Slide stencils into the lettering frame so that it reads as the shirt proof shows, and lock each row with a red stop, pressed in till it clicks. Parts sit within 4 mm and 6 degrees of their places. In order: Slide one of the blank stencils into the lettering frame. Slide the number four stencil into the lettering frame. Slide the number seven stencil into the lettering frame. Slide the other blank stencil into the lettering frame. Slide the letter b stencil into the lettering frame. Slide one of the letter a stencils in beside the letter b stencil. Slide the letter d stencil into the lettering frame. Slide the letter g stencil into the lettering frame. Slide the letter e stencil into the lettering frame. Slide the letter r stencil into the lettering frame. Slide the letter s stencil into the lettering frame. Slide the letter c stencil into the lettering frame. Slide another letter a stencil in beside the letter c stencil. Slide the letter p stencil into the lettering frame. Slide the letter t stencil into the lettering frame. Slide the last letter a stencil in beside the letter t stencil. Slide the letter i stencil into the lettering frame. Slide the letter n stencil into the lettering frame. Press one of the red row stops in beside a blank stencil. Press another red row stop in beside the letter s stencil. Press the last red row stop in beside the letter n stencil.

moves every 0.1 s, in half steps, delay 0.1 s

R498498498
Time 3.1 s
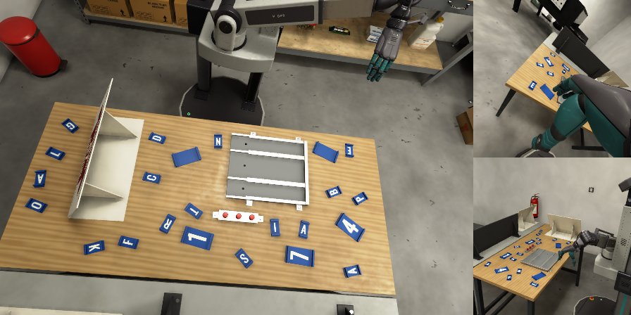C568 R657678414500600500481500402093t515490622i521603619m504605623r487605619l472601598e635637447

R498494498
R496484498e502486502
R496470500e502472502
R496456500e502458502
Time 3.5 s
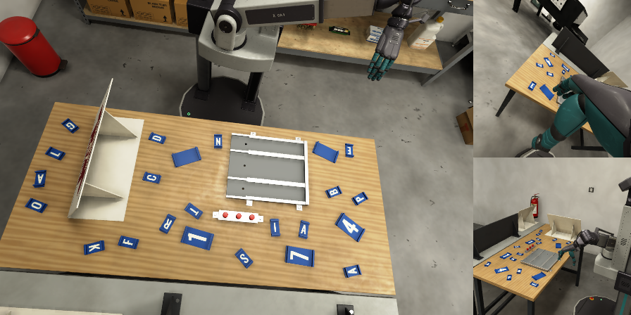C568 R657675413500600500480500402093t515490622i521603619m504605623r487605619l472601598e635636447

R498446498e504448500
R498444498e504446500
R498446498e504448500
R496450498e502452500
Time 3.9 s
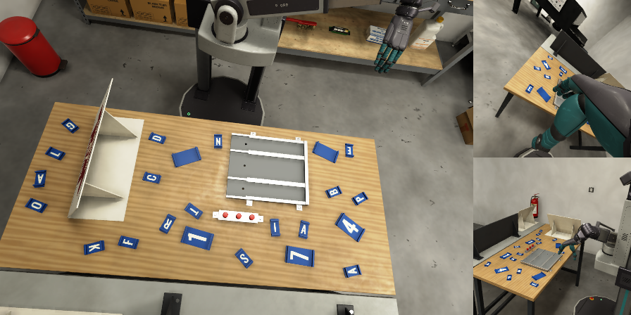C568 R657665414500600500480500402093t515490622i521603619m504605623r487605619l472601598e635626447

R496452498e502454500
R496452498e502454500
R498452498e504454502
R498454498e504456500
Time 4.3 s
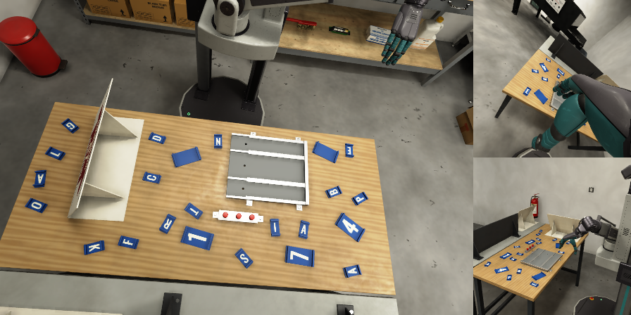C568 R657654414500600500480500402093t515490622i521603619m504605623r487605619l472601598e635615447

R498458500e504460502
R496468500e502468502
R496484498
hold
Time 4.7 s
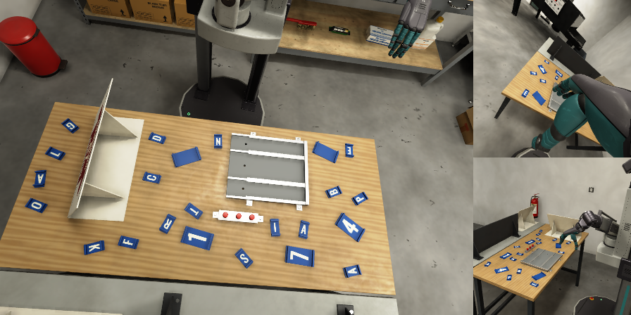C568 R657647414500600500481500402093t515490622i521603619m504605623r487605619l472601598e635607447

hold
hold
hold
R487496493
R473494483
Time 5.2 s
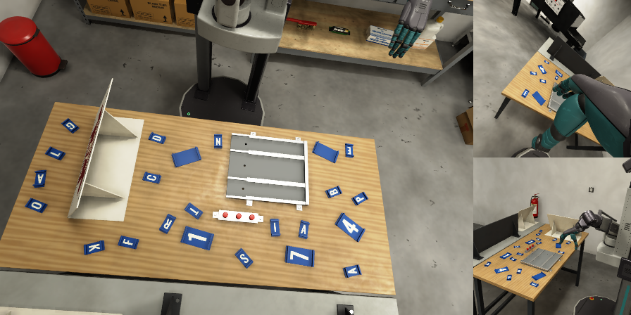C568 R657647414500600500480500402093t515490622i521603619m504605623r487605619l472601598e635606447

R453492467500498498500
R434492452500496498500
R412492435500496498500
R397492424500496498500
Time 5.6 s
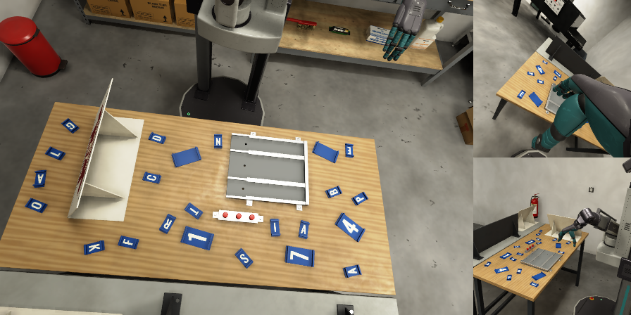C568 R649646408501600500482500402093t515490622i521603619m504605623r487605619l472601598e627606442

R390492415500496498500
R386494409500496498500
R384494407498496498500
R382496406498496500500
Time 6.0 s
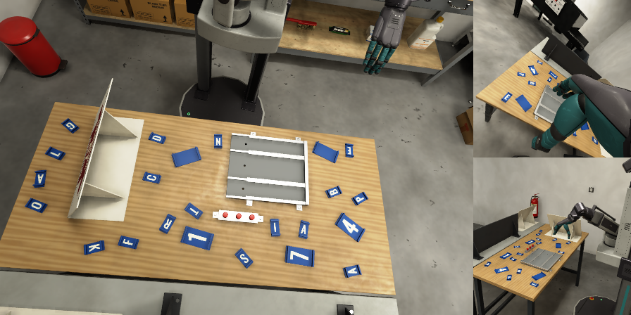C568 R627645391503600501485502401093t515490622i521603619m504605623r487605619l472601598e606606429

R380496408498496500500
R378498410
R378500414500498500500
R375500418500498500500
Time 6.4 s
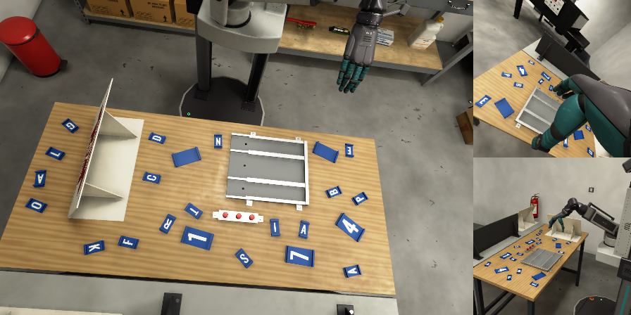C568 R603644372504600501488501401093t515490622i521603619m504605623r487605619l472602598e584606414

R373500424498498500500
R368500427498498500500
R368500433498498500500
R363500439
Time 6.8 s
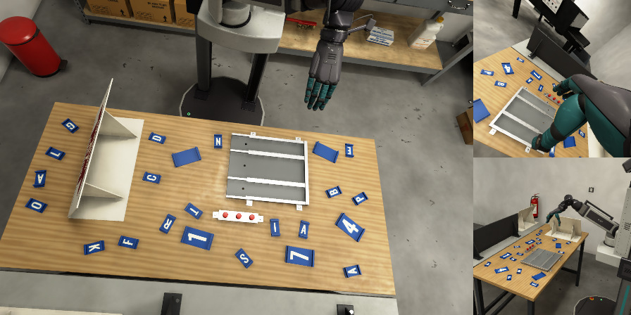C568 R577644356505600501490502400093t515490622i521603619m504605623r487605619l472602598e562606402

R360502447498498500500
R358502452
R355502458500498500500
R355502464
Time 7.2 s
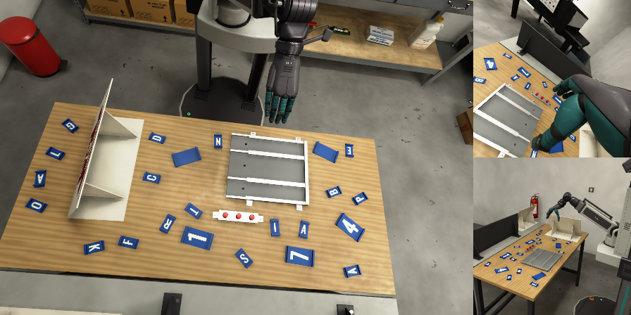C568 R549644345506600501492501400093t515490622i521603619m504605623r487605619l472602598e539607393

R354504472500500500500
R353504480500500500500
R350504488500498500500
R352504494
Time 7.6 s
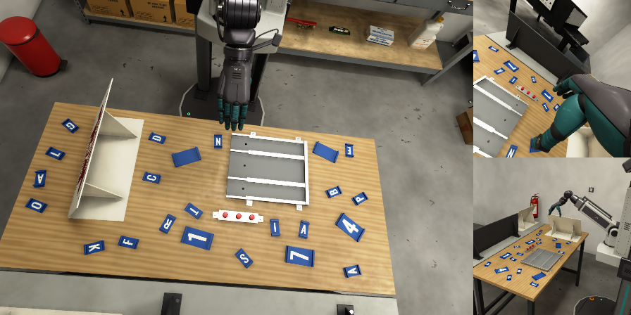C568 R519645339507600501493502400093t515490622i521603619m504605623r487605619l472602598e514607388

R351504500500498500500
R353506506500498500500
R352506512500498500500
R354506516500498500500
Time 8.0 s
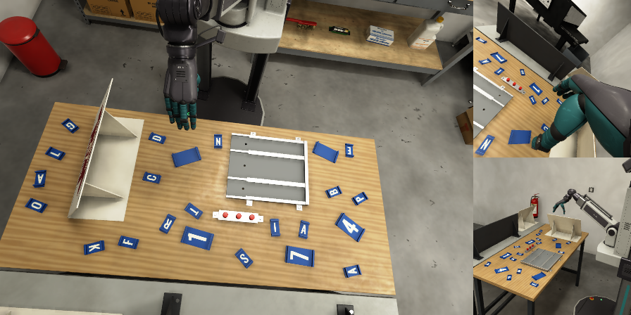C568 R488646339508600501495501400093t515490622i521603619m504605623r487605619l472602598e488607387

R355506522500498500500
R357508525500498500500
R355510526502498500500
R357510529502498500500
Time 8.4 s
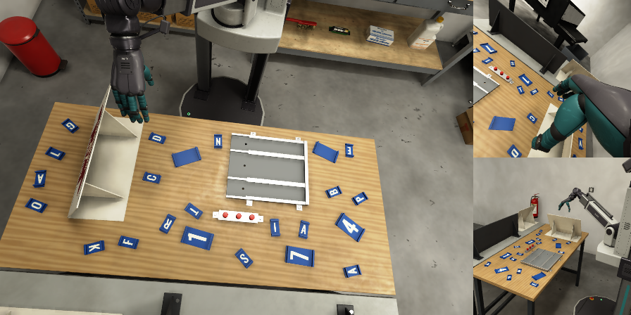C568 R458647343509600501497501400093t515490622i521603619m504605623r487605619l472602598e462608390

R359510529500496500500
R358512531500496500500
R357512529502496500500
R357514527502496498500
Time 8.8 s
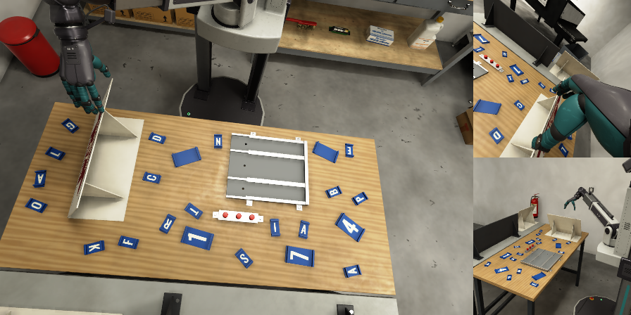C568 R428649350510600501500501400093t515490622i521603619m504605623r487605619l472602598e436609394

R359514523500496498500
R362516519500496500500
R372514514502496500500
R388512512502496500500
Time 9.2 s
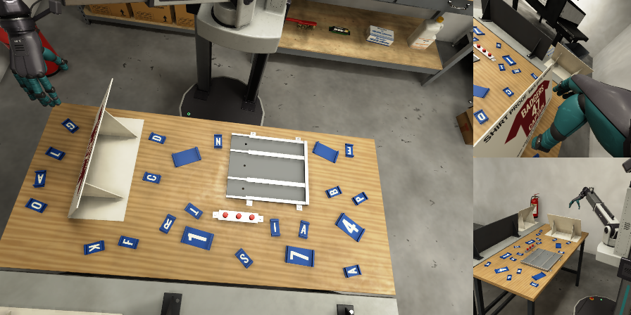C568 R398652355512599502503501400093t515490622i521603619m504605623r487605619l472602598e407611396

R413510508
R439506504500498500500
R464504499
R482502498
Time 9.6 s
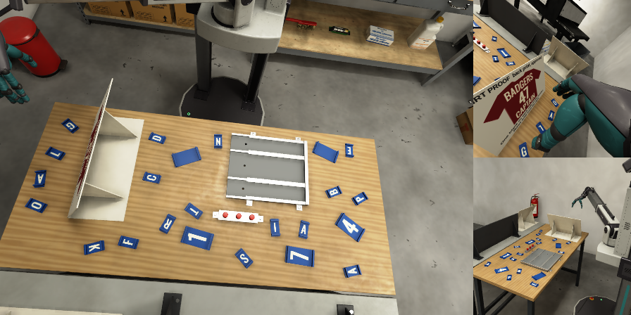C568 R379654357512599503506502400093t515490622i521603619m504605623r487605619l472602598e388612396

hold
R500500498
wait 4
R502498496
hold
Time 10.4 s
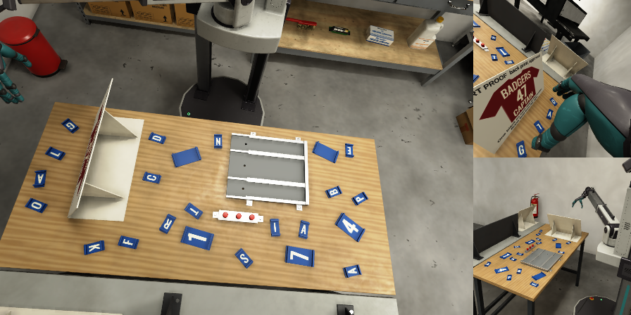C568 R377655357512599503506502400093t515490622i521603619m504605623r487605619l472602598e386612396

hold
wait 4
B500502500
B499508500
B498517500
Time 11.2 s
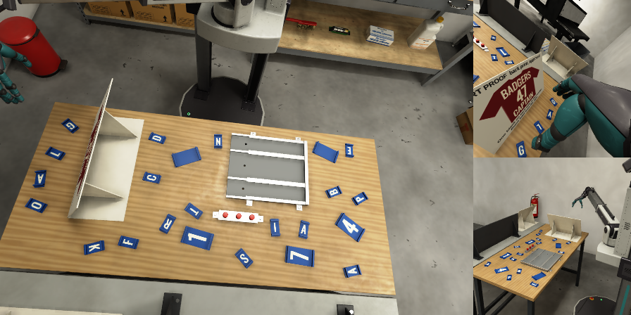C568 R377655357512599503506502400093t515490622i521603619m504605623r487605619l472602598e386612396

B497526500
R506498497 B496535499
B495543499
B495549499
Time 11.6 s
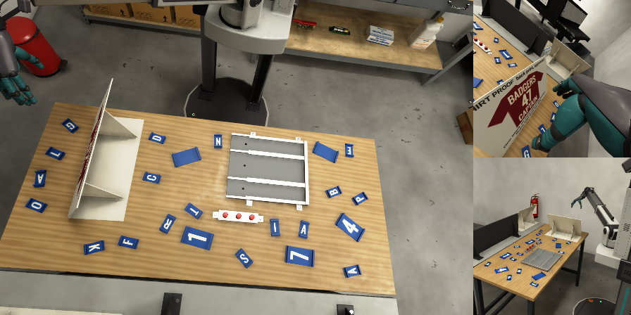C568 R387655356512599503506502400093t515490622i521603619m504605623r487605619l472602598e396612395

B494555500
B494561500
B493565499
B493567499
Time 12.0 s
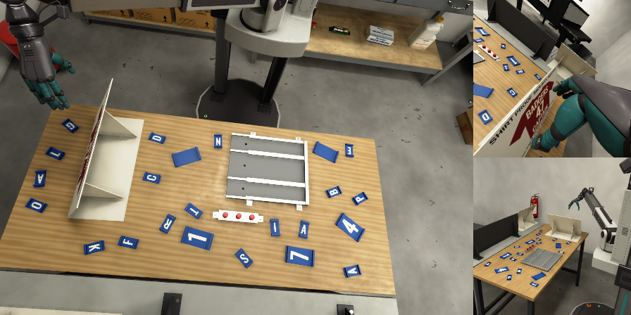C568 R409655354512599503506502400093t515490622i521603619m504605623r487605619l472602598e419612393

B493568499
B493568499
B493566499
B493564499
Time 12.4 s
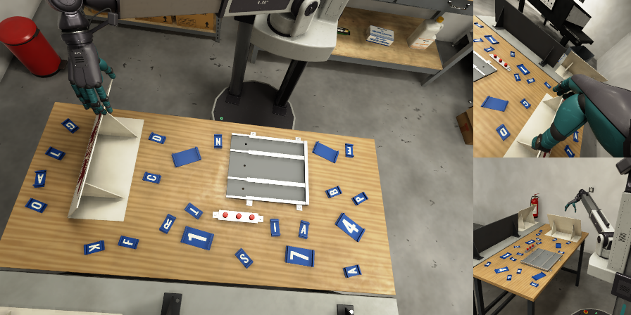C568 R437655352512599503505502400093t515490622i521603619m504605623r487605619l472602598e446612390

B493559499
B494554499
B495549500
B496541500
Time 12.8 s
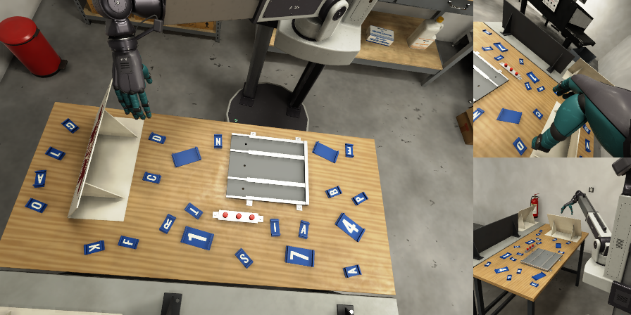C568 R462654350512599503505502400093t515490622i521603619m504605623r487605619l472602598e471612388

B496533500
B497524499
B498515500
hold
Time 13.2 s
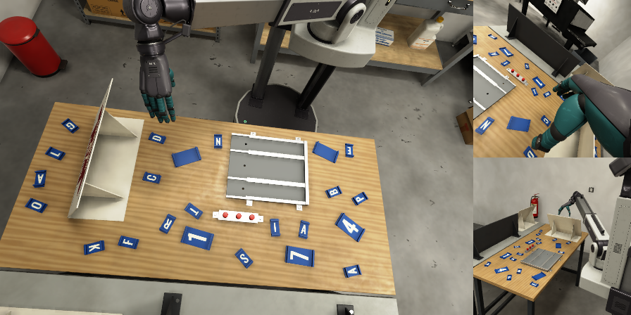C568 R477654348512599503505502400093t515490622i521603619m504605623r487605619l472602598e485612387

hold
hold
hold
hold
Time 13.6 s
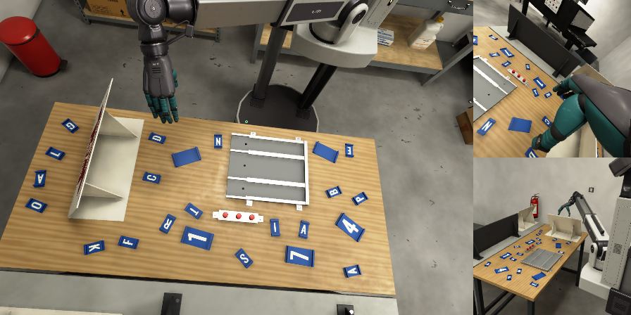C568 R477655348512599503505502400093t515490622i521603619m504605623r487605619l472602598e487612387

R502500498500504502500
R500504498500512502500
R500516496499522506500
R503532494501532508500
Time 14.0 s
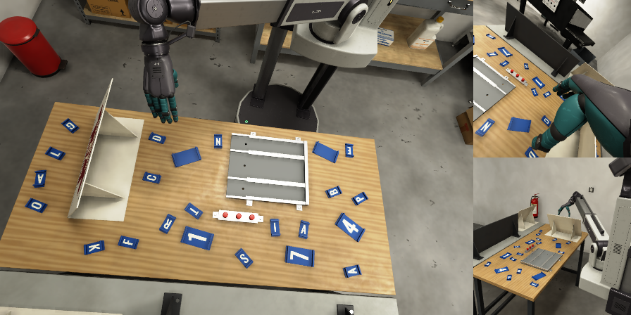C568 R478655348512599502501502400093t515490622i521603619m504605623r487605619l472602598e488612387

R503562494501542510500
R503592494501548512500
R503614492503548512500
R503622492503546512500
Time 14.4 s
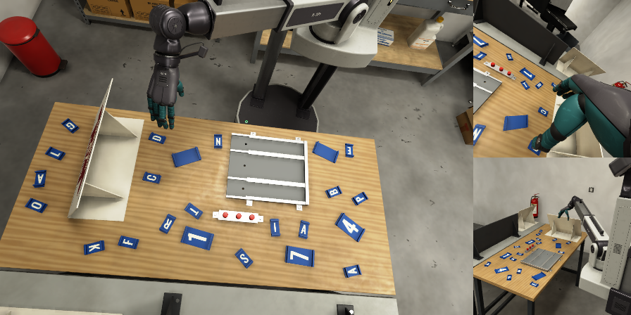C568 R477667347506600500473502404093t515490622i521603619m504605623r487605619l472602598e499623388

R501624494505544513500
R503624494505542511500
R503626492505542511500
R503626492505542511500
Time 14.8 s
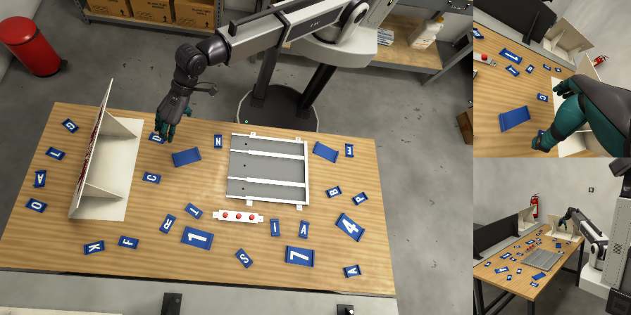C568 R477692346499600502444501417093t515490622i521603619m504605623r488605619l472602598e510644385

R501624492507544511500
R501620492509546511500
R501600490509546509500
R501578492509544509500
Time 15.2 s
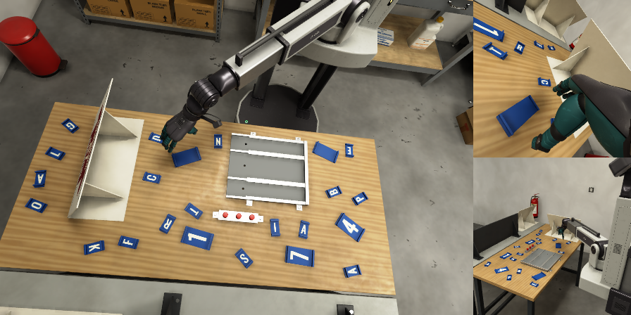C568 R477718345494600508421500439093t515490622i521603619m504605623r488605619l472602598e518666378

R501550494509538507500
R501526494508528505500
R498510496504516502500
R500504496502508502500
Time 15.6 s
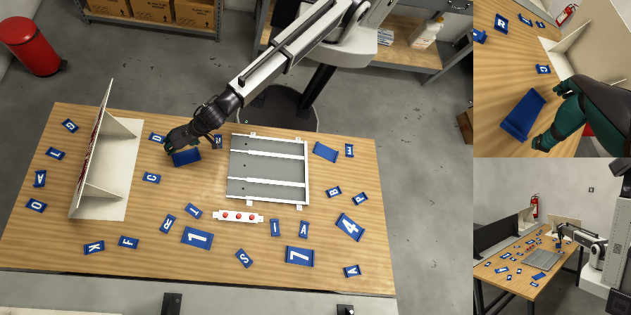C568 R477729344493599515408500462093t515490622i521603619m504605623r488605619l472602598e522676369

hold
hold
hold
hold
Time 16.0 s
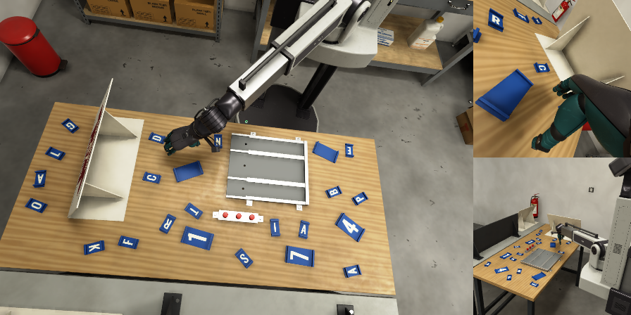C568 R477730344493599516406499465093t515490622i521603619m504605623r488605619l472602598e523677367

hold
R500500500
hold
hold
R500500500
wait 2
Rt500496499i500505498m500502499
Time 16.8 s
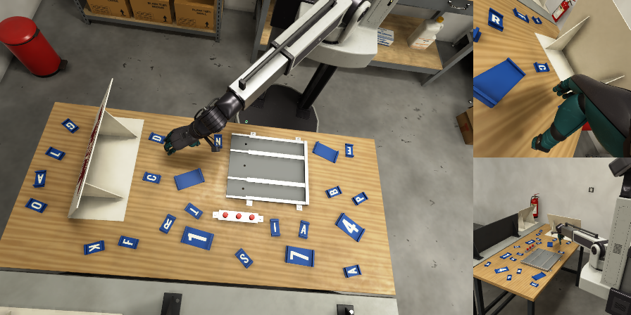C568 R477730344493599516406499465093t515490622i521603619m504605623r488605619l472602598e523677367

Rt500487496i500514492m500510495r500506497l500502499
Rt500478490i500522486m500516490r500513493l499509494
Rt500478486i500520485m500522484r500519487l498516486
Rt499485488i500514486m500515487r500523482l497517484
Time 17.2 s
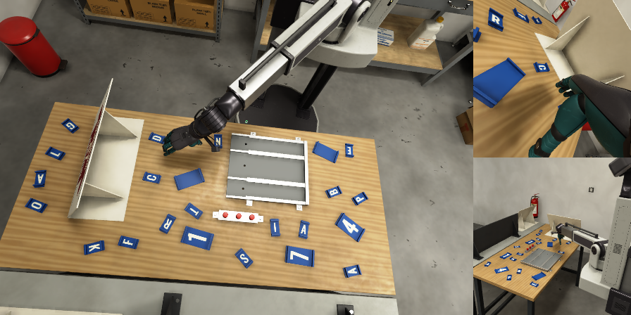C568 R477730344493599516406499465093t515475617i521621610m504617616r487614615l471606595e523677367

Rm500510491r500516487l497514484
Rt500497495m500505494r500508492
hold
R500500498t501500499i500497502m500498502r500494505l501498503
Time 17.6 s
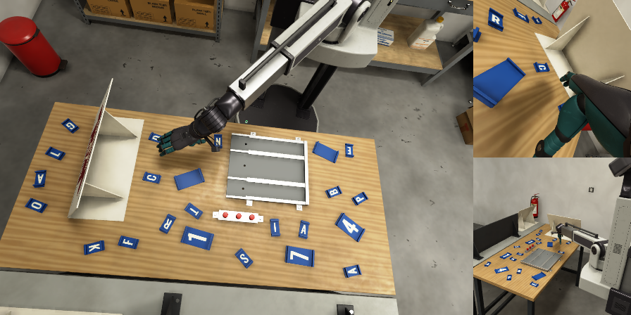C568 R477730344493599516406499465093t514463606i521630599m504631604r487633600l468623578e523677367

R501498492t500504503i500493506m500493507r500490508l503494508
R505496484t500508506i500490509m500490510r500488510l503492510
R511494471t500509508i500489509m500489509r500488509l503491510
R516492455t500512508i500489509m500489509r500489508l502490509
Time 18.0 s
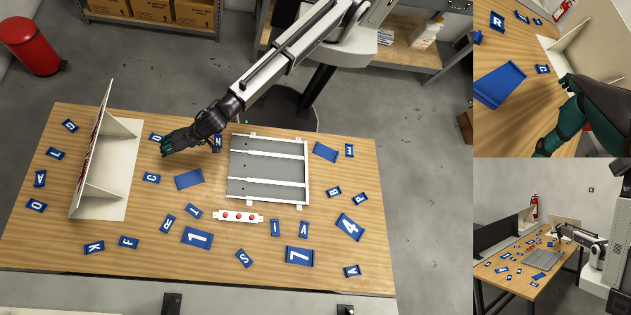C568 R478729342493599516406499465093t515468609i521623606m504624611r487622609l471617586e523677366

R522492438t500510506i500490507m500494504r500496503l501495504
R527496426t500510505i500496503m500494503r500496503l500496504
R527502426500498500500t500506504m500498500
R524506434t500507504i500496502m500496502
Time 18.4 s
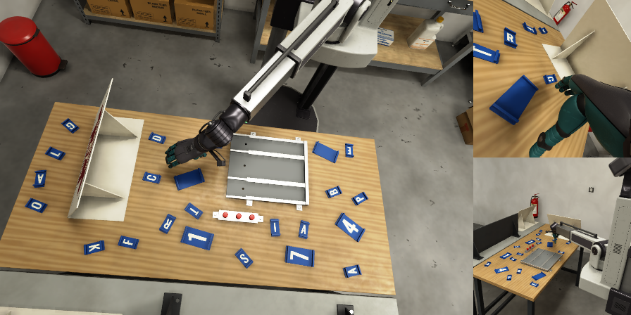C568 R483728329493598516406499465093t515481618i521613614m504614617r487614614l472609593e526676356

R521508450t500492496i500499501m500500501
R513508465t500496497i500498501m500499501
R508506479t500499498
R503502488t500503500
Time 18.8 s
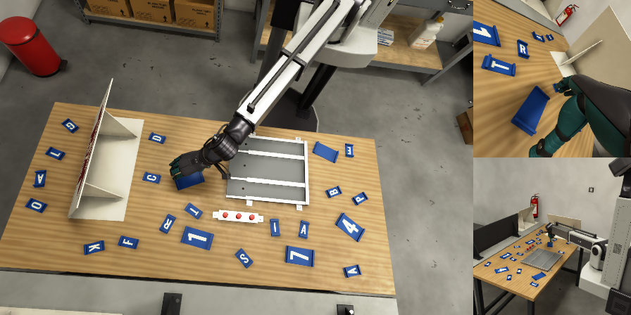C568 R487730320493598516407499464093t515478617i521611615m504613618r488613615l472608594e529677346

Rt500505502
R500500498t500516504i500492503m500494502
Rt500500501i500500501m500500501
Rt500505501i500499500m500499500
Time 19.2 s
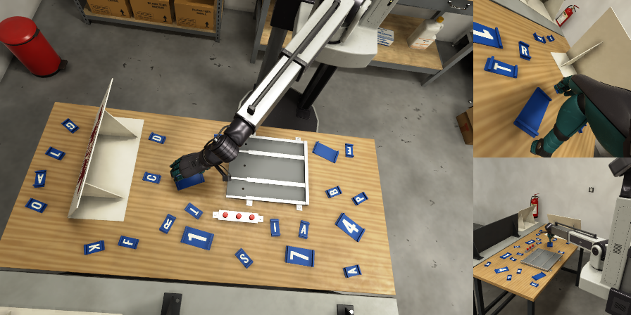C568 R487730319493599516407499464093t515489620i521607616m504610619r488613615l472608594e530677344

Rt500493498i500504498m500503499
Ri500502499 B499494500
Rm500501500 B498486500
B498484500
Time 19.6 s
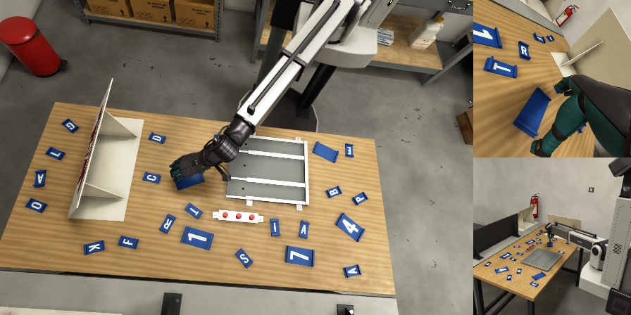C568 R486730319493598516407499464093t515484619i521610615m504612619r488613615l472608594e529677345

B499490500
hold
hold
hold
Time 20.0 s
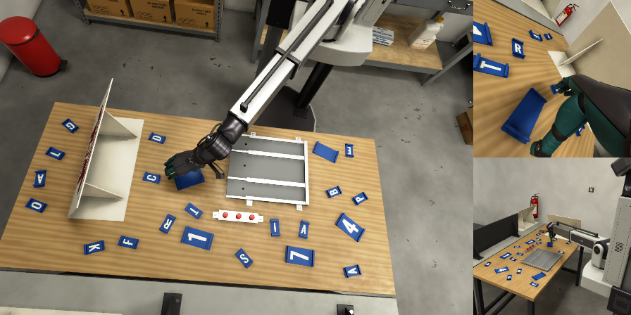C568 R482730321493599516407499464093t515483618i521611615m504612619r488613615l472608594e525677346

hold
hold
hold
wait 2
R502514496
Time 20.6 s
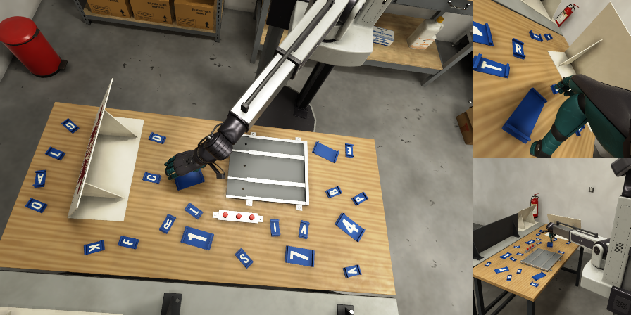C568 R482730321493599516407499464093t515483618i521611615m504612619r488613615l472608594e525677346

R503530492
R503542490
R503544492502498500500
R502540496
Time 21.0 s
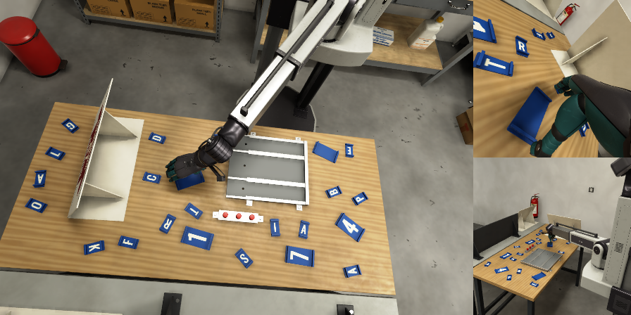C568 R482735319493599516407499464093t515483618i521611615m504612619r488613615l472608594e525682345

R500528498500500500500
R500514498
hold
hold
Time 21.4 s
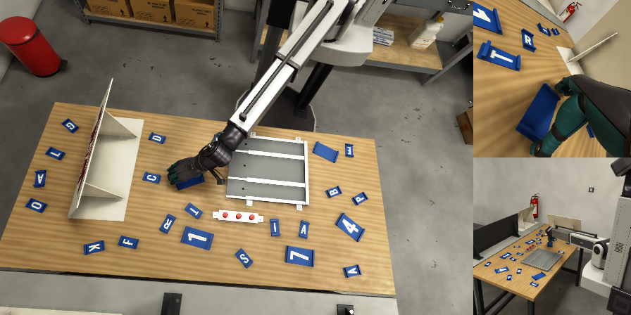C568 R483741319493598516407499464093t515483618i521611615m504612619r488613615l472608594e525687344

R500500500
Rt500502501i500498501m500498501r500497501l500493505
R500502500t500505503i500495503m500495503r500494503l500491506
Rt500509504i500492505m500491504r500491504l500490506
Rt500511503i500490505m500489503r500489503l501491505
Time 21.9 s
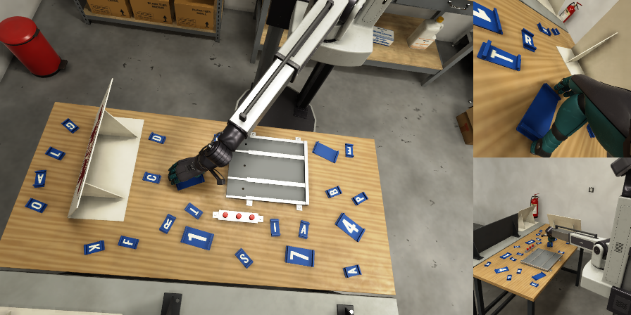C568 R483742319493598516407499464093t515486620i521608617m504609621r488609617l472601599e525687344

Rt500504501i500489504m500489502r500490501l501492504
R500502500t501496498i500501500m500494500r500490500l500496502
Rt501506501i500498500m500499500r500499500l500502499
Rt500511502m500502500
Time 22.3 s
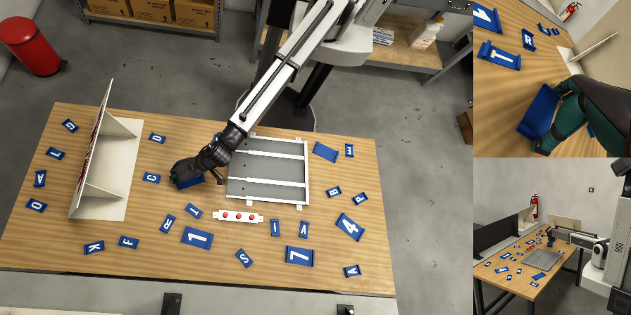C568 R483742319493598516407499464093t515487620i521602620m504600623r488596619l472593603e525687344

Rt500515503i500494501m500500501r500501500l500502499
Ri500493502m500496500
Rt501513503i500490504m500492501r500498500
R498494498t501514503i500489504m500491501r500498500l500499501
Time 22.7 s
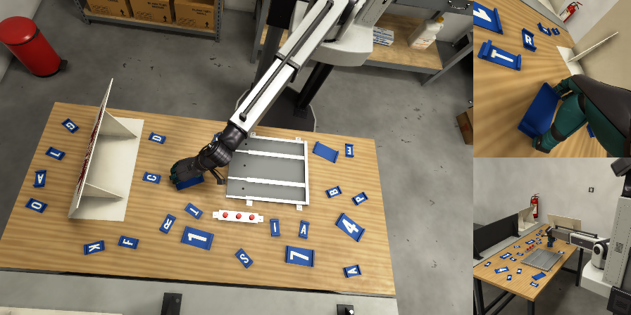C568 R483741319493598516407500464093t514491622i521603619m504603623r488597619l472596601e525687344

R500484498t501516503m500492501
R504466500500498500500t501519503
R510450503500492500500t501522502i499491502
R531442509500476500500
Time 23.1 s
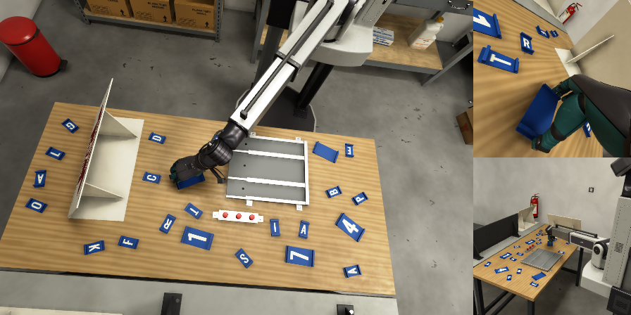C568 R483737319493598516407500463093t515490622i522600620m504600623r488596619l472595602e525684345

R557444517500460500500t501524502i499489502m500493500
R578460525500446500500i499487503m500491500
R586478526500438500500t500524502i500486503
R590492529500436498500t500526502i500485503
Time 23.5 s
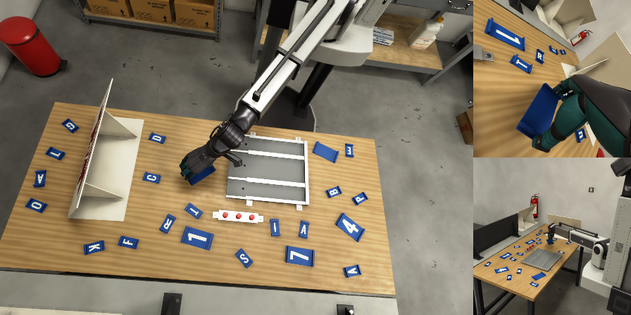C568 R496727323488598513423499436093t515492622i521602620m504601622r488596619l472595602e533675355

R588500528500436498500
R586506528500436498500
R582510526498440498500
R574512523498446496500
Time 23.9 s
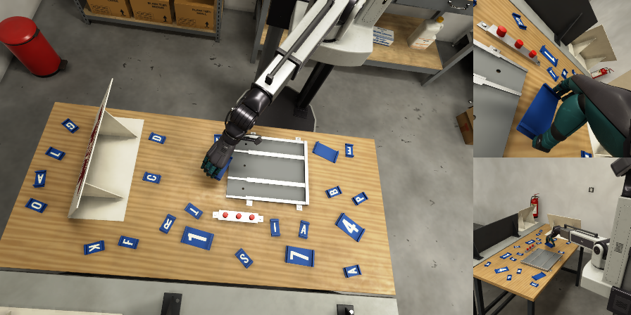C568 R513727329482598507459499409093t514492622i521601620m504601622r488596619l472595602e544674371

R562512520500454496500
R545512514500466496500
R531510509500476498500
R518506506500486498500
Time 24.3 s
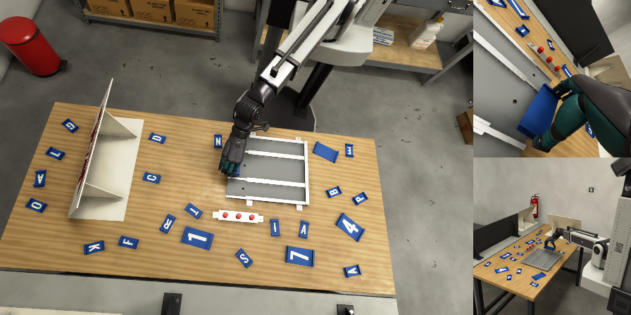C568 R525729333482598501487499401093t514492622i521601620m504601622r488596619l472595602e549675379

R510504503500492498500
Rt501525502i499486503m501490501
hold
hold
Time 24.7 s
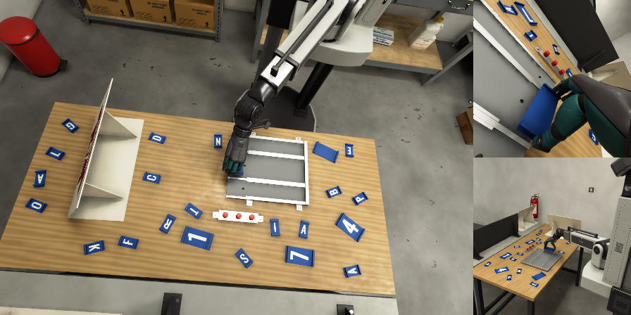C568 R527729333482598500493499400093t514492622i521601620m504601622r488596619l472595602e549676381

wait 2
R504508498500500496500
R508516499501502494500
R510524499501502494500
R510526499501502494500
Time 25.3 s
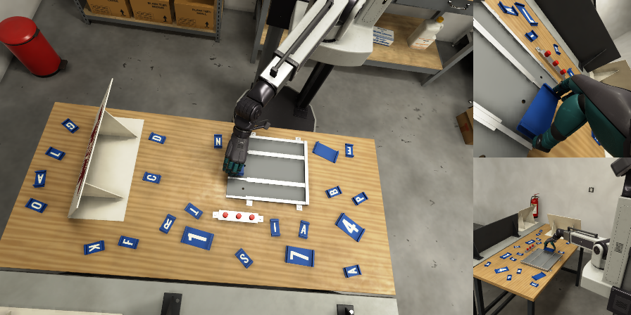C568 R528731333484599501492500400093t514492622i521602620m504602622r488596619l472595602e549677381

R508524499
R504518498502500498500
R502512498504500498500
R500508498508500499500
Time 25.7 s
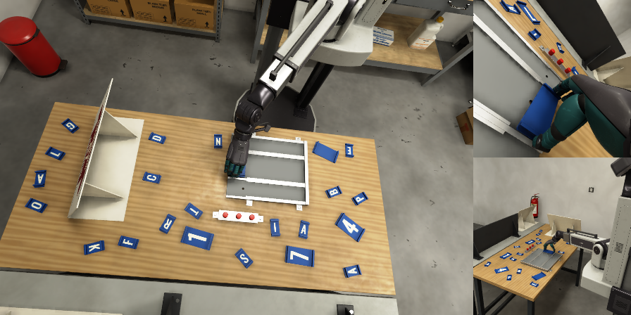C568 R530736333487599502491500400093t514492622i521602620m504602622r488596619l472595602e550680380

R498504496
R499502494
hold
R500500496
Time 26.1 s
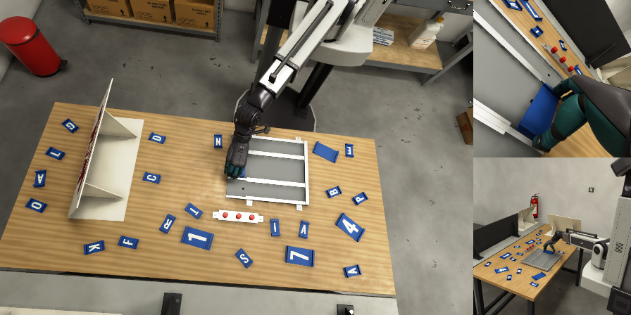C568 R530737333488599505491504400093t514492622i521602620m504602622r488596619l472595602e549681378

hold
R500500498502500498500
hold
R498500498500500500500
hold
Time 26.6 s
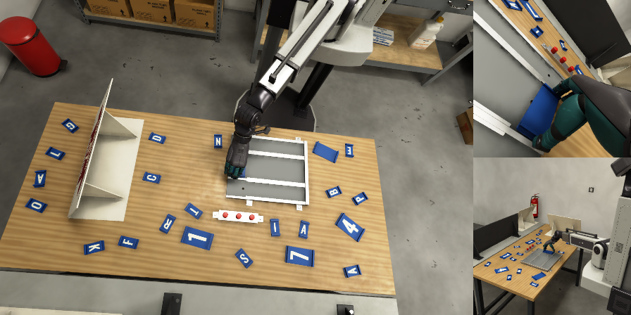C568 R530737333488599506491505400093t514492622i521601620m504601622r488596619l472595602e549680377

hold
R500502498498500500500t500519502i500490503m500492501
Rt500506501i500497501m500497500
R500502500498500500500t500500501i500501500m500501500
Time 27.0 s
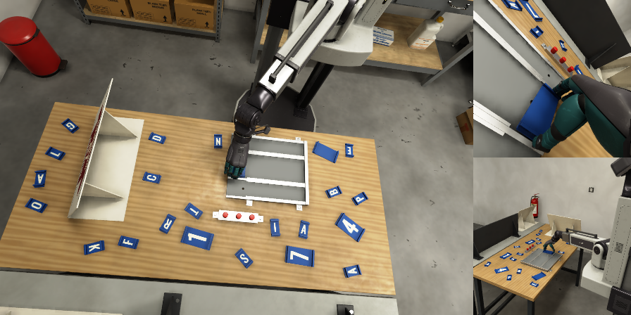C568 R530737333488599505491504400093t514491622i521601620m504601622r488596619l472595602e549681378

Rt500499500r500501500l500501500
Ri500501499m500501500r500502500
Rt500500499i500502499m500501500l500502499
R498492498t500498499i500504498m500504500r500504500l500503499
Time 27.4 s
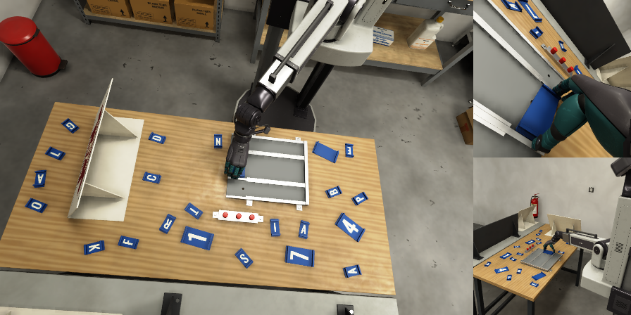C568 R530737333488599504491503400093t514489622i521603619m504603622r488596619l472595602e549681378

R498480498500502500500t500494496i500510494m500509497r500509500l500506497
R501466494500512500500i500507495m500509496r500510498l500506496
R505458490500526502500t500496498i500504497m500506497r500512496l500509494
R508468483500544502500r500507496
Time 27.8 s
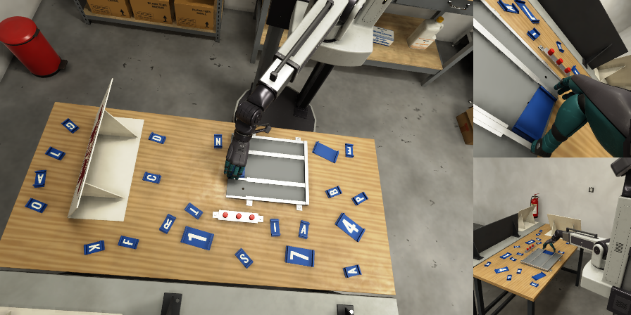C568 R530733332488599504488503401093t514484619i522611615m504610620r487605619l472600599e550678378

R510482477500558502500i500499501
R511492473500566502500t501500500l500503498
R511494473500568504500
R511496473500570504500
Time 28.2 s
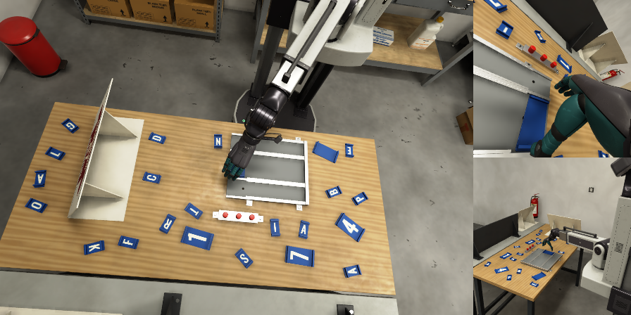C568 R532728329490599508452503412093t515483618i522610615m504612619r488612616l472607595e559674372

R511498471502570504500
R511498471502570504500
R511498473502572504500
R511500473502572502500
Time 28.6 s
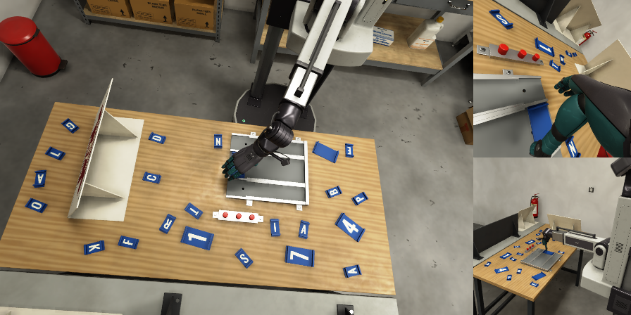C568 R535728323494599513416502446093t515483618i522610615m504612619r488612615l472608594e569674358

R511502473504570502500
R511504473504570502500
R511504473504570502500
R511506473504570500500
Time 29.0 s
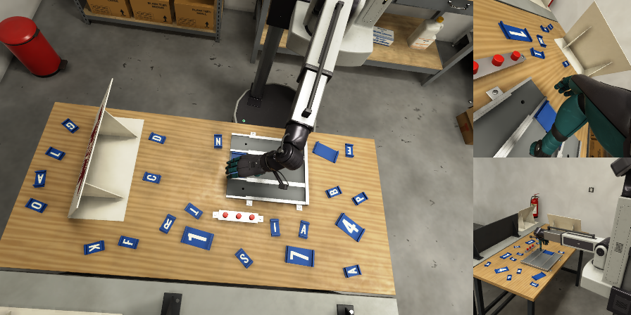C568 R537728318500599515400500495093t515483618i522610615m504612619r488612615l472608594e573674339

R510506475504568500500
R508506477504562500500
R508506481502554498500
R505506486502540498500
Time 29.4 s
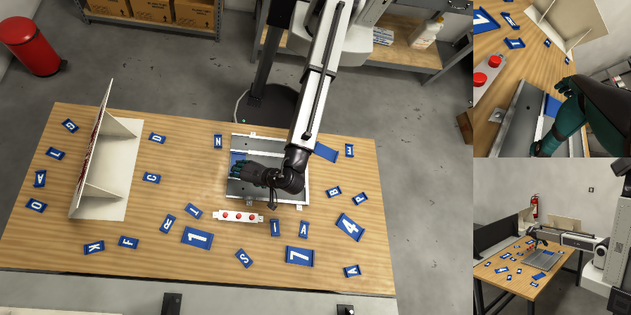C568 R540728313506599515409499542093t515483618i522610615m504612619r488612615l472608594e570676321

R503504490502528498500
R503502494502518498500
R500502496500510498500
hold
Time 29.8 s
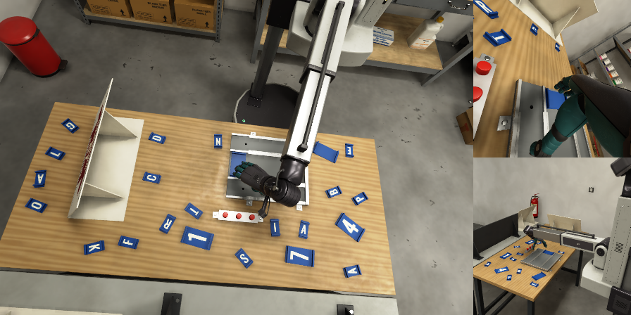C568 R541729311510598514421499562093t515483618i522610615m504612619r488612615l472608594e567677314

R500500498500500500500
hold
hold
R498500500
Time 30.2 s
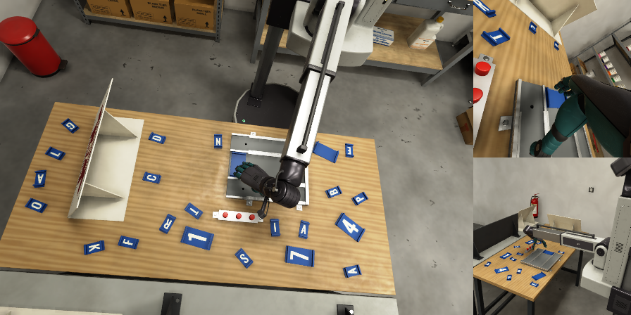C568 R541729311510598514422499563093t515483618i522610615m504612619r488612615l472608594e567677313

B500505500
B501513500
B503523500
R504500498 B504532500
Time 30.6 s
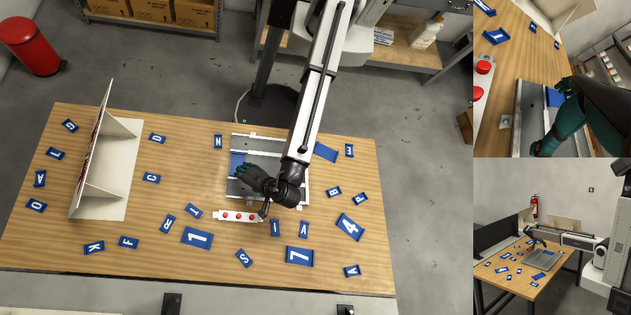C568 R543729310511598514422500563093t515483618i522610615m504612619r488612615l472608594e569677312

B504540500
B505548500
B506555500
B507561500
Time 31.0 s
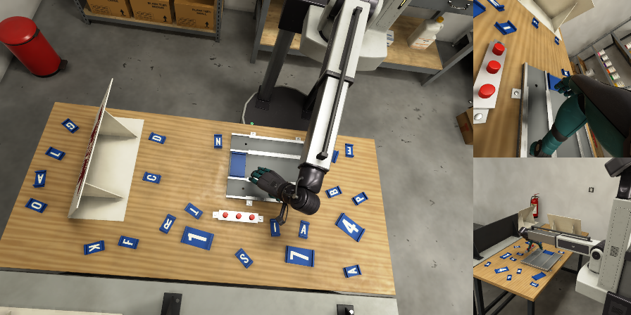C568 R558729305511598514422500563093t515483618i522610615m504612619r488612615l472608594e584677307

B507566500
B507569500
B507572500
B508573500
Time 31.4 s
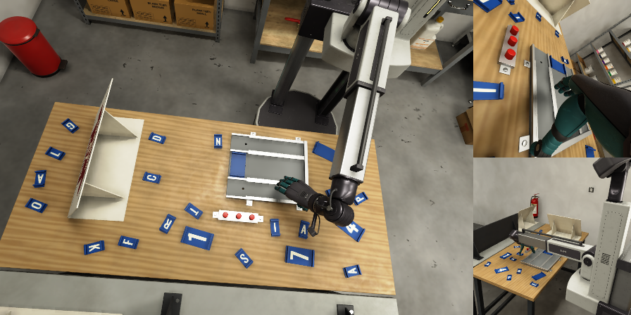C568 R584729297511598514422500563093t515483618i522610615m504612619r488612615l472608594e610677299

B508572499
B507570499
B507567500
B507562500
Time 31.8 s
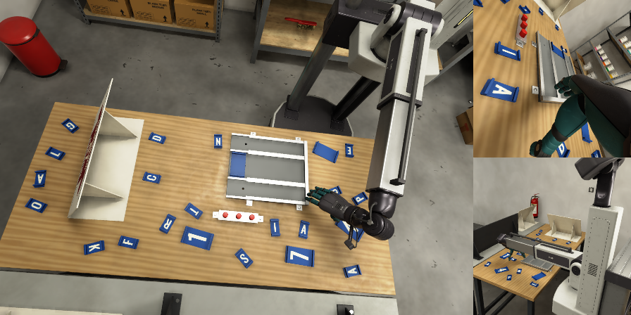C568 R612729287510598514422499563093t515483618i522610615m504612619r488612615l472608594e638677290

B506556500
B505549500
B504542500
B503534500
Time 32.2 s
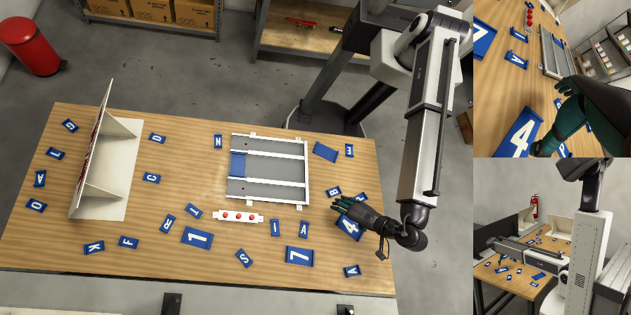C568 R635729280510598514422499563093t515483618i522610615m504612619r488612615l472608594e661677282

B503525500
B502515500
hold
hold
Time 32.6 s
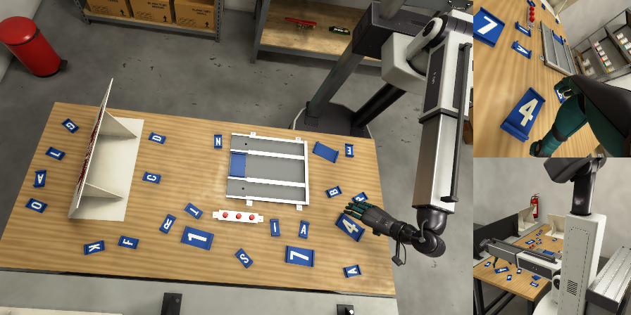C568 R646729276510598514422499563093t515483618i522610615m504612619r488612615l472608594e671677279

hold
hold
hold
R498500500
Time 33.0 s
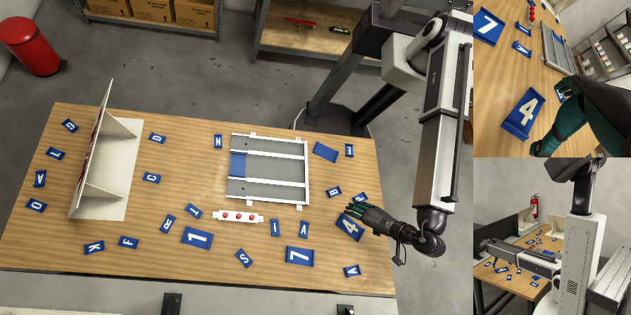C568 R646729276510598514422499563093t515483618i522610615m504612619r488612615l472608594e672677279

hold
hold
hold
R494516495
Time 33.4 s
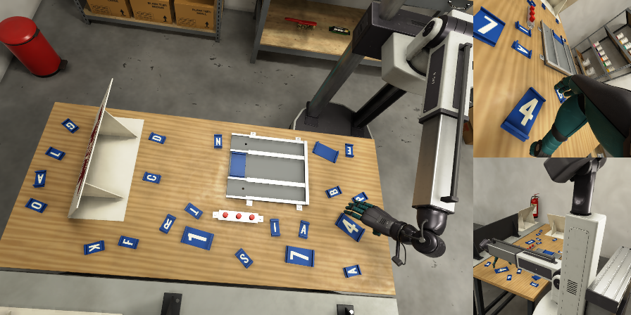C568 R646729276510598514422499563093t515483618i522610615m504612619r488612615l472608594e672677279

R491532491
R491546491
R493548493
R494540495
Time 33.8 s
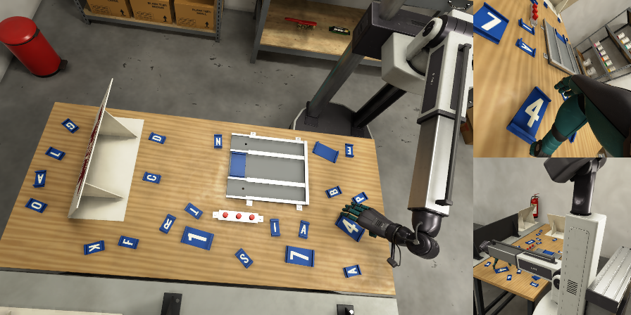C568 R644735275510598514422499563093t515483618i522610615m504612619r488612615l472608594e670682277

R496528498
R498514500
R500506500
hold
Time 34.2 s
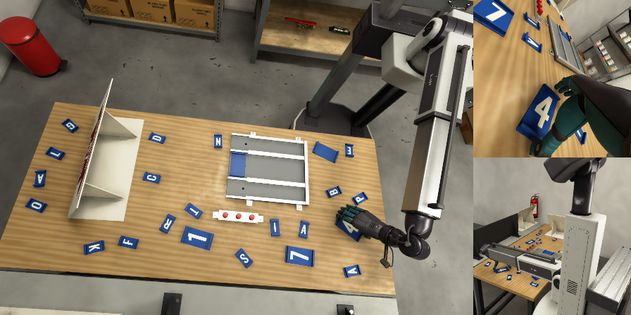C568 R644741275510598514422499563093t515483618i522610615m504612619r488612615l472608594e670687277

hold
Rt500502501i500499501m500498501r500499501l500493505
Rt500506503i500496503m500494503r500496503l500491506
R498502500t500509504i500492504m500491504r500493504l500490506
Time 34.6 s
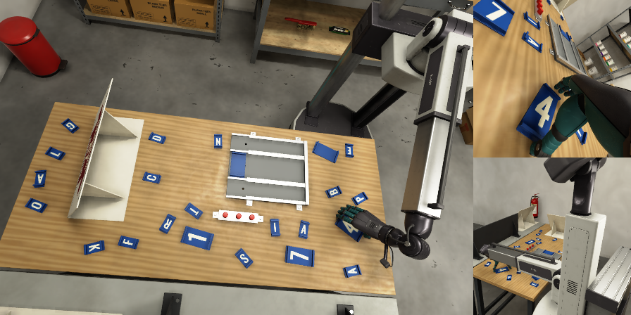C568 R644742275510598514422499563093t515484619i522610616m504611619r488612616l472605596e670687277

Rt500511503i500490504m500489503r500490503l500491505
Rt500504501i500489504m500489502r500489501l500493503
Rt500495497i500501500m500489500r500489500l500496502
Rt500505501i500499500m500498500r500498500l500502499
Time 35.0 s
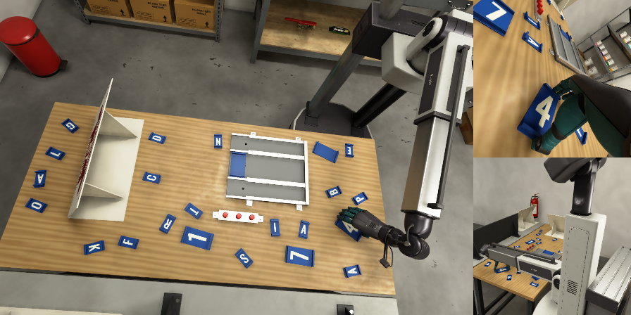C568 R644742275511598514422500563093t515488621i521601620m504601623r488600619l472594602e670687277

Rt500510502m500502500
Rt500516504i500496501m500502500r500501500l500502499
R500500500t501512503i499495502m500497501
R500492500t501510502i499492503m500493501
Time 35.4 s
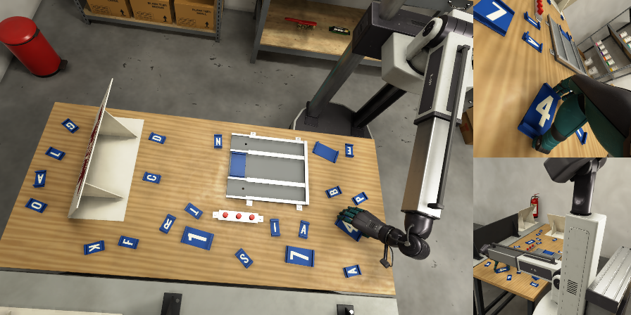C568 R644742275511598514422500563093t514491621i522603619m504603622r488598620l472596601e670687277

R498480500502498500500t501513503i499489503m500490501r500497500l500498501
R496456504502492500500t500515503
R493438507500484500500t500518503i500490503
R486442519500464500500t500521502m500492500
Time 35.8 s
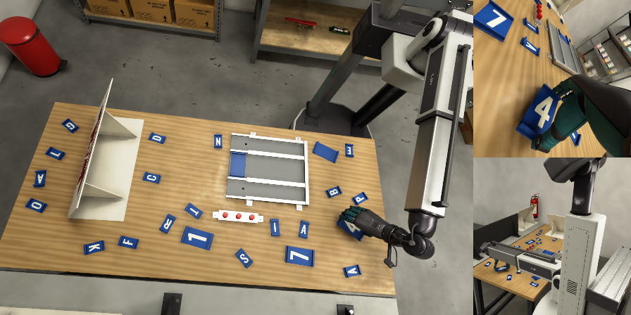C568 R643735275510598515420499560093t515490622i521600620m504600623r488596619l472595602e670684277

R477460530500446500500
R472476538500434500500t500523502i500490502m500491500
R470486539500430500500t500524503i500489503
R470492539500428500500t500525503i499488503m501490501
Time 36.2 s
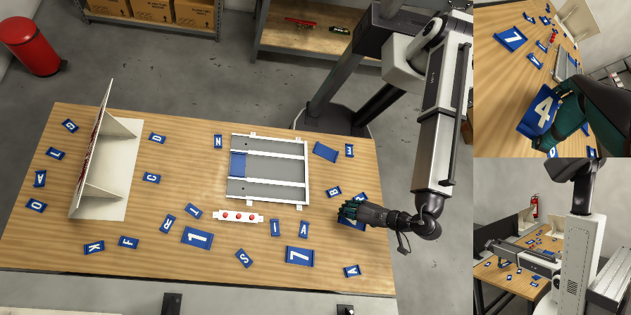C568 R639727281504598517403500524093t515491622i521601620m504601622r488595619l472594602e672675290

R470496539500426500500t500526503i499487503
R470498539498426502500
R470498541498428500500
R470500541498428500500
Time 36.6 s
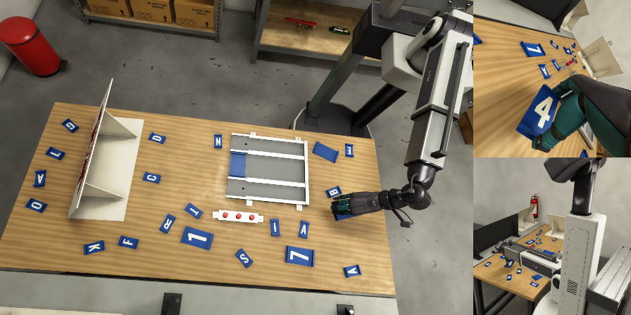C568 R632726289494598517404499472093t515490622i521600620m504600623r488595619l472594602e671674312

R470504539500428500500
R470506539500428500500
R470506541498428498500
R470508541498428498500
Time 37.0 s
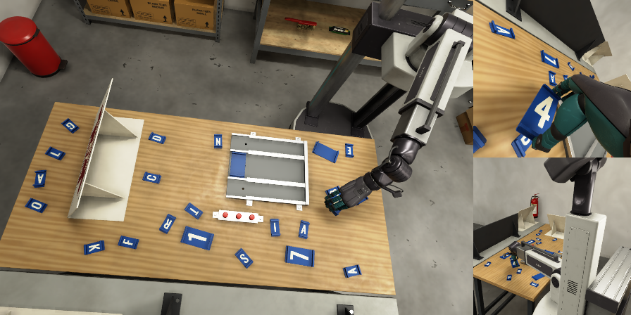C568 R626727298487598513431500428093t515490622i521600620m504600623r488595619l472594602e663673333

R468510539498430498500
R471510535498436498500
R475508530498444498500
R480506524498456500500
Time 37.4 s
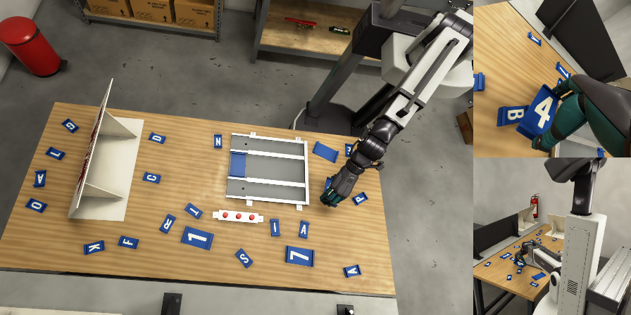C568 R620728305483598505472500404093t515490622i521600620m504600623r488595619l472594602e650674348

R484506517498468500500
R491504509500482498500
R496502504500492498500
hold
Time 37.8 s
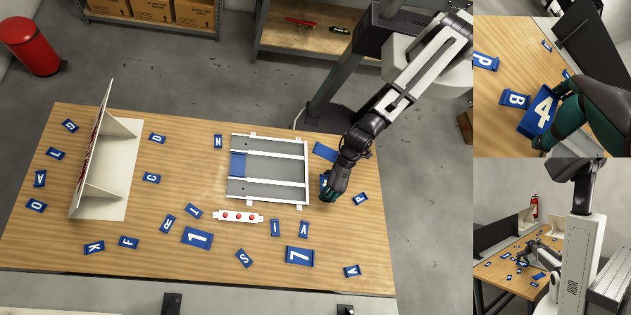C568 R617729308482598501492499400093t515490622i521600620m504600623r488595619l472594602e642676354

Rm500489501
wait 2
B500498500
B500492500
B500484500
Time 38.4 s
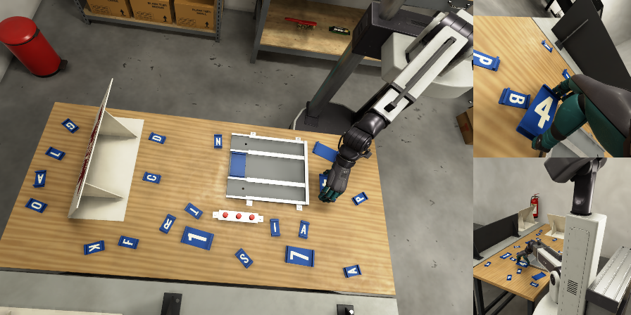C568 R617729309482598500492499400093t515490622i521600620m504600623r488595619l472594602e641676354

B499475500
B499466500
B499457500
B499450500
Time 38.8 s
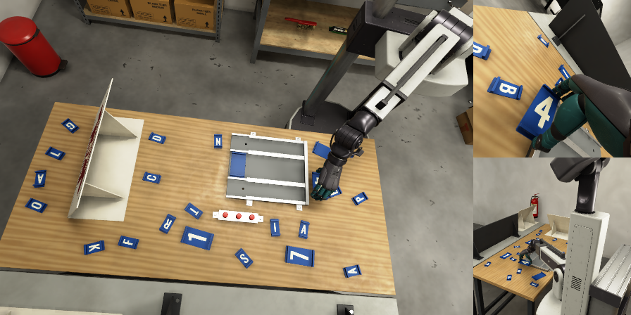C568 R608729311482598500492499400093t515490622i521600620m504600623r488595619l472594602e632676356

B499444500
B499439500
B499435501
B499432501
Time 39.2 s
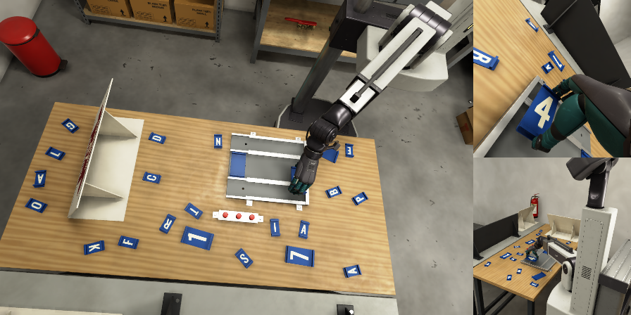C568 R586729316482598500492499400093t515490622i521600620m504600623r488595619l472594602e610676362

B499430500
B498429500
B498430500
B499433500
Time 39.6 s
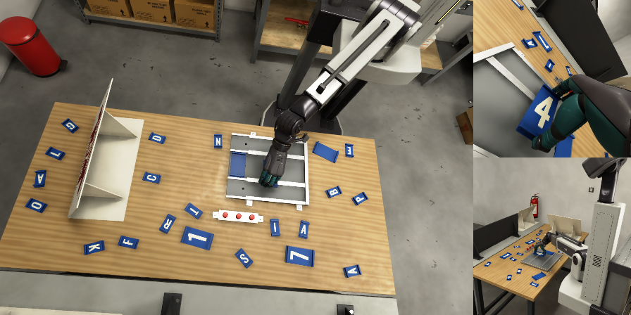C568 R557729322483598500492499400093t515490622i521600620m504600623r488595619l472594602e582676368

B499436500
B499440500
B499446500
B499453501
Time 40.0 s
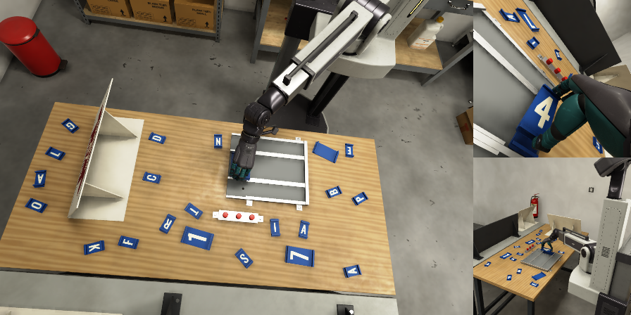C568 R531729329483598500492499400093t515490622i521600620m504600623r488595619l472594602e556676374

B499460501
B499468500
B499477500
B500486500
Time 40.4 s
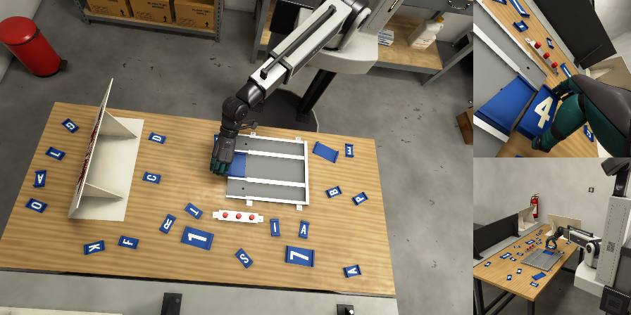C568 R514729333483599500492499400093t515490622i521600620m504600623r488595619l472594602e539676378

hold
hold
hold
hold
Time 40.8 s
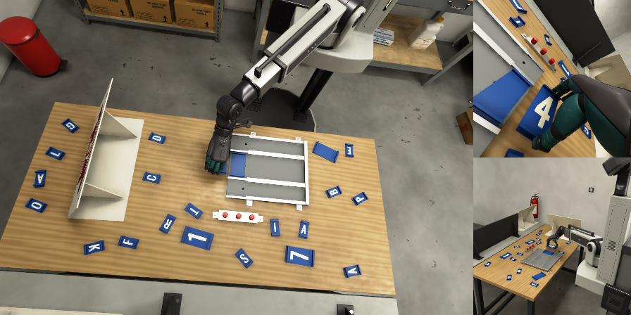C568 R511729333483598500492499400093t515490622i521600620m504600623r488595619l472594602e536676379

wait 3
Rt501525502m500489501
hold
hold
R502508500500500496500
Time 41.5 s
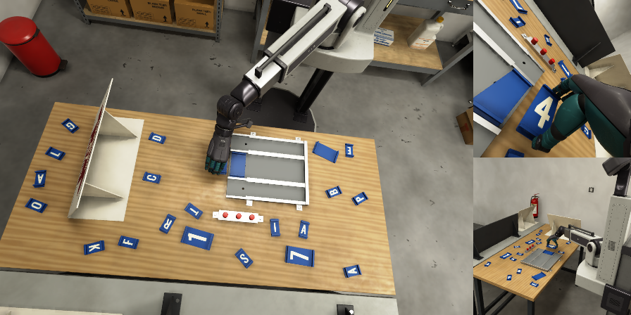C568 R511729333483598500492499400093t515490622i521600620m504600623r488595619l472594602e536676379

R502516502501500492500
R502522504499502492500
R502524504499502492500
R502524502501500494500
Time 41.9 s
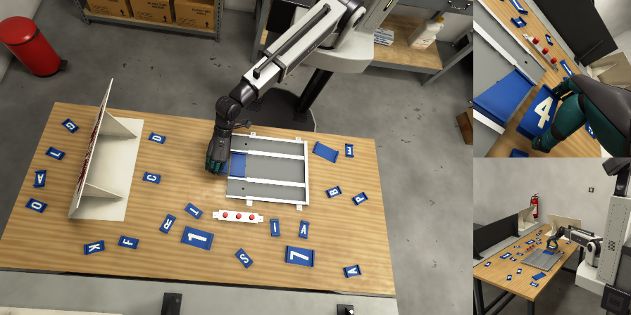C568 R512732334487599500492499400093t515490622i521600620m504600623r488595619l472594602e534678379

R504520500500500496500
R518512498
R534504497
R539500496
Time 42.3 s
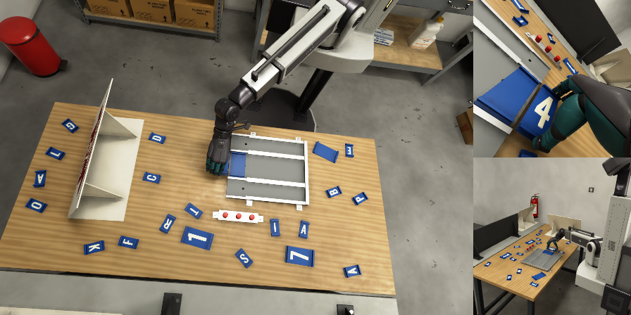C568 R514736334490599500491499400093t515490622i521600620m504600623r488595619l472594602e535681380

R537500495
R535500495500500498500
R537500495
R535502495
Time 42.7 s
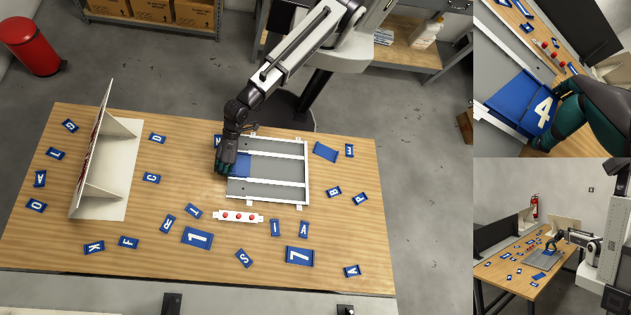C568 R521736334490599500491499400093t515490622i521600620m504600623r488595619l472594602e542681380

R532502497
R530500497
R526500496502500500500
R515502495506500499500
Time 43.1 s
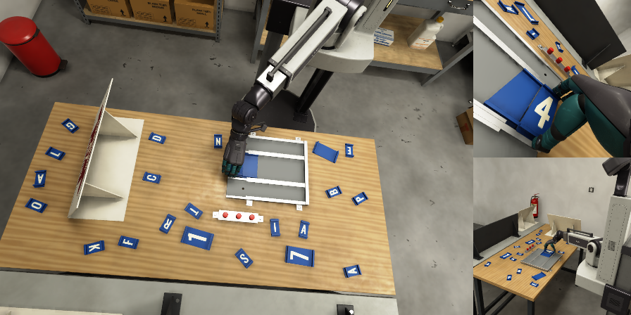C568 R529736333490600500491499400093t515490622i521600620m504600623r488595619l472594602e548681380

R502504496508500499500
R497502494
R499502494
Rt500525503i500489503m500489501
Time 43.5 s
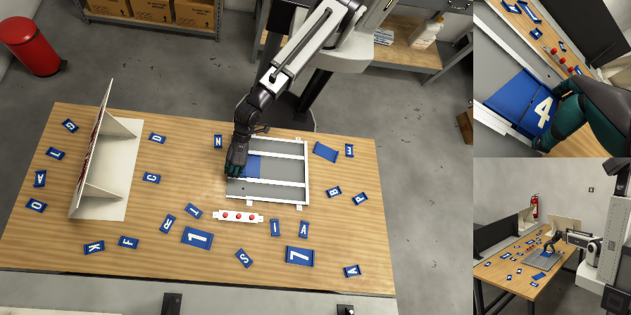C568 R530737333490599504491503400093t515490622i521600620m504600623r488595619l472594602e549680378

R498500496
hold
hold
hold
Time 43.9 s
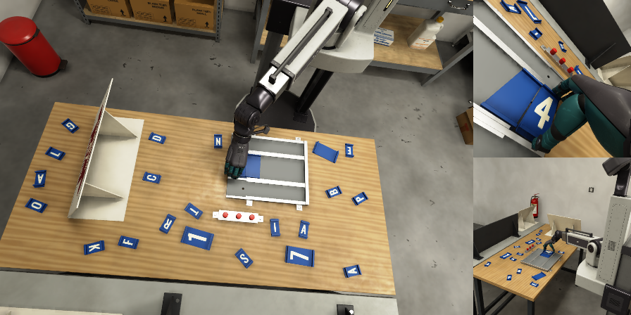C568 R530737332490599504491503400093t514489622i521599620m504599623r488595619l472594602e549680377

hold
hold
R498502498
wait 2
R498502500t500513502i500495501m500495500
R498504500498500500500t501500500i500501500m499500500
Rt500499500m500501500r500501500
Rt500499500l500501500
R500502498500500500500t499499499i500501500m500501500r500502500l500502499
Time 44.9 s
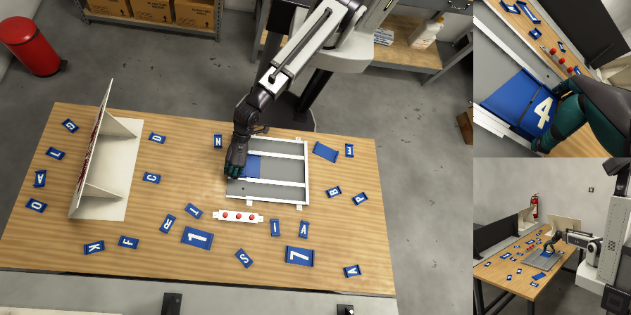C568 R530737332490600503491502400093t515488621i521601620m504600623r488595619l472594602e549681378

R500500498m500501500r500502500
R500492498t499496496i500504498m500506499r500505500l500504498
R502480496500502500500t500493496i500510495m500512496r500509499l501506496
R515466487500510500500t499495497i500510495m500510496r500512497l500510494
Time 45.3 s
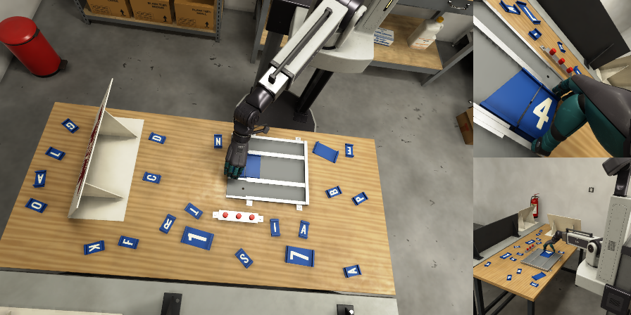C568 R530736332490600502491502400093t514486620i522602620m504602623r487598619l472597601e549680378

R532456477500522502500t501499499i500507496r500511496
R558458457502540502500t501502501l499506496
R580468441502556504500i500499499
R593476428500566504500
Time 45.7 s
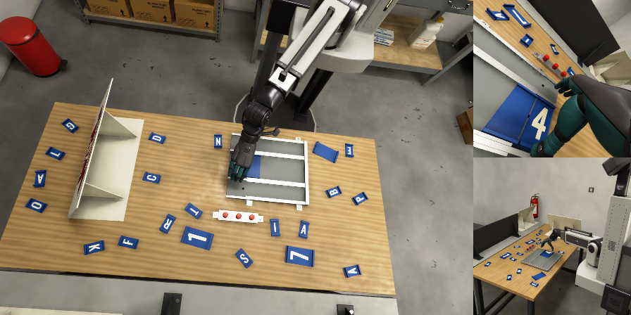C568 R537729328490599504476502403093t514482617i521612615m503612619r487611616l472606595e558674374

R600480425500570504500l500501499
R602486423500570504500
R602492423501570506500
R602500425502572504500
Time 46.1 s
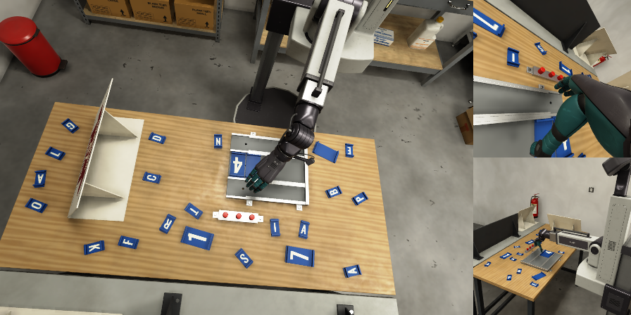C568 R557724313491599509433501426093t515483618i522610615m504612619r487612615l471608594e584671356

R602506425502572502500
R600512425502570502500
R597516427504568502500
R587520434504562500500
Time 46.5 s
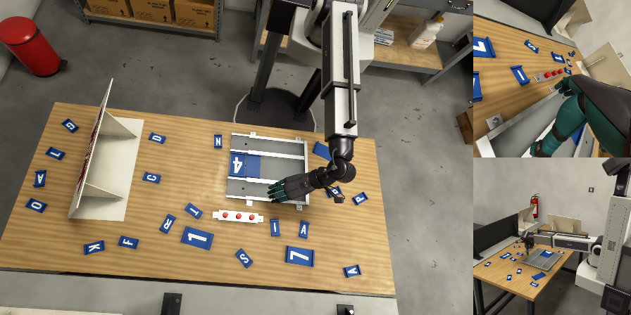C568 R579725298495599514405499468093t515483618i522610615m504612619r487612615l471608594e608672329

R576520443504554498500
R556516457502542498500
R539512470502530498500
R522508482502516498500
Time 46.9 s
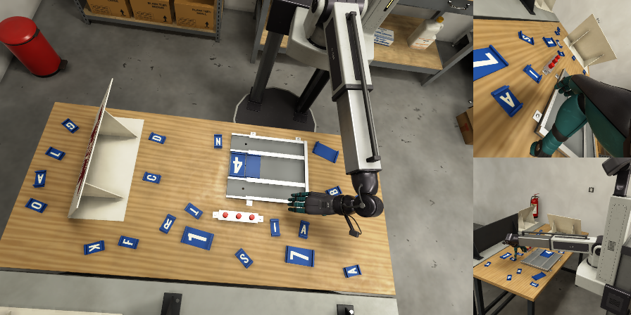C568 R595728287500599516400498507093t515483618i522610615m504612619r487612615l471608594e622676305

R511506491502508498500
hold
hold
R498500500500500498500
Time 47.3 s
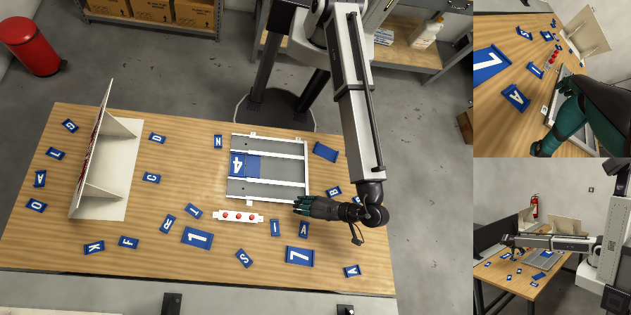C568 R599729284501598517401499515093t515483618i522610615m504612619r487612615l471608594e625677300

hold
B501500500
B508499500
B521498500
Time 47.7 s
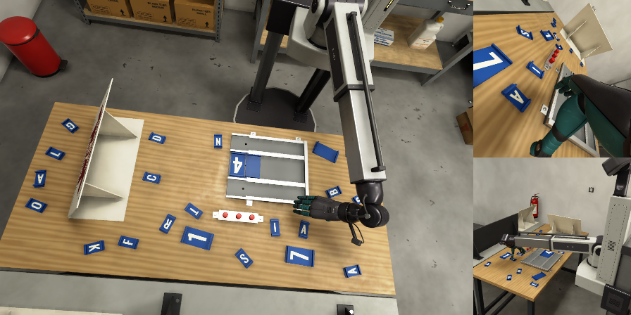C568 R599729284502598517401499515093t515483618i522610615m504612619r487612615l471608594e624677300

B535497500
B546496501
R496502496 B552495501
B553495500
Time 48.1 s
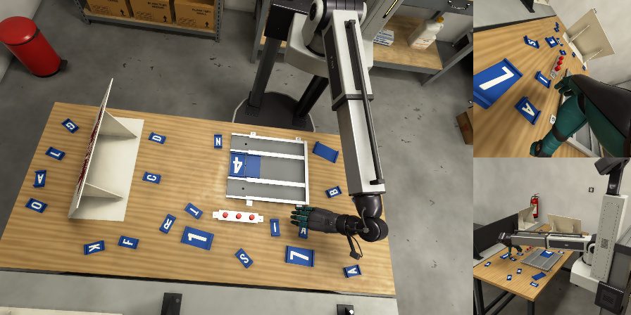C568 R596729272502598517401499515093t515483618i522610615m504612619r487612615l471608594e620677287

B548496500
B539496501
B526497500
B512499500
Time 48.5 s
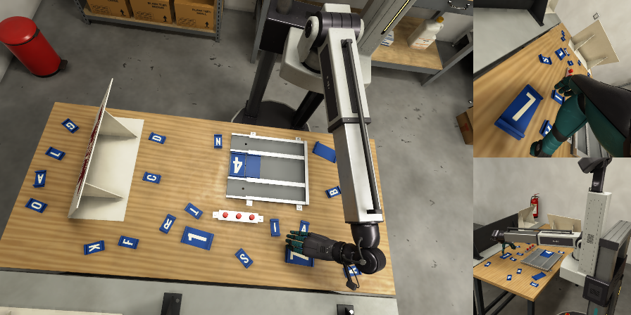C568 R590730252502598518401499515093t515483618i522610615m504612619r487612615l471608594e615677268

hold
hold
hold
hold
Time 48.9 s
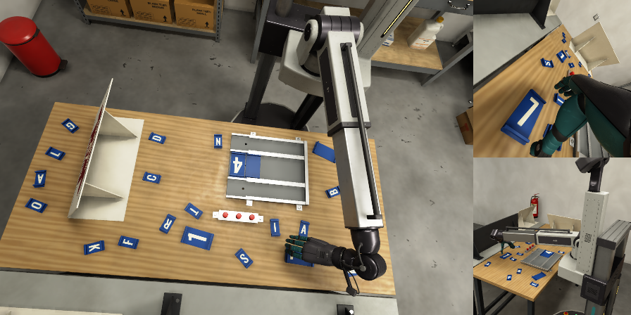C568 R589729250502598517401499515093t515483618i522610615m504612619r487612615l471608594e614677265

R498500500
hold
hold
hold
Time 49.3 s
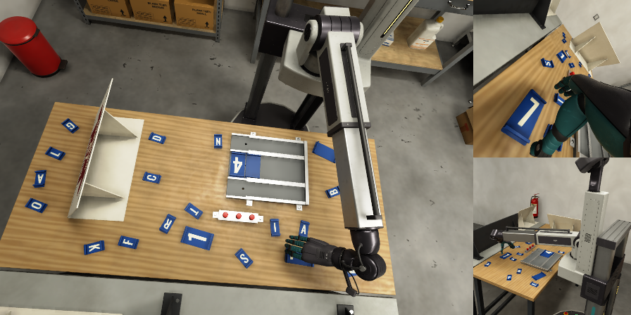C568 R589729250502598517401499515093t515483618i522610615m504612619r487612615l471608594e614677265

hold
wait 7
R498514498
R501532494
R501544492
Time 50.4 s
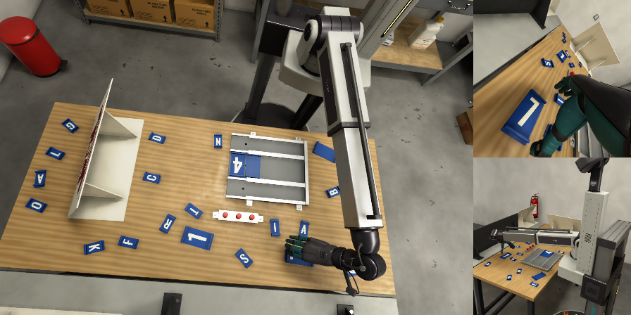C568 R589730250502598517401499515093t515483618i522610615m504612619r487612615l471608594e614677265

R501546494
R500540498
R500530498
R498516498
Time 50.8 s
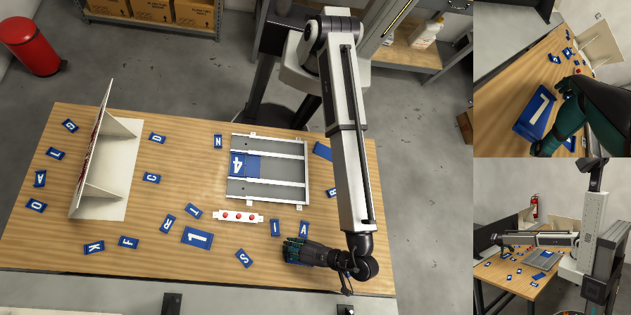C568 R590739249502598518401499515093t515483618i522610615m504612619r487612615l471608594e615685264

hold
hold
hold
Rt500504502i500498501m500496502r500498502l500492505
Rt500507504i500495504m500492504r500495503l500490507
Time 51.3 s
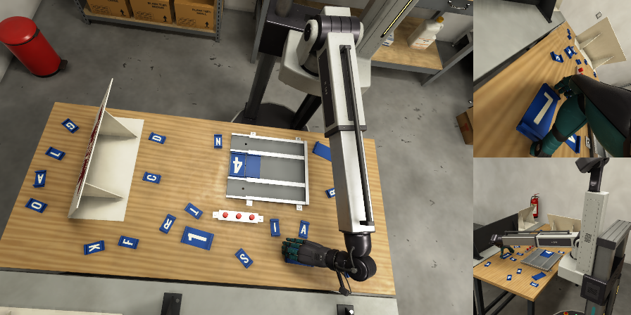C568 R590742249502598517401499515093t515483618i522610615m504612619r487612615l471608594e615687264

R498502500t500510504i500492505m500490504r500491504l501489507
Rt500509502i500490504m500489502r500489502l501493504
Rt500498499i500490504m500489501r500489501l501494503
Rt501501500i500499500m500499500r500496500l500501500
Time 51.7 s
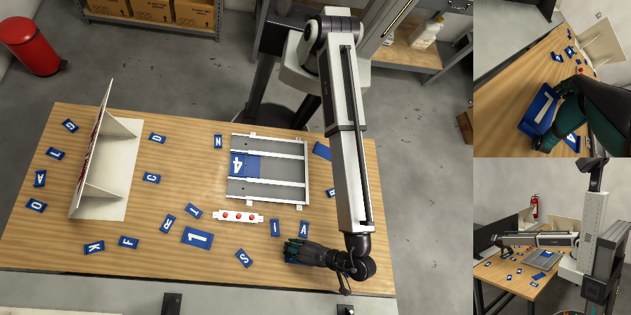C568 R590742249502598517401499515093t514489621i521603619m504602623r488602619l472596601e615687264

Rt501508502i500498501m500500501
Rt500514503i500499500m500501500r500501500
Rt500513502i500495501m501497500r500498500l500499500
R498500500t500512502i499493502m501495500l500499501
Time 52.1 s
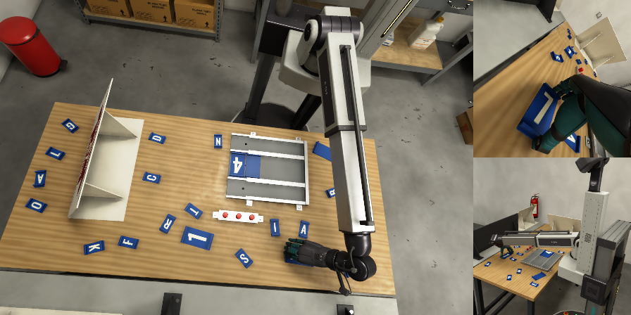C568 R590742249502598517401500515093t514490622i522603619m504603623r488599619l472597601e615687264

R498492500t501513503i499490503m500492501r500497500l500498501
R498480502500498500500t501514503i499490503m500492501
R494456503500494500500t501516503i500490503
R485438507500484500500t501519502
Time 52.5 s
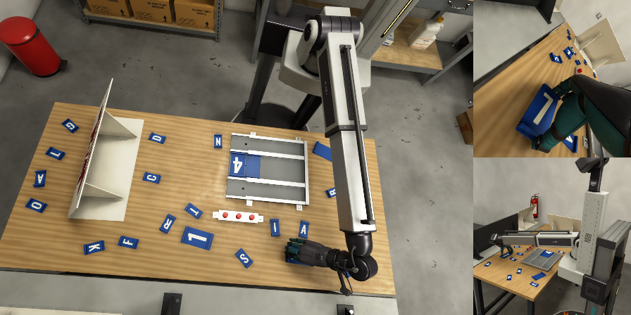C568 R590739249502598517401500514093t514490622i521601620m504600623r488596619l472595602e615686264

R468440515500464500500t501521502i500491502
R454456524500446500500t501523502i499490502m500493500
R445472531500434500500
R443486533500428500500t500523502i499487503m500490500
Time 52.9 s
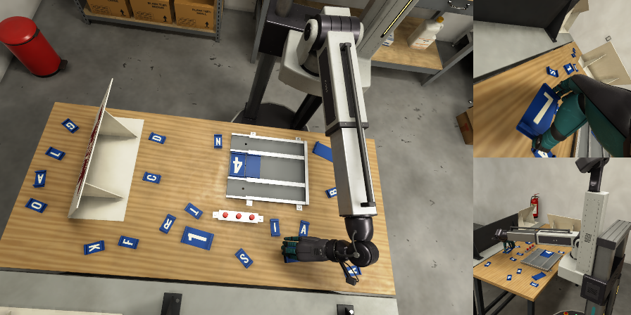C568 R582728252497598517401500485093t515491622i521602620m504601623r488596619l472595602e611676274

R441494533500428500500t500524502i500486503
R441496533500428500500t500526502i500485503
R441500533500426500500
R440504535498426500500
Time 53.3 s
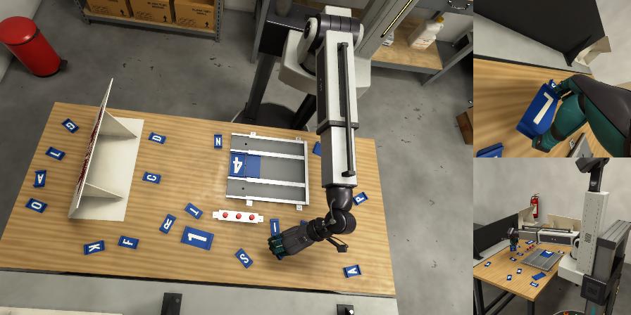C568 R570726259489598514422500438093t515491622i522601620m504601622r488596619l472595602e598673294

R440508535498428500500
R443510533500430498500
R447512529500436498500
R454510524498444498500
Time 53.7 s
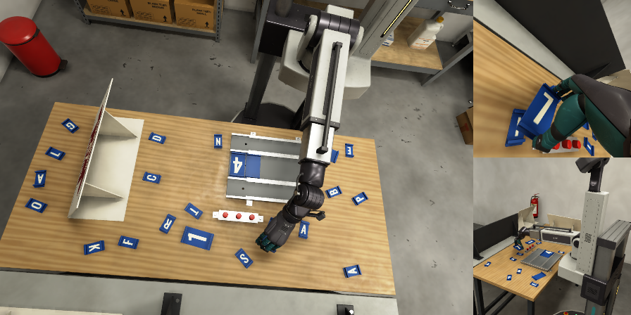C568 R558728265483598507463500407093t514491622i522601620m504601622r488596619l472595602e581674312

R462508518498458498500
R473506513498470500500
R483506508500482500500
R492504503500490498500
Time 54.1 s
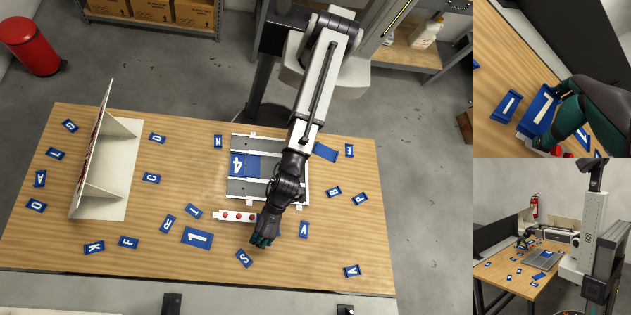C568 R551729269482598501490499400093t514491622i522601620m504601622r488596619l472595602e568675319

hold
hold
R498500500
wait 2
B496496500
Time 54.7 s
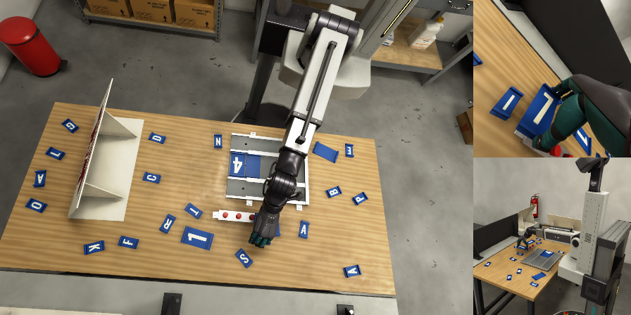C568 R551729269483598501493499400093t514491622i522601620m504601622r488596619l472595602e566676320

Rt500525502i499486503m501489501 B490490500
B482482500
B475476500
B468470500
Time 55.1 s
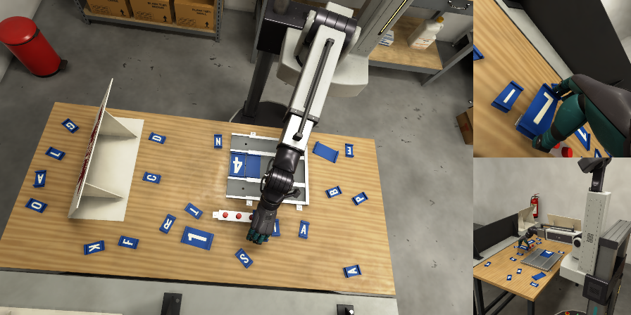C568 R548730273483598501493500400093t514491622i522601620m504601622r488596619l472595602e563676325

B463465500
B459460500
B456457500
B455456500
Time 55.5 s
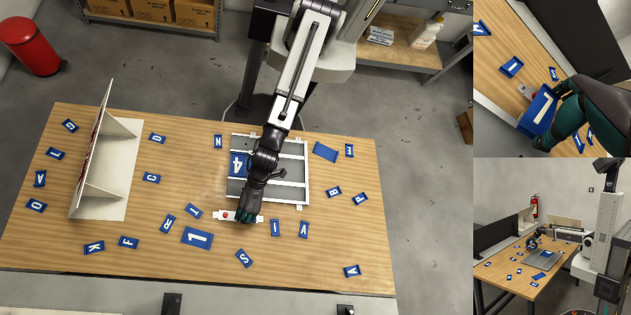C568 R537729291483598501493499400093t514491622i522601620m504601622r488596619l472595602e552676342

B455457500
R500500498 B456458500
B458460499
B463464499
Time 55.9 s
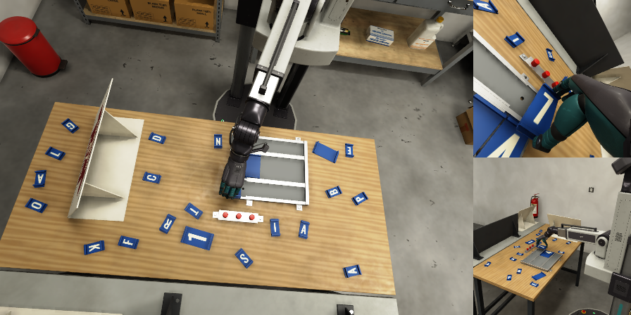C568 R523729313483599500493499400093t514491622i522601620m504601622r488596619l472595602e539676364

B468469500
B475475500
B482482500
B489490500
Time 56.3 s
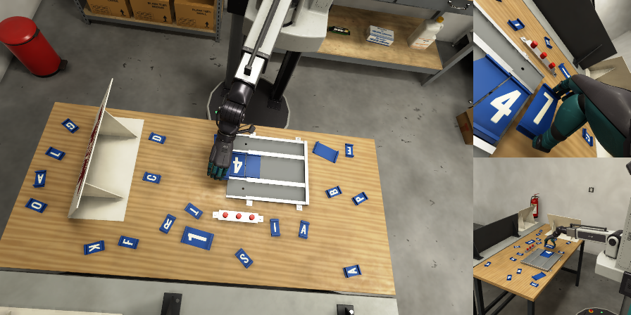C568 R513729330483599500493499400093t514491622i522601620m504601622r488596619l472595602e528676380

hold
Rt501524502m500489501
hold
hold
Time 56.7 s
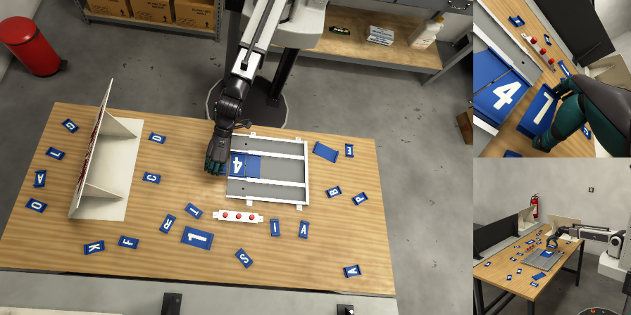C568 R511729332483599501493499400093t514491622i522601620m504601622r488596619l472595602e526676383

hold
hold
hold
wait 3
R500508502500500498500
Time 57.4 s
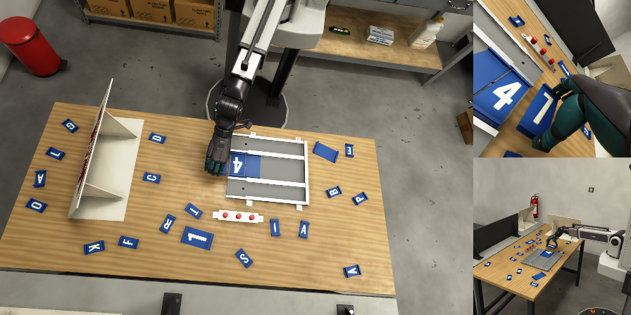C568 R511729332483598501493499400093t514491622i521601620m504601623r488596619l472595602e526675383

R501516506501500494500
R501524508501502492500
R501526508501502494500
R501524506500500496500
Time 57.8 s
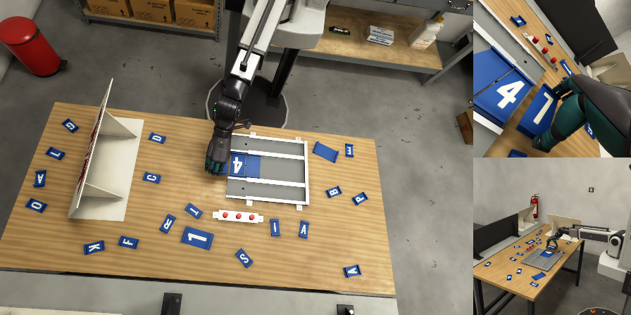C568 R512732334486599501492500400093t514491622i521601620m504601623r488596619l472595602e526678384

R504518504
R516512500500500498500
R532506497
R539502496
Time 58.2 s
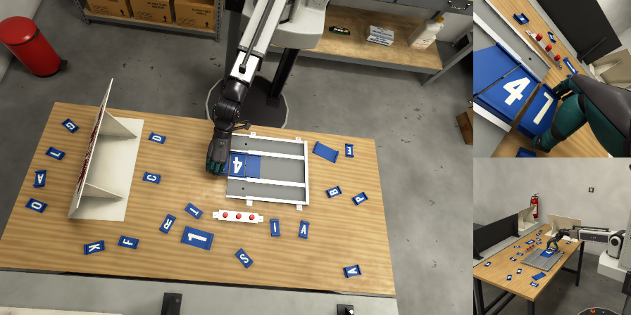C568 R513736335488599501492500400093t514491622i521601620m504601623r488596619l472595602e526681385

R536500497
R536500497
R535500495
R535500495
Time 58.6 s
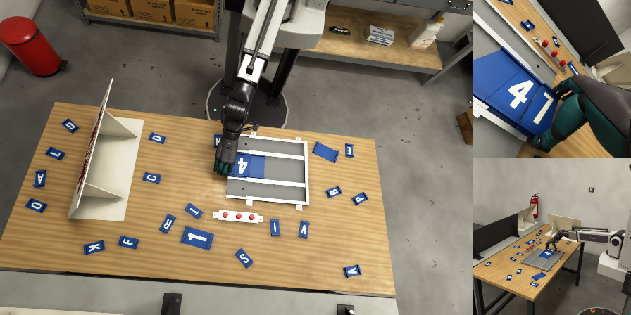C568 R521736334488599501492500400093t514491622i521601620m504601623r488596619l472595602e533681385

R533500495t500523502i500486503m500488501
R532500497
R526502496
R514504497504500498500
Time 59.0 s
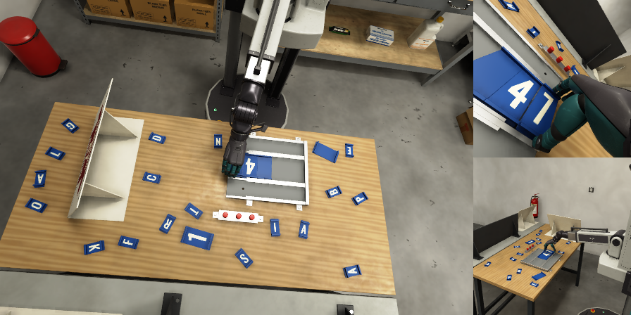C568 R528736333488599501492500400093t514491622i522601620m504601623r488596619l472595602e539681385

R502504496508500499500
R496502496508500499500
R497500494
R496502496
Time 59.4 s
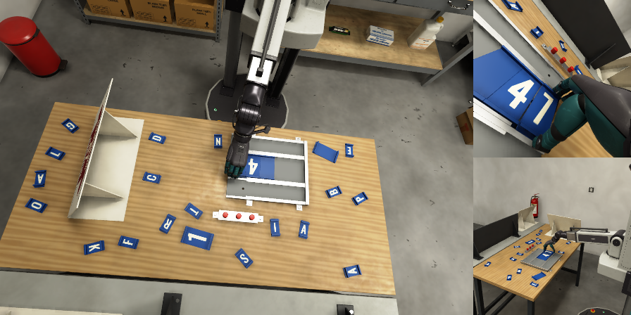C568 R530737333489599505492504400093t514491622i522601620m504601623r488596619l472595602e540680382

R496502496
hold
R498502498
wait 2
R498504498498500500500t500512502i500494502m500495501
R498504500t501500500i500501500m501500500
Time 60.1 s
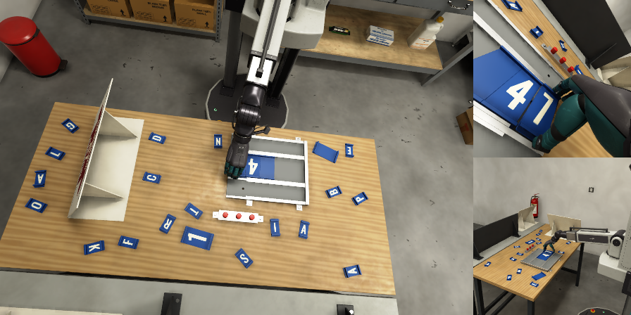C568 R530737332489599505492504400093t514491622i522601620m504600623r488596619l472595602e540680382

R498504500498500500500t500499500m500501500r500501500
Rm500501500l500501500
Rt499499500i500501499m500501500r500502500l500502499
Ri500503498m500501500r500502500
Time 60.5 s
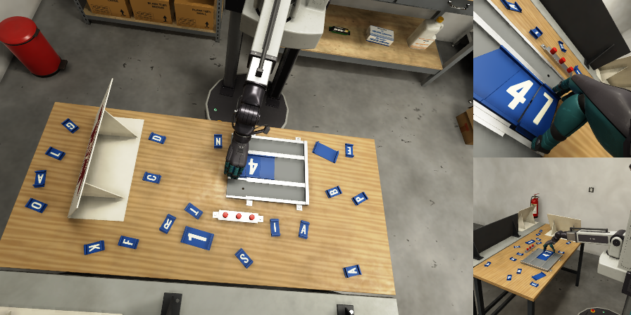C568 R530737333488599503492502400093t515489621i522602620m504602623r488597619l472595602e540681383

R500494500t500496497i500507496m500506499r500505500l500504498
R502482500t497493495i500511494m500512495r500511499l500508495
R512468501500496500500t500495496i500508495m500510496r500513497
R530458503500488500500t501498499i500504498m500505498r500510496
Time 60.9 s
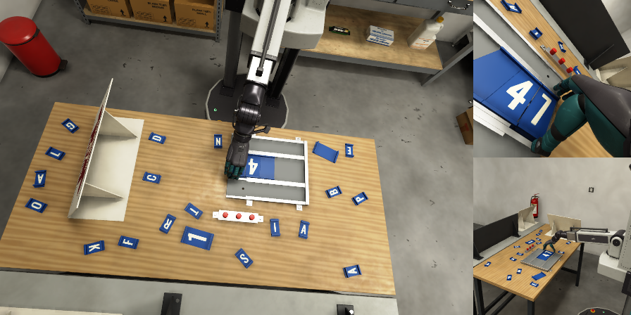C568 R530736333489599503492502400093t514485619i522609617m504608621r487602619l472600600e540680383

R560458508500478502500i499498500l500504497
R585466512500470502500l500504497
R601476516500464500500
R607484518500462500500
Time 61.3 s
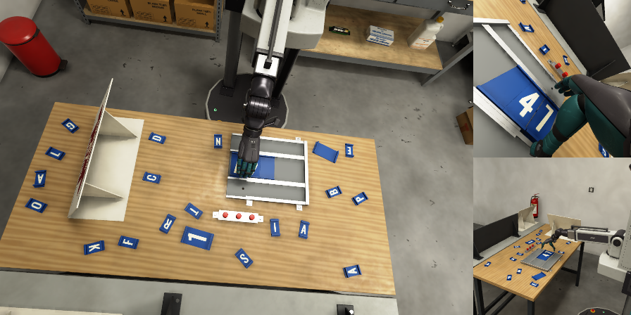C568 R542727334487599501506502400093t515483618i521611615m504613619r487612615l472606595e547673386

R611488519498460500500
R613490517498460500500
R611492517500460498500
R611496517500460498500
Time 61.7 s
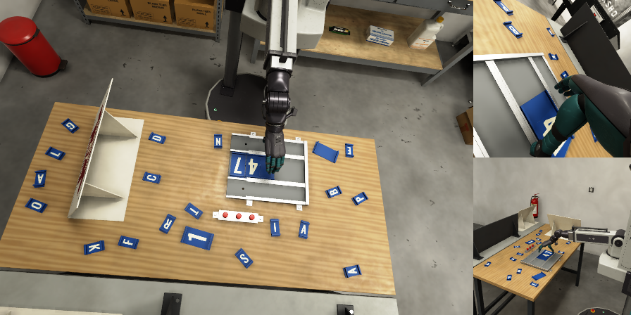C568 R565724338485599496533501406093t515483618i521610615m504613619r487612615l472608594e560671390

R611500517498460498500
R611504517498460500500
R611508519498458500500
R611510519498458498500
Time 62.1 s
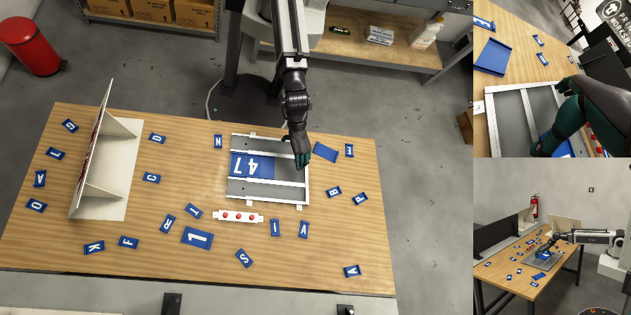C568 R588724342486599491558501419093t515483618i521610615m504613619r487612615l472608594e573670391

R609512516500460498500
R607516516500462498500
R597516515498466498500
R583514512498470496500
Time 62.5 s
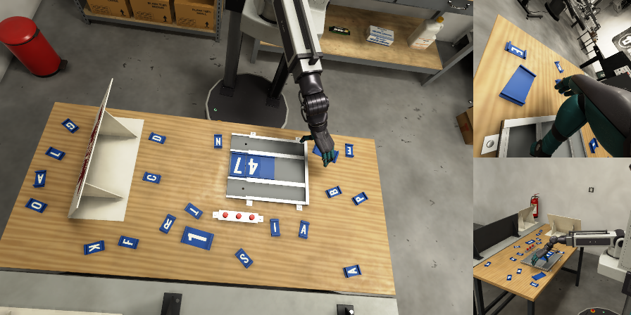C568 R611726346489598487579501439093t515483618i521611615m504613619r487612615l472608594e587672390

R564512508500476496500
R544510506500482498500
R526506502500490498500
R512502501500494498500
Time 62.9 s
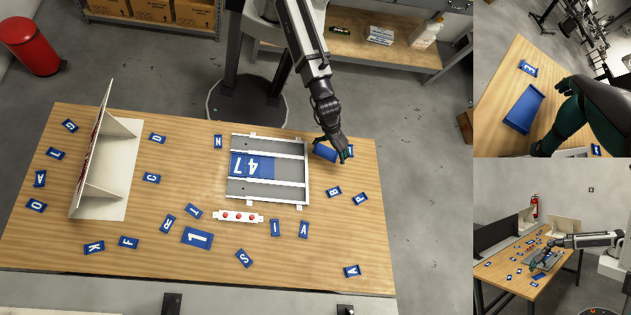C568 R626729348492598484589500454093t515483618i521611615m504613619r487612615l472608594e596675389

hold
R498500500
hold
hold
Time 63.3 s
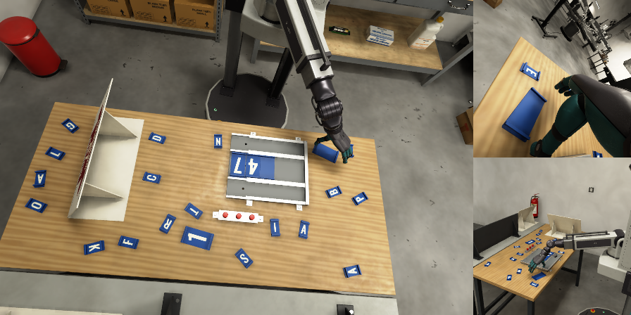C568 R628729348493598484590499456093t515483618i521611615m504613619r487612615l472608594e597675389

R498500498
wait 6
R500514502
R503530506
R503544508
R501546506
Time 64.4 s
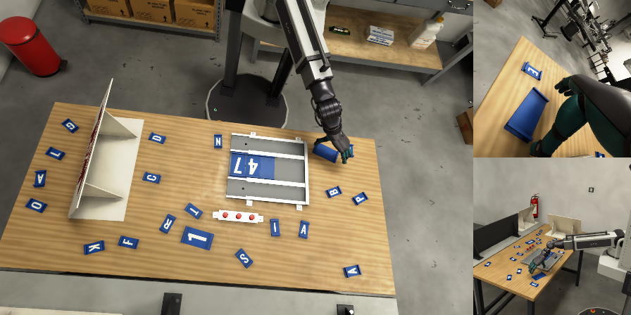C568 R628732349493598484590499456093t515483618i521611615m504613619r487612615l472608594e597678389

R500540502
R498528500
R498516500
hold
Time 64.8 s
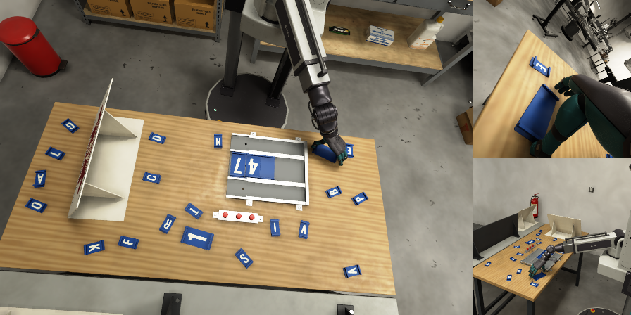C568 R629741350493598484590499456093t515483618i521611615m504613619r487612615l472608594e598684390

hold
hold
Rt500504502i500496502m500495502r500497502l500492505
Rt500508504i500492504m500491504r500494504l500490506
R498502500t500511503i500490504m500489503r500491504l500489507
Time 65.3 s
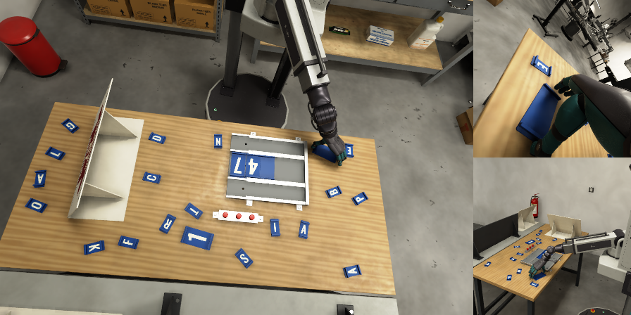C568 R629741350493598484590499456093t515484619i521609616m504610620r487611616l472604596e598685390

Rt500510502i500490504m500489502r500489502
Rt500509501m500489501r500488501
Rt501502500i500503499m500499500r500495500l500501500
Rt500506502i500499500m500498501
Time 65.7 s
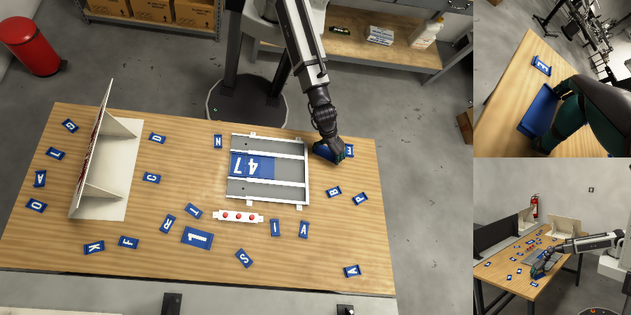C568 R629741350493598484590499456093t515490621i521602619m504601623r488598620l472596601e598685390

Rt500515502i500494501m500495501r500502500
Rt500522502i500488503m501491501
R498500498
R498494498t501524502i500486504m500487500r500498500l500498501
R496482498i500485504r500496500l500497501
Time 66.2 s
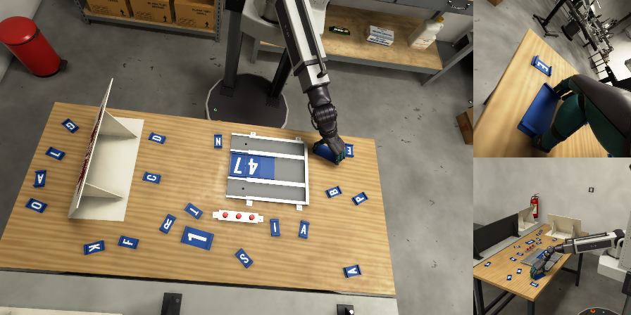C568 R629741350493598484590500456093t515492622i521603619m504603623r487599620l472597601e598685390

R492462497500502500500
R482448496500506500500t500524502
R456444494500512500500
R427450489500520498500
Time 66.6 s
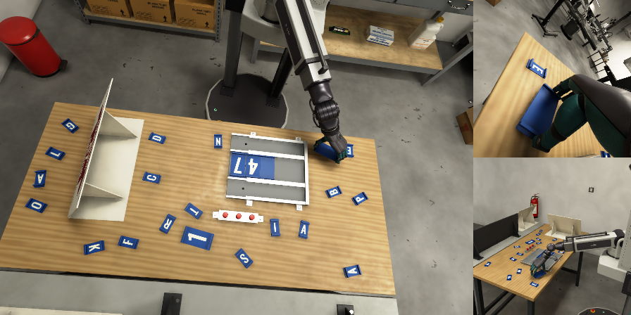C568 R627734350492598484589500454093t515492622i521602620m504601622r487595620l472594602e597679390

R405464487500528500500
R393478484500532500500
R389486483500532500500
R387488483500532502500
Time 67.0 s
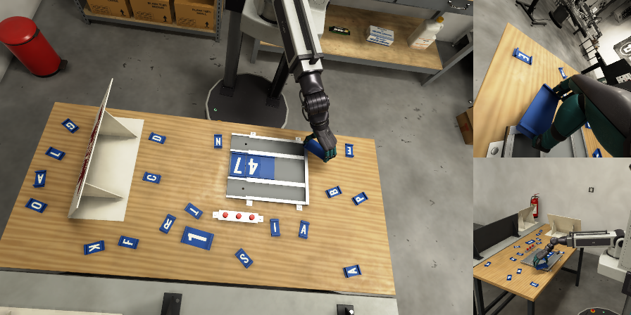C568 R609726347490599486579499439093t515491622i521602620m504601622r487595620l472594602e585673393

R387490483500534502500t500525502i499488503m501489501
R387492483500534502500
R387496483500534502500
R387496483500534502500
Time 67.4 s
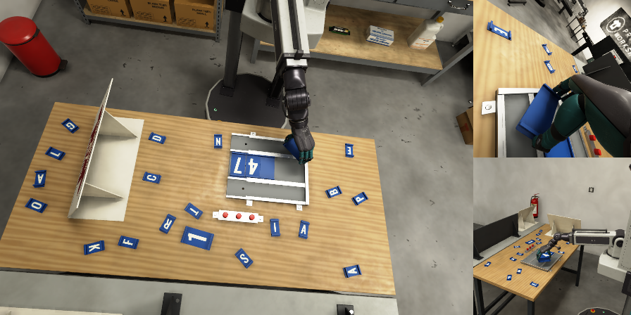C568 R586724344488599488563499422093t515491622i521601620m504601622r487595620l472594602e570671394

R385500483500534502500
R385502483500532502500
R385504483500532502500
R387506483500534502500
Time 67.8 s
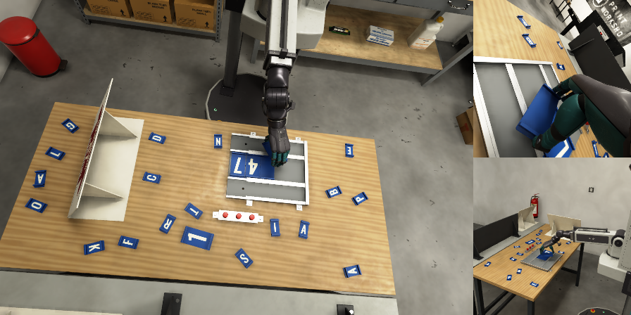C568 R563724341485599492543499410093t515491622i521601620m504601623r487595620l472594602e557671393

R387510483500534502500
R389512483500532502500
R389514483500532502500
R391514482500532502500
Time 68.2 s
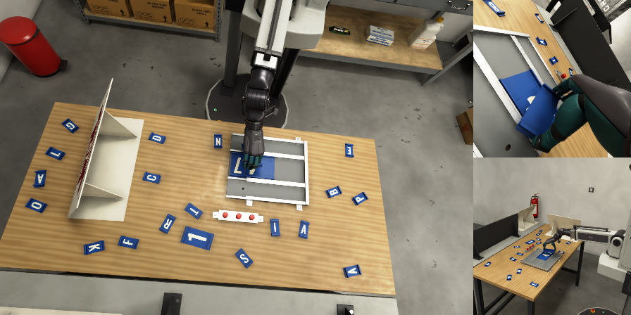C568 R540725338484599495521499402093t515491622i521601620m504601623r487595620l472594602e543672391

R399514484500530502500
R413514486502526502500
R433512490502520502500
R453508491500514502500
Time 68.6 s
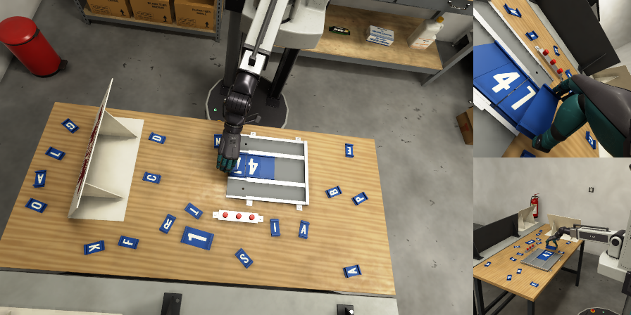C568 R519728335483599499500499400093t515491622i521601620m504601623r487595620l472594602e531674387

R472504495500508502500
R486502497500504502500
hold
hold
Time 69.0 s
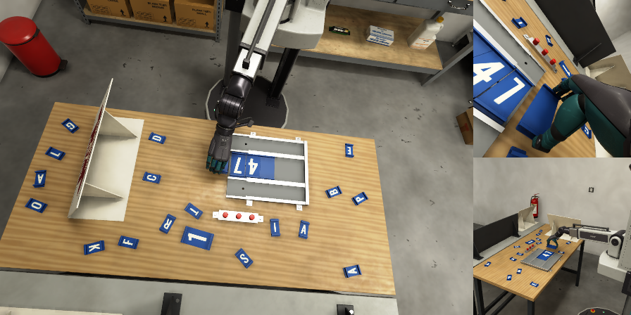C568 R512729334483598501493499400093t515491622i521601620m504601623r487595620l472594602e528675385

R498500498
hold
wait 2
R498508500499500494500
R498516502499500490500
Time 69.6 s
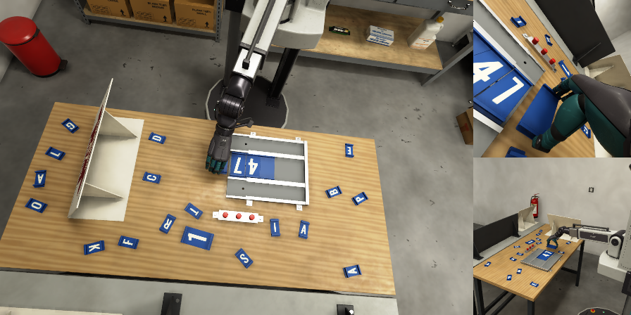C568 R512729334482598501493499400093t515491622i521601620m504601623r487595620l472594602e528675385

R498524504499500488500
R498526504499500488500
R498524502
R502518500501500494500
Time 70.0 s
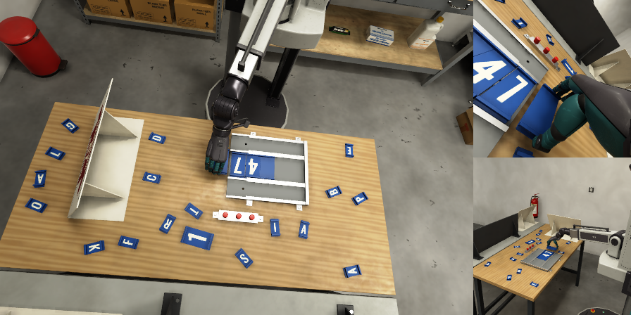C568 R512734335491600500493499400093t515491622i521601620m504601623r487595620l472594602e524679386

R518510498
R532506497
R541502496
R539500496t500525502i500489503m500488501
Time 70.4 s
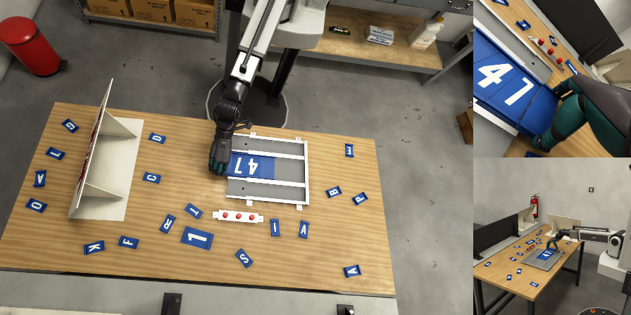C568 R517736334492600500493499400093t515491622i521601620m504601623r487595620l472594602e526681385

R539500496
R539500496
R536500497
R534500497
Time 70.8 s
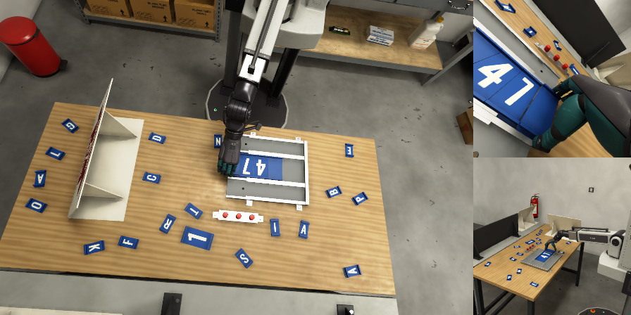C568 R525736334492600500492499400093t514491622i521601620m504601623r487595620l472594602e533681385

R533502495
R531502495502500500500
R515502495506500499500
R502504496508500499500
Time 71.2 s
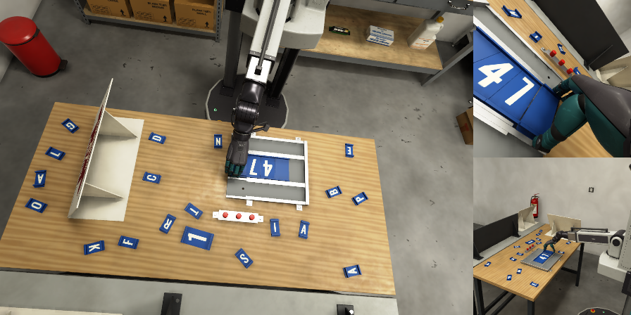C568 R532736333492600501492500400093t514491622i521601620m504601623r487595620l472594602e539681385

R496504496506500499500
R496502496
R496500496
hold
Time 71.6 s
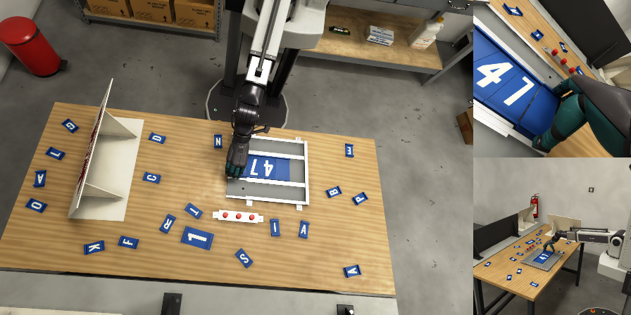C568 R532737333493600504492504400093t514491622i521601620m504601623r487595620l472594602e539680382

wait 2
R500502498t500512502i499495501m500494501
R500504500498500502500t499500500i500501500m500501500
Rt500499500r500501500l500501500
R498502500m500501500l500501499
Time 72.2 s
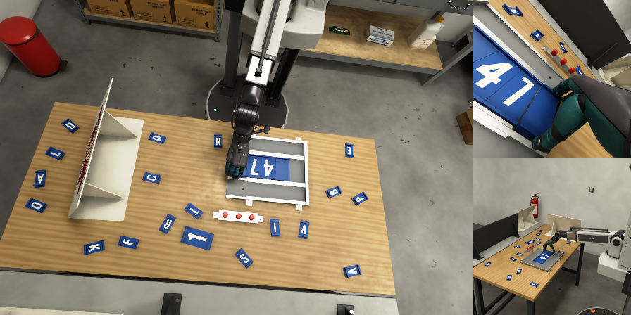C568 R532737333492600504492503400093t514490622i521601620m504601623r487595620l472594602e539681382

Rt500499500i500501500m500501500r500502500l500502499
R498500498500500498500m500501500r500502500l500502499
R496496500t500495497i500505497m500505499r500506500l500506497
R494492499t499492495i500508496m500511496r500512498l500512492
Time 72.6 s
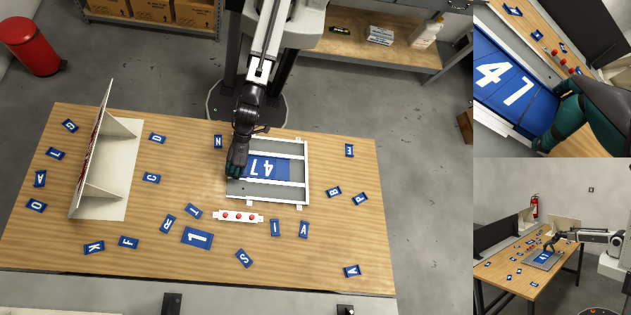C568 R532737333492600503492502400093t514489622i521603619m504603623r487597620l472596601e539681383

R486490501i500508496m500509496r500514496l500512492
R482490500t501498498m500505497l500509494
R486494501t501501501i500500499
R492498499t502502501
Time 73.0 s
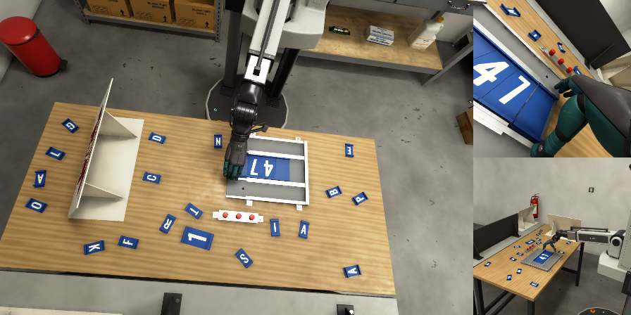C568 R529735333493600503492503400093t514481617i521611615m504613619r487611617l472609593e537679383

Rt501501501i500499500l500499501
Rl500498501
R498500500t500501501i500498501m500499501r500497502
R486500503498504502500t500505502i500494503m500495503r500493504l500496503
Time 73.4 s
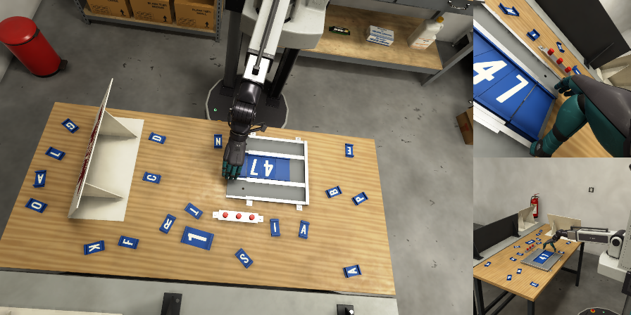C568 R528735333493600503492503400093t515483618i521610615m504612619r487612616l472609593e537679383

R473500506496508502500t500508503i500491504m500492504r500490503l500494505
R471502505496510502500t500511503i500490504m500490503r500489502l500492506
R478504504498508502500i500491504m500489502r500489500l500492505
R484508502m500490501r500490500l501492504
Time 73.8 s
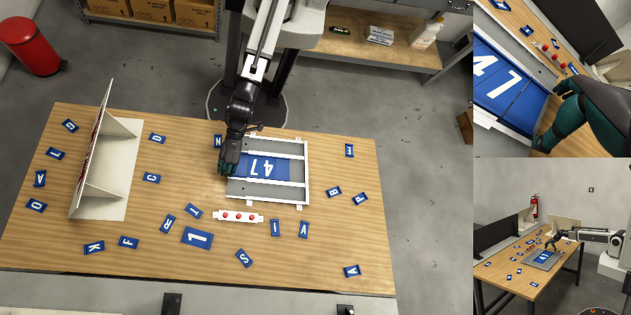C568 R524735334492600501487500401093t515492621i521600620m504603622r487601620l471602598e535680385

R490512501500502500500t500504500i500495501m500494500r500496500l501492504
R496514500500502500500t500504500i500498501m500495500r500496500
R500512500t500504500i500497501m500495500l500498501
R502508498t500505500i500497501l500499500
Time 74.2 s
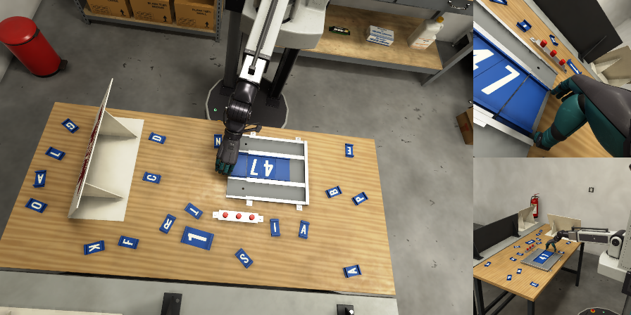C568 R522737334492600501485500401082t515498622i521595621m504595623r487593620l472593603e534681385

R506504499t500504500l500499500
R514500497i500499500
R520498498t500511500i500495501m500497500
R526500496t500501500i500499500m501500500l499509496
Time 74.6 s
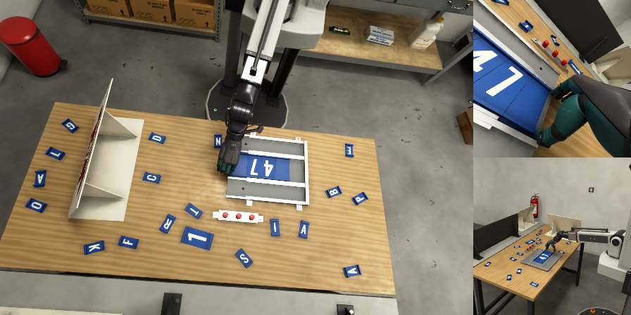C568 R525738334491600501485500401074t515502622i521592622m504591623r487592619l472592603e535682385

R532500497t500505500i500497501m500499500l499506498
R535500495t501508500i500496501m500498500l500502499
R535500495t501507500i500497501m500498500l500495502
R533500495t500502500i500499500m500499500l501494503
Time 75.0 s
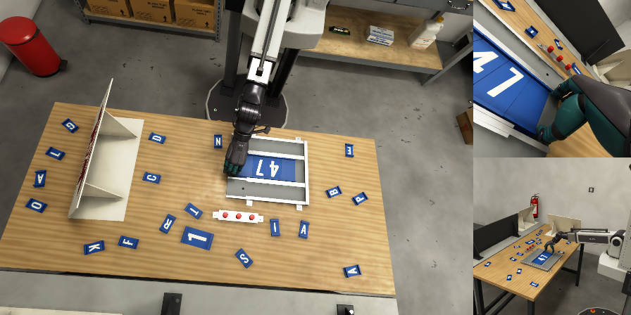C568 R532738333491600501485500401062t515511622i521587623m504589623r487592619l472597601e541682385

R532500497t500492500i500504500m500502500r500499500
R528500497t500490500i500505499m500503500r501500500l500498501
R524502498r500501500
R518502498t500494500r500501500
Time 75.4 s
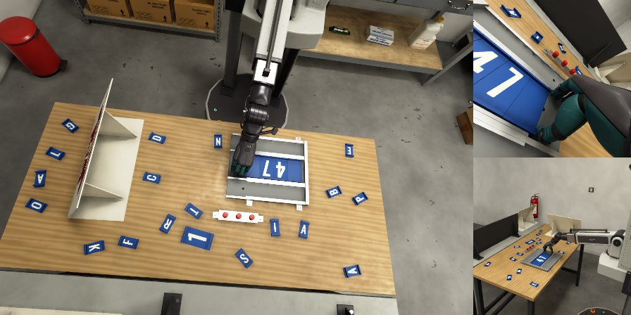C568 R538738333491600501485500401069t515506622i521590623m504591623r488592619l472592603e546682384

R512500499
R504500498t501497499
hold
hold
Rt503498500i502500500
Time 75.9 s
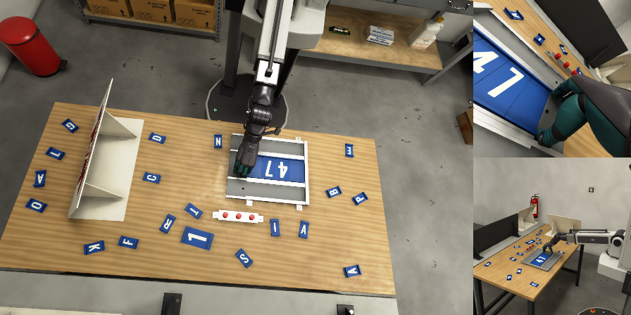C568 R540738333491600501485500401073t513503621i520591622m504592623r488592619l472592603e548682384

R498498500t503495500i502504499m500503500r500503500l500503499
R494492499t504491500i502508498m500507500r500506500l500505498
R490484501t504486500i502512497m500510500r500509500l500507497
R490480499t503484499i501514496m500511500r500510500l500507496
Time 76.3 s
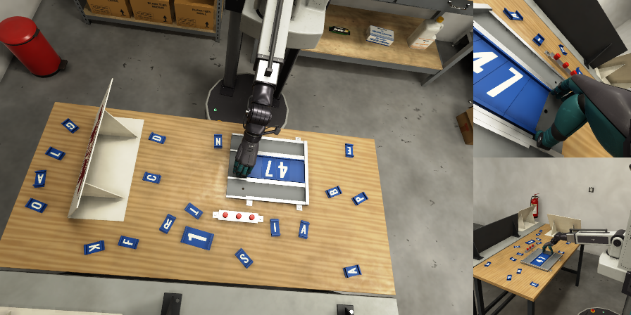C568 R540737333491600501485500401083t515497622i522596621m504596623r488596620l472595602e548682384

R496480500t500492500i500507498
R513472495500506500500t498500500i499501499r500504500
R531464491500512500500i499498501
R556464483498520500500
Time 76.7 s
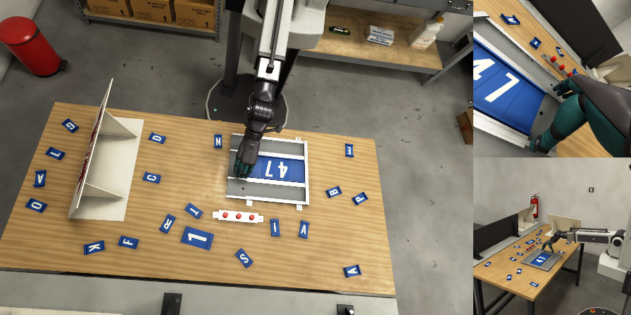C568 R541731332492600501483500402093t516488622i522604619m504605623r488605620l472601599e548678384

R578472477498526498500
R593478473498532498500
R599484471498534498500
R603486472498536498500
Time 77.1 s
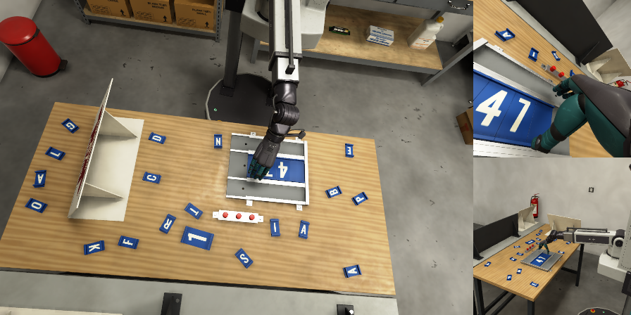C568 R558726328493600502464499407093t515490622i521603619m504605623r488606620l472601599e564673380

R603488470498536498500
R603492470496536498500
R603498472496534498500
R605500472498534498500
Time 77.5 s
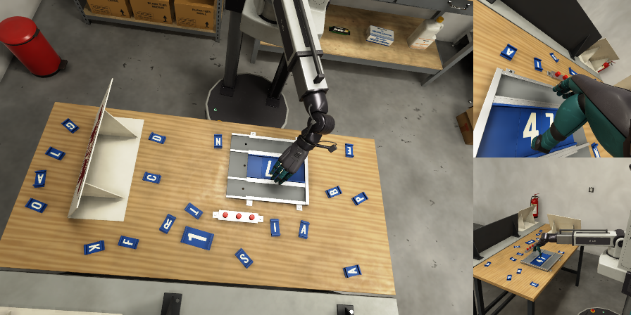C568 R580724322495600501441498419093t515490622i521603619m504605623r488606620l472601599e587671372

R605504470498536498500
R603506470496536498500
R603510472496534498500
R601512473498534498500
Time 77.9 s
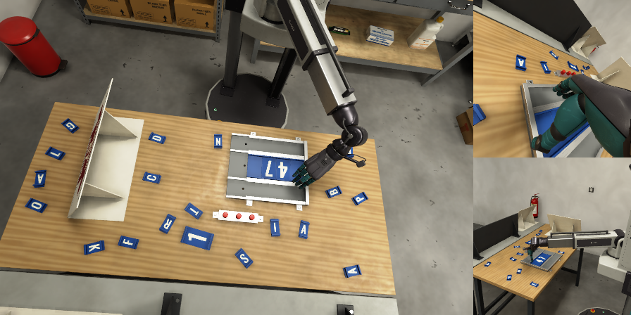C568 R602725316496600500422497437093t515490622i521603619m504605623r488606620l472601599e611672361

R597514473498532498500
R587514474498530498500
R574514479498526500500
R558510483498520500500
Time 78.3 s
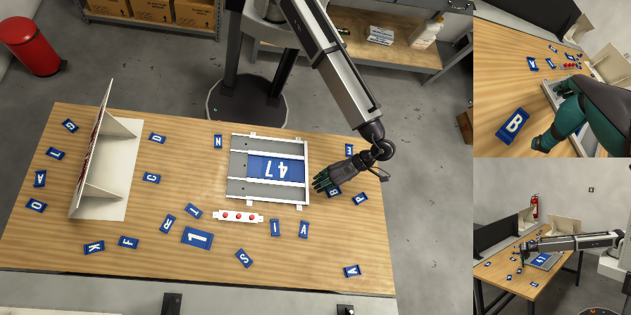C568 R622728311497600499410497457093t515490622i521603619m504605623r488606620l472601599e633675350

R541508488498514498500
R523504494500508498500
R508502497
R502500498
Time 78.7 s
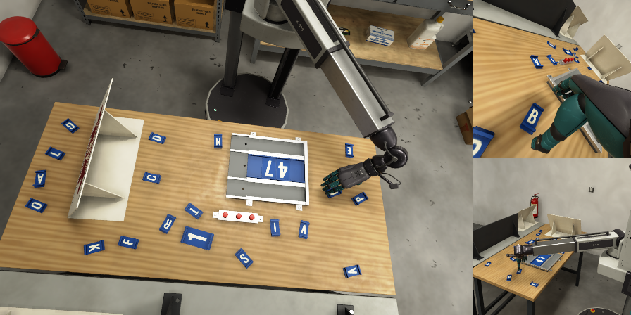C568 R630729310497600499406497466093t515490622i521603619m504605623r488606620l472601599e644677345

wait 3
Rr500501500
Ri501500500r500497501l500499500
Ri502500500m501500500r500467501l501484506
Rm502500500r502438485l505457503
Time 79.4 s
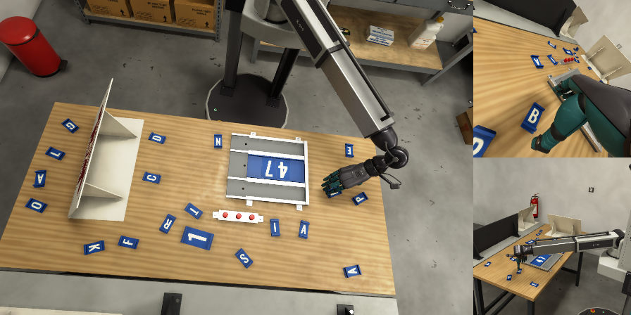C568 R630729309497600499406497465093t515490622i522603619m504605623r488604620l472600599e644677345

Rm502500500r503434461l508439485
Ri501500500r502459460l508449471
Rl505472471
Rr501497493l503492484
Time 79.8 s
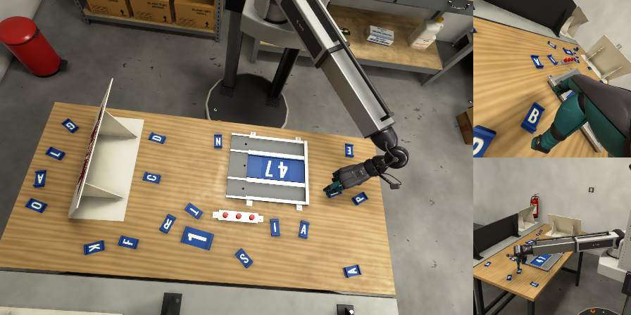C568 R630729309497600499406497465093t515490622i524603619m506605623r490534586l479537584e644677345

Rr500499497l502498495
R498508496t500505500i500497501m500497500r500498496l502499495
R503522494t500509500i500494502m500493500
R505536492t500511501i500491503m500490500
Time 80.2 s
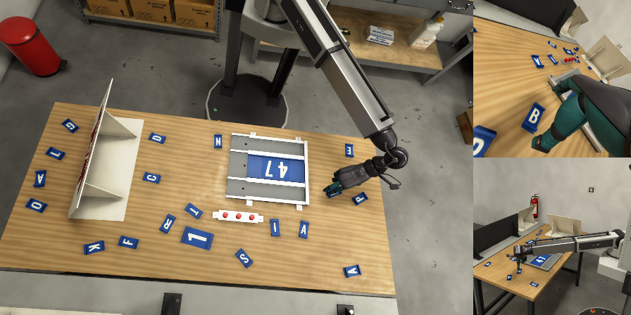C568 R630730309497600499406497465093t515492622i524602620m506604623r491532580l481533573e644677344

R505544492t500511501i500490503m500489500
R501542494t500505500i500490502m500489500
R498534498t500503500i500495501m500496500
R498520500t500502500i500496501m500496500
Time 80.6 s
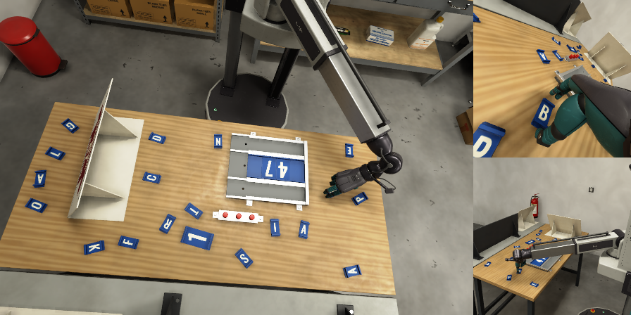C568 R631739308497600499406497465072t515503622i524590623m506591623r491532579l482532571e645685343

R498508500t500503500
Ri500499500
Rt499500500
Rt500505500i500497501m500497500r500499497l501500499
Rt500510499i500495500m500494499r501499496l502499496
R498502500t500512499i500494500m500494499r501499496
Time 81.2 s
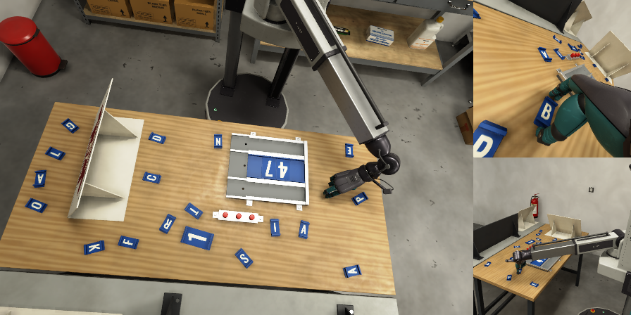C568 R632741308497600499406497465067t515505622i524588623m506588623r491531578l482532570e645687343

Rt500510499i500494500m500494499r500499496l502499496
Rt500507500i500495500m500495500r500499496l501499496
R498502498t500507500i499494500m500494500r500499496l501499496
Rt500508499i499494500r500499496l501499496
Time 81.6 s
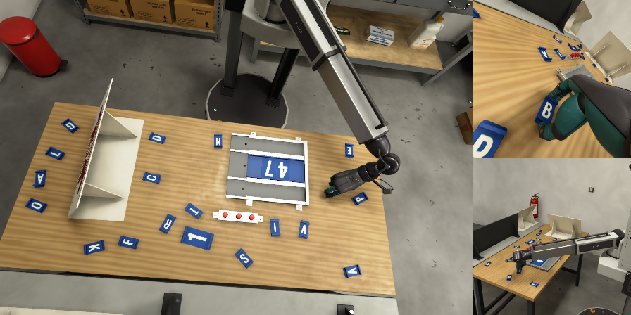C568 R632741308497600499406497465053t515514622i524582623m506583622r492530574l483531565e645687343

Rt501509498i499493499m500493499r500499496l501500496
Rt501510499i500493500r500499496
R500498500t501510499m500493499r500499496l501500498
R498488500r500499496l500500498
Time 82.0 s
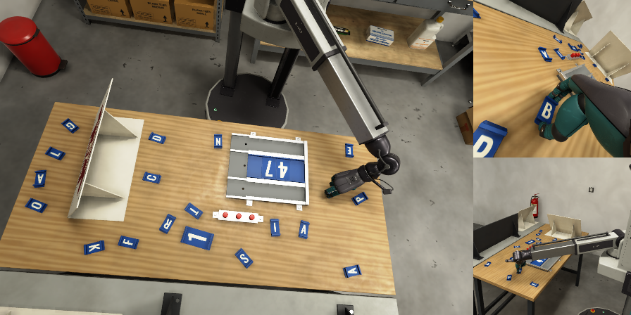C568 R631741308497600499406497465052t515514622i524581623m506581623r492529569l484530560e645687343

R496472500500498500500
R488454499500496500500t501512498m500495499r500500496l500501499
R468444501500490500500
R438446500500482500500
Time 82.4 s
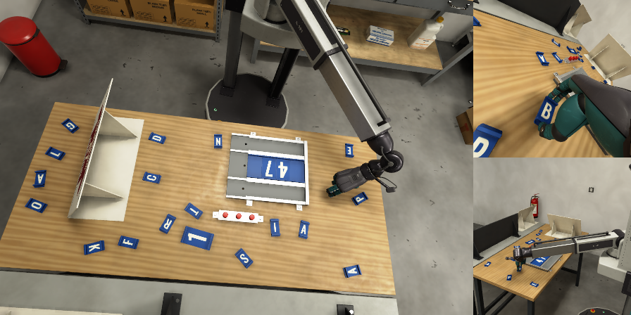C568 R630734308497600499407497463052t515514622i524580623m506581623r492528566l483531557e644683343

R411456502500474500500
R395470502500468500500
R389482502500466500500t501511498m500494499r500501497
R385486501500466500500
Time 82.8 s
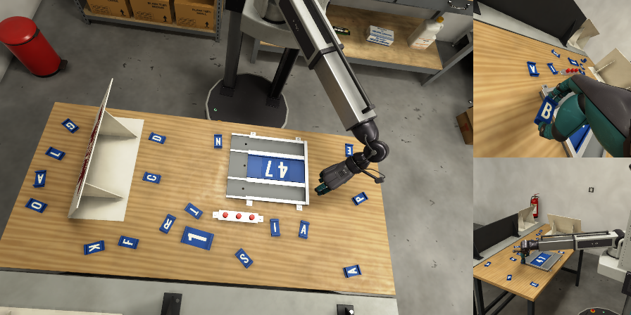C568 R612726308497600499416497446052t515514622i524581623m506581623r492528565l483531557e627675349

R385490501500466500500
R385492501500466500500
R385494501498466500500
R385496501498466500500
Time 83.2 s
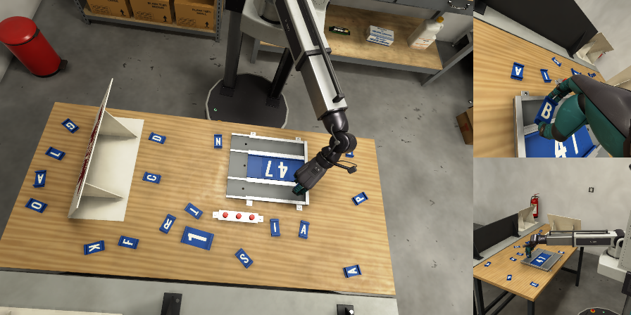C568 R591724308498600499430497429051t516514622i524581623m506581623r492529564l483531557e602672355

R385500503500466500500
R385504503500466500500
R385506501500466500500
R387510501500466500500
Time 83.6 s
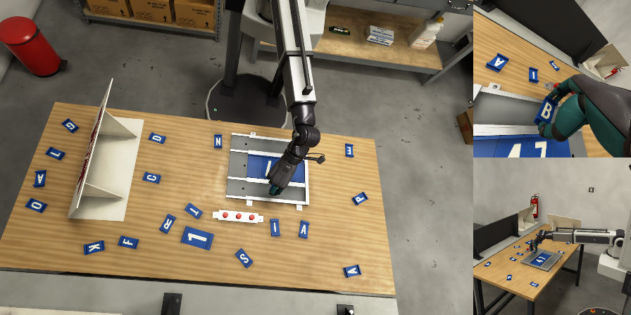C568 R565724309498600498453497412051t516514622i524581623m506581623r492529564l483531557e576672360

R387512501500466500500
R387514501500466500500
R393514502500468500500
R405514501498472500500
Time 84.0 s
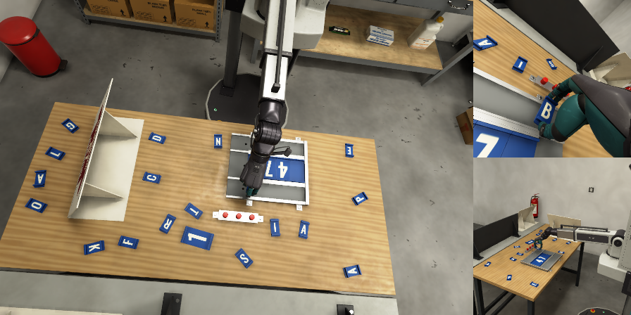C568 R541727309499600497475497403051t516514622i524581623m506581623r492529564l483531557e551674362

R424510501498476500500
R442508500500482500500
R462506500500490500500
R480504500500494500500
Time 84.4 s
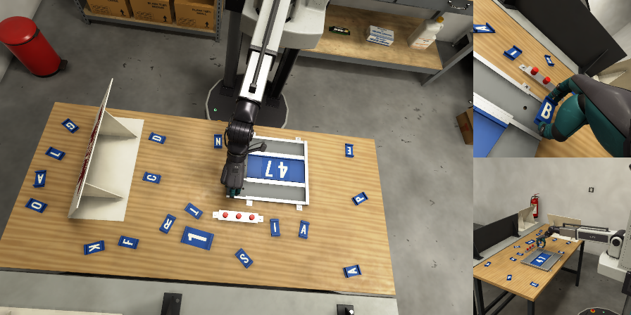C568 R527729309500600497491497400051t516514622i524581623m506581623r492529564l483531557e533676363

R490502501
hold
hold
hold
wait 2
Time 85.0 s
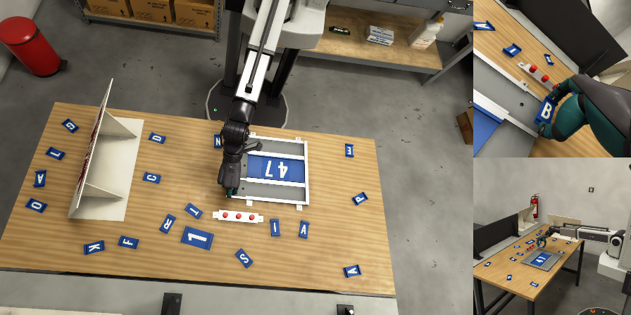C568 R525729309500600497492497400051t516514622i524581623m506581623r492529564l483531557e530677363

R504508500
R508516503502500500500
R508522503
R508526503
R506524501
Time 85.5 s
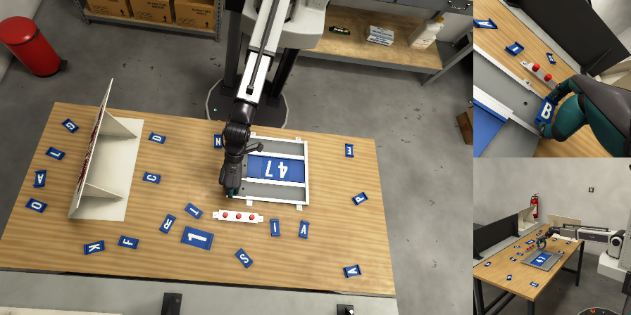C568 R526732309499600497492497400051t516514622i524581623m506581623r492529564l483531557e531679363

R504518500502500500500
R500512498508500501500
R498508496514500499500
R499504494
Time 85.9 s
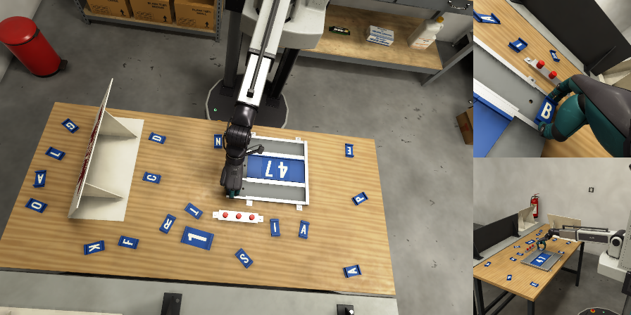C568 R528736310499600500492500400051t516514622i524581623m506581623r492529564l483531557e532682362

R499500494506500501500
R498500496502500500500
R498500496
hold
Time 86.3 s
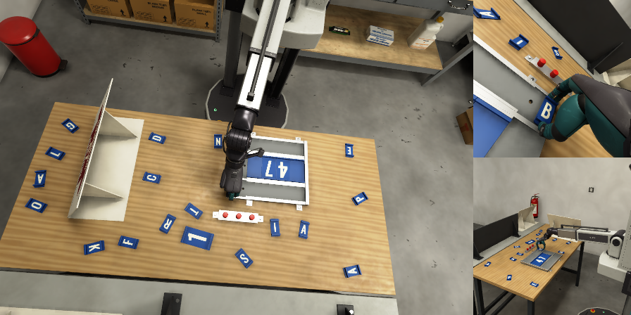C568 R527737309499600505492505400051t516514622i524581623m506581623r492529564l483531557e532681358

hold
R498502500496500500500t500505500i500497500m500497500r500500499l501500500
R500502502492500499500t500501500i500501500m500499500r500500501l499500500
R500502502t500499500m500501500r499500500l500500501
Ri500501500m500501500r500500499l500500501
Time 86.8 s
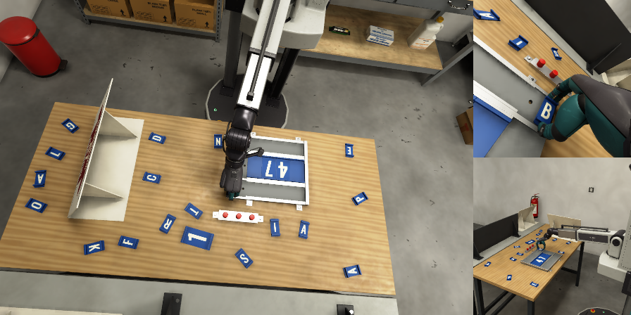C568 R527737309499600502492502400053t516513622i524581623m506581623r493529564l483531556e532682360

Rt500499500i500501500m500501500r500500499l501500500
R498500500t500499500i500501500m500502500
R498492500t500495500i500505500m500506500r500500501l500500501
R500482498500502500500t500495500i500506500m500507500r500500505l500499505
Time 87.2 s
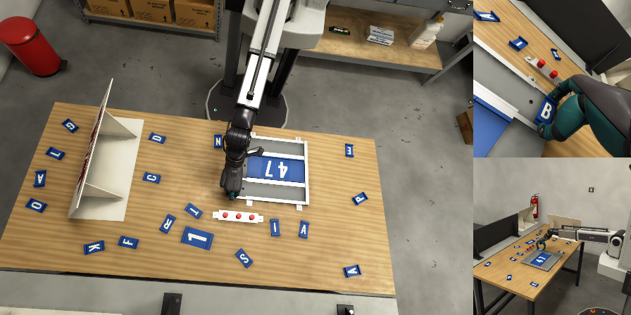C568 R527737309500600501492501400056t516512622i524582623m506582623r492529564l483531556e532682360

R514468499498508500500m500504500r499501510l500500509
R534458497498516502500i500501500l500500506
R565458496500530502500t499500500r499501506l500501504
R591466497500544500500r500501503l500501502
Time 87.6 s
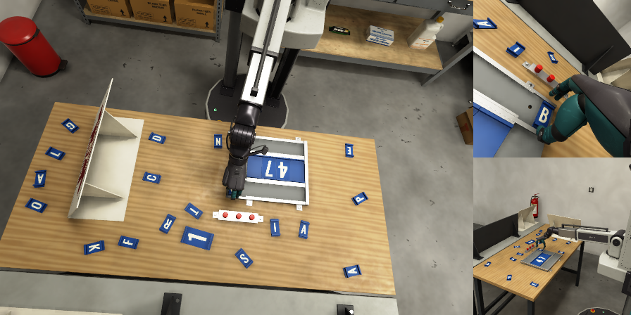C568 R531731309499600500487500401066t516507622i524588623m506588623r492529573l483531564e536677361

R609472494498552500500r500501503l500502506
R617480493498556502500r500501503l500501506
R621488493498558502500i500501500
R623492494498558502500
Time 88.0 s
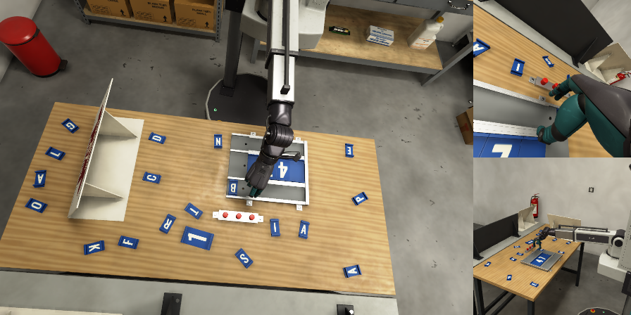C568 R552725308499600500454500411066t515507622i524587623m506588623r492531577l482532568e562672359

R623498494498558502500
R623504492498558500500
R619512493500558500500
R615516493500556500500
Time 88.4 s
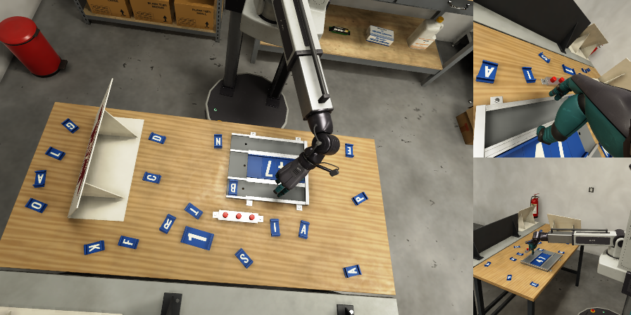C568 R578724307498600498421498438066t515507622i524588623m506588623r492531579l482532570e593672352

R605518494500550500500
R589518494502542500500
R567516496502532500500
R547512496502522500500
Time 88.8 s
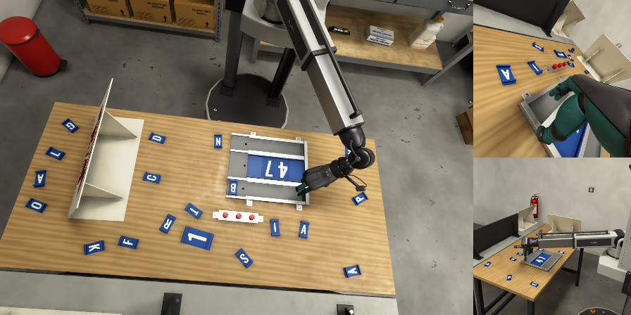C568 R600727306497600498405497470066t515507622i524588623m506588623r492531579l482532570e618675342

R526508498502514498500
R512504499
hold
R500500500500500500500
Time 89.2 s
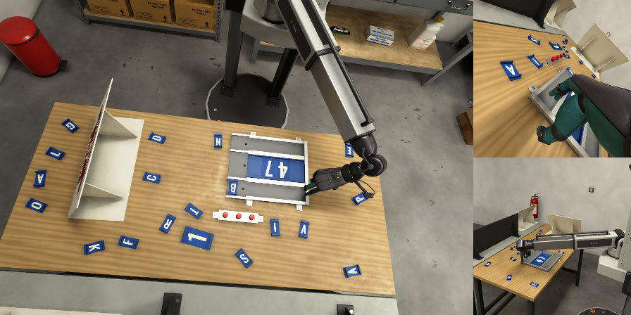C568 R607729306497600499402497482066t515507622i524588623m506588623r492531579l482532570e625677338

hold
hold
hold
B505503500
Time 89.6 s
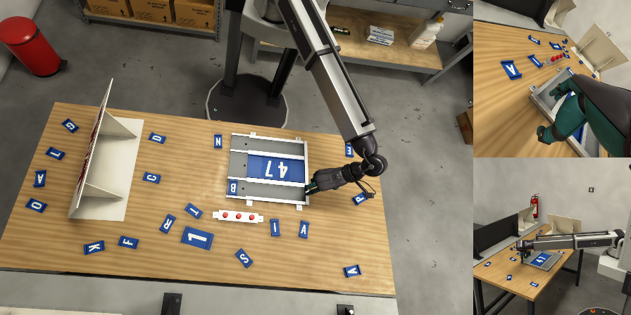C568 R607729306497600499402497482066t515507622i524588623m506588623r492531579l482532570e626677338

B513509500
B523516500
B532522499
B540527499
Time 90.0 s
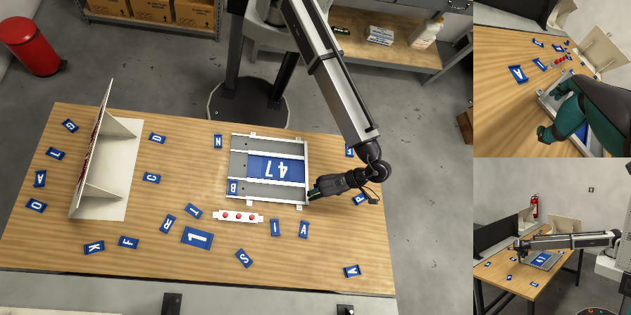C568 R610729299497600499402497482066t515507622i524588623m506588623r492531579l482532570e628677332

B547532499
B552536499
B555538499
B557539499
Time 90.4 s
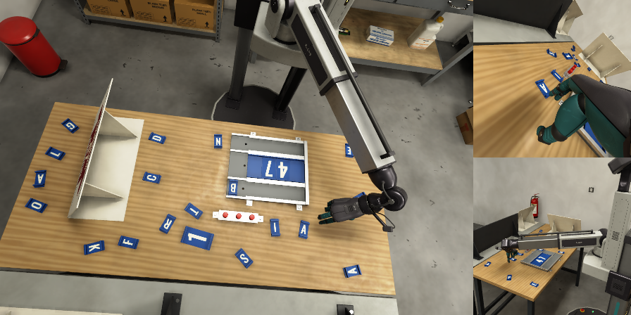C568 R619729276497600499402497482066t515507622i524588623m506588623r492531579l482532570e636677311

B557538499
B554536499
R496500500 B550534499
B544530500
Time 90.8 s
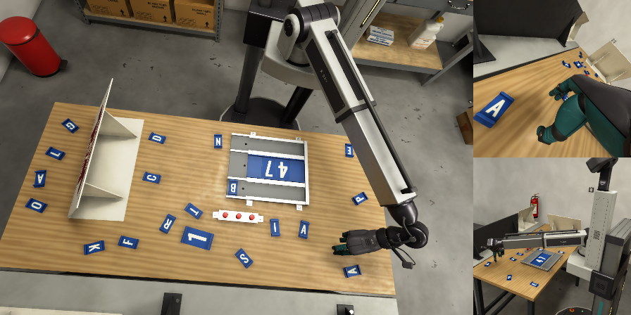C568 R629729250497600499402497482066t515507622i524588623m506588623r492531579l482532570e646677285

B537525500
B528519499
B518513499
B508506500
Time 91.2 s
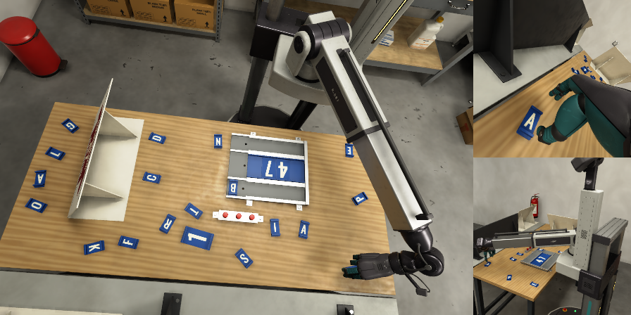C568 R635730234497600500402497482066t515507622i524588623m506588623r492531579l482532570e653677267

hold
hold
hold
hold
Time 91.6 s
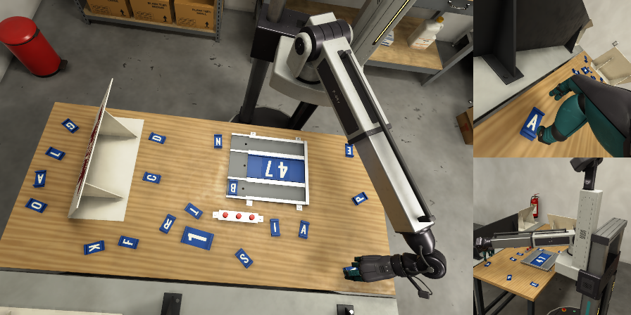C568 R635729233497600499402497482066t515507622i524588623m506588623r492531579l482532570e654677265

hold
hold
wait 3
R506514501
R512530501500498500500
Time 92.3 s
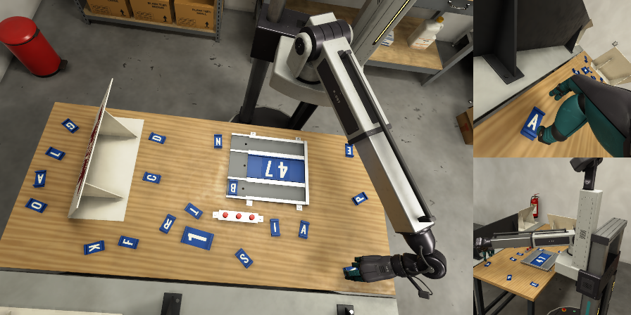C568 R635729233497600499402497482066t515507622i524588623m506588623r492531579l482532570e654677265

R514542501
R510544501
R504538500
R500526500
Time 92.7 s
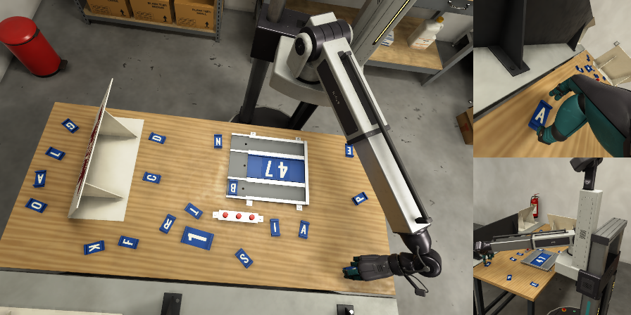C568 R638737234496600499402496482066t515507622i524588623m506588623r492531579l482532570e656684266

R498512500
R498504500
hold
hold
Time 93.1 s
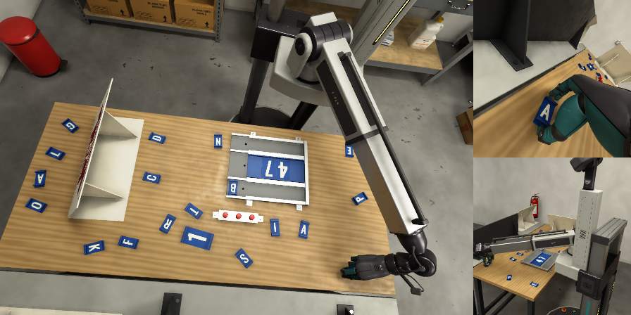C568 R638741234497600499402497481066t515507622i524588623m506588623r492531579l482532570e657687266

R498502500t500504500i500499500m500496500
Rt500507500i500496500m500493500
Rt500510500i500492500m500490500
Rt500511500i500490500m500489500
R498502498i500489500
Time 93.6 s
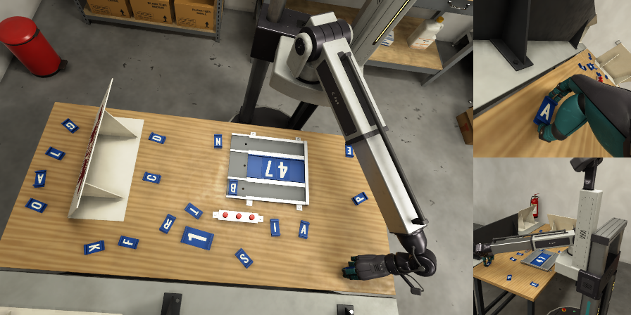C568 R639741234497600499402497481055t515512622i524583623m506581623r492531579l482532570e657687266

Rt500497500i500501500m500499500
Rt501502499i499501500m500498499r500500498
R498502500t501508499i499499500m500496499r500499496l501500497
R498494500t502512499i499495500m500494499l501499496
R498480500500498500500t501510499m500494499r500499496
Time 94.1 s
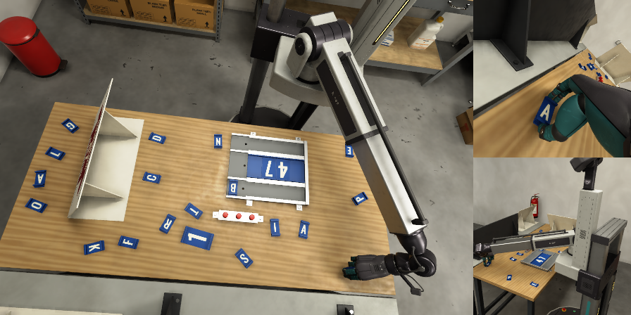C568 R639741234497600499402497481053t515512622i524581623m506580623r492531578l482532569e657687265

R494458501500494500500t501512498i500493499m500491498r500499496l501499496
R487442505500486500500r500499496l501499496
R471444513500468500500r500499496
R454458522500448500500t500512498r500499496l501500496
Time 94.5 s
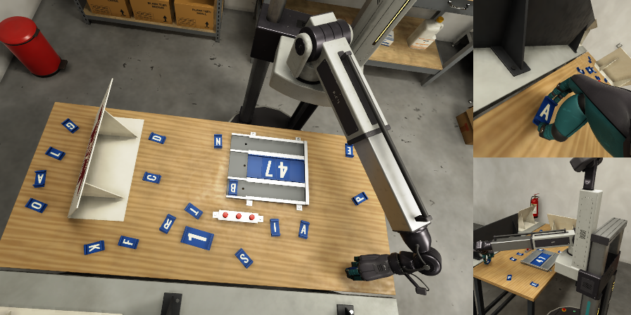C568 R638733234497600499403497477051t515513622i524579623m506579623r492530573l483531564e655681267

R443472527500436500500r500499496
R441486529500432500500
R439496528500430500500r500499496l500500498
R439500528500430498500
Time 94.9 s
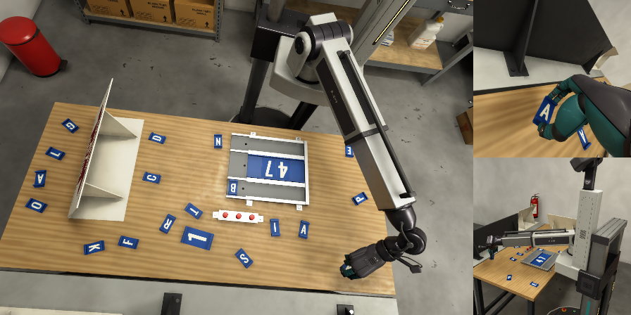C568 R627727239497600498421497439051t516513622i524579623m507579623r492528569l484530560e640675283

R441504529500432498500r500500496l500500498
R443506527500434498500
R447508525500440500500
R454508522498448500500
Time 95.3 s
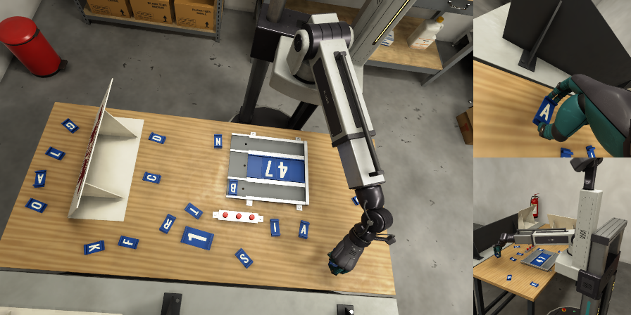C568 R616728245499600498459497409051t516513622i524579623m507579623r492528566l483530557e619675297

R464508515498460498500r500501497l500501500
R473506509500472498500
R482504504502484498500
R490502503500492500500
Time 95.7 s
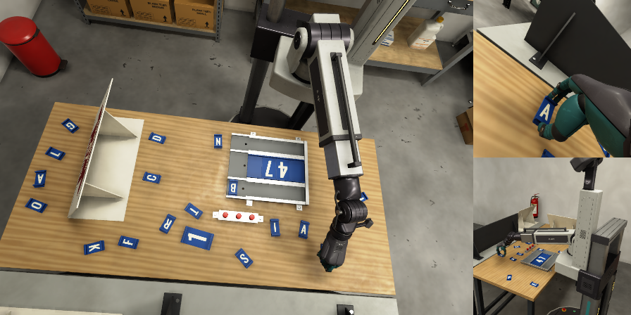C568 R608729248499600497489496401051t515513622i524579623m507579623r492529564l483531556e605676303

R494502501500496500500
hold
hold
hold
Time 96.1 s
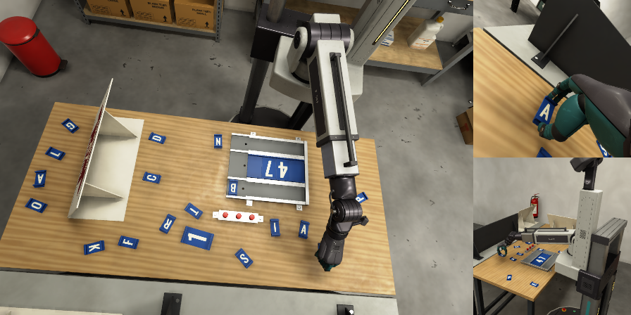C568 R607729249499600497493497400051t515513622i524579623m507579623r492529564l483531556e603676303

B500498500
B498493500
B494486500
B490478500
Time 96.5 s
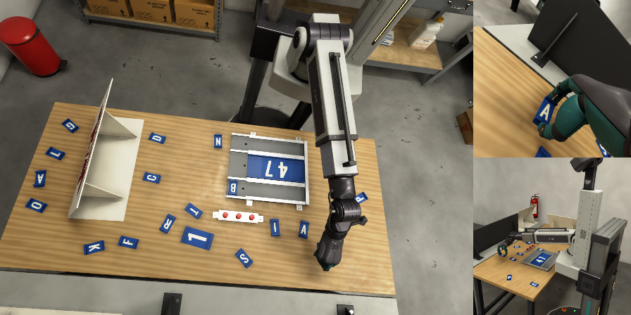C568 R605730250499600497493497400051t516513622i524579623m507579623r492529564l483531556e602676304

B487470500
B485463500
R498498500 B482457501
B480451501
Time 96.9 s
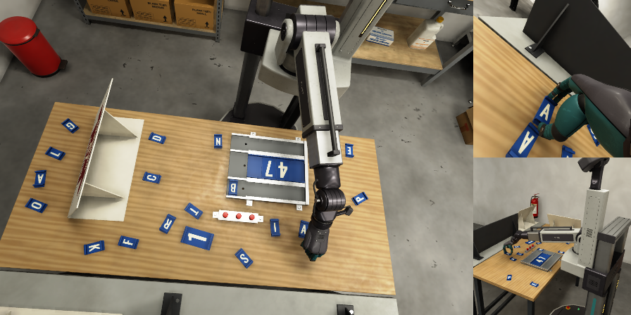C568 R594729258499600497493497400051t515513622i524579623m507579623r492529564l483531556e591676311

B478446500
B477442500
Rt499512498 B475440501
B475439501
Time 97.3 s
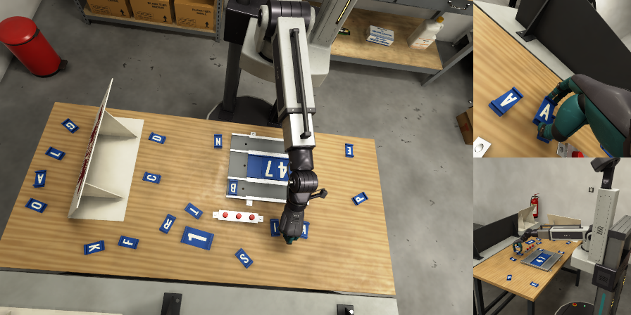C568 R574729272500600497493497400051t515513622i524579623m507579623r492529564l483531556e572676324

B474438501
B475438500
B475440500
B477443501
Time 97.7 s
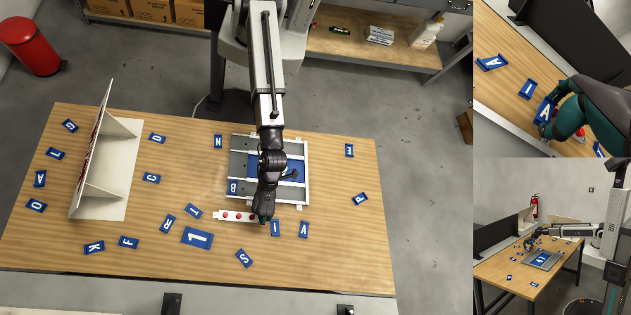C568 R551729288500600497493497400051t515513622i524579623m507579623r492529564l483531556e550676340

B478447501
B480452500
B482458500
B485464500
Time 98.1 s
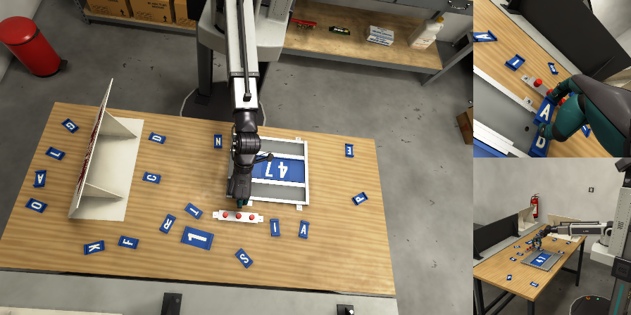C568 R532729301500600497493497400051t515513622i524579623m507579623r492529564l483531556e530676354

B488471500
B491478500
B494486501
hold
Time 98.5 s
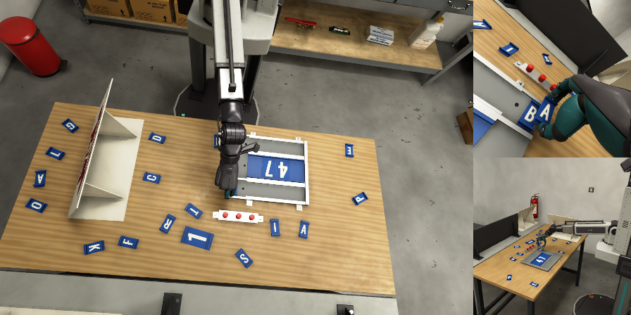C568 R522729308500600497493497400051t515513622i524579623m507579623r492529564l483531556e519676362

hold
hold
hold
hold
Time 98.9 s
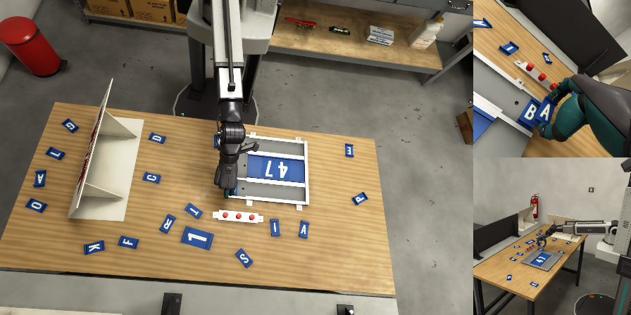C568 R522729308499600497493497400051t515513622i524579623m507579623r492529564l483531556e518676363

hold
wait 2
R490508503
R481516506502500502500
R477522508502502502500t501512498i499495500
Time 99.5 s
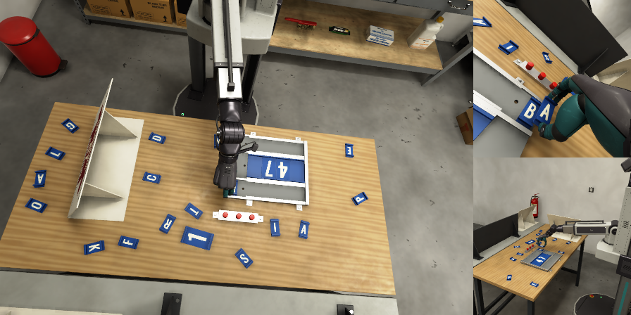C568 R521730309499600497493497400051t515513622i524579623m507579623r492529564l483531556e518676363

R479524506502502502500
R484522504
R490516503502500502500
R506510501
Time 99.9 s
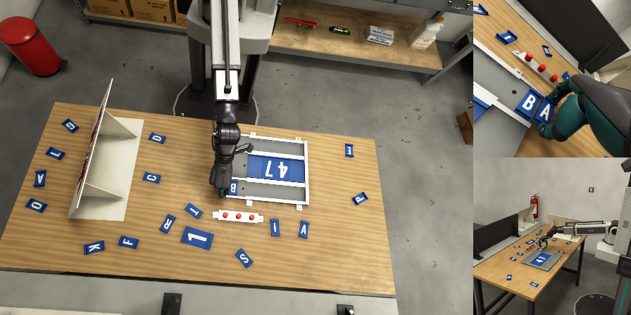C568 R518735310498600498493498400051t515513622i523580623m506579623r492529564l483531556e515680364

R522506498
R530502497
R532500497
R533500495
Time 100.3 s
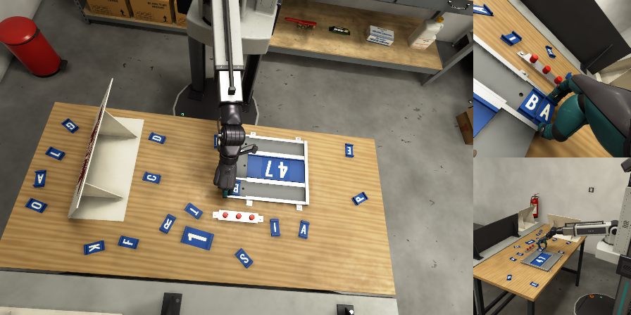C568 R522736310497600499493498400051t515513622i523580623m506579623r492529564l483531556e519681363

R531500495504500498500
R519502494508500499500
R503504494512500499500
R496502496508500499500
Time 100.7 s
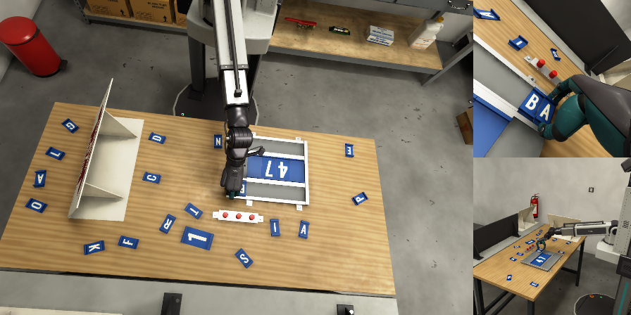C568 R528736309497600502492502400051t515513622i523580623m506579623r492529564l483531556e524681361

R496500496504500498500
R496500496
R496500496
hold
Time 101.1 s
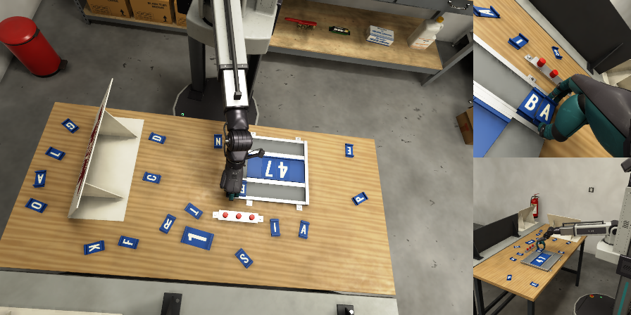C568 R527737309498600505493505400051t515513622i523579623m506579623r492529564l483531556e523680358

hold
R498502500494500501500t500506499i500497500m500496499r500500499
R498504502488500501500t500501500i500501500m500501500r500501500
Rt500499500r499500500
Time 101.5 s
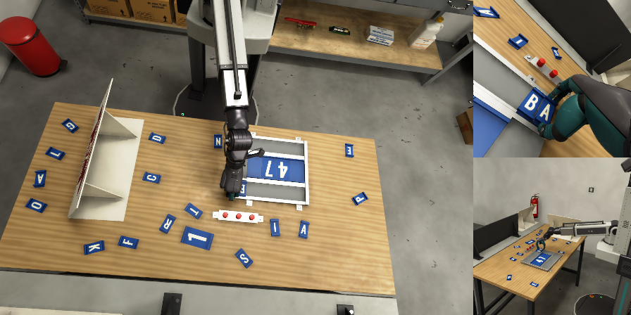C568 R527737309497600503493503400052t515512622i524580623m507579623r492529564l483531556e523681359

R498500500496500500500i500501500r500500499
Rt500499500i500501500m500501500r500500499
R498500500t500499500
R498494500t500495500i500505500m500505500r500500501
R496482502500502500500t500493499i500507500m500507500r499501505l500500506
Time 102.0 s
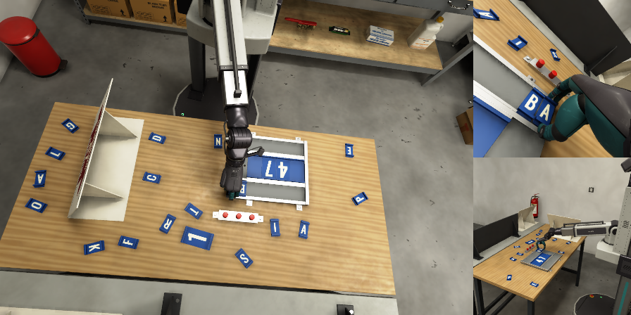C568 R527737309497600500493500400055t515511622i524581623m507581623r492529564l483531556e523682361

R485468507500510500500t500496499r499501506l500500509
R472458517500522500500t500499500l500501510
R451460533498538500500t500502500r500501503l500500504
R433468546498550500500r500501503l500500502
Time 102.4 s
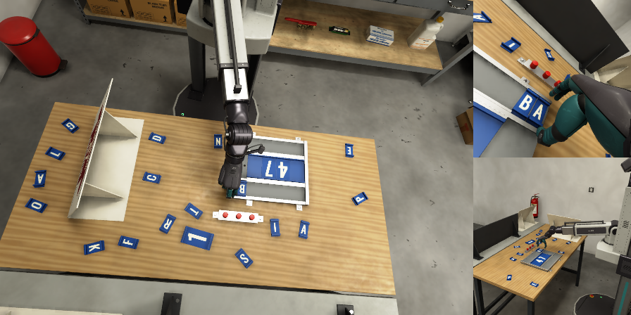C568 R525731311498600500485500401067t515506622i524588623m507588623r492530571l482531564e523677363

R420478555500560500500r500501503l500501502
R416484556500566500500
R414486558500566502500r499500503l500501502
R414488560500566502500l500501502
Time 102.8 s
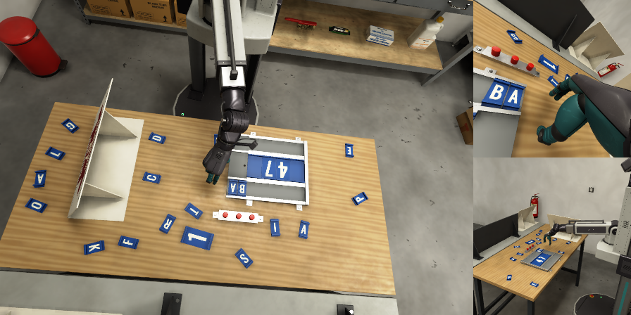C568 R510726321499600500447499415066t515507622i524588623m507588623r492531575l482532566e519672372

R414494560500568502500r500500502
R414498558500568502500r500500502l500500502
R414500558500568502500
R414502558502568502500l500500503
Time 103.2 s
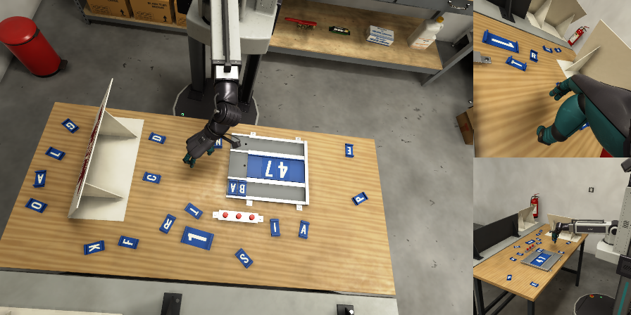C568 R493724334499600499414499449066t515507622i524588623m507588623r491531577l482533568e514671376

R414508560502568502500
R414512558502566502500
R416514558502566502500
R418516555502564502500
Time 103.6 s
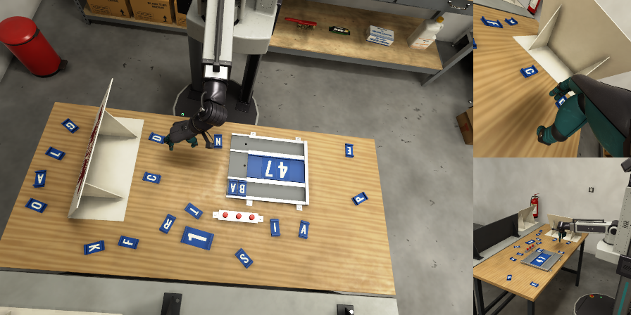C568 R475725346498600500400498494066t515507622i524588623m507588623r491531579l482532570e504672376

R427516551502558502500
R438514542502550502500
R453512532502538502500
R466510523502526502500
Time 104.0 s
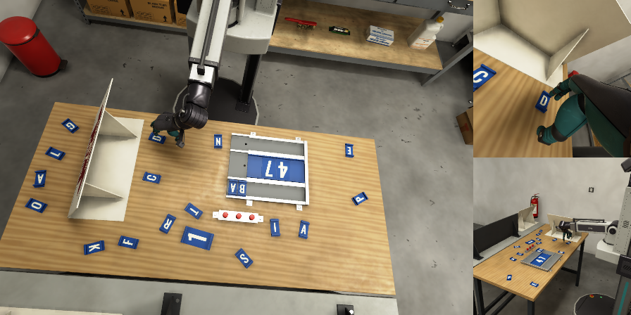C568 R460728357498600500406498535066t515507622i524588623m507588623r491531579l482532570e492674375

R479506512502516502500
R487502507502508500500
hold
hold
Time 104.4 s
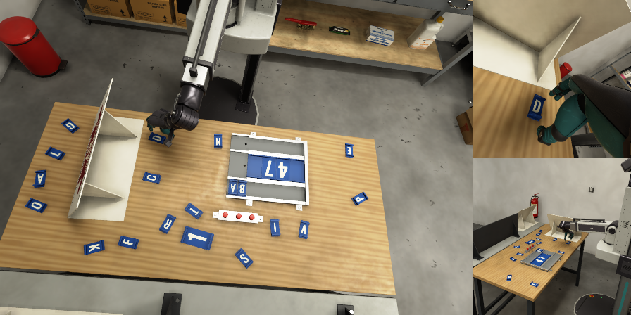C568 R455729360497600501412497547066t515507622i524588623m507588623r491531579l482532570e487676374

hold
B499496500
B499489500
B498484500
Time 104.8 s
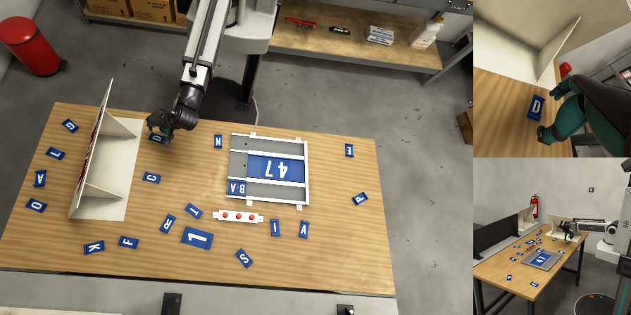C568 R455729360497600502412497547066t515507622i524588623m507588623r491531579l482532570e487676374

B498487500
hold
hold
hold
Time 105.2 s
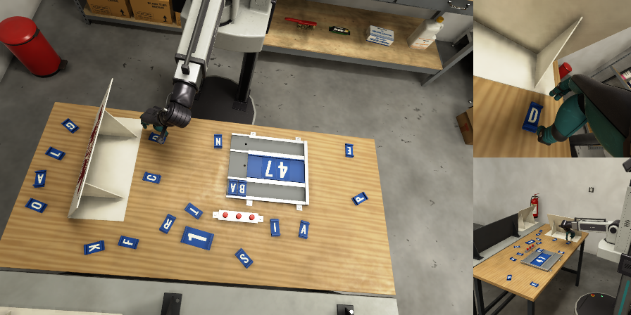C568 R449729363498600502412497547066t515507622i524588623m507588623r491531579l482532570e482676376

hold
hold
hold
hold
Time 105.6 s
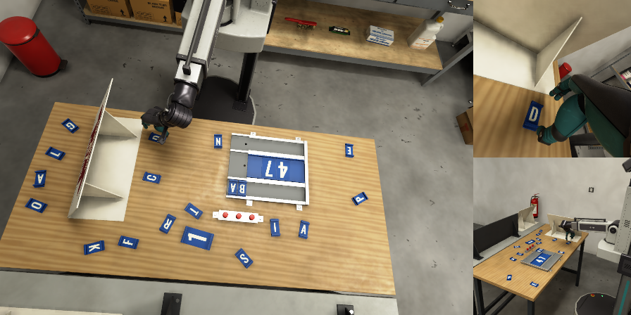C568 R450729362497600502412497547066t515507622i524588623m507588623r491531579l482532570e482676376

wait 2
R497516494
R493532489
R493542489
R495544491
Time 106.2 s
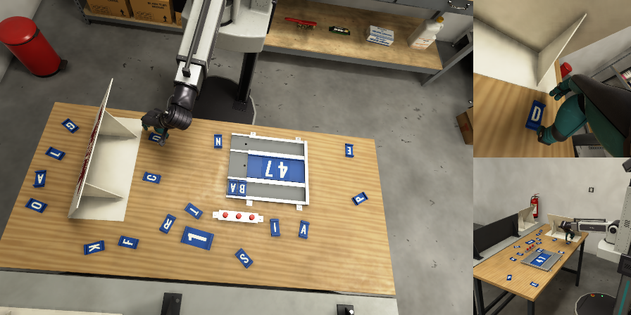C568 R450733361497600502412497547066t515507622i524588623m507588623r491531579l482532570e482678374

R496540496
R496528498
R498516500
hold
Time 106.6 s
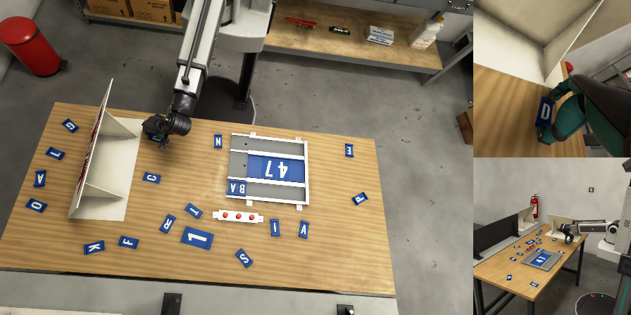C568 R449740360497600502412497547066t515507622i524588623m507588623r491531579l482532570e481685373

hold
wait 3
R500500496
hold
hold
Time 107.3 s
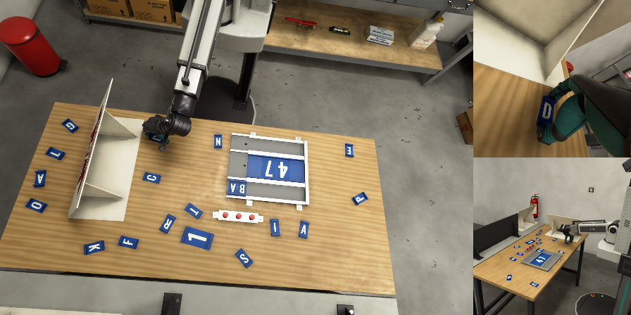C568 R449741360497600502412497547066t515507622i524588623m507588623r491531579l482532570e481686373

hold
R498502500t500503500i500495500m500496500
Rt500506500i500492500m500493500
Rt500510500i500489500m500490500
R498504498t500511500i500489500m500489500
Ri500489500m500501500
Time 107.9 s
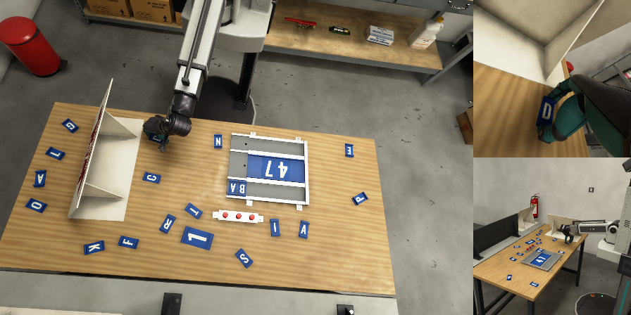C568 R449741360498600502412497547056t515510622i524581623m507583623r491531579l482532570e481686373

Rt500501500i500499500m500499499r500500499l501500500
Rt501506500i499498500m499496499r500499496l501499497
R498502500t501511499i499496500m499492499l502499496
R498494500r500499496
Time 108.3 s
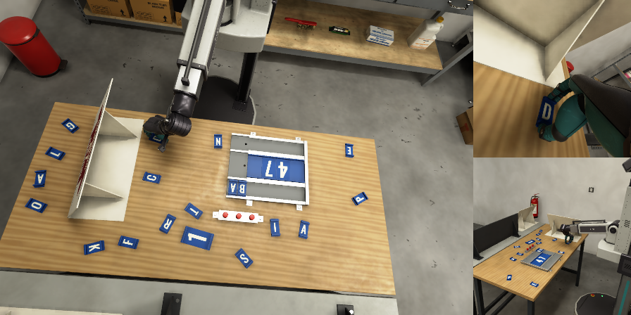C568 R449741360498600501412497547054t515511622i524579623m506582623r491531577l482532569e481685373

R500484498t501513498i500492499m500491499r500499496l502500496
R505462494500494500500t501513498r500499496l501499496
R513446487500488500500r500499496
R537442471500470500500t500513498r500499496l501499496
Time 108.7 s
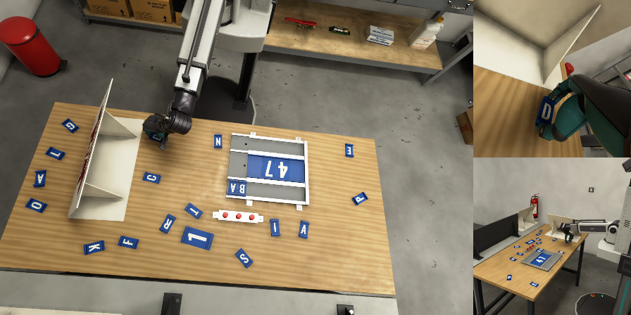C568 R450736359498600501411497545052t516512622i524578623m506581623r491530573l483531564e482682373

R561450452500452500500r500499496l501500496
R578464439500440500500
R587476432500434500500r500499496l500500498
R589486432500432500500r500499496l500500498
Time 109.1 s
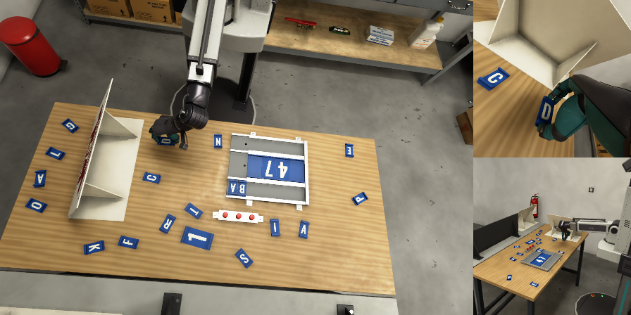C568 R463726349497600501401497512052t516512622i524578623m506581623r492529569l484530559e493674374

R589490430500430498500
R589496430498430498500r500500496l500501499
R589500430498430498500
R589504430498428498500
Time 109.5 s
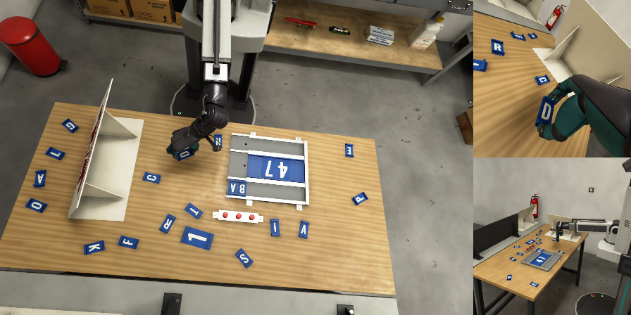C568 R482724335496600500407496463052t516512622i524578623m506581623r492528566l483531557e506671374

R589508430498428498500
R587514430498430498500
R585518432498434498500
R574518439498440496500
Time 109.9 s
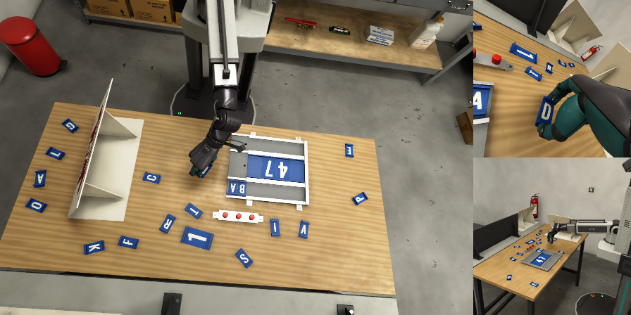C568 R501726321497600498437496423052t516512622i524578623m506581623r492528565l483531556e514673371

R565516448500448496500
R550514461500460498500
R535512471498470498500
R520508482498482498500
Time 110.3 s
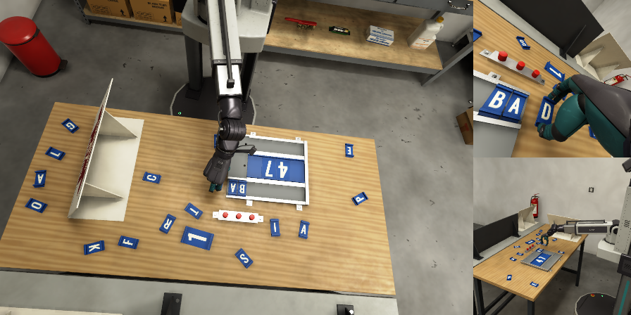C568 R514729311498600498466497406052t516512622i524578623m506581623r492528565l483531556e517675365

R507504491498490498500
hold
R498500498
hold
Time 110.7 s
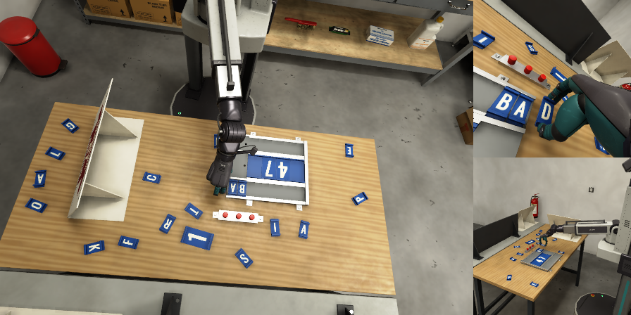C568 R516729310499600497472496404052t515512622i524578623m506581623r492528565l483531556e517676364

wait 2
R498508502502498500500
R498516502504496500500t499513498i499493500r500501498
R498520502504494500500
R498522500502494500500
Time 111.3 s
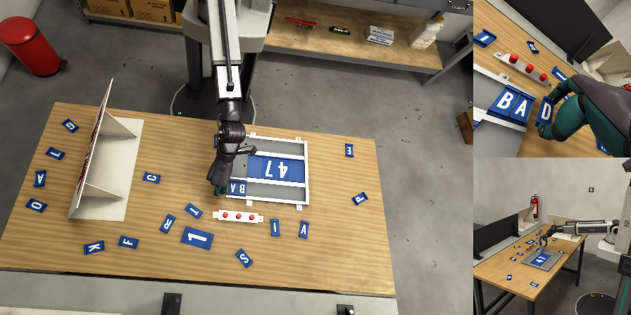C568 R516731310498600498473498404052t515512622i524578623m506581623r492528565l483531556e517677363

R498522500
R502518500502498500500
R516510500
R530504497
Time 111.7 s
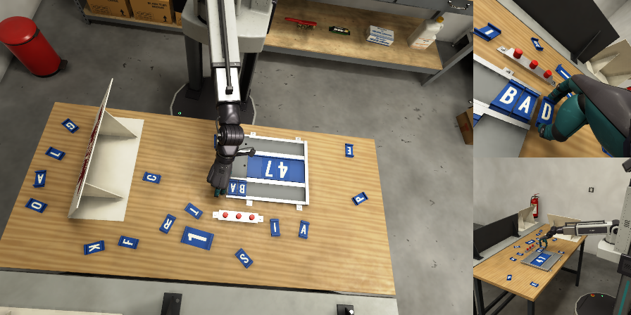C568 R516735310498600499476499403052t515512622i524578623m506581623r492529564l483531556e517681363

R534500497
R534500497
R535500495
R533500495504500500500
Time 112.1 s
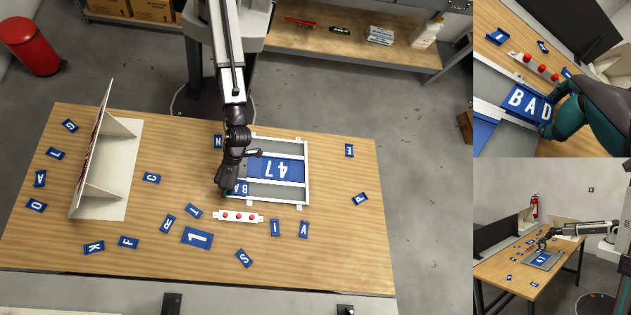C568 R523736310498600500476499403052t515512622i524578623m506581623r492529564l483531556e523681362

R518502496508500499500
R502502496508500499500
R496502496506500499500
R497500494
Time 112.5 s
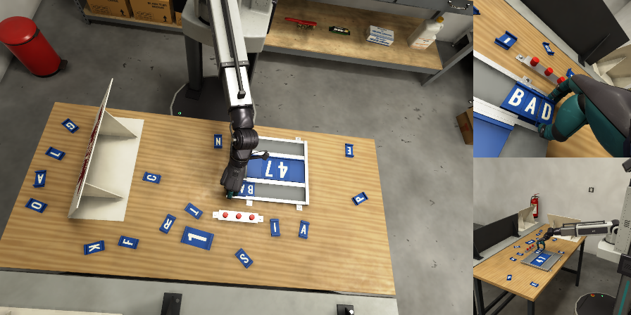C568 R528736309498600504476503403052t515512622i524578623m506581623r492529564l483531556e527681359

R497500494
hold
hold
R498502500496500500500t500510498i499495499m500494499
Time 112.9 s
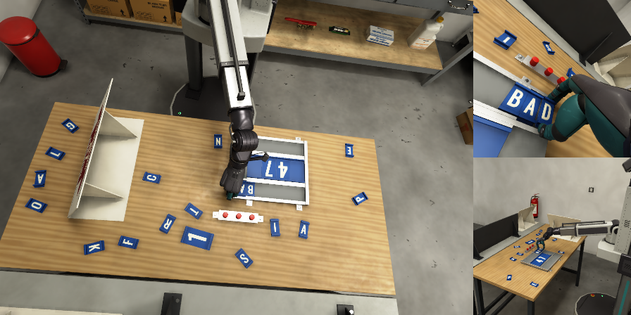C568 R528736309498600505476504403052t515512622i524577623m506580623r492529564l483531556e526680358

R498502502492500501500t500503500i500498500m500498500r500500499
R498502502t500499500i500501500m500501500r500500501l500500501
Rr499500500l500500499
Rt500499500i500501500m500501500r500500499l500500499
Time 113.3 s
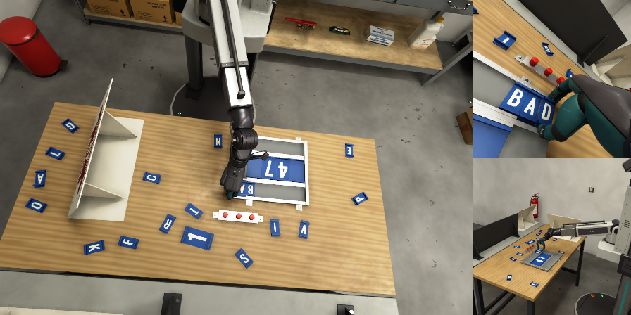C568 R528737309498600501476501403055t515510623i524579623m506582623r492529565l483531557e527681360

R498498500t500499500i500501500m500501500r500500499l501500500
R498490500t500497500i500503500m500503500l500500501
R494482499t500494500i500508500m500506500r500500503l500499504
R482470498498498500500t500496500i500509500l500499507
R466458499498494500500t501499500i500506500r500502509l500499508
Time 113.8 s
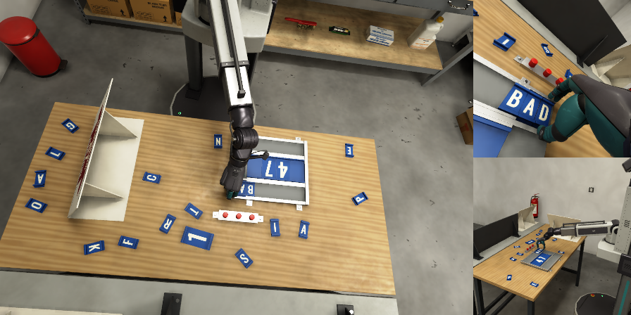C568 R527735309498600501476501403061t514507623i524582623m506585623r492529565l483531557e526680360

R442450500500490500500t501502499l500501509
R422448501500488498500r500501504l500502506
R410444499500486498500r499501503l500501503
R408436499500486500500r499501503l500501502
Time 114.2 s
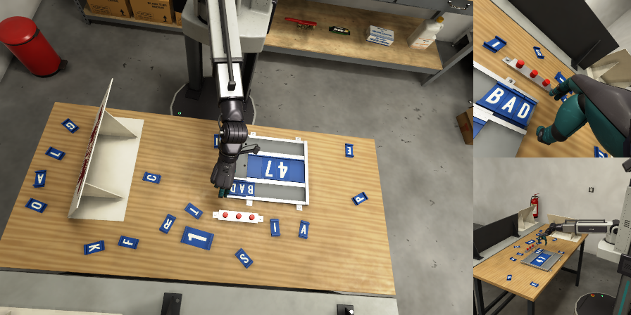C568 R517725309498600500482500402066t515507622i524588623m506588623r492530574l482531566e516672361

R410432499500486500500l500501502
R414430500500486500500r500501502l500501502
R416426498500486500500r500500501l500501502
R416424498500488500500
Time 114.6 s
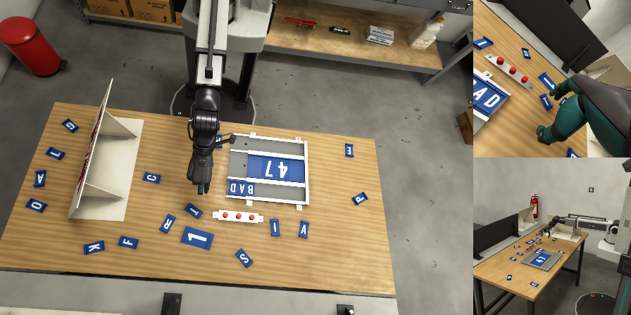C568 R498711309498600500493500400066t515507622i524588623m506588623r491531577l482532568e498660362

R416422498500488500500l500500502
R418422500500488500500
R418422498500488500500
R418424498500488500500
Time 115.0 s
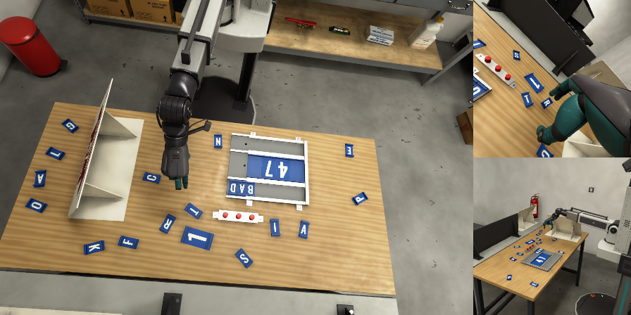C568 R481695309498600499502499400066t515507622i524588623m506588623r491531578l482532570e482647361

R416426498500486500500
R416428500500486498500
R412432500500486498500
R408438499500486500500
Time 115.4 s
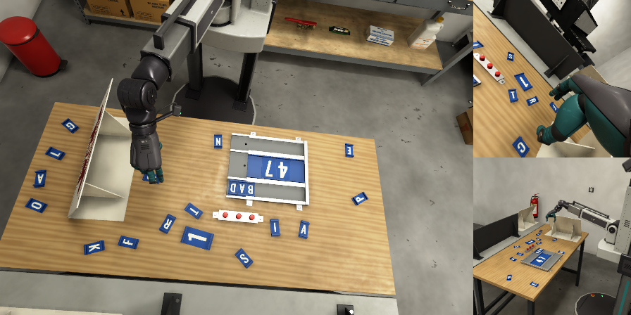C568 R464679309499600499512499401066t515507622i524588623m506588623r491531578l482532570e465634360

R404446499500486500500
R402454499500484500500
R406468499500486500500
R416482498500488500500
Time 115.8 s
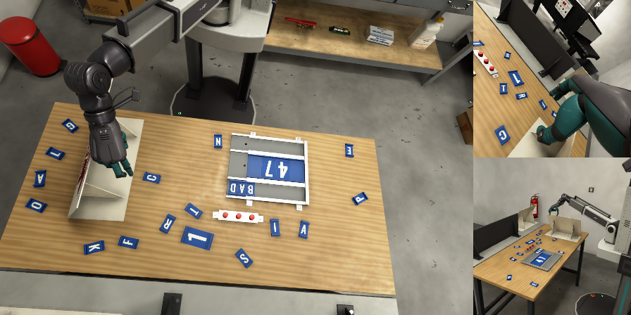C568 R444667309499600498523499403066t515507622i524588623m506588623r491531578l482532570e445624357

R436494498500490500500
R454502500500492500500
R472502499
R486502499500498500500
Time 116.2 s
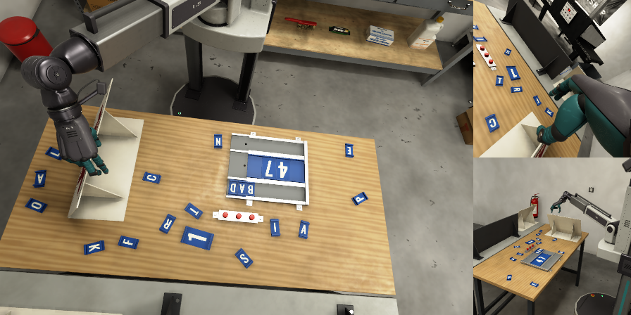C568 R430665308499600498531498405066t515507622i524588623m506588623r491531578l482532570e431621356

R494500499
hold
hold
hold
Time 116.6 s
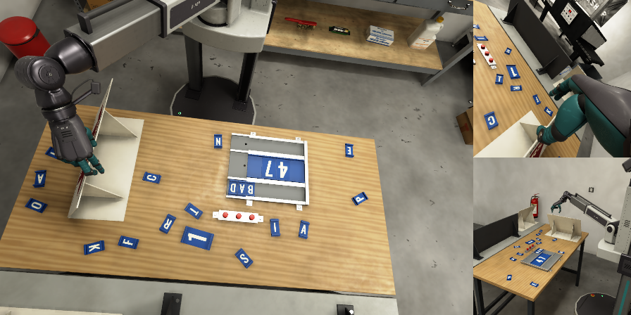C568 R428665308499600498531498405066t515507622i524588623m506588623r491531578l482532570e429621355

R492500503
R483500508
R466500517500498500500
R449502525500496500500
R432510538500494500500
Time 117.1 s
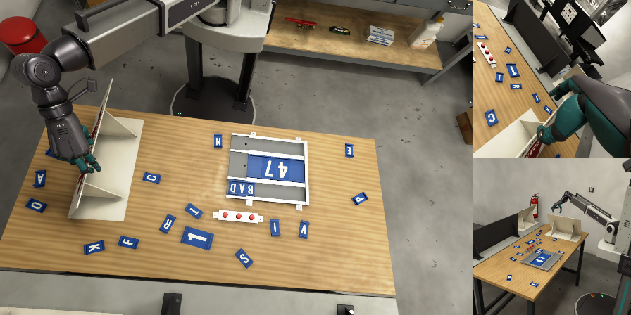C568 R425665310499600498532498405066t515507622i524588623m506588623r491531578l482532570e426621357

R421520545498492500500
R419536551498490500500
R423552553500490502500
R433568554500490502500
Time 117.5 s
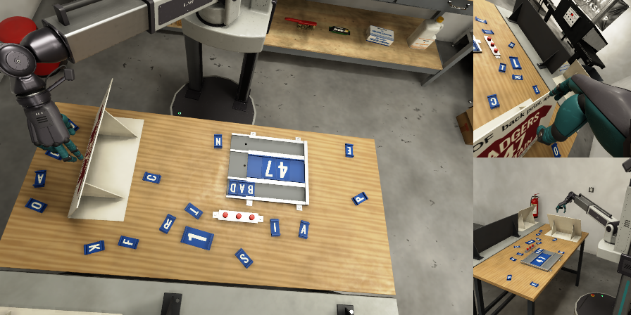C568 R410669319499600497537497407066t515507622i524588623m506588623r491531578l482532570e411625364

R441576553500492500500
R447584551500492500500
R451586550500490502500
R453584550500486500500
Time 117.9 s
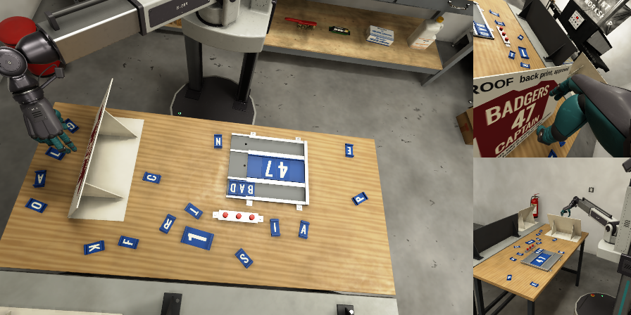C568 R397684330499600496543497410066t515507622i524588623m506588623r491531578l482532570e399639374

R449582553500484500500
R444578557502482500500
R444572561502478500500
R442570563502476498500
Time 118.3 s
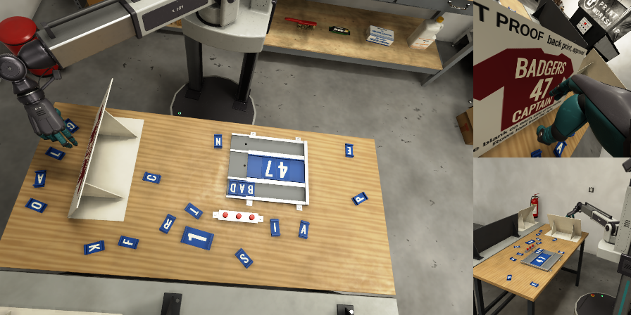C568 R386702342499600495553496415066t515507622i524588623m506588623r491531578l482532570e387653382

R442568563502476498500
R442566563504478498500
R444564561504478498500
R449558555502480498500
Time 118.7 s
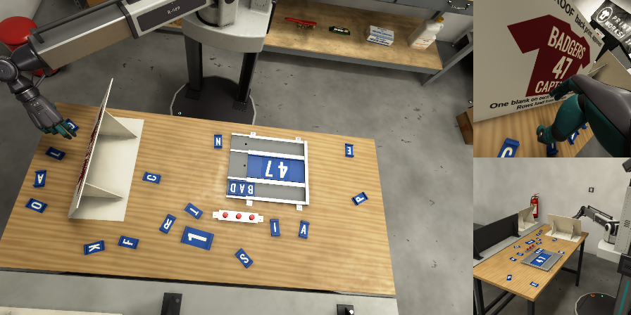C568 R374716355501600496566496425066t515507622i524588623m506588623r491531578l482532570e372666389

R455550548502482500500
R466538537502486500500
R477528526502490500500
R487516515502494500500
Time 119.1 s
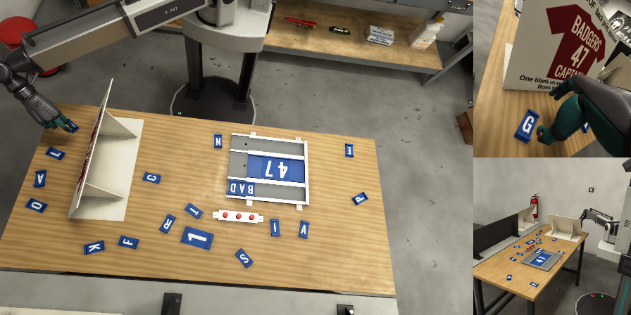C568 R364727366502600497576496435066t515507622i524588623m506588623r491531578l482532570e361675395

R493508505
R498502500500498500500
hold
hold
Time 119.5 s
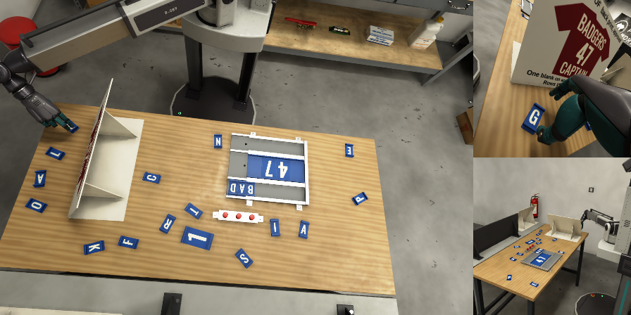C568 R362729368503600498578497437066t515507622i524588623m506588623r491531578l482532570e359677396

hold
hold
hold
hold
hold
R502500498
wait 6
R502514504
R501530506
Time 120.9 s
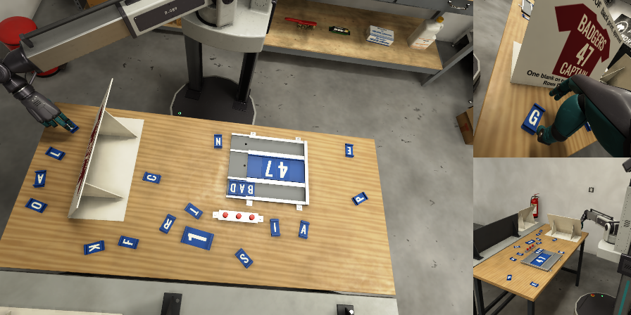C568 R362729368503600498578497437066t515507622i524588623m506588623r491531578l482532570e359677396

R499542506
R500542504
R502538504
R502528500
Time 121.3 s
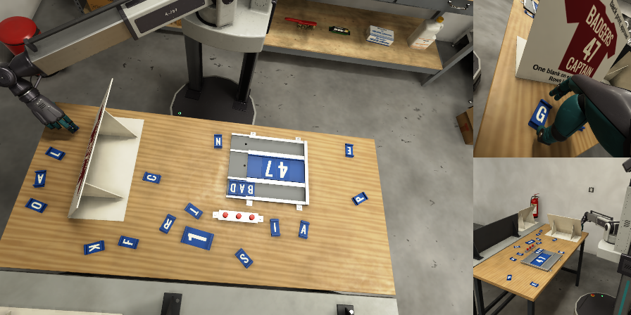C568 R362737369503600498578496437066t515507622i524588623m506588623r491531578l482532570e358684397

R500514498
R500504498
hold
hold
Rt500502500i500499500m500497499
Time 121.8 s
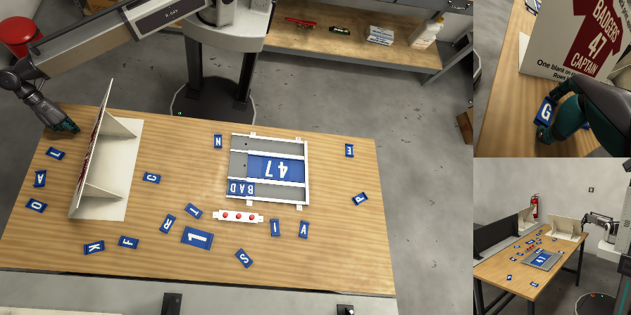C568 R362741370503600498578497437066t515507622i524588623m506588623r491531578l482532570e359687397

R500502498t500506500i500495500m500493499
Rt500509500i500492500m500490500
Rt500510500i500490500m500489500
Rt500508500i500490500m500489500
Rt500497500i500501500m500499500
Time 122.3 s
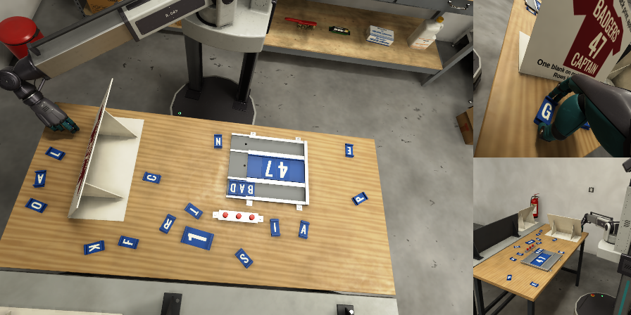C568 R362741370502600498578497437053t515513622i524581623m506581623r491531578l482532570e359687397

Rt500503500i500501500m500498499r500500498l501500499
Rt500510499i499499500m500497499r500499496l501499496
Rt500512499i499495500m500495499l502499496
Rr500499496l502499496
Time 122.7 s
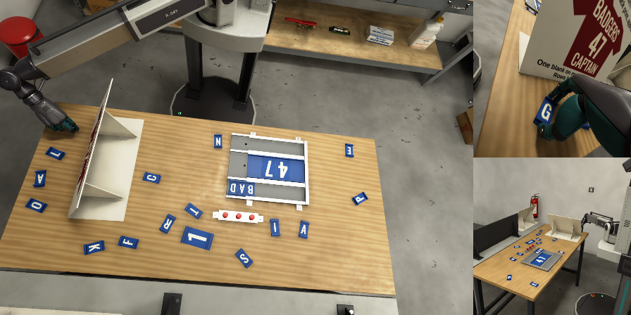C568 R362741370502600498578497437053t515513622i524581623m506580623r491531576l482532568e359687397

Rt500512498i500492499m500491498r500499496l502500496
Rr500499496l501500496
Rr500499496l501499496
R500492498i499494500r500499496l501499496
R502480498500502500500r500499496
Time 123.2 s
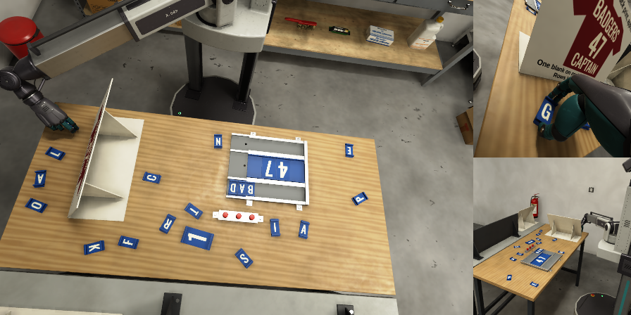C568 R362741370502600498578497437051t515513622i524579623m507579623r492530572l484531562e359687397

R504456498
R509434495500504500500i500494500r500499496l500501498
R524416484500512502500
R540406476498522502500m499492499r500500496
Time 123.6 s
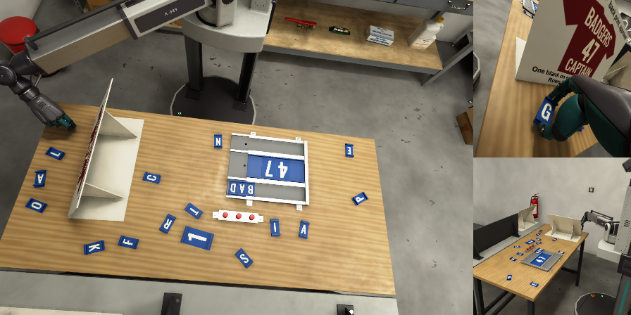C568 R363732369502600498577497436051t515513622i523580623m507579623r492529568l484530559e360680398

R559402467496530504500
R568404464496534504500
R574404459496536502500t501512498r500500497
R576406459496536502500
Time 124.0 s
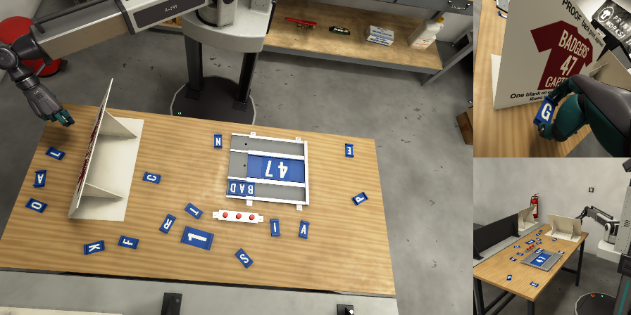C568 R374712363499600495563497422051t515513622i524580623m506579623r492528566l483531557e375662398

R576406459496532500500
R576408463496530500500
R574408463498526500500
R576408463498522498500
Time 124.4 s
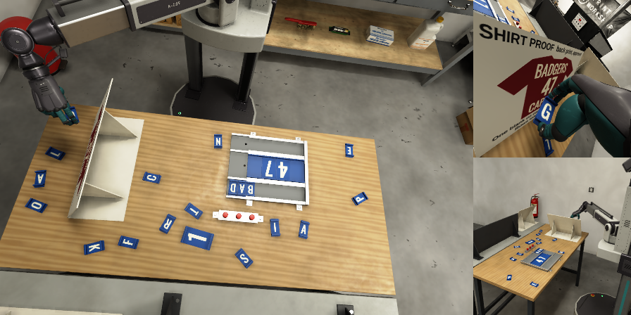C568 R389692355497600493542495409051t516513622i524580623m506579623r492528565l483531557e396646397

R578408461498520496500
R584414464500518496500
R594430461500516498500
R602450457500516498500
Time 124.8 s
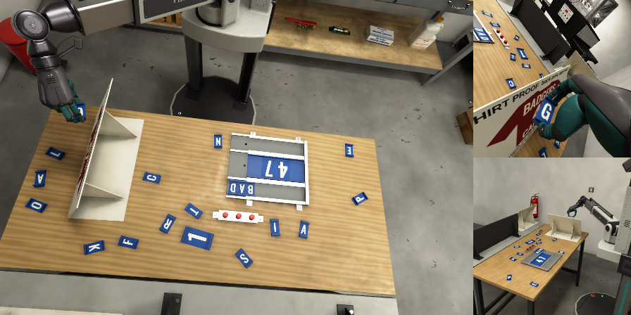C568 R406673348498600494528494404051t516513622i524580623m506579623r492528565l483531557e414630394

R611480456502514496500
R615508457502512496500
R612534460500512498500
R606550462500510498500
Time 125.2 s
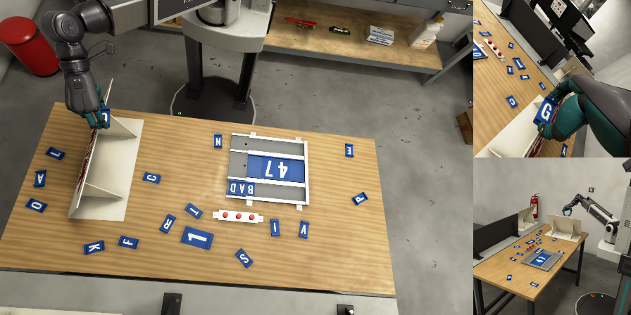C568 R429668340499600495518495402051t516513622i524580623m506579623r492528565l483531557e435626388

R602562463500508498500t499512498
R600568463500508498500
R598572465500508498500
R596574467500508500500
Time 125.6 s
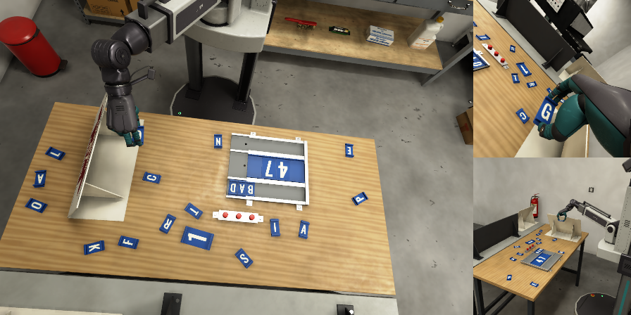C568 R451680332500600496510496401051t515513622i524580623m506579623r492528565l483531557e456636383

R596576467500508500500
R594574467500508500500
R594574465500506498500
R596574465500506498500
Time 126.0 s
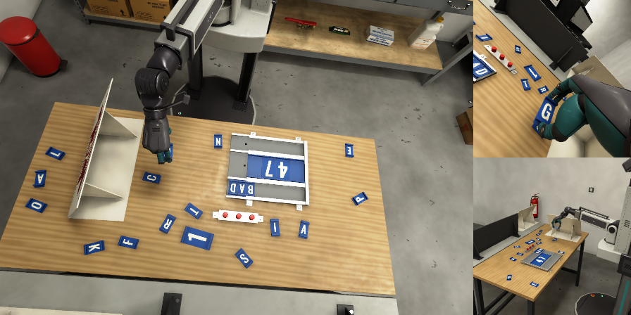C568 R471696325499600497504497400051t515513622i524580623m506579623r492528565l483531557e474649379

R596572465500508500500
R596572465500508500500
R596572465498508500500
R592570467498508500500
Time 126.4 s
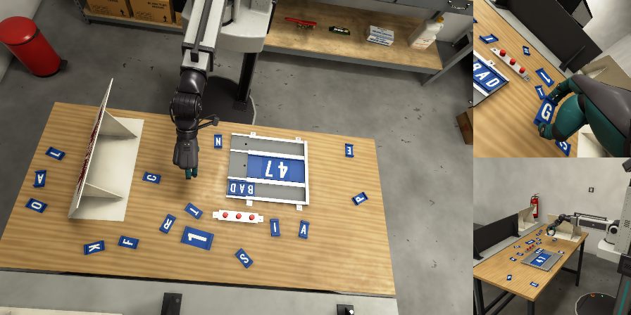C568 R492711318499600497499497400051t515513622i524580623m506579623r492528565l483531557e491661372

R583564470500506500500
R571556473500504498500
R554542479500504498500
R538530485
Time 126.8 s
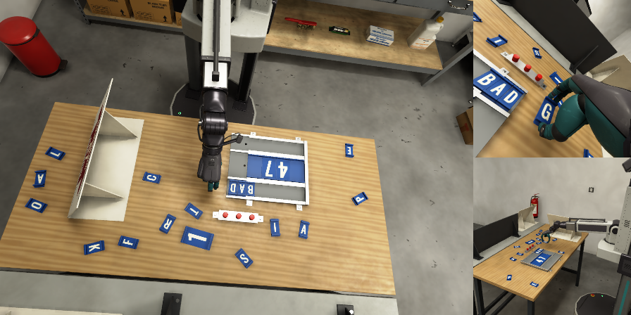C568 R510724312499600497494497400051t515513622i524580623m506579623r492528565l483531557e507672366

R523518490500502500500
R511510495
hold
hold
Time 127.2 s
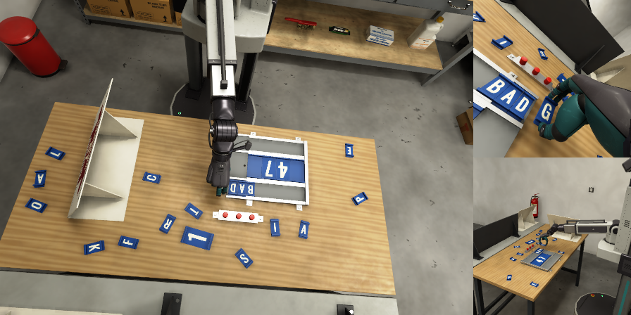C568 R516729310499600497492497400051t515513622i524580623m506579623r492528565l483531557e512676364

hold
hold
Rt501512498
hold
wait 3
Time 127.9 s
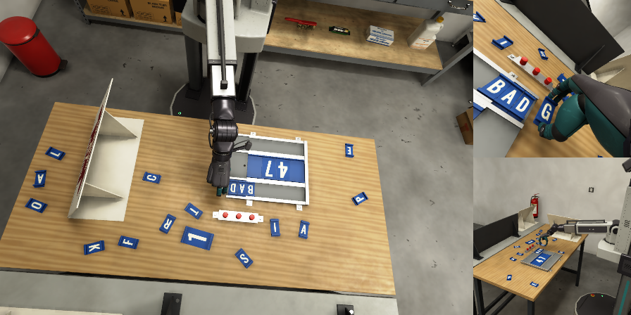C568 R516729310500600497493497400051t515513622i524580623m506579623r492528565l483531557e512676364

R496500500
hold
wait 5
R498508500
R498516502
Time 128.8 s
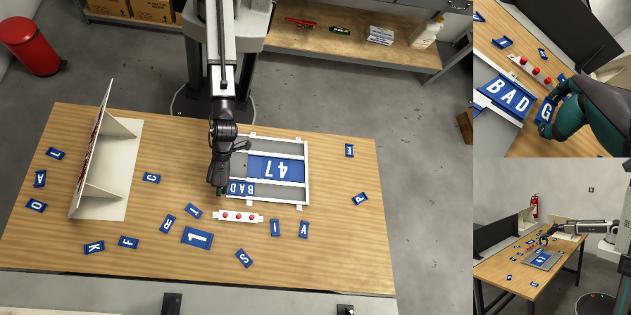C568 R516729310500600497493497400051t515513622i524580623m506579623r492528565l483531557e512676364

R498522502
R498524502500498500500
R498524500
R502518500
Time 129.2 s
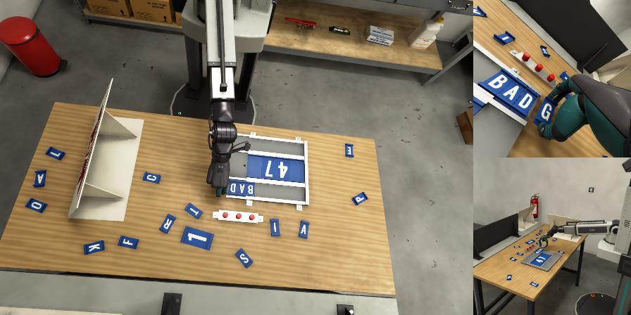C568 R516734310499600497493497400051t515513622i524580623m506579623r492528565l483531557e512679364

R518510498
R532504497
R537502495
R534500497
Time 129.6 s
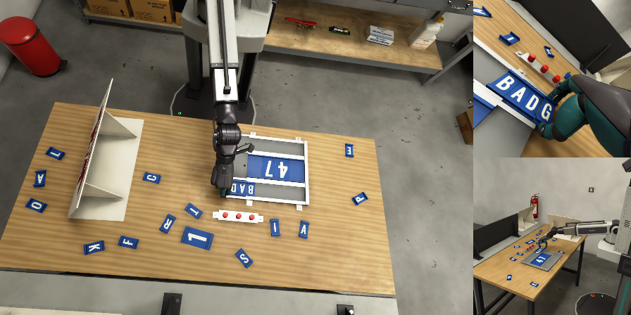C568 R520736310499600497493497400051t515513622i524580623m506579623r492528565l483531557e515681364

R532500497502500498500
R531500495504500498500
R518502496508500499500
R502502496510500499500
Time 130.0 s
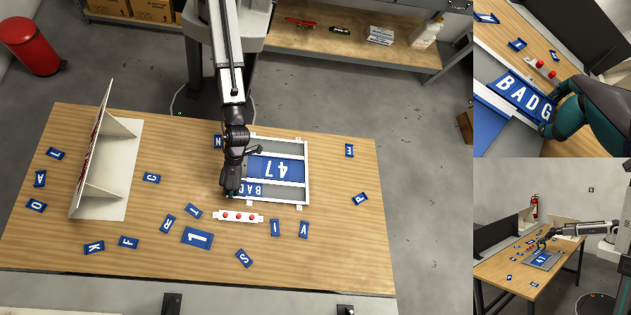C568 R528736310500600499493499400051t515513622i524580623m506579623r492528565l483531557e521681363

R494502495508500499500
R495500493504500498500
R496500496
R496500496
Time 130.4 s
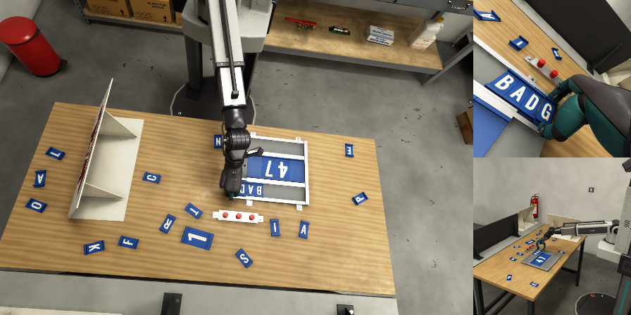C568 R527736309500600504493504400051t515513622i524580623m506579623r492528565l483531557e521681359

hold
hold
hold
R498502500496500500500t500506499i499497500m500496499r500500499l500500501
R498504502490500501500t500501500i500501500m500501500r500500499l500500499
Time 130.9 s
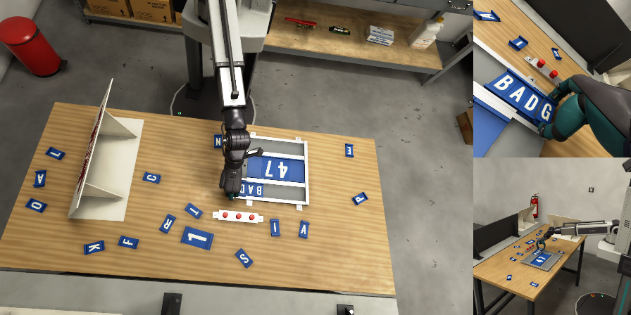C568 R527736309500600504493504400051t515513622i524579623m506579623r492528565l483531557e521681359

Rt500499500r499500500l501500500
Rm500501500r499500500l501500500
Rt500499500i500501500r500500501l500500501
R498500500t500498500m500501500r501500500
R498492500t500495500i500505500m500505500l500500501
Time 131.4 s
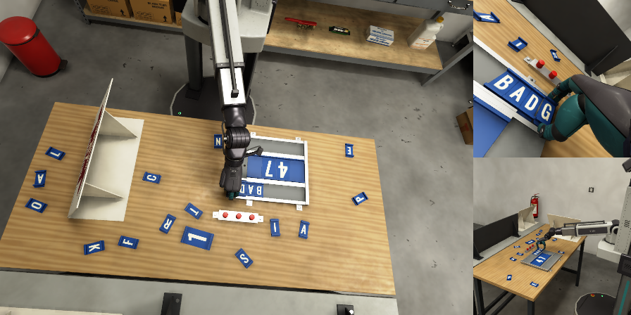C568 R527737309500600500493500400054t515511622i524581623m506581623r492528565l483531556e521682361

R500482500t500493499i500506500m500507500r500500503l500500506
R514468505t500496500r499502509l500500505
R531460511t500499500i500503500l499501509
R558464522t500502500l500500504
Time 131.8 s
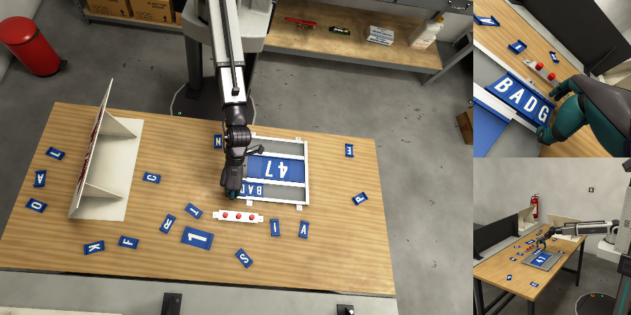C568 R529733309500600499493499400067t515505622i524587623m506587623r492528569l483531560e522679362

R582472528498502500500r500502505l499501507
R597480533r500501503l500501506
R601486538
R603488538r500500501
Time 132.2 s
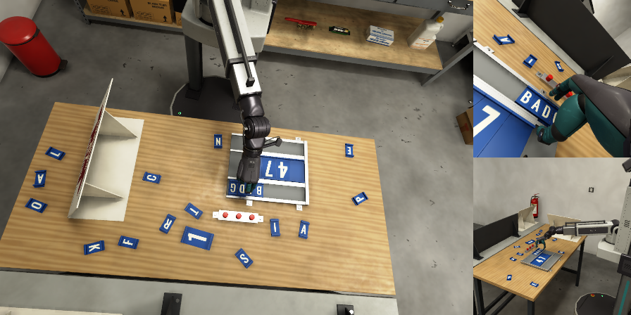C568 R544727315500600498492498400066t515507622i524588623m506588623r492531577l482532568e536674368

R605488538500502500500
R605490536
R605492536
R605494536500500498500
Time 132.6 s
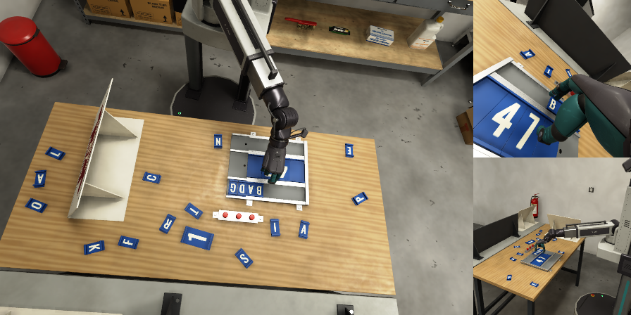C568 R566725323499600498491498400066t515507622i524588623m506588623r492531578l482532570e554672374

R605496538
R603498538500502498500
R603500536
R605502536
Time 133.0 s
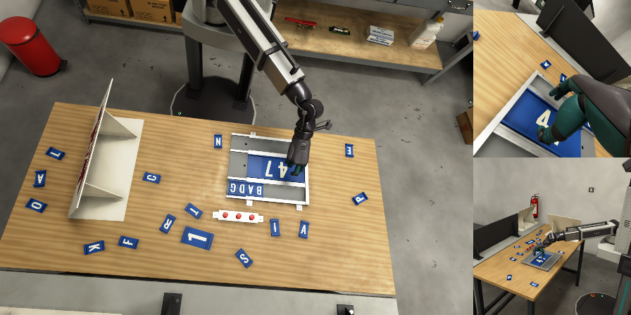C568 R589724332499600498490498400066t515507622i524588623m506588623r492531578l482532570e573671381

R605502538500502500500
R603504538
R605506536
R605510536
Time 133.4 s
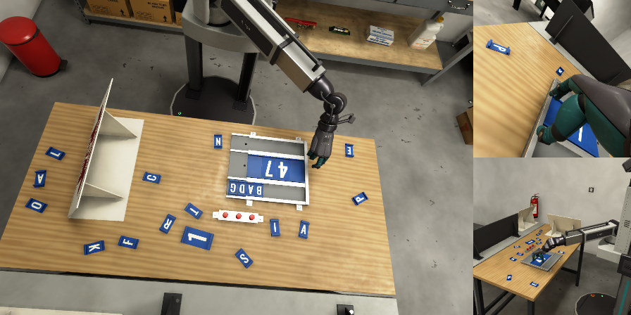C568 R611724340499600497489497401066t515507622i524588623m506588623r492531578l482532570e593672387

R603510536500500498500
R601510536500502498500
R601510536
R591512533500500500500
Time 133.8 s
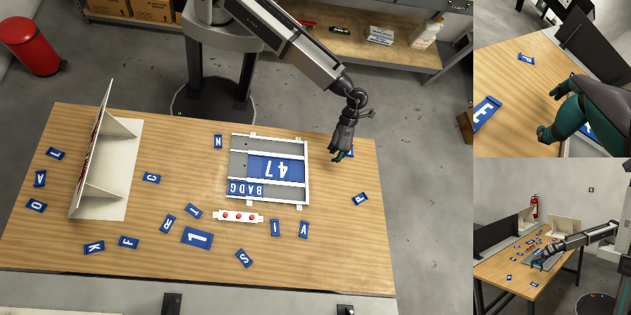C568 R633727348499600497488497401066t515507622i524588623m506588623r492531578l482532570e613674392

R578510527
R560506522500500498500
R545504514
R525502508
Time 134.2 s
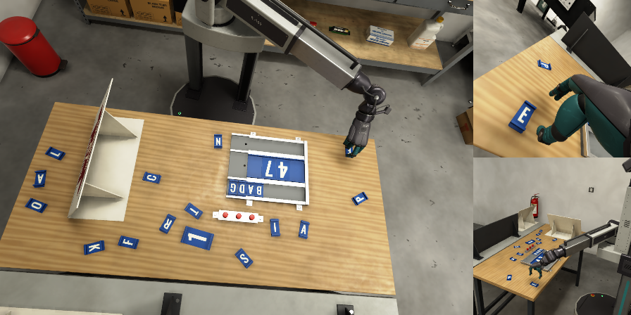C568 R650729354499600497488497401066t515507622i524588623m506588623r492531578l482532570e629676397

R512500503500500500500
R502500500
hold
hold
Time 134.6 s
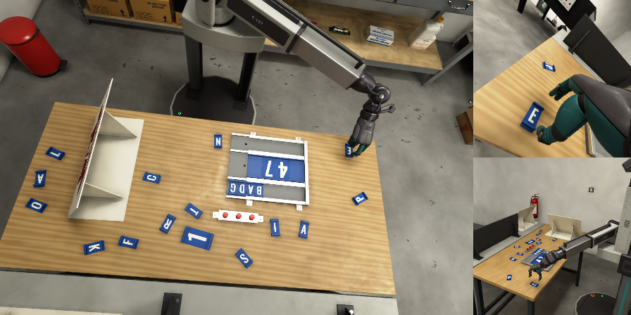C568 R654729355499600497487497401066t515507622i524588623m506588623r492531578l482532570e633677398

hold
hold
R504514500
R508528499
R510540499
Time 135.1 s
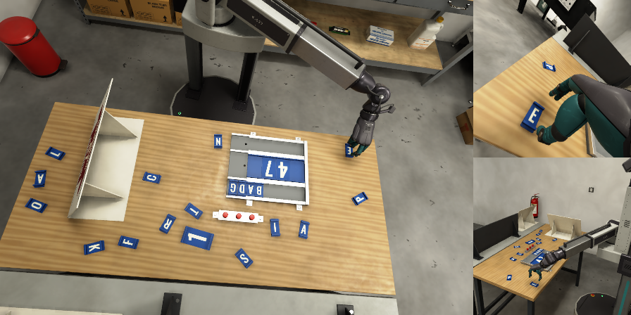C568 R655730356499600497487497401066t515507622i524588623m506588623r492531578l482532570e633678398

R506544499
R502538500
R500526498
R498514498
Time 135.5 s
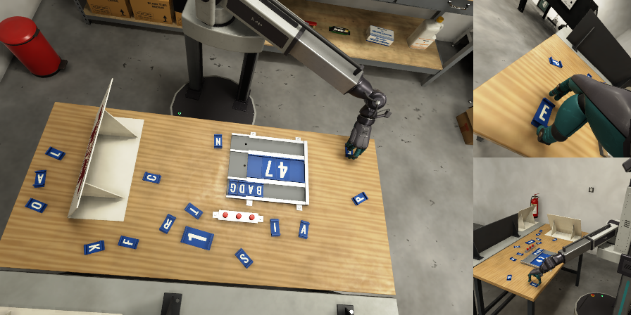C568 R657739356499600497487497401066t515507622i524588623m506588623r492531578l482532570e635685398

hold
hold
R498500500t500501500i500501500m500498500
Rt500505500i500498500m500495500
Rt500508500i500494500m500492500
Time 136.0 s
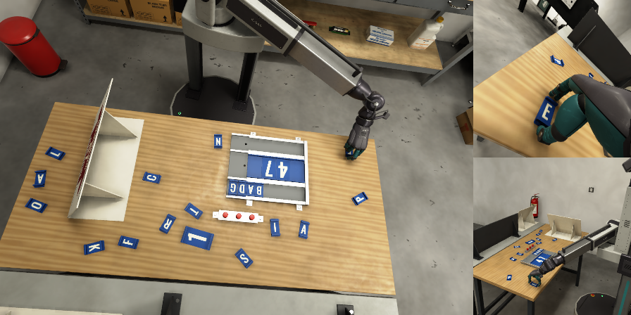C568 R657741356499600497487497401065t515507622i524588623m506588623r492531578l482532570e635687398

R498502498t500511500i500490500m500490500
Rt500510500i500489500m500489500
Ri500490500m500500499
Rt500499500i500501500m500498499
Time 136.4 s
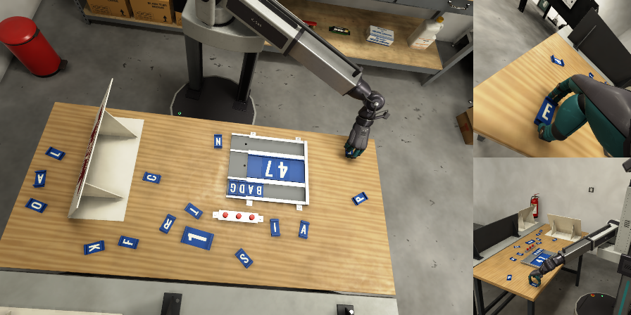C568 R657741356499600497488497401053t515512622i524580623m506580624r492531578l482532570e635687398

Rt500504499i499500500m500496498r500500497l500500499
R496494498t501509499i499498500m500492499r500499496l501499496
R496484500t501511499i499496500m500493499r500499496l502499496
R494464499t500512499i500493500m500491499r500499496l502500496
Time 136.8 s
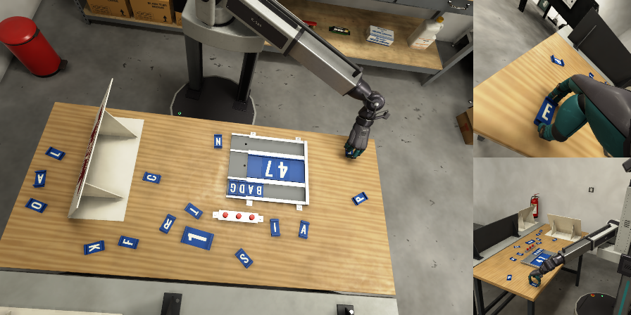C568 R657741356499600497487497401053t515512622i524580623m506580623r492531577l482532569e635686398

R486448499t500512498r500499496l502500496
R458442494500498500500r500499496l501499496
R431446491r500499496l501499496
R409458489500498500500r500499496l500499496
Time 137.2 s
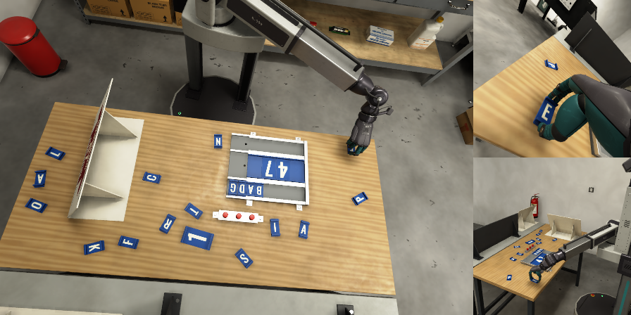C568 R653732355499600497488497401051t515513622i524579623m506579623r492530572l484531563e631679398

R397472488500498500500
R390486490r500499496l500500498
R389492489500498500500
R389498487r500500496l500501498
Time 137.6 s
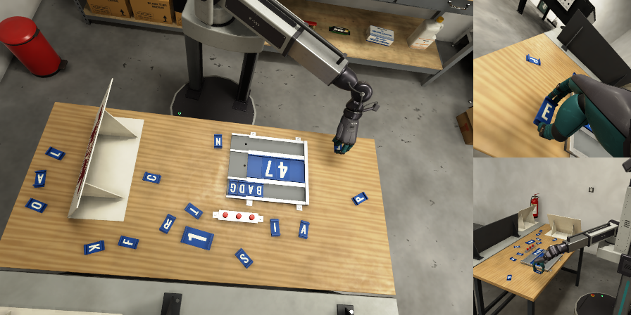C568 R633725353500600497490497401051t516513622i524579623m506579623r492529569l483530559e612673398

R391502488500498500500
R391508488
R394512490500498502500r500500497
R406514491
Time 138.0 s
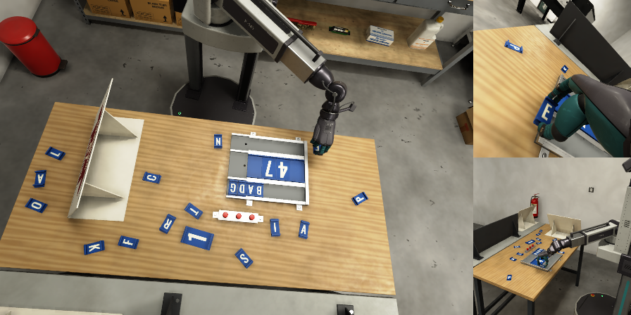C568 R610726351500600497491497400051t516513622i524579623m506579623r492529566l483531557e590673397

R420514492
R436512492502500500500
R454508494
R472504495500498500500
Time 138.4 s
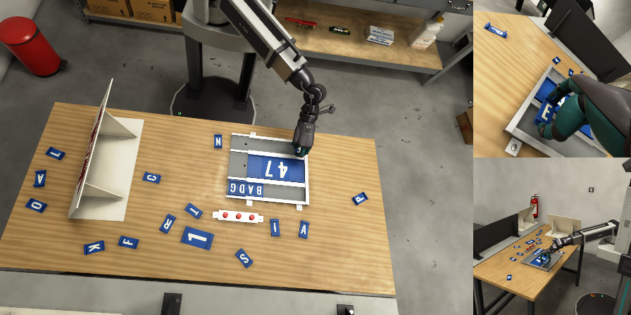C568 R593729349500600497492497400051t516513622i524579623m506579623r492528564l483531556e575675397

R484502496
hold
hold
hold
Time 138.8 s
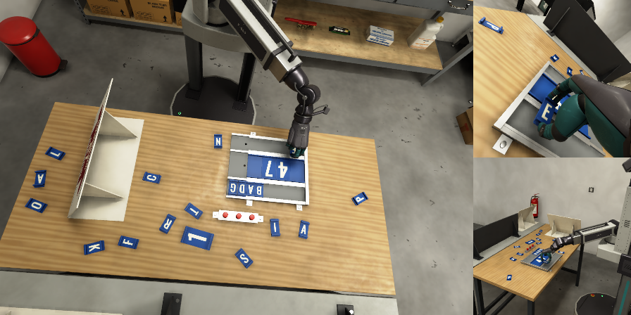C568 R590729349500600497493497400051t516513622i524579623m506579623r492528564l483531556e571676397

R498500500 B502498500
B506492500
B513484500
B521475500
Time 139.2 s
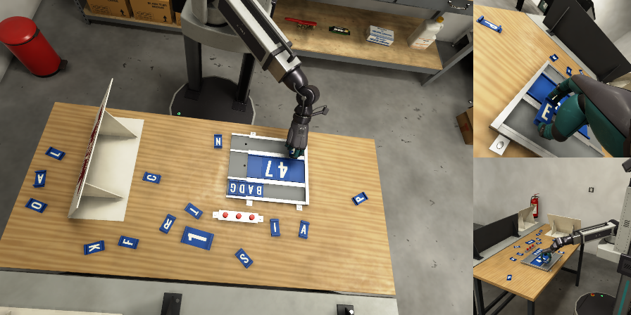C568 R588729348499600497493497400051t516513622i524579623m506579623r492528564l483531556e570676396

B528468501
B533461501
B537455501
B541450500
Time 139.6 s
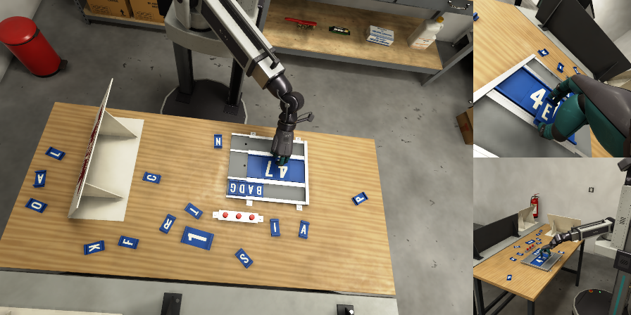C568 R571729339500600497493497400051t516513622i524579623m506579623r492528564l483531556e555676388

B544447500
B545446501
B545447501
B543449501
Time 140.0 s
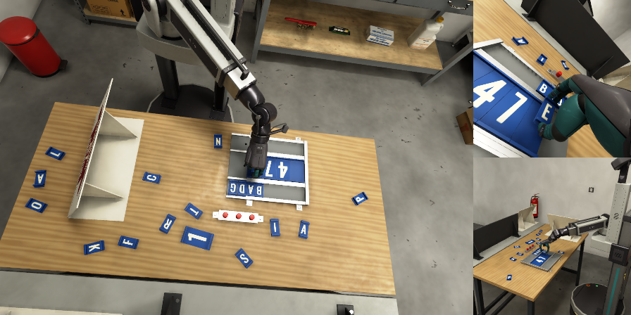C568 R546729326500600497493497400051t516513622i524579623m506579623r492528564l483531556e531676376

B540452501
B536457501
B531463500
B524470500
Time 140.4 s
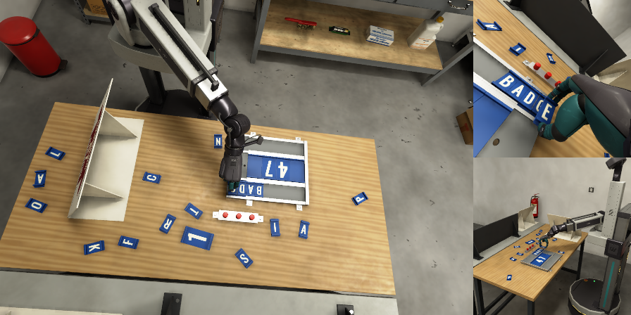C568 R524729314500600497493497400051t516513622i524579623m506579623r492528564l483531556e508676364

B518478500
B511487500
Rt499512498
hold
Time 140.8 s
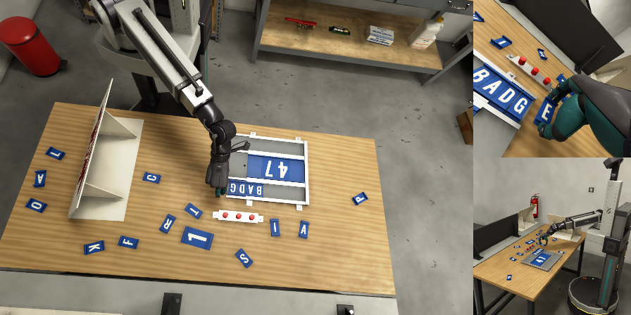C568 R515729309500600497493497400051t516513622i524579623m506579623r492528564l483531556e497676358

hold
hold
hold
hold
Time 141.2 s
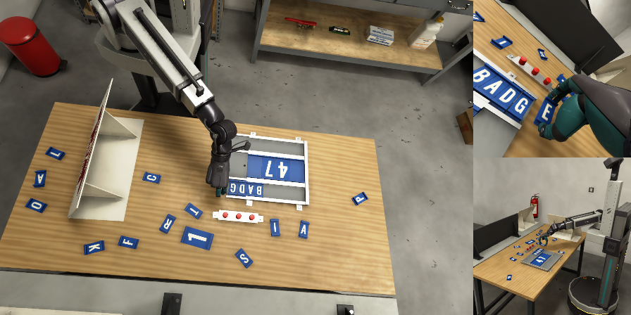C568 R515729310500600497493497400051t515513622i524579623m506579623r492528564l483531556e497676358

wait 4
R500506500
R502516502502502500500
R502522504
R502524504502502500500
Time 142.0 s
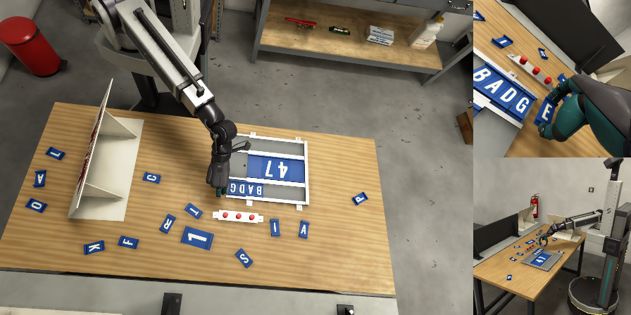C568 R516731310500600497493497400051t515513622i524579623m506579623r492528564l483531556e498677358

R500522502
R502516500
R516510498
R533504495
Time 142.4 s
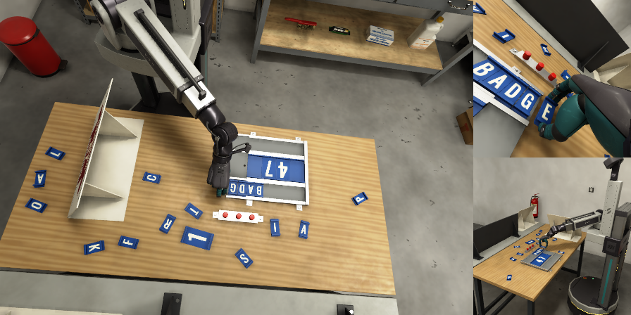C568 R517735311499600498492498400051t515513622i524579623m506579623r492528564l483531556e499680358

R539502496t501512498
R535500495502500498500
R533500495
R531500495504500498500
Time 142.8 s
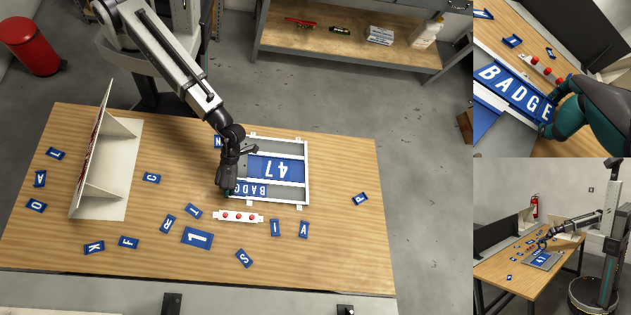C568 R524736310499600499492498400051t515513622i524579623m506579623r492528564l483531556e505681357

R518500496508500499500
R502502496510500499500
R494502495508500499500
R495500493
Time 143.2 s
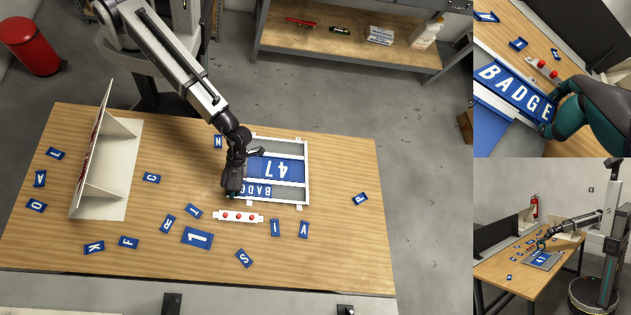C568 R528737310500600503492503400051t515513622i524579623m506579623r492528564l483531556e509680354

R497498494
hold
R498500496
hold
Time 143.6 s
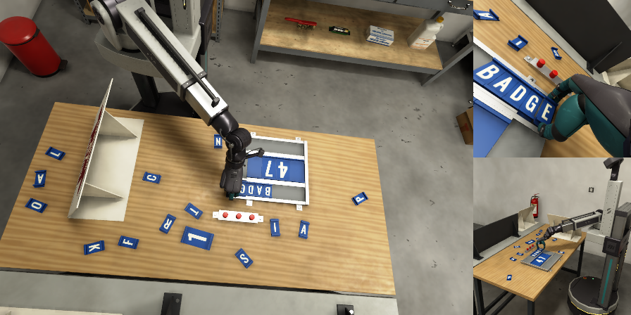C568 R528737309500600505492505400051t515513622i524579623m506579623r492528564l483531556e509680352

hold
R498502500494500501500t500509499i500496500m500494499
R498504502488500501500t500503500i500499500m500498500r500500499
R498502502t500499500i500501500m500501500r500500501
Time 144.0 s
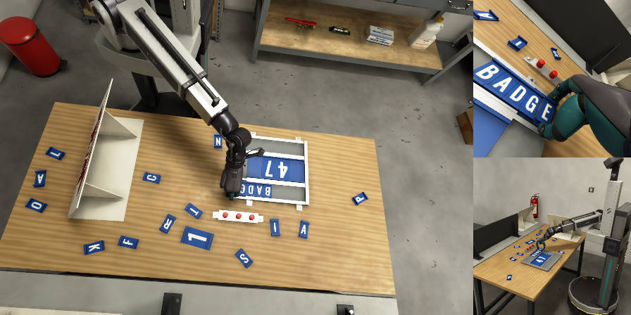C568 R528737309500600502492502400052t515512622i524579623m507579623r492528564l483531556e509681353

Rr499500500
Rt500499500i500501500m500501500r500500499
Rt500499500i500501500m500501500r500500499
R498494500t500497500i500503500m500503500
R496484498t500494500i500507500m500507500r500500503l500500503
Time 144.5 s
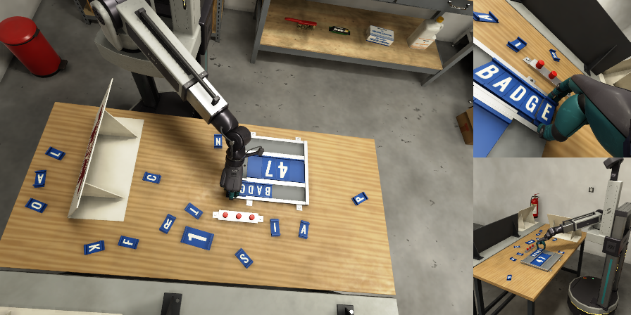C568 R528737309500600500492500400055t515511622i524581623m507581624r492528565l483531557e509682355

R487468493500502500500t500496499i500508499m500507499l500500505
R473458485500504500500r499502509l499501510
R450458473498508500500t500501500i499502500l499501507
R429464461498512500500i499499500r499501504l500500504
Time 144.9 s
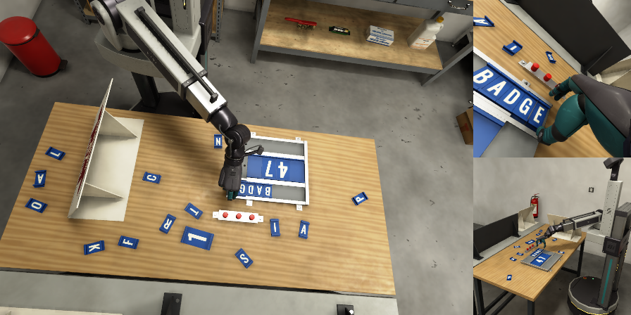C568 R525731308500600500491500400067t515506622i524589623m507588623r492529569l483531561e507677354

R414472454500514500500r500501503l500501502
R406482449500516500500r500501503l500501502
R403488447498516500500
R401492446498516502500r500501502l500501504
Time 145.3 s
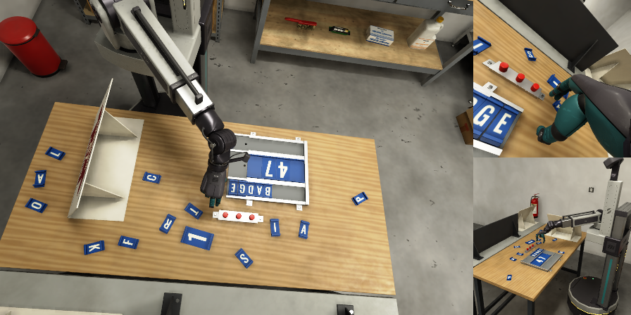C568 R509725299500600499481499402066t515507622i523588623m507588623r492531575l482532566e495672347

R401498446498516502500l500500504
R403504447498518502500r500500501
R404510449498518502500l500500501
R406514451498516502500
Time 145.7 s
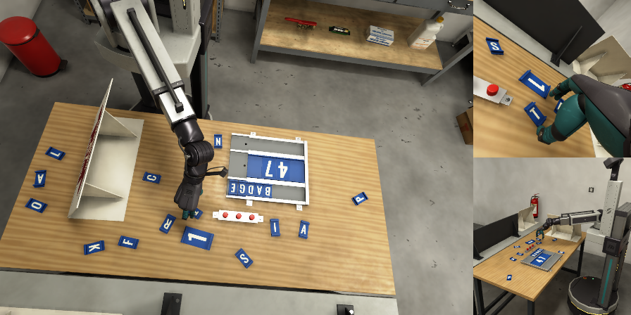C568 R489725288500600498470498405066t515507622i523587623m507588623r492532578l482532570e482672338

R416516456498514500500
R427516461500512500500
R447512469500508502500
R460510478498506502500
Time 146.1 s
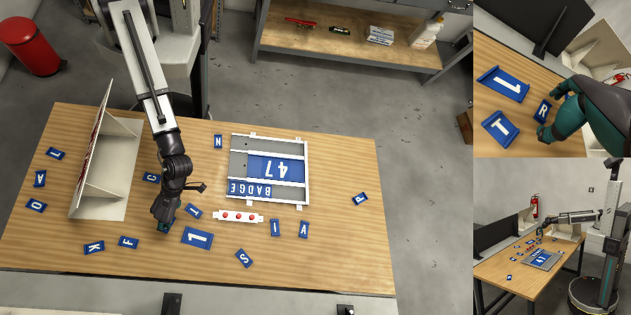C568 R472728279500600498460498408066t515507622i523587623m507588623r492531578l482532570e470674330

R475506488498504502500
R486502495
R496500498500502500500
R498500498
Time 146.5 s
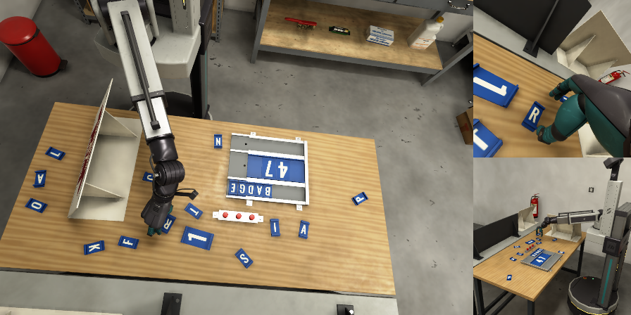C568 R466729276499600497457497410066t515507622i523587623m507588623r492531578l482532570e467676327

hold
hold
R498500500
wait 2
R502514496
R507530495
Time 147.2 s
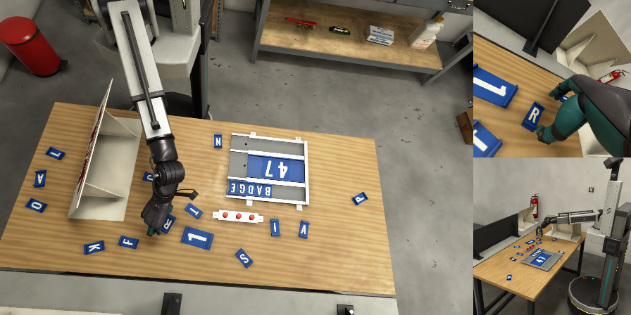C568 R466729275499600497457497410066t515507622i523587623m507588623r492531578l482532570e467676327

R507542495500498500500
R504546496
R500540498
R500528500
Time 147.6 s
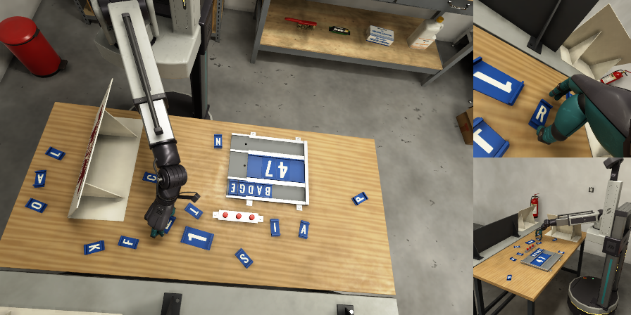C568 R468737275499600497458497410066t515507622i523587623m507588623r492531578l482532570e468683326

R498514500
hold
hold
hold
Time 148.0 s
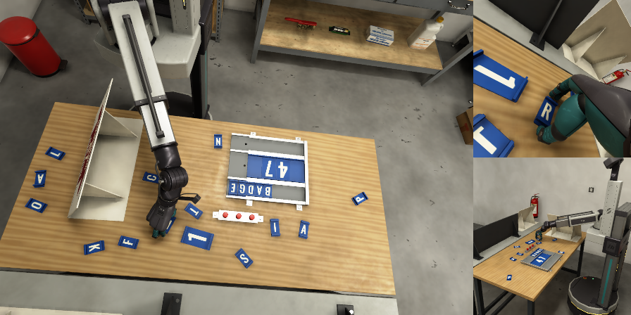C568 R468741275499600497458497410066t515507622i523587623m507588623r492531578l482532570e468686326

R498502498t500503500i500497500m500496500
Rt500507500i500493500m500493500
Rt500511500i500490500m500490500
Rt500511500i500489500m500489500
Rt500509500m500489500
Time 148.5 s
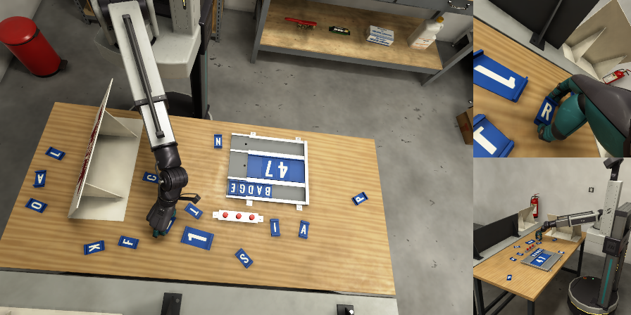C568 R468741275499600497458497410054t515512622i523581623m507581623r492531578l482532570e468686326

R498504500t500500499i500501500m499500500
R498504500t501505499i500499500m499499499r500499497l501500499
R498502500t501511498i500497499m499497498r500499496l502499496
R498494500i500495500m500495499r500499496
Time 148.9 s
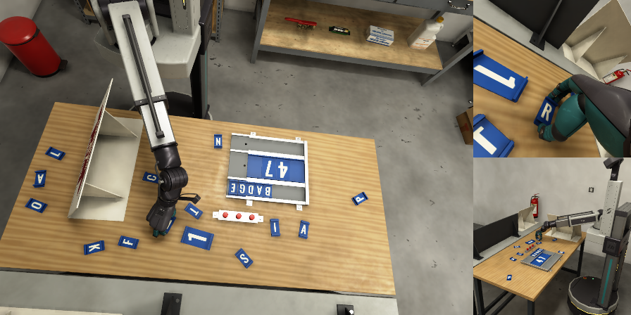C568 R468741275499600497457497410053t515512622i524580623m506580623r492531577l482532569e468686326

R498482500t500512499i499492500m500492499r500499496l502499496
R504462502i499491500m500491499r500499496l501499496
R511446507500498500500t500512498r500499496l501499496
R534442525500492500500m500493499r500499496l501499496
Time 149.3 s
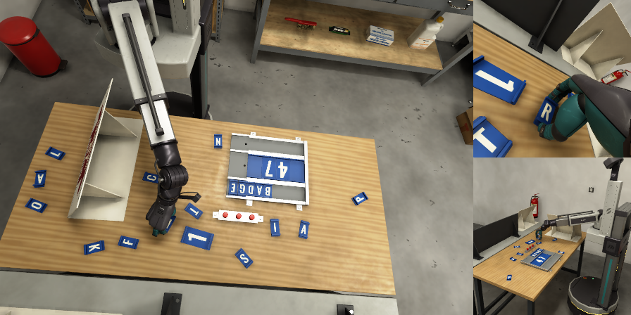C568 R469735275499600497458497409051t515512622i523579623m506579623r492530573l483531564e468683326

R556448542500486500500i500493499r500499496l501500496
R577462558500482500500r500499496
R584478562500482500500r500499496l500500498
R590490567502480498500r500499496l500500498
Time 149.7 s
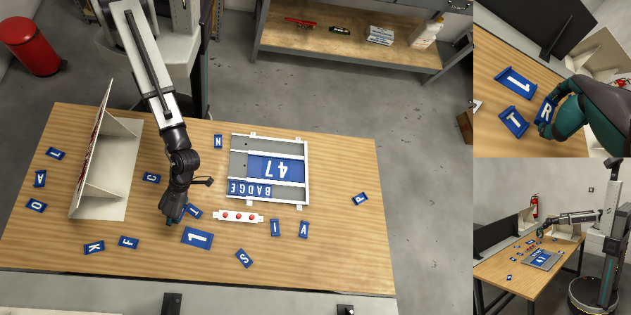C568 R481726285499600496467496406051t515513622i524579623m506579623r492529568l484530559e475674335

R590498567502480498500
R590504567500480498500
R586510564500480498500r500501498l500501499
R579514558502482498500
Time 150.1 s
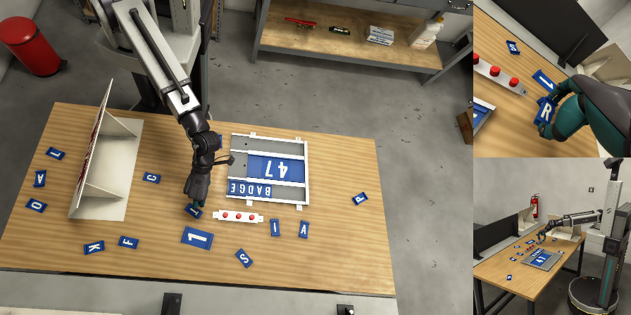C568 R500726299499600496480496402051t515513622i524579623m506579623r492528566l483530557e487673348

R568516549502484498500
R551514537502488498500r500501498
R536510525500490500500
R521506514
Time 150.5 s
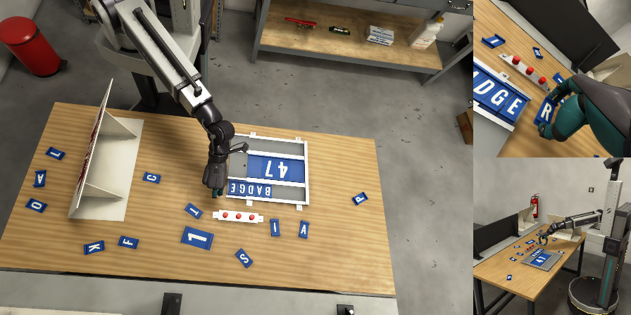C568 R514729309500600497491497400051t515513622i524579623m506579623r492529564l483531556e496675357

R509504507
R502502502502500498500
hold
hold
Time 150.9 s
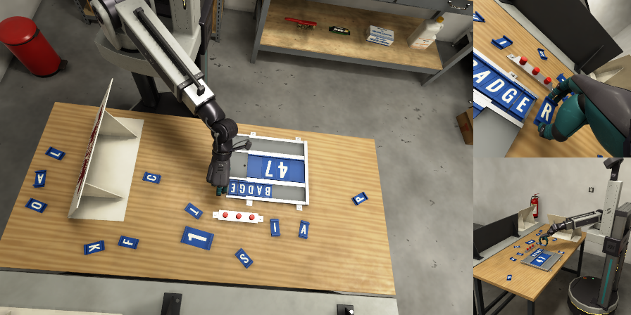C568 R516729311500600497492497400051t515513622i524579623m506579623r492529564l483531556e498676359

hold
R498498498
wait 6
R498508500
R500516500502498502500
R500522500504498504500
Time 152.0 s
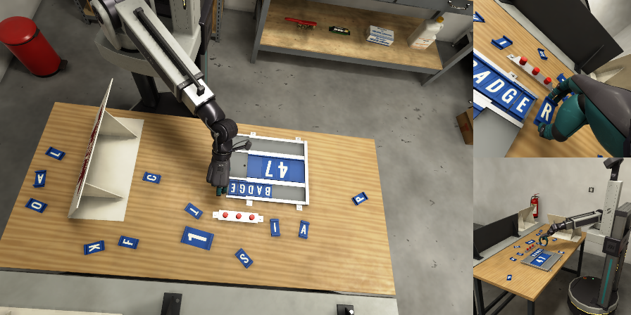C568 R516730311500600497492497400051t515513622i524579623m506579623r492529564l483531556e498676358

R500524500504500504500
R500522500
R502518498
R516510496
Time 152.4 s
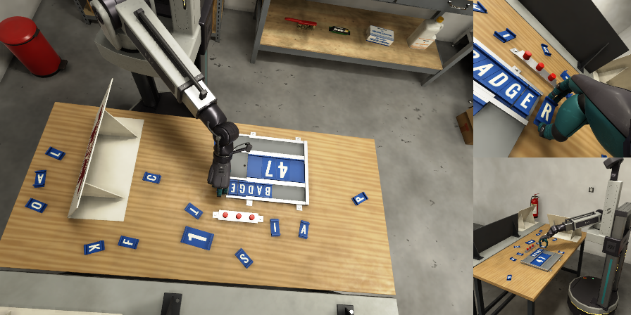C568 R516735311497600499493499400051t515513622i524579623m506579623r492529564l483531556e499680358

R533504495
R537500495
R532500497
R533500495502500500500
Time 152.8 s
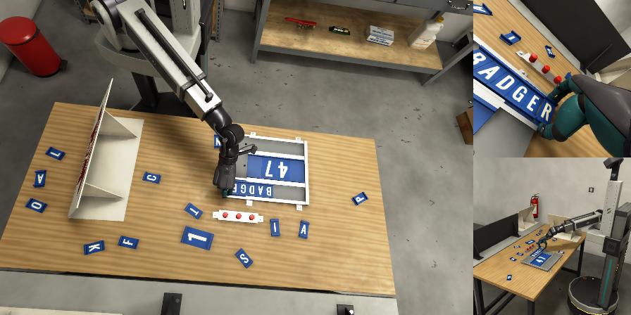C568 R522736310497600499493499400051t515513622i524579623m506579623r492529564l483531556e504681357

R531500495504500500500
R518502496508500499500
R502502496508500497500
R495500493506500499500
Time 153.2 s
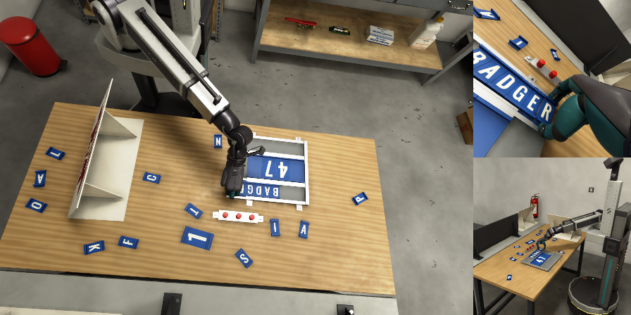C568 R528736310497600502493502400051t515513622i524579623m506579623r492529564l483531556e510681354

hold
R499500494502500500500
hold
hold
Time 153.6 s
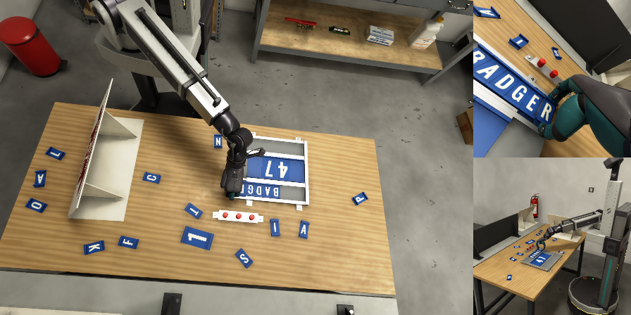C568 R528737309497600505493504400051t515513622i524579623m506579623r492529564l483531556e510680352

hold
R496500500494500499500t500506499i499496500m500496499
R498502502490500501500t500499500i500499500m500499500r500501500
R498502502492500501500i500501500m500501500r500500501
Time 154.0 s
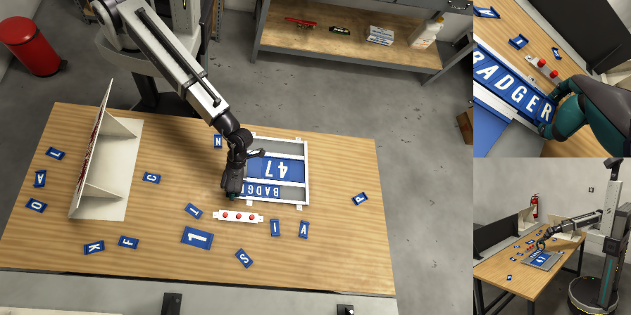C568 R528737309497600504493503400051t515513622i524579623m506579623r492529564l483531556e510681353

Rt500499500m500501500r500499500
Rt500499500i500501500m500501500r500500499
R498500498i500501500m500501500r500500499
R498494498t500495500i500506500m500505500r500501500
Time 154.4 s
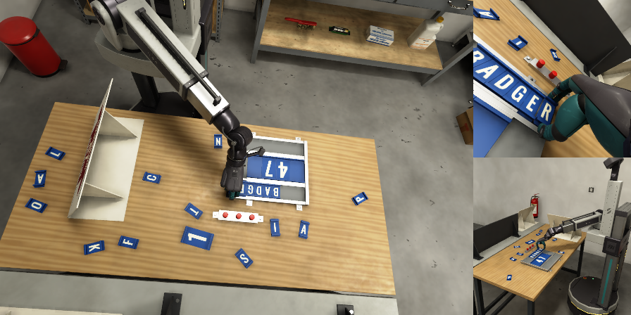C568 R528737309497600500493500400054t515511622i524581623m506581623r493529564l483531556e510681355

R498484498t500493499i500507500m500507500r500499505l500500502
R499470490500496500500t500495499r499499507l500500509
R502460474500490498500t500499500r499501509l499501511
R505460448498482498500t500502500r499502508
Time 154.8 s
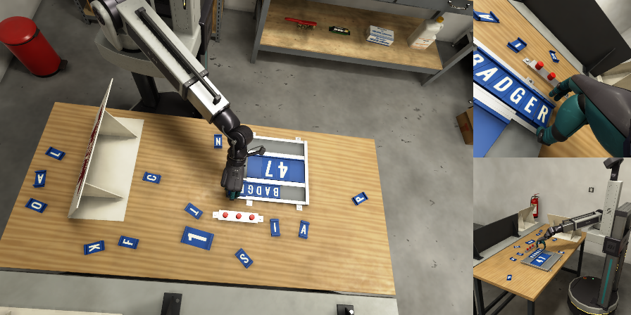C568 R528734309497600500494500400067t515505622i524587623m507587623r492528568l483531559e510679354

R507466426498474498500r500501503l500500502
R509474410500468498500r500501503l500501502
R511480401500466498500r500501502l500501502
R512486395498464498500l500501505
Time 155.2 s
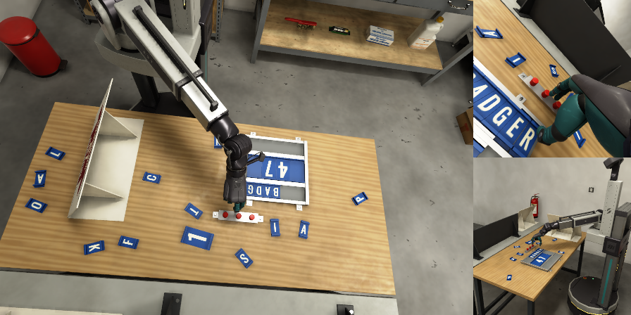C568 R530727295498600499511500401066t515507622i524588623m506588623r492530575l482532566e508673342

R510494396498462498500
R510500396498462496500r500500501l500500501
R512504397498464496500l500500501
R512508399498464496500
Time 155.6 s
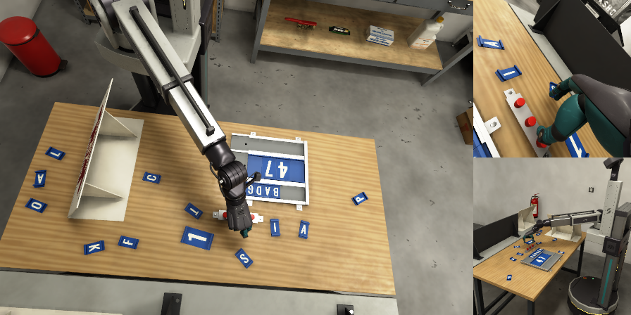C568 R533725274499600498537499407066t515507622i524588623m506588623r492531578l482532570e506672320

R511512403498464496500
R509516410500468496500
R507516424500474498500
R505512444498480498500
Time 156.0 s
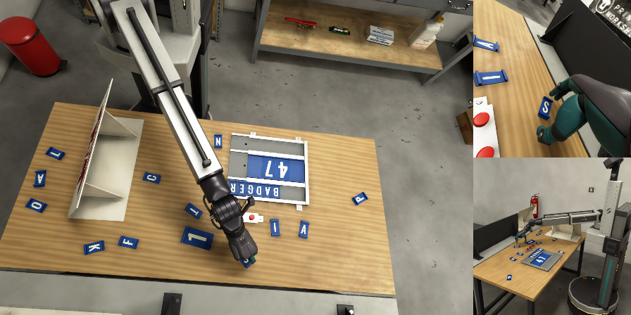C568 R536727254501600498558498419066t515507622i524588623m506588623r492531578l482532570e504675297

R504508460498486498500
R500504476500492498500
R499502488
hold
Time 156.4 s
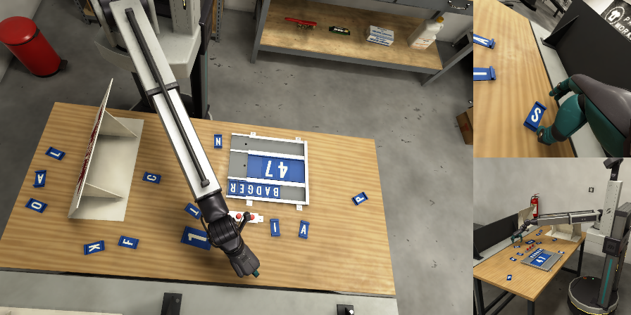C568 R537729244502600498567497426066t515507622i524588623m506588623r492531579l482532570e503677286

hold
hold
hold
hold
R502514502
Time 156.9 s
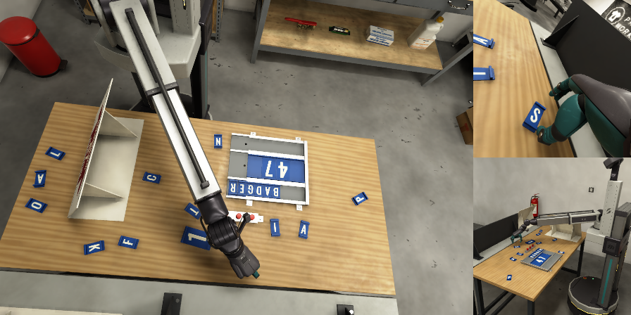C568 R537729244502600498567497426066t515507622i524588623m506588623r492531579l482532570e503677285

R504530502
R504542504
R502544502
R500536502
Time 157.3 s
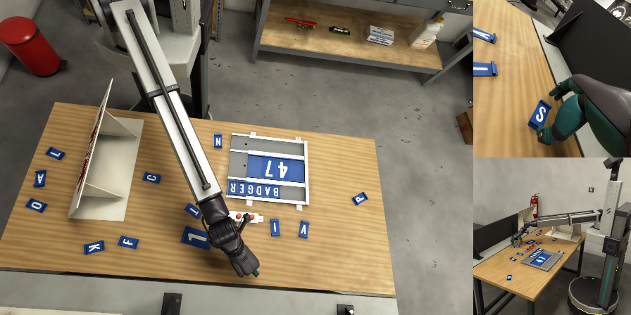C568 R538736245502600498567497426066t515507622i524588623m506588623r492531579l482532570e504682286

R500526500
R498512500
R498504500
hold
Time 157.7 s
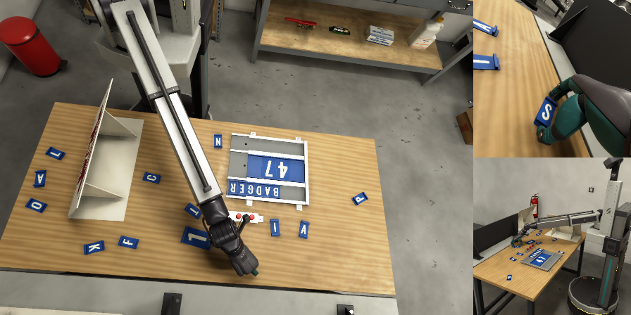C568 R538741245502600498567497426066t515507622i524588623m506588623r492531579l482532570e504687286

hold
Rt500503500i500495500m500497500
R498500500t500506500i500492500m500493500
Rt500509500i500489500m500490500
Rt500510500i500489500m500489500
R498500498t500502500i500499500m500489499
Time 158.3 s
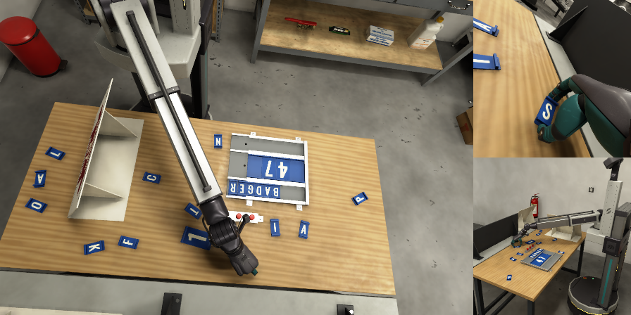C568 R538741245502600498567497426055t515511622i524581623m506582623r492531579l482532570e504687286

R498502498t500501500i500499500m500499499r500500499
Rt501507499i499497500m500498499r500499497l501500498
R498500500t501513499i499494500m500497499r500499496l502499496
R498492500t500511499m499495499r500499496
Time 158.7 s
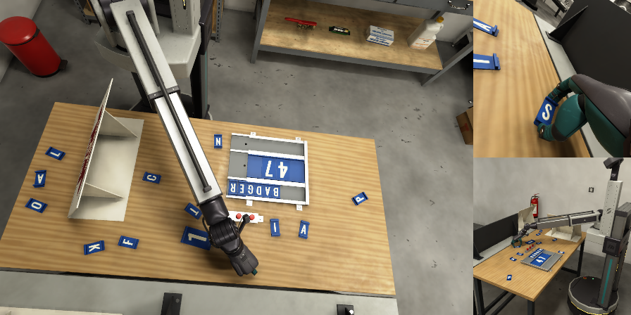C568 R538741245502600498567497426052t515512622i524580623m507580623r492531577l482532569e504687286

R498480500t500512498i499491499m499491498r500499496l502499496
R497458508500504500500r500499496l501499496
R494442520500512500500r500499496l501499496
R485442551500532500500r500499496l501499496
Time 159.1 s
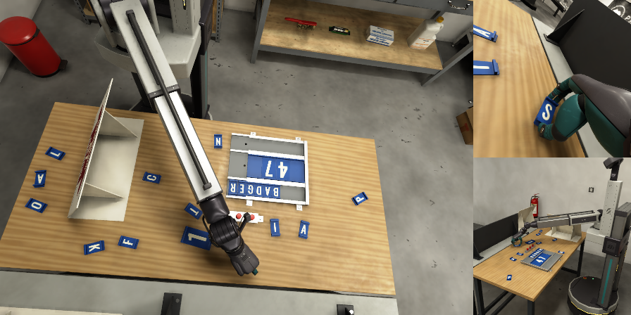C568 R538735246502600498566497425051t515512622i523579623m506579623r492529573l484531564e504683287

R478452580498552500500m500493499r500499496l501500496
R476472600498564500500i500492500r500499496
R476490604500566500500r500499496
R477504596500562502500r500499496l500500498
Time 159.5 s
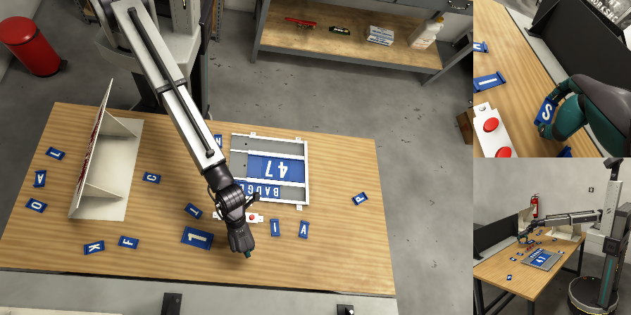C568 R534727263502600497534496406051t515513622i524579623m506579623r492528569l484530559e506675307

R480510582500556502500
R484510563500542502500
R488508543500530502500
R492506525502518500500i499491499m500492499r500501498l500501500
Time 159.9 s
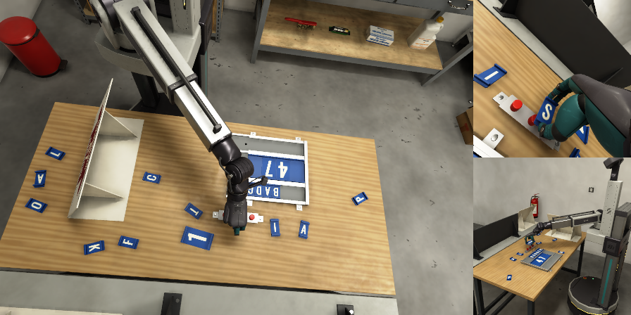C568 R530728279501600496499496400051t515513622i524579623m506579623r492528566l484530557e511676327

R497504514502510500500
hold
Rr499501498
hold
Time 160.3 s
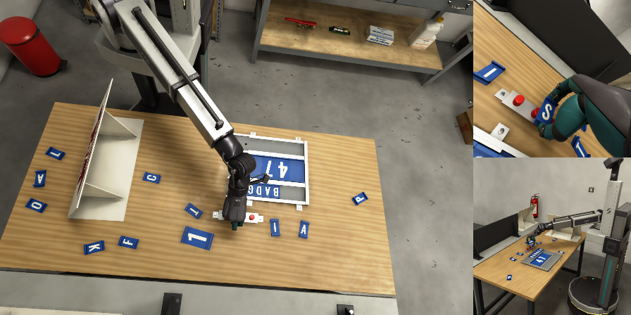C568 R530729281500600497493497400051t515513622i524579623m506579623r492528565l483531557e512676331

hold
B497497500
B488490500
B475481500
B464473500
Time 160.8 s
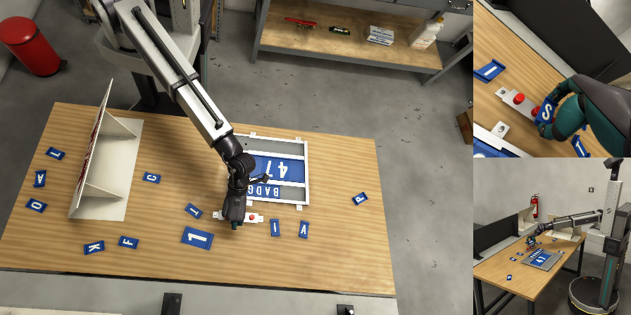C568 R529730283500600497493497400051t515513622i524579623m506579623r492529565l483531557e511676333

B458469499
B457468499
B462472500
B472479500
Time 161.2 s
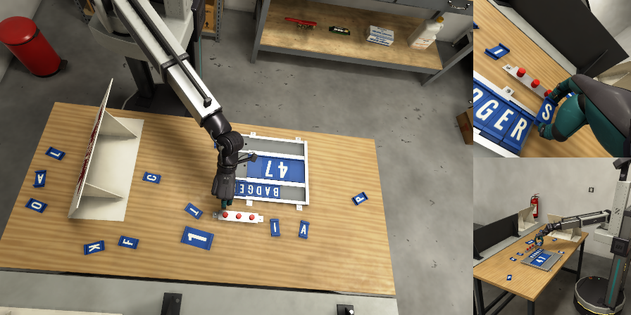C568 R520729302500600497492497400051t515513622i524579623m506579623r492529565l483531557e502676351

B485488500
hold
hold
hold
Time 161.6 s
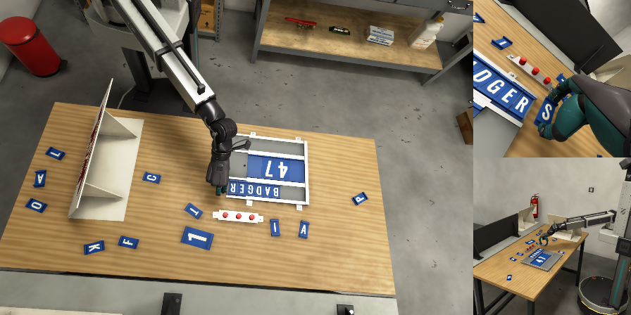C568 R516729310500600497493497400051t515513622i524579623m506579623r492529565l483531557e498677359

hold
hold
hold
hold
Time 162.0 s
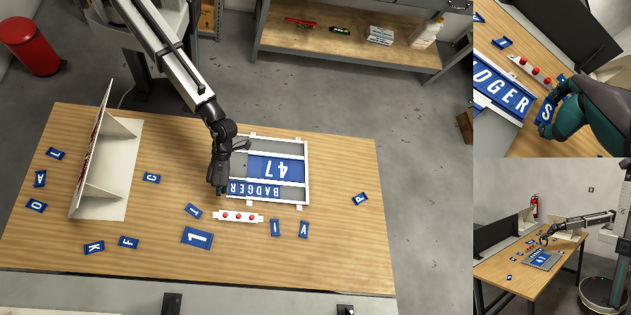C568 R516729311500600497493497400051t515513622i524579623m506579623r492529565l483531557e498676360

hold
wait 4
R498506500502500500500
R500516500
R500522500504502502500
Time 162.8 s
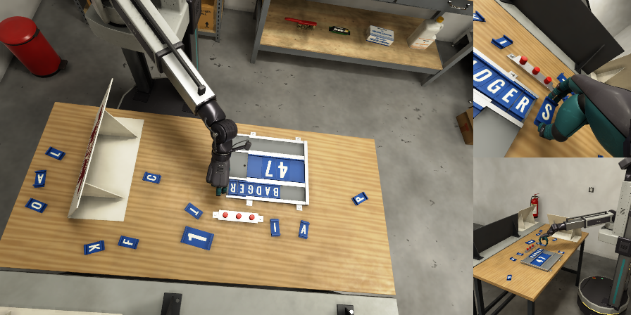C568 R516730311500600498493498400051t515513622i524579623m506579623r492529565l483531557e498677359

R500524500
R500522498
R502518498502500500500
R516510498
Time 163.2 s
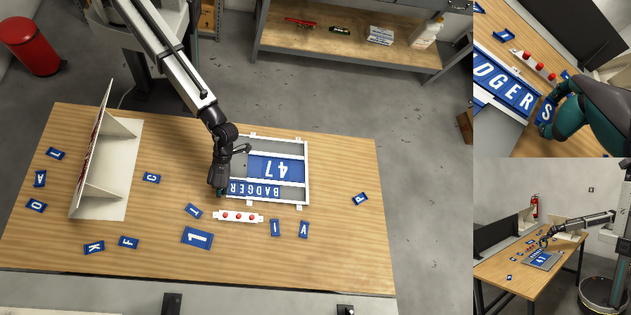C568 R516735311499600499492499400051t515513622i524579623m506579623r492529565l483531557e500680358

R532504497
R541500496t499512498r500500498
R539500496
R537500495
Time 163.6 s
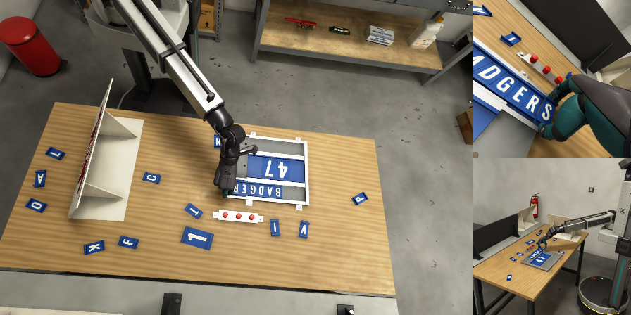C568 R523736310498600500492500400051t514513622i524579623m506579623r492529565l483531557e505682357

R537498495
R537498495
R535498495
R531500495
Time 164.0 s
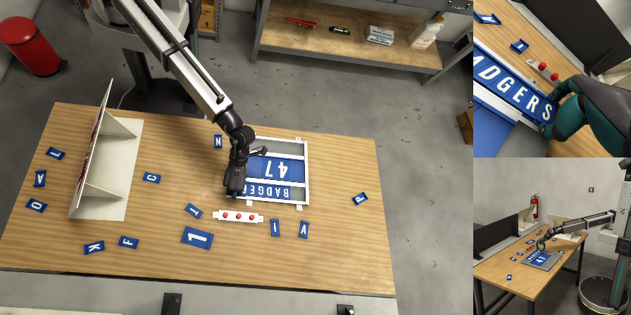C568 R530736310498600500492500400051t514513622i524578623m506579623r492529564l483531557e513682356

R528500497504500498500
R516502498506500499500
R502502496508500499500t502512498i500492500
R494502495
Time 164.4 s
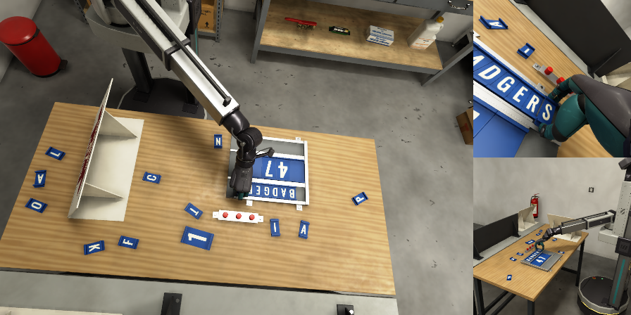C568 R536736309499600503491502400051t514513622i524578623m506579623r492529564l483531557e518681354

R495500493504500498500
hold
R498500496
hold
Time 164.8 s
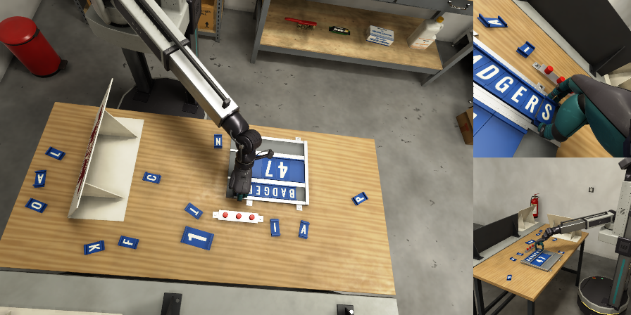C568 R536736308499600505492505400051t515512622i524578623m506579623r492529564l483531557e517681352

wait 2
R498502500494500501500t500506499i499496500m500496499r500500499
R498502502488500501500t499500500i499500500m499500500r500500499l500500499
R498502502490500501500t500499500i500501500m500501500r499500500l499500500
Rm500501500r499500500l500500501
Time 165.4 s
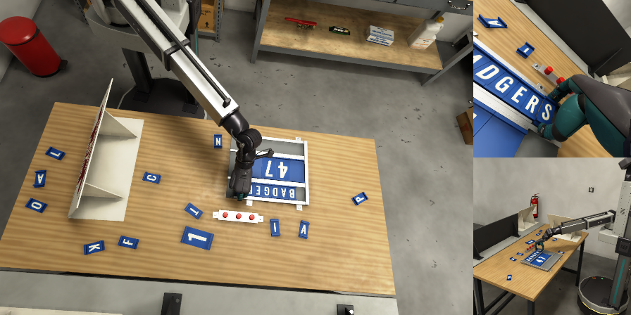C568 R536737309499600501492501400052t515512623i524579623m506579623r492529564l483531556e518682354

Rt500499500i501501500m500501500r500500501l500500501
Rt500498500i500501500m500501500r501500500
R496496500t500494500i500505500m500505500l501500501
R492492499t500491499i500509499m500508499r500501506l500500506
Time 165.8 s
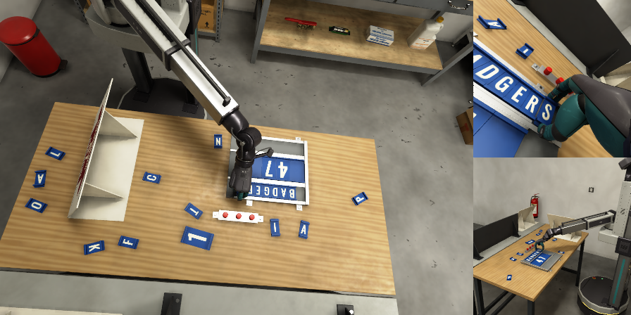C568 R536737309498600499491499400055t515511622i525581623m506581623r492529565l482531557e518683355

R486488499t500494499i500507499r499501507l500500509
R480488500t500499500m500503500r499501505l500499508
R484494500t500503500r500501503l500501507
R492498499r500501503
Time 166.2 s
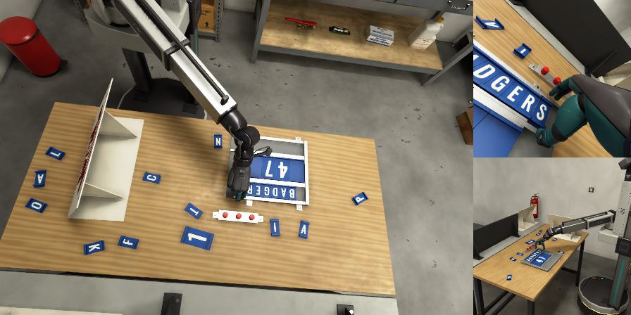C568 R533735309498600499491499400070t515503622i524588622m506588623r492530572l482531564e516681355

Rt500502500i499500501r500501503l500502505
Rr499501503l500501502
Rt500501500i499494500m500498499r499501503l500501503
R494500499500504500500t500504500i500490500m500495500r500500502
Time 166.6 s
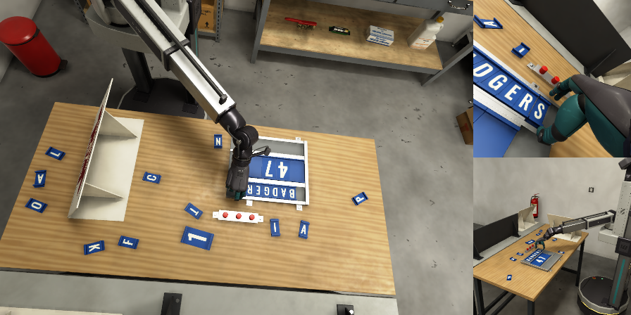C568 R533735309498600499491499400067t515506622i524589623m506588623r492531576l482532569e515681356

R488502501500508500500t500508500i500489500m500492500r500500501
R482504504500514498500t500510500i500490500m500490500
R476506504498518498500t500510500i500495500m500489500
R476508504498518498500t500507500i500495500m500495500
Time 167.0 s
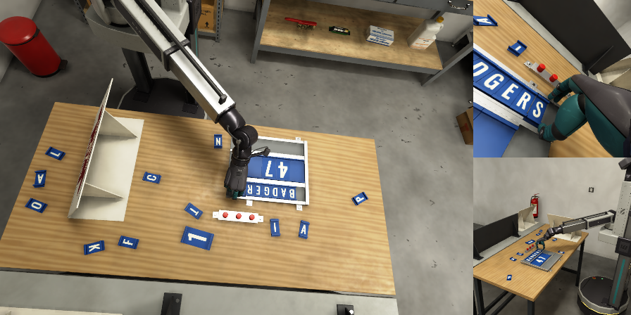C568 R531735309499600499486499401050t515513622i523577623m506580623r491531578l481532570e514681356

R480510504500516500500t500506500i500496500m500495500
R486508501500510500500t500506500i500496500m500496500
R494506499t500498500i500498500r500500499l501500500
R496504500t501505499i500495500m500494499r500499496l501500498
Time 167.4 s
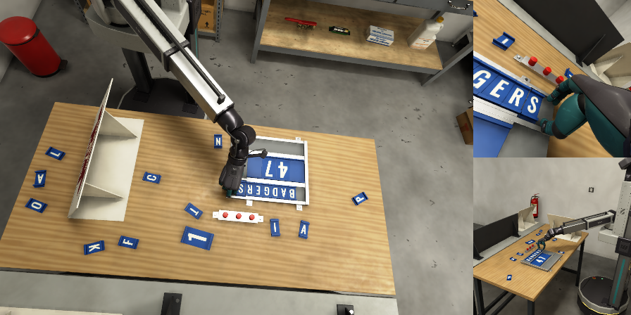C568 R527737310500600499475498403035t515521622i523571623m506573623r491531578l481532570e513683357

R498504500t500501500i500499500m500499500r500500499l501500500
R502502498t500504500i500499500m500499500
R510500497t500501500i500502500m500502500r500500501
R516498498r500500501
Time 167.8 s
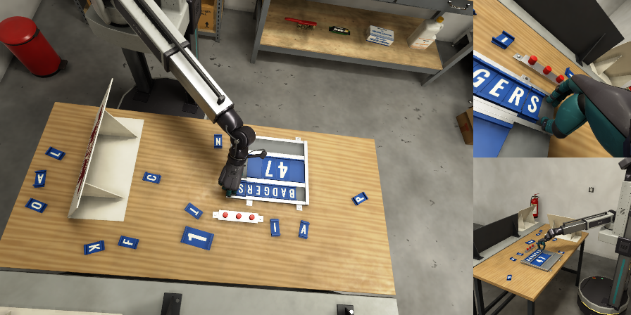C568 R527738310500600498475498403030t515524622i523569623m506569623r491531577l482532569e513684357

R522500498
R528500497
R531500495
R528498497
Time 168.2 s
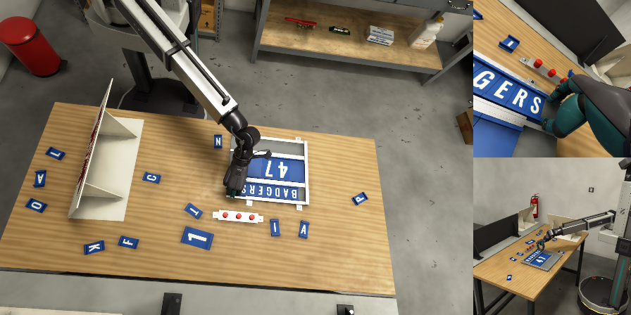C568 R532738310499600498475498403030t515525622i523570623m506570623r491531578l482532570e518684356

R524498496
R520498498
R514500497
hold
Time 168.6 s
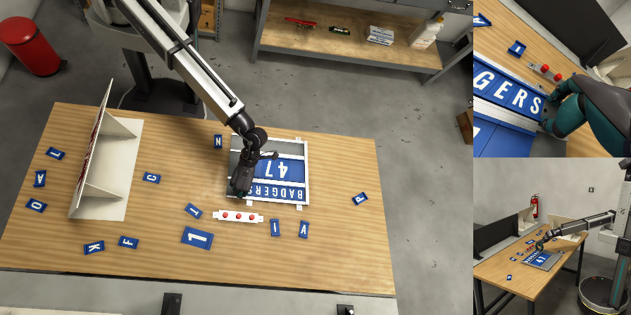C568 R538738309499600499475498403031t515525622i523570623m506570623r491531578l482532570e523684356

hold
Ri501500500
hold
R500498500t502497501i501502500m500502500
R494492499t502493501i501506500m500506501
R488484499t502488500i501511499m500509500
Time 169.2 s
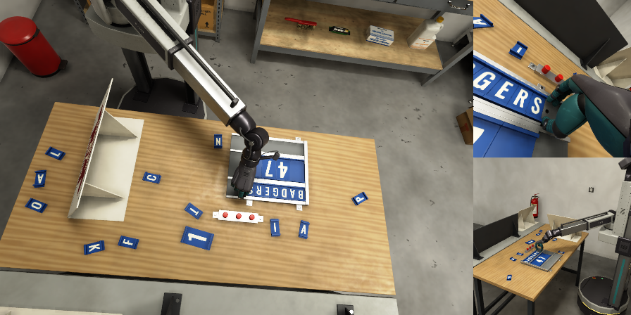C568 R538738309499600499475498403031t514525622i523571623m506571623r491531578l482532570e524684355

R488478499t502484500i501515499m500511500
R490474499500502500500t501486500i500512500m500511500
R474466502500512500500t500491500m500509500
R449460505500524500500t499497500
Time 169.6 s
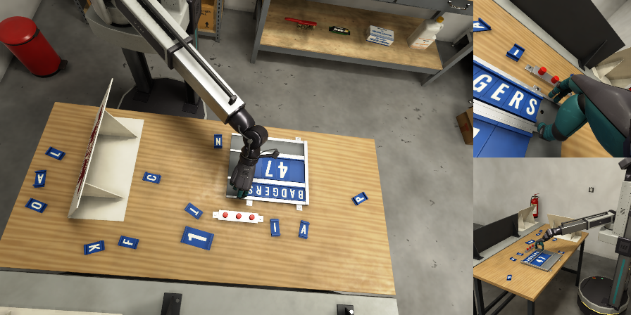C568 R537734309500600498475498403059t516510622i525585623m506582623r491531578l482532570e522680356

R419462510500540500500
R394468512500552500500
R376478512500560502500
R368482514500564502500
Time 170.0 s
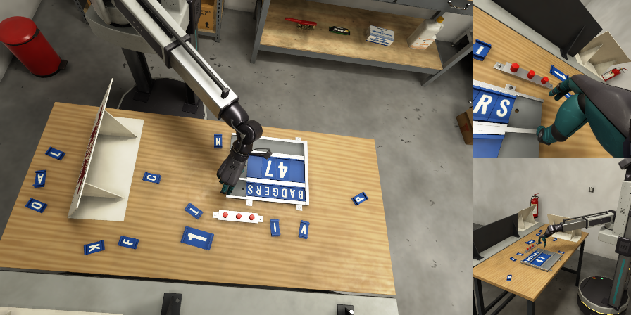C568 R522727311500600498451498413066t515507622i524588623m506588623r491531578l482532570e515674357

R366488513500566502500
R366492515500566502500
R366500515500566502500
R366506515502566502500
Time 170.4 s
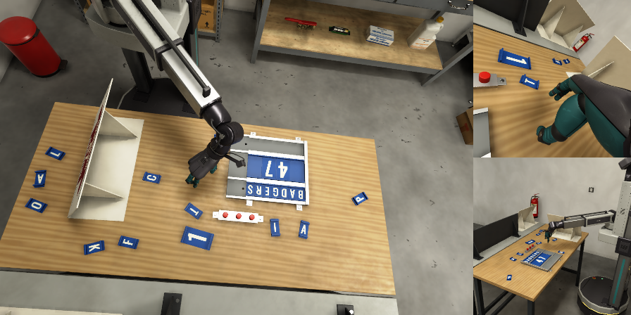C568 R495724315499600498417498444066t515507622i524588623m506588623r491531578l482532570e501672354

R368512514502564502500
R370514512502564504500
R380516513502558504500
R397518510502550502500
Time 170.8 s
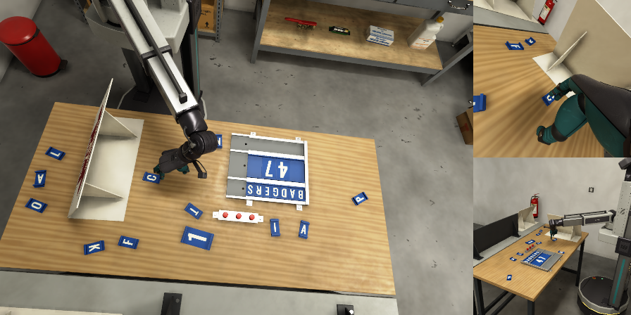C568 R468726318498600499401498486066t515507622i524588623m506588623r491531578l482532570e483673347

R421516509500538502500
R441512504500528502500
R464506503502518502500
R482502500
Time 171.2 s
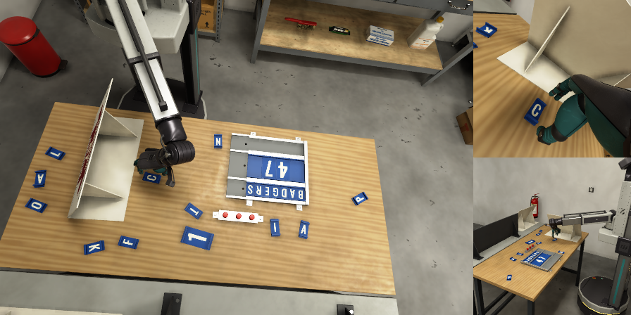C568 R451729320497600500401497515066t515507622i524588623m506588623r491531578l482532570e470676342

R492500499500504500500
hold
R498500500500500500500
hold
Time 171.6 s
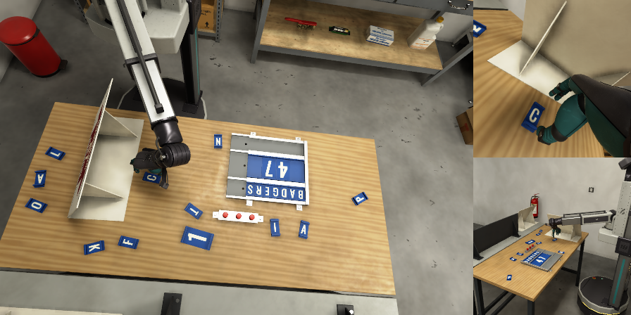C568 R449729320497600500402497520066t515507622i524588623m506588623r491531578l482532570e468676341

hold
hold
R496516496
R495532491
R497544490500498500500
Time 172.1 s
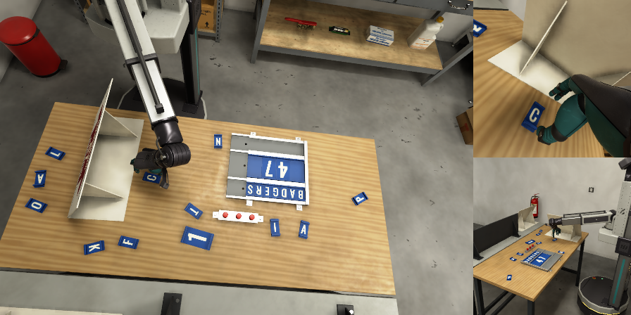C568 R449730320497600500402497519066t515507622i524588623m506588623r491531578l482532570e468677341

R497546492
R498538496
R498528498
R498514498
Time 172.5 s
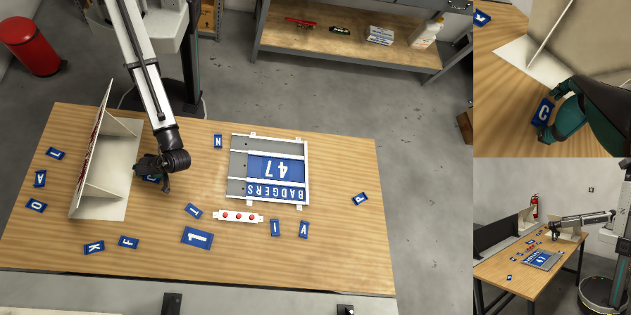C568 R449739318497600500402497519066t515507622i524588623m506588623r491531578l482532570e468685339

hold
hold
R498502500t500502500i499499500m500498500
Rt500506500i499495500m500495500
Rt500509500i500492500m500491500
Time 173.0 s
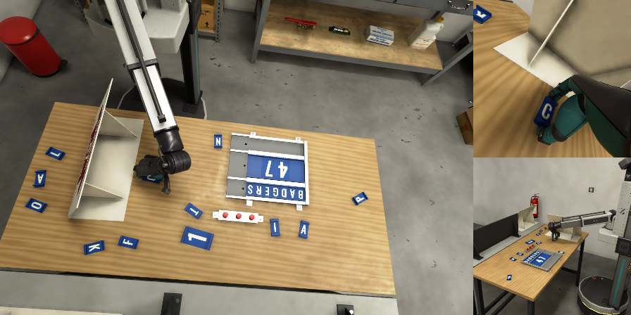C568 R449741318497600500402497519065t515507622i524587623m506587623r491531578l482532570e468687339

Rt500512500i500490500m500490500
Rt500510500i500489500m500489500
R498504500t500504500i500499500m500499500
Rt500502499m500499499r500500499
R498502500t501507499i499498500m500497499r500499496l501500497
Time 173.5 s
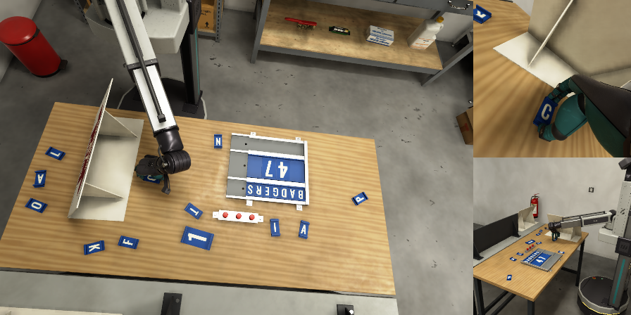C568 R449741318497600500402497519052t515512622i524579623m506579624r491531578l482532570e468687339

R498494498t501510499i499495500m500494499l502499496
R498482500r500499496
R504462502500496500500t500512498i500492499m500491498r500499496l502499496
R513446507500490500500r500499496l501499496
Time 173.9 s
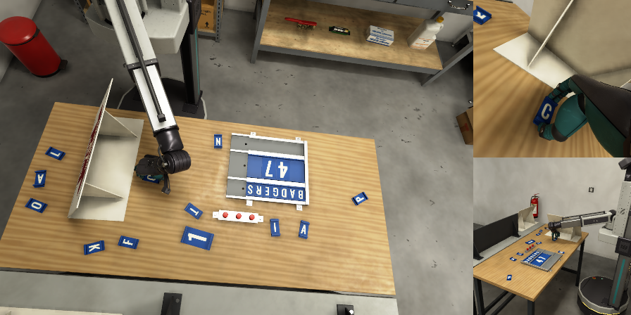C568 R449740318497600500402497519052t515513622i523580623m506580623r492530575l483531566e468685339

R542442520502474500500r500499496l501499496
R569448533502458500500r500499496l501499496
R592462545500444500500r500499496
R602474552500438500500
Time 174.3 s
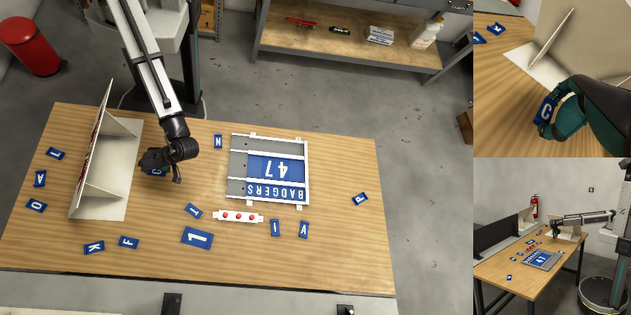C568 R457728322497600500400497501051t515513622i524579623m507579623r492529571l484530562e475676348

R606484552500434500500m499492499r500499496l500501498
R610488553500432498500
R610494553500434498500r500500496
R607498554500434498500r500500497l500501499
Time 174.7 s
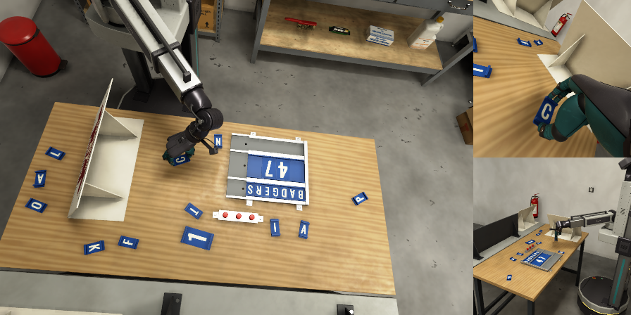C568 R479724333496600498410496456051t515513622i524579623m506579623r492528567l483530558e489672369

R607504554502432498500
R608510552502432498500r500500497
R608514550500434498500
R604516550500438496500
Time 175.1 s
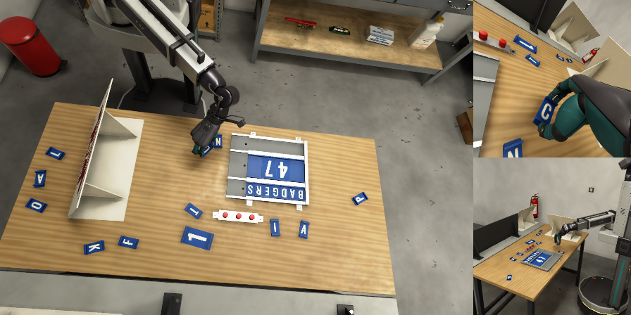C568 R502725345497600497442496419051t515513622i524579623m506579623r492528565l483531557e499672388

R592516545502444496500
R579516538502450498500
R560514528500462498500
R540510520500474496500
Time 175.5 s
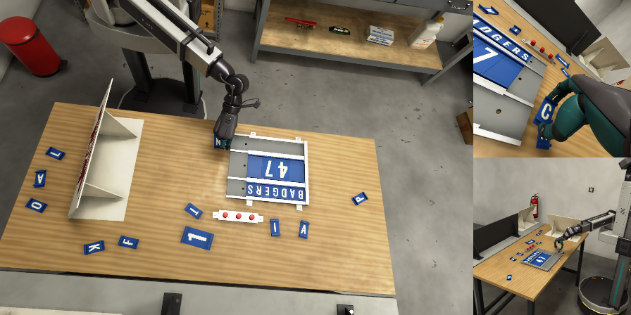C568 R522728355498600497479496402051t515513622i524579623m506579623r492528565l483531557e505675399

R523506510502484496500
R512502503502492498500
hold
hold
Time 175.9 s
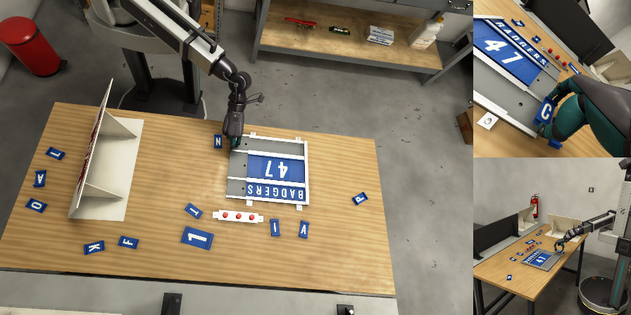C568 R529729358499600497492497400051t515513622i524579623m506579623r492528565l483531557e507676402

Rt499512498m500492498r500501498
hold
hold
R502508500500498500500
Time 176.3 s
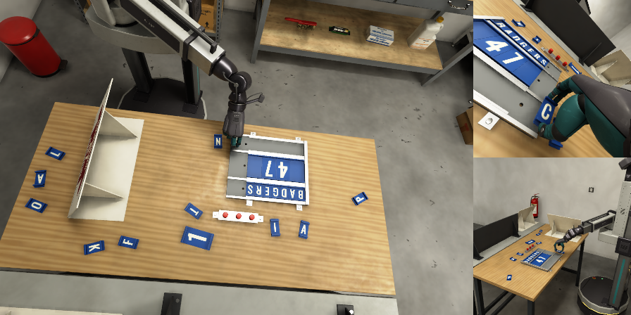C568 R529729358500600497492497400051t514513622i524579623m506579623r492529564l483531556e507676402

R506516501502498500500
R508522499504498500500
R506524499504498500500
R504522500
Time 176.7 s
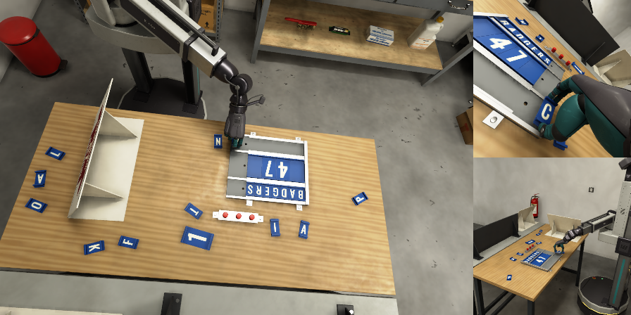C568 R531733358499600499494499400051t514513622i524579623m506579623r492529564l483531556e508678401

R502518500502498500500
R500512496508498501500
R499506494514500499500
R497502494
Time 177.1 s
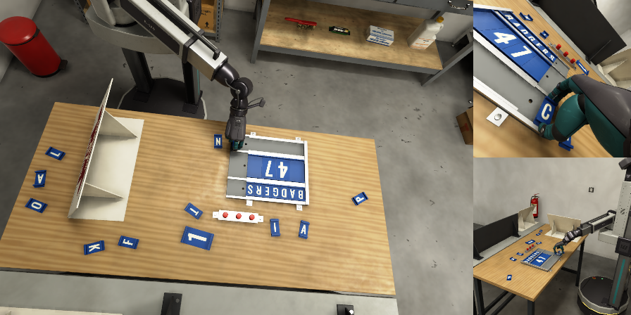C568 R531737358499600503495502400051t514513622i524579623m506579623r492529564l483531556e509681400

R497500494504500498500
hold
R498500496
hold
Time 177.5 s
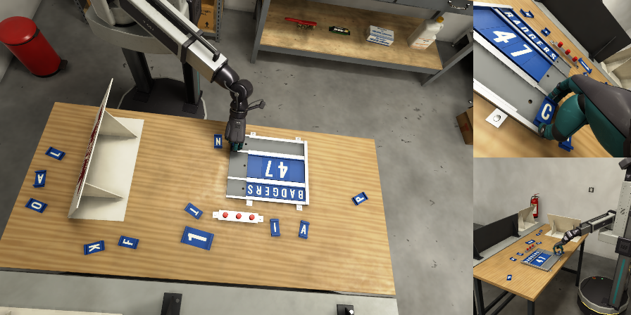C568 R531737358499600506495506400051t514513622i524579623m506579623r492529564l483531556e509680397

hold
hold
R498500500496500502500t500506499i500497500m500496499r500500499
R498502500492500501500t501500500i500499500m500499500r500500501l501500500
Rt500499500i500501500m500501500r499500500l499500500
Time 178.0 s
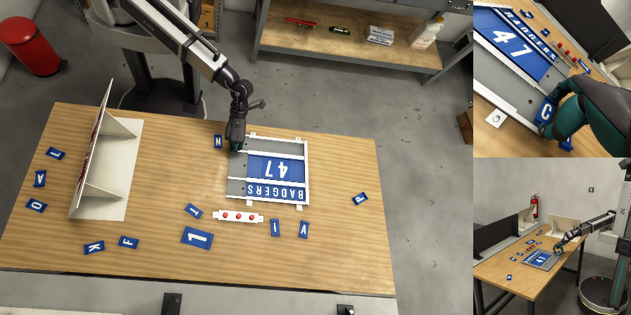C568 R531737358499600504495504400052t514512622i524579623m506579623r493529564l483531556e509680397

R498500500i500501500r500500499l499500500
Rt499499500i500501500m500501500r500500499l500500501
R498498500i500501500m500502500l501500500
R498490498t500495499i500505500m500506500r500500501l501500501
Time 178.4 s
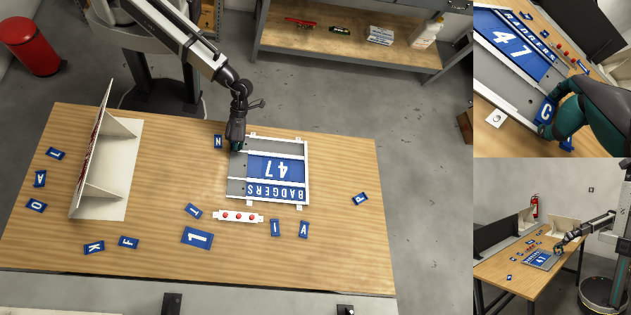C568 R531737358499600502495502400055t515510623i524581623m506580623r492529564l482531557e509681399

R496480498500498500500t500494499i500507500m500508500r499501505l500500506
R496466496500486500500t501497499r499500506l500500508
R495460493500472500500m500503500r499499507l500501510
R493470489500456500500r499501508l500501505
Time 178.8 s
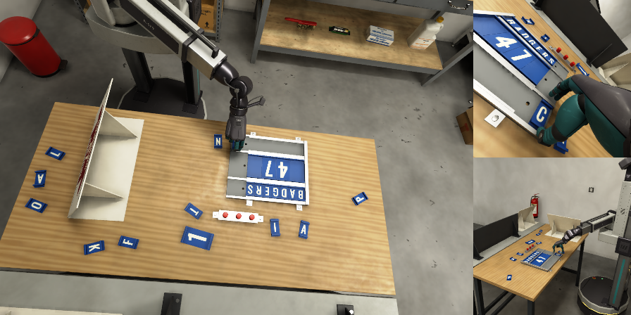C568 R531732357498600502501502400067t515506622i524587623m506588623r492529570l482531562e508678399

R493484485500444498500t500501500l500502504
R494492483500434498500r500502504l500501502
R492496483500430498500l500501502
R492498483500428498500l500500504
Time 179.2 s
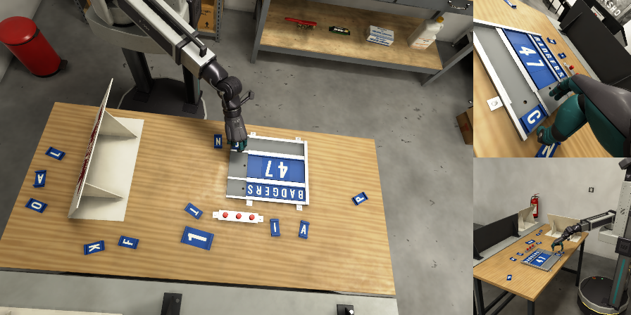C568 R530729355498600501542502409066t515507622i524587623m506588623r491530577l482532567e499674395

R492498483500428496500r500501501
R492498483500430496500l500500501
R492498483500430496500l500500501
R492498483500428498500
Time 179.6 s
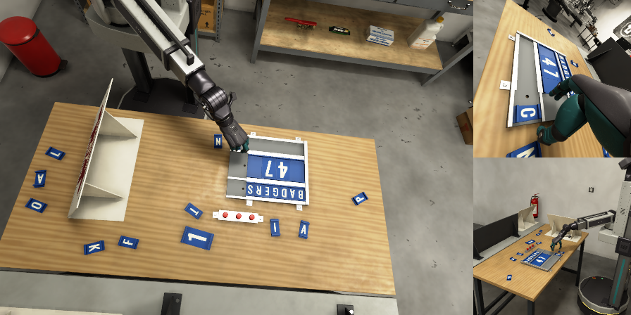C568 R529728351499600499581500441066t515507622i524587623m506588623r491531578l482532570e489674385

R492498483502428498500
R492500481502430496500
R492500481502428496500
R492500481502428498500
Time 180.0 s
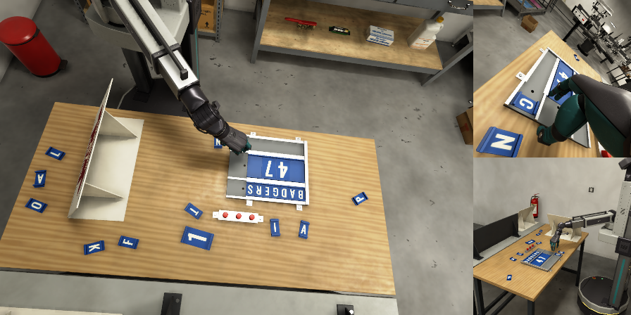C568 R528728348501600498599499488066t515507622i524587623m506588623r491532578l482532570e485674370

R494500483504428498500
R492502481504430498500
R492502481504430500500
R492502481502428500500
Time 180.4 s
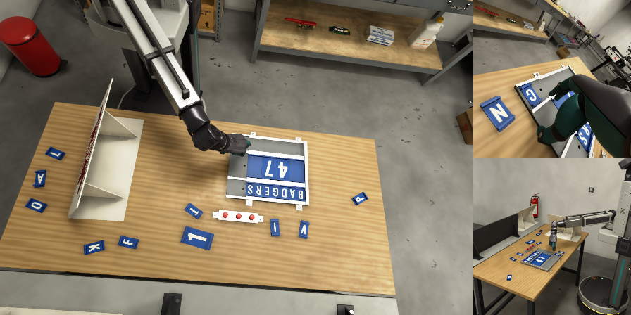C568 R527728345502600499593498538066t515507622i524587623m506588623r491532578l482532570e487675354

R494502483502428500500
R494502483504430500500
R492502483504432500500
R492504483504436500500
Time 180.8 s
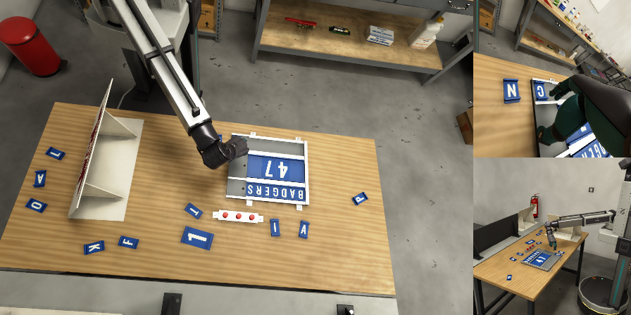C568 R525729341502600501562498578066t515507622i524587623m506588623r491532578l482532570e495676339

R493504485504446502500
R495502489502458502500
R497500494502470502500
R496500496502482502500
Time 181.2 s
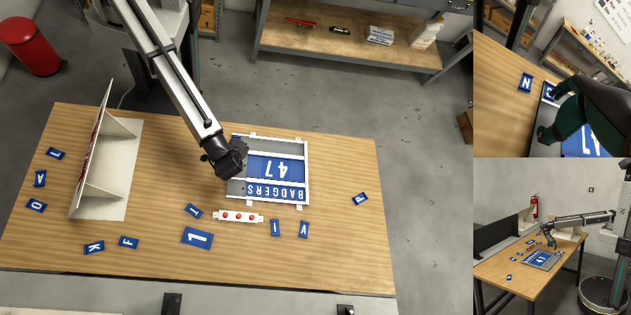C568 R524729339501600502531497595066t515507622i524587623m506588623r491532578l482532570e504677331

R498500496500490500500
R498500498500496500500
R498500500
hold
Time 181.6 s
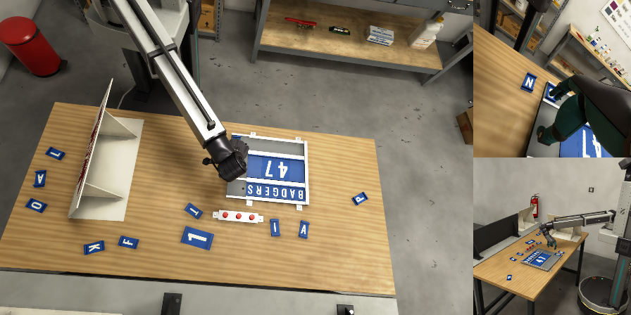C568 R525729338501600503524497597066t515507622i524587623m506588623r491532578l482532570e506677330

hold
hold
B502504500
B506512500
B512521500
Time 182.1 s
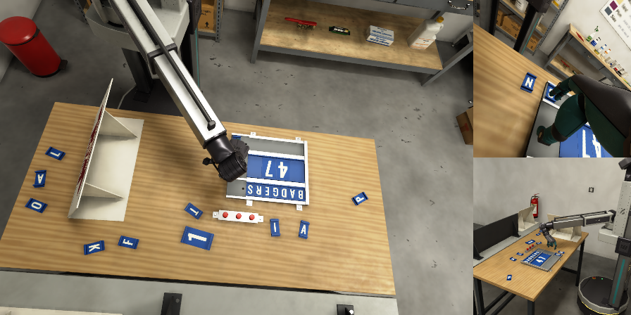C568 R525729338501600503524497597066t515507622i524587623m506588623r491532578l482532570e507677329

B517529499
B521537499
B525544499
B528550499
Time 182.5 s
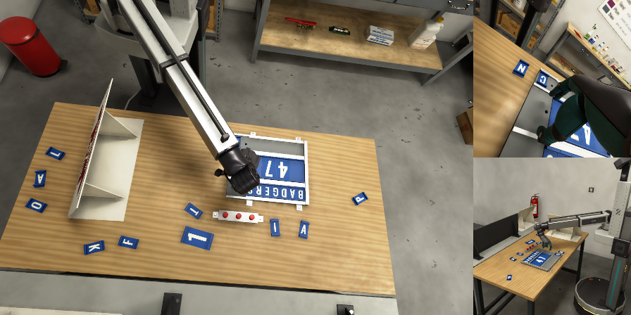C568 R536729328501600503525497597066t515507622i524587623m506588623r491532578l482532570e517677320

B531555499
B534559499
B536561499
B536562499
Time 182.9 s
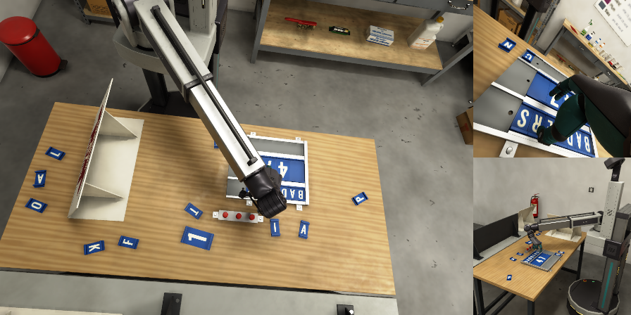C568 R556729310501600503525497597066t515507622i524587623m506588623r491532578l482532570e535677303

B535563499
B534561499
B533558499
B531553499
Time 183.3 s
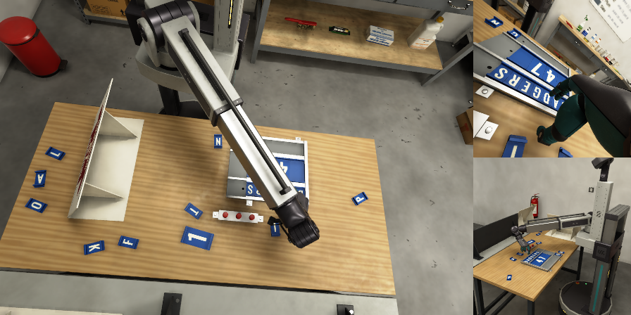C568 R578730290501600503525497597066t515507622i524587623m506588623r491532578l482532570e557677283

B528548499
B524542499
B519535499
B515527500
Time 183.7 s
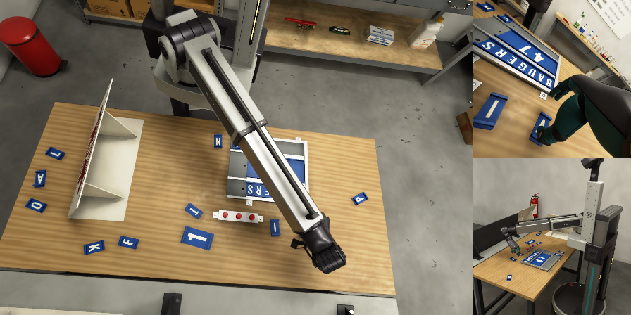C568 R594729274501600503526497597066t515507622i524587623m506588623r491532578l482532570e574677267

B510518500
B505509500
hold
hold
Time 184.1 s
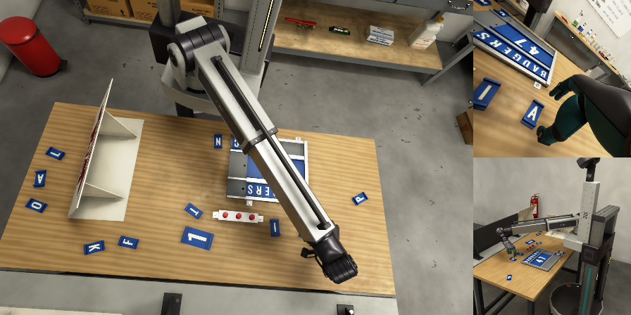C568 R599730269501600503526497597066t515507622i524587623m506588623r491532578l482532570e581677261

hold
hold
hold
hold
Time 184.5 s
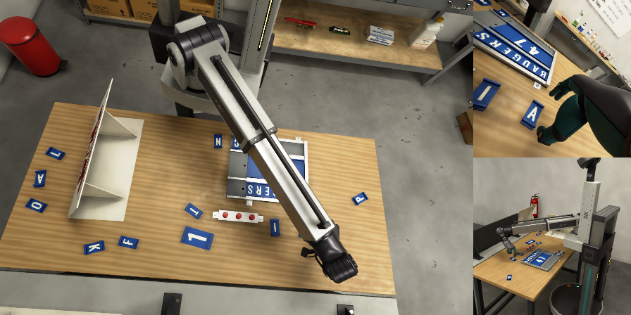C568 R599729270501600503526497597066t515507622i524587623m506588623r491532578l482532570e581677261

hold
R492514501
R485530505500498500500
R485540505
R487542505
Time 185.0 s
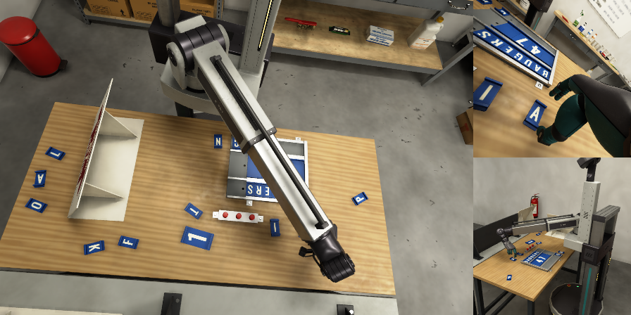C568 R598733270501600503525497597066t515507622i524587623m506588623r491532578l482532570e580680261

R492538503
R496528502
R498514498
hold
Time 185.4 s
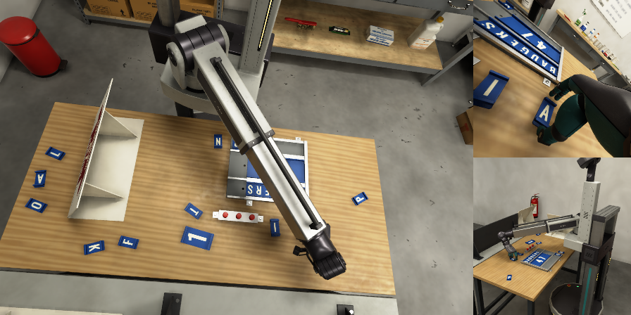C568 R596740271501600503525497597066t515507622i524587623m506588623r491532578l482532570e579687262

hold
hold
R498500500t500502500i500494500m500496500
Rt500506500i500491500m500493500
R498502500t500509500i500488500m500490500
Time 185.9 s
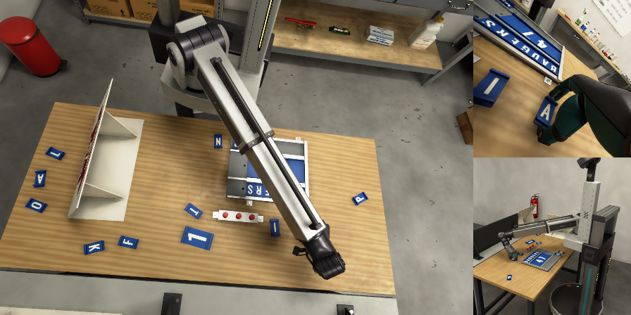C568 R596741271501600503525497597063t515508622i524585623m506586623r491532578l482532570e579687262

Rt500510500i500488500m500489500
Rt500501501i500499500m500489500
Rt500502500i499499500m500501500
Rt501507499i499497500m500500499r500499497l501500498
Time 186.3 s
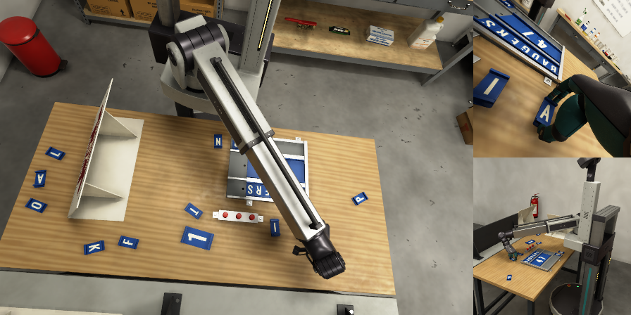C568 R596741271501600503525497597053t515510622i524578623m507577624r491532578l482532570e579687262

R498502498t501513498i499494499m500498498r500499496l502499496
R498492498t500511499i499493500m500495499r500499496
R498478500t500511498i499489499m500491498r500499496l502499496
R496456500502508498500r500499496l501499496
R494440499500518498500r500499496
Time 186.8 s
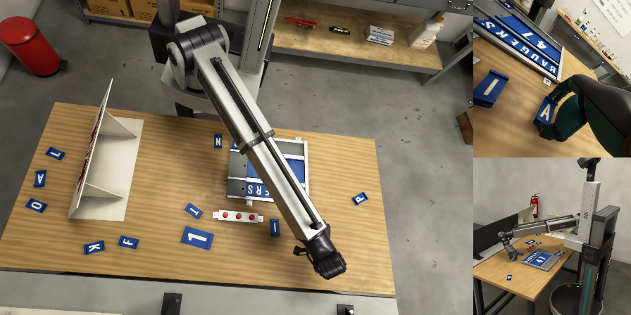C568 R597739271500600503525497597051t515513622i524579623m507579623r492531575l483531566e579686262

R488448501500538500500m499492499r500499496l501499496
R484470502500556500500i499491499r500499496l501500496
R482484502500568500500
R482492502500572500500t500512498m500493499r500499496
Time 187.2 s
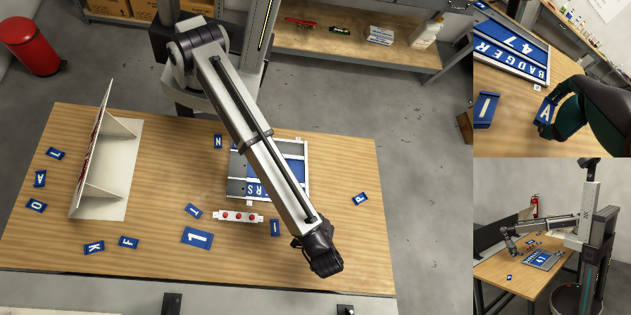C568 R595730271501600503548497588051t515512622i524578623m506579623r492529570l484530561e571677265

R482496502500572500500r500499496l500500498
R482498504500572498500
R482498504498572498500r500500496l500501499
R480498502498572500500
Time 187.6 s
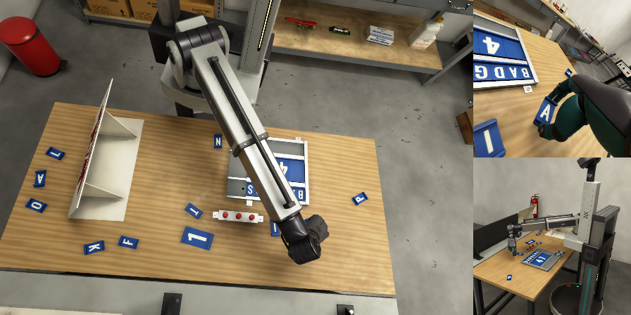C568 R592728272502600502585497552051t515512622i524578623m506579623r492528567l483530558e557676275

R482498502498572500500
R482498504498572500500
R482500504498572500500
R484500504498572500500
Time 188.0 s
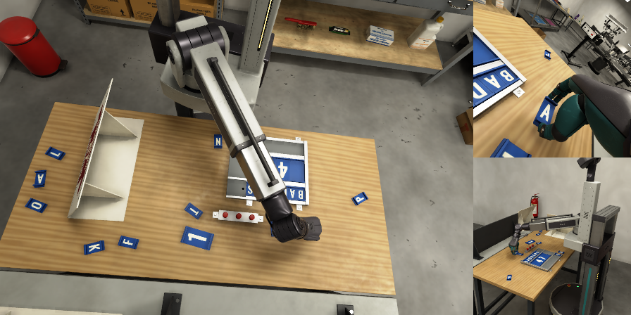C568 R588728273503600501600497503051t515512622i524578623m506579623r492528565l483531557e547675290

R484502502498572500500
R482502502498572500500
R482502502498572500500
R482500504498572502500
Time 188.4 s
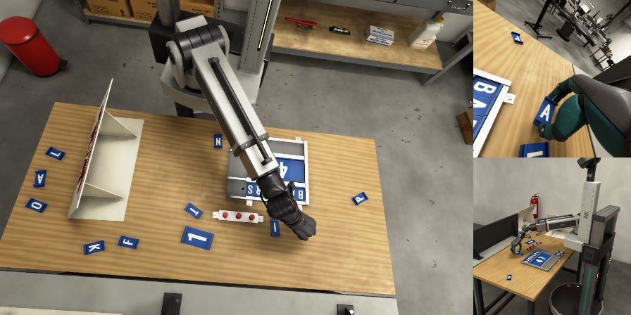C568 R585728273503600499588497453051t515512622i524578623m506579623r492528565l483531557e544675305

R482500502498572502500
R482502502498574502500
R484502502498572502500
R484502500498570502500
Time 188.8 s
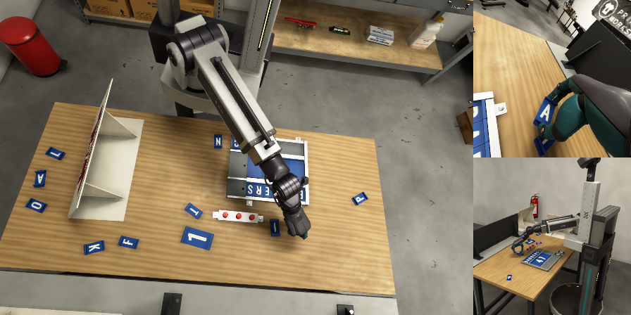C568 R581729274502600498552497415051t515512622i524578623m506579623r492528565l483531557e548675317

R484502500498564502500
R486502501498556502500
R490502501498544504500
R492502499500532504500
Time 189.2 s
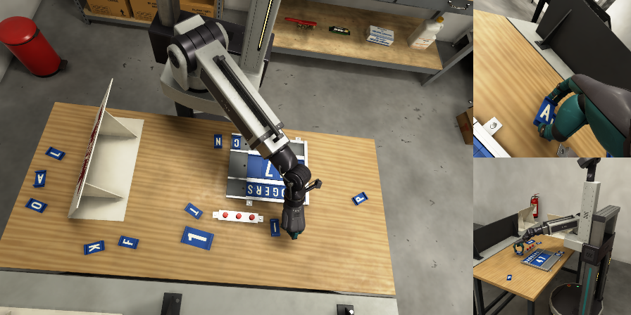C568 R578729275502600497509497400051t515512622i524578623m506579623r492528565l483531557e555675322

R494502499500520502500
R494502497500510500500
hold
R498500498
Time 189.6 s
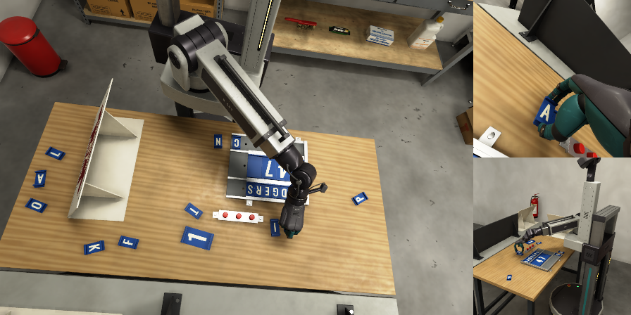C568 R577729275500600497493497400051t515512622i524578623m506579623r492528565l483531557e559676323

R498498500500500502500
hold
hold
hold
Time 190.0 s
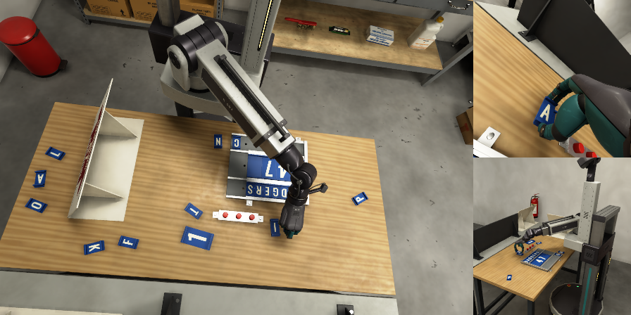C568 R577729275499600496492496400051t515512622i524578623m506579623r492528565l483531557e559676323

B497497500
B492491500
B485484500
B479478500
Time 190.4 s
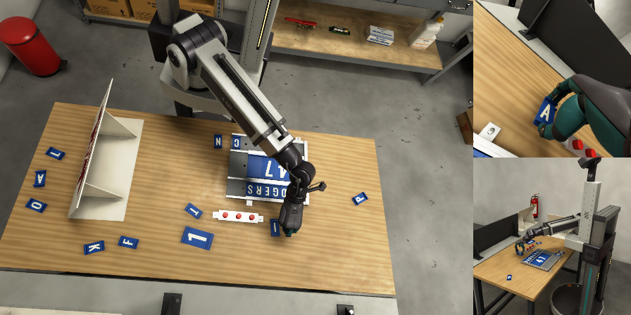C568 R576730277499600497492497400051t515512622i524578623m506579623r492528565l483531557e558676325

R498498502 B473472500
B467467500
B463462500
B459458500
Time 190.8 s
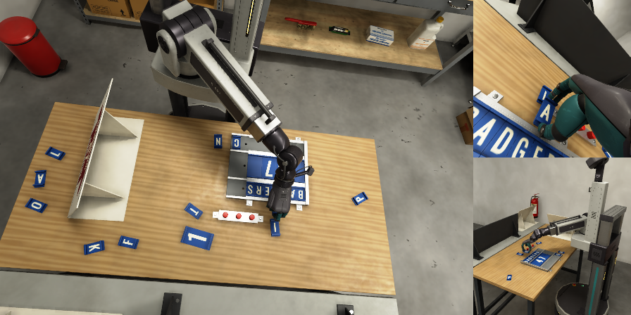C568 R566729292499600497492497400051t515512622i524578623m506579623r492528565l483531557e549676338

B456454501
B454452501
B453451500
B452450500
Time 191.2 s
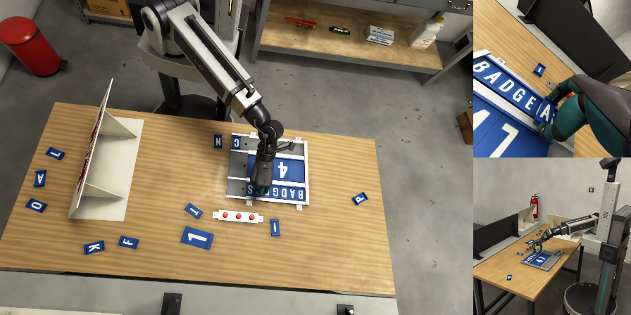C568 R551729314499600496493496400051t515512622i524578623m506579623r492528565l483531557e535676359

B453451501
Rt499512498i500491500r500501498 B455452501
B457455500
B460459500
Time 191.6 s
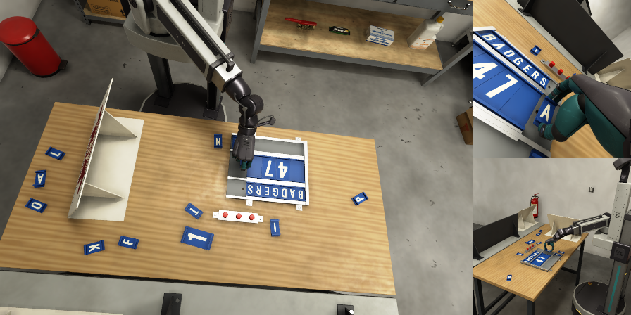C568 R536729337499600496493496400051t514512622i524578623m506579623r492529565l483531557e520676383

B464463500
B469467500
B474473500
B480479501
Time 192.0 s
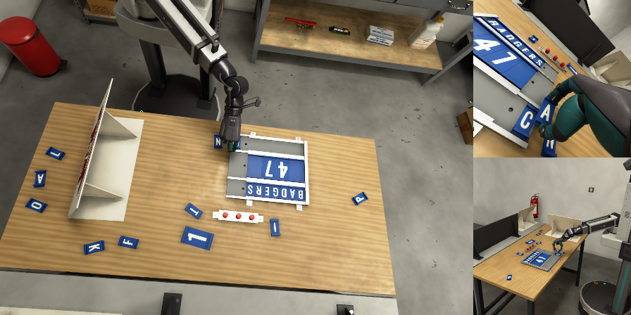C568 R525729354499600496493496400051t513512622i524578623m507579623r492529564l483531557e507676400

Rt502512498 B486486501
B493492500
hold
hold
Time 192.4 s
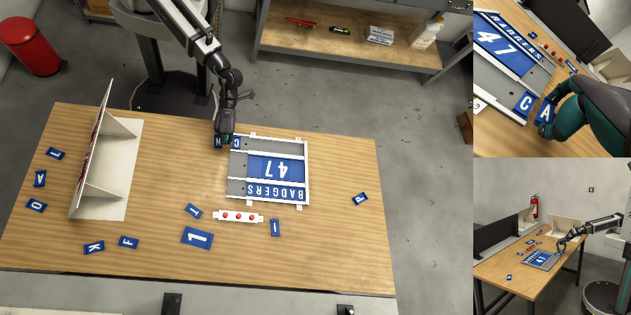C568 R521729361499600496493496400051t514512622i524578623m507579623r492529564l483531557e502676408

hold
hold
hold
hold
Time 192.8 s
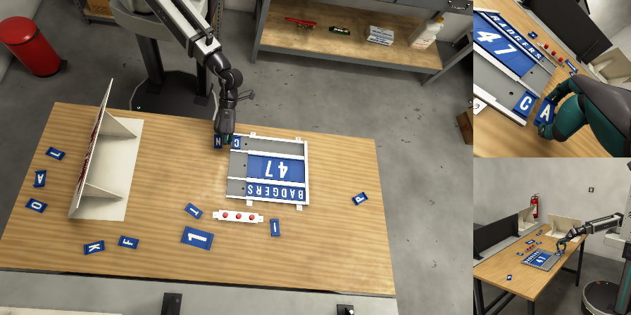C568 R521729360499600496493496400051t514512622i524578623m507579623r492529564l483531557e502676408

hold
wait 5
R496506496502502498500
R497514494502502496500
R497522492503502494500
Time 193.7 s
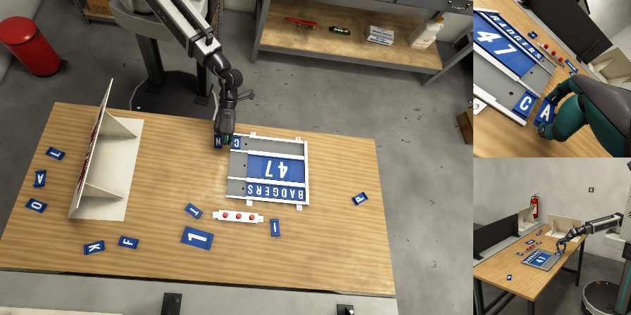C568 R521730360500600497492497400051t514512622i524578623m507579623r492529564l483531557e502676408

R495524493503502494500
R497522494502502496500
R498516496502502498500
R512510497500502498500
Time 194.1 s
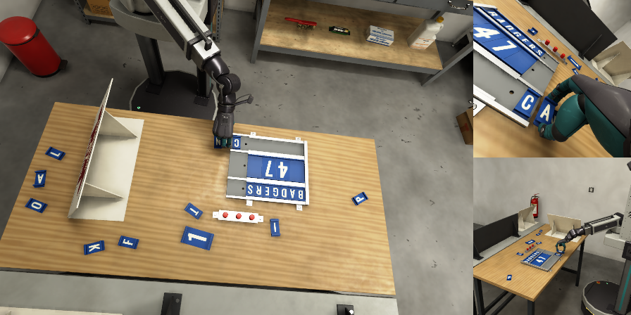C568 R520735359503600499491499400051t514512622i524578623m507579623r492529564l483531557e501680406

R526504496
R535500495
R533500495
R533500495502500500500t502512498m499493499
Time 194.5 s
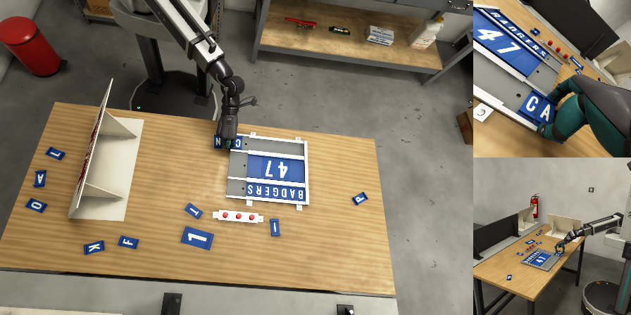C568 R525736359504600499490499401051t514512622i524578623m507579623r492529564l483531557e506681405

R531500495504500498500
R518500496508500499500
R504502496510500499500
R497502494508500499500
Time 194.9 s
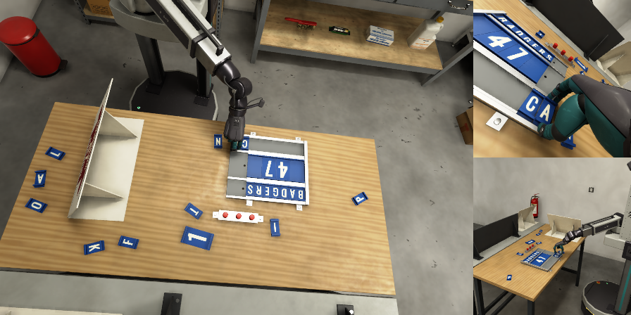C568 R531736358504600502490502401051t516512623i524578623m506579623r492529564l483531557e511681403

R495500493
hold
R496500496
hold
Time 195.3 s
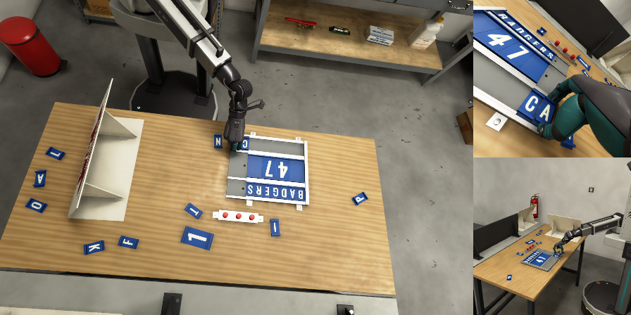C568 R531736358504600505490506401051t516512623i524578623m506578623r492529564l483531557e511680401

R498500496
Rt499513497m500496499
hold
Rt499510498i500494499m500496499
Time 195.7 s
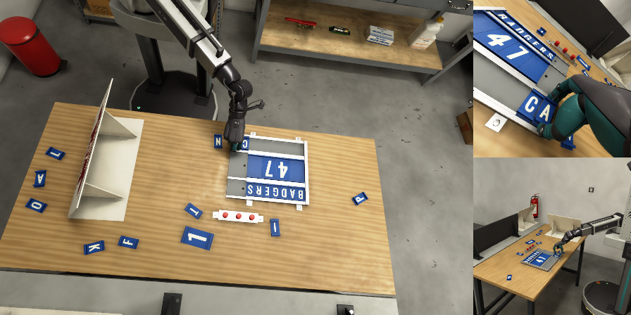C568 R531736357504600505490505401051t516512623i524578623m506578623r492529564l483531557e511680400

R498502500494500499500t501503500i500498500m500498500r500500499l501500500
R498504502490500501500t502499500i500501500m500499500r500500501l501500500
R498504502492500501500m499500500r499500500l499500500
R498502500t501499500i500501500m500501500r500500499l499500500
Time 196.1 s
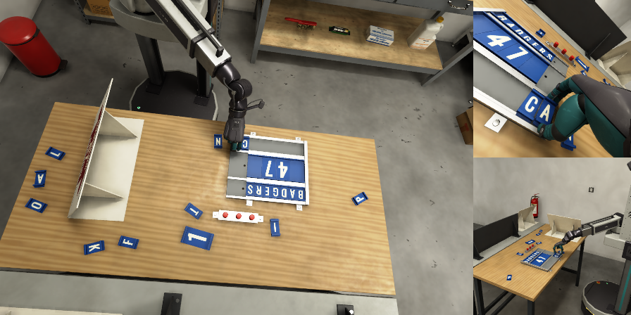C568 R531737357504600501490502401053t516511623i524579623m506579623r493529565l483531556e511681402

Rt500499500i500501500r500500499
R498500498t500497500i500503500m500504500l501500500
R498492498t500494499i500507500m500509500r500500503l501500504
R500484498t499493499i499509500m500512500r500499506l501499507
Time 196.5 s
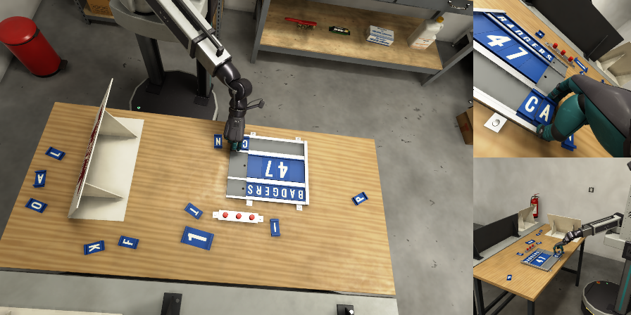C568 R531737357503600500490500401056t516509623i524580623m506580623r492529564l482531556e511681403

R506468497500508500500t499497499m500507499r499501510l500500506
R515458493498520500500t499501500i499503500m500502500l499501509
R529462487498536502500t499504500m500498500r499502505
R540474480498550502500r500502504l499502507
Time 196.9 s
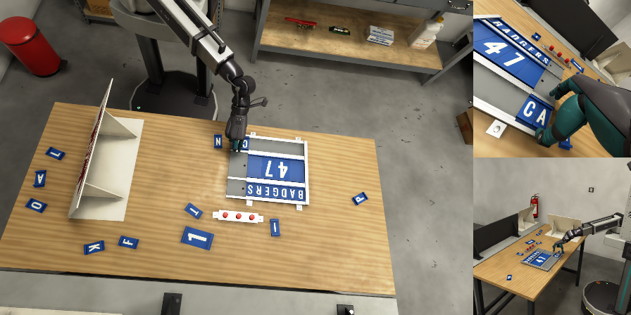C568 R533731357503600499483500401070t515504622i523589623m506590623r492529573l483531563e514677403

R550486477500558502500t500502500i500499500l500501504
R552494477500562504500
R554498477500564504500
R552502477500562504500
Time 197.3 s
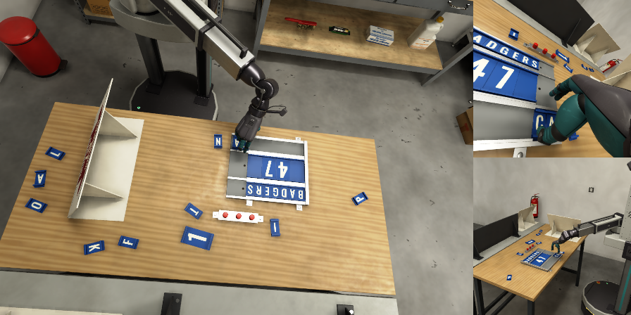C568 R543728353501600498447499415066t515507622i523588623m506588623r492531578l482532570e534675396

R546506478500554502500
R538506482500546502500
R527506487502534502500
R519504490502524502500l500500501
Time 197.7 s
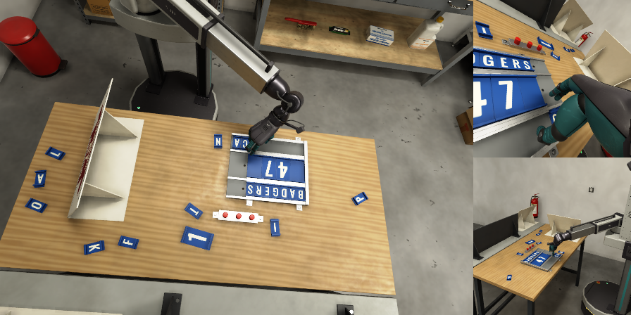C568 R553728349498600497418497443066t515507622i523588623m506588623r492532578l482532570e554676385

R509502493500514500500
R505502494500506500500
hold
R498500498
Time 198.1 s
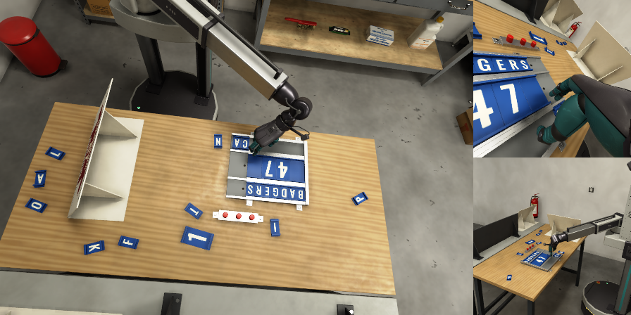C568 R556729348497600498412497454066t515507622i523588623m506588623r492532578l482532570e560677380

hold
hold
hold
B501504500
B502511500
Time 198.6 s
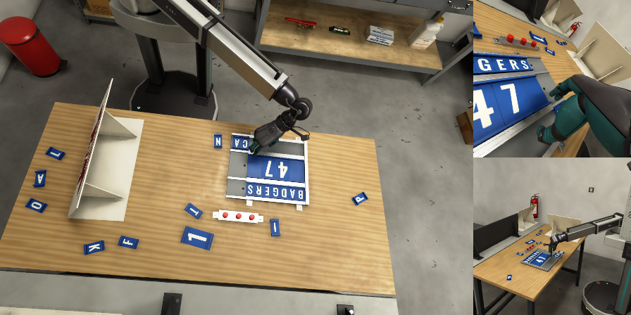C568 R556729347497600498412497453066t515507622i523588623m506588623r492532578l482532570e560677380

B503519500
B505528500
B507536500
B508542500
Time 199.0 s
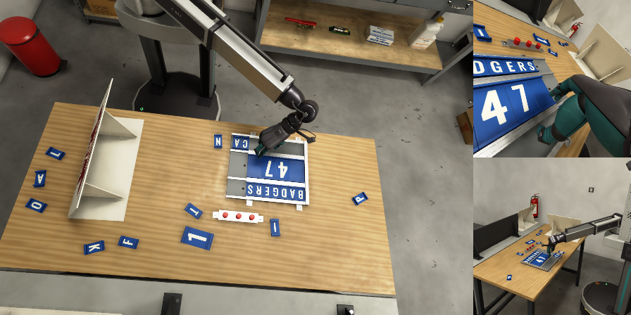C568 R562729345497600498412497453066t515507622i523588623m506588623r492532578l482532571e567677377

B509549500
B510555500
B511560500
B512563500
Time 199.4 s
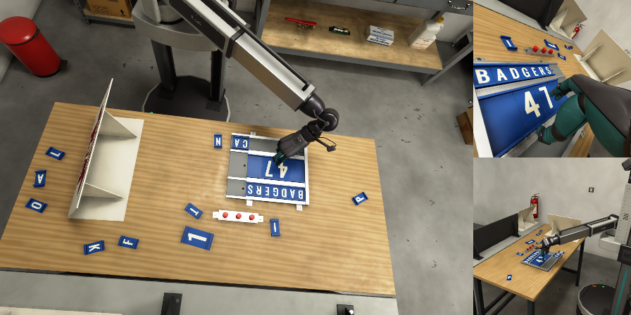C568 R581729337497600498412497453066t515507622i523588623m506588623r492532578l482532571e586677369

B512566500
B512568500
B513568499
B513568499
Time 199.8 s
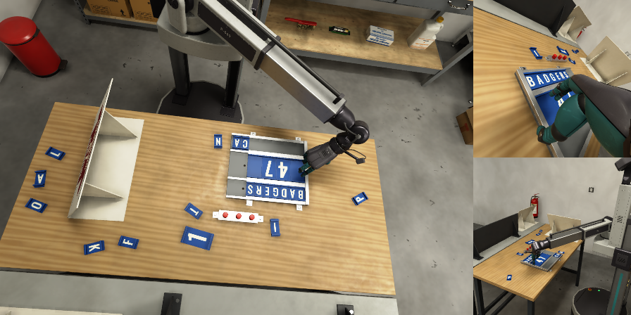C568 R606729326497600498412497453066t515507622i523588623m506588623r492532578l482532571e611677359

B512566500
B511563500
B511560500
B510555500
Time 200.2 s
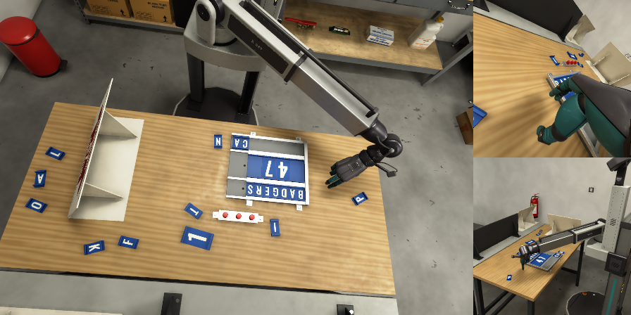C568 R632729315497600498412497453066t515507622i523588623m506588623r492532578l482532570e636677348

B509550500
B508543500
B507536500
R496498500 B506529500
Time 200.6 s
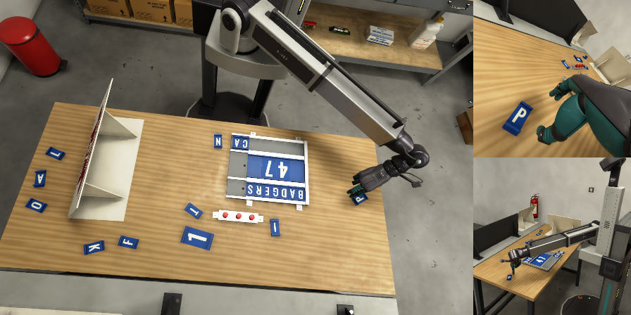C568 R652729307497600498412496453066t515507622i523588623m506588623r492532578l482532570e656677340

B504520500
B502511500
hold
hold
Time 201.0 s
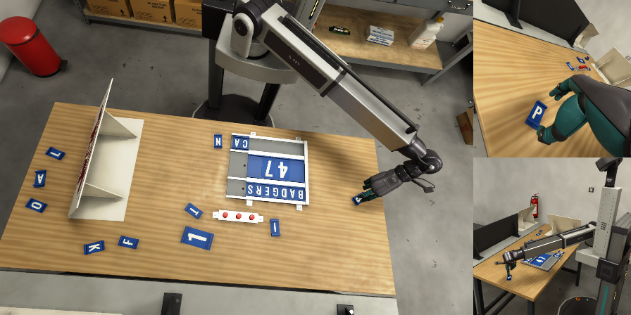C568 R660729303497600498412497453066t515507622i523588623m506588623r492532578l482532570e664677336

hold
hold
hold
hold
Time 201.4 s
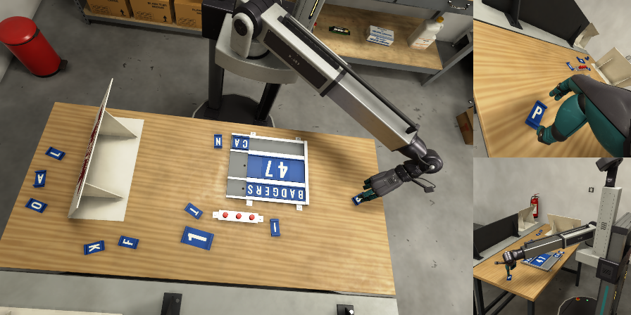C568 R660729303497600498412497453066t515507622i523588623m506588623r492532578l482532570e665677336

hold
R494514495
R491530491
R491542491
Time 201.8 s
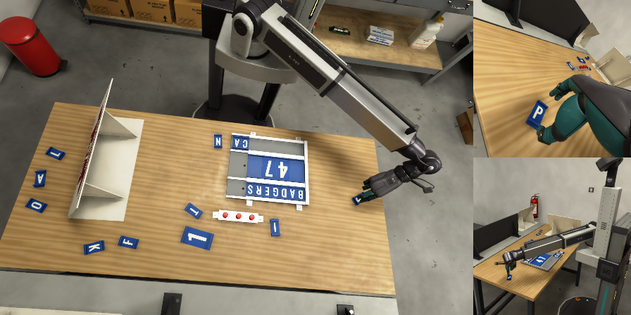C568 R660731303497600498412497453066t515507622i523588623m506588623r492532578l482532571e665678336

R493544491
R494540495
R496528498
R498514498
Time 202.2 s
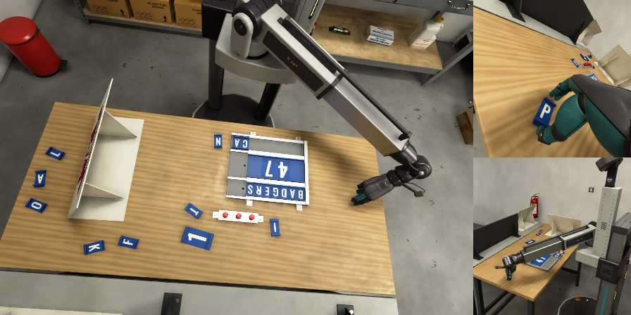C568 R659740302497600498412496454066t515507622i523588623m506588623r492532578l482532571e664686335

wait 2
Rt500501500i500498500m500498500
Rt500505500i500495500m500495500
R496502500t500508500i500492500m500492500
Rt500512500i500490500m500490500
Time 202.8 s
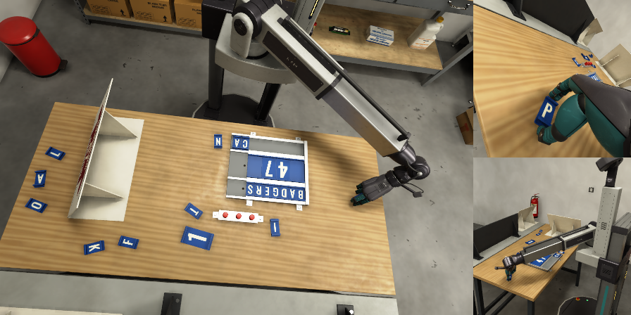C568 R659741302497600498412497453063t515508622i523586623m506586623r492532578l482532571e664687335

R496504498i500489500m500489500
R498504498t500507500i500501500m500495500
Rt501502500i500500499m500499499l501500500
R498502500t501507499i500498499m500497498r500499496l501500497
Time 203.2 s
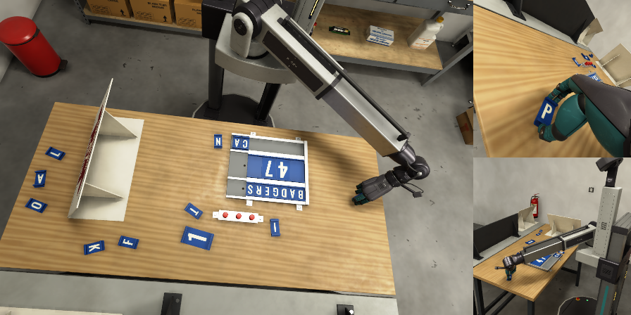C568 R659741302498600498412497454052t514511622i524579623m506579624r492532578l482532571e663687334

R498494498t502510499i500493500m500494498l502499496
R496484498500498502500r500499496
R492462499500496500500t501512498i499491500m500491499r500499496l502499496
R482444502500490500500t500513498r500499496l501499496
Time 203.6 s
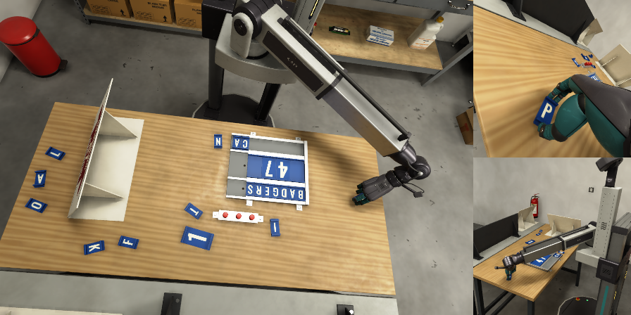C568 R659740302497600499412497453052t516512622i524579623m506579623r492531575l483531567e663686335

R453440506500470500500r500499496
R425450511500452500500r500499496l501500496
R406466513500440500500r500499496l501500496
R400482515500434500500
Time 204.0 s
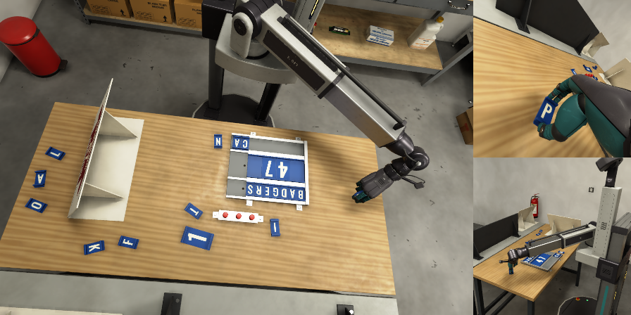C568 R650729303498600498423497437051t515512622i523579623m506579623r492529571l483530562e651676341

R398496514500432500500r500499496l500500497
R400504515500434500500r500499496
R411510512500442500500
R423512509500450500500
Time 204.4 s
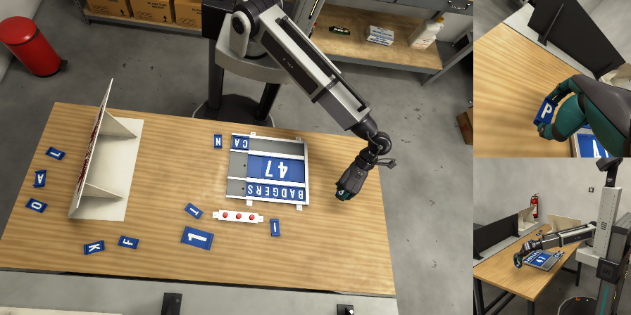C568 R630727306499600497461497408051t515512622i523579623m506579623r492528566l483530558e621674352

R441512506500462500500r499501498l501501499
R457508506500474500500
R476504504500484500500
R486502501
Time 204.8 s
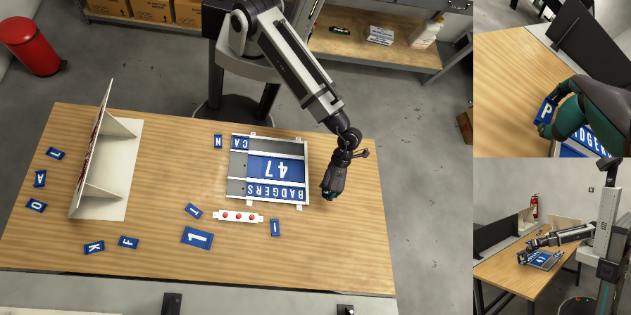C568 R617729308499600497489497401051t515512622i523579623m506579623r492529564l483531557e602675357

hold
hold
R498500498
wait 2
B499496500
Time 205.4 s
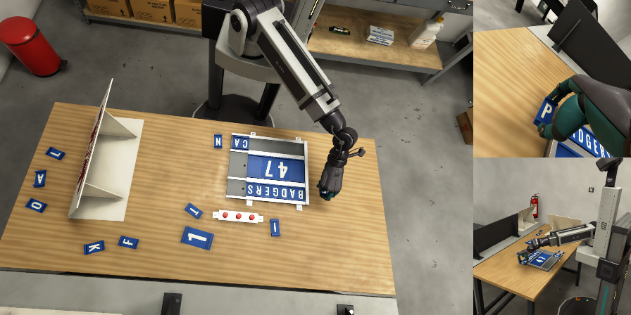C568 R616729308499600497492497400051t515512622i523579623m506579623r492529564l483531556e600676357

B497489500
B494480500
R494498501500498498500 B492471500
B490463499
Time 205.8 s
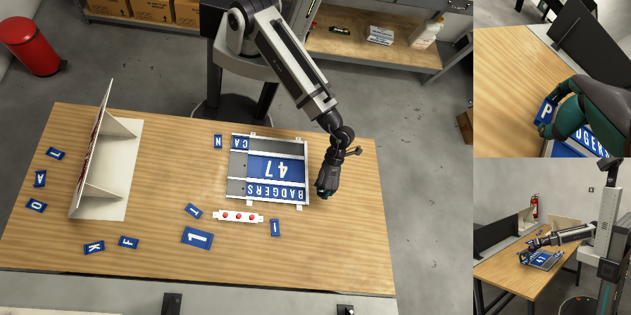C568 R612730310499600497492497400051t515512622i523579623m506579623r492529564l483531556e596676360

B489456499
B487450499
B485445500
B484439500
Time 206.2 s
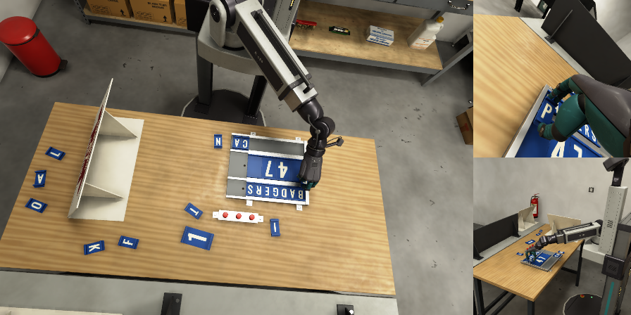C568 R595730318500600497493497400051t515512622i523579623m506579623r492529564l483531556e579676368

R498498500 B483436499
B482433499
B482433499
B482432499
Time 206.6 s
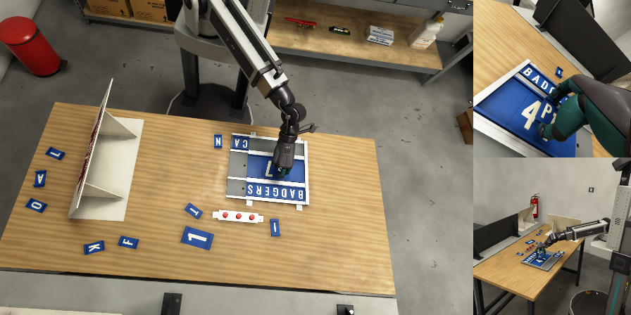C568 R571729331500600497492497400051t515512622i523579623m506579623r492529564l483531556e554676380

B482434499
Rt499513498r500500498 B483436500
B484440500
B485444499
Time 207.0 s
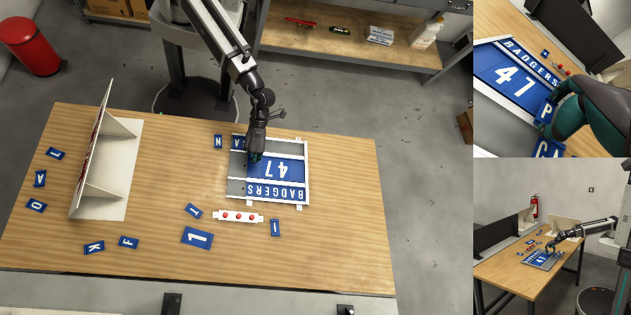C568 R545729344500600497492497400051t515512622i523579623m506579623r492529564l483531556e529676393

B486450499
B488456500
B490463500
B493472499
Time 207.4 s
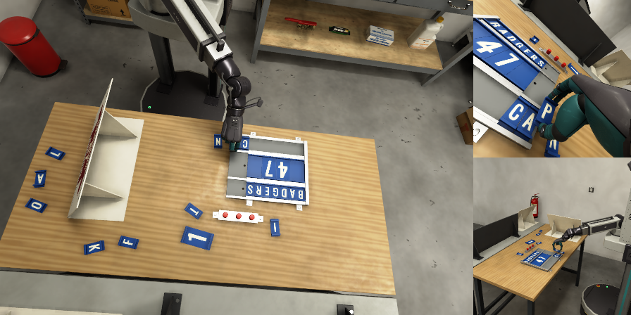C568 R526729354500600497492497400051t514512622i523578623m506579623r492529564l483531556e510676403

B495480499
B497488500
hold
hold
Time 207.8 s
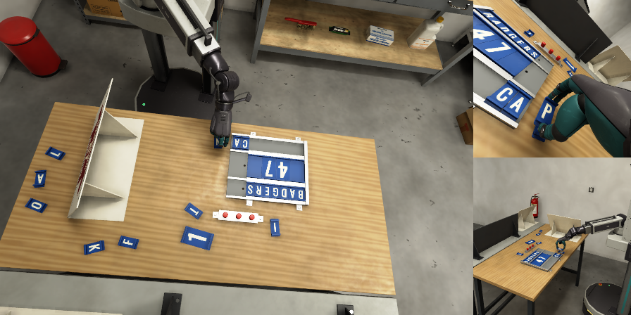C568 R517729358500600497492497400051t514512622i523578623m506579623r492529564l483531556e501676407

hold
Rt502513498
hold
hold
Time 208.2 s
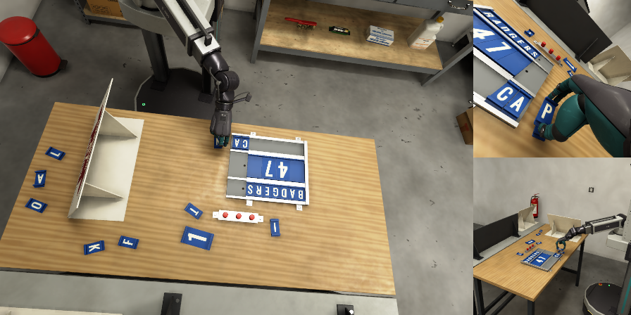C568 R517730358500600497492497400051t514512622i523579623m506579623r492529564l483531556e501676408

R498500498
hold
hold
hold
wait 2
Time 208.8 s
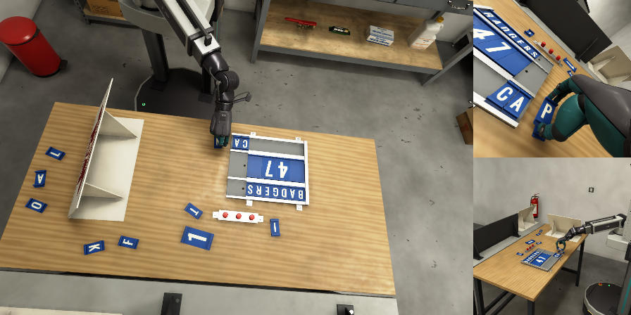C568 R517730358500600497492497400051t515512622i523579623m506579623r492529564l483531556e501676408

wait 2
R502506500
R508514501502498498500
R510522501502498496500
R508524501
R506520503502500498500t500513498m500493499
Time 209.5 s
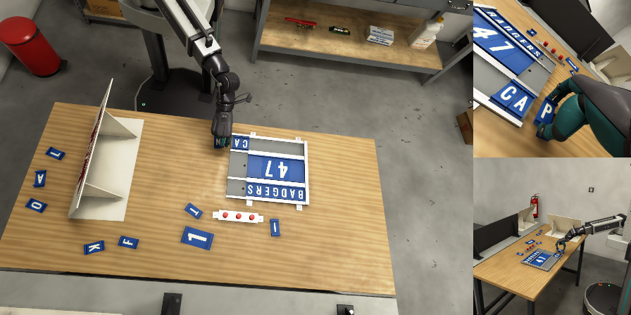C568 R519732358501600498493498400051t515512622i523579623m506579623r492529564l483531556e502678407

R506516501
R518510498
R533504495
R537500495
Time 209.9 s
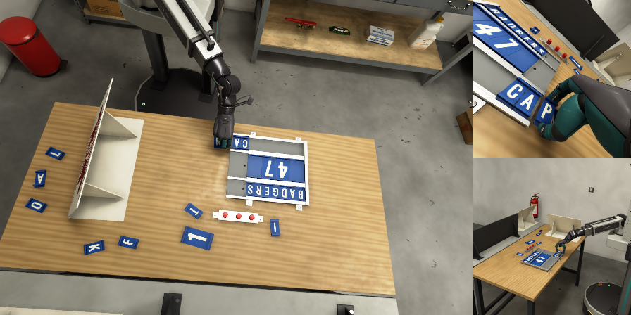C568 R521736359501600499493499400051t515512622i523579623m506579623r492529564l483531556e504681407

R533500495
R533500495502500498500
R531500495504500498500
R518502496508500499500
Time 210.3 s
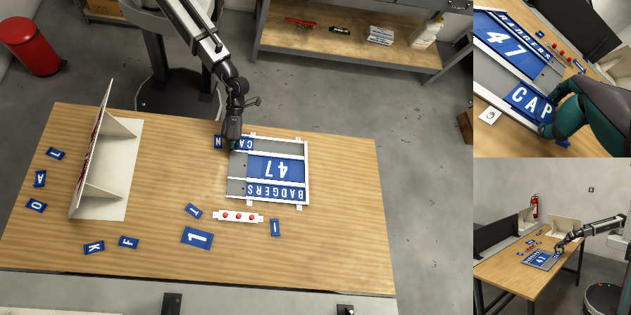C568 R529736358502600499493499400051t515512622i523579623m506579623r492529564l483531556e511681405

R502502496512500499500
R495502493
R497500494504500498500
R497500494
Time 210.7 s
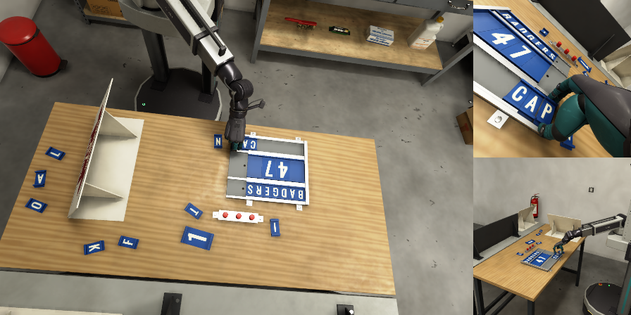C568 R531737358502600505493505400051t515512622i523578623m506578623r492529564l483531556e513680402

hold
hold
hold
R496502498494500499500t500507499i500497500m500497500r500500499
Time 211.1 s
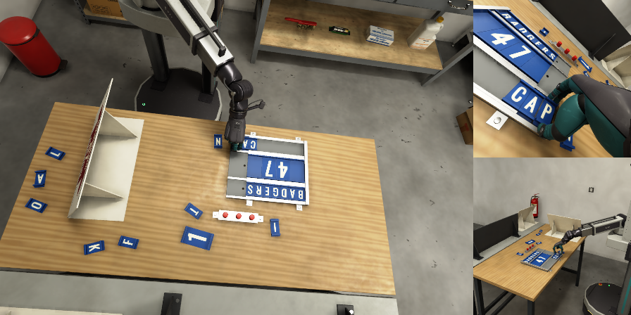C568 R531736357502600506493506400051t515512623i523578623m506577623r492529564l483531556e513680401

R498504500490500501500t500501500i500501500m500501500r500501500l501500500
R498504502492498501500t500499500r499500500l499500500
Rt500499500r499500500l499500500
Rt500499500i500501500m500501500r500499500l500500501
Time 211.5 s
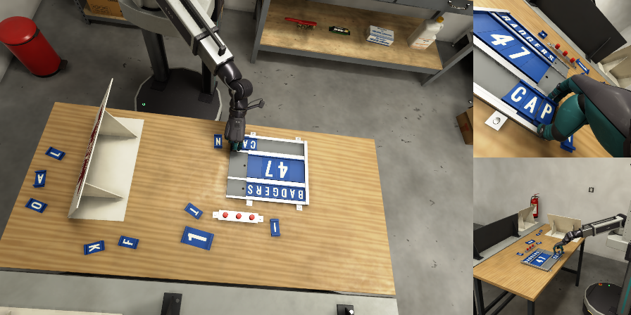C568 R531737357502600501493501400054t515510623i523579623m506579623r492529564l483531556e513681404

R498500498t500499500l501500500
R498492500t500495499i500505500m500506500l501500501
R496482498t500493499i500508500m500511500r500501506l500500506
R491468487500496500500t500496499m500509500l500499507
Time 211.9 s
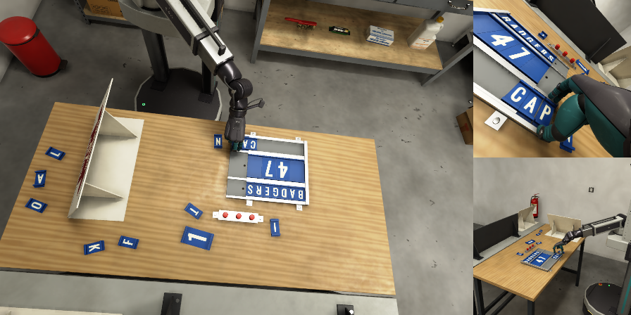C568 R531736357502600501493501400060t515507622i524582623m506582623r492528564l483531556e513681404

R483458470500488500500t500501500m500504500l500501510
R469458447500478500500r499502507l500501504
R457466426500470500500r499502506l500501503
R448476413498464500500r499502506l500501502
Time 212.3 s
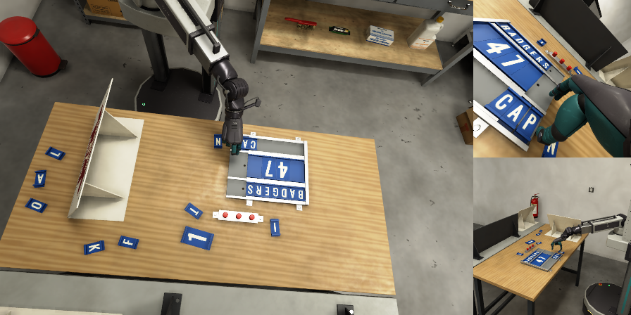C568 R527728350501600501505501400067t515506622i524588623m506589623r492530573l482531565e508675399

R445482406498462498500l500501506
R445486404498462498500l500501505
R445490404498462500500
R445494406498460500500
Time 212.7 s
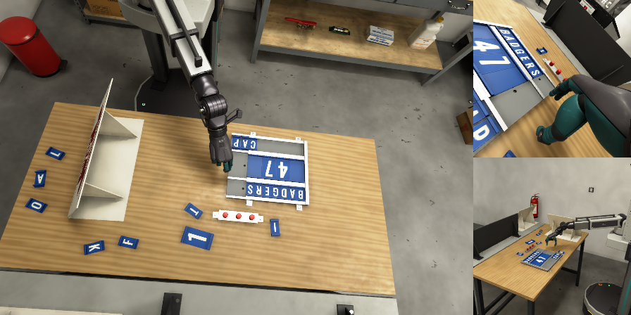C568 R516724330501600500531500405067t515507622i524588623m506588623r491532578l482532570e494672380

R443498406498460500500
R443504406496460498500
R445508406496462498500
R445512406498462500500
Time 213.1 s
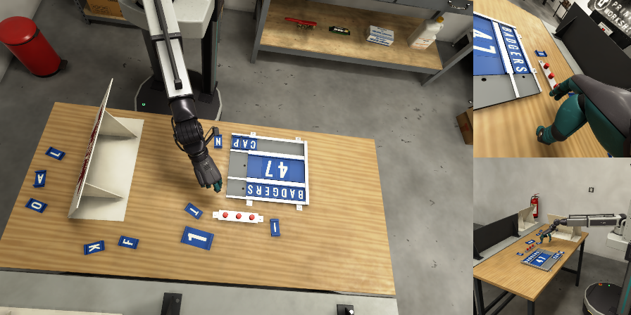C568 R505725311502600499557498418066t515507622i524588623m506588623r491532578l482532570e480672359

R446514409498462500500
R451516419498466498500
R456516430498470498500
R465512446498478500500
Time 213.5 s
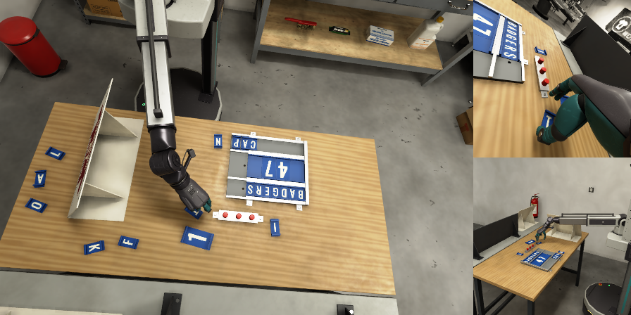C568 R495728293502600499576497435066t515507622i524588623m506588623r491532578l482532570e467675335

R476508462500484500500
R484504478500490500500
R493502489
R496500498
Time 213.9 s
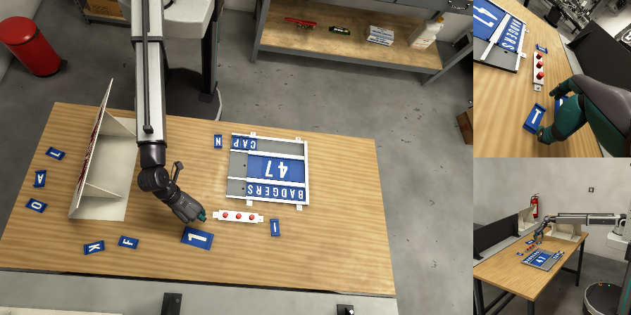C568 R491729285502600498583497444066t515507622i524588623m506588623r491532578l482532570e461677323

hold
R498500500
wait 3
R498514502
R499528506
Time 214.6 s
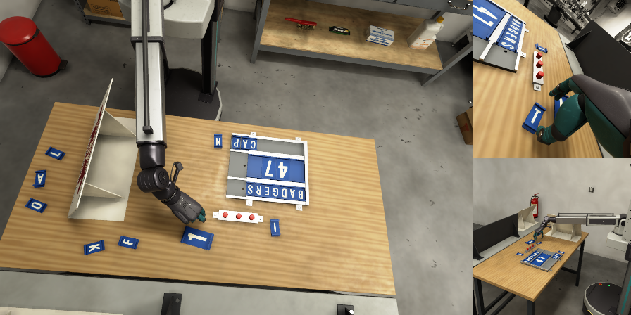C568 R491729285502600498583497444066t515507622i524588623m506588623r491532578l482532570e461677323

R499540506
R500542504
R500538502
R500528502
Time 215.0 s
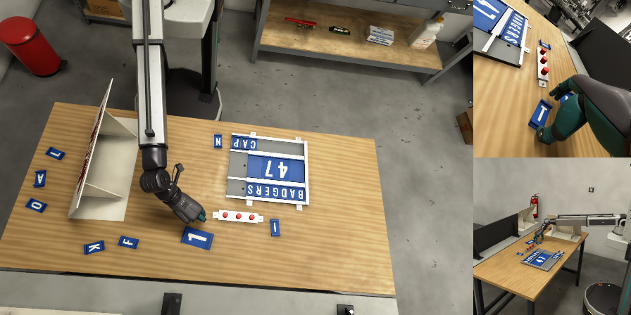C568 R491737286502600498583497444066t515507622i524588623m506588623r491532578l482532570e461684324

R498512500
hold
R498500500
hold
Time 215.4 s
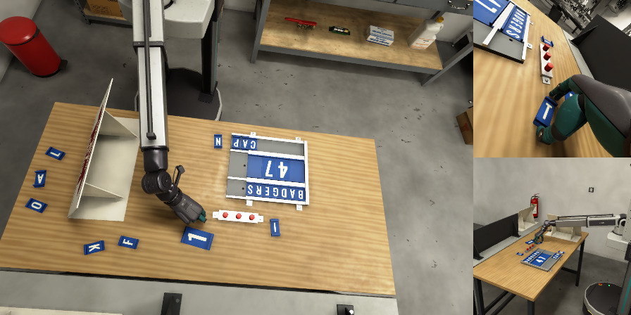C568 R491741286502600498583497444067t515507622i524588623m506588623r491532578l482532570e461687324

Rt500502500i500499500m500498500
Rt500505500i500496500m500495500
Rt500509500i500493500m500492500
R498502500t500511500i500490500m500490500
Rt500509500i500489500m500489500
Rt500497500i500501500m500499500
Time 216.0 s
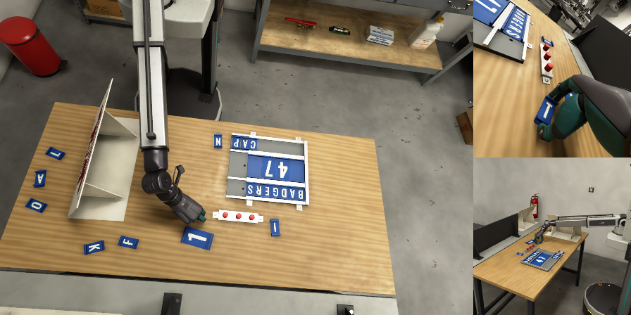C568 R491741286502600498583497444054t515512622i524582623m506582623r491532578l482532570e461687324

Rt500502499i500501500m500498499r500499498
Rt500508499i500499500m500497499r500499496l501499497
R498500500t501512499i500496500m500495499
R498492500t500510499m500495499r500499496l502499496
R500482502t500512498i499493499m500492498r500499496l502500496
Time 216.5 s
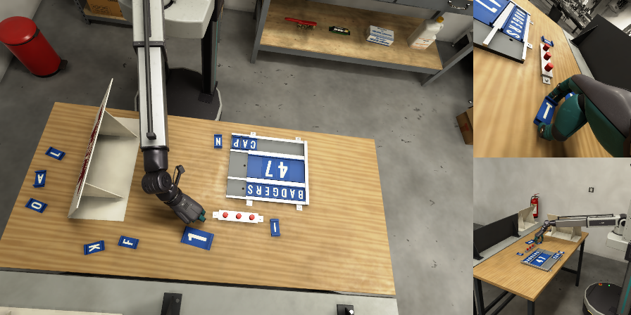C568 R491741286502600498583497444053t515513622i524581623m506580623r491531576l482531568e461687324

R501460506500502500500m500491498r500499496l502500496
R504444516500506500500r500499496l501499496
R516440546500518500500i500494500r500499496l500499496
R529448577500532500500
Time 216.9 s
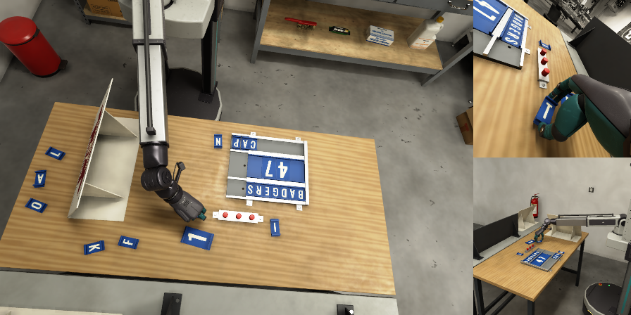C568 R491734288502600498582497442051t515513622i523580623m506580623r491530572l484531563e462681326

R537460600500542500500r500499496l500500497
R542474610500546500500r500499496
R545484615500548500500
R545490615500548500500r500500496l500501498
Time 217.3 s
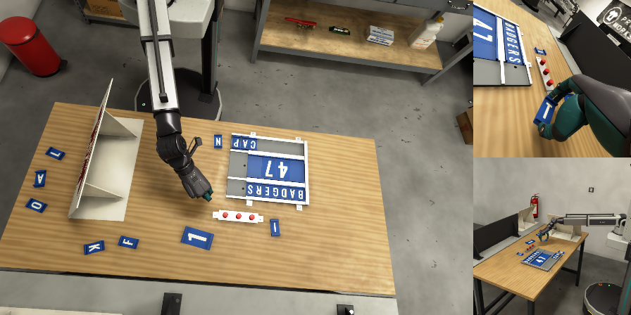C568 R498726304502600498566497425051t515513622i524580623m506580623r492529569l483530559e472673351

R545496615500548500500
R545504615500548500500
R544510611500548502500r500500497
R542516606500546502500
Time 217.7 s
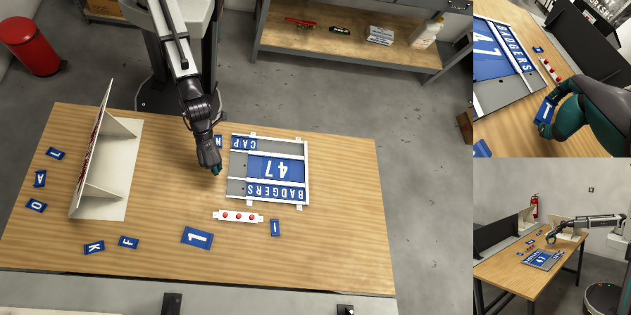C568 R509724331502600497532496405051t515513622i524580623m506580623r492529565l483531556e485672381

R537516596500542500500
R532518581502536500500
R524516563502528500500
R518512544502520500500
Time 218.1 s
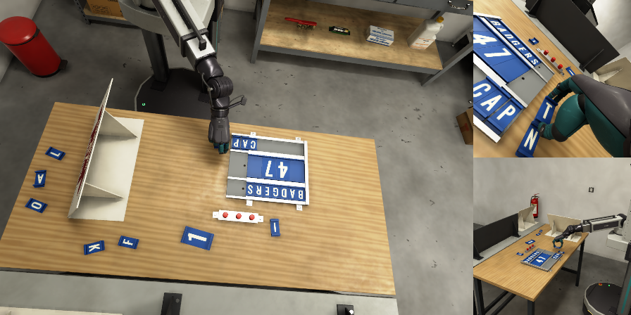C568 R517727352500600496503496400051t515513622i524580623m506580623r492528564l483531556e498674402

R510506525502512500500
R505504511
hold
R498500500502500500500
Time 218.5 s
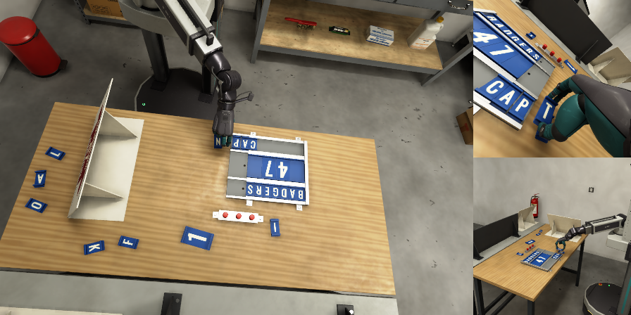C568 R520729358500600496493496400051t515513622i524580623m506580623r492528564l483531556e503676408

hold
hold
hold
R498508500502500500500
R498516500504500500500
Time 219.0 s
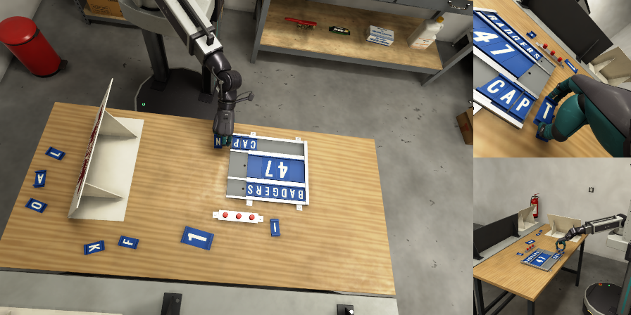C568 R520729359500600497493497400051t515513622i524580623m506580623r492528564l483531556e503675408

R498524500504500500500
R498526500504500500500
R498522500
R502516500
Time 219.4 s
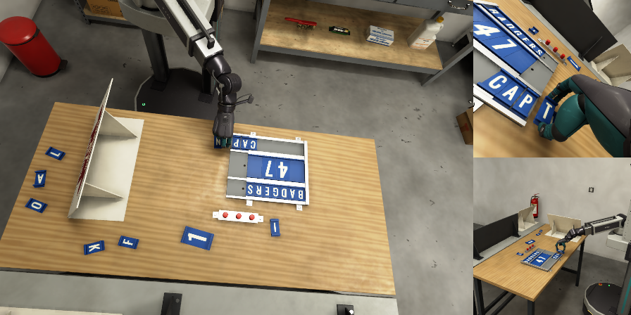C568 R520734359499600499493499400051t515513622i524580623m506580623r492528564l483531556e503679407

R514510499
R530506497
R537502495t501512498l501500501
R535500495502500498500
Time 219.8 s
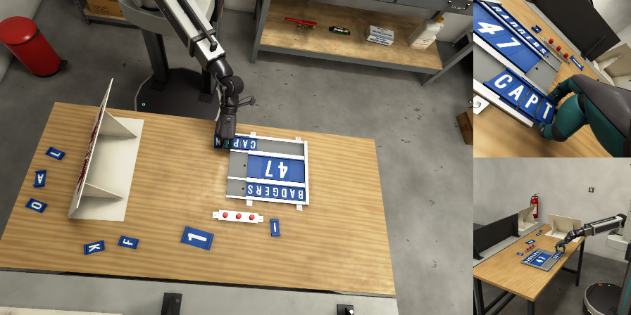C568 R523736359499600500493500400051t515513622i524580623m506580623r492528564l483531556e506681406

R533500495
R531500495504500498500
R518500496506500499500
R504500496508500499500
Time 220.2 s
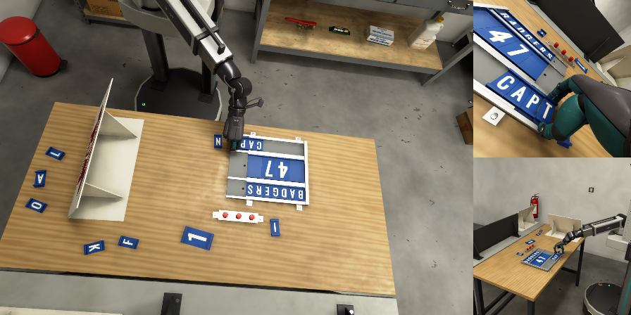C568 R530736358500600501493501400051t516513622i524580623m506580623r492529564l483531556e513681404

R496500496
R497500494
R497500494
hold
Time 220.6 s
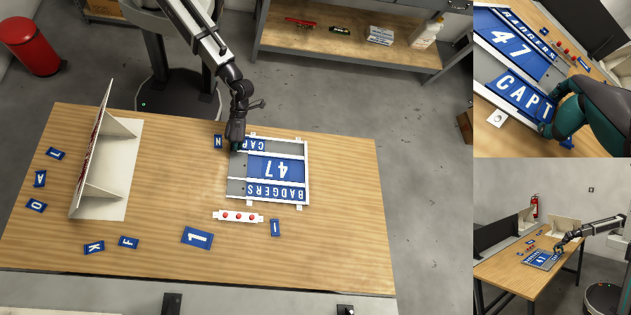C568 R531737358500600505493505400051t516513622i524580623m506579623r492529564l483531556e513680402

R498500498502500500500
hold
hold
R498502500494500499500t500509499i499495500m500494499
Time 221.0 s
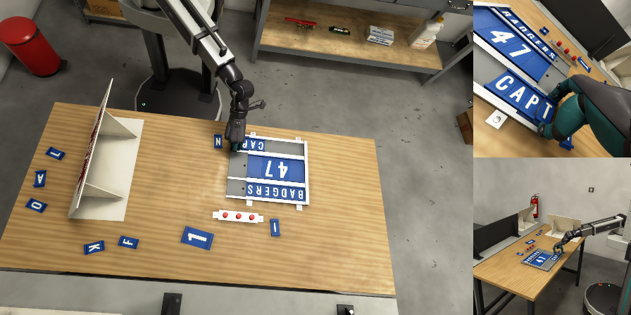C568 R531737358500600506493506400051t516513622i524580623m506579623r492529564l483531556e514680402

R498504502488500501500t500503500i500498500m500498500r500500499
Rt500499500i500501500m500501500r500500499l500500499
Rr499500500l500500499
Rt500499500i500501500m500501500r499500500l500500501
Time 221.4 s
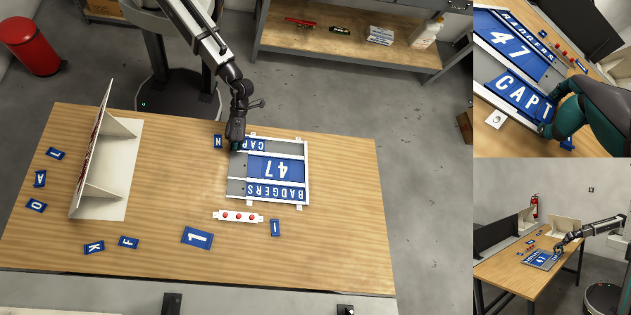C568 R531737358499600500493500400053t516512622i524580623m507580623r492529564l483531556e514681404

Rt500499500i500501500m500501500r500500501l500500501
Rt500497500i500504500m500503500r501500500
Rt500493500i500507500m500507500r500500503l500500502
Rt500492500r500501505l500500508
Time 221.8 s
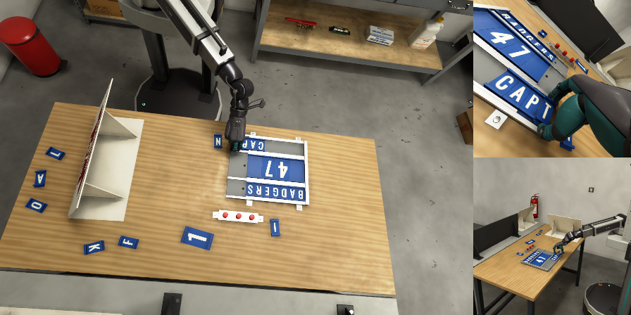C568 R531737358499600501492500400057t516511622i524583623m507583623r492528565l483531556e514681404

Rt499493499r500501505l500500510
R498498498t499498500l500501510
R498488498t499502500r500501503
R496476500t500504500r499501503l500502504
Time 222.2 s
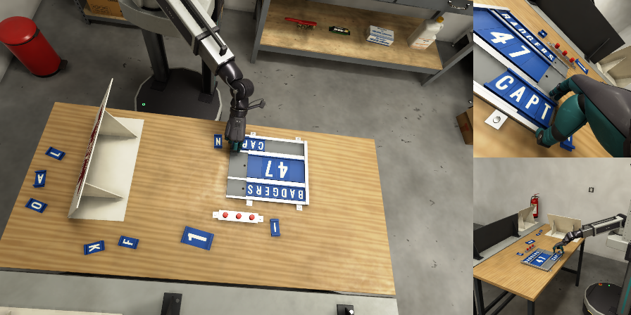C568 R531737358499600500492500400070t515504622i524588623m507588623r492530572l482531565e514681404

R488456497r499501503l500501502
R477438492r499501503l500501502
R453426486r500501503
R430420479500498500500l501500502
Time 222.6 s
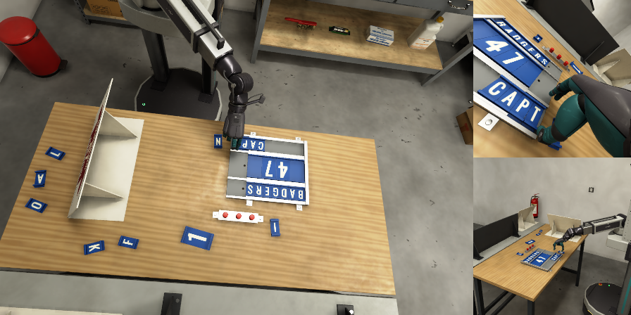C568 R528727357500600500493500400066t515507622i524588623m507588623r491531576l481532568e512674404

R410422475
R400426472
R394430472l500500501
R392432472500498500500
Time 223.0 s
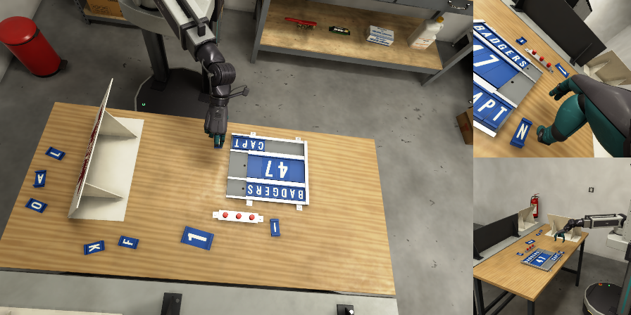C568 R510711352500600500494500400066t515507622i524588623m507588623r492532578l482532570e497661401

R392434472
R392434474
R392432474498500502500
R394430476
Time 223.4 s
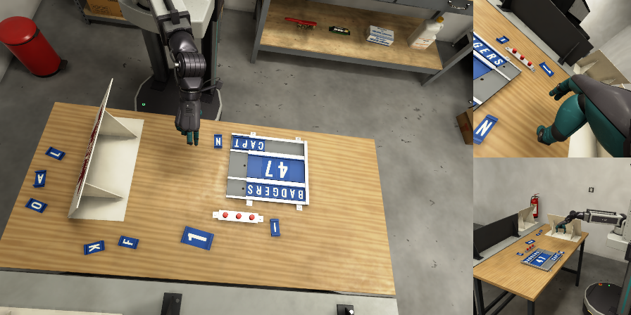C568 R487696346500600500495500400066t515507622i524588623m507588623r492532578l482532570e478650398

R396428476498498500500
R396428476
R394430476
R392432478498498502500
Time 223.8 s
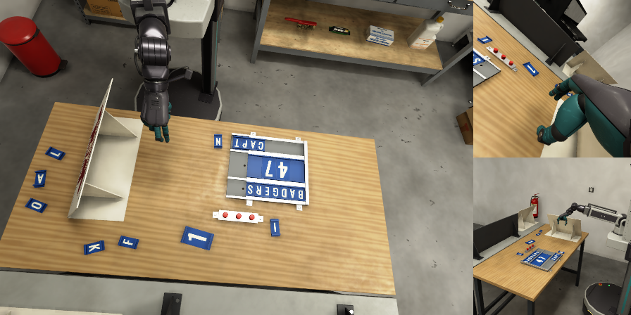C568 R466681341500600499496499400066t515507622i524588623m507588623r492532578l482532570e461638394

R388438477
R386446477
R380458475498498500500
R376470472498496500500
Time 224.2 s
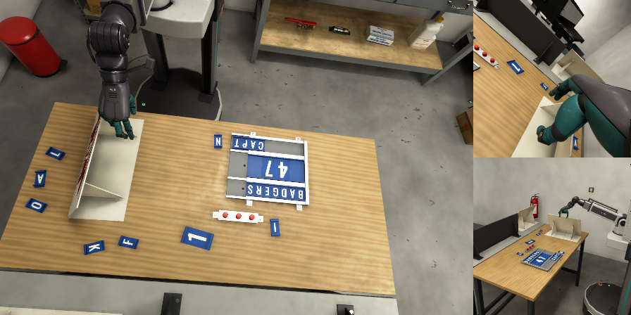C568 R443669337500600498497498400066t515507622i524588623m507588623r492532578l482532570e442627390

R374490472
R374508472500496502500
R378528472500496502500
R382542473498496502500
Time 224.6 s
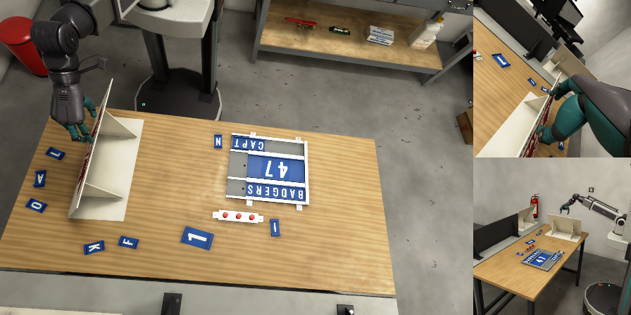C568 R417668331500600497501497400066t515507622i524588623m507588623r492532578l482532570e420625384

R388556473498496500500
R392566476500496500500
R398576476500496500500
R404582477500494502500
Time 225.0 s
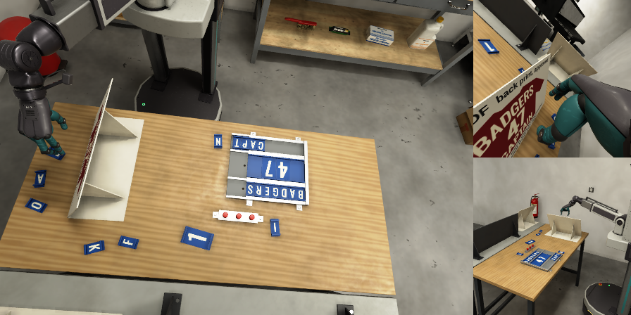C568 R394680326501600497504497400066t515507622i524588623m507588623r492532578l482532570e400634378

R408588477500494502500
R412590476500496502500
R414592478500496500500
R416594478500496500500
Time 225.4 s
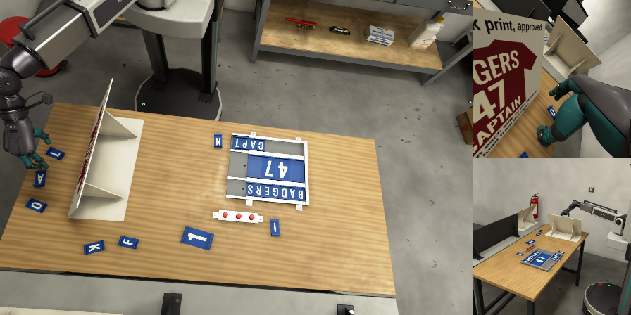C568 R375698321500600497508497400066t515507622i524588623m507588623r492532578l482532570e382648373

R418594478500494500500
R422592478
R427584481500496502500
R435572484500496502500
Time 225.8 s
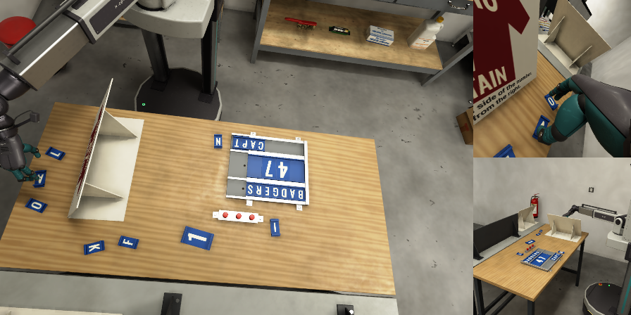C568 R358718316501600497511497401066t515507622i524588623m507588623r492532578l482532570e365665367

R449554487
R465540491500498500500
R476522494
R488512497
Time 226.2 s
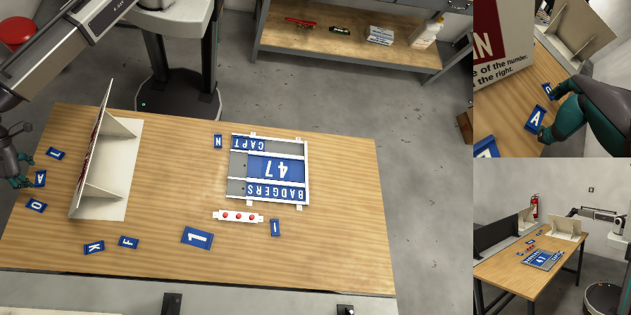C568 R348728314501600497514497401066t515507622i524588623m507588623r492532578l482532570e355676363

R496504500
hold
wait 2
R500500498
hold
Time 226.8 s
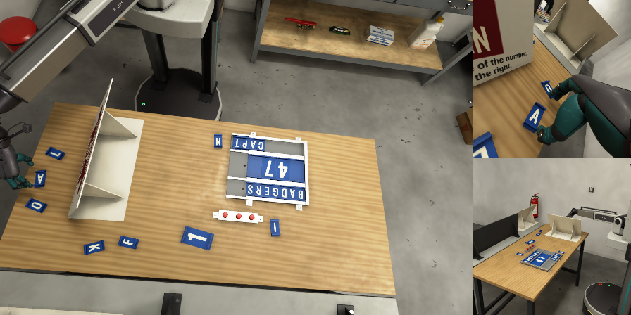C568 R347729313500600497514497401066t515507622i524588623m507588623r492532578l482532570e353677363

hold
hold
hold
hold
R500500500
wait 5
R504514500
R506530501
R504542500
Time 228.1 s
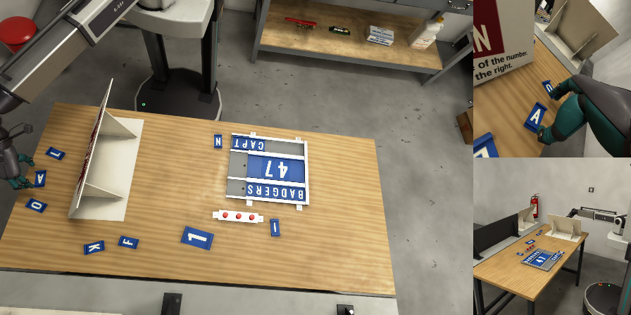C568 R348731314500600497513497401066t515507622i524588623m507588623r492532578l482532570e353678363

R502544500
R502540500
R502528498
R500514500
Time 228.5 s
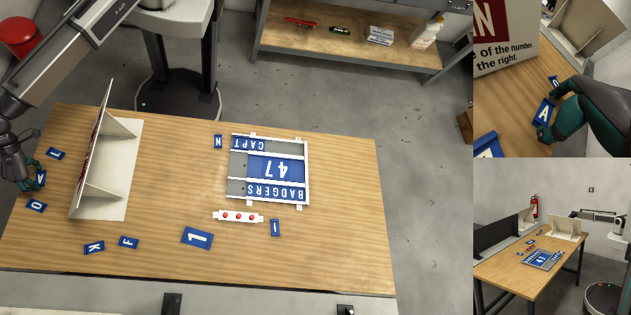C568 R348739314500600497513497401066t515507622i524588623m507588623r492532578l482532570e354685363

hold
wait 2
R500502498t500502500i500497500m500497500
Rt500506500i500494500m500493500
R500502500t500509500i500491500m500490500
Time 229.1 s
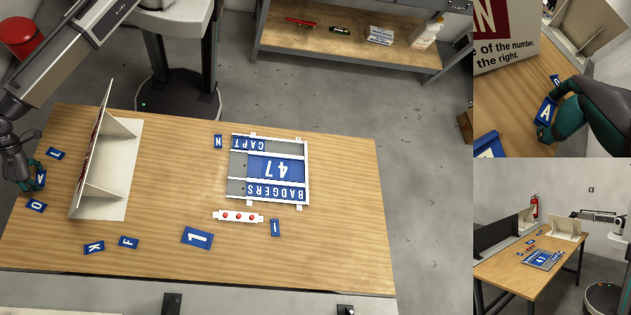C568 R348741314500600497513497401065t515508622i524588623m507588623r492532578l482532570e354687363

Rt500510500i500490500m500489500
Rt500508500i500489500m500488500
Rt500499500i499500500m500499499
Rt501506499i499500500m500498499r500499497l501500498
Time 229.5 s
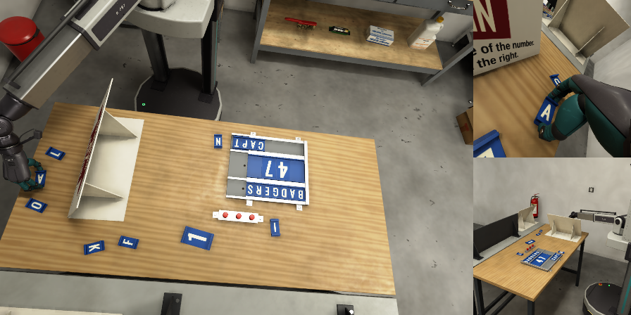C568 R348741314500600497513497401052t515512622i524579623m507579624r492532578l482532570e354687363

Rt501512498i499499500m499497498r500499496l502499496
Ri500497500r500499496
Rt500511498i500493499m500491498r500499496l502500496
Ri500492500r500499496l502500496
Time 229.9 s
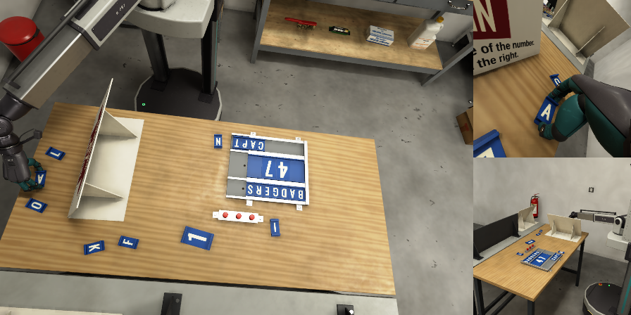C568 R348741314500600497513497401052t516514622i524581623m506581623r492531575l483531566e354687363

Rr500499496
Rr500499496l501499496
R500492498r500499496l500499496
R500480500
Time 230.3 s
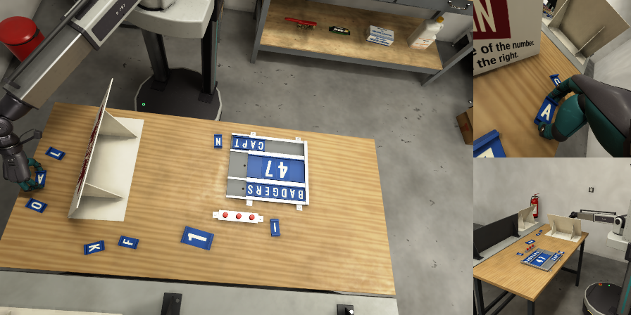C568 R348741314500600497513497401051t516514622i524580623m507580623r492529571l484531561e354687363

R502456500r500499496l500500497
R508436501r500499496
R522416504
R537404510500502500500m499492499r500500497l500501499
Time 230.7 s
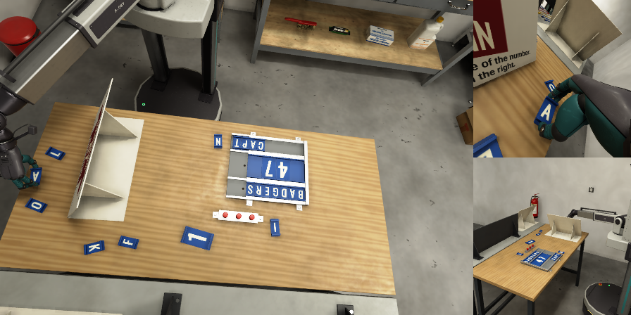C568 R350731314500600497513497401051t515514622i524580623m507580623r492528567l483530558e355680363

R555398515500504500500
R569400517500504500500
R579404520500504500500r500501498
R582410520500504500500
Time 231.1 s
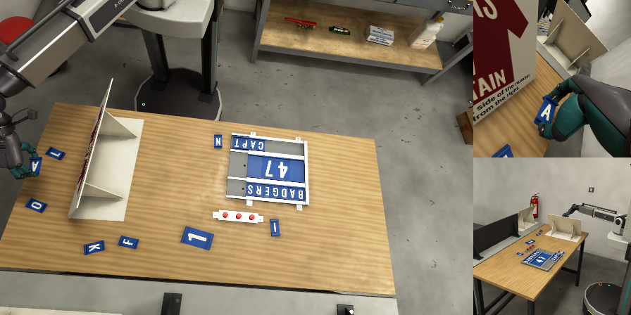C568 R362709317500600497511497401051t515514622i524580623m506580623r492528565l483531556e366662367

R586414520500504498500
R588416520500504498500
R590418523500506500500
R592420523500506500500
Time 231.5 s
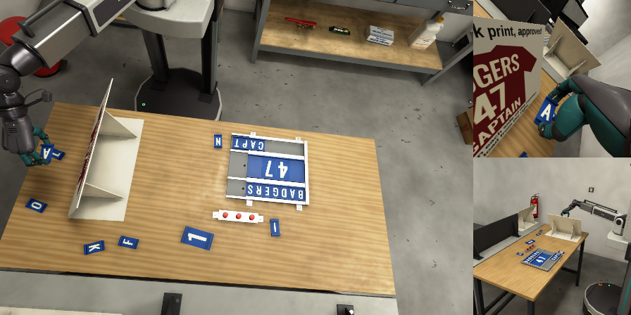C568 R380691322500600496508496400051t515514622i524580623m506580623r492529564l483531556e383646373

R594424521500504498500
R596428521500504498500
R600434522500504500500
R606440524500504500500
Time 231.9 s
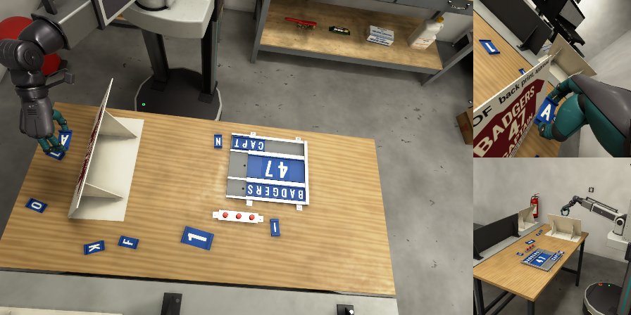C568 R400675327500600496504496400051t515514622i524580623m506580623r492529564l483531556e401633379

R610452523500506498500
R614466523500506498500
R619488521500506498500
R619508521502504498500
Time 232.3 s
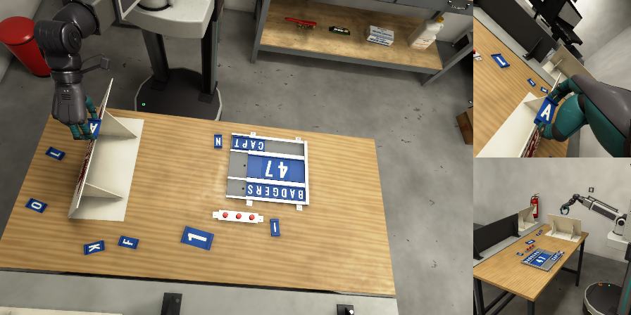C568 R424666332499600496499496400051t515514622i524580623m506580623r492529564l483531556e422625385

R615528521502504498500
R613544519502504498500
R607556518502504498500
R603562518502504500500
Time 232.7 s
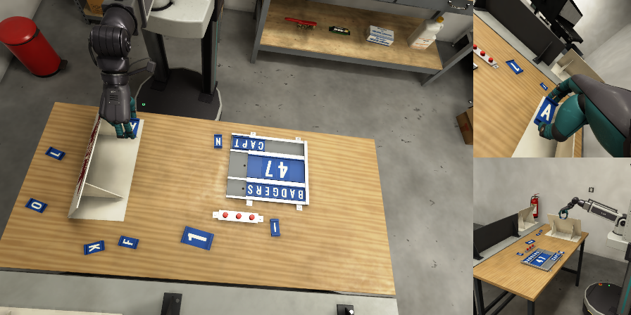C568 R449673337500600497496497400051t515514622i524580623m506580623r492529564l483531556e442629390

R599566519502504500500t499511498
R599570519
R596574521502502498500
R594574523
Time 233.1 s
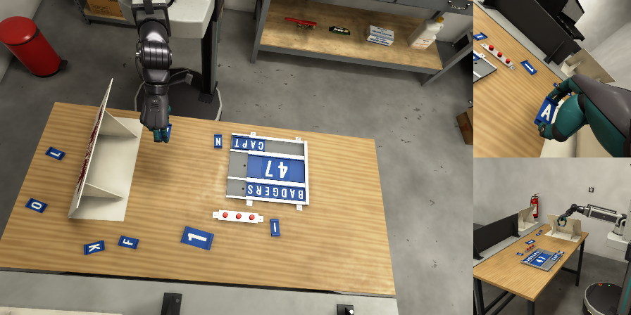C568 R470688341499600498493498400051t515514622i524580623m506580623r492529564l483531556e461640394

R592574525
R592574527500502500500
R592576529
R590576531
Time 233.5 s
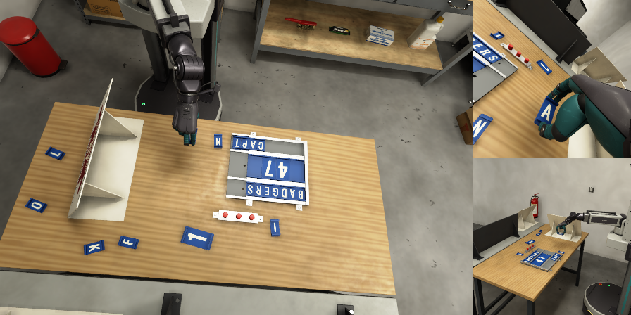C568 R490703347498600498492498400051t514514622i524580623m506580623r492529564l483531556e477653398

R588576530498498498500
R585574532
R575568531
R566558526
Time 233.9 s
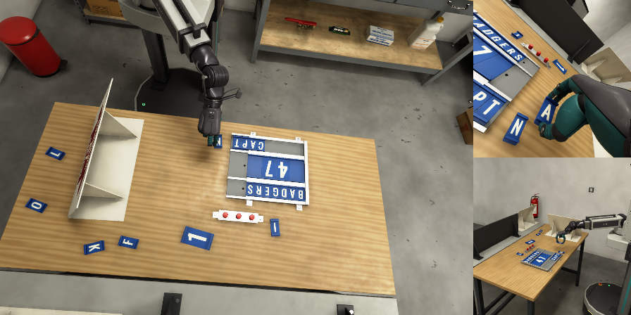C568 R509720354499600497492497400051t514514622i524580623m506580623r492529564l483531556e493666404

R548544521498500498500
R535532515
R519520508
R510510503
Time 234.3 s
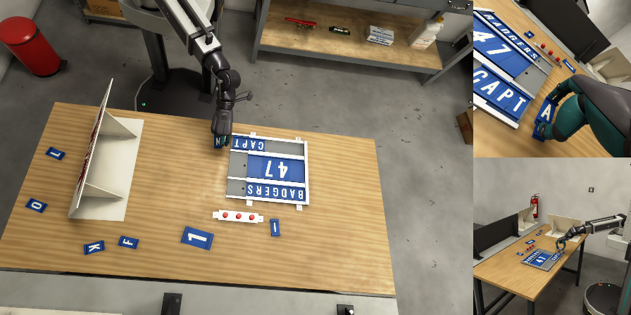C568 R519728358499600497492496400051t514514622i524580623m506580623r492529564l483531556e502674408

hold
hold
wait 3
Rt501511498i499493499
hold
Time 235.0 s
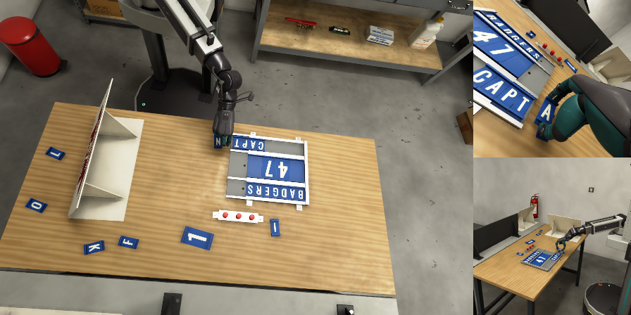C568 R520729359500600497492497400051t514514622i524580623m506580623r492529564l483531556e503676408

hold
R496500498
hold
hold
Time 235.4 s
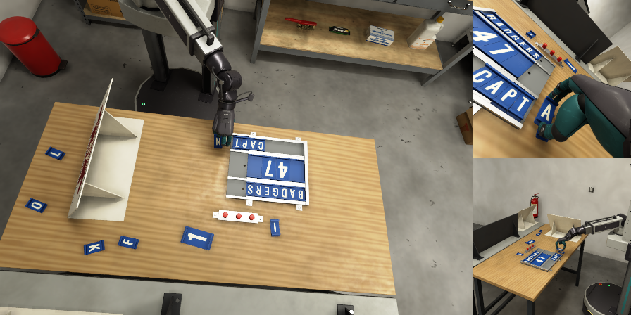C568 R519729359500600497492497400051t515514622i524580623m506580623r492529564l483531556e503676408

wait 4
R500506500502498500500
R502514500
R502522500504498500500
R502526502504498500500
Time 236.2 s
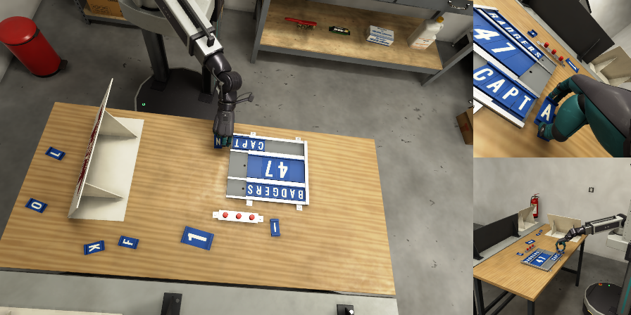C568 R520731359499600498493498400051t515514622i524580623m506580623r492529564l483531556e503677408

R500522500
R502516500502498500500
R516510498
R532506497
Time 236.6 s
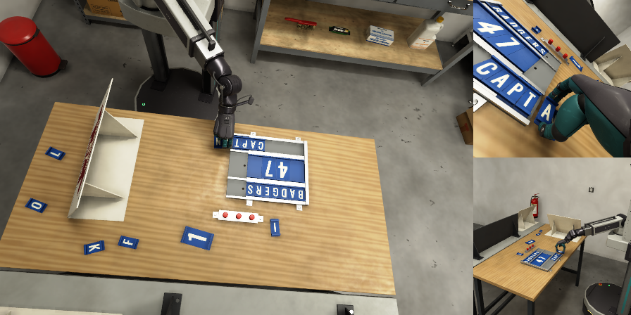C568 R521736359499600500495500400051t515514622i524580623m506580623r492529564l483531556e504680407

R537502495
R535500495
R533498495
R531500495504500498500
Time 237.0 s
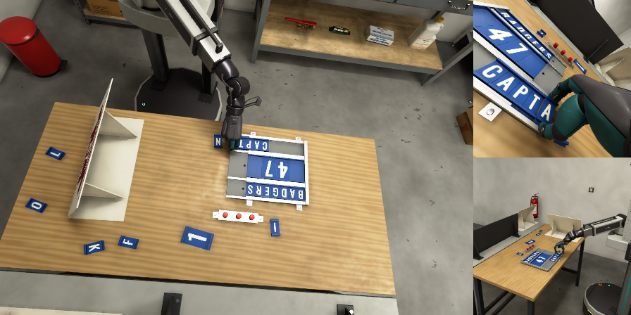C568 R529736359499600500495500400051t515514622i524580623m506580623r492529564l483531556e510681406

R516502496508500499500
R502502496510500499500
R496500496
R497500494504500498500
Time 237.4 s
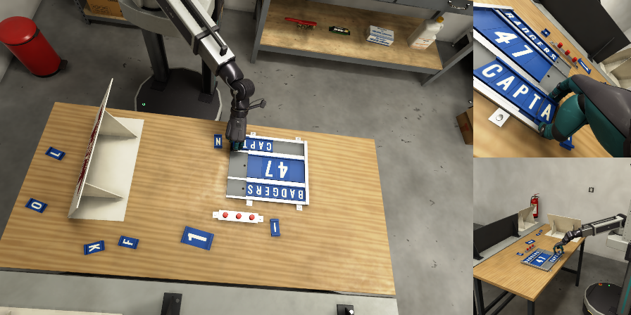C568 R532737358499600505494505400051t515514622i524580623m506580623r492529564l483531556e514680403

hold
R496500496
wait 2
R498500498
hold
R498500498500500500500t500508499i500495500m500494499
R498502500496500502500t500503500i500498500m500498500
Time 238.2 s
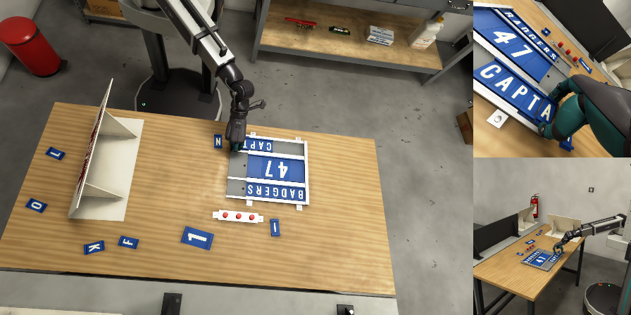C568 R532737357499600506494506400051t515514622i524580623m506580623r492529564l483531556e514680401

R498502502492500501500t500499500i500501500m500501500r500500501
Rr500499500
Ri500501500m500501500r500500499
Rt500499500i500501500m500501500r500500499
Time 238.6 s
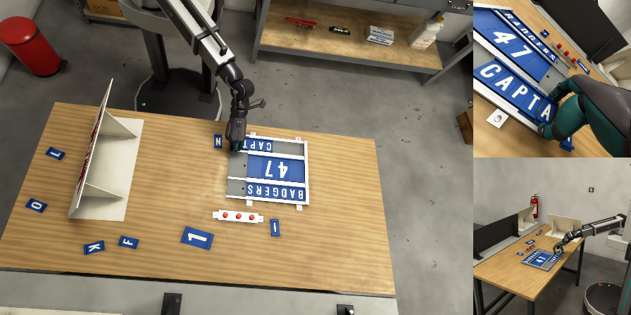C568 R532737358499600502494502400054t515512622i524581623m506581623r492529565l483531556e514681403

R498498498t500497500i500503500m500503500
R498490498t500493500i500507500m500508500r500500503l500499504
R498480500500498500500t500495500r500499505l500500504
R500466504498486500500t500498500i500504500m500504500r499501509l500500506
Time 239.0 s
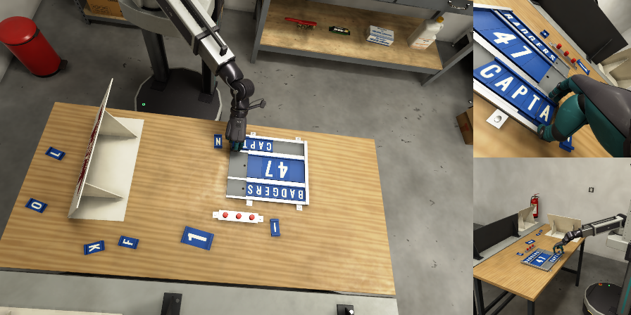C568 R532736358499600502494502400060t515509622i524584623m506584623r492529565l483531557e514680403

R501458510500472500500l500501509
R504468518500454500500r499502507l500501509
R506482523500442498500r499502505l499501507
R506490525500434498500l500500504
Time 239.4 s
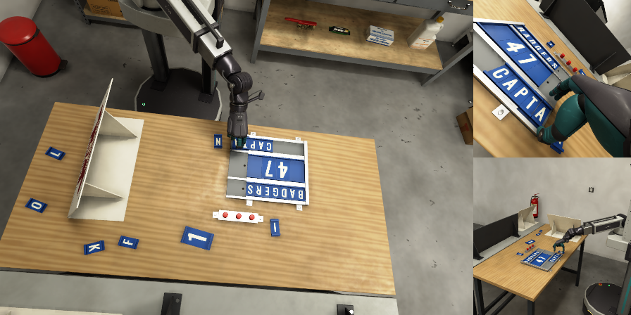C568 R533729360498600501513502401067t515507622i524588623m506588623r492530575l483531566e510674405

R506494527500430498500r500501501l500501502
R507496527500428498500l500501502
R506496527500428496500
R506496527502428496500
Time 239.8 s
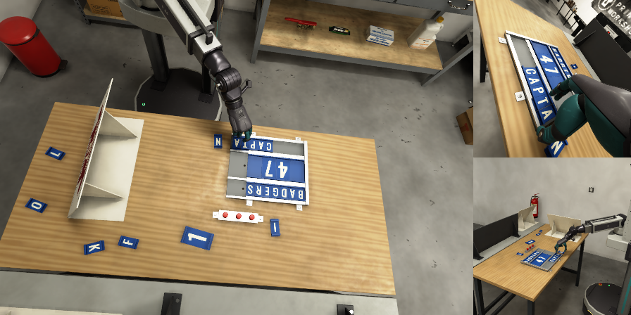C568 R534727366498600500559501419067t515507622i524588623m506588623r491531578l482532570e501673406

R506496527502428498500
R507496527502428498500
R507498527502428496500
R506498527502428496500
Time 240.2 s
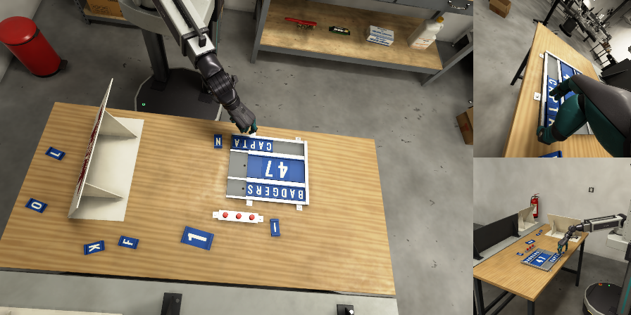C568 R536727372499600498591501458067t515507622i524588623m506588623r491532578l482532570e496673401

R506500527502428498500
R507500527504428498500
R507500527504428498500
R506502527504428498500
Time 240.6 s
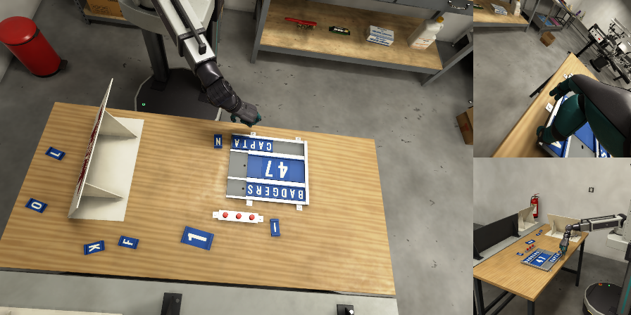C568 R538726378501600498600500509067t515507622i524588623m506588623r491532578l482532570e497673394

R506502527504428500500
R507504527504428500500
R507504527504428500500
R506504527504428500500
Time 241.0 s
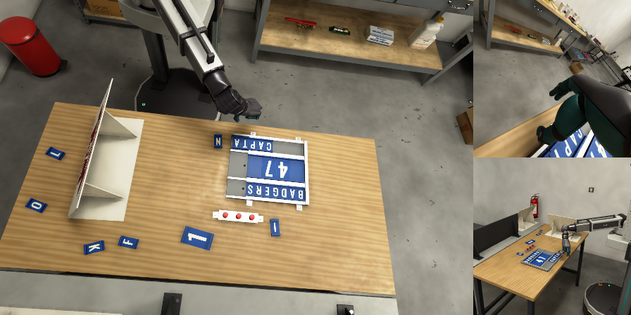C568 R540727384501600500582499557067t515507622i524588623m506588623r491532578l482532570e505674386

R506504525504428500500
R508504525504430500500
R508506525504430500500
R506506525502436500500
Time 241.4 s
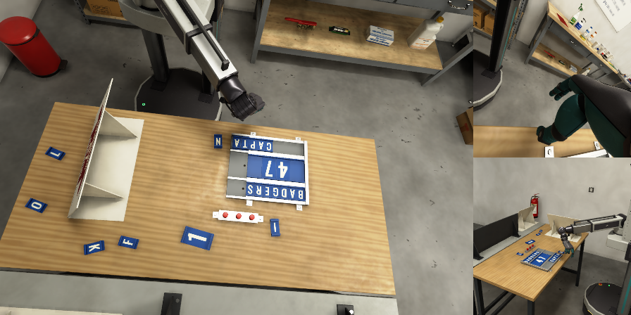C568 R542728389502600501544498590067t515507622i524588623m506588623r491532578l482532570e517675382

R506504521502444502500
R503502514502458502500
R503502510502470502500
R501502506502482500500
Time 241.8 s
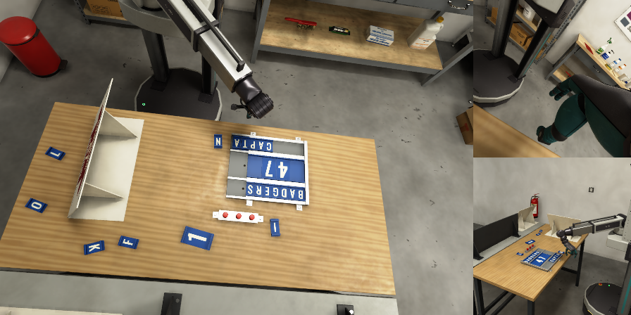C568 R543729394501600502505498600067t515507622i524588623m506588623r491532578l482532570e529676384

R500500502502490500500
hold
hold
hold
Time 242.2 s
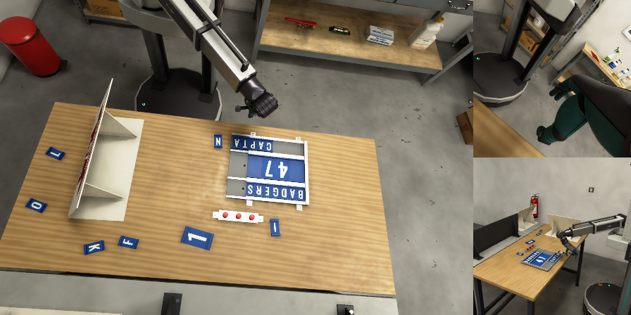C568 R544729395500600503496497600067t515507622i524588623m506588623r491532578l482532570e532676384

B504502500
B511505500
B519508500
R498502496500500500500 B526512500
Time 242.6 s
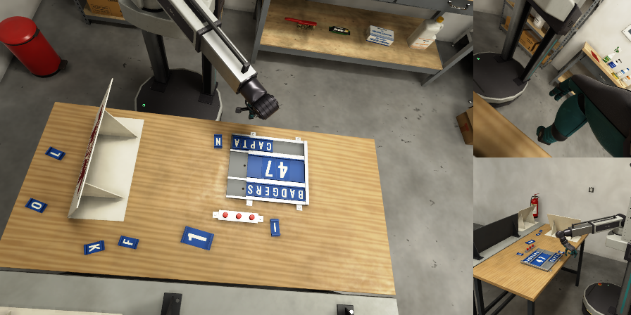C568 R544729392500600503496497600067t515507622i524588623m506588623r491532578l482532570e532677382

B534516499
B541519499
B547521500
B553524500
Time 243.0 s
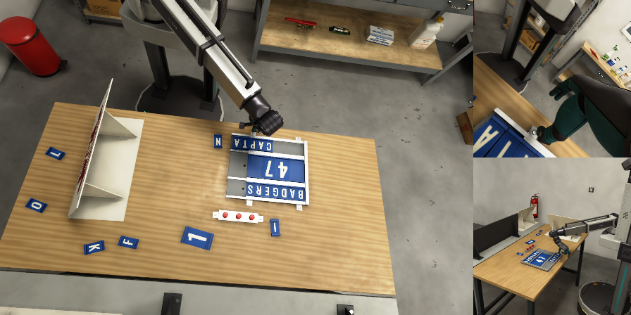C568 R548729376500600503496497600067t515507622i524588623m506588623r491532578l482532570e535677368

B557526499
B561528499
B564529499
B566530499
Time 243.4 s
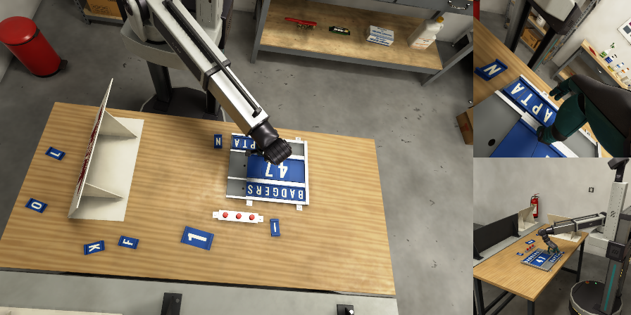C568 R553729349500600503496497600067t515507622i524588623m506588623r491532578l482532570e540677342

B567531499
B567531499
B566530499
B564529499
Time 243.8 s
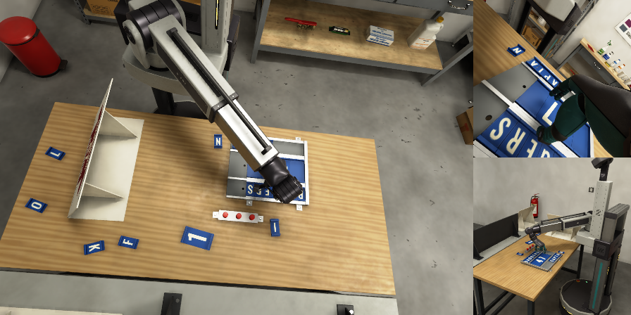C568 R559729319500600503497497600067t515507622i524588623m506588623r491532578l482532570e546677312

B561528500
B557526500
R498498500 B552523499
B547521499
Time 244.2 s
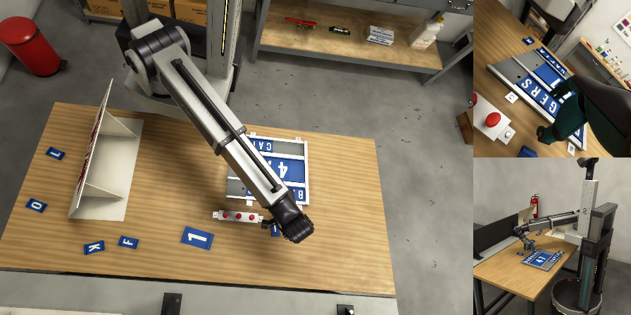C568 R564729292500600503497497600067t515507622i524588623m506588623r491532578l482532570e551677285

B540518499
B533515500
B525512500
B518508500
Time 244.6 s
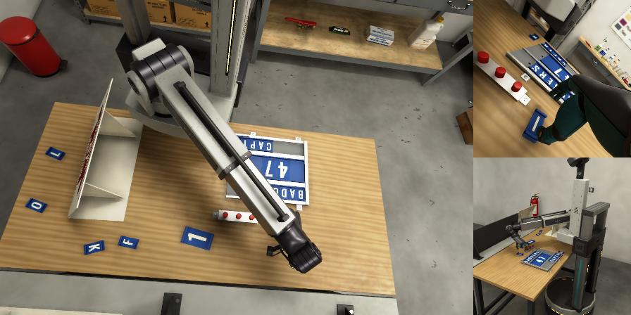C568 R567729275500600503497497600067t515507622i524588623m506588623r491532578l482532570e554676266

B510504500
hold
hold
hold
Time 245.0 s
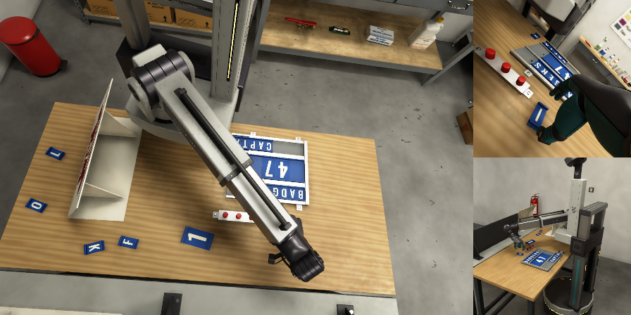C568 R567729271500600503497497600067t515507622i524588623m506588623r491532578l482532570e555676261

hold
hold
hold
hold
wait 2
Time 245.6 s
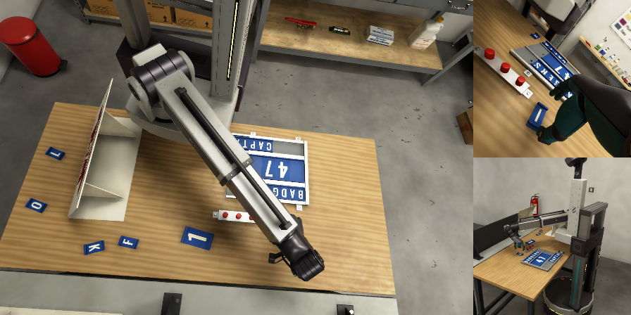C568 R568729271500600503497497600067t515507622i524588623m506588623r491532578l482532570e556676261

R500514502
R500530504
R499542506500498500500
R500544504
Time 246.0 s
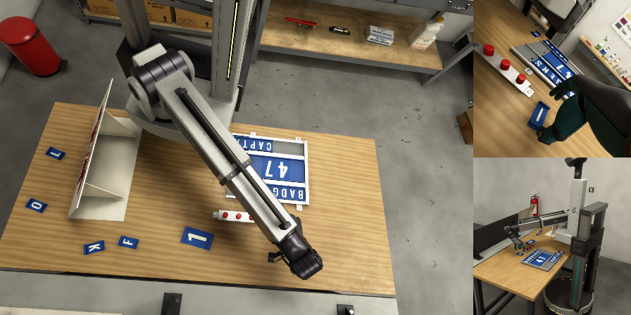C568 R568733272500600503497497600067t515507622i524588623m506588623r491532578l482532570e556679261

R500538502
R498528500
R498514500
hold
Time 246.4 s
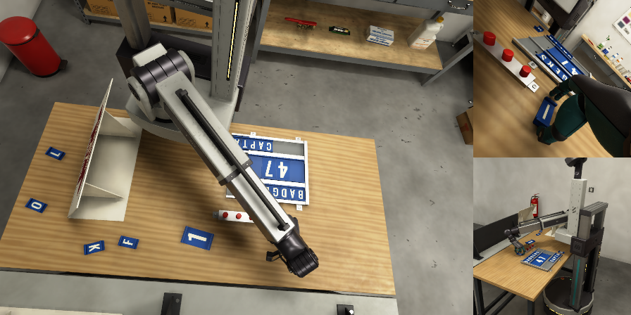C568 R568741273500600503496497600067t515507622i524588623m506588623r491532578l482532570e556686262

hold
Rt500502500i500497500m500498500
R498500498t500505500i500494500m500495500
R498502498t500509500i500491500m500492500
Rt500511500i500490500m500490500
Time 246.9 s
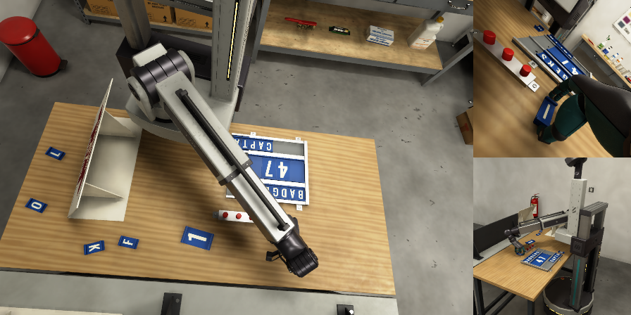C568 R568741273500600503496497600061t515509622i524584623m506585623r491532578l482532570e556686262

Ri500489500m500489500
Rt500500499i500499500
R498502500t500502499i500499500m500499499r500499499l501500500
R498500500t501508499i499497500m500498499r500499496l501499497
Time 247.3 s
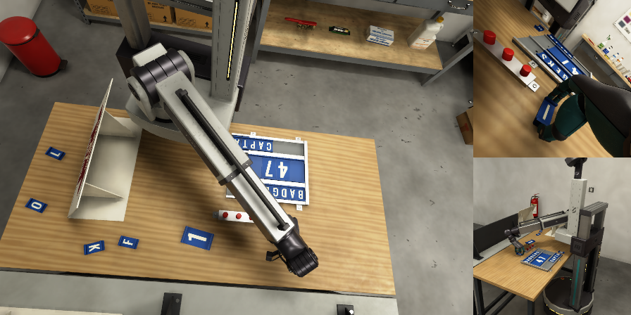C568 R568741273500600503496497600053t515510622i524579623m506578624r491532578l482532570e556686262

R498490498t501513499i499495500m500497498l502499496
R498478498t500511499r500499496
R498456496500508500500t500512498i500491499m500491498r500499496l502500496
R501440492500518500500r500499496l501499496
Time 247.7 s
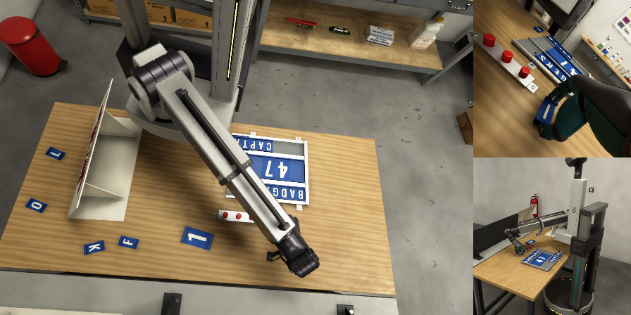C568 R568738273500600503497497600052t515512622i524579623m506579623r492530575l483531566e556685262

R504448484500536500500r500499496l501499496
R508466477500554500500r500499496l501499496
R509482471500566500500m499492499r500499496l501500496
R511488469498570498500
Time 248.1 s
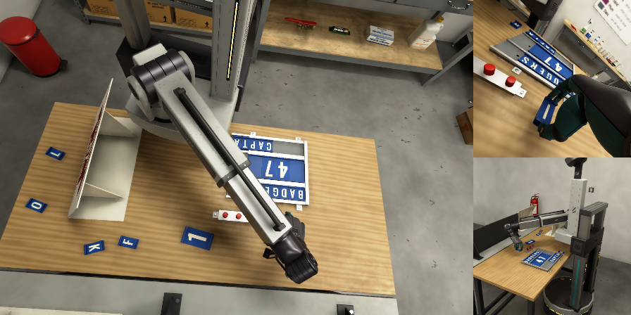C568 R570729269500600503526497597051t515512622i524578623m507579623r492529571l484530561e551676260

R511492469498572498500r500499496l500500498
R511494471498572500500
R511496471498572500500r500500496l500501498
R511496469498572500500
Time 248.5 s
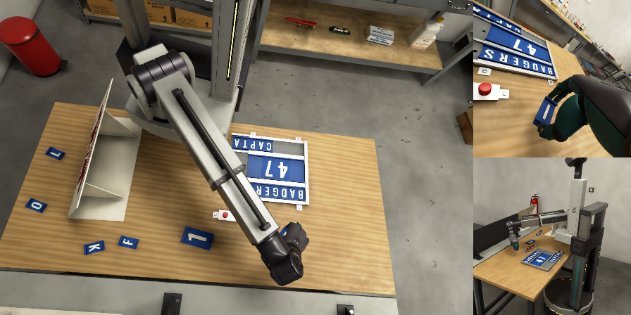C568 R573727263501600502570498571051t515512622i524578623m506579623r492528567l483530558e542674260

R509496469498572500500
R511498469498572498500r500500497
R511498471498572498500
R511500471498572500500
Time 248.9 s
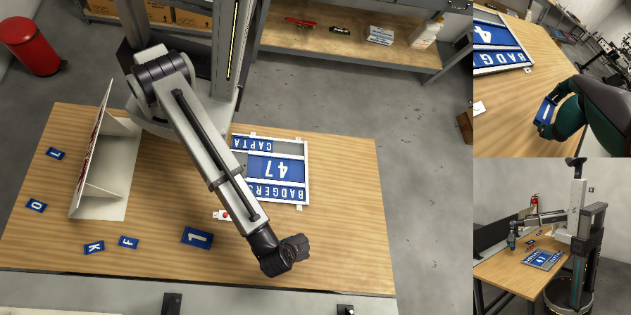C568 R575726257501600501596498527051t515512622i524578623m506578623r492528565l483531556e535673265

R511500471498572500500
R513500469498572500500
R513500469496572502500
R511502469496570502500
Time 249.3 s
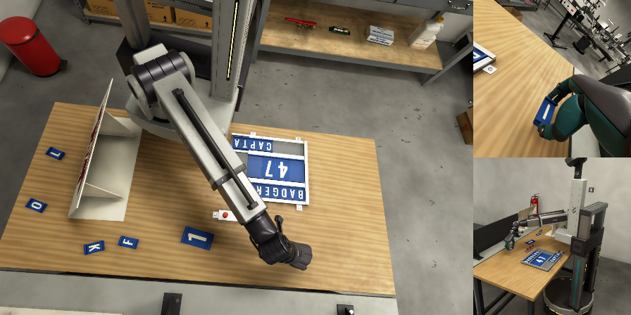C568 R578726251501600501597499476051t515512622i524578623m506578623r492528564l483531556e534673272

R511502469498572500500
R511504471498572500500
R513504469498572502500
R513504469498572502500
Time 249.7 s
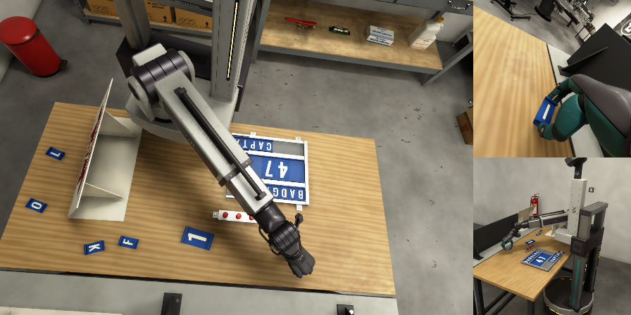C568 R581727245501600501573500432051t515512622i524578623m506578623r492528564l483531556e540673279

R513504469498572502500
R511506471496570502500
R511504473496564502500
R508504475498554502500
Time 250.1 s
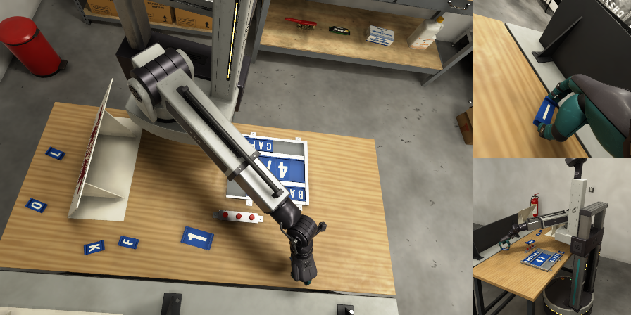C568 R584728239500600500531500405051t515512622i524578623m506578623r492528564l483531556e551674281

R506502478498542502500
R503502486500532500500
R501502492500520500500
hold
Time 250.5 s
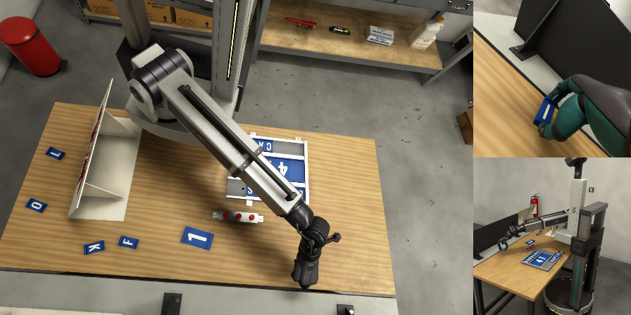C568 R585729236501600500503500400051t515512622i524578623m506578623r492528564l483531556e561675280

R500500496500502502500
hold
hold
hold
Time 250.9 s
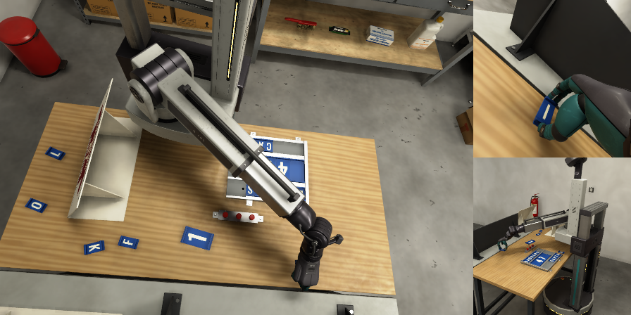C568 R585729235500600500501500400051t515512622i524578623m506578623r492528564l483531556e563675279

B499499500
B494498500
B486495500
B478491500
B471488500
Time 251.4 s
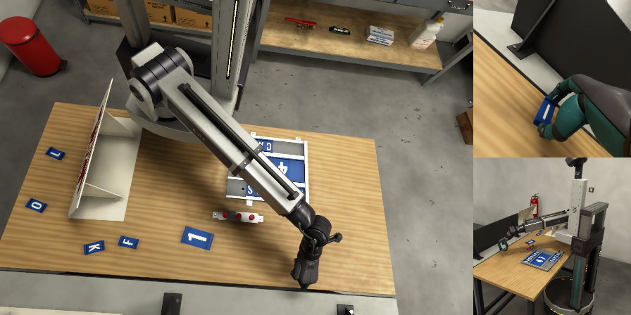C568 R585730237499600500501500400051t515512622i524578623m506578623r492528564l483531556e562675282

B464486500
R498498502 B457484500
B451481500
B446478500
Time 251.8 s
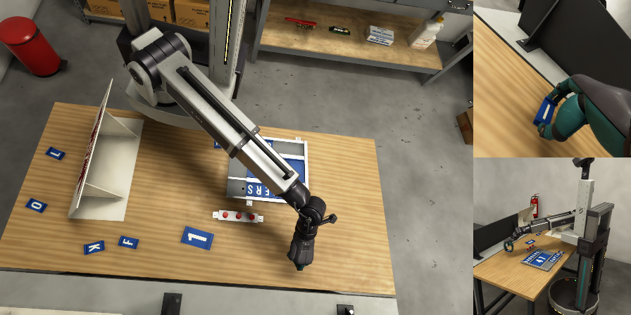C568 R583729253499600500501500400051t515512622i524578623m506578623r492528564l483531556e560675298

B442477500
B437476500
B434474500
B432473500
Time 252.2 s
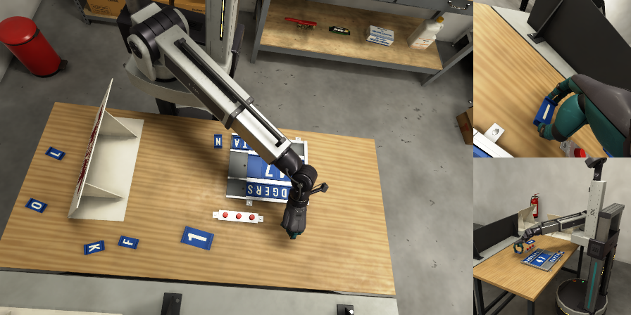C568 R579729279500600500501500400051t515512622i524578623m506578623r492528564l483531556e556675323

B431473500
B431473500
B431473500
B433473500
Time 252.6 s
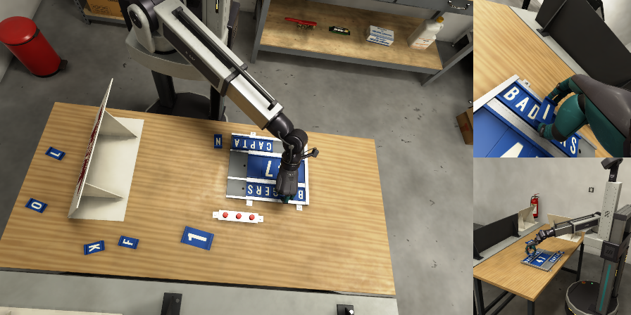C568 R575729309499600500501500400051t515512622i524578623m506578623r492528564l483531556e552675353

B435474500
B438475500
B442477500
B447479500
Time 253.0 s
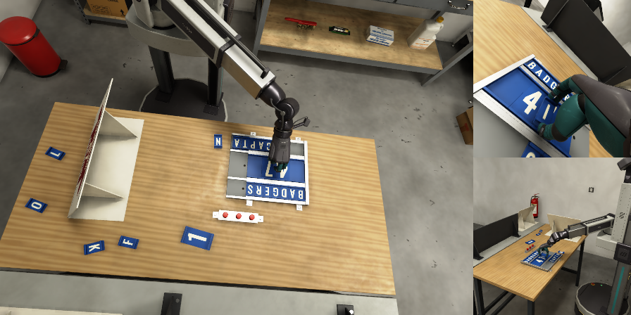C568 R570729338499600500501500400051t515512622i524578623m506578623r492528564l483531556e548676382

B452481500
B458484500
Rt499512498i498492500m501493499 B465486500
B471489500
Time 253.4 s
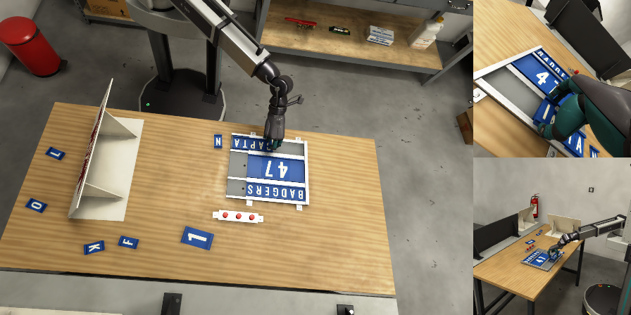C568 R567729360499600500501500400051t515512622i524578623m506578623r492528564l483531556e545676404

B479492500
B487495500
hold
Rt501512498
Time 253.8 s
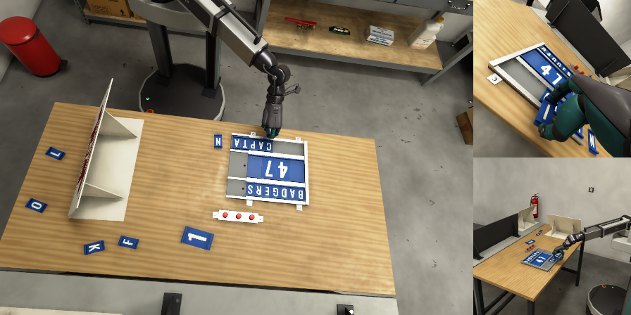C568 R566729370499600500501500400051t514512622i523578623m507579623r492528564l483531556e543676414

hold
hold
hold
R490498497
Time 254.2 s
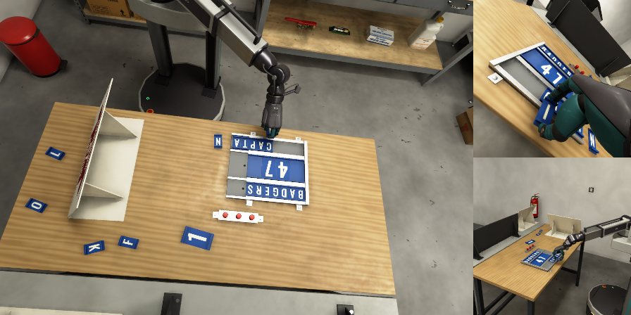C568 R566729370499600500501500400051t514512622i523578623m507579623r492528564l483531556e543676414

R482496494500502498500
R469492491t502512498i500492499m499492498
R453490486498502500500
R436488478498504500500
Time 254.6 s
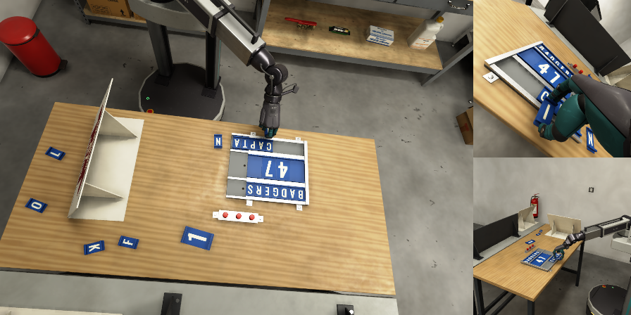C568 R563729369500600500500500400051t514512622i523578623m507579623r492528564l483531556e540675414

R422488473498504500500
R410490471498504500500
R404494473498504500500
R402500477498506502500
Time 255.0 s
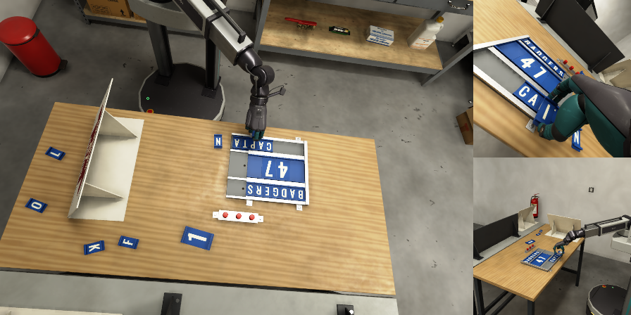C568 R548726364500600499497499400051t515512623i524578623m506578623r492528564l483531556e527673411

R404504479
R415510484498504500500
R429512487498504500500
R445510491
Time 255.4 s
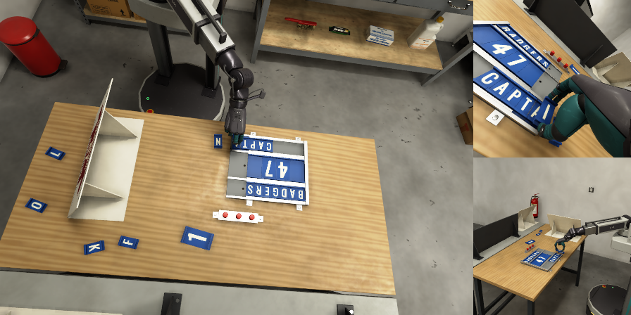C568 R528727360500600497495497400051t515512623i524578623m506578623r492528564l483531556e511674409

R461508492500502502500
R476504494
R488502497
R494500497500502500500
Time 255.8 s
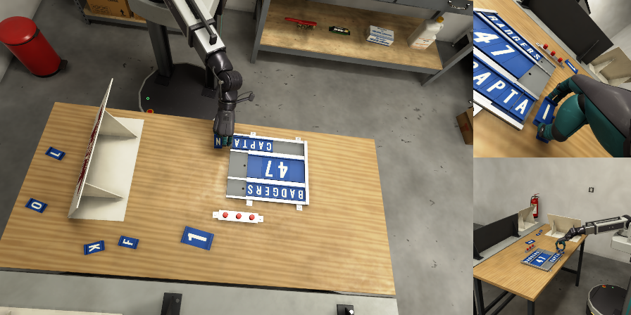C568 R520729358500600497493497400051t515512623i524578623m506578623r492528564l483531556e505676409

hold
hold
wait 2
R500506502500500498500
R500516502502500496500t499513498m500493499
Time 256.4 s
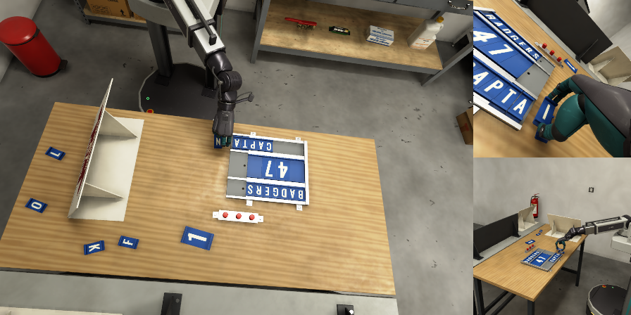C568 R519729358500600497492497400051t515512623i524578623m506578623r492528564l483531556e505676408

R500522502504498496500
R498524502
R498524502502500498500
R500518500
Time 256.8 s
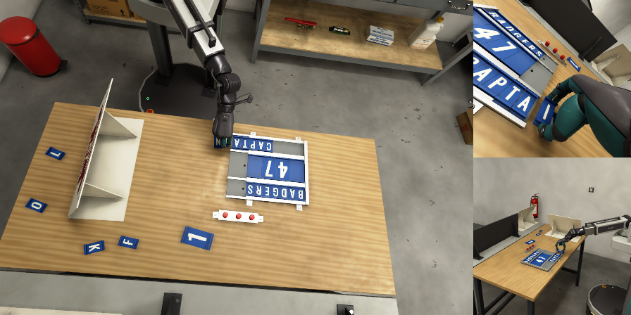C568 R520733359501600499493499400051t514512622i524578623m507579623r492528564l483531556e504679408

R516510498
R533504495
R539502496t502513498
R533500495
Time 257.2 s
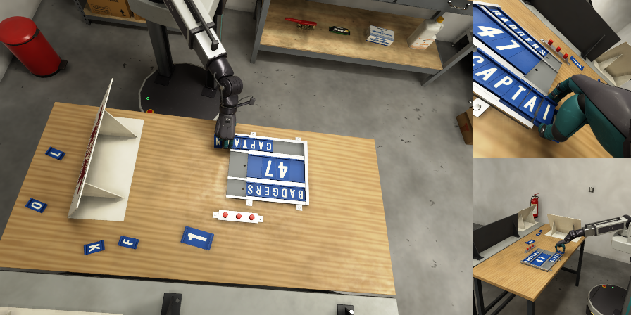C568 R523736359502600499492499400051t514512622i524578623m507579623r492528564l483531556e507681408

R533500495502500498500
R531500495504500498500
R518500496508500499500
R502502496510500499500
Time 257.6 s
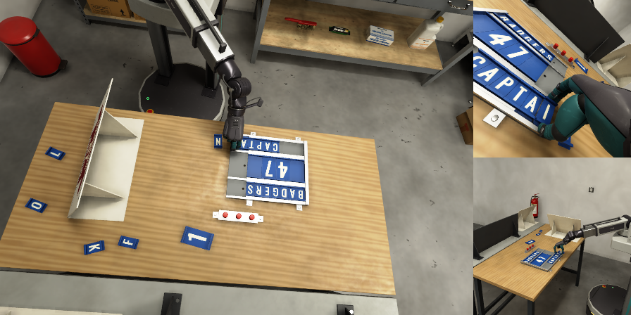C568 R531736358502600501492501400051t515512623i524578623m507579623r492528564l483531556e514681406

R494502495
R495500493504500498500
hold
R498500496
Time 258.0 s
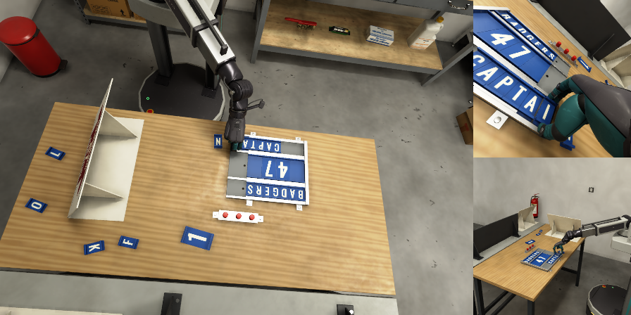C568 R531736357503600505492506400051t515512623i524578623m507578623r492528564l483531556e514680403

hold
R498500498
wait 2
R498502500494500501500t500507499i500496500m500497499r500500499
R498504502488500501500t499500500i500501500m499500500r500500501
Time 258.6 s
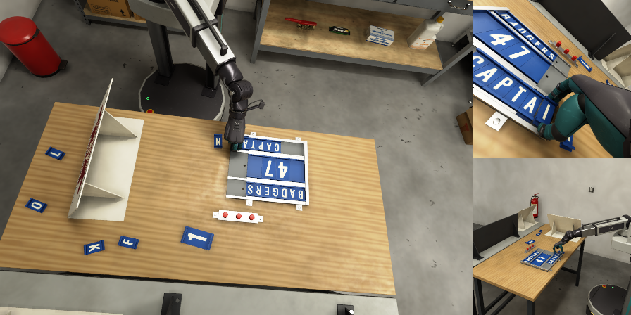C568 R531736357503600505492506400051t515512623i524578623m507578623r492528564l483531556e514680402

Rt500499500m500501500r499500500
Rm500501500r500500499
Rt500499500i500501500r500500499
R498498500500500500500t500499500m500502500
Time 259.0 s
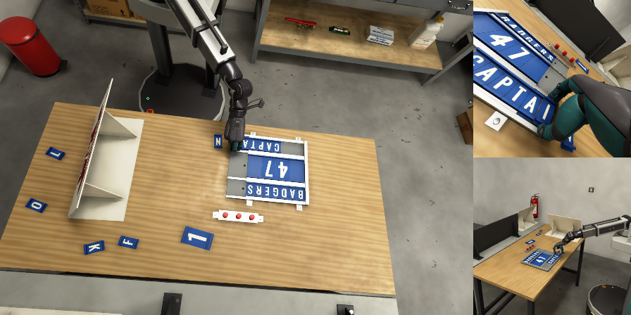C568 R531737357502600500492500400054t515510623i524580623m506580623r492528565l483531556e514682405

R498494500t500495499i500505500m500506500r500500501l500500501
R496486498t500494499i500508500m500510500r500500504l499500502
R488472499500498500500t500496500m500507500r499502509l499500507
R478462502500496500500t500501500l499500510
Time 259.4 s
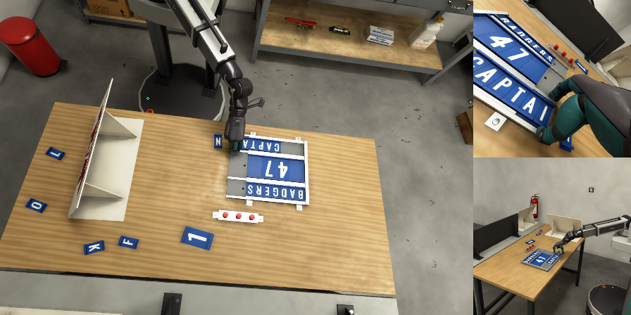C568 R531735357502600500492500400066t515505622i524586623m506587623r492528567l483531557e514681405

R455462506498494502500r499502508l500501508
R435470506498492502500l500501507
R427484507498490502500r500501503
R431500506498490502500r500501502l500501504
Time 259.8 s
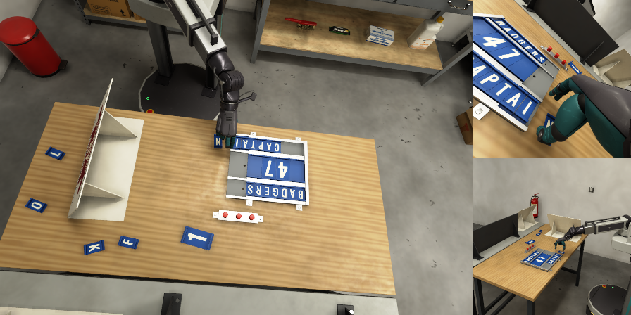C568 R521728358501600499497499400066t515507622i524588623m506588623r491531577l482532567e506675408

R445506505498492502500
R462506502498494502500
R476504502
Rl500500501
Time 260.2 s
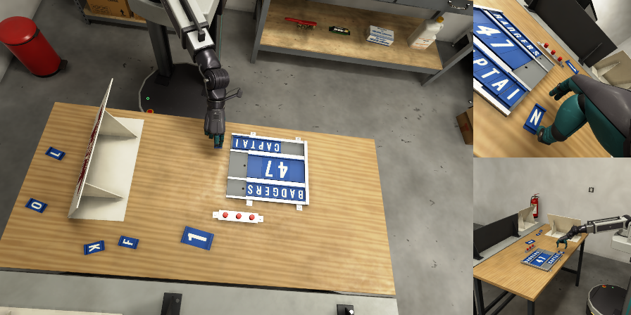C568 R511729359500600497503497400066t515507622i524588623m506588623r491532579l482532570e495675410

R494502499500500500500
hold
hold
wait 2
R502514498
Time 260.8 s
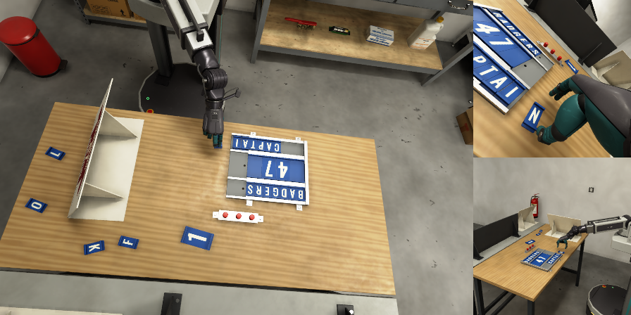C568 R510729360500600497503497400066t515507622i524588623m506588623r491532579l482532570e494675411

R504530498500498500500
R504542500
R504544500
R502540500
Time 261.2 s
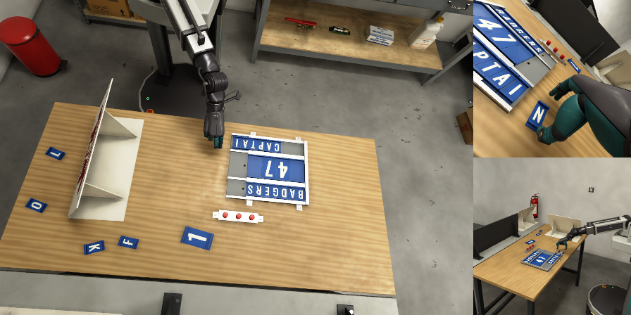C568 R511734360500600497504497400066t515507622i524588623m506588623r491532579l482532570e495680410

R500528498
R498514500
hold
hold
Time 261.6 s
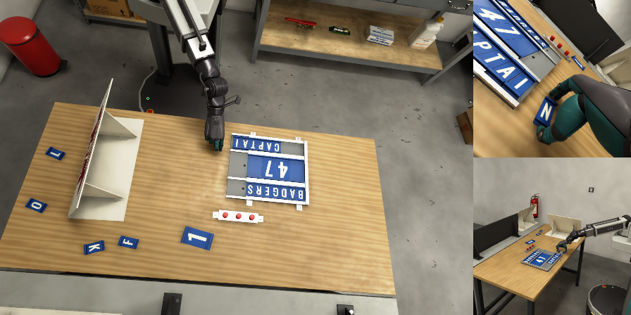C568 R512741360500600497504497400066t515507622i524588623m506588623r491532579l482532570e495685410

R498500498
Rt500502500i500499500m500498500
Rt500505500i500495500m500495500
Rt500508500i500492500m500492500
R498502498t500511500i500490500m500490500
Ri500489500m500489500
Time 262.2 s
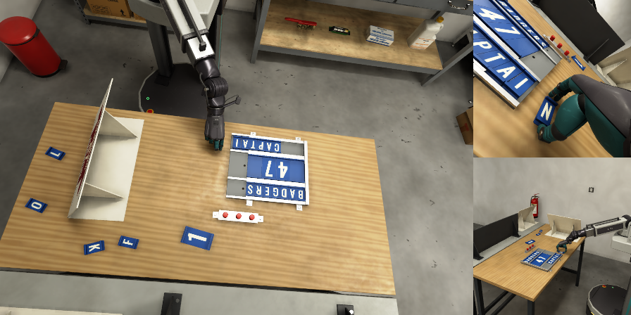C568 R512741360500600497504497400058t515511622i524584623m506584623r491532579l482532570e495685410

Rt500502500i499500500m500499499
Ri499500500m500499499r500499498l501500500
Rt501508499i499498500m500497499r500499496l501499497
R498500500t501510499i500495500m500494499l501499496
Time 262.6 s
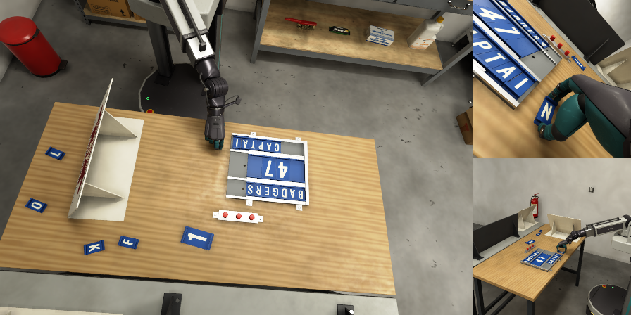C568 R512741360500600497504497400054t515512622i524581623m507581623r491531578l482532570e495685410

R498494500r500499496l502499496
R498486500t501512498i500492499m500491498r500499496l502500496
R498470498r500499496l501500496
R502456498500502500500m499492499r500499496l501499496
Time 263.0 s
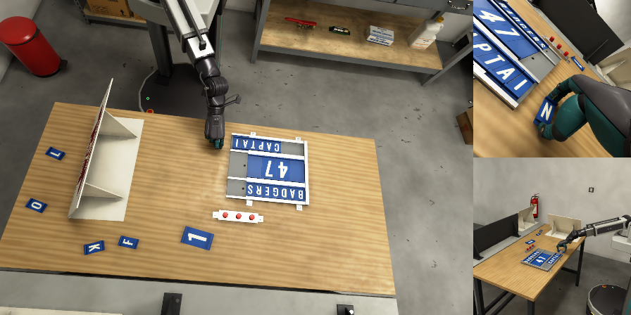C568 R512739360500600497504497400051t515513622i524579623m507580623r491530574l484531564e495684410

R516452496500508500500i499494500r500499496l500499496
R531456495500514500500r500499496l500500496
R533472493500514500500
R527488494500512500500r500499496l500500498
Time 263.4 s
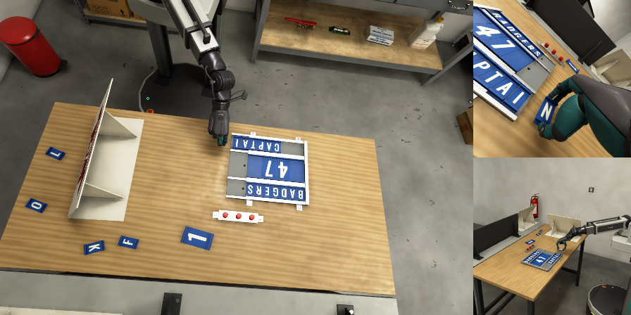C568 R516730359500600497497497400051t515513622i524580623m506580623r492529570l483531559e499677410

R515498495r500500496l500500498
R506500497500504500500
Rt500512498r500500496
R500500498
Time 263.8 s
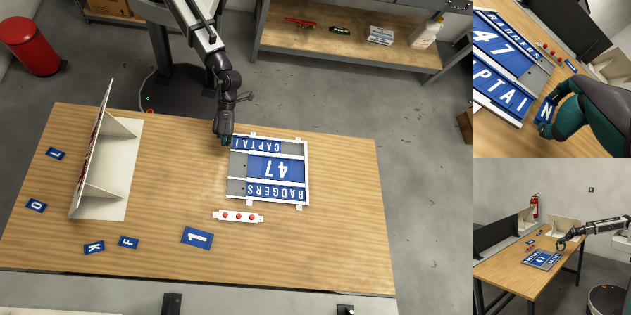C568 R520729359499600497492497400051t516513622i524580623m506580623r492529566l483531557e504676409

hold
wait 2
R498508500
R498516500502498498500
R500522500
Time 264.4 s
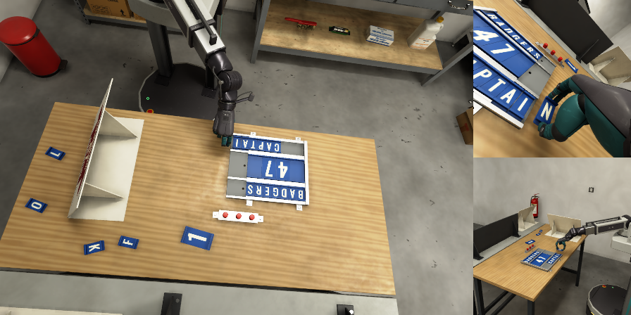C568 R520730359499600497493497400051t515513622i524580623m506580623r492528565l483531556e505676409

R498526502502498498500t499511498r500501498
R498524502502498500500
R502518500
R518510498
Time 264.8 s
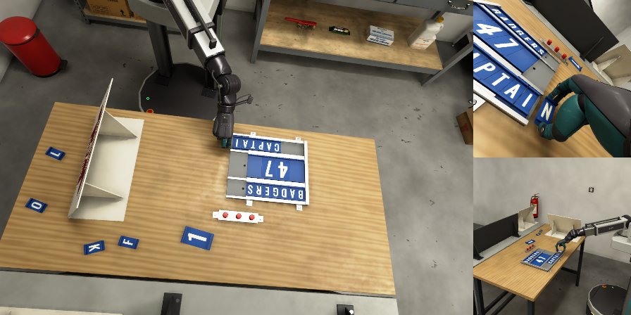C568 R520735359500600498494498400051t515513622i524580623m506580623r492529564l483531556e504680409

R533504495
R537500493
R537500495
R536500497
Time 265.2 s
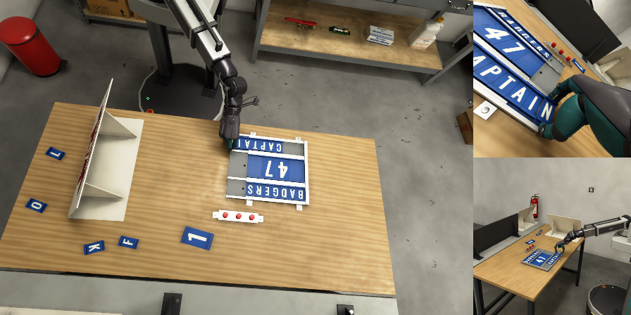C568 R527736358500600499494499400051t514513622i524580623m506580623r492529564l483531556e510681408

R537500495
R535498495
R533498495
R531500495502500498500
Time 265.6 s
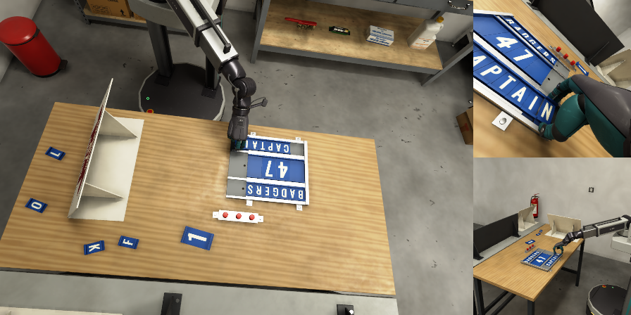C568 R535736358500600499494499400051t514513622i524580623m506580623r492529564l483531556e517681406

R527500494504500498500
R516502496508500499500
R502502496510500499500
R494502495
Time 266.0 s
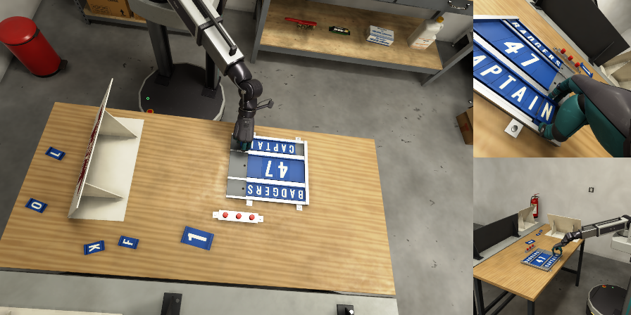C568 R540736357500600503494503400051t514513622i524580623m506580623r492529564l483531556e522681404

R494500495
R496500496
R498500496
hold
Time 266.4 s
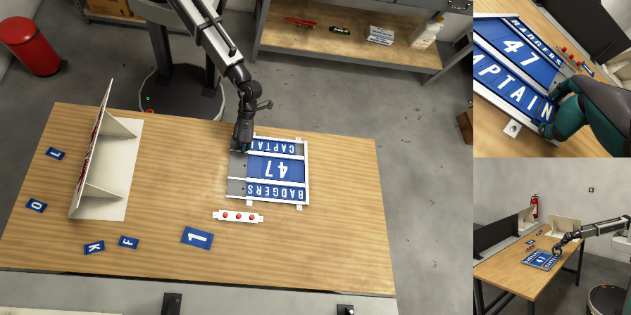C568 R539737357500600504494504400051t514513622i524580623m506580623r492529564l483531556e521681402

hold
R498502500496500500500t500506499i500497500m500496499r500500499
R498502500492500501500t499500500i501500500m500501500r499500500
R498502500t500499500i500501500r499500500
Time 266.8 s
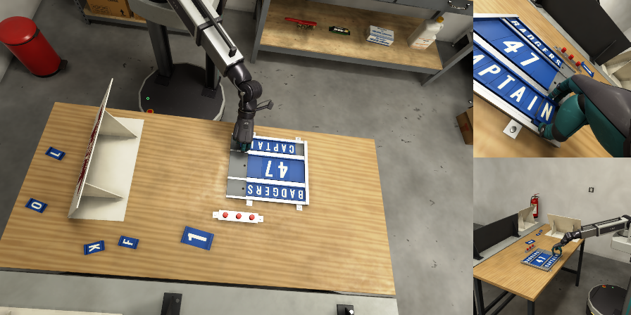C568 R539737357500600502494502400052t515513622i524580623m506580623r492529564l483531556e522681403

Ri500501500m500501500r500500499
Rt500499500i500501500m500501500r500500499
Rt500499500i500502500m500502500
R496496500t500495500i500505500m500506500r500500501l500500501
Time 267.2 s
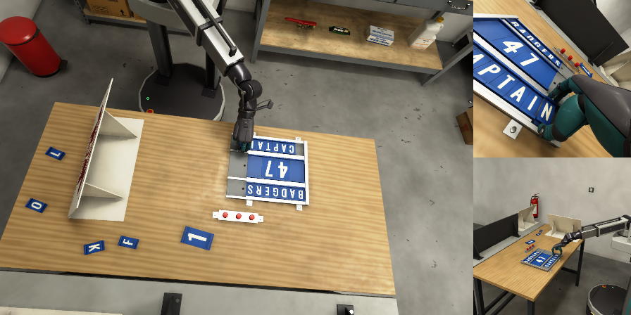C568 R539737357500600501494501400055t515511622i524581623m506581623r492529564l483531556e522682404

R492490499t500493499i500507500m500509500r500500505l500500502
R484488500t500496500m500506500r500501510l500500508
R480490500t500499500l500500509
R484494500t500502500r499502508l500501510
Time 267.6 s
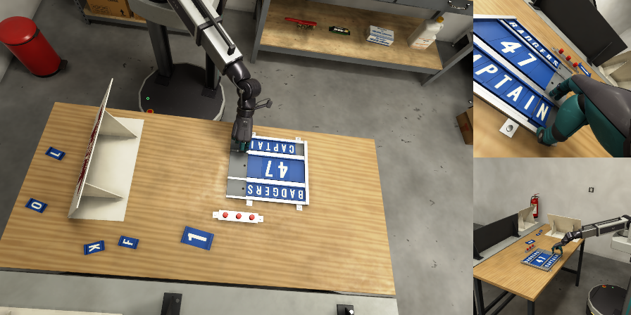C568 R537735357500600501494501400068t515505622i524588623m506589623r492529571l483531561e520680404

Rm500499500l500502507
Rl500502505
Rr500501501
Rt500502500m500499500
R494502499498504500500t500505500i500497500m500495500
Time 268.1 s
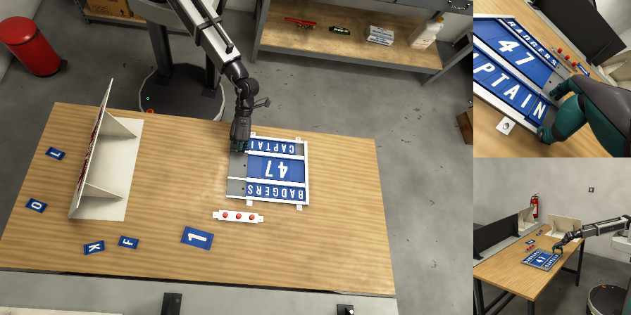C568 R536735357500600501494501400066t515507622i524588623m506588623r491531578l482532569e519680405

R488504501498510500500t500508500i500493500m500492500
R482504502498516500500t500510500i500491500m500489500l500500501
R480504504498520500500t500509500i500490500m500489500
R480508504498520500500i500489500m500494500
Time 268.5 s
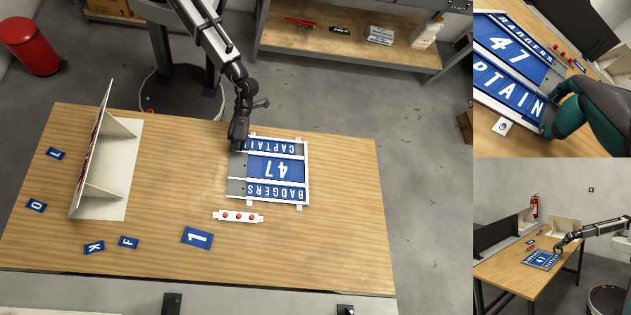C568 R534736358500600499486499401049t515516622i524581623m506579623r491532578l482532570e519681405

R480510502498518500500t500504500i500496500m500495500
R486508501498512500500t500504500i500496500m500496500
R494508499t500494500i500498500m500498500
R498506500t500501499i499494499m500495499r500499498l500500499
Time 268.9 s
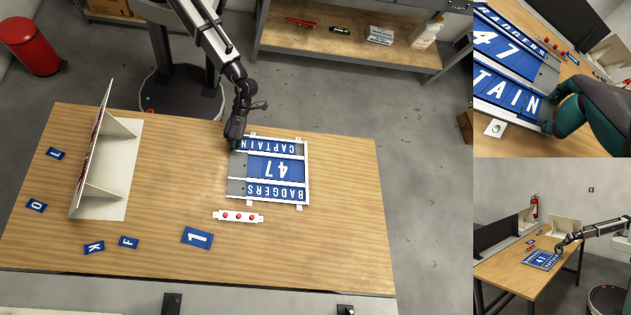C568 R531737358500600498475498403036t515521622i524573623m506572623r491532578l482532570e519682407

Rt500501500i500498500m501499500r500500499l500500501
R502502500t500503500
R508500499t500504500m500501500
R516500498i500498499m500499499l501500500
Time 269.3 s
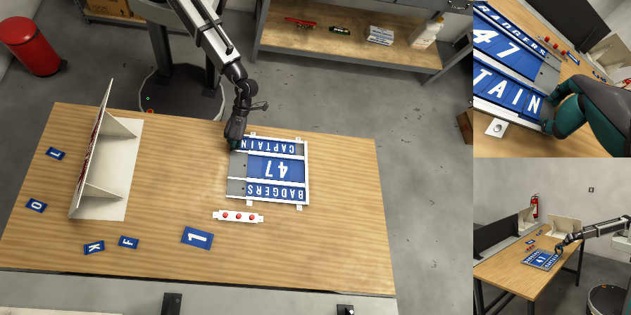C568 R531738359500600498475498403033t515522622i524571623m507570623r491532578l482532570e519683407

R522500496t500502500i500500499m500501500l500500501
R527500494i500501500m500501500
R529498495m500501500
R528498497t501505499i500499500m500497499r500499498l501500499
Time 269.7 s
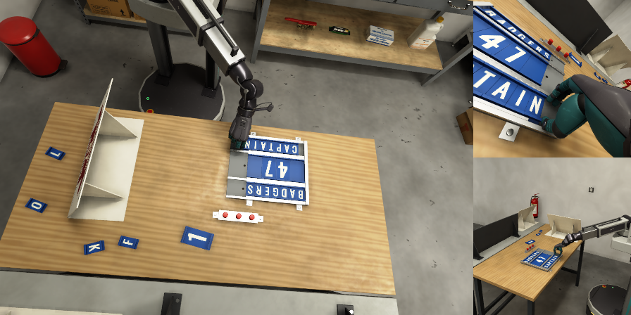C568 R536738358500600498475498403031t515524622i524571623m506571623r491532578l481532571e523683406

R526500496r500499496l502500497
R520500498m500498500l502499496
R512500497t500501500r500499496l502499496
Rr500499496l501500497
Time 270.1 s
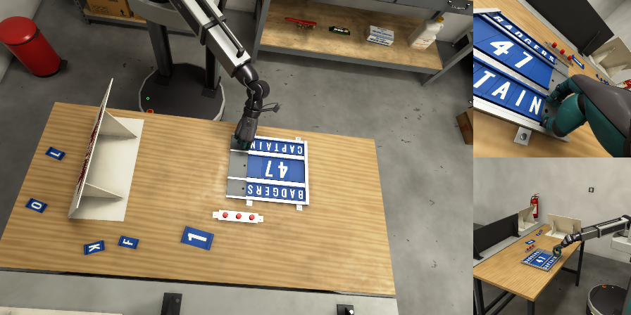C568 R542738358500600498475498403024t515529621i524569622m506568622r491531575l482531567e528683405

R502498498t501500500r500499496
R500498498500500500500t501500500i500499500r500499496l501501498
R500500498t501499500m500501500l501500500
R500498498t501498501i500500501r500500499
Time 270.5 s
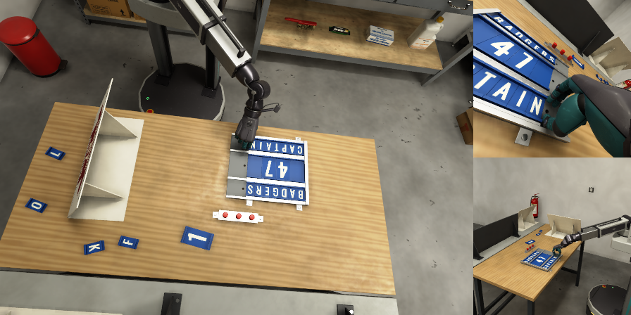C568 R542738358500600498475498403024t514530621i523569622m506568622r492530572l483531564e529683405

R494492499t501497501i500501500m500502500r500500501l500501502
R488484501t501494501i501503500m500503500r500501503l500500504
R488480499t500494501i501504500m500504500r500501503l500500505
R492478495r500501503
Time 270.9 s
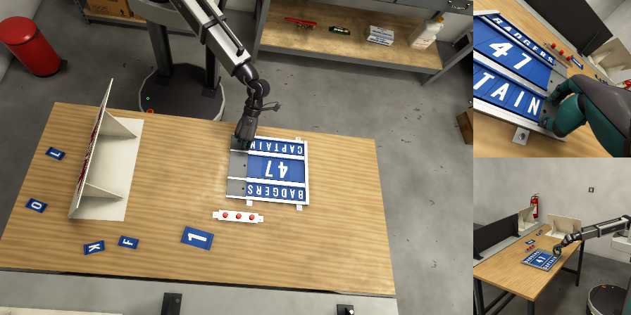C568 R541736358500600498475498403029t515526622i523570623m506571622r492530574l482531566e528682405

R492470483502498500500t500497500r499501503l500501502
R483462466502496500500l500501502
R473462441500492500500
R465468420500488500500r500500501l500501502
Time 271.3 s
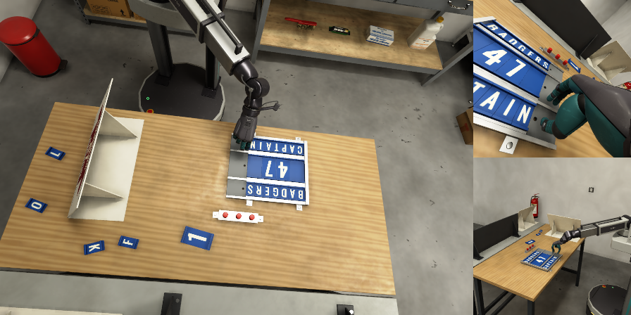C568 R539729353500600499477499403036t515522622i524573623m506573622r491531577l482531569e526677402

R459480406502486500500
R457490402502486498500
R461500408500488498500
R463506420500490500500
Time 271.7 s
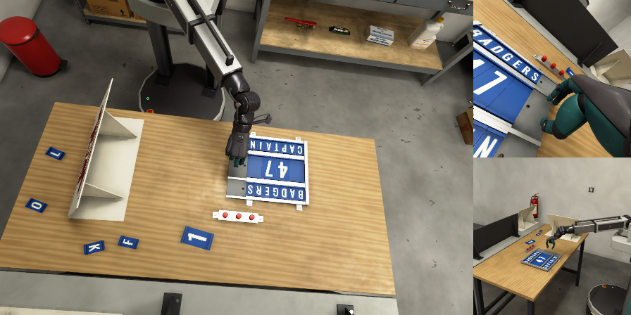C568 R531726334500600500486500401036t515522622i524573623m506573622r491532578l482532570e519673385

R472508439500492500500
R480508456498494500500
R488506475498496500500
R493502487
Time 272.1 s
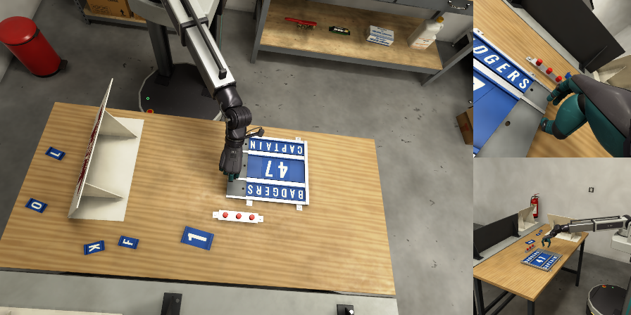C568 R526727322500600500492500400036t515522622i524573623m506573622r491532578l482532570e513674373

R496500496
hold
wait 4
R498500502
hold
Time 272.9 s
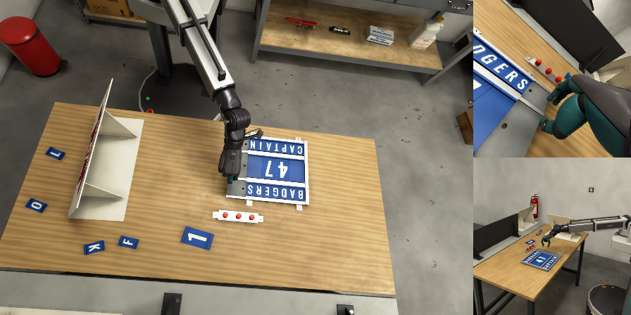C568 R526728321500600500492500400036t515522622i524573623m506573622r491532578l482532570e512675372

hold
hold
B503500500
B514501500
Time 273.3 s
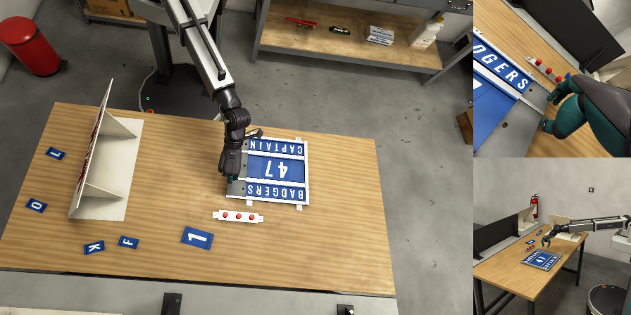C568 R526728322500600500492500400036t515522622i524573623m506573622r491532578l482532570e512675372

R498500496 B528503500
B541504500
B550505500
B555505500
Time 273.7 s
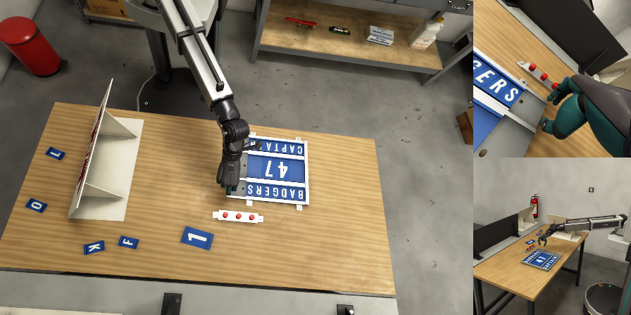C568 R524728308500600500492500400036t515522622i524573623m506573622r491532578l482532570e511675361

R498498502 B555505500
B549505500
B538504500
B524503500
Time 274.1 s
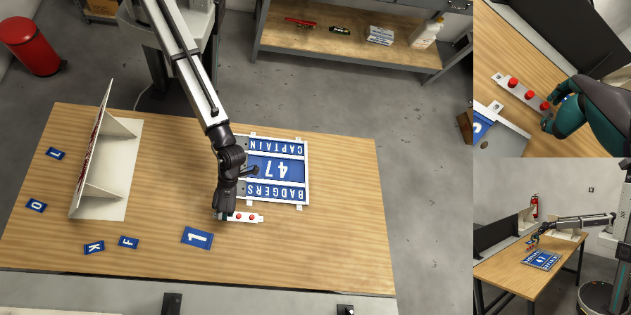C568 R521728287500600500492500400036t515522622i524573623m506573622r491532578l482532570e508675340

hold
hold
hold
hold
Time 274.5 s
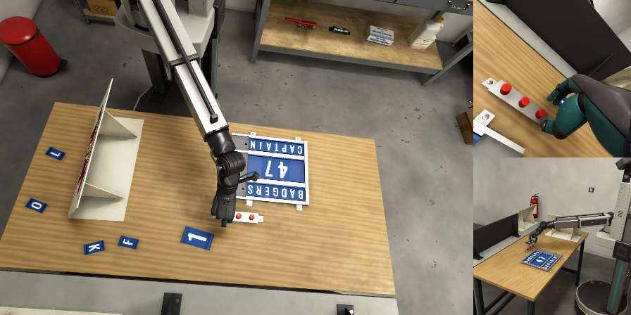C568 R521727284500600500492500400036t515522622i524573623m506573622r491532578l482532570e507674334

hold
hold
hold
hold
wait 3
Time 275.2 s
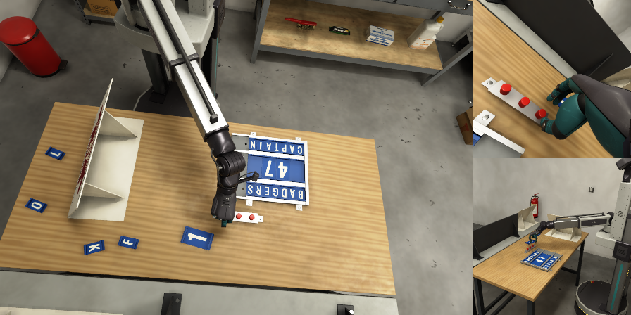C568 R521728283500600500492500400036t515522622i524573623m506573622r491532578l482532570e508675334

hold
R496500498
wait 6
R498510498t500503500i500497500m500497500
R498520496t500502500i500499500m500499500r500500499
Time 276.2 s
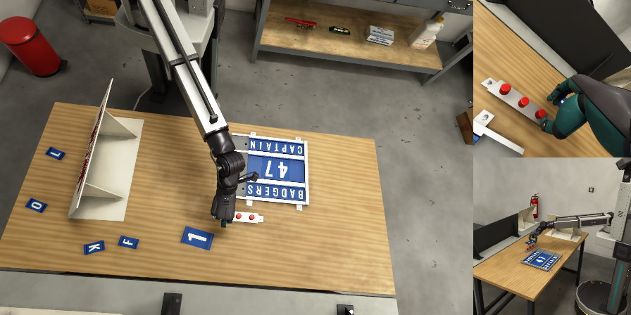C568 R521728283500600500492500400036t515522622i524573623m506573622r491532578l482532570e507675333

R496530496t501507499i499497500m500497500r500499497l501500499
R496532498t500501500i500499500r500500499l501500501
R496526498t500502500i500498500m500499500l501500501
R498520498t500505499i500496499m500497499r500499498l501500499
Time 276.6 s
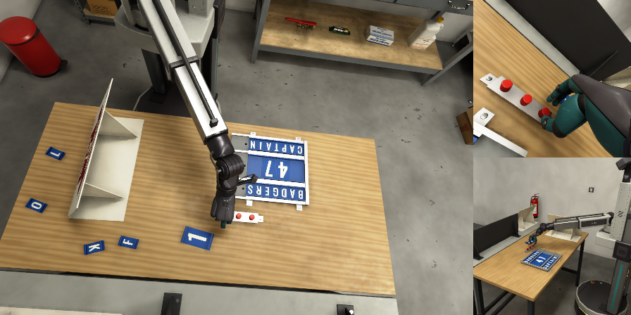C568 R520733283500600500492500400028t516527621i523570623m506570622r491531577l482532569e507679333

Rt500499500i500499500m500501500r500499500l500501501
Ri500501500m500500501r500499500
Rt499497501r500500501
hold
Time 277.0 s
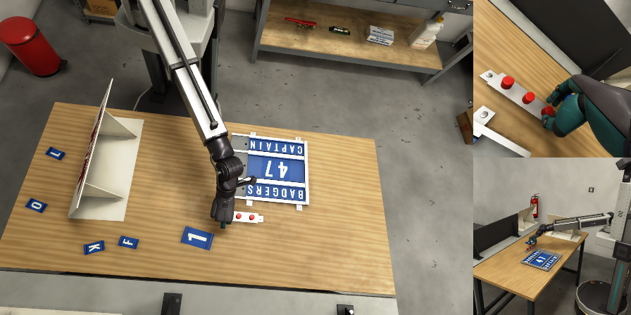C568 R520736282500600500492500400027t515527621i524568623m506570622r491531578l482532570e507682333

R498500500i500499500m500498500
R498502500t500504500i500496500m500495499
R498504500t500505500m500494500
Rt500505500i500496500m500495500
Rt500504500i500496500m500495500
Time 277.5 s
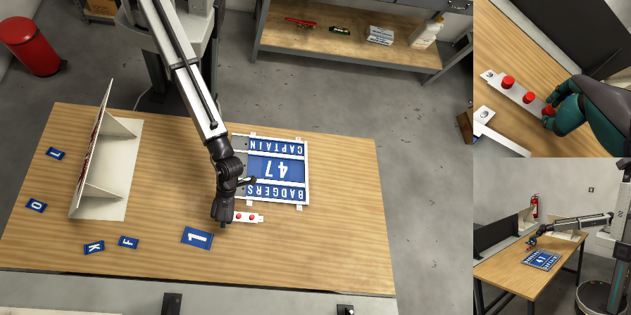C568 R520736283500600500492500400023t515528622i524567623m506566623r491531579l482533571e507682333

Rt500504500i500496500m500495500
Rt500504500i500495500m500495500
Rt500499500i500496499m500499500
Ri500495499m500500499
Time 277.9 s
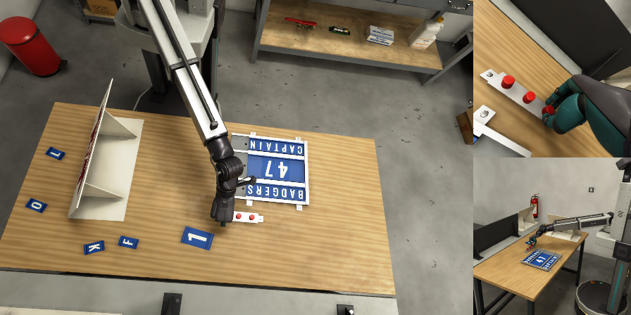C568 R520736283500600500492500400015t515532622i524562623m507561623r491531579l482533571e507682333

hold
R498494500i500499500
R498484500t501508498i499502500m500496499r500500498l501500500
R501472508t502514496i499500500m499494498r500499496l501499497
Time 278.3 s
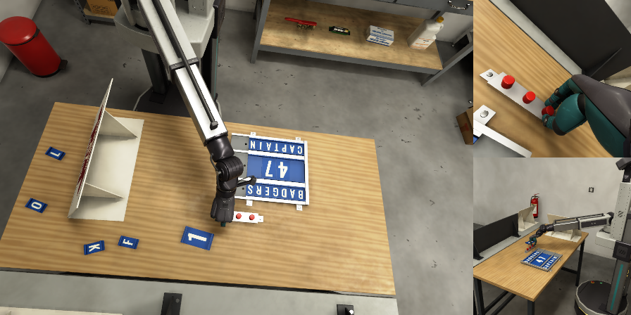C568 R520736283500600500492500400015t515529622i524559622m507561623r491531579l482533571e507682333

R506462521i499498499m499494498l502499496
R516462546t501513496i499494499m499492497r500499496
R524464567t500514495i499492498m500490496r500499496l502499496
R530472581t500515494i499492498r500499496l501499496
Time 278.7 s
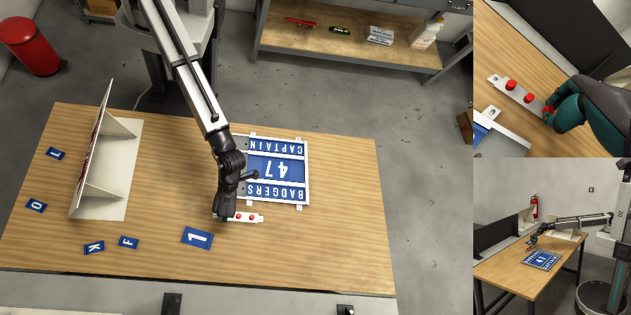C568 R522729287500600500492500400012t516533622i523561622m506561623r491530575l483532567e509676337

R532482589t501518492i499491497m500489495r500499496
R535490594t501521491i498491497m499488494r500499496l501499496
R535496594t501522490i498490497m499486494r500499496l501500496
R533502592r500499496
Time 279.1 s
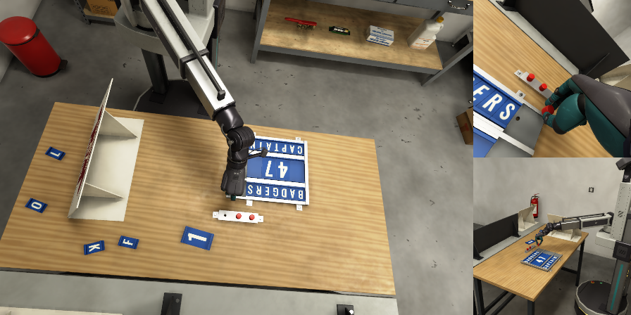C568 R529725306500600499492499400011t516534621i524559622m506560623r492529571l483530562e514672355

R532508587t501522491r500499496l500500498
R529512577r500500496l500500498
R524512565
R517510550
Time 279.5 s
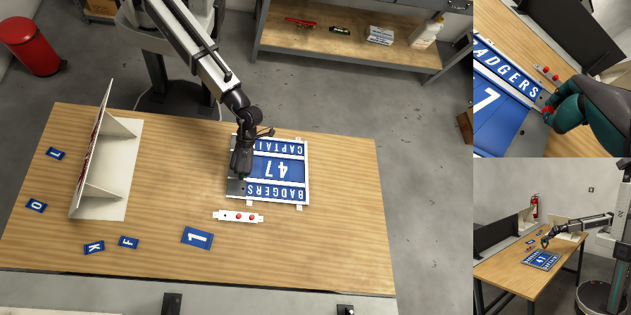C568 R536726324500600499492499400011t516534621i523559622m506560623r492528567l483530558e518673372

R511506533m499486493r500500497l500501499
R504504518
R501502508
R500500502
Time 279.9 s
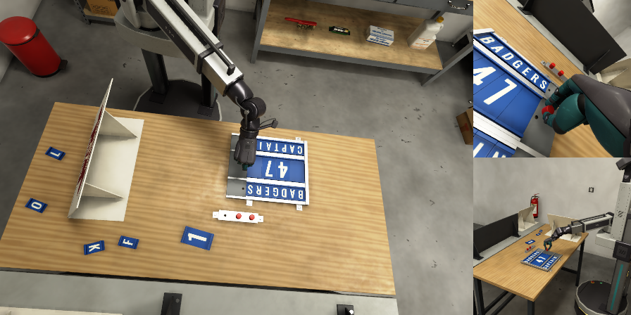C568 R539728332500600500492500400011t516534621i523559622m506560623r492528565l483531556e520674379

R500500500
hold
hold
hold
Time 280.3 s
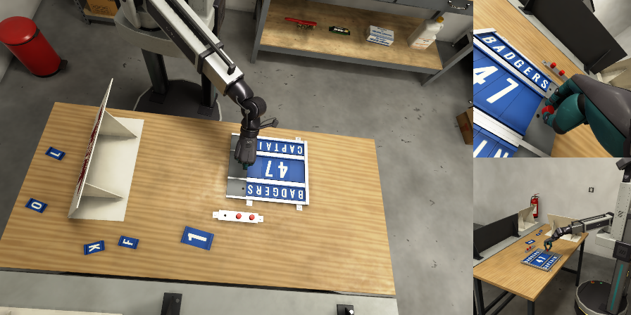C568 R540728333500600500492500400011t516534621i523559622m506560623r492528564l483531556e521674379

Rt500521491r500501498l501500501
hold
hold
R496506500498500500500
R496514500
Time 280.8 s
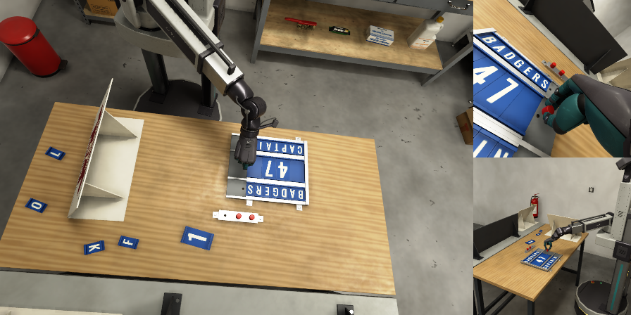C568 R540728333500600500492500400011t515534621i523559622m506560623r492529564l483531556e521674379

R498522502498500500500
R498524500498500500500
R498522500498500502500
R496518498
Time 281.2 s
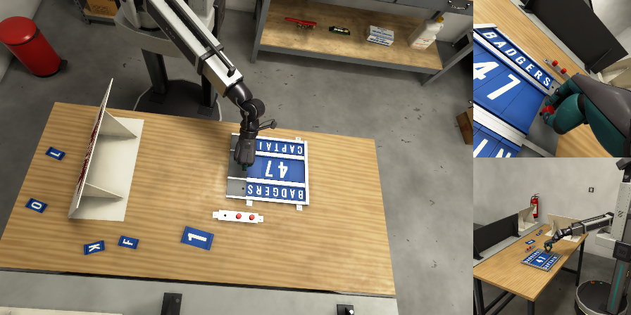C568 R539733333499600498492498400011t515534621i523559622m506560623r492529564l483531556e521678380

R498512498
R498508498
R498508500
R496512500
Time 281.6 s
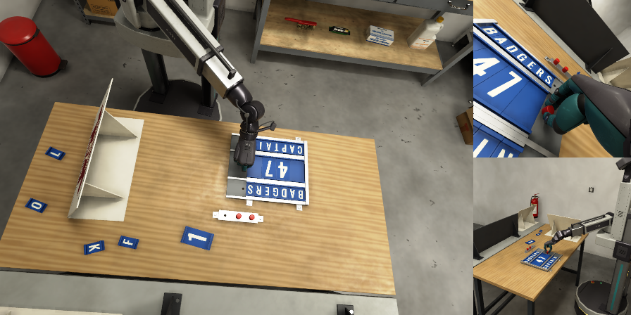C568 R540735333499600498492498400011t515534621i523559622m506560623r492529564l483531556e521681380

R496516498
R498520498
R498522498
R496524500
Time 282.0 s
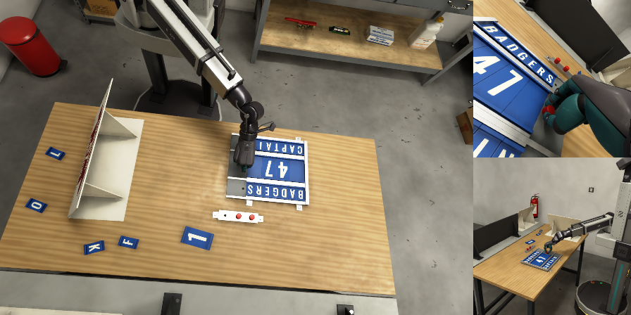C568 R540737333499600498492497400010t515533621i523558622m506560622r492529564l483531556e521682380

R496518500500500500500
Rt503524490i499492498m499488495
R496510498
R496502498
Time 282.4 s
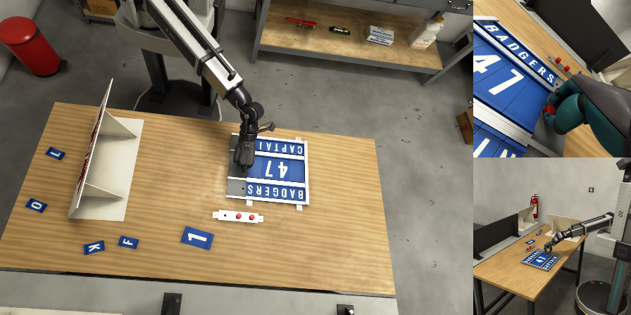C568 R540738333499600497493497400010t515534621i524558622m505559622r492529564l483531556e521683380

R496498498
R494496499
R494496499
hold
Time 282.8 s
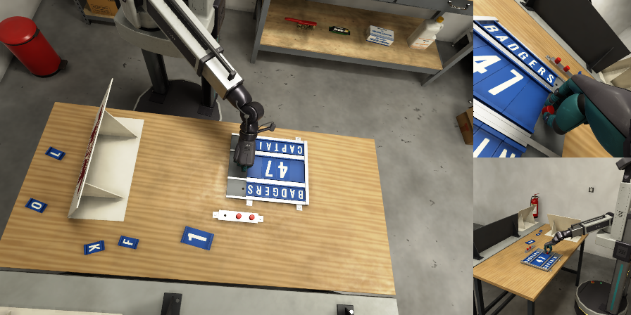C568 R540737333499600497492497400010t515534621i524558622m505560623r492529564l483531556e521682380

hold
R496498498t501512496i499496499m500494497r500500499
Rt500499500i500499500m500499500r500500501l501500500
R496500498i500501500m500501500r499500500l500500499
Rr500500499l499500500
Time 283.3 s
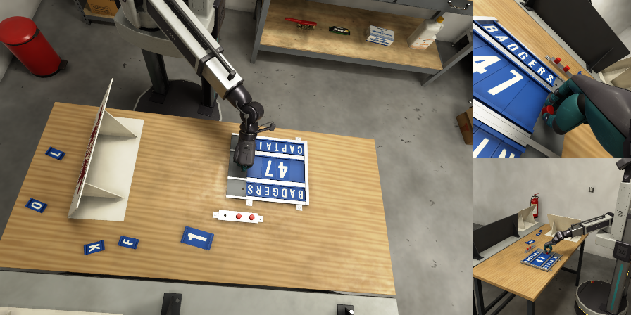C568 R540737333499600497492497400013t515532622i524559622m505560623r492529565l484531556e521682380

Rt500500499i500501500m500501499r500500499l499500500
R498498500i500501501m500502500l500500501
R498492500t500496500i500506501m500505500r500500501l501500501
R496482496t499492500i500514501m500508500r500501507l501499505
R496466484t499490500i499514500m501510500r500501505l500499508
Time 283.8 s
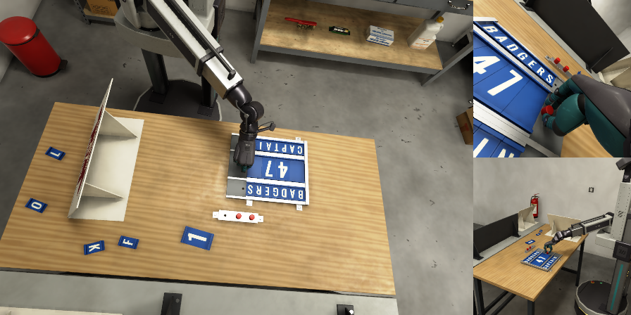C568 R539736333499600497492497400019t515529621i524563623m505564623r492529565l483531556e521682380

R495456467500504498500t500494500i500509499l499500507
R492456439502508498500i500502499r499502507l500500506
R486464412502510500500t500500501i500499499r499501507l500502508
R484476394502512500500r499501507
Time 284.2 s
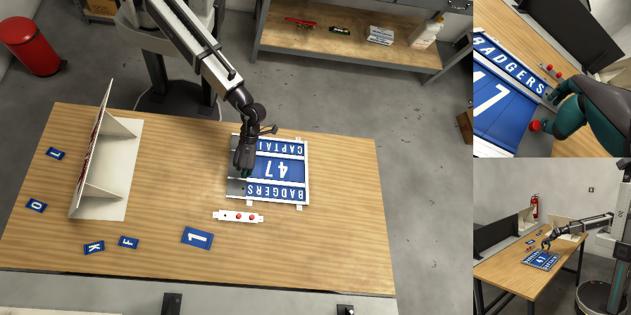C568 R538728324499600498489498401036t515522621i524574623m506573623r492530573l482530564e521675374

R485484388500512500500r500501503
R485492388500514498500l500501502
R482500390500514498500
R484508398500512500500
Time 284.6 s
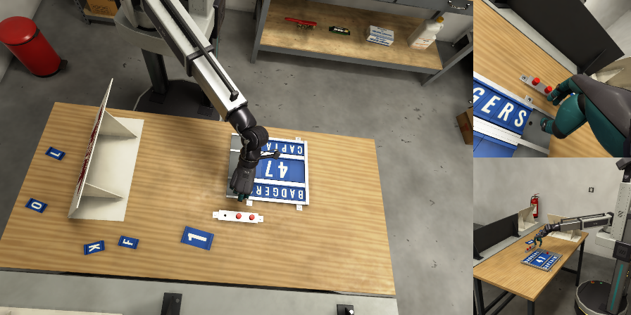C568 R535725301500600500479500402036t515522622i524573623m506573623r492532578l482532570e523672352

R486512412498510500500
R490510433498508498500l500500501
R492508453
R494506473500504500500
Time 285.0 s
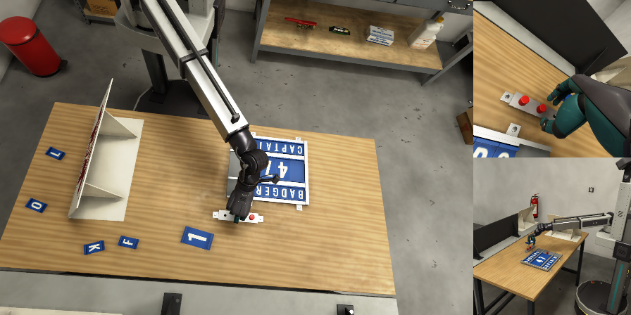C568 R533727285500600500473500404036t515522622i524573623m506573623r492532578l482532570e523674335

R495504487
hold
R498498498
hold
hold
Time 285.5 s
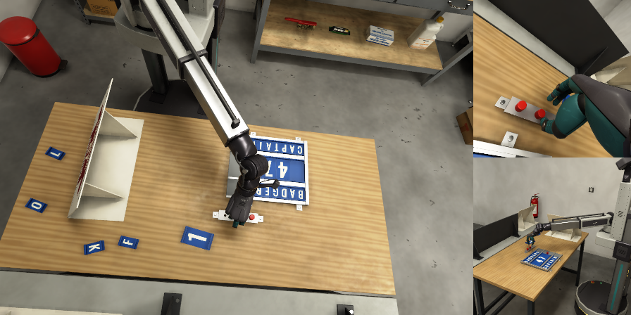C568 R533728282500600500472500404036t515522622i524573623m506573623r492532578l482532570e523675331

R498500500
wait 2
R498510498t500502500i500499500m500499500
R498522498i500501500m501500500
R498530498t501506499i500498500m500498500r500499499l501500499
R498532498t500502500i500499500m500499500r499500500l500501500
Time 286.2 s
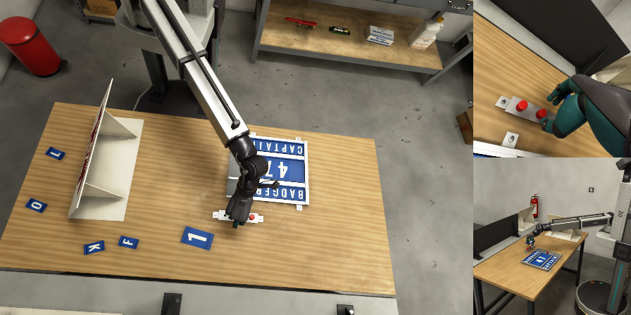C568 R533730282500600500472500404034t515523622i524573623m506572623r492532578l482532570e524677331

R498526498i500501500m499500500
R496520500t500504499i500498500m500498500r500500499l501500500
R496510500t499500500i500499500m500499500r501500500l501500501
Rt500501500i500499500r500500499
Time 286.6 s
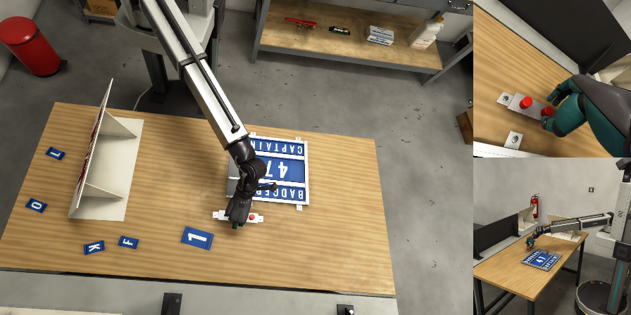C568 R533736282500600500472500404031t515526622i524572623m506572623r491532578l482533570e524682330

Rt500498500i500498500m500499500r499500500l500500501
R498500500r499500500
Rt500501500i500499500
R498502500t500504500i500497500m500496500
R498502500i500496500m500496500
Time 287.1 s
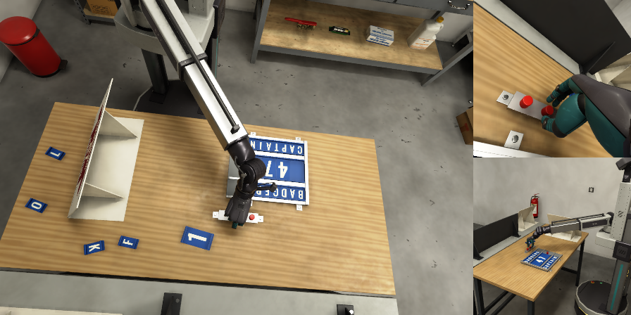C568 R533736282500600500472500404028t515526622i524569623m506570623r491532578l482532570e524682330

R498502498t500504500i500496500m500496500
R498502498t500504500i500495500m500496500
Ri500495500m500496500
Rt500504500i500495499m500496500
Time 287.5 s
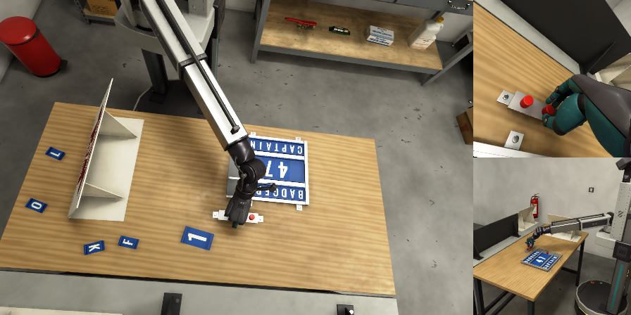C568 R533737282500600500472500404019t515531622i524565623m506565623r491532579l482532570e524683330

Rt500498500i500495499m500496500
Rm500495500
R498498500t500503499i500502500m500499499
R498492500t501514496i499499500m500497498r501499497l501500498
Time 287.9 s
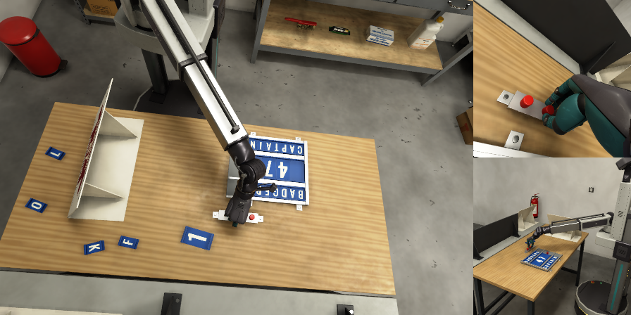C568 R533737282500600500472500404015t515530622i524560622m506560623r491532579l482532570e524683330

R500482502t502523492i499494499m500494497r501499496l502499496
R501468514t501514496i499495499m500494498
R503458532t501513495i499492498m500491496r500499496l502499496
R508460559t501514495i498492498m499490496r500499496l502499496
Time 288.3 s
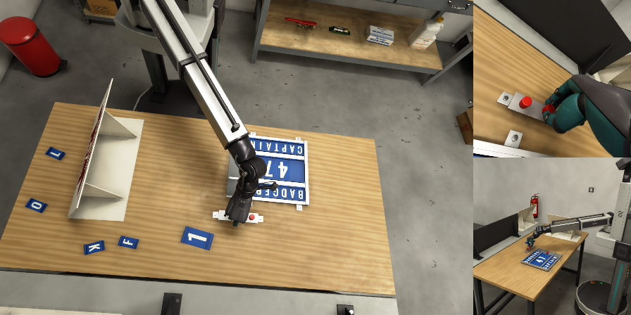C568 R533733283500600500472500404011t516535621i524561623m506562623r492531576l483531567e524680332

R513470580t501517494i498490497m499488495r500499496
R514486588t502519492i498489497m499488495r500499496l501499496
R514498582t502522491i498488497m500487495r500499496
R510506563t502524489i498488496m500487494r500499496l500500497
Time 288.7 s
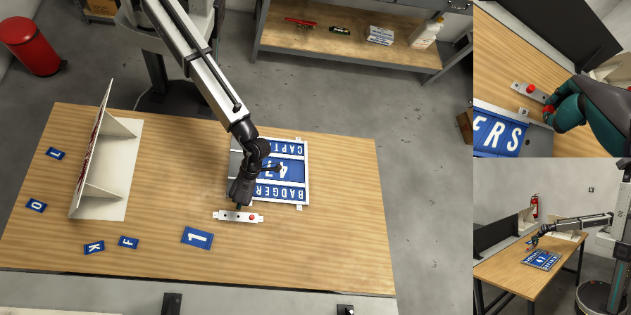C568 R536727298500600500472500404011t516534622i523560622m506560623r492530572l484530563e525674346

R506506545r500499496
R502504524r500499496l500501498
R501502512r500499496
hold
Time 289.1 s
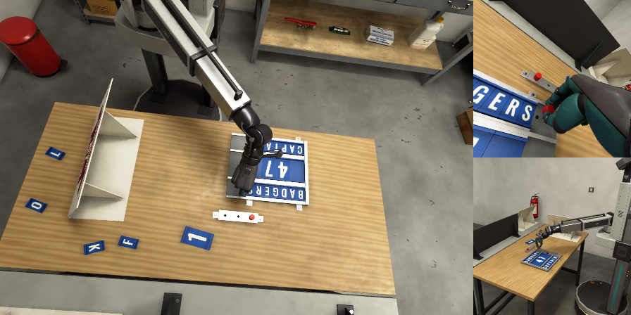C568 R538728308500600500472500404011t516535621i523560622m506560623r492528568l483530559e526675356

Rr500500497l500501499
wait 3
Rt502523490r499501498
hold
hold
R496508500498500498500
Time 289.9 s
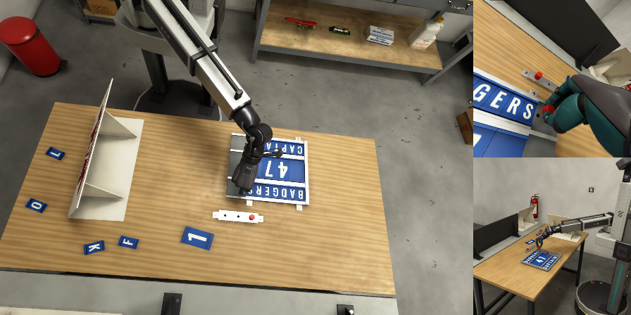C568 R538728309500600500472500404011t516535622i523560622m506560623r492529564l483531557e526675356

R496516500498500496500
R496522502498500496500
R496524500
R496524500498500498500
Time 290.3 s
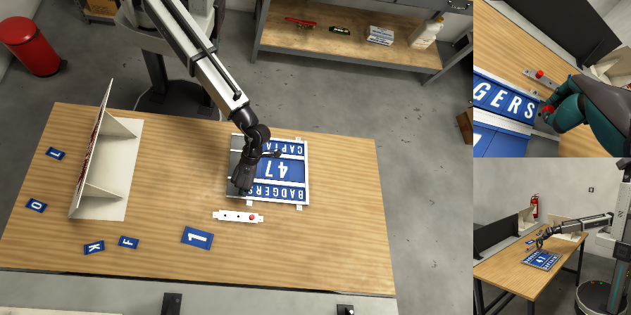C568 R538731309502600499472500404011t516535622i523560622m506560623r492529564l483531557e525677357

R496520500
R498512500
R498508498
R498510498
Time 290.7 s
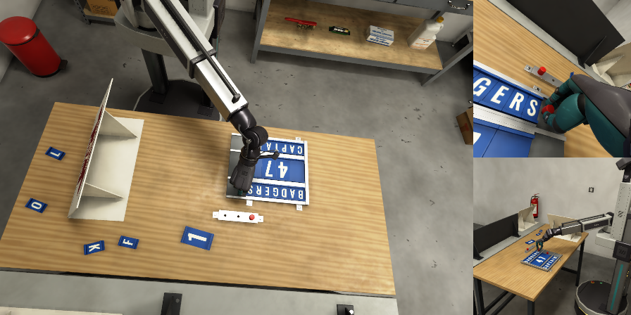C568 R537735309503600498472499404010t516535621i523560622m506560623r492529564l483531557e525681357

R498512498
R498516500
R498522500
R498524498
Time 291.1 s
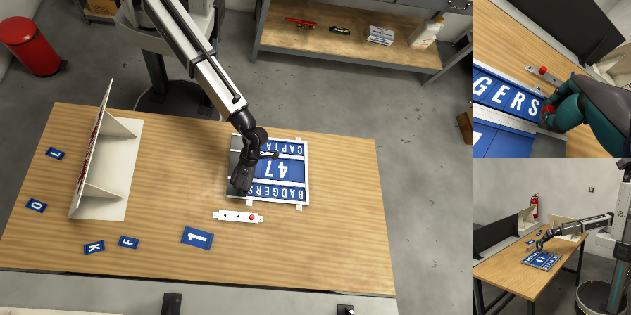C568 R538736309503600498472499404010t516535622i523560622m506560623r492529564l483531557e525682357

R498526498
Rt503525489i499489497m499488495
R496518500
R496512498
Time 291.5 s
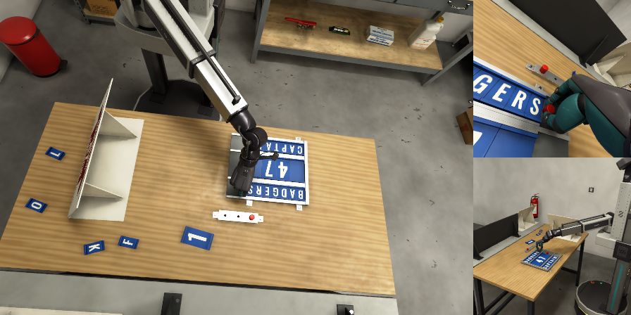C568 R538738309503600498472499404010t516534621i523560622m506560622r492529564l483531557e525684357

R496506498
R496500498
R496498498
R496498498
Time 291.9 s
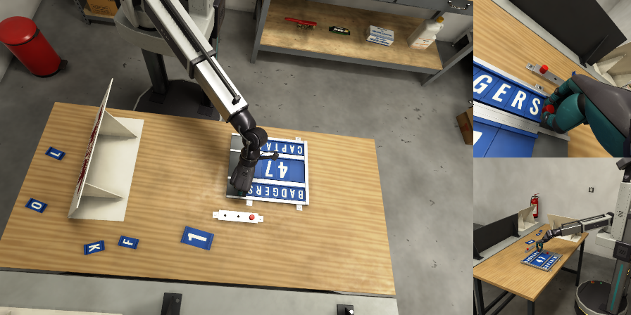C568 R538737309503600498472499404010t516534621i524560622m506560622r492529564l483531557e525683357

hold
hold
Rt501513495i499495498m500494497r500500499
R496500498t499500500i500499500m500500499r500500501
Rt500499500i500501500m500501500r499500500
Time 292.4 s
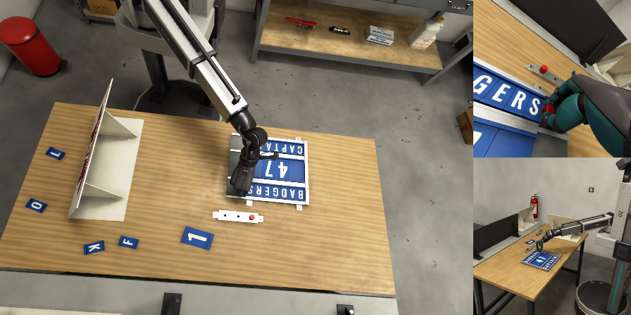C568 R538737309503600498472499404011t516534622i524560622m506560623r492529564l483531557e525683357

Rr500500499
R498502500t500500499i500501500m500501500r500500499
R498500500i500501500m500501500
R498494500t500496500i500506500m500505500r500500501l500500501
R498486498t499491500i500513500m500510500r500501505l499501504
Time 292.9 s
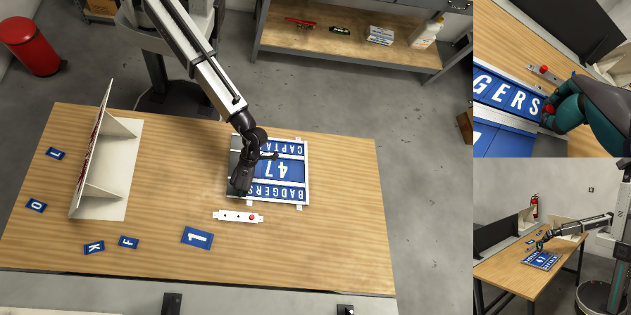C568 R537737309503600498472499404015t516531621i524562623m506562623r492529565l483531557e525683357

R499474492t499490500m500510500r500501506l500500506
R502462482t499493500i499507500m500507500l500500510
R510458461t500497500i499501500r499502508l500501507
R516462439502500502500
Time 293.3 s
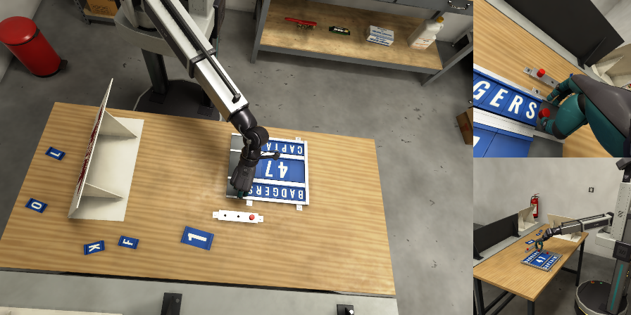C568 R538732308503600498472499404035t515522622i524574623m506572623r492529570l482531563e525679356

R521474424r499501504l500501502
R522486416r500501503l500500502
R519496423500500502500l500500504
R516502435
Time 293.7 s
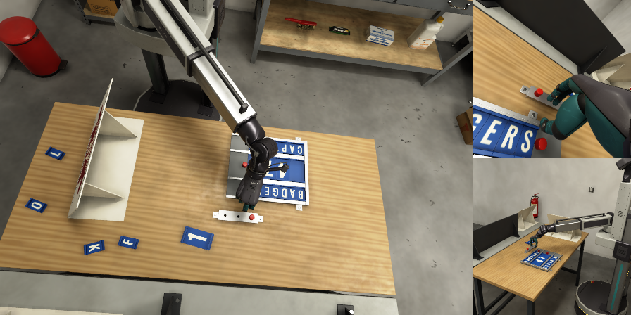C568 R542727293501600500472500404036t515521622i524573623m506573623r491531577l482532567e530674341

R511504451
R507506465500500500500t500501500
R502504480
R501502490
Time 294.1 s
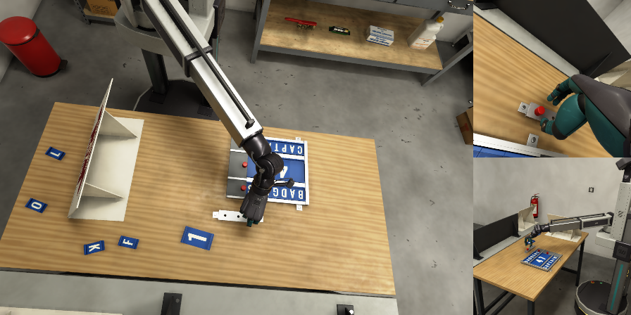C568 R545728282500600500472500404036t515522622i524573623m506573623r491532578l482532571e534675331

hold
hold
hold
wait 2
R496510498t500503500i500497500m500497500
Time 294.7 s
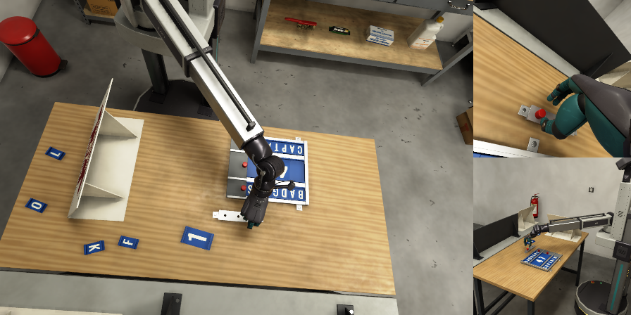C568 R546728281500600500472500404035t515522622i524573623m506573623r491532578l482532571e535675329

R496520496t500502500i500499500m500499500
R496528496t500507499i500497500m500497499r500499497l501500498
R496532498t500501500m500499500r500500499l501500500
R498528498t500502500i500499500
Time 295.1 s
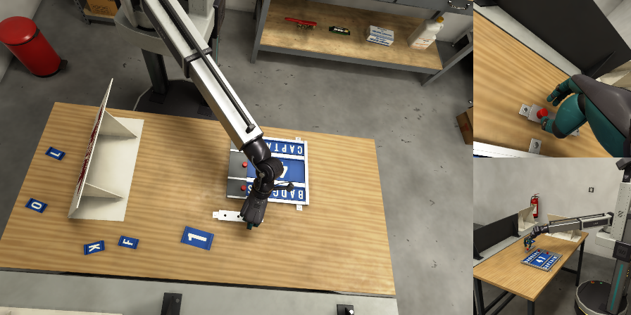C568 R545731281500600500472500404031t515525621i524571623m506571622r491532578l482532570e535678329

R498518498t500505499i500497500m500496500r500499498l501500499
R498510500t500499500i500501500m500501500r500499500l500500501
Rt500503500i500498500m500498500r500499499l501500500
Rt499497501i500501500m500501500r500500501l500501502
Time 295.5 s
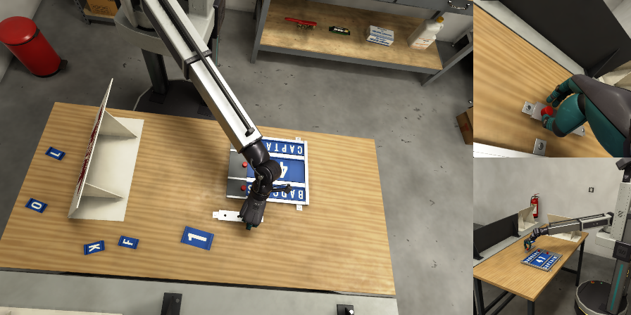C568 R545736281500600500472500404024t516529621i524569623m506568622r492531577l482532569e535682329

hold
Rt500499500i500499500m500499500
Rt500504500i500496500m500496500
R498502500
Ri500495500m500496500
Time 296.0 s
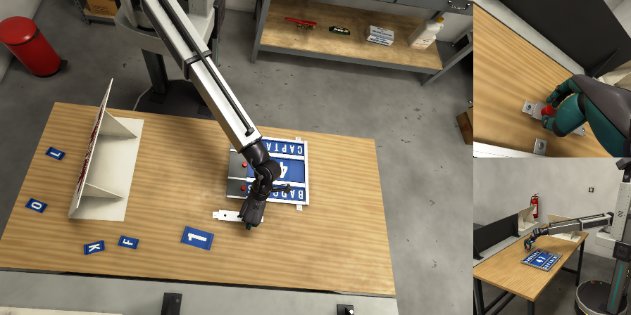C568 R545736281500600500472500404023t515529622i524567623m506567622r492531578l482533571e535682329

R498502498t500503501i500495500m500496501
Rt500503500i500495499m500496500
Rt500504500i500495499m500496500
Rt500499500m500495500
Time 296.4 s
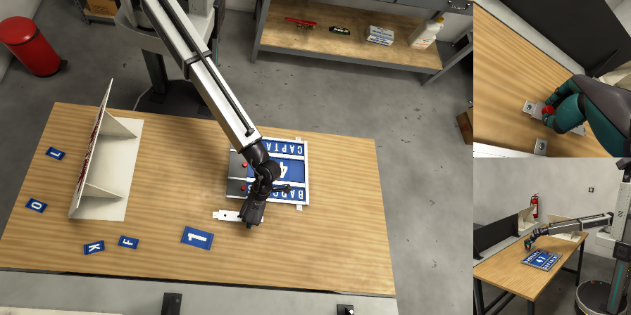C568 R545737281500600500472500404015t515531622i524561622m506562623r492531578l482533571e535683329

Ri500503501m500495500
Rt501506498i500502500m500499499r500500499l501500500
R498492500t501516495i499498500m500497498r500499496l501499497
R498482504t501518494i499495499m500496497
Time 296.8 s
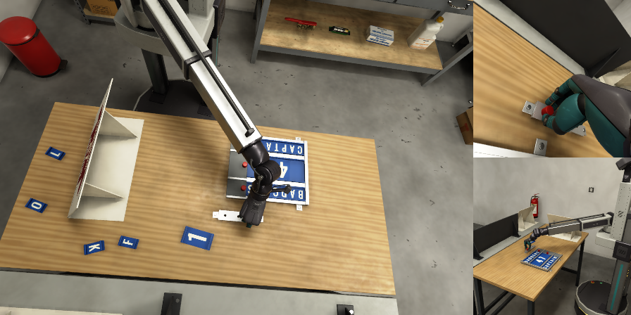C568 R545736281500600500472500404015t515531622i524562623m506560623r492531578l482532570e535683329

R496466516t500511496i499496499r500499496l502499496
R497456536t500511496i499494498m499491496r500499496l502499496
R496458564t501513495i499492498m499489495r500499496
R494466588t501515494r500499496l501499496
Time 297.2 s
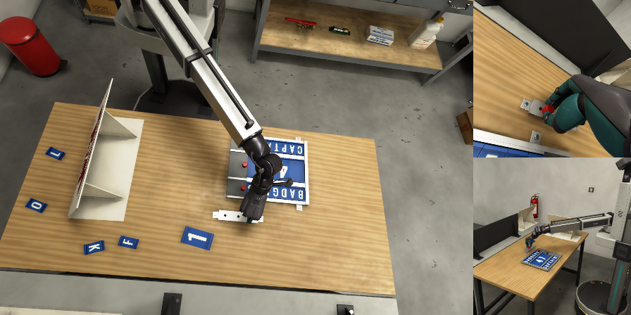C568 R545729286500600500472500404012t516535621i523562622m506561623r492530574l483531565e534677332

R492474604t501517493i499491498m500489495r500499496l501499496
R492478610t502520491i498490497m500488494r500499496
R493484614t502522490i498489497m500487494r500499496l501500497
R493490614r500499496
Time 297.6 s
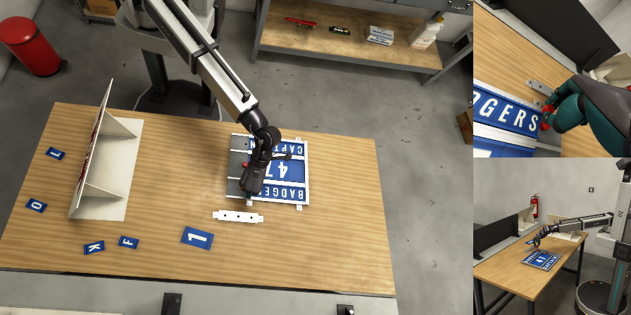C568 R544724308501600499472499404011t516535621i523561622m506561622r492529570l484530561e532672352

R493496614r500499496
R493502614r500500496l500501499
R493508614
R494514610
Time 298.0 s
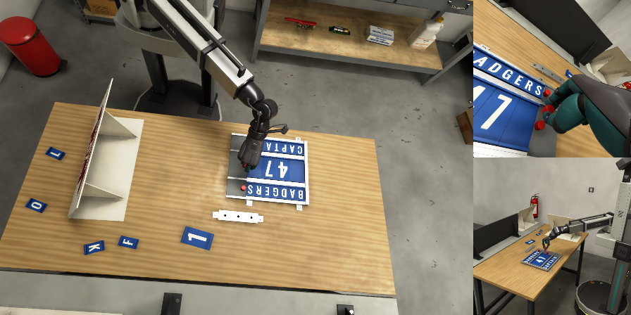C568 R543724332501600499472499404011t516535621i523561623m507561623r492528566l484530558e529671375

R493516600t501521491r500500497l500500499
R494516586
R496512566
R496510546
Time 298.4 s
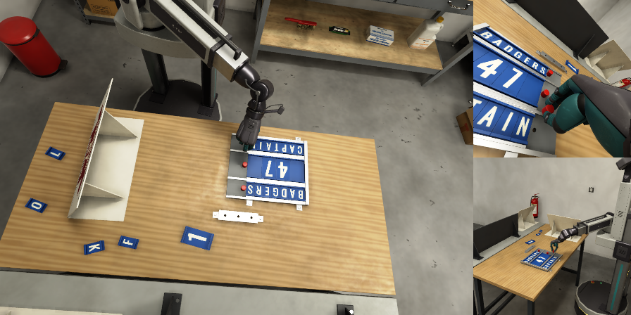C568 R542727352500600499472499404011t516535621i523561623m507561623r492528564l483531556e526673394

R496506526
R497504514
hold
hold
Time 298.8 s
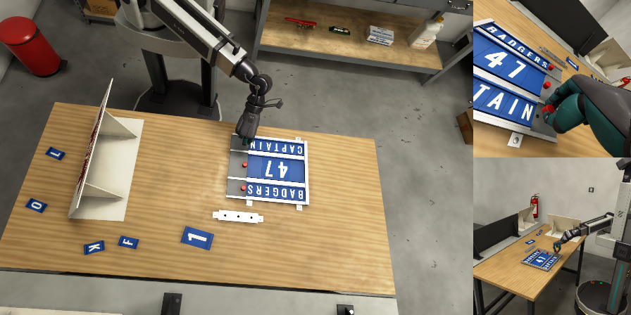C568 R541728357500600500472500404011t516535621i523561623m507561623r492528564l483531556e525674400

hold
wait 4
R498506502496500496500
R496514504493500491500
R496520504493498491500
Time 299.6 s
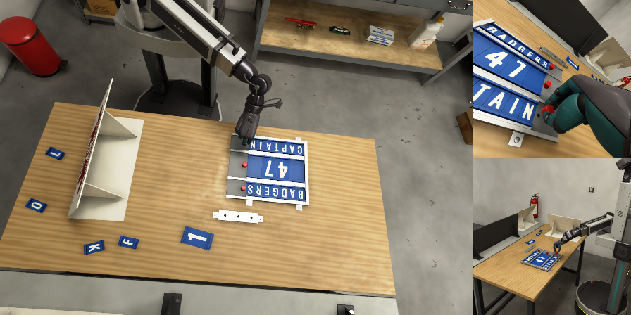C568 R541729357502600498472499404011t516535621i523561623m507561623r492528564l483531556e525675400

R496524502495500491500
R498522502497500494500
R498518500
R498512498498500500500
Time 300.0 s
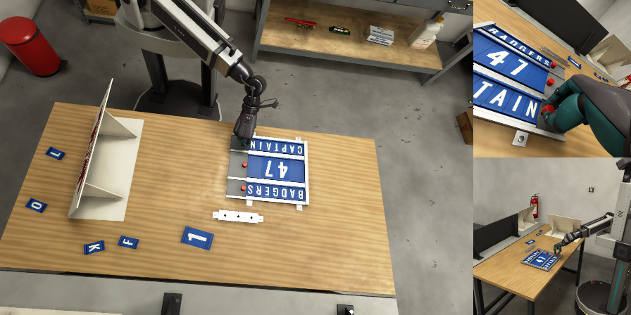C568 R541734358507600495472497404011t516535621i523561623m507561623r492528564l483531556e522679403

R496510498
R498508500
R498512500
R498516498
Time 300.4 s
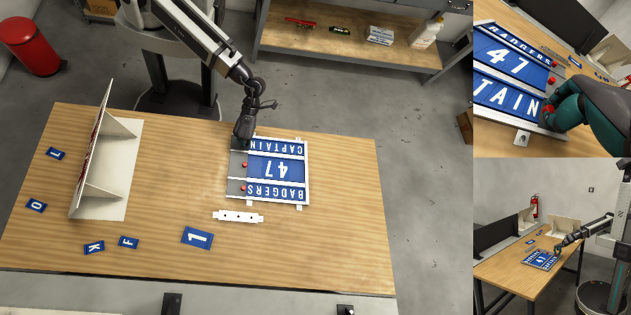C568 R541736358507600494472496404011t516535621i523561623m507561622r492528564l483531556e522681403

R498520498
R498522498t500520492m499486494r499501498
R498522498
R496518500t503523490m499488495
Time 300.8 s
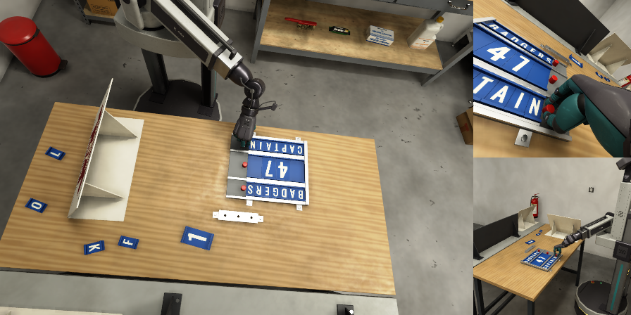C568 R541738358507600494472496404010t516535621i523561622m507560622r492528564l483531556e522683403

hold
R498510498
R498502498
R496498498
R496496498
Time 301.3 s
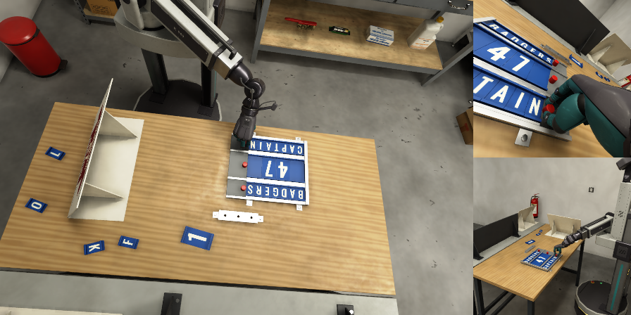C568 R541738358507600494472496404010t516535621i524561623m506560622r492529564l483531556e522683403

R496496498
hold
hold
Rt501512496i499495499m500494498r500500499
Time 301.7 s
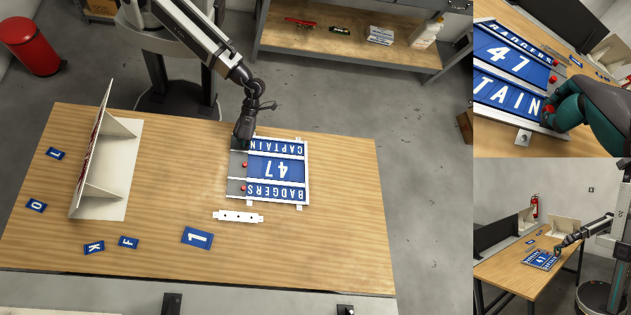C568 R541737358507600494472496404011t516535621i524561623m506560623r492529564l483531556e522683403

Rt499500500i500499500m500500499r500500501
R498500498t500499500i500501500m500501500r499500500
Rr500500499
R498500500t500500499i500501500m500501500r500500499
R498498500i500502500m500502500
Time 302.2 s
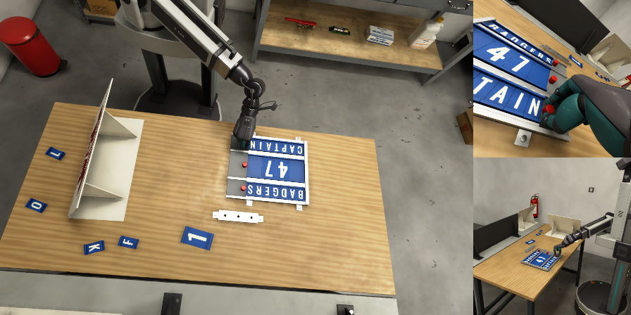C568 R541737358507600494472496404014t516532622i524562623m506561623r492528564l483531556e522683403

R498492500t500495500i500506500m500506500r500500501l500500501
R496482498t500490500i500512500m500510500r500501506l500500505
R491468491t499488501i500512500m500511500l500499507
R484454482t499488500i500512500m500511500r499503507l500501507
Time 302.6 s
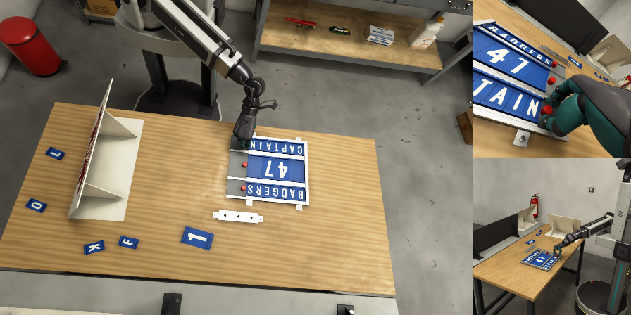C568 R541735358507600494472496404029t516526622i524570623m506569623r492529567l483530559e522681403

R472436473t499489500i500510500m500510500r499502507l500501505
R465424467t500489500i500511500m500511500r499501507l500501503
R459416462t500489500i500511500m500511500l500501502
R461414462t500491500i500509499m500509500r500500503l500501506
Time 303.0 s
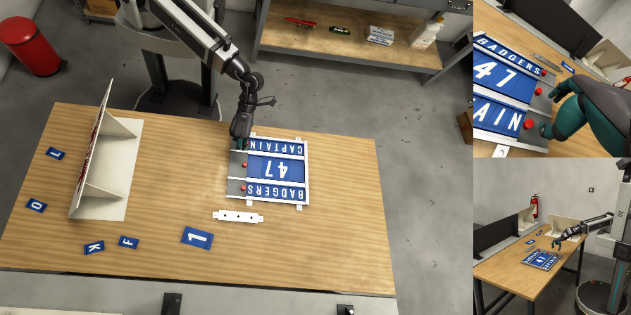C568 R535721352507600494472497404055t515513622i524584623m506582623r491531576l482531565e518671400

R461422462t500494500i500504500m500506500
R463438464
R467460467
R472478473
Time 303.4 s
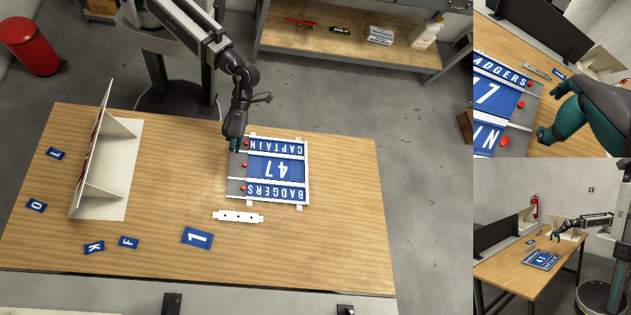C568 R528706345507600494472496404069t515505622i524590623m506590623r491531579l482532570e511658394

R482490482r500500499
R489498491
R494500495
hold
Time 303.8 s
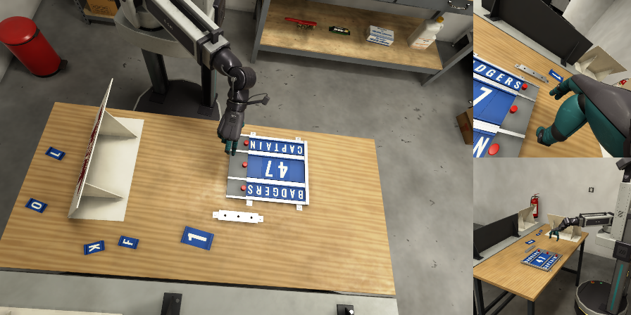C568 R525705342507600494472496404069t515505622i524590623m506590623r491531579l482532570e508656391

hold
hold
hold
hold
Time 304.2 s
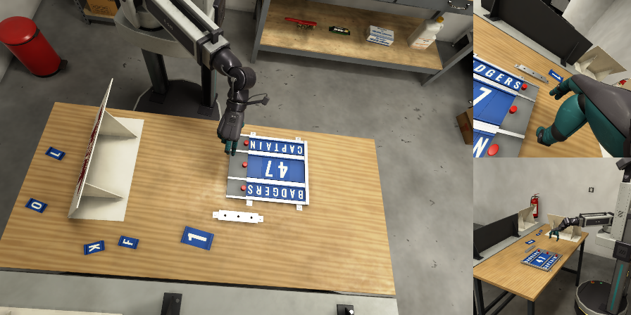C568 R525704342507600494472496404069t515505622i524590623m506590623r491531579l482532570e508656391

hold
hold
hold
hold
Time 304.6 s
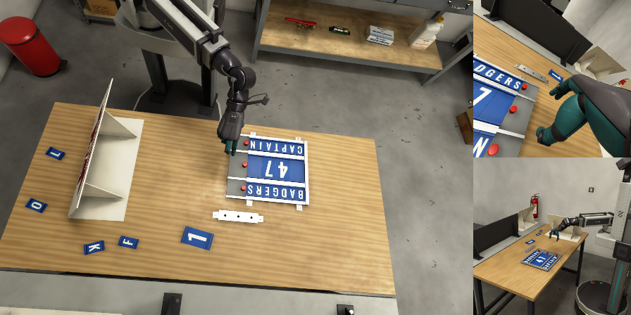C568 R525704342507600494472496404069t515505622i524590623m506590623r491531579l482532570e508656391

done
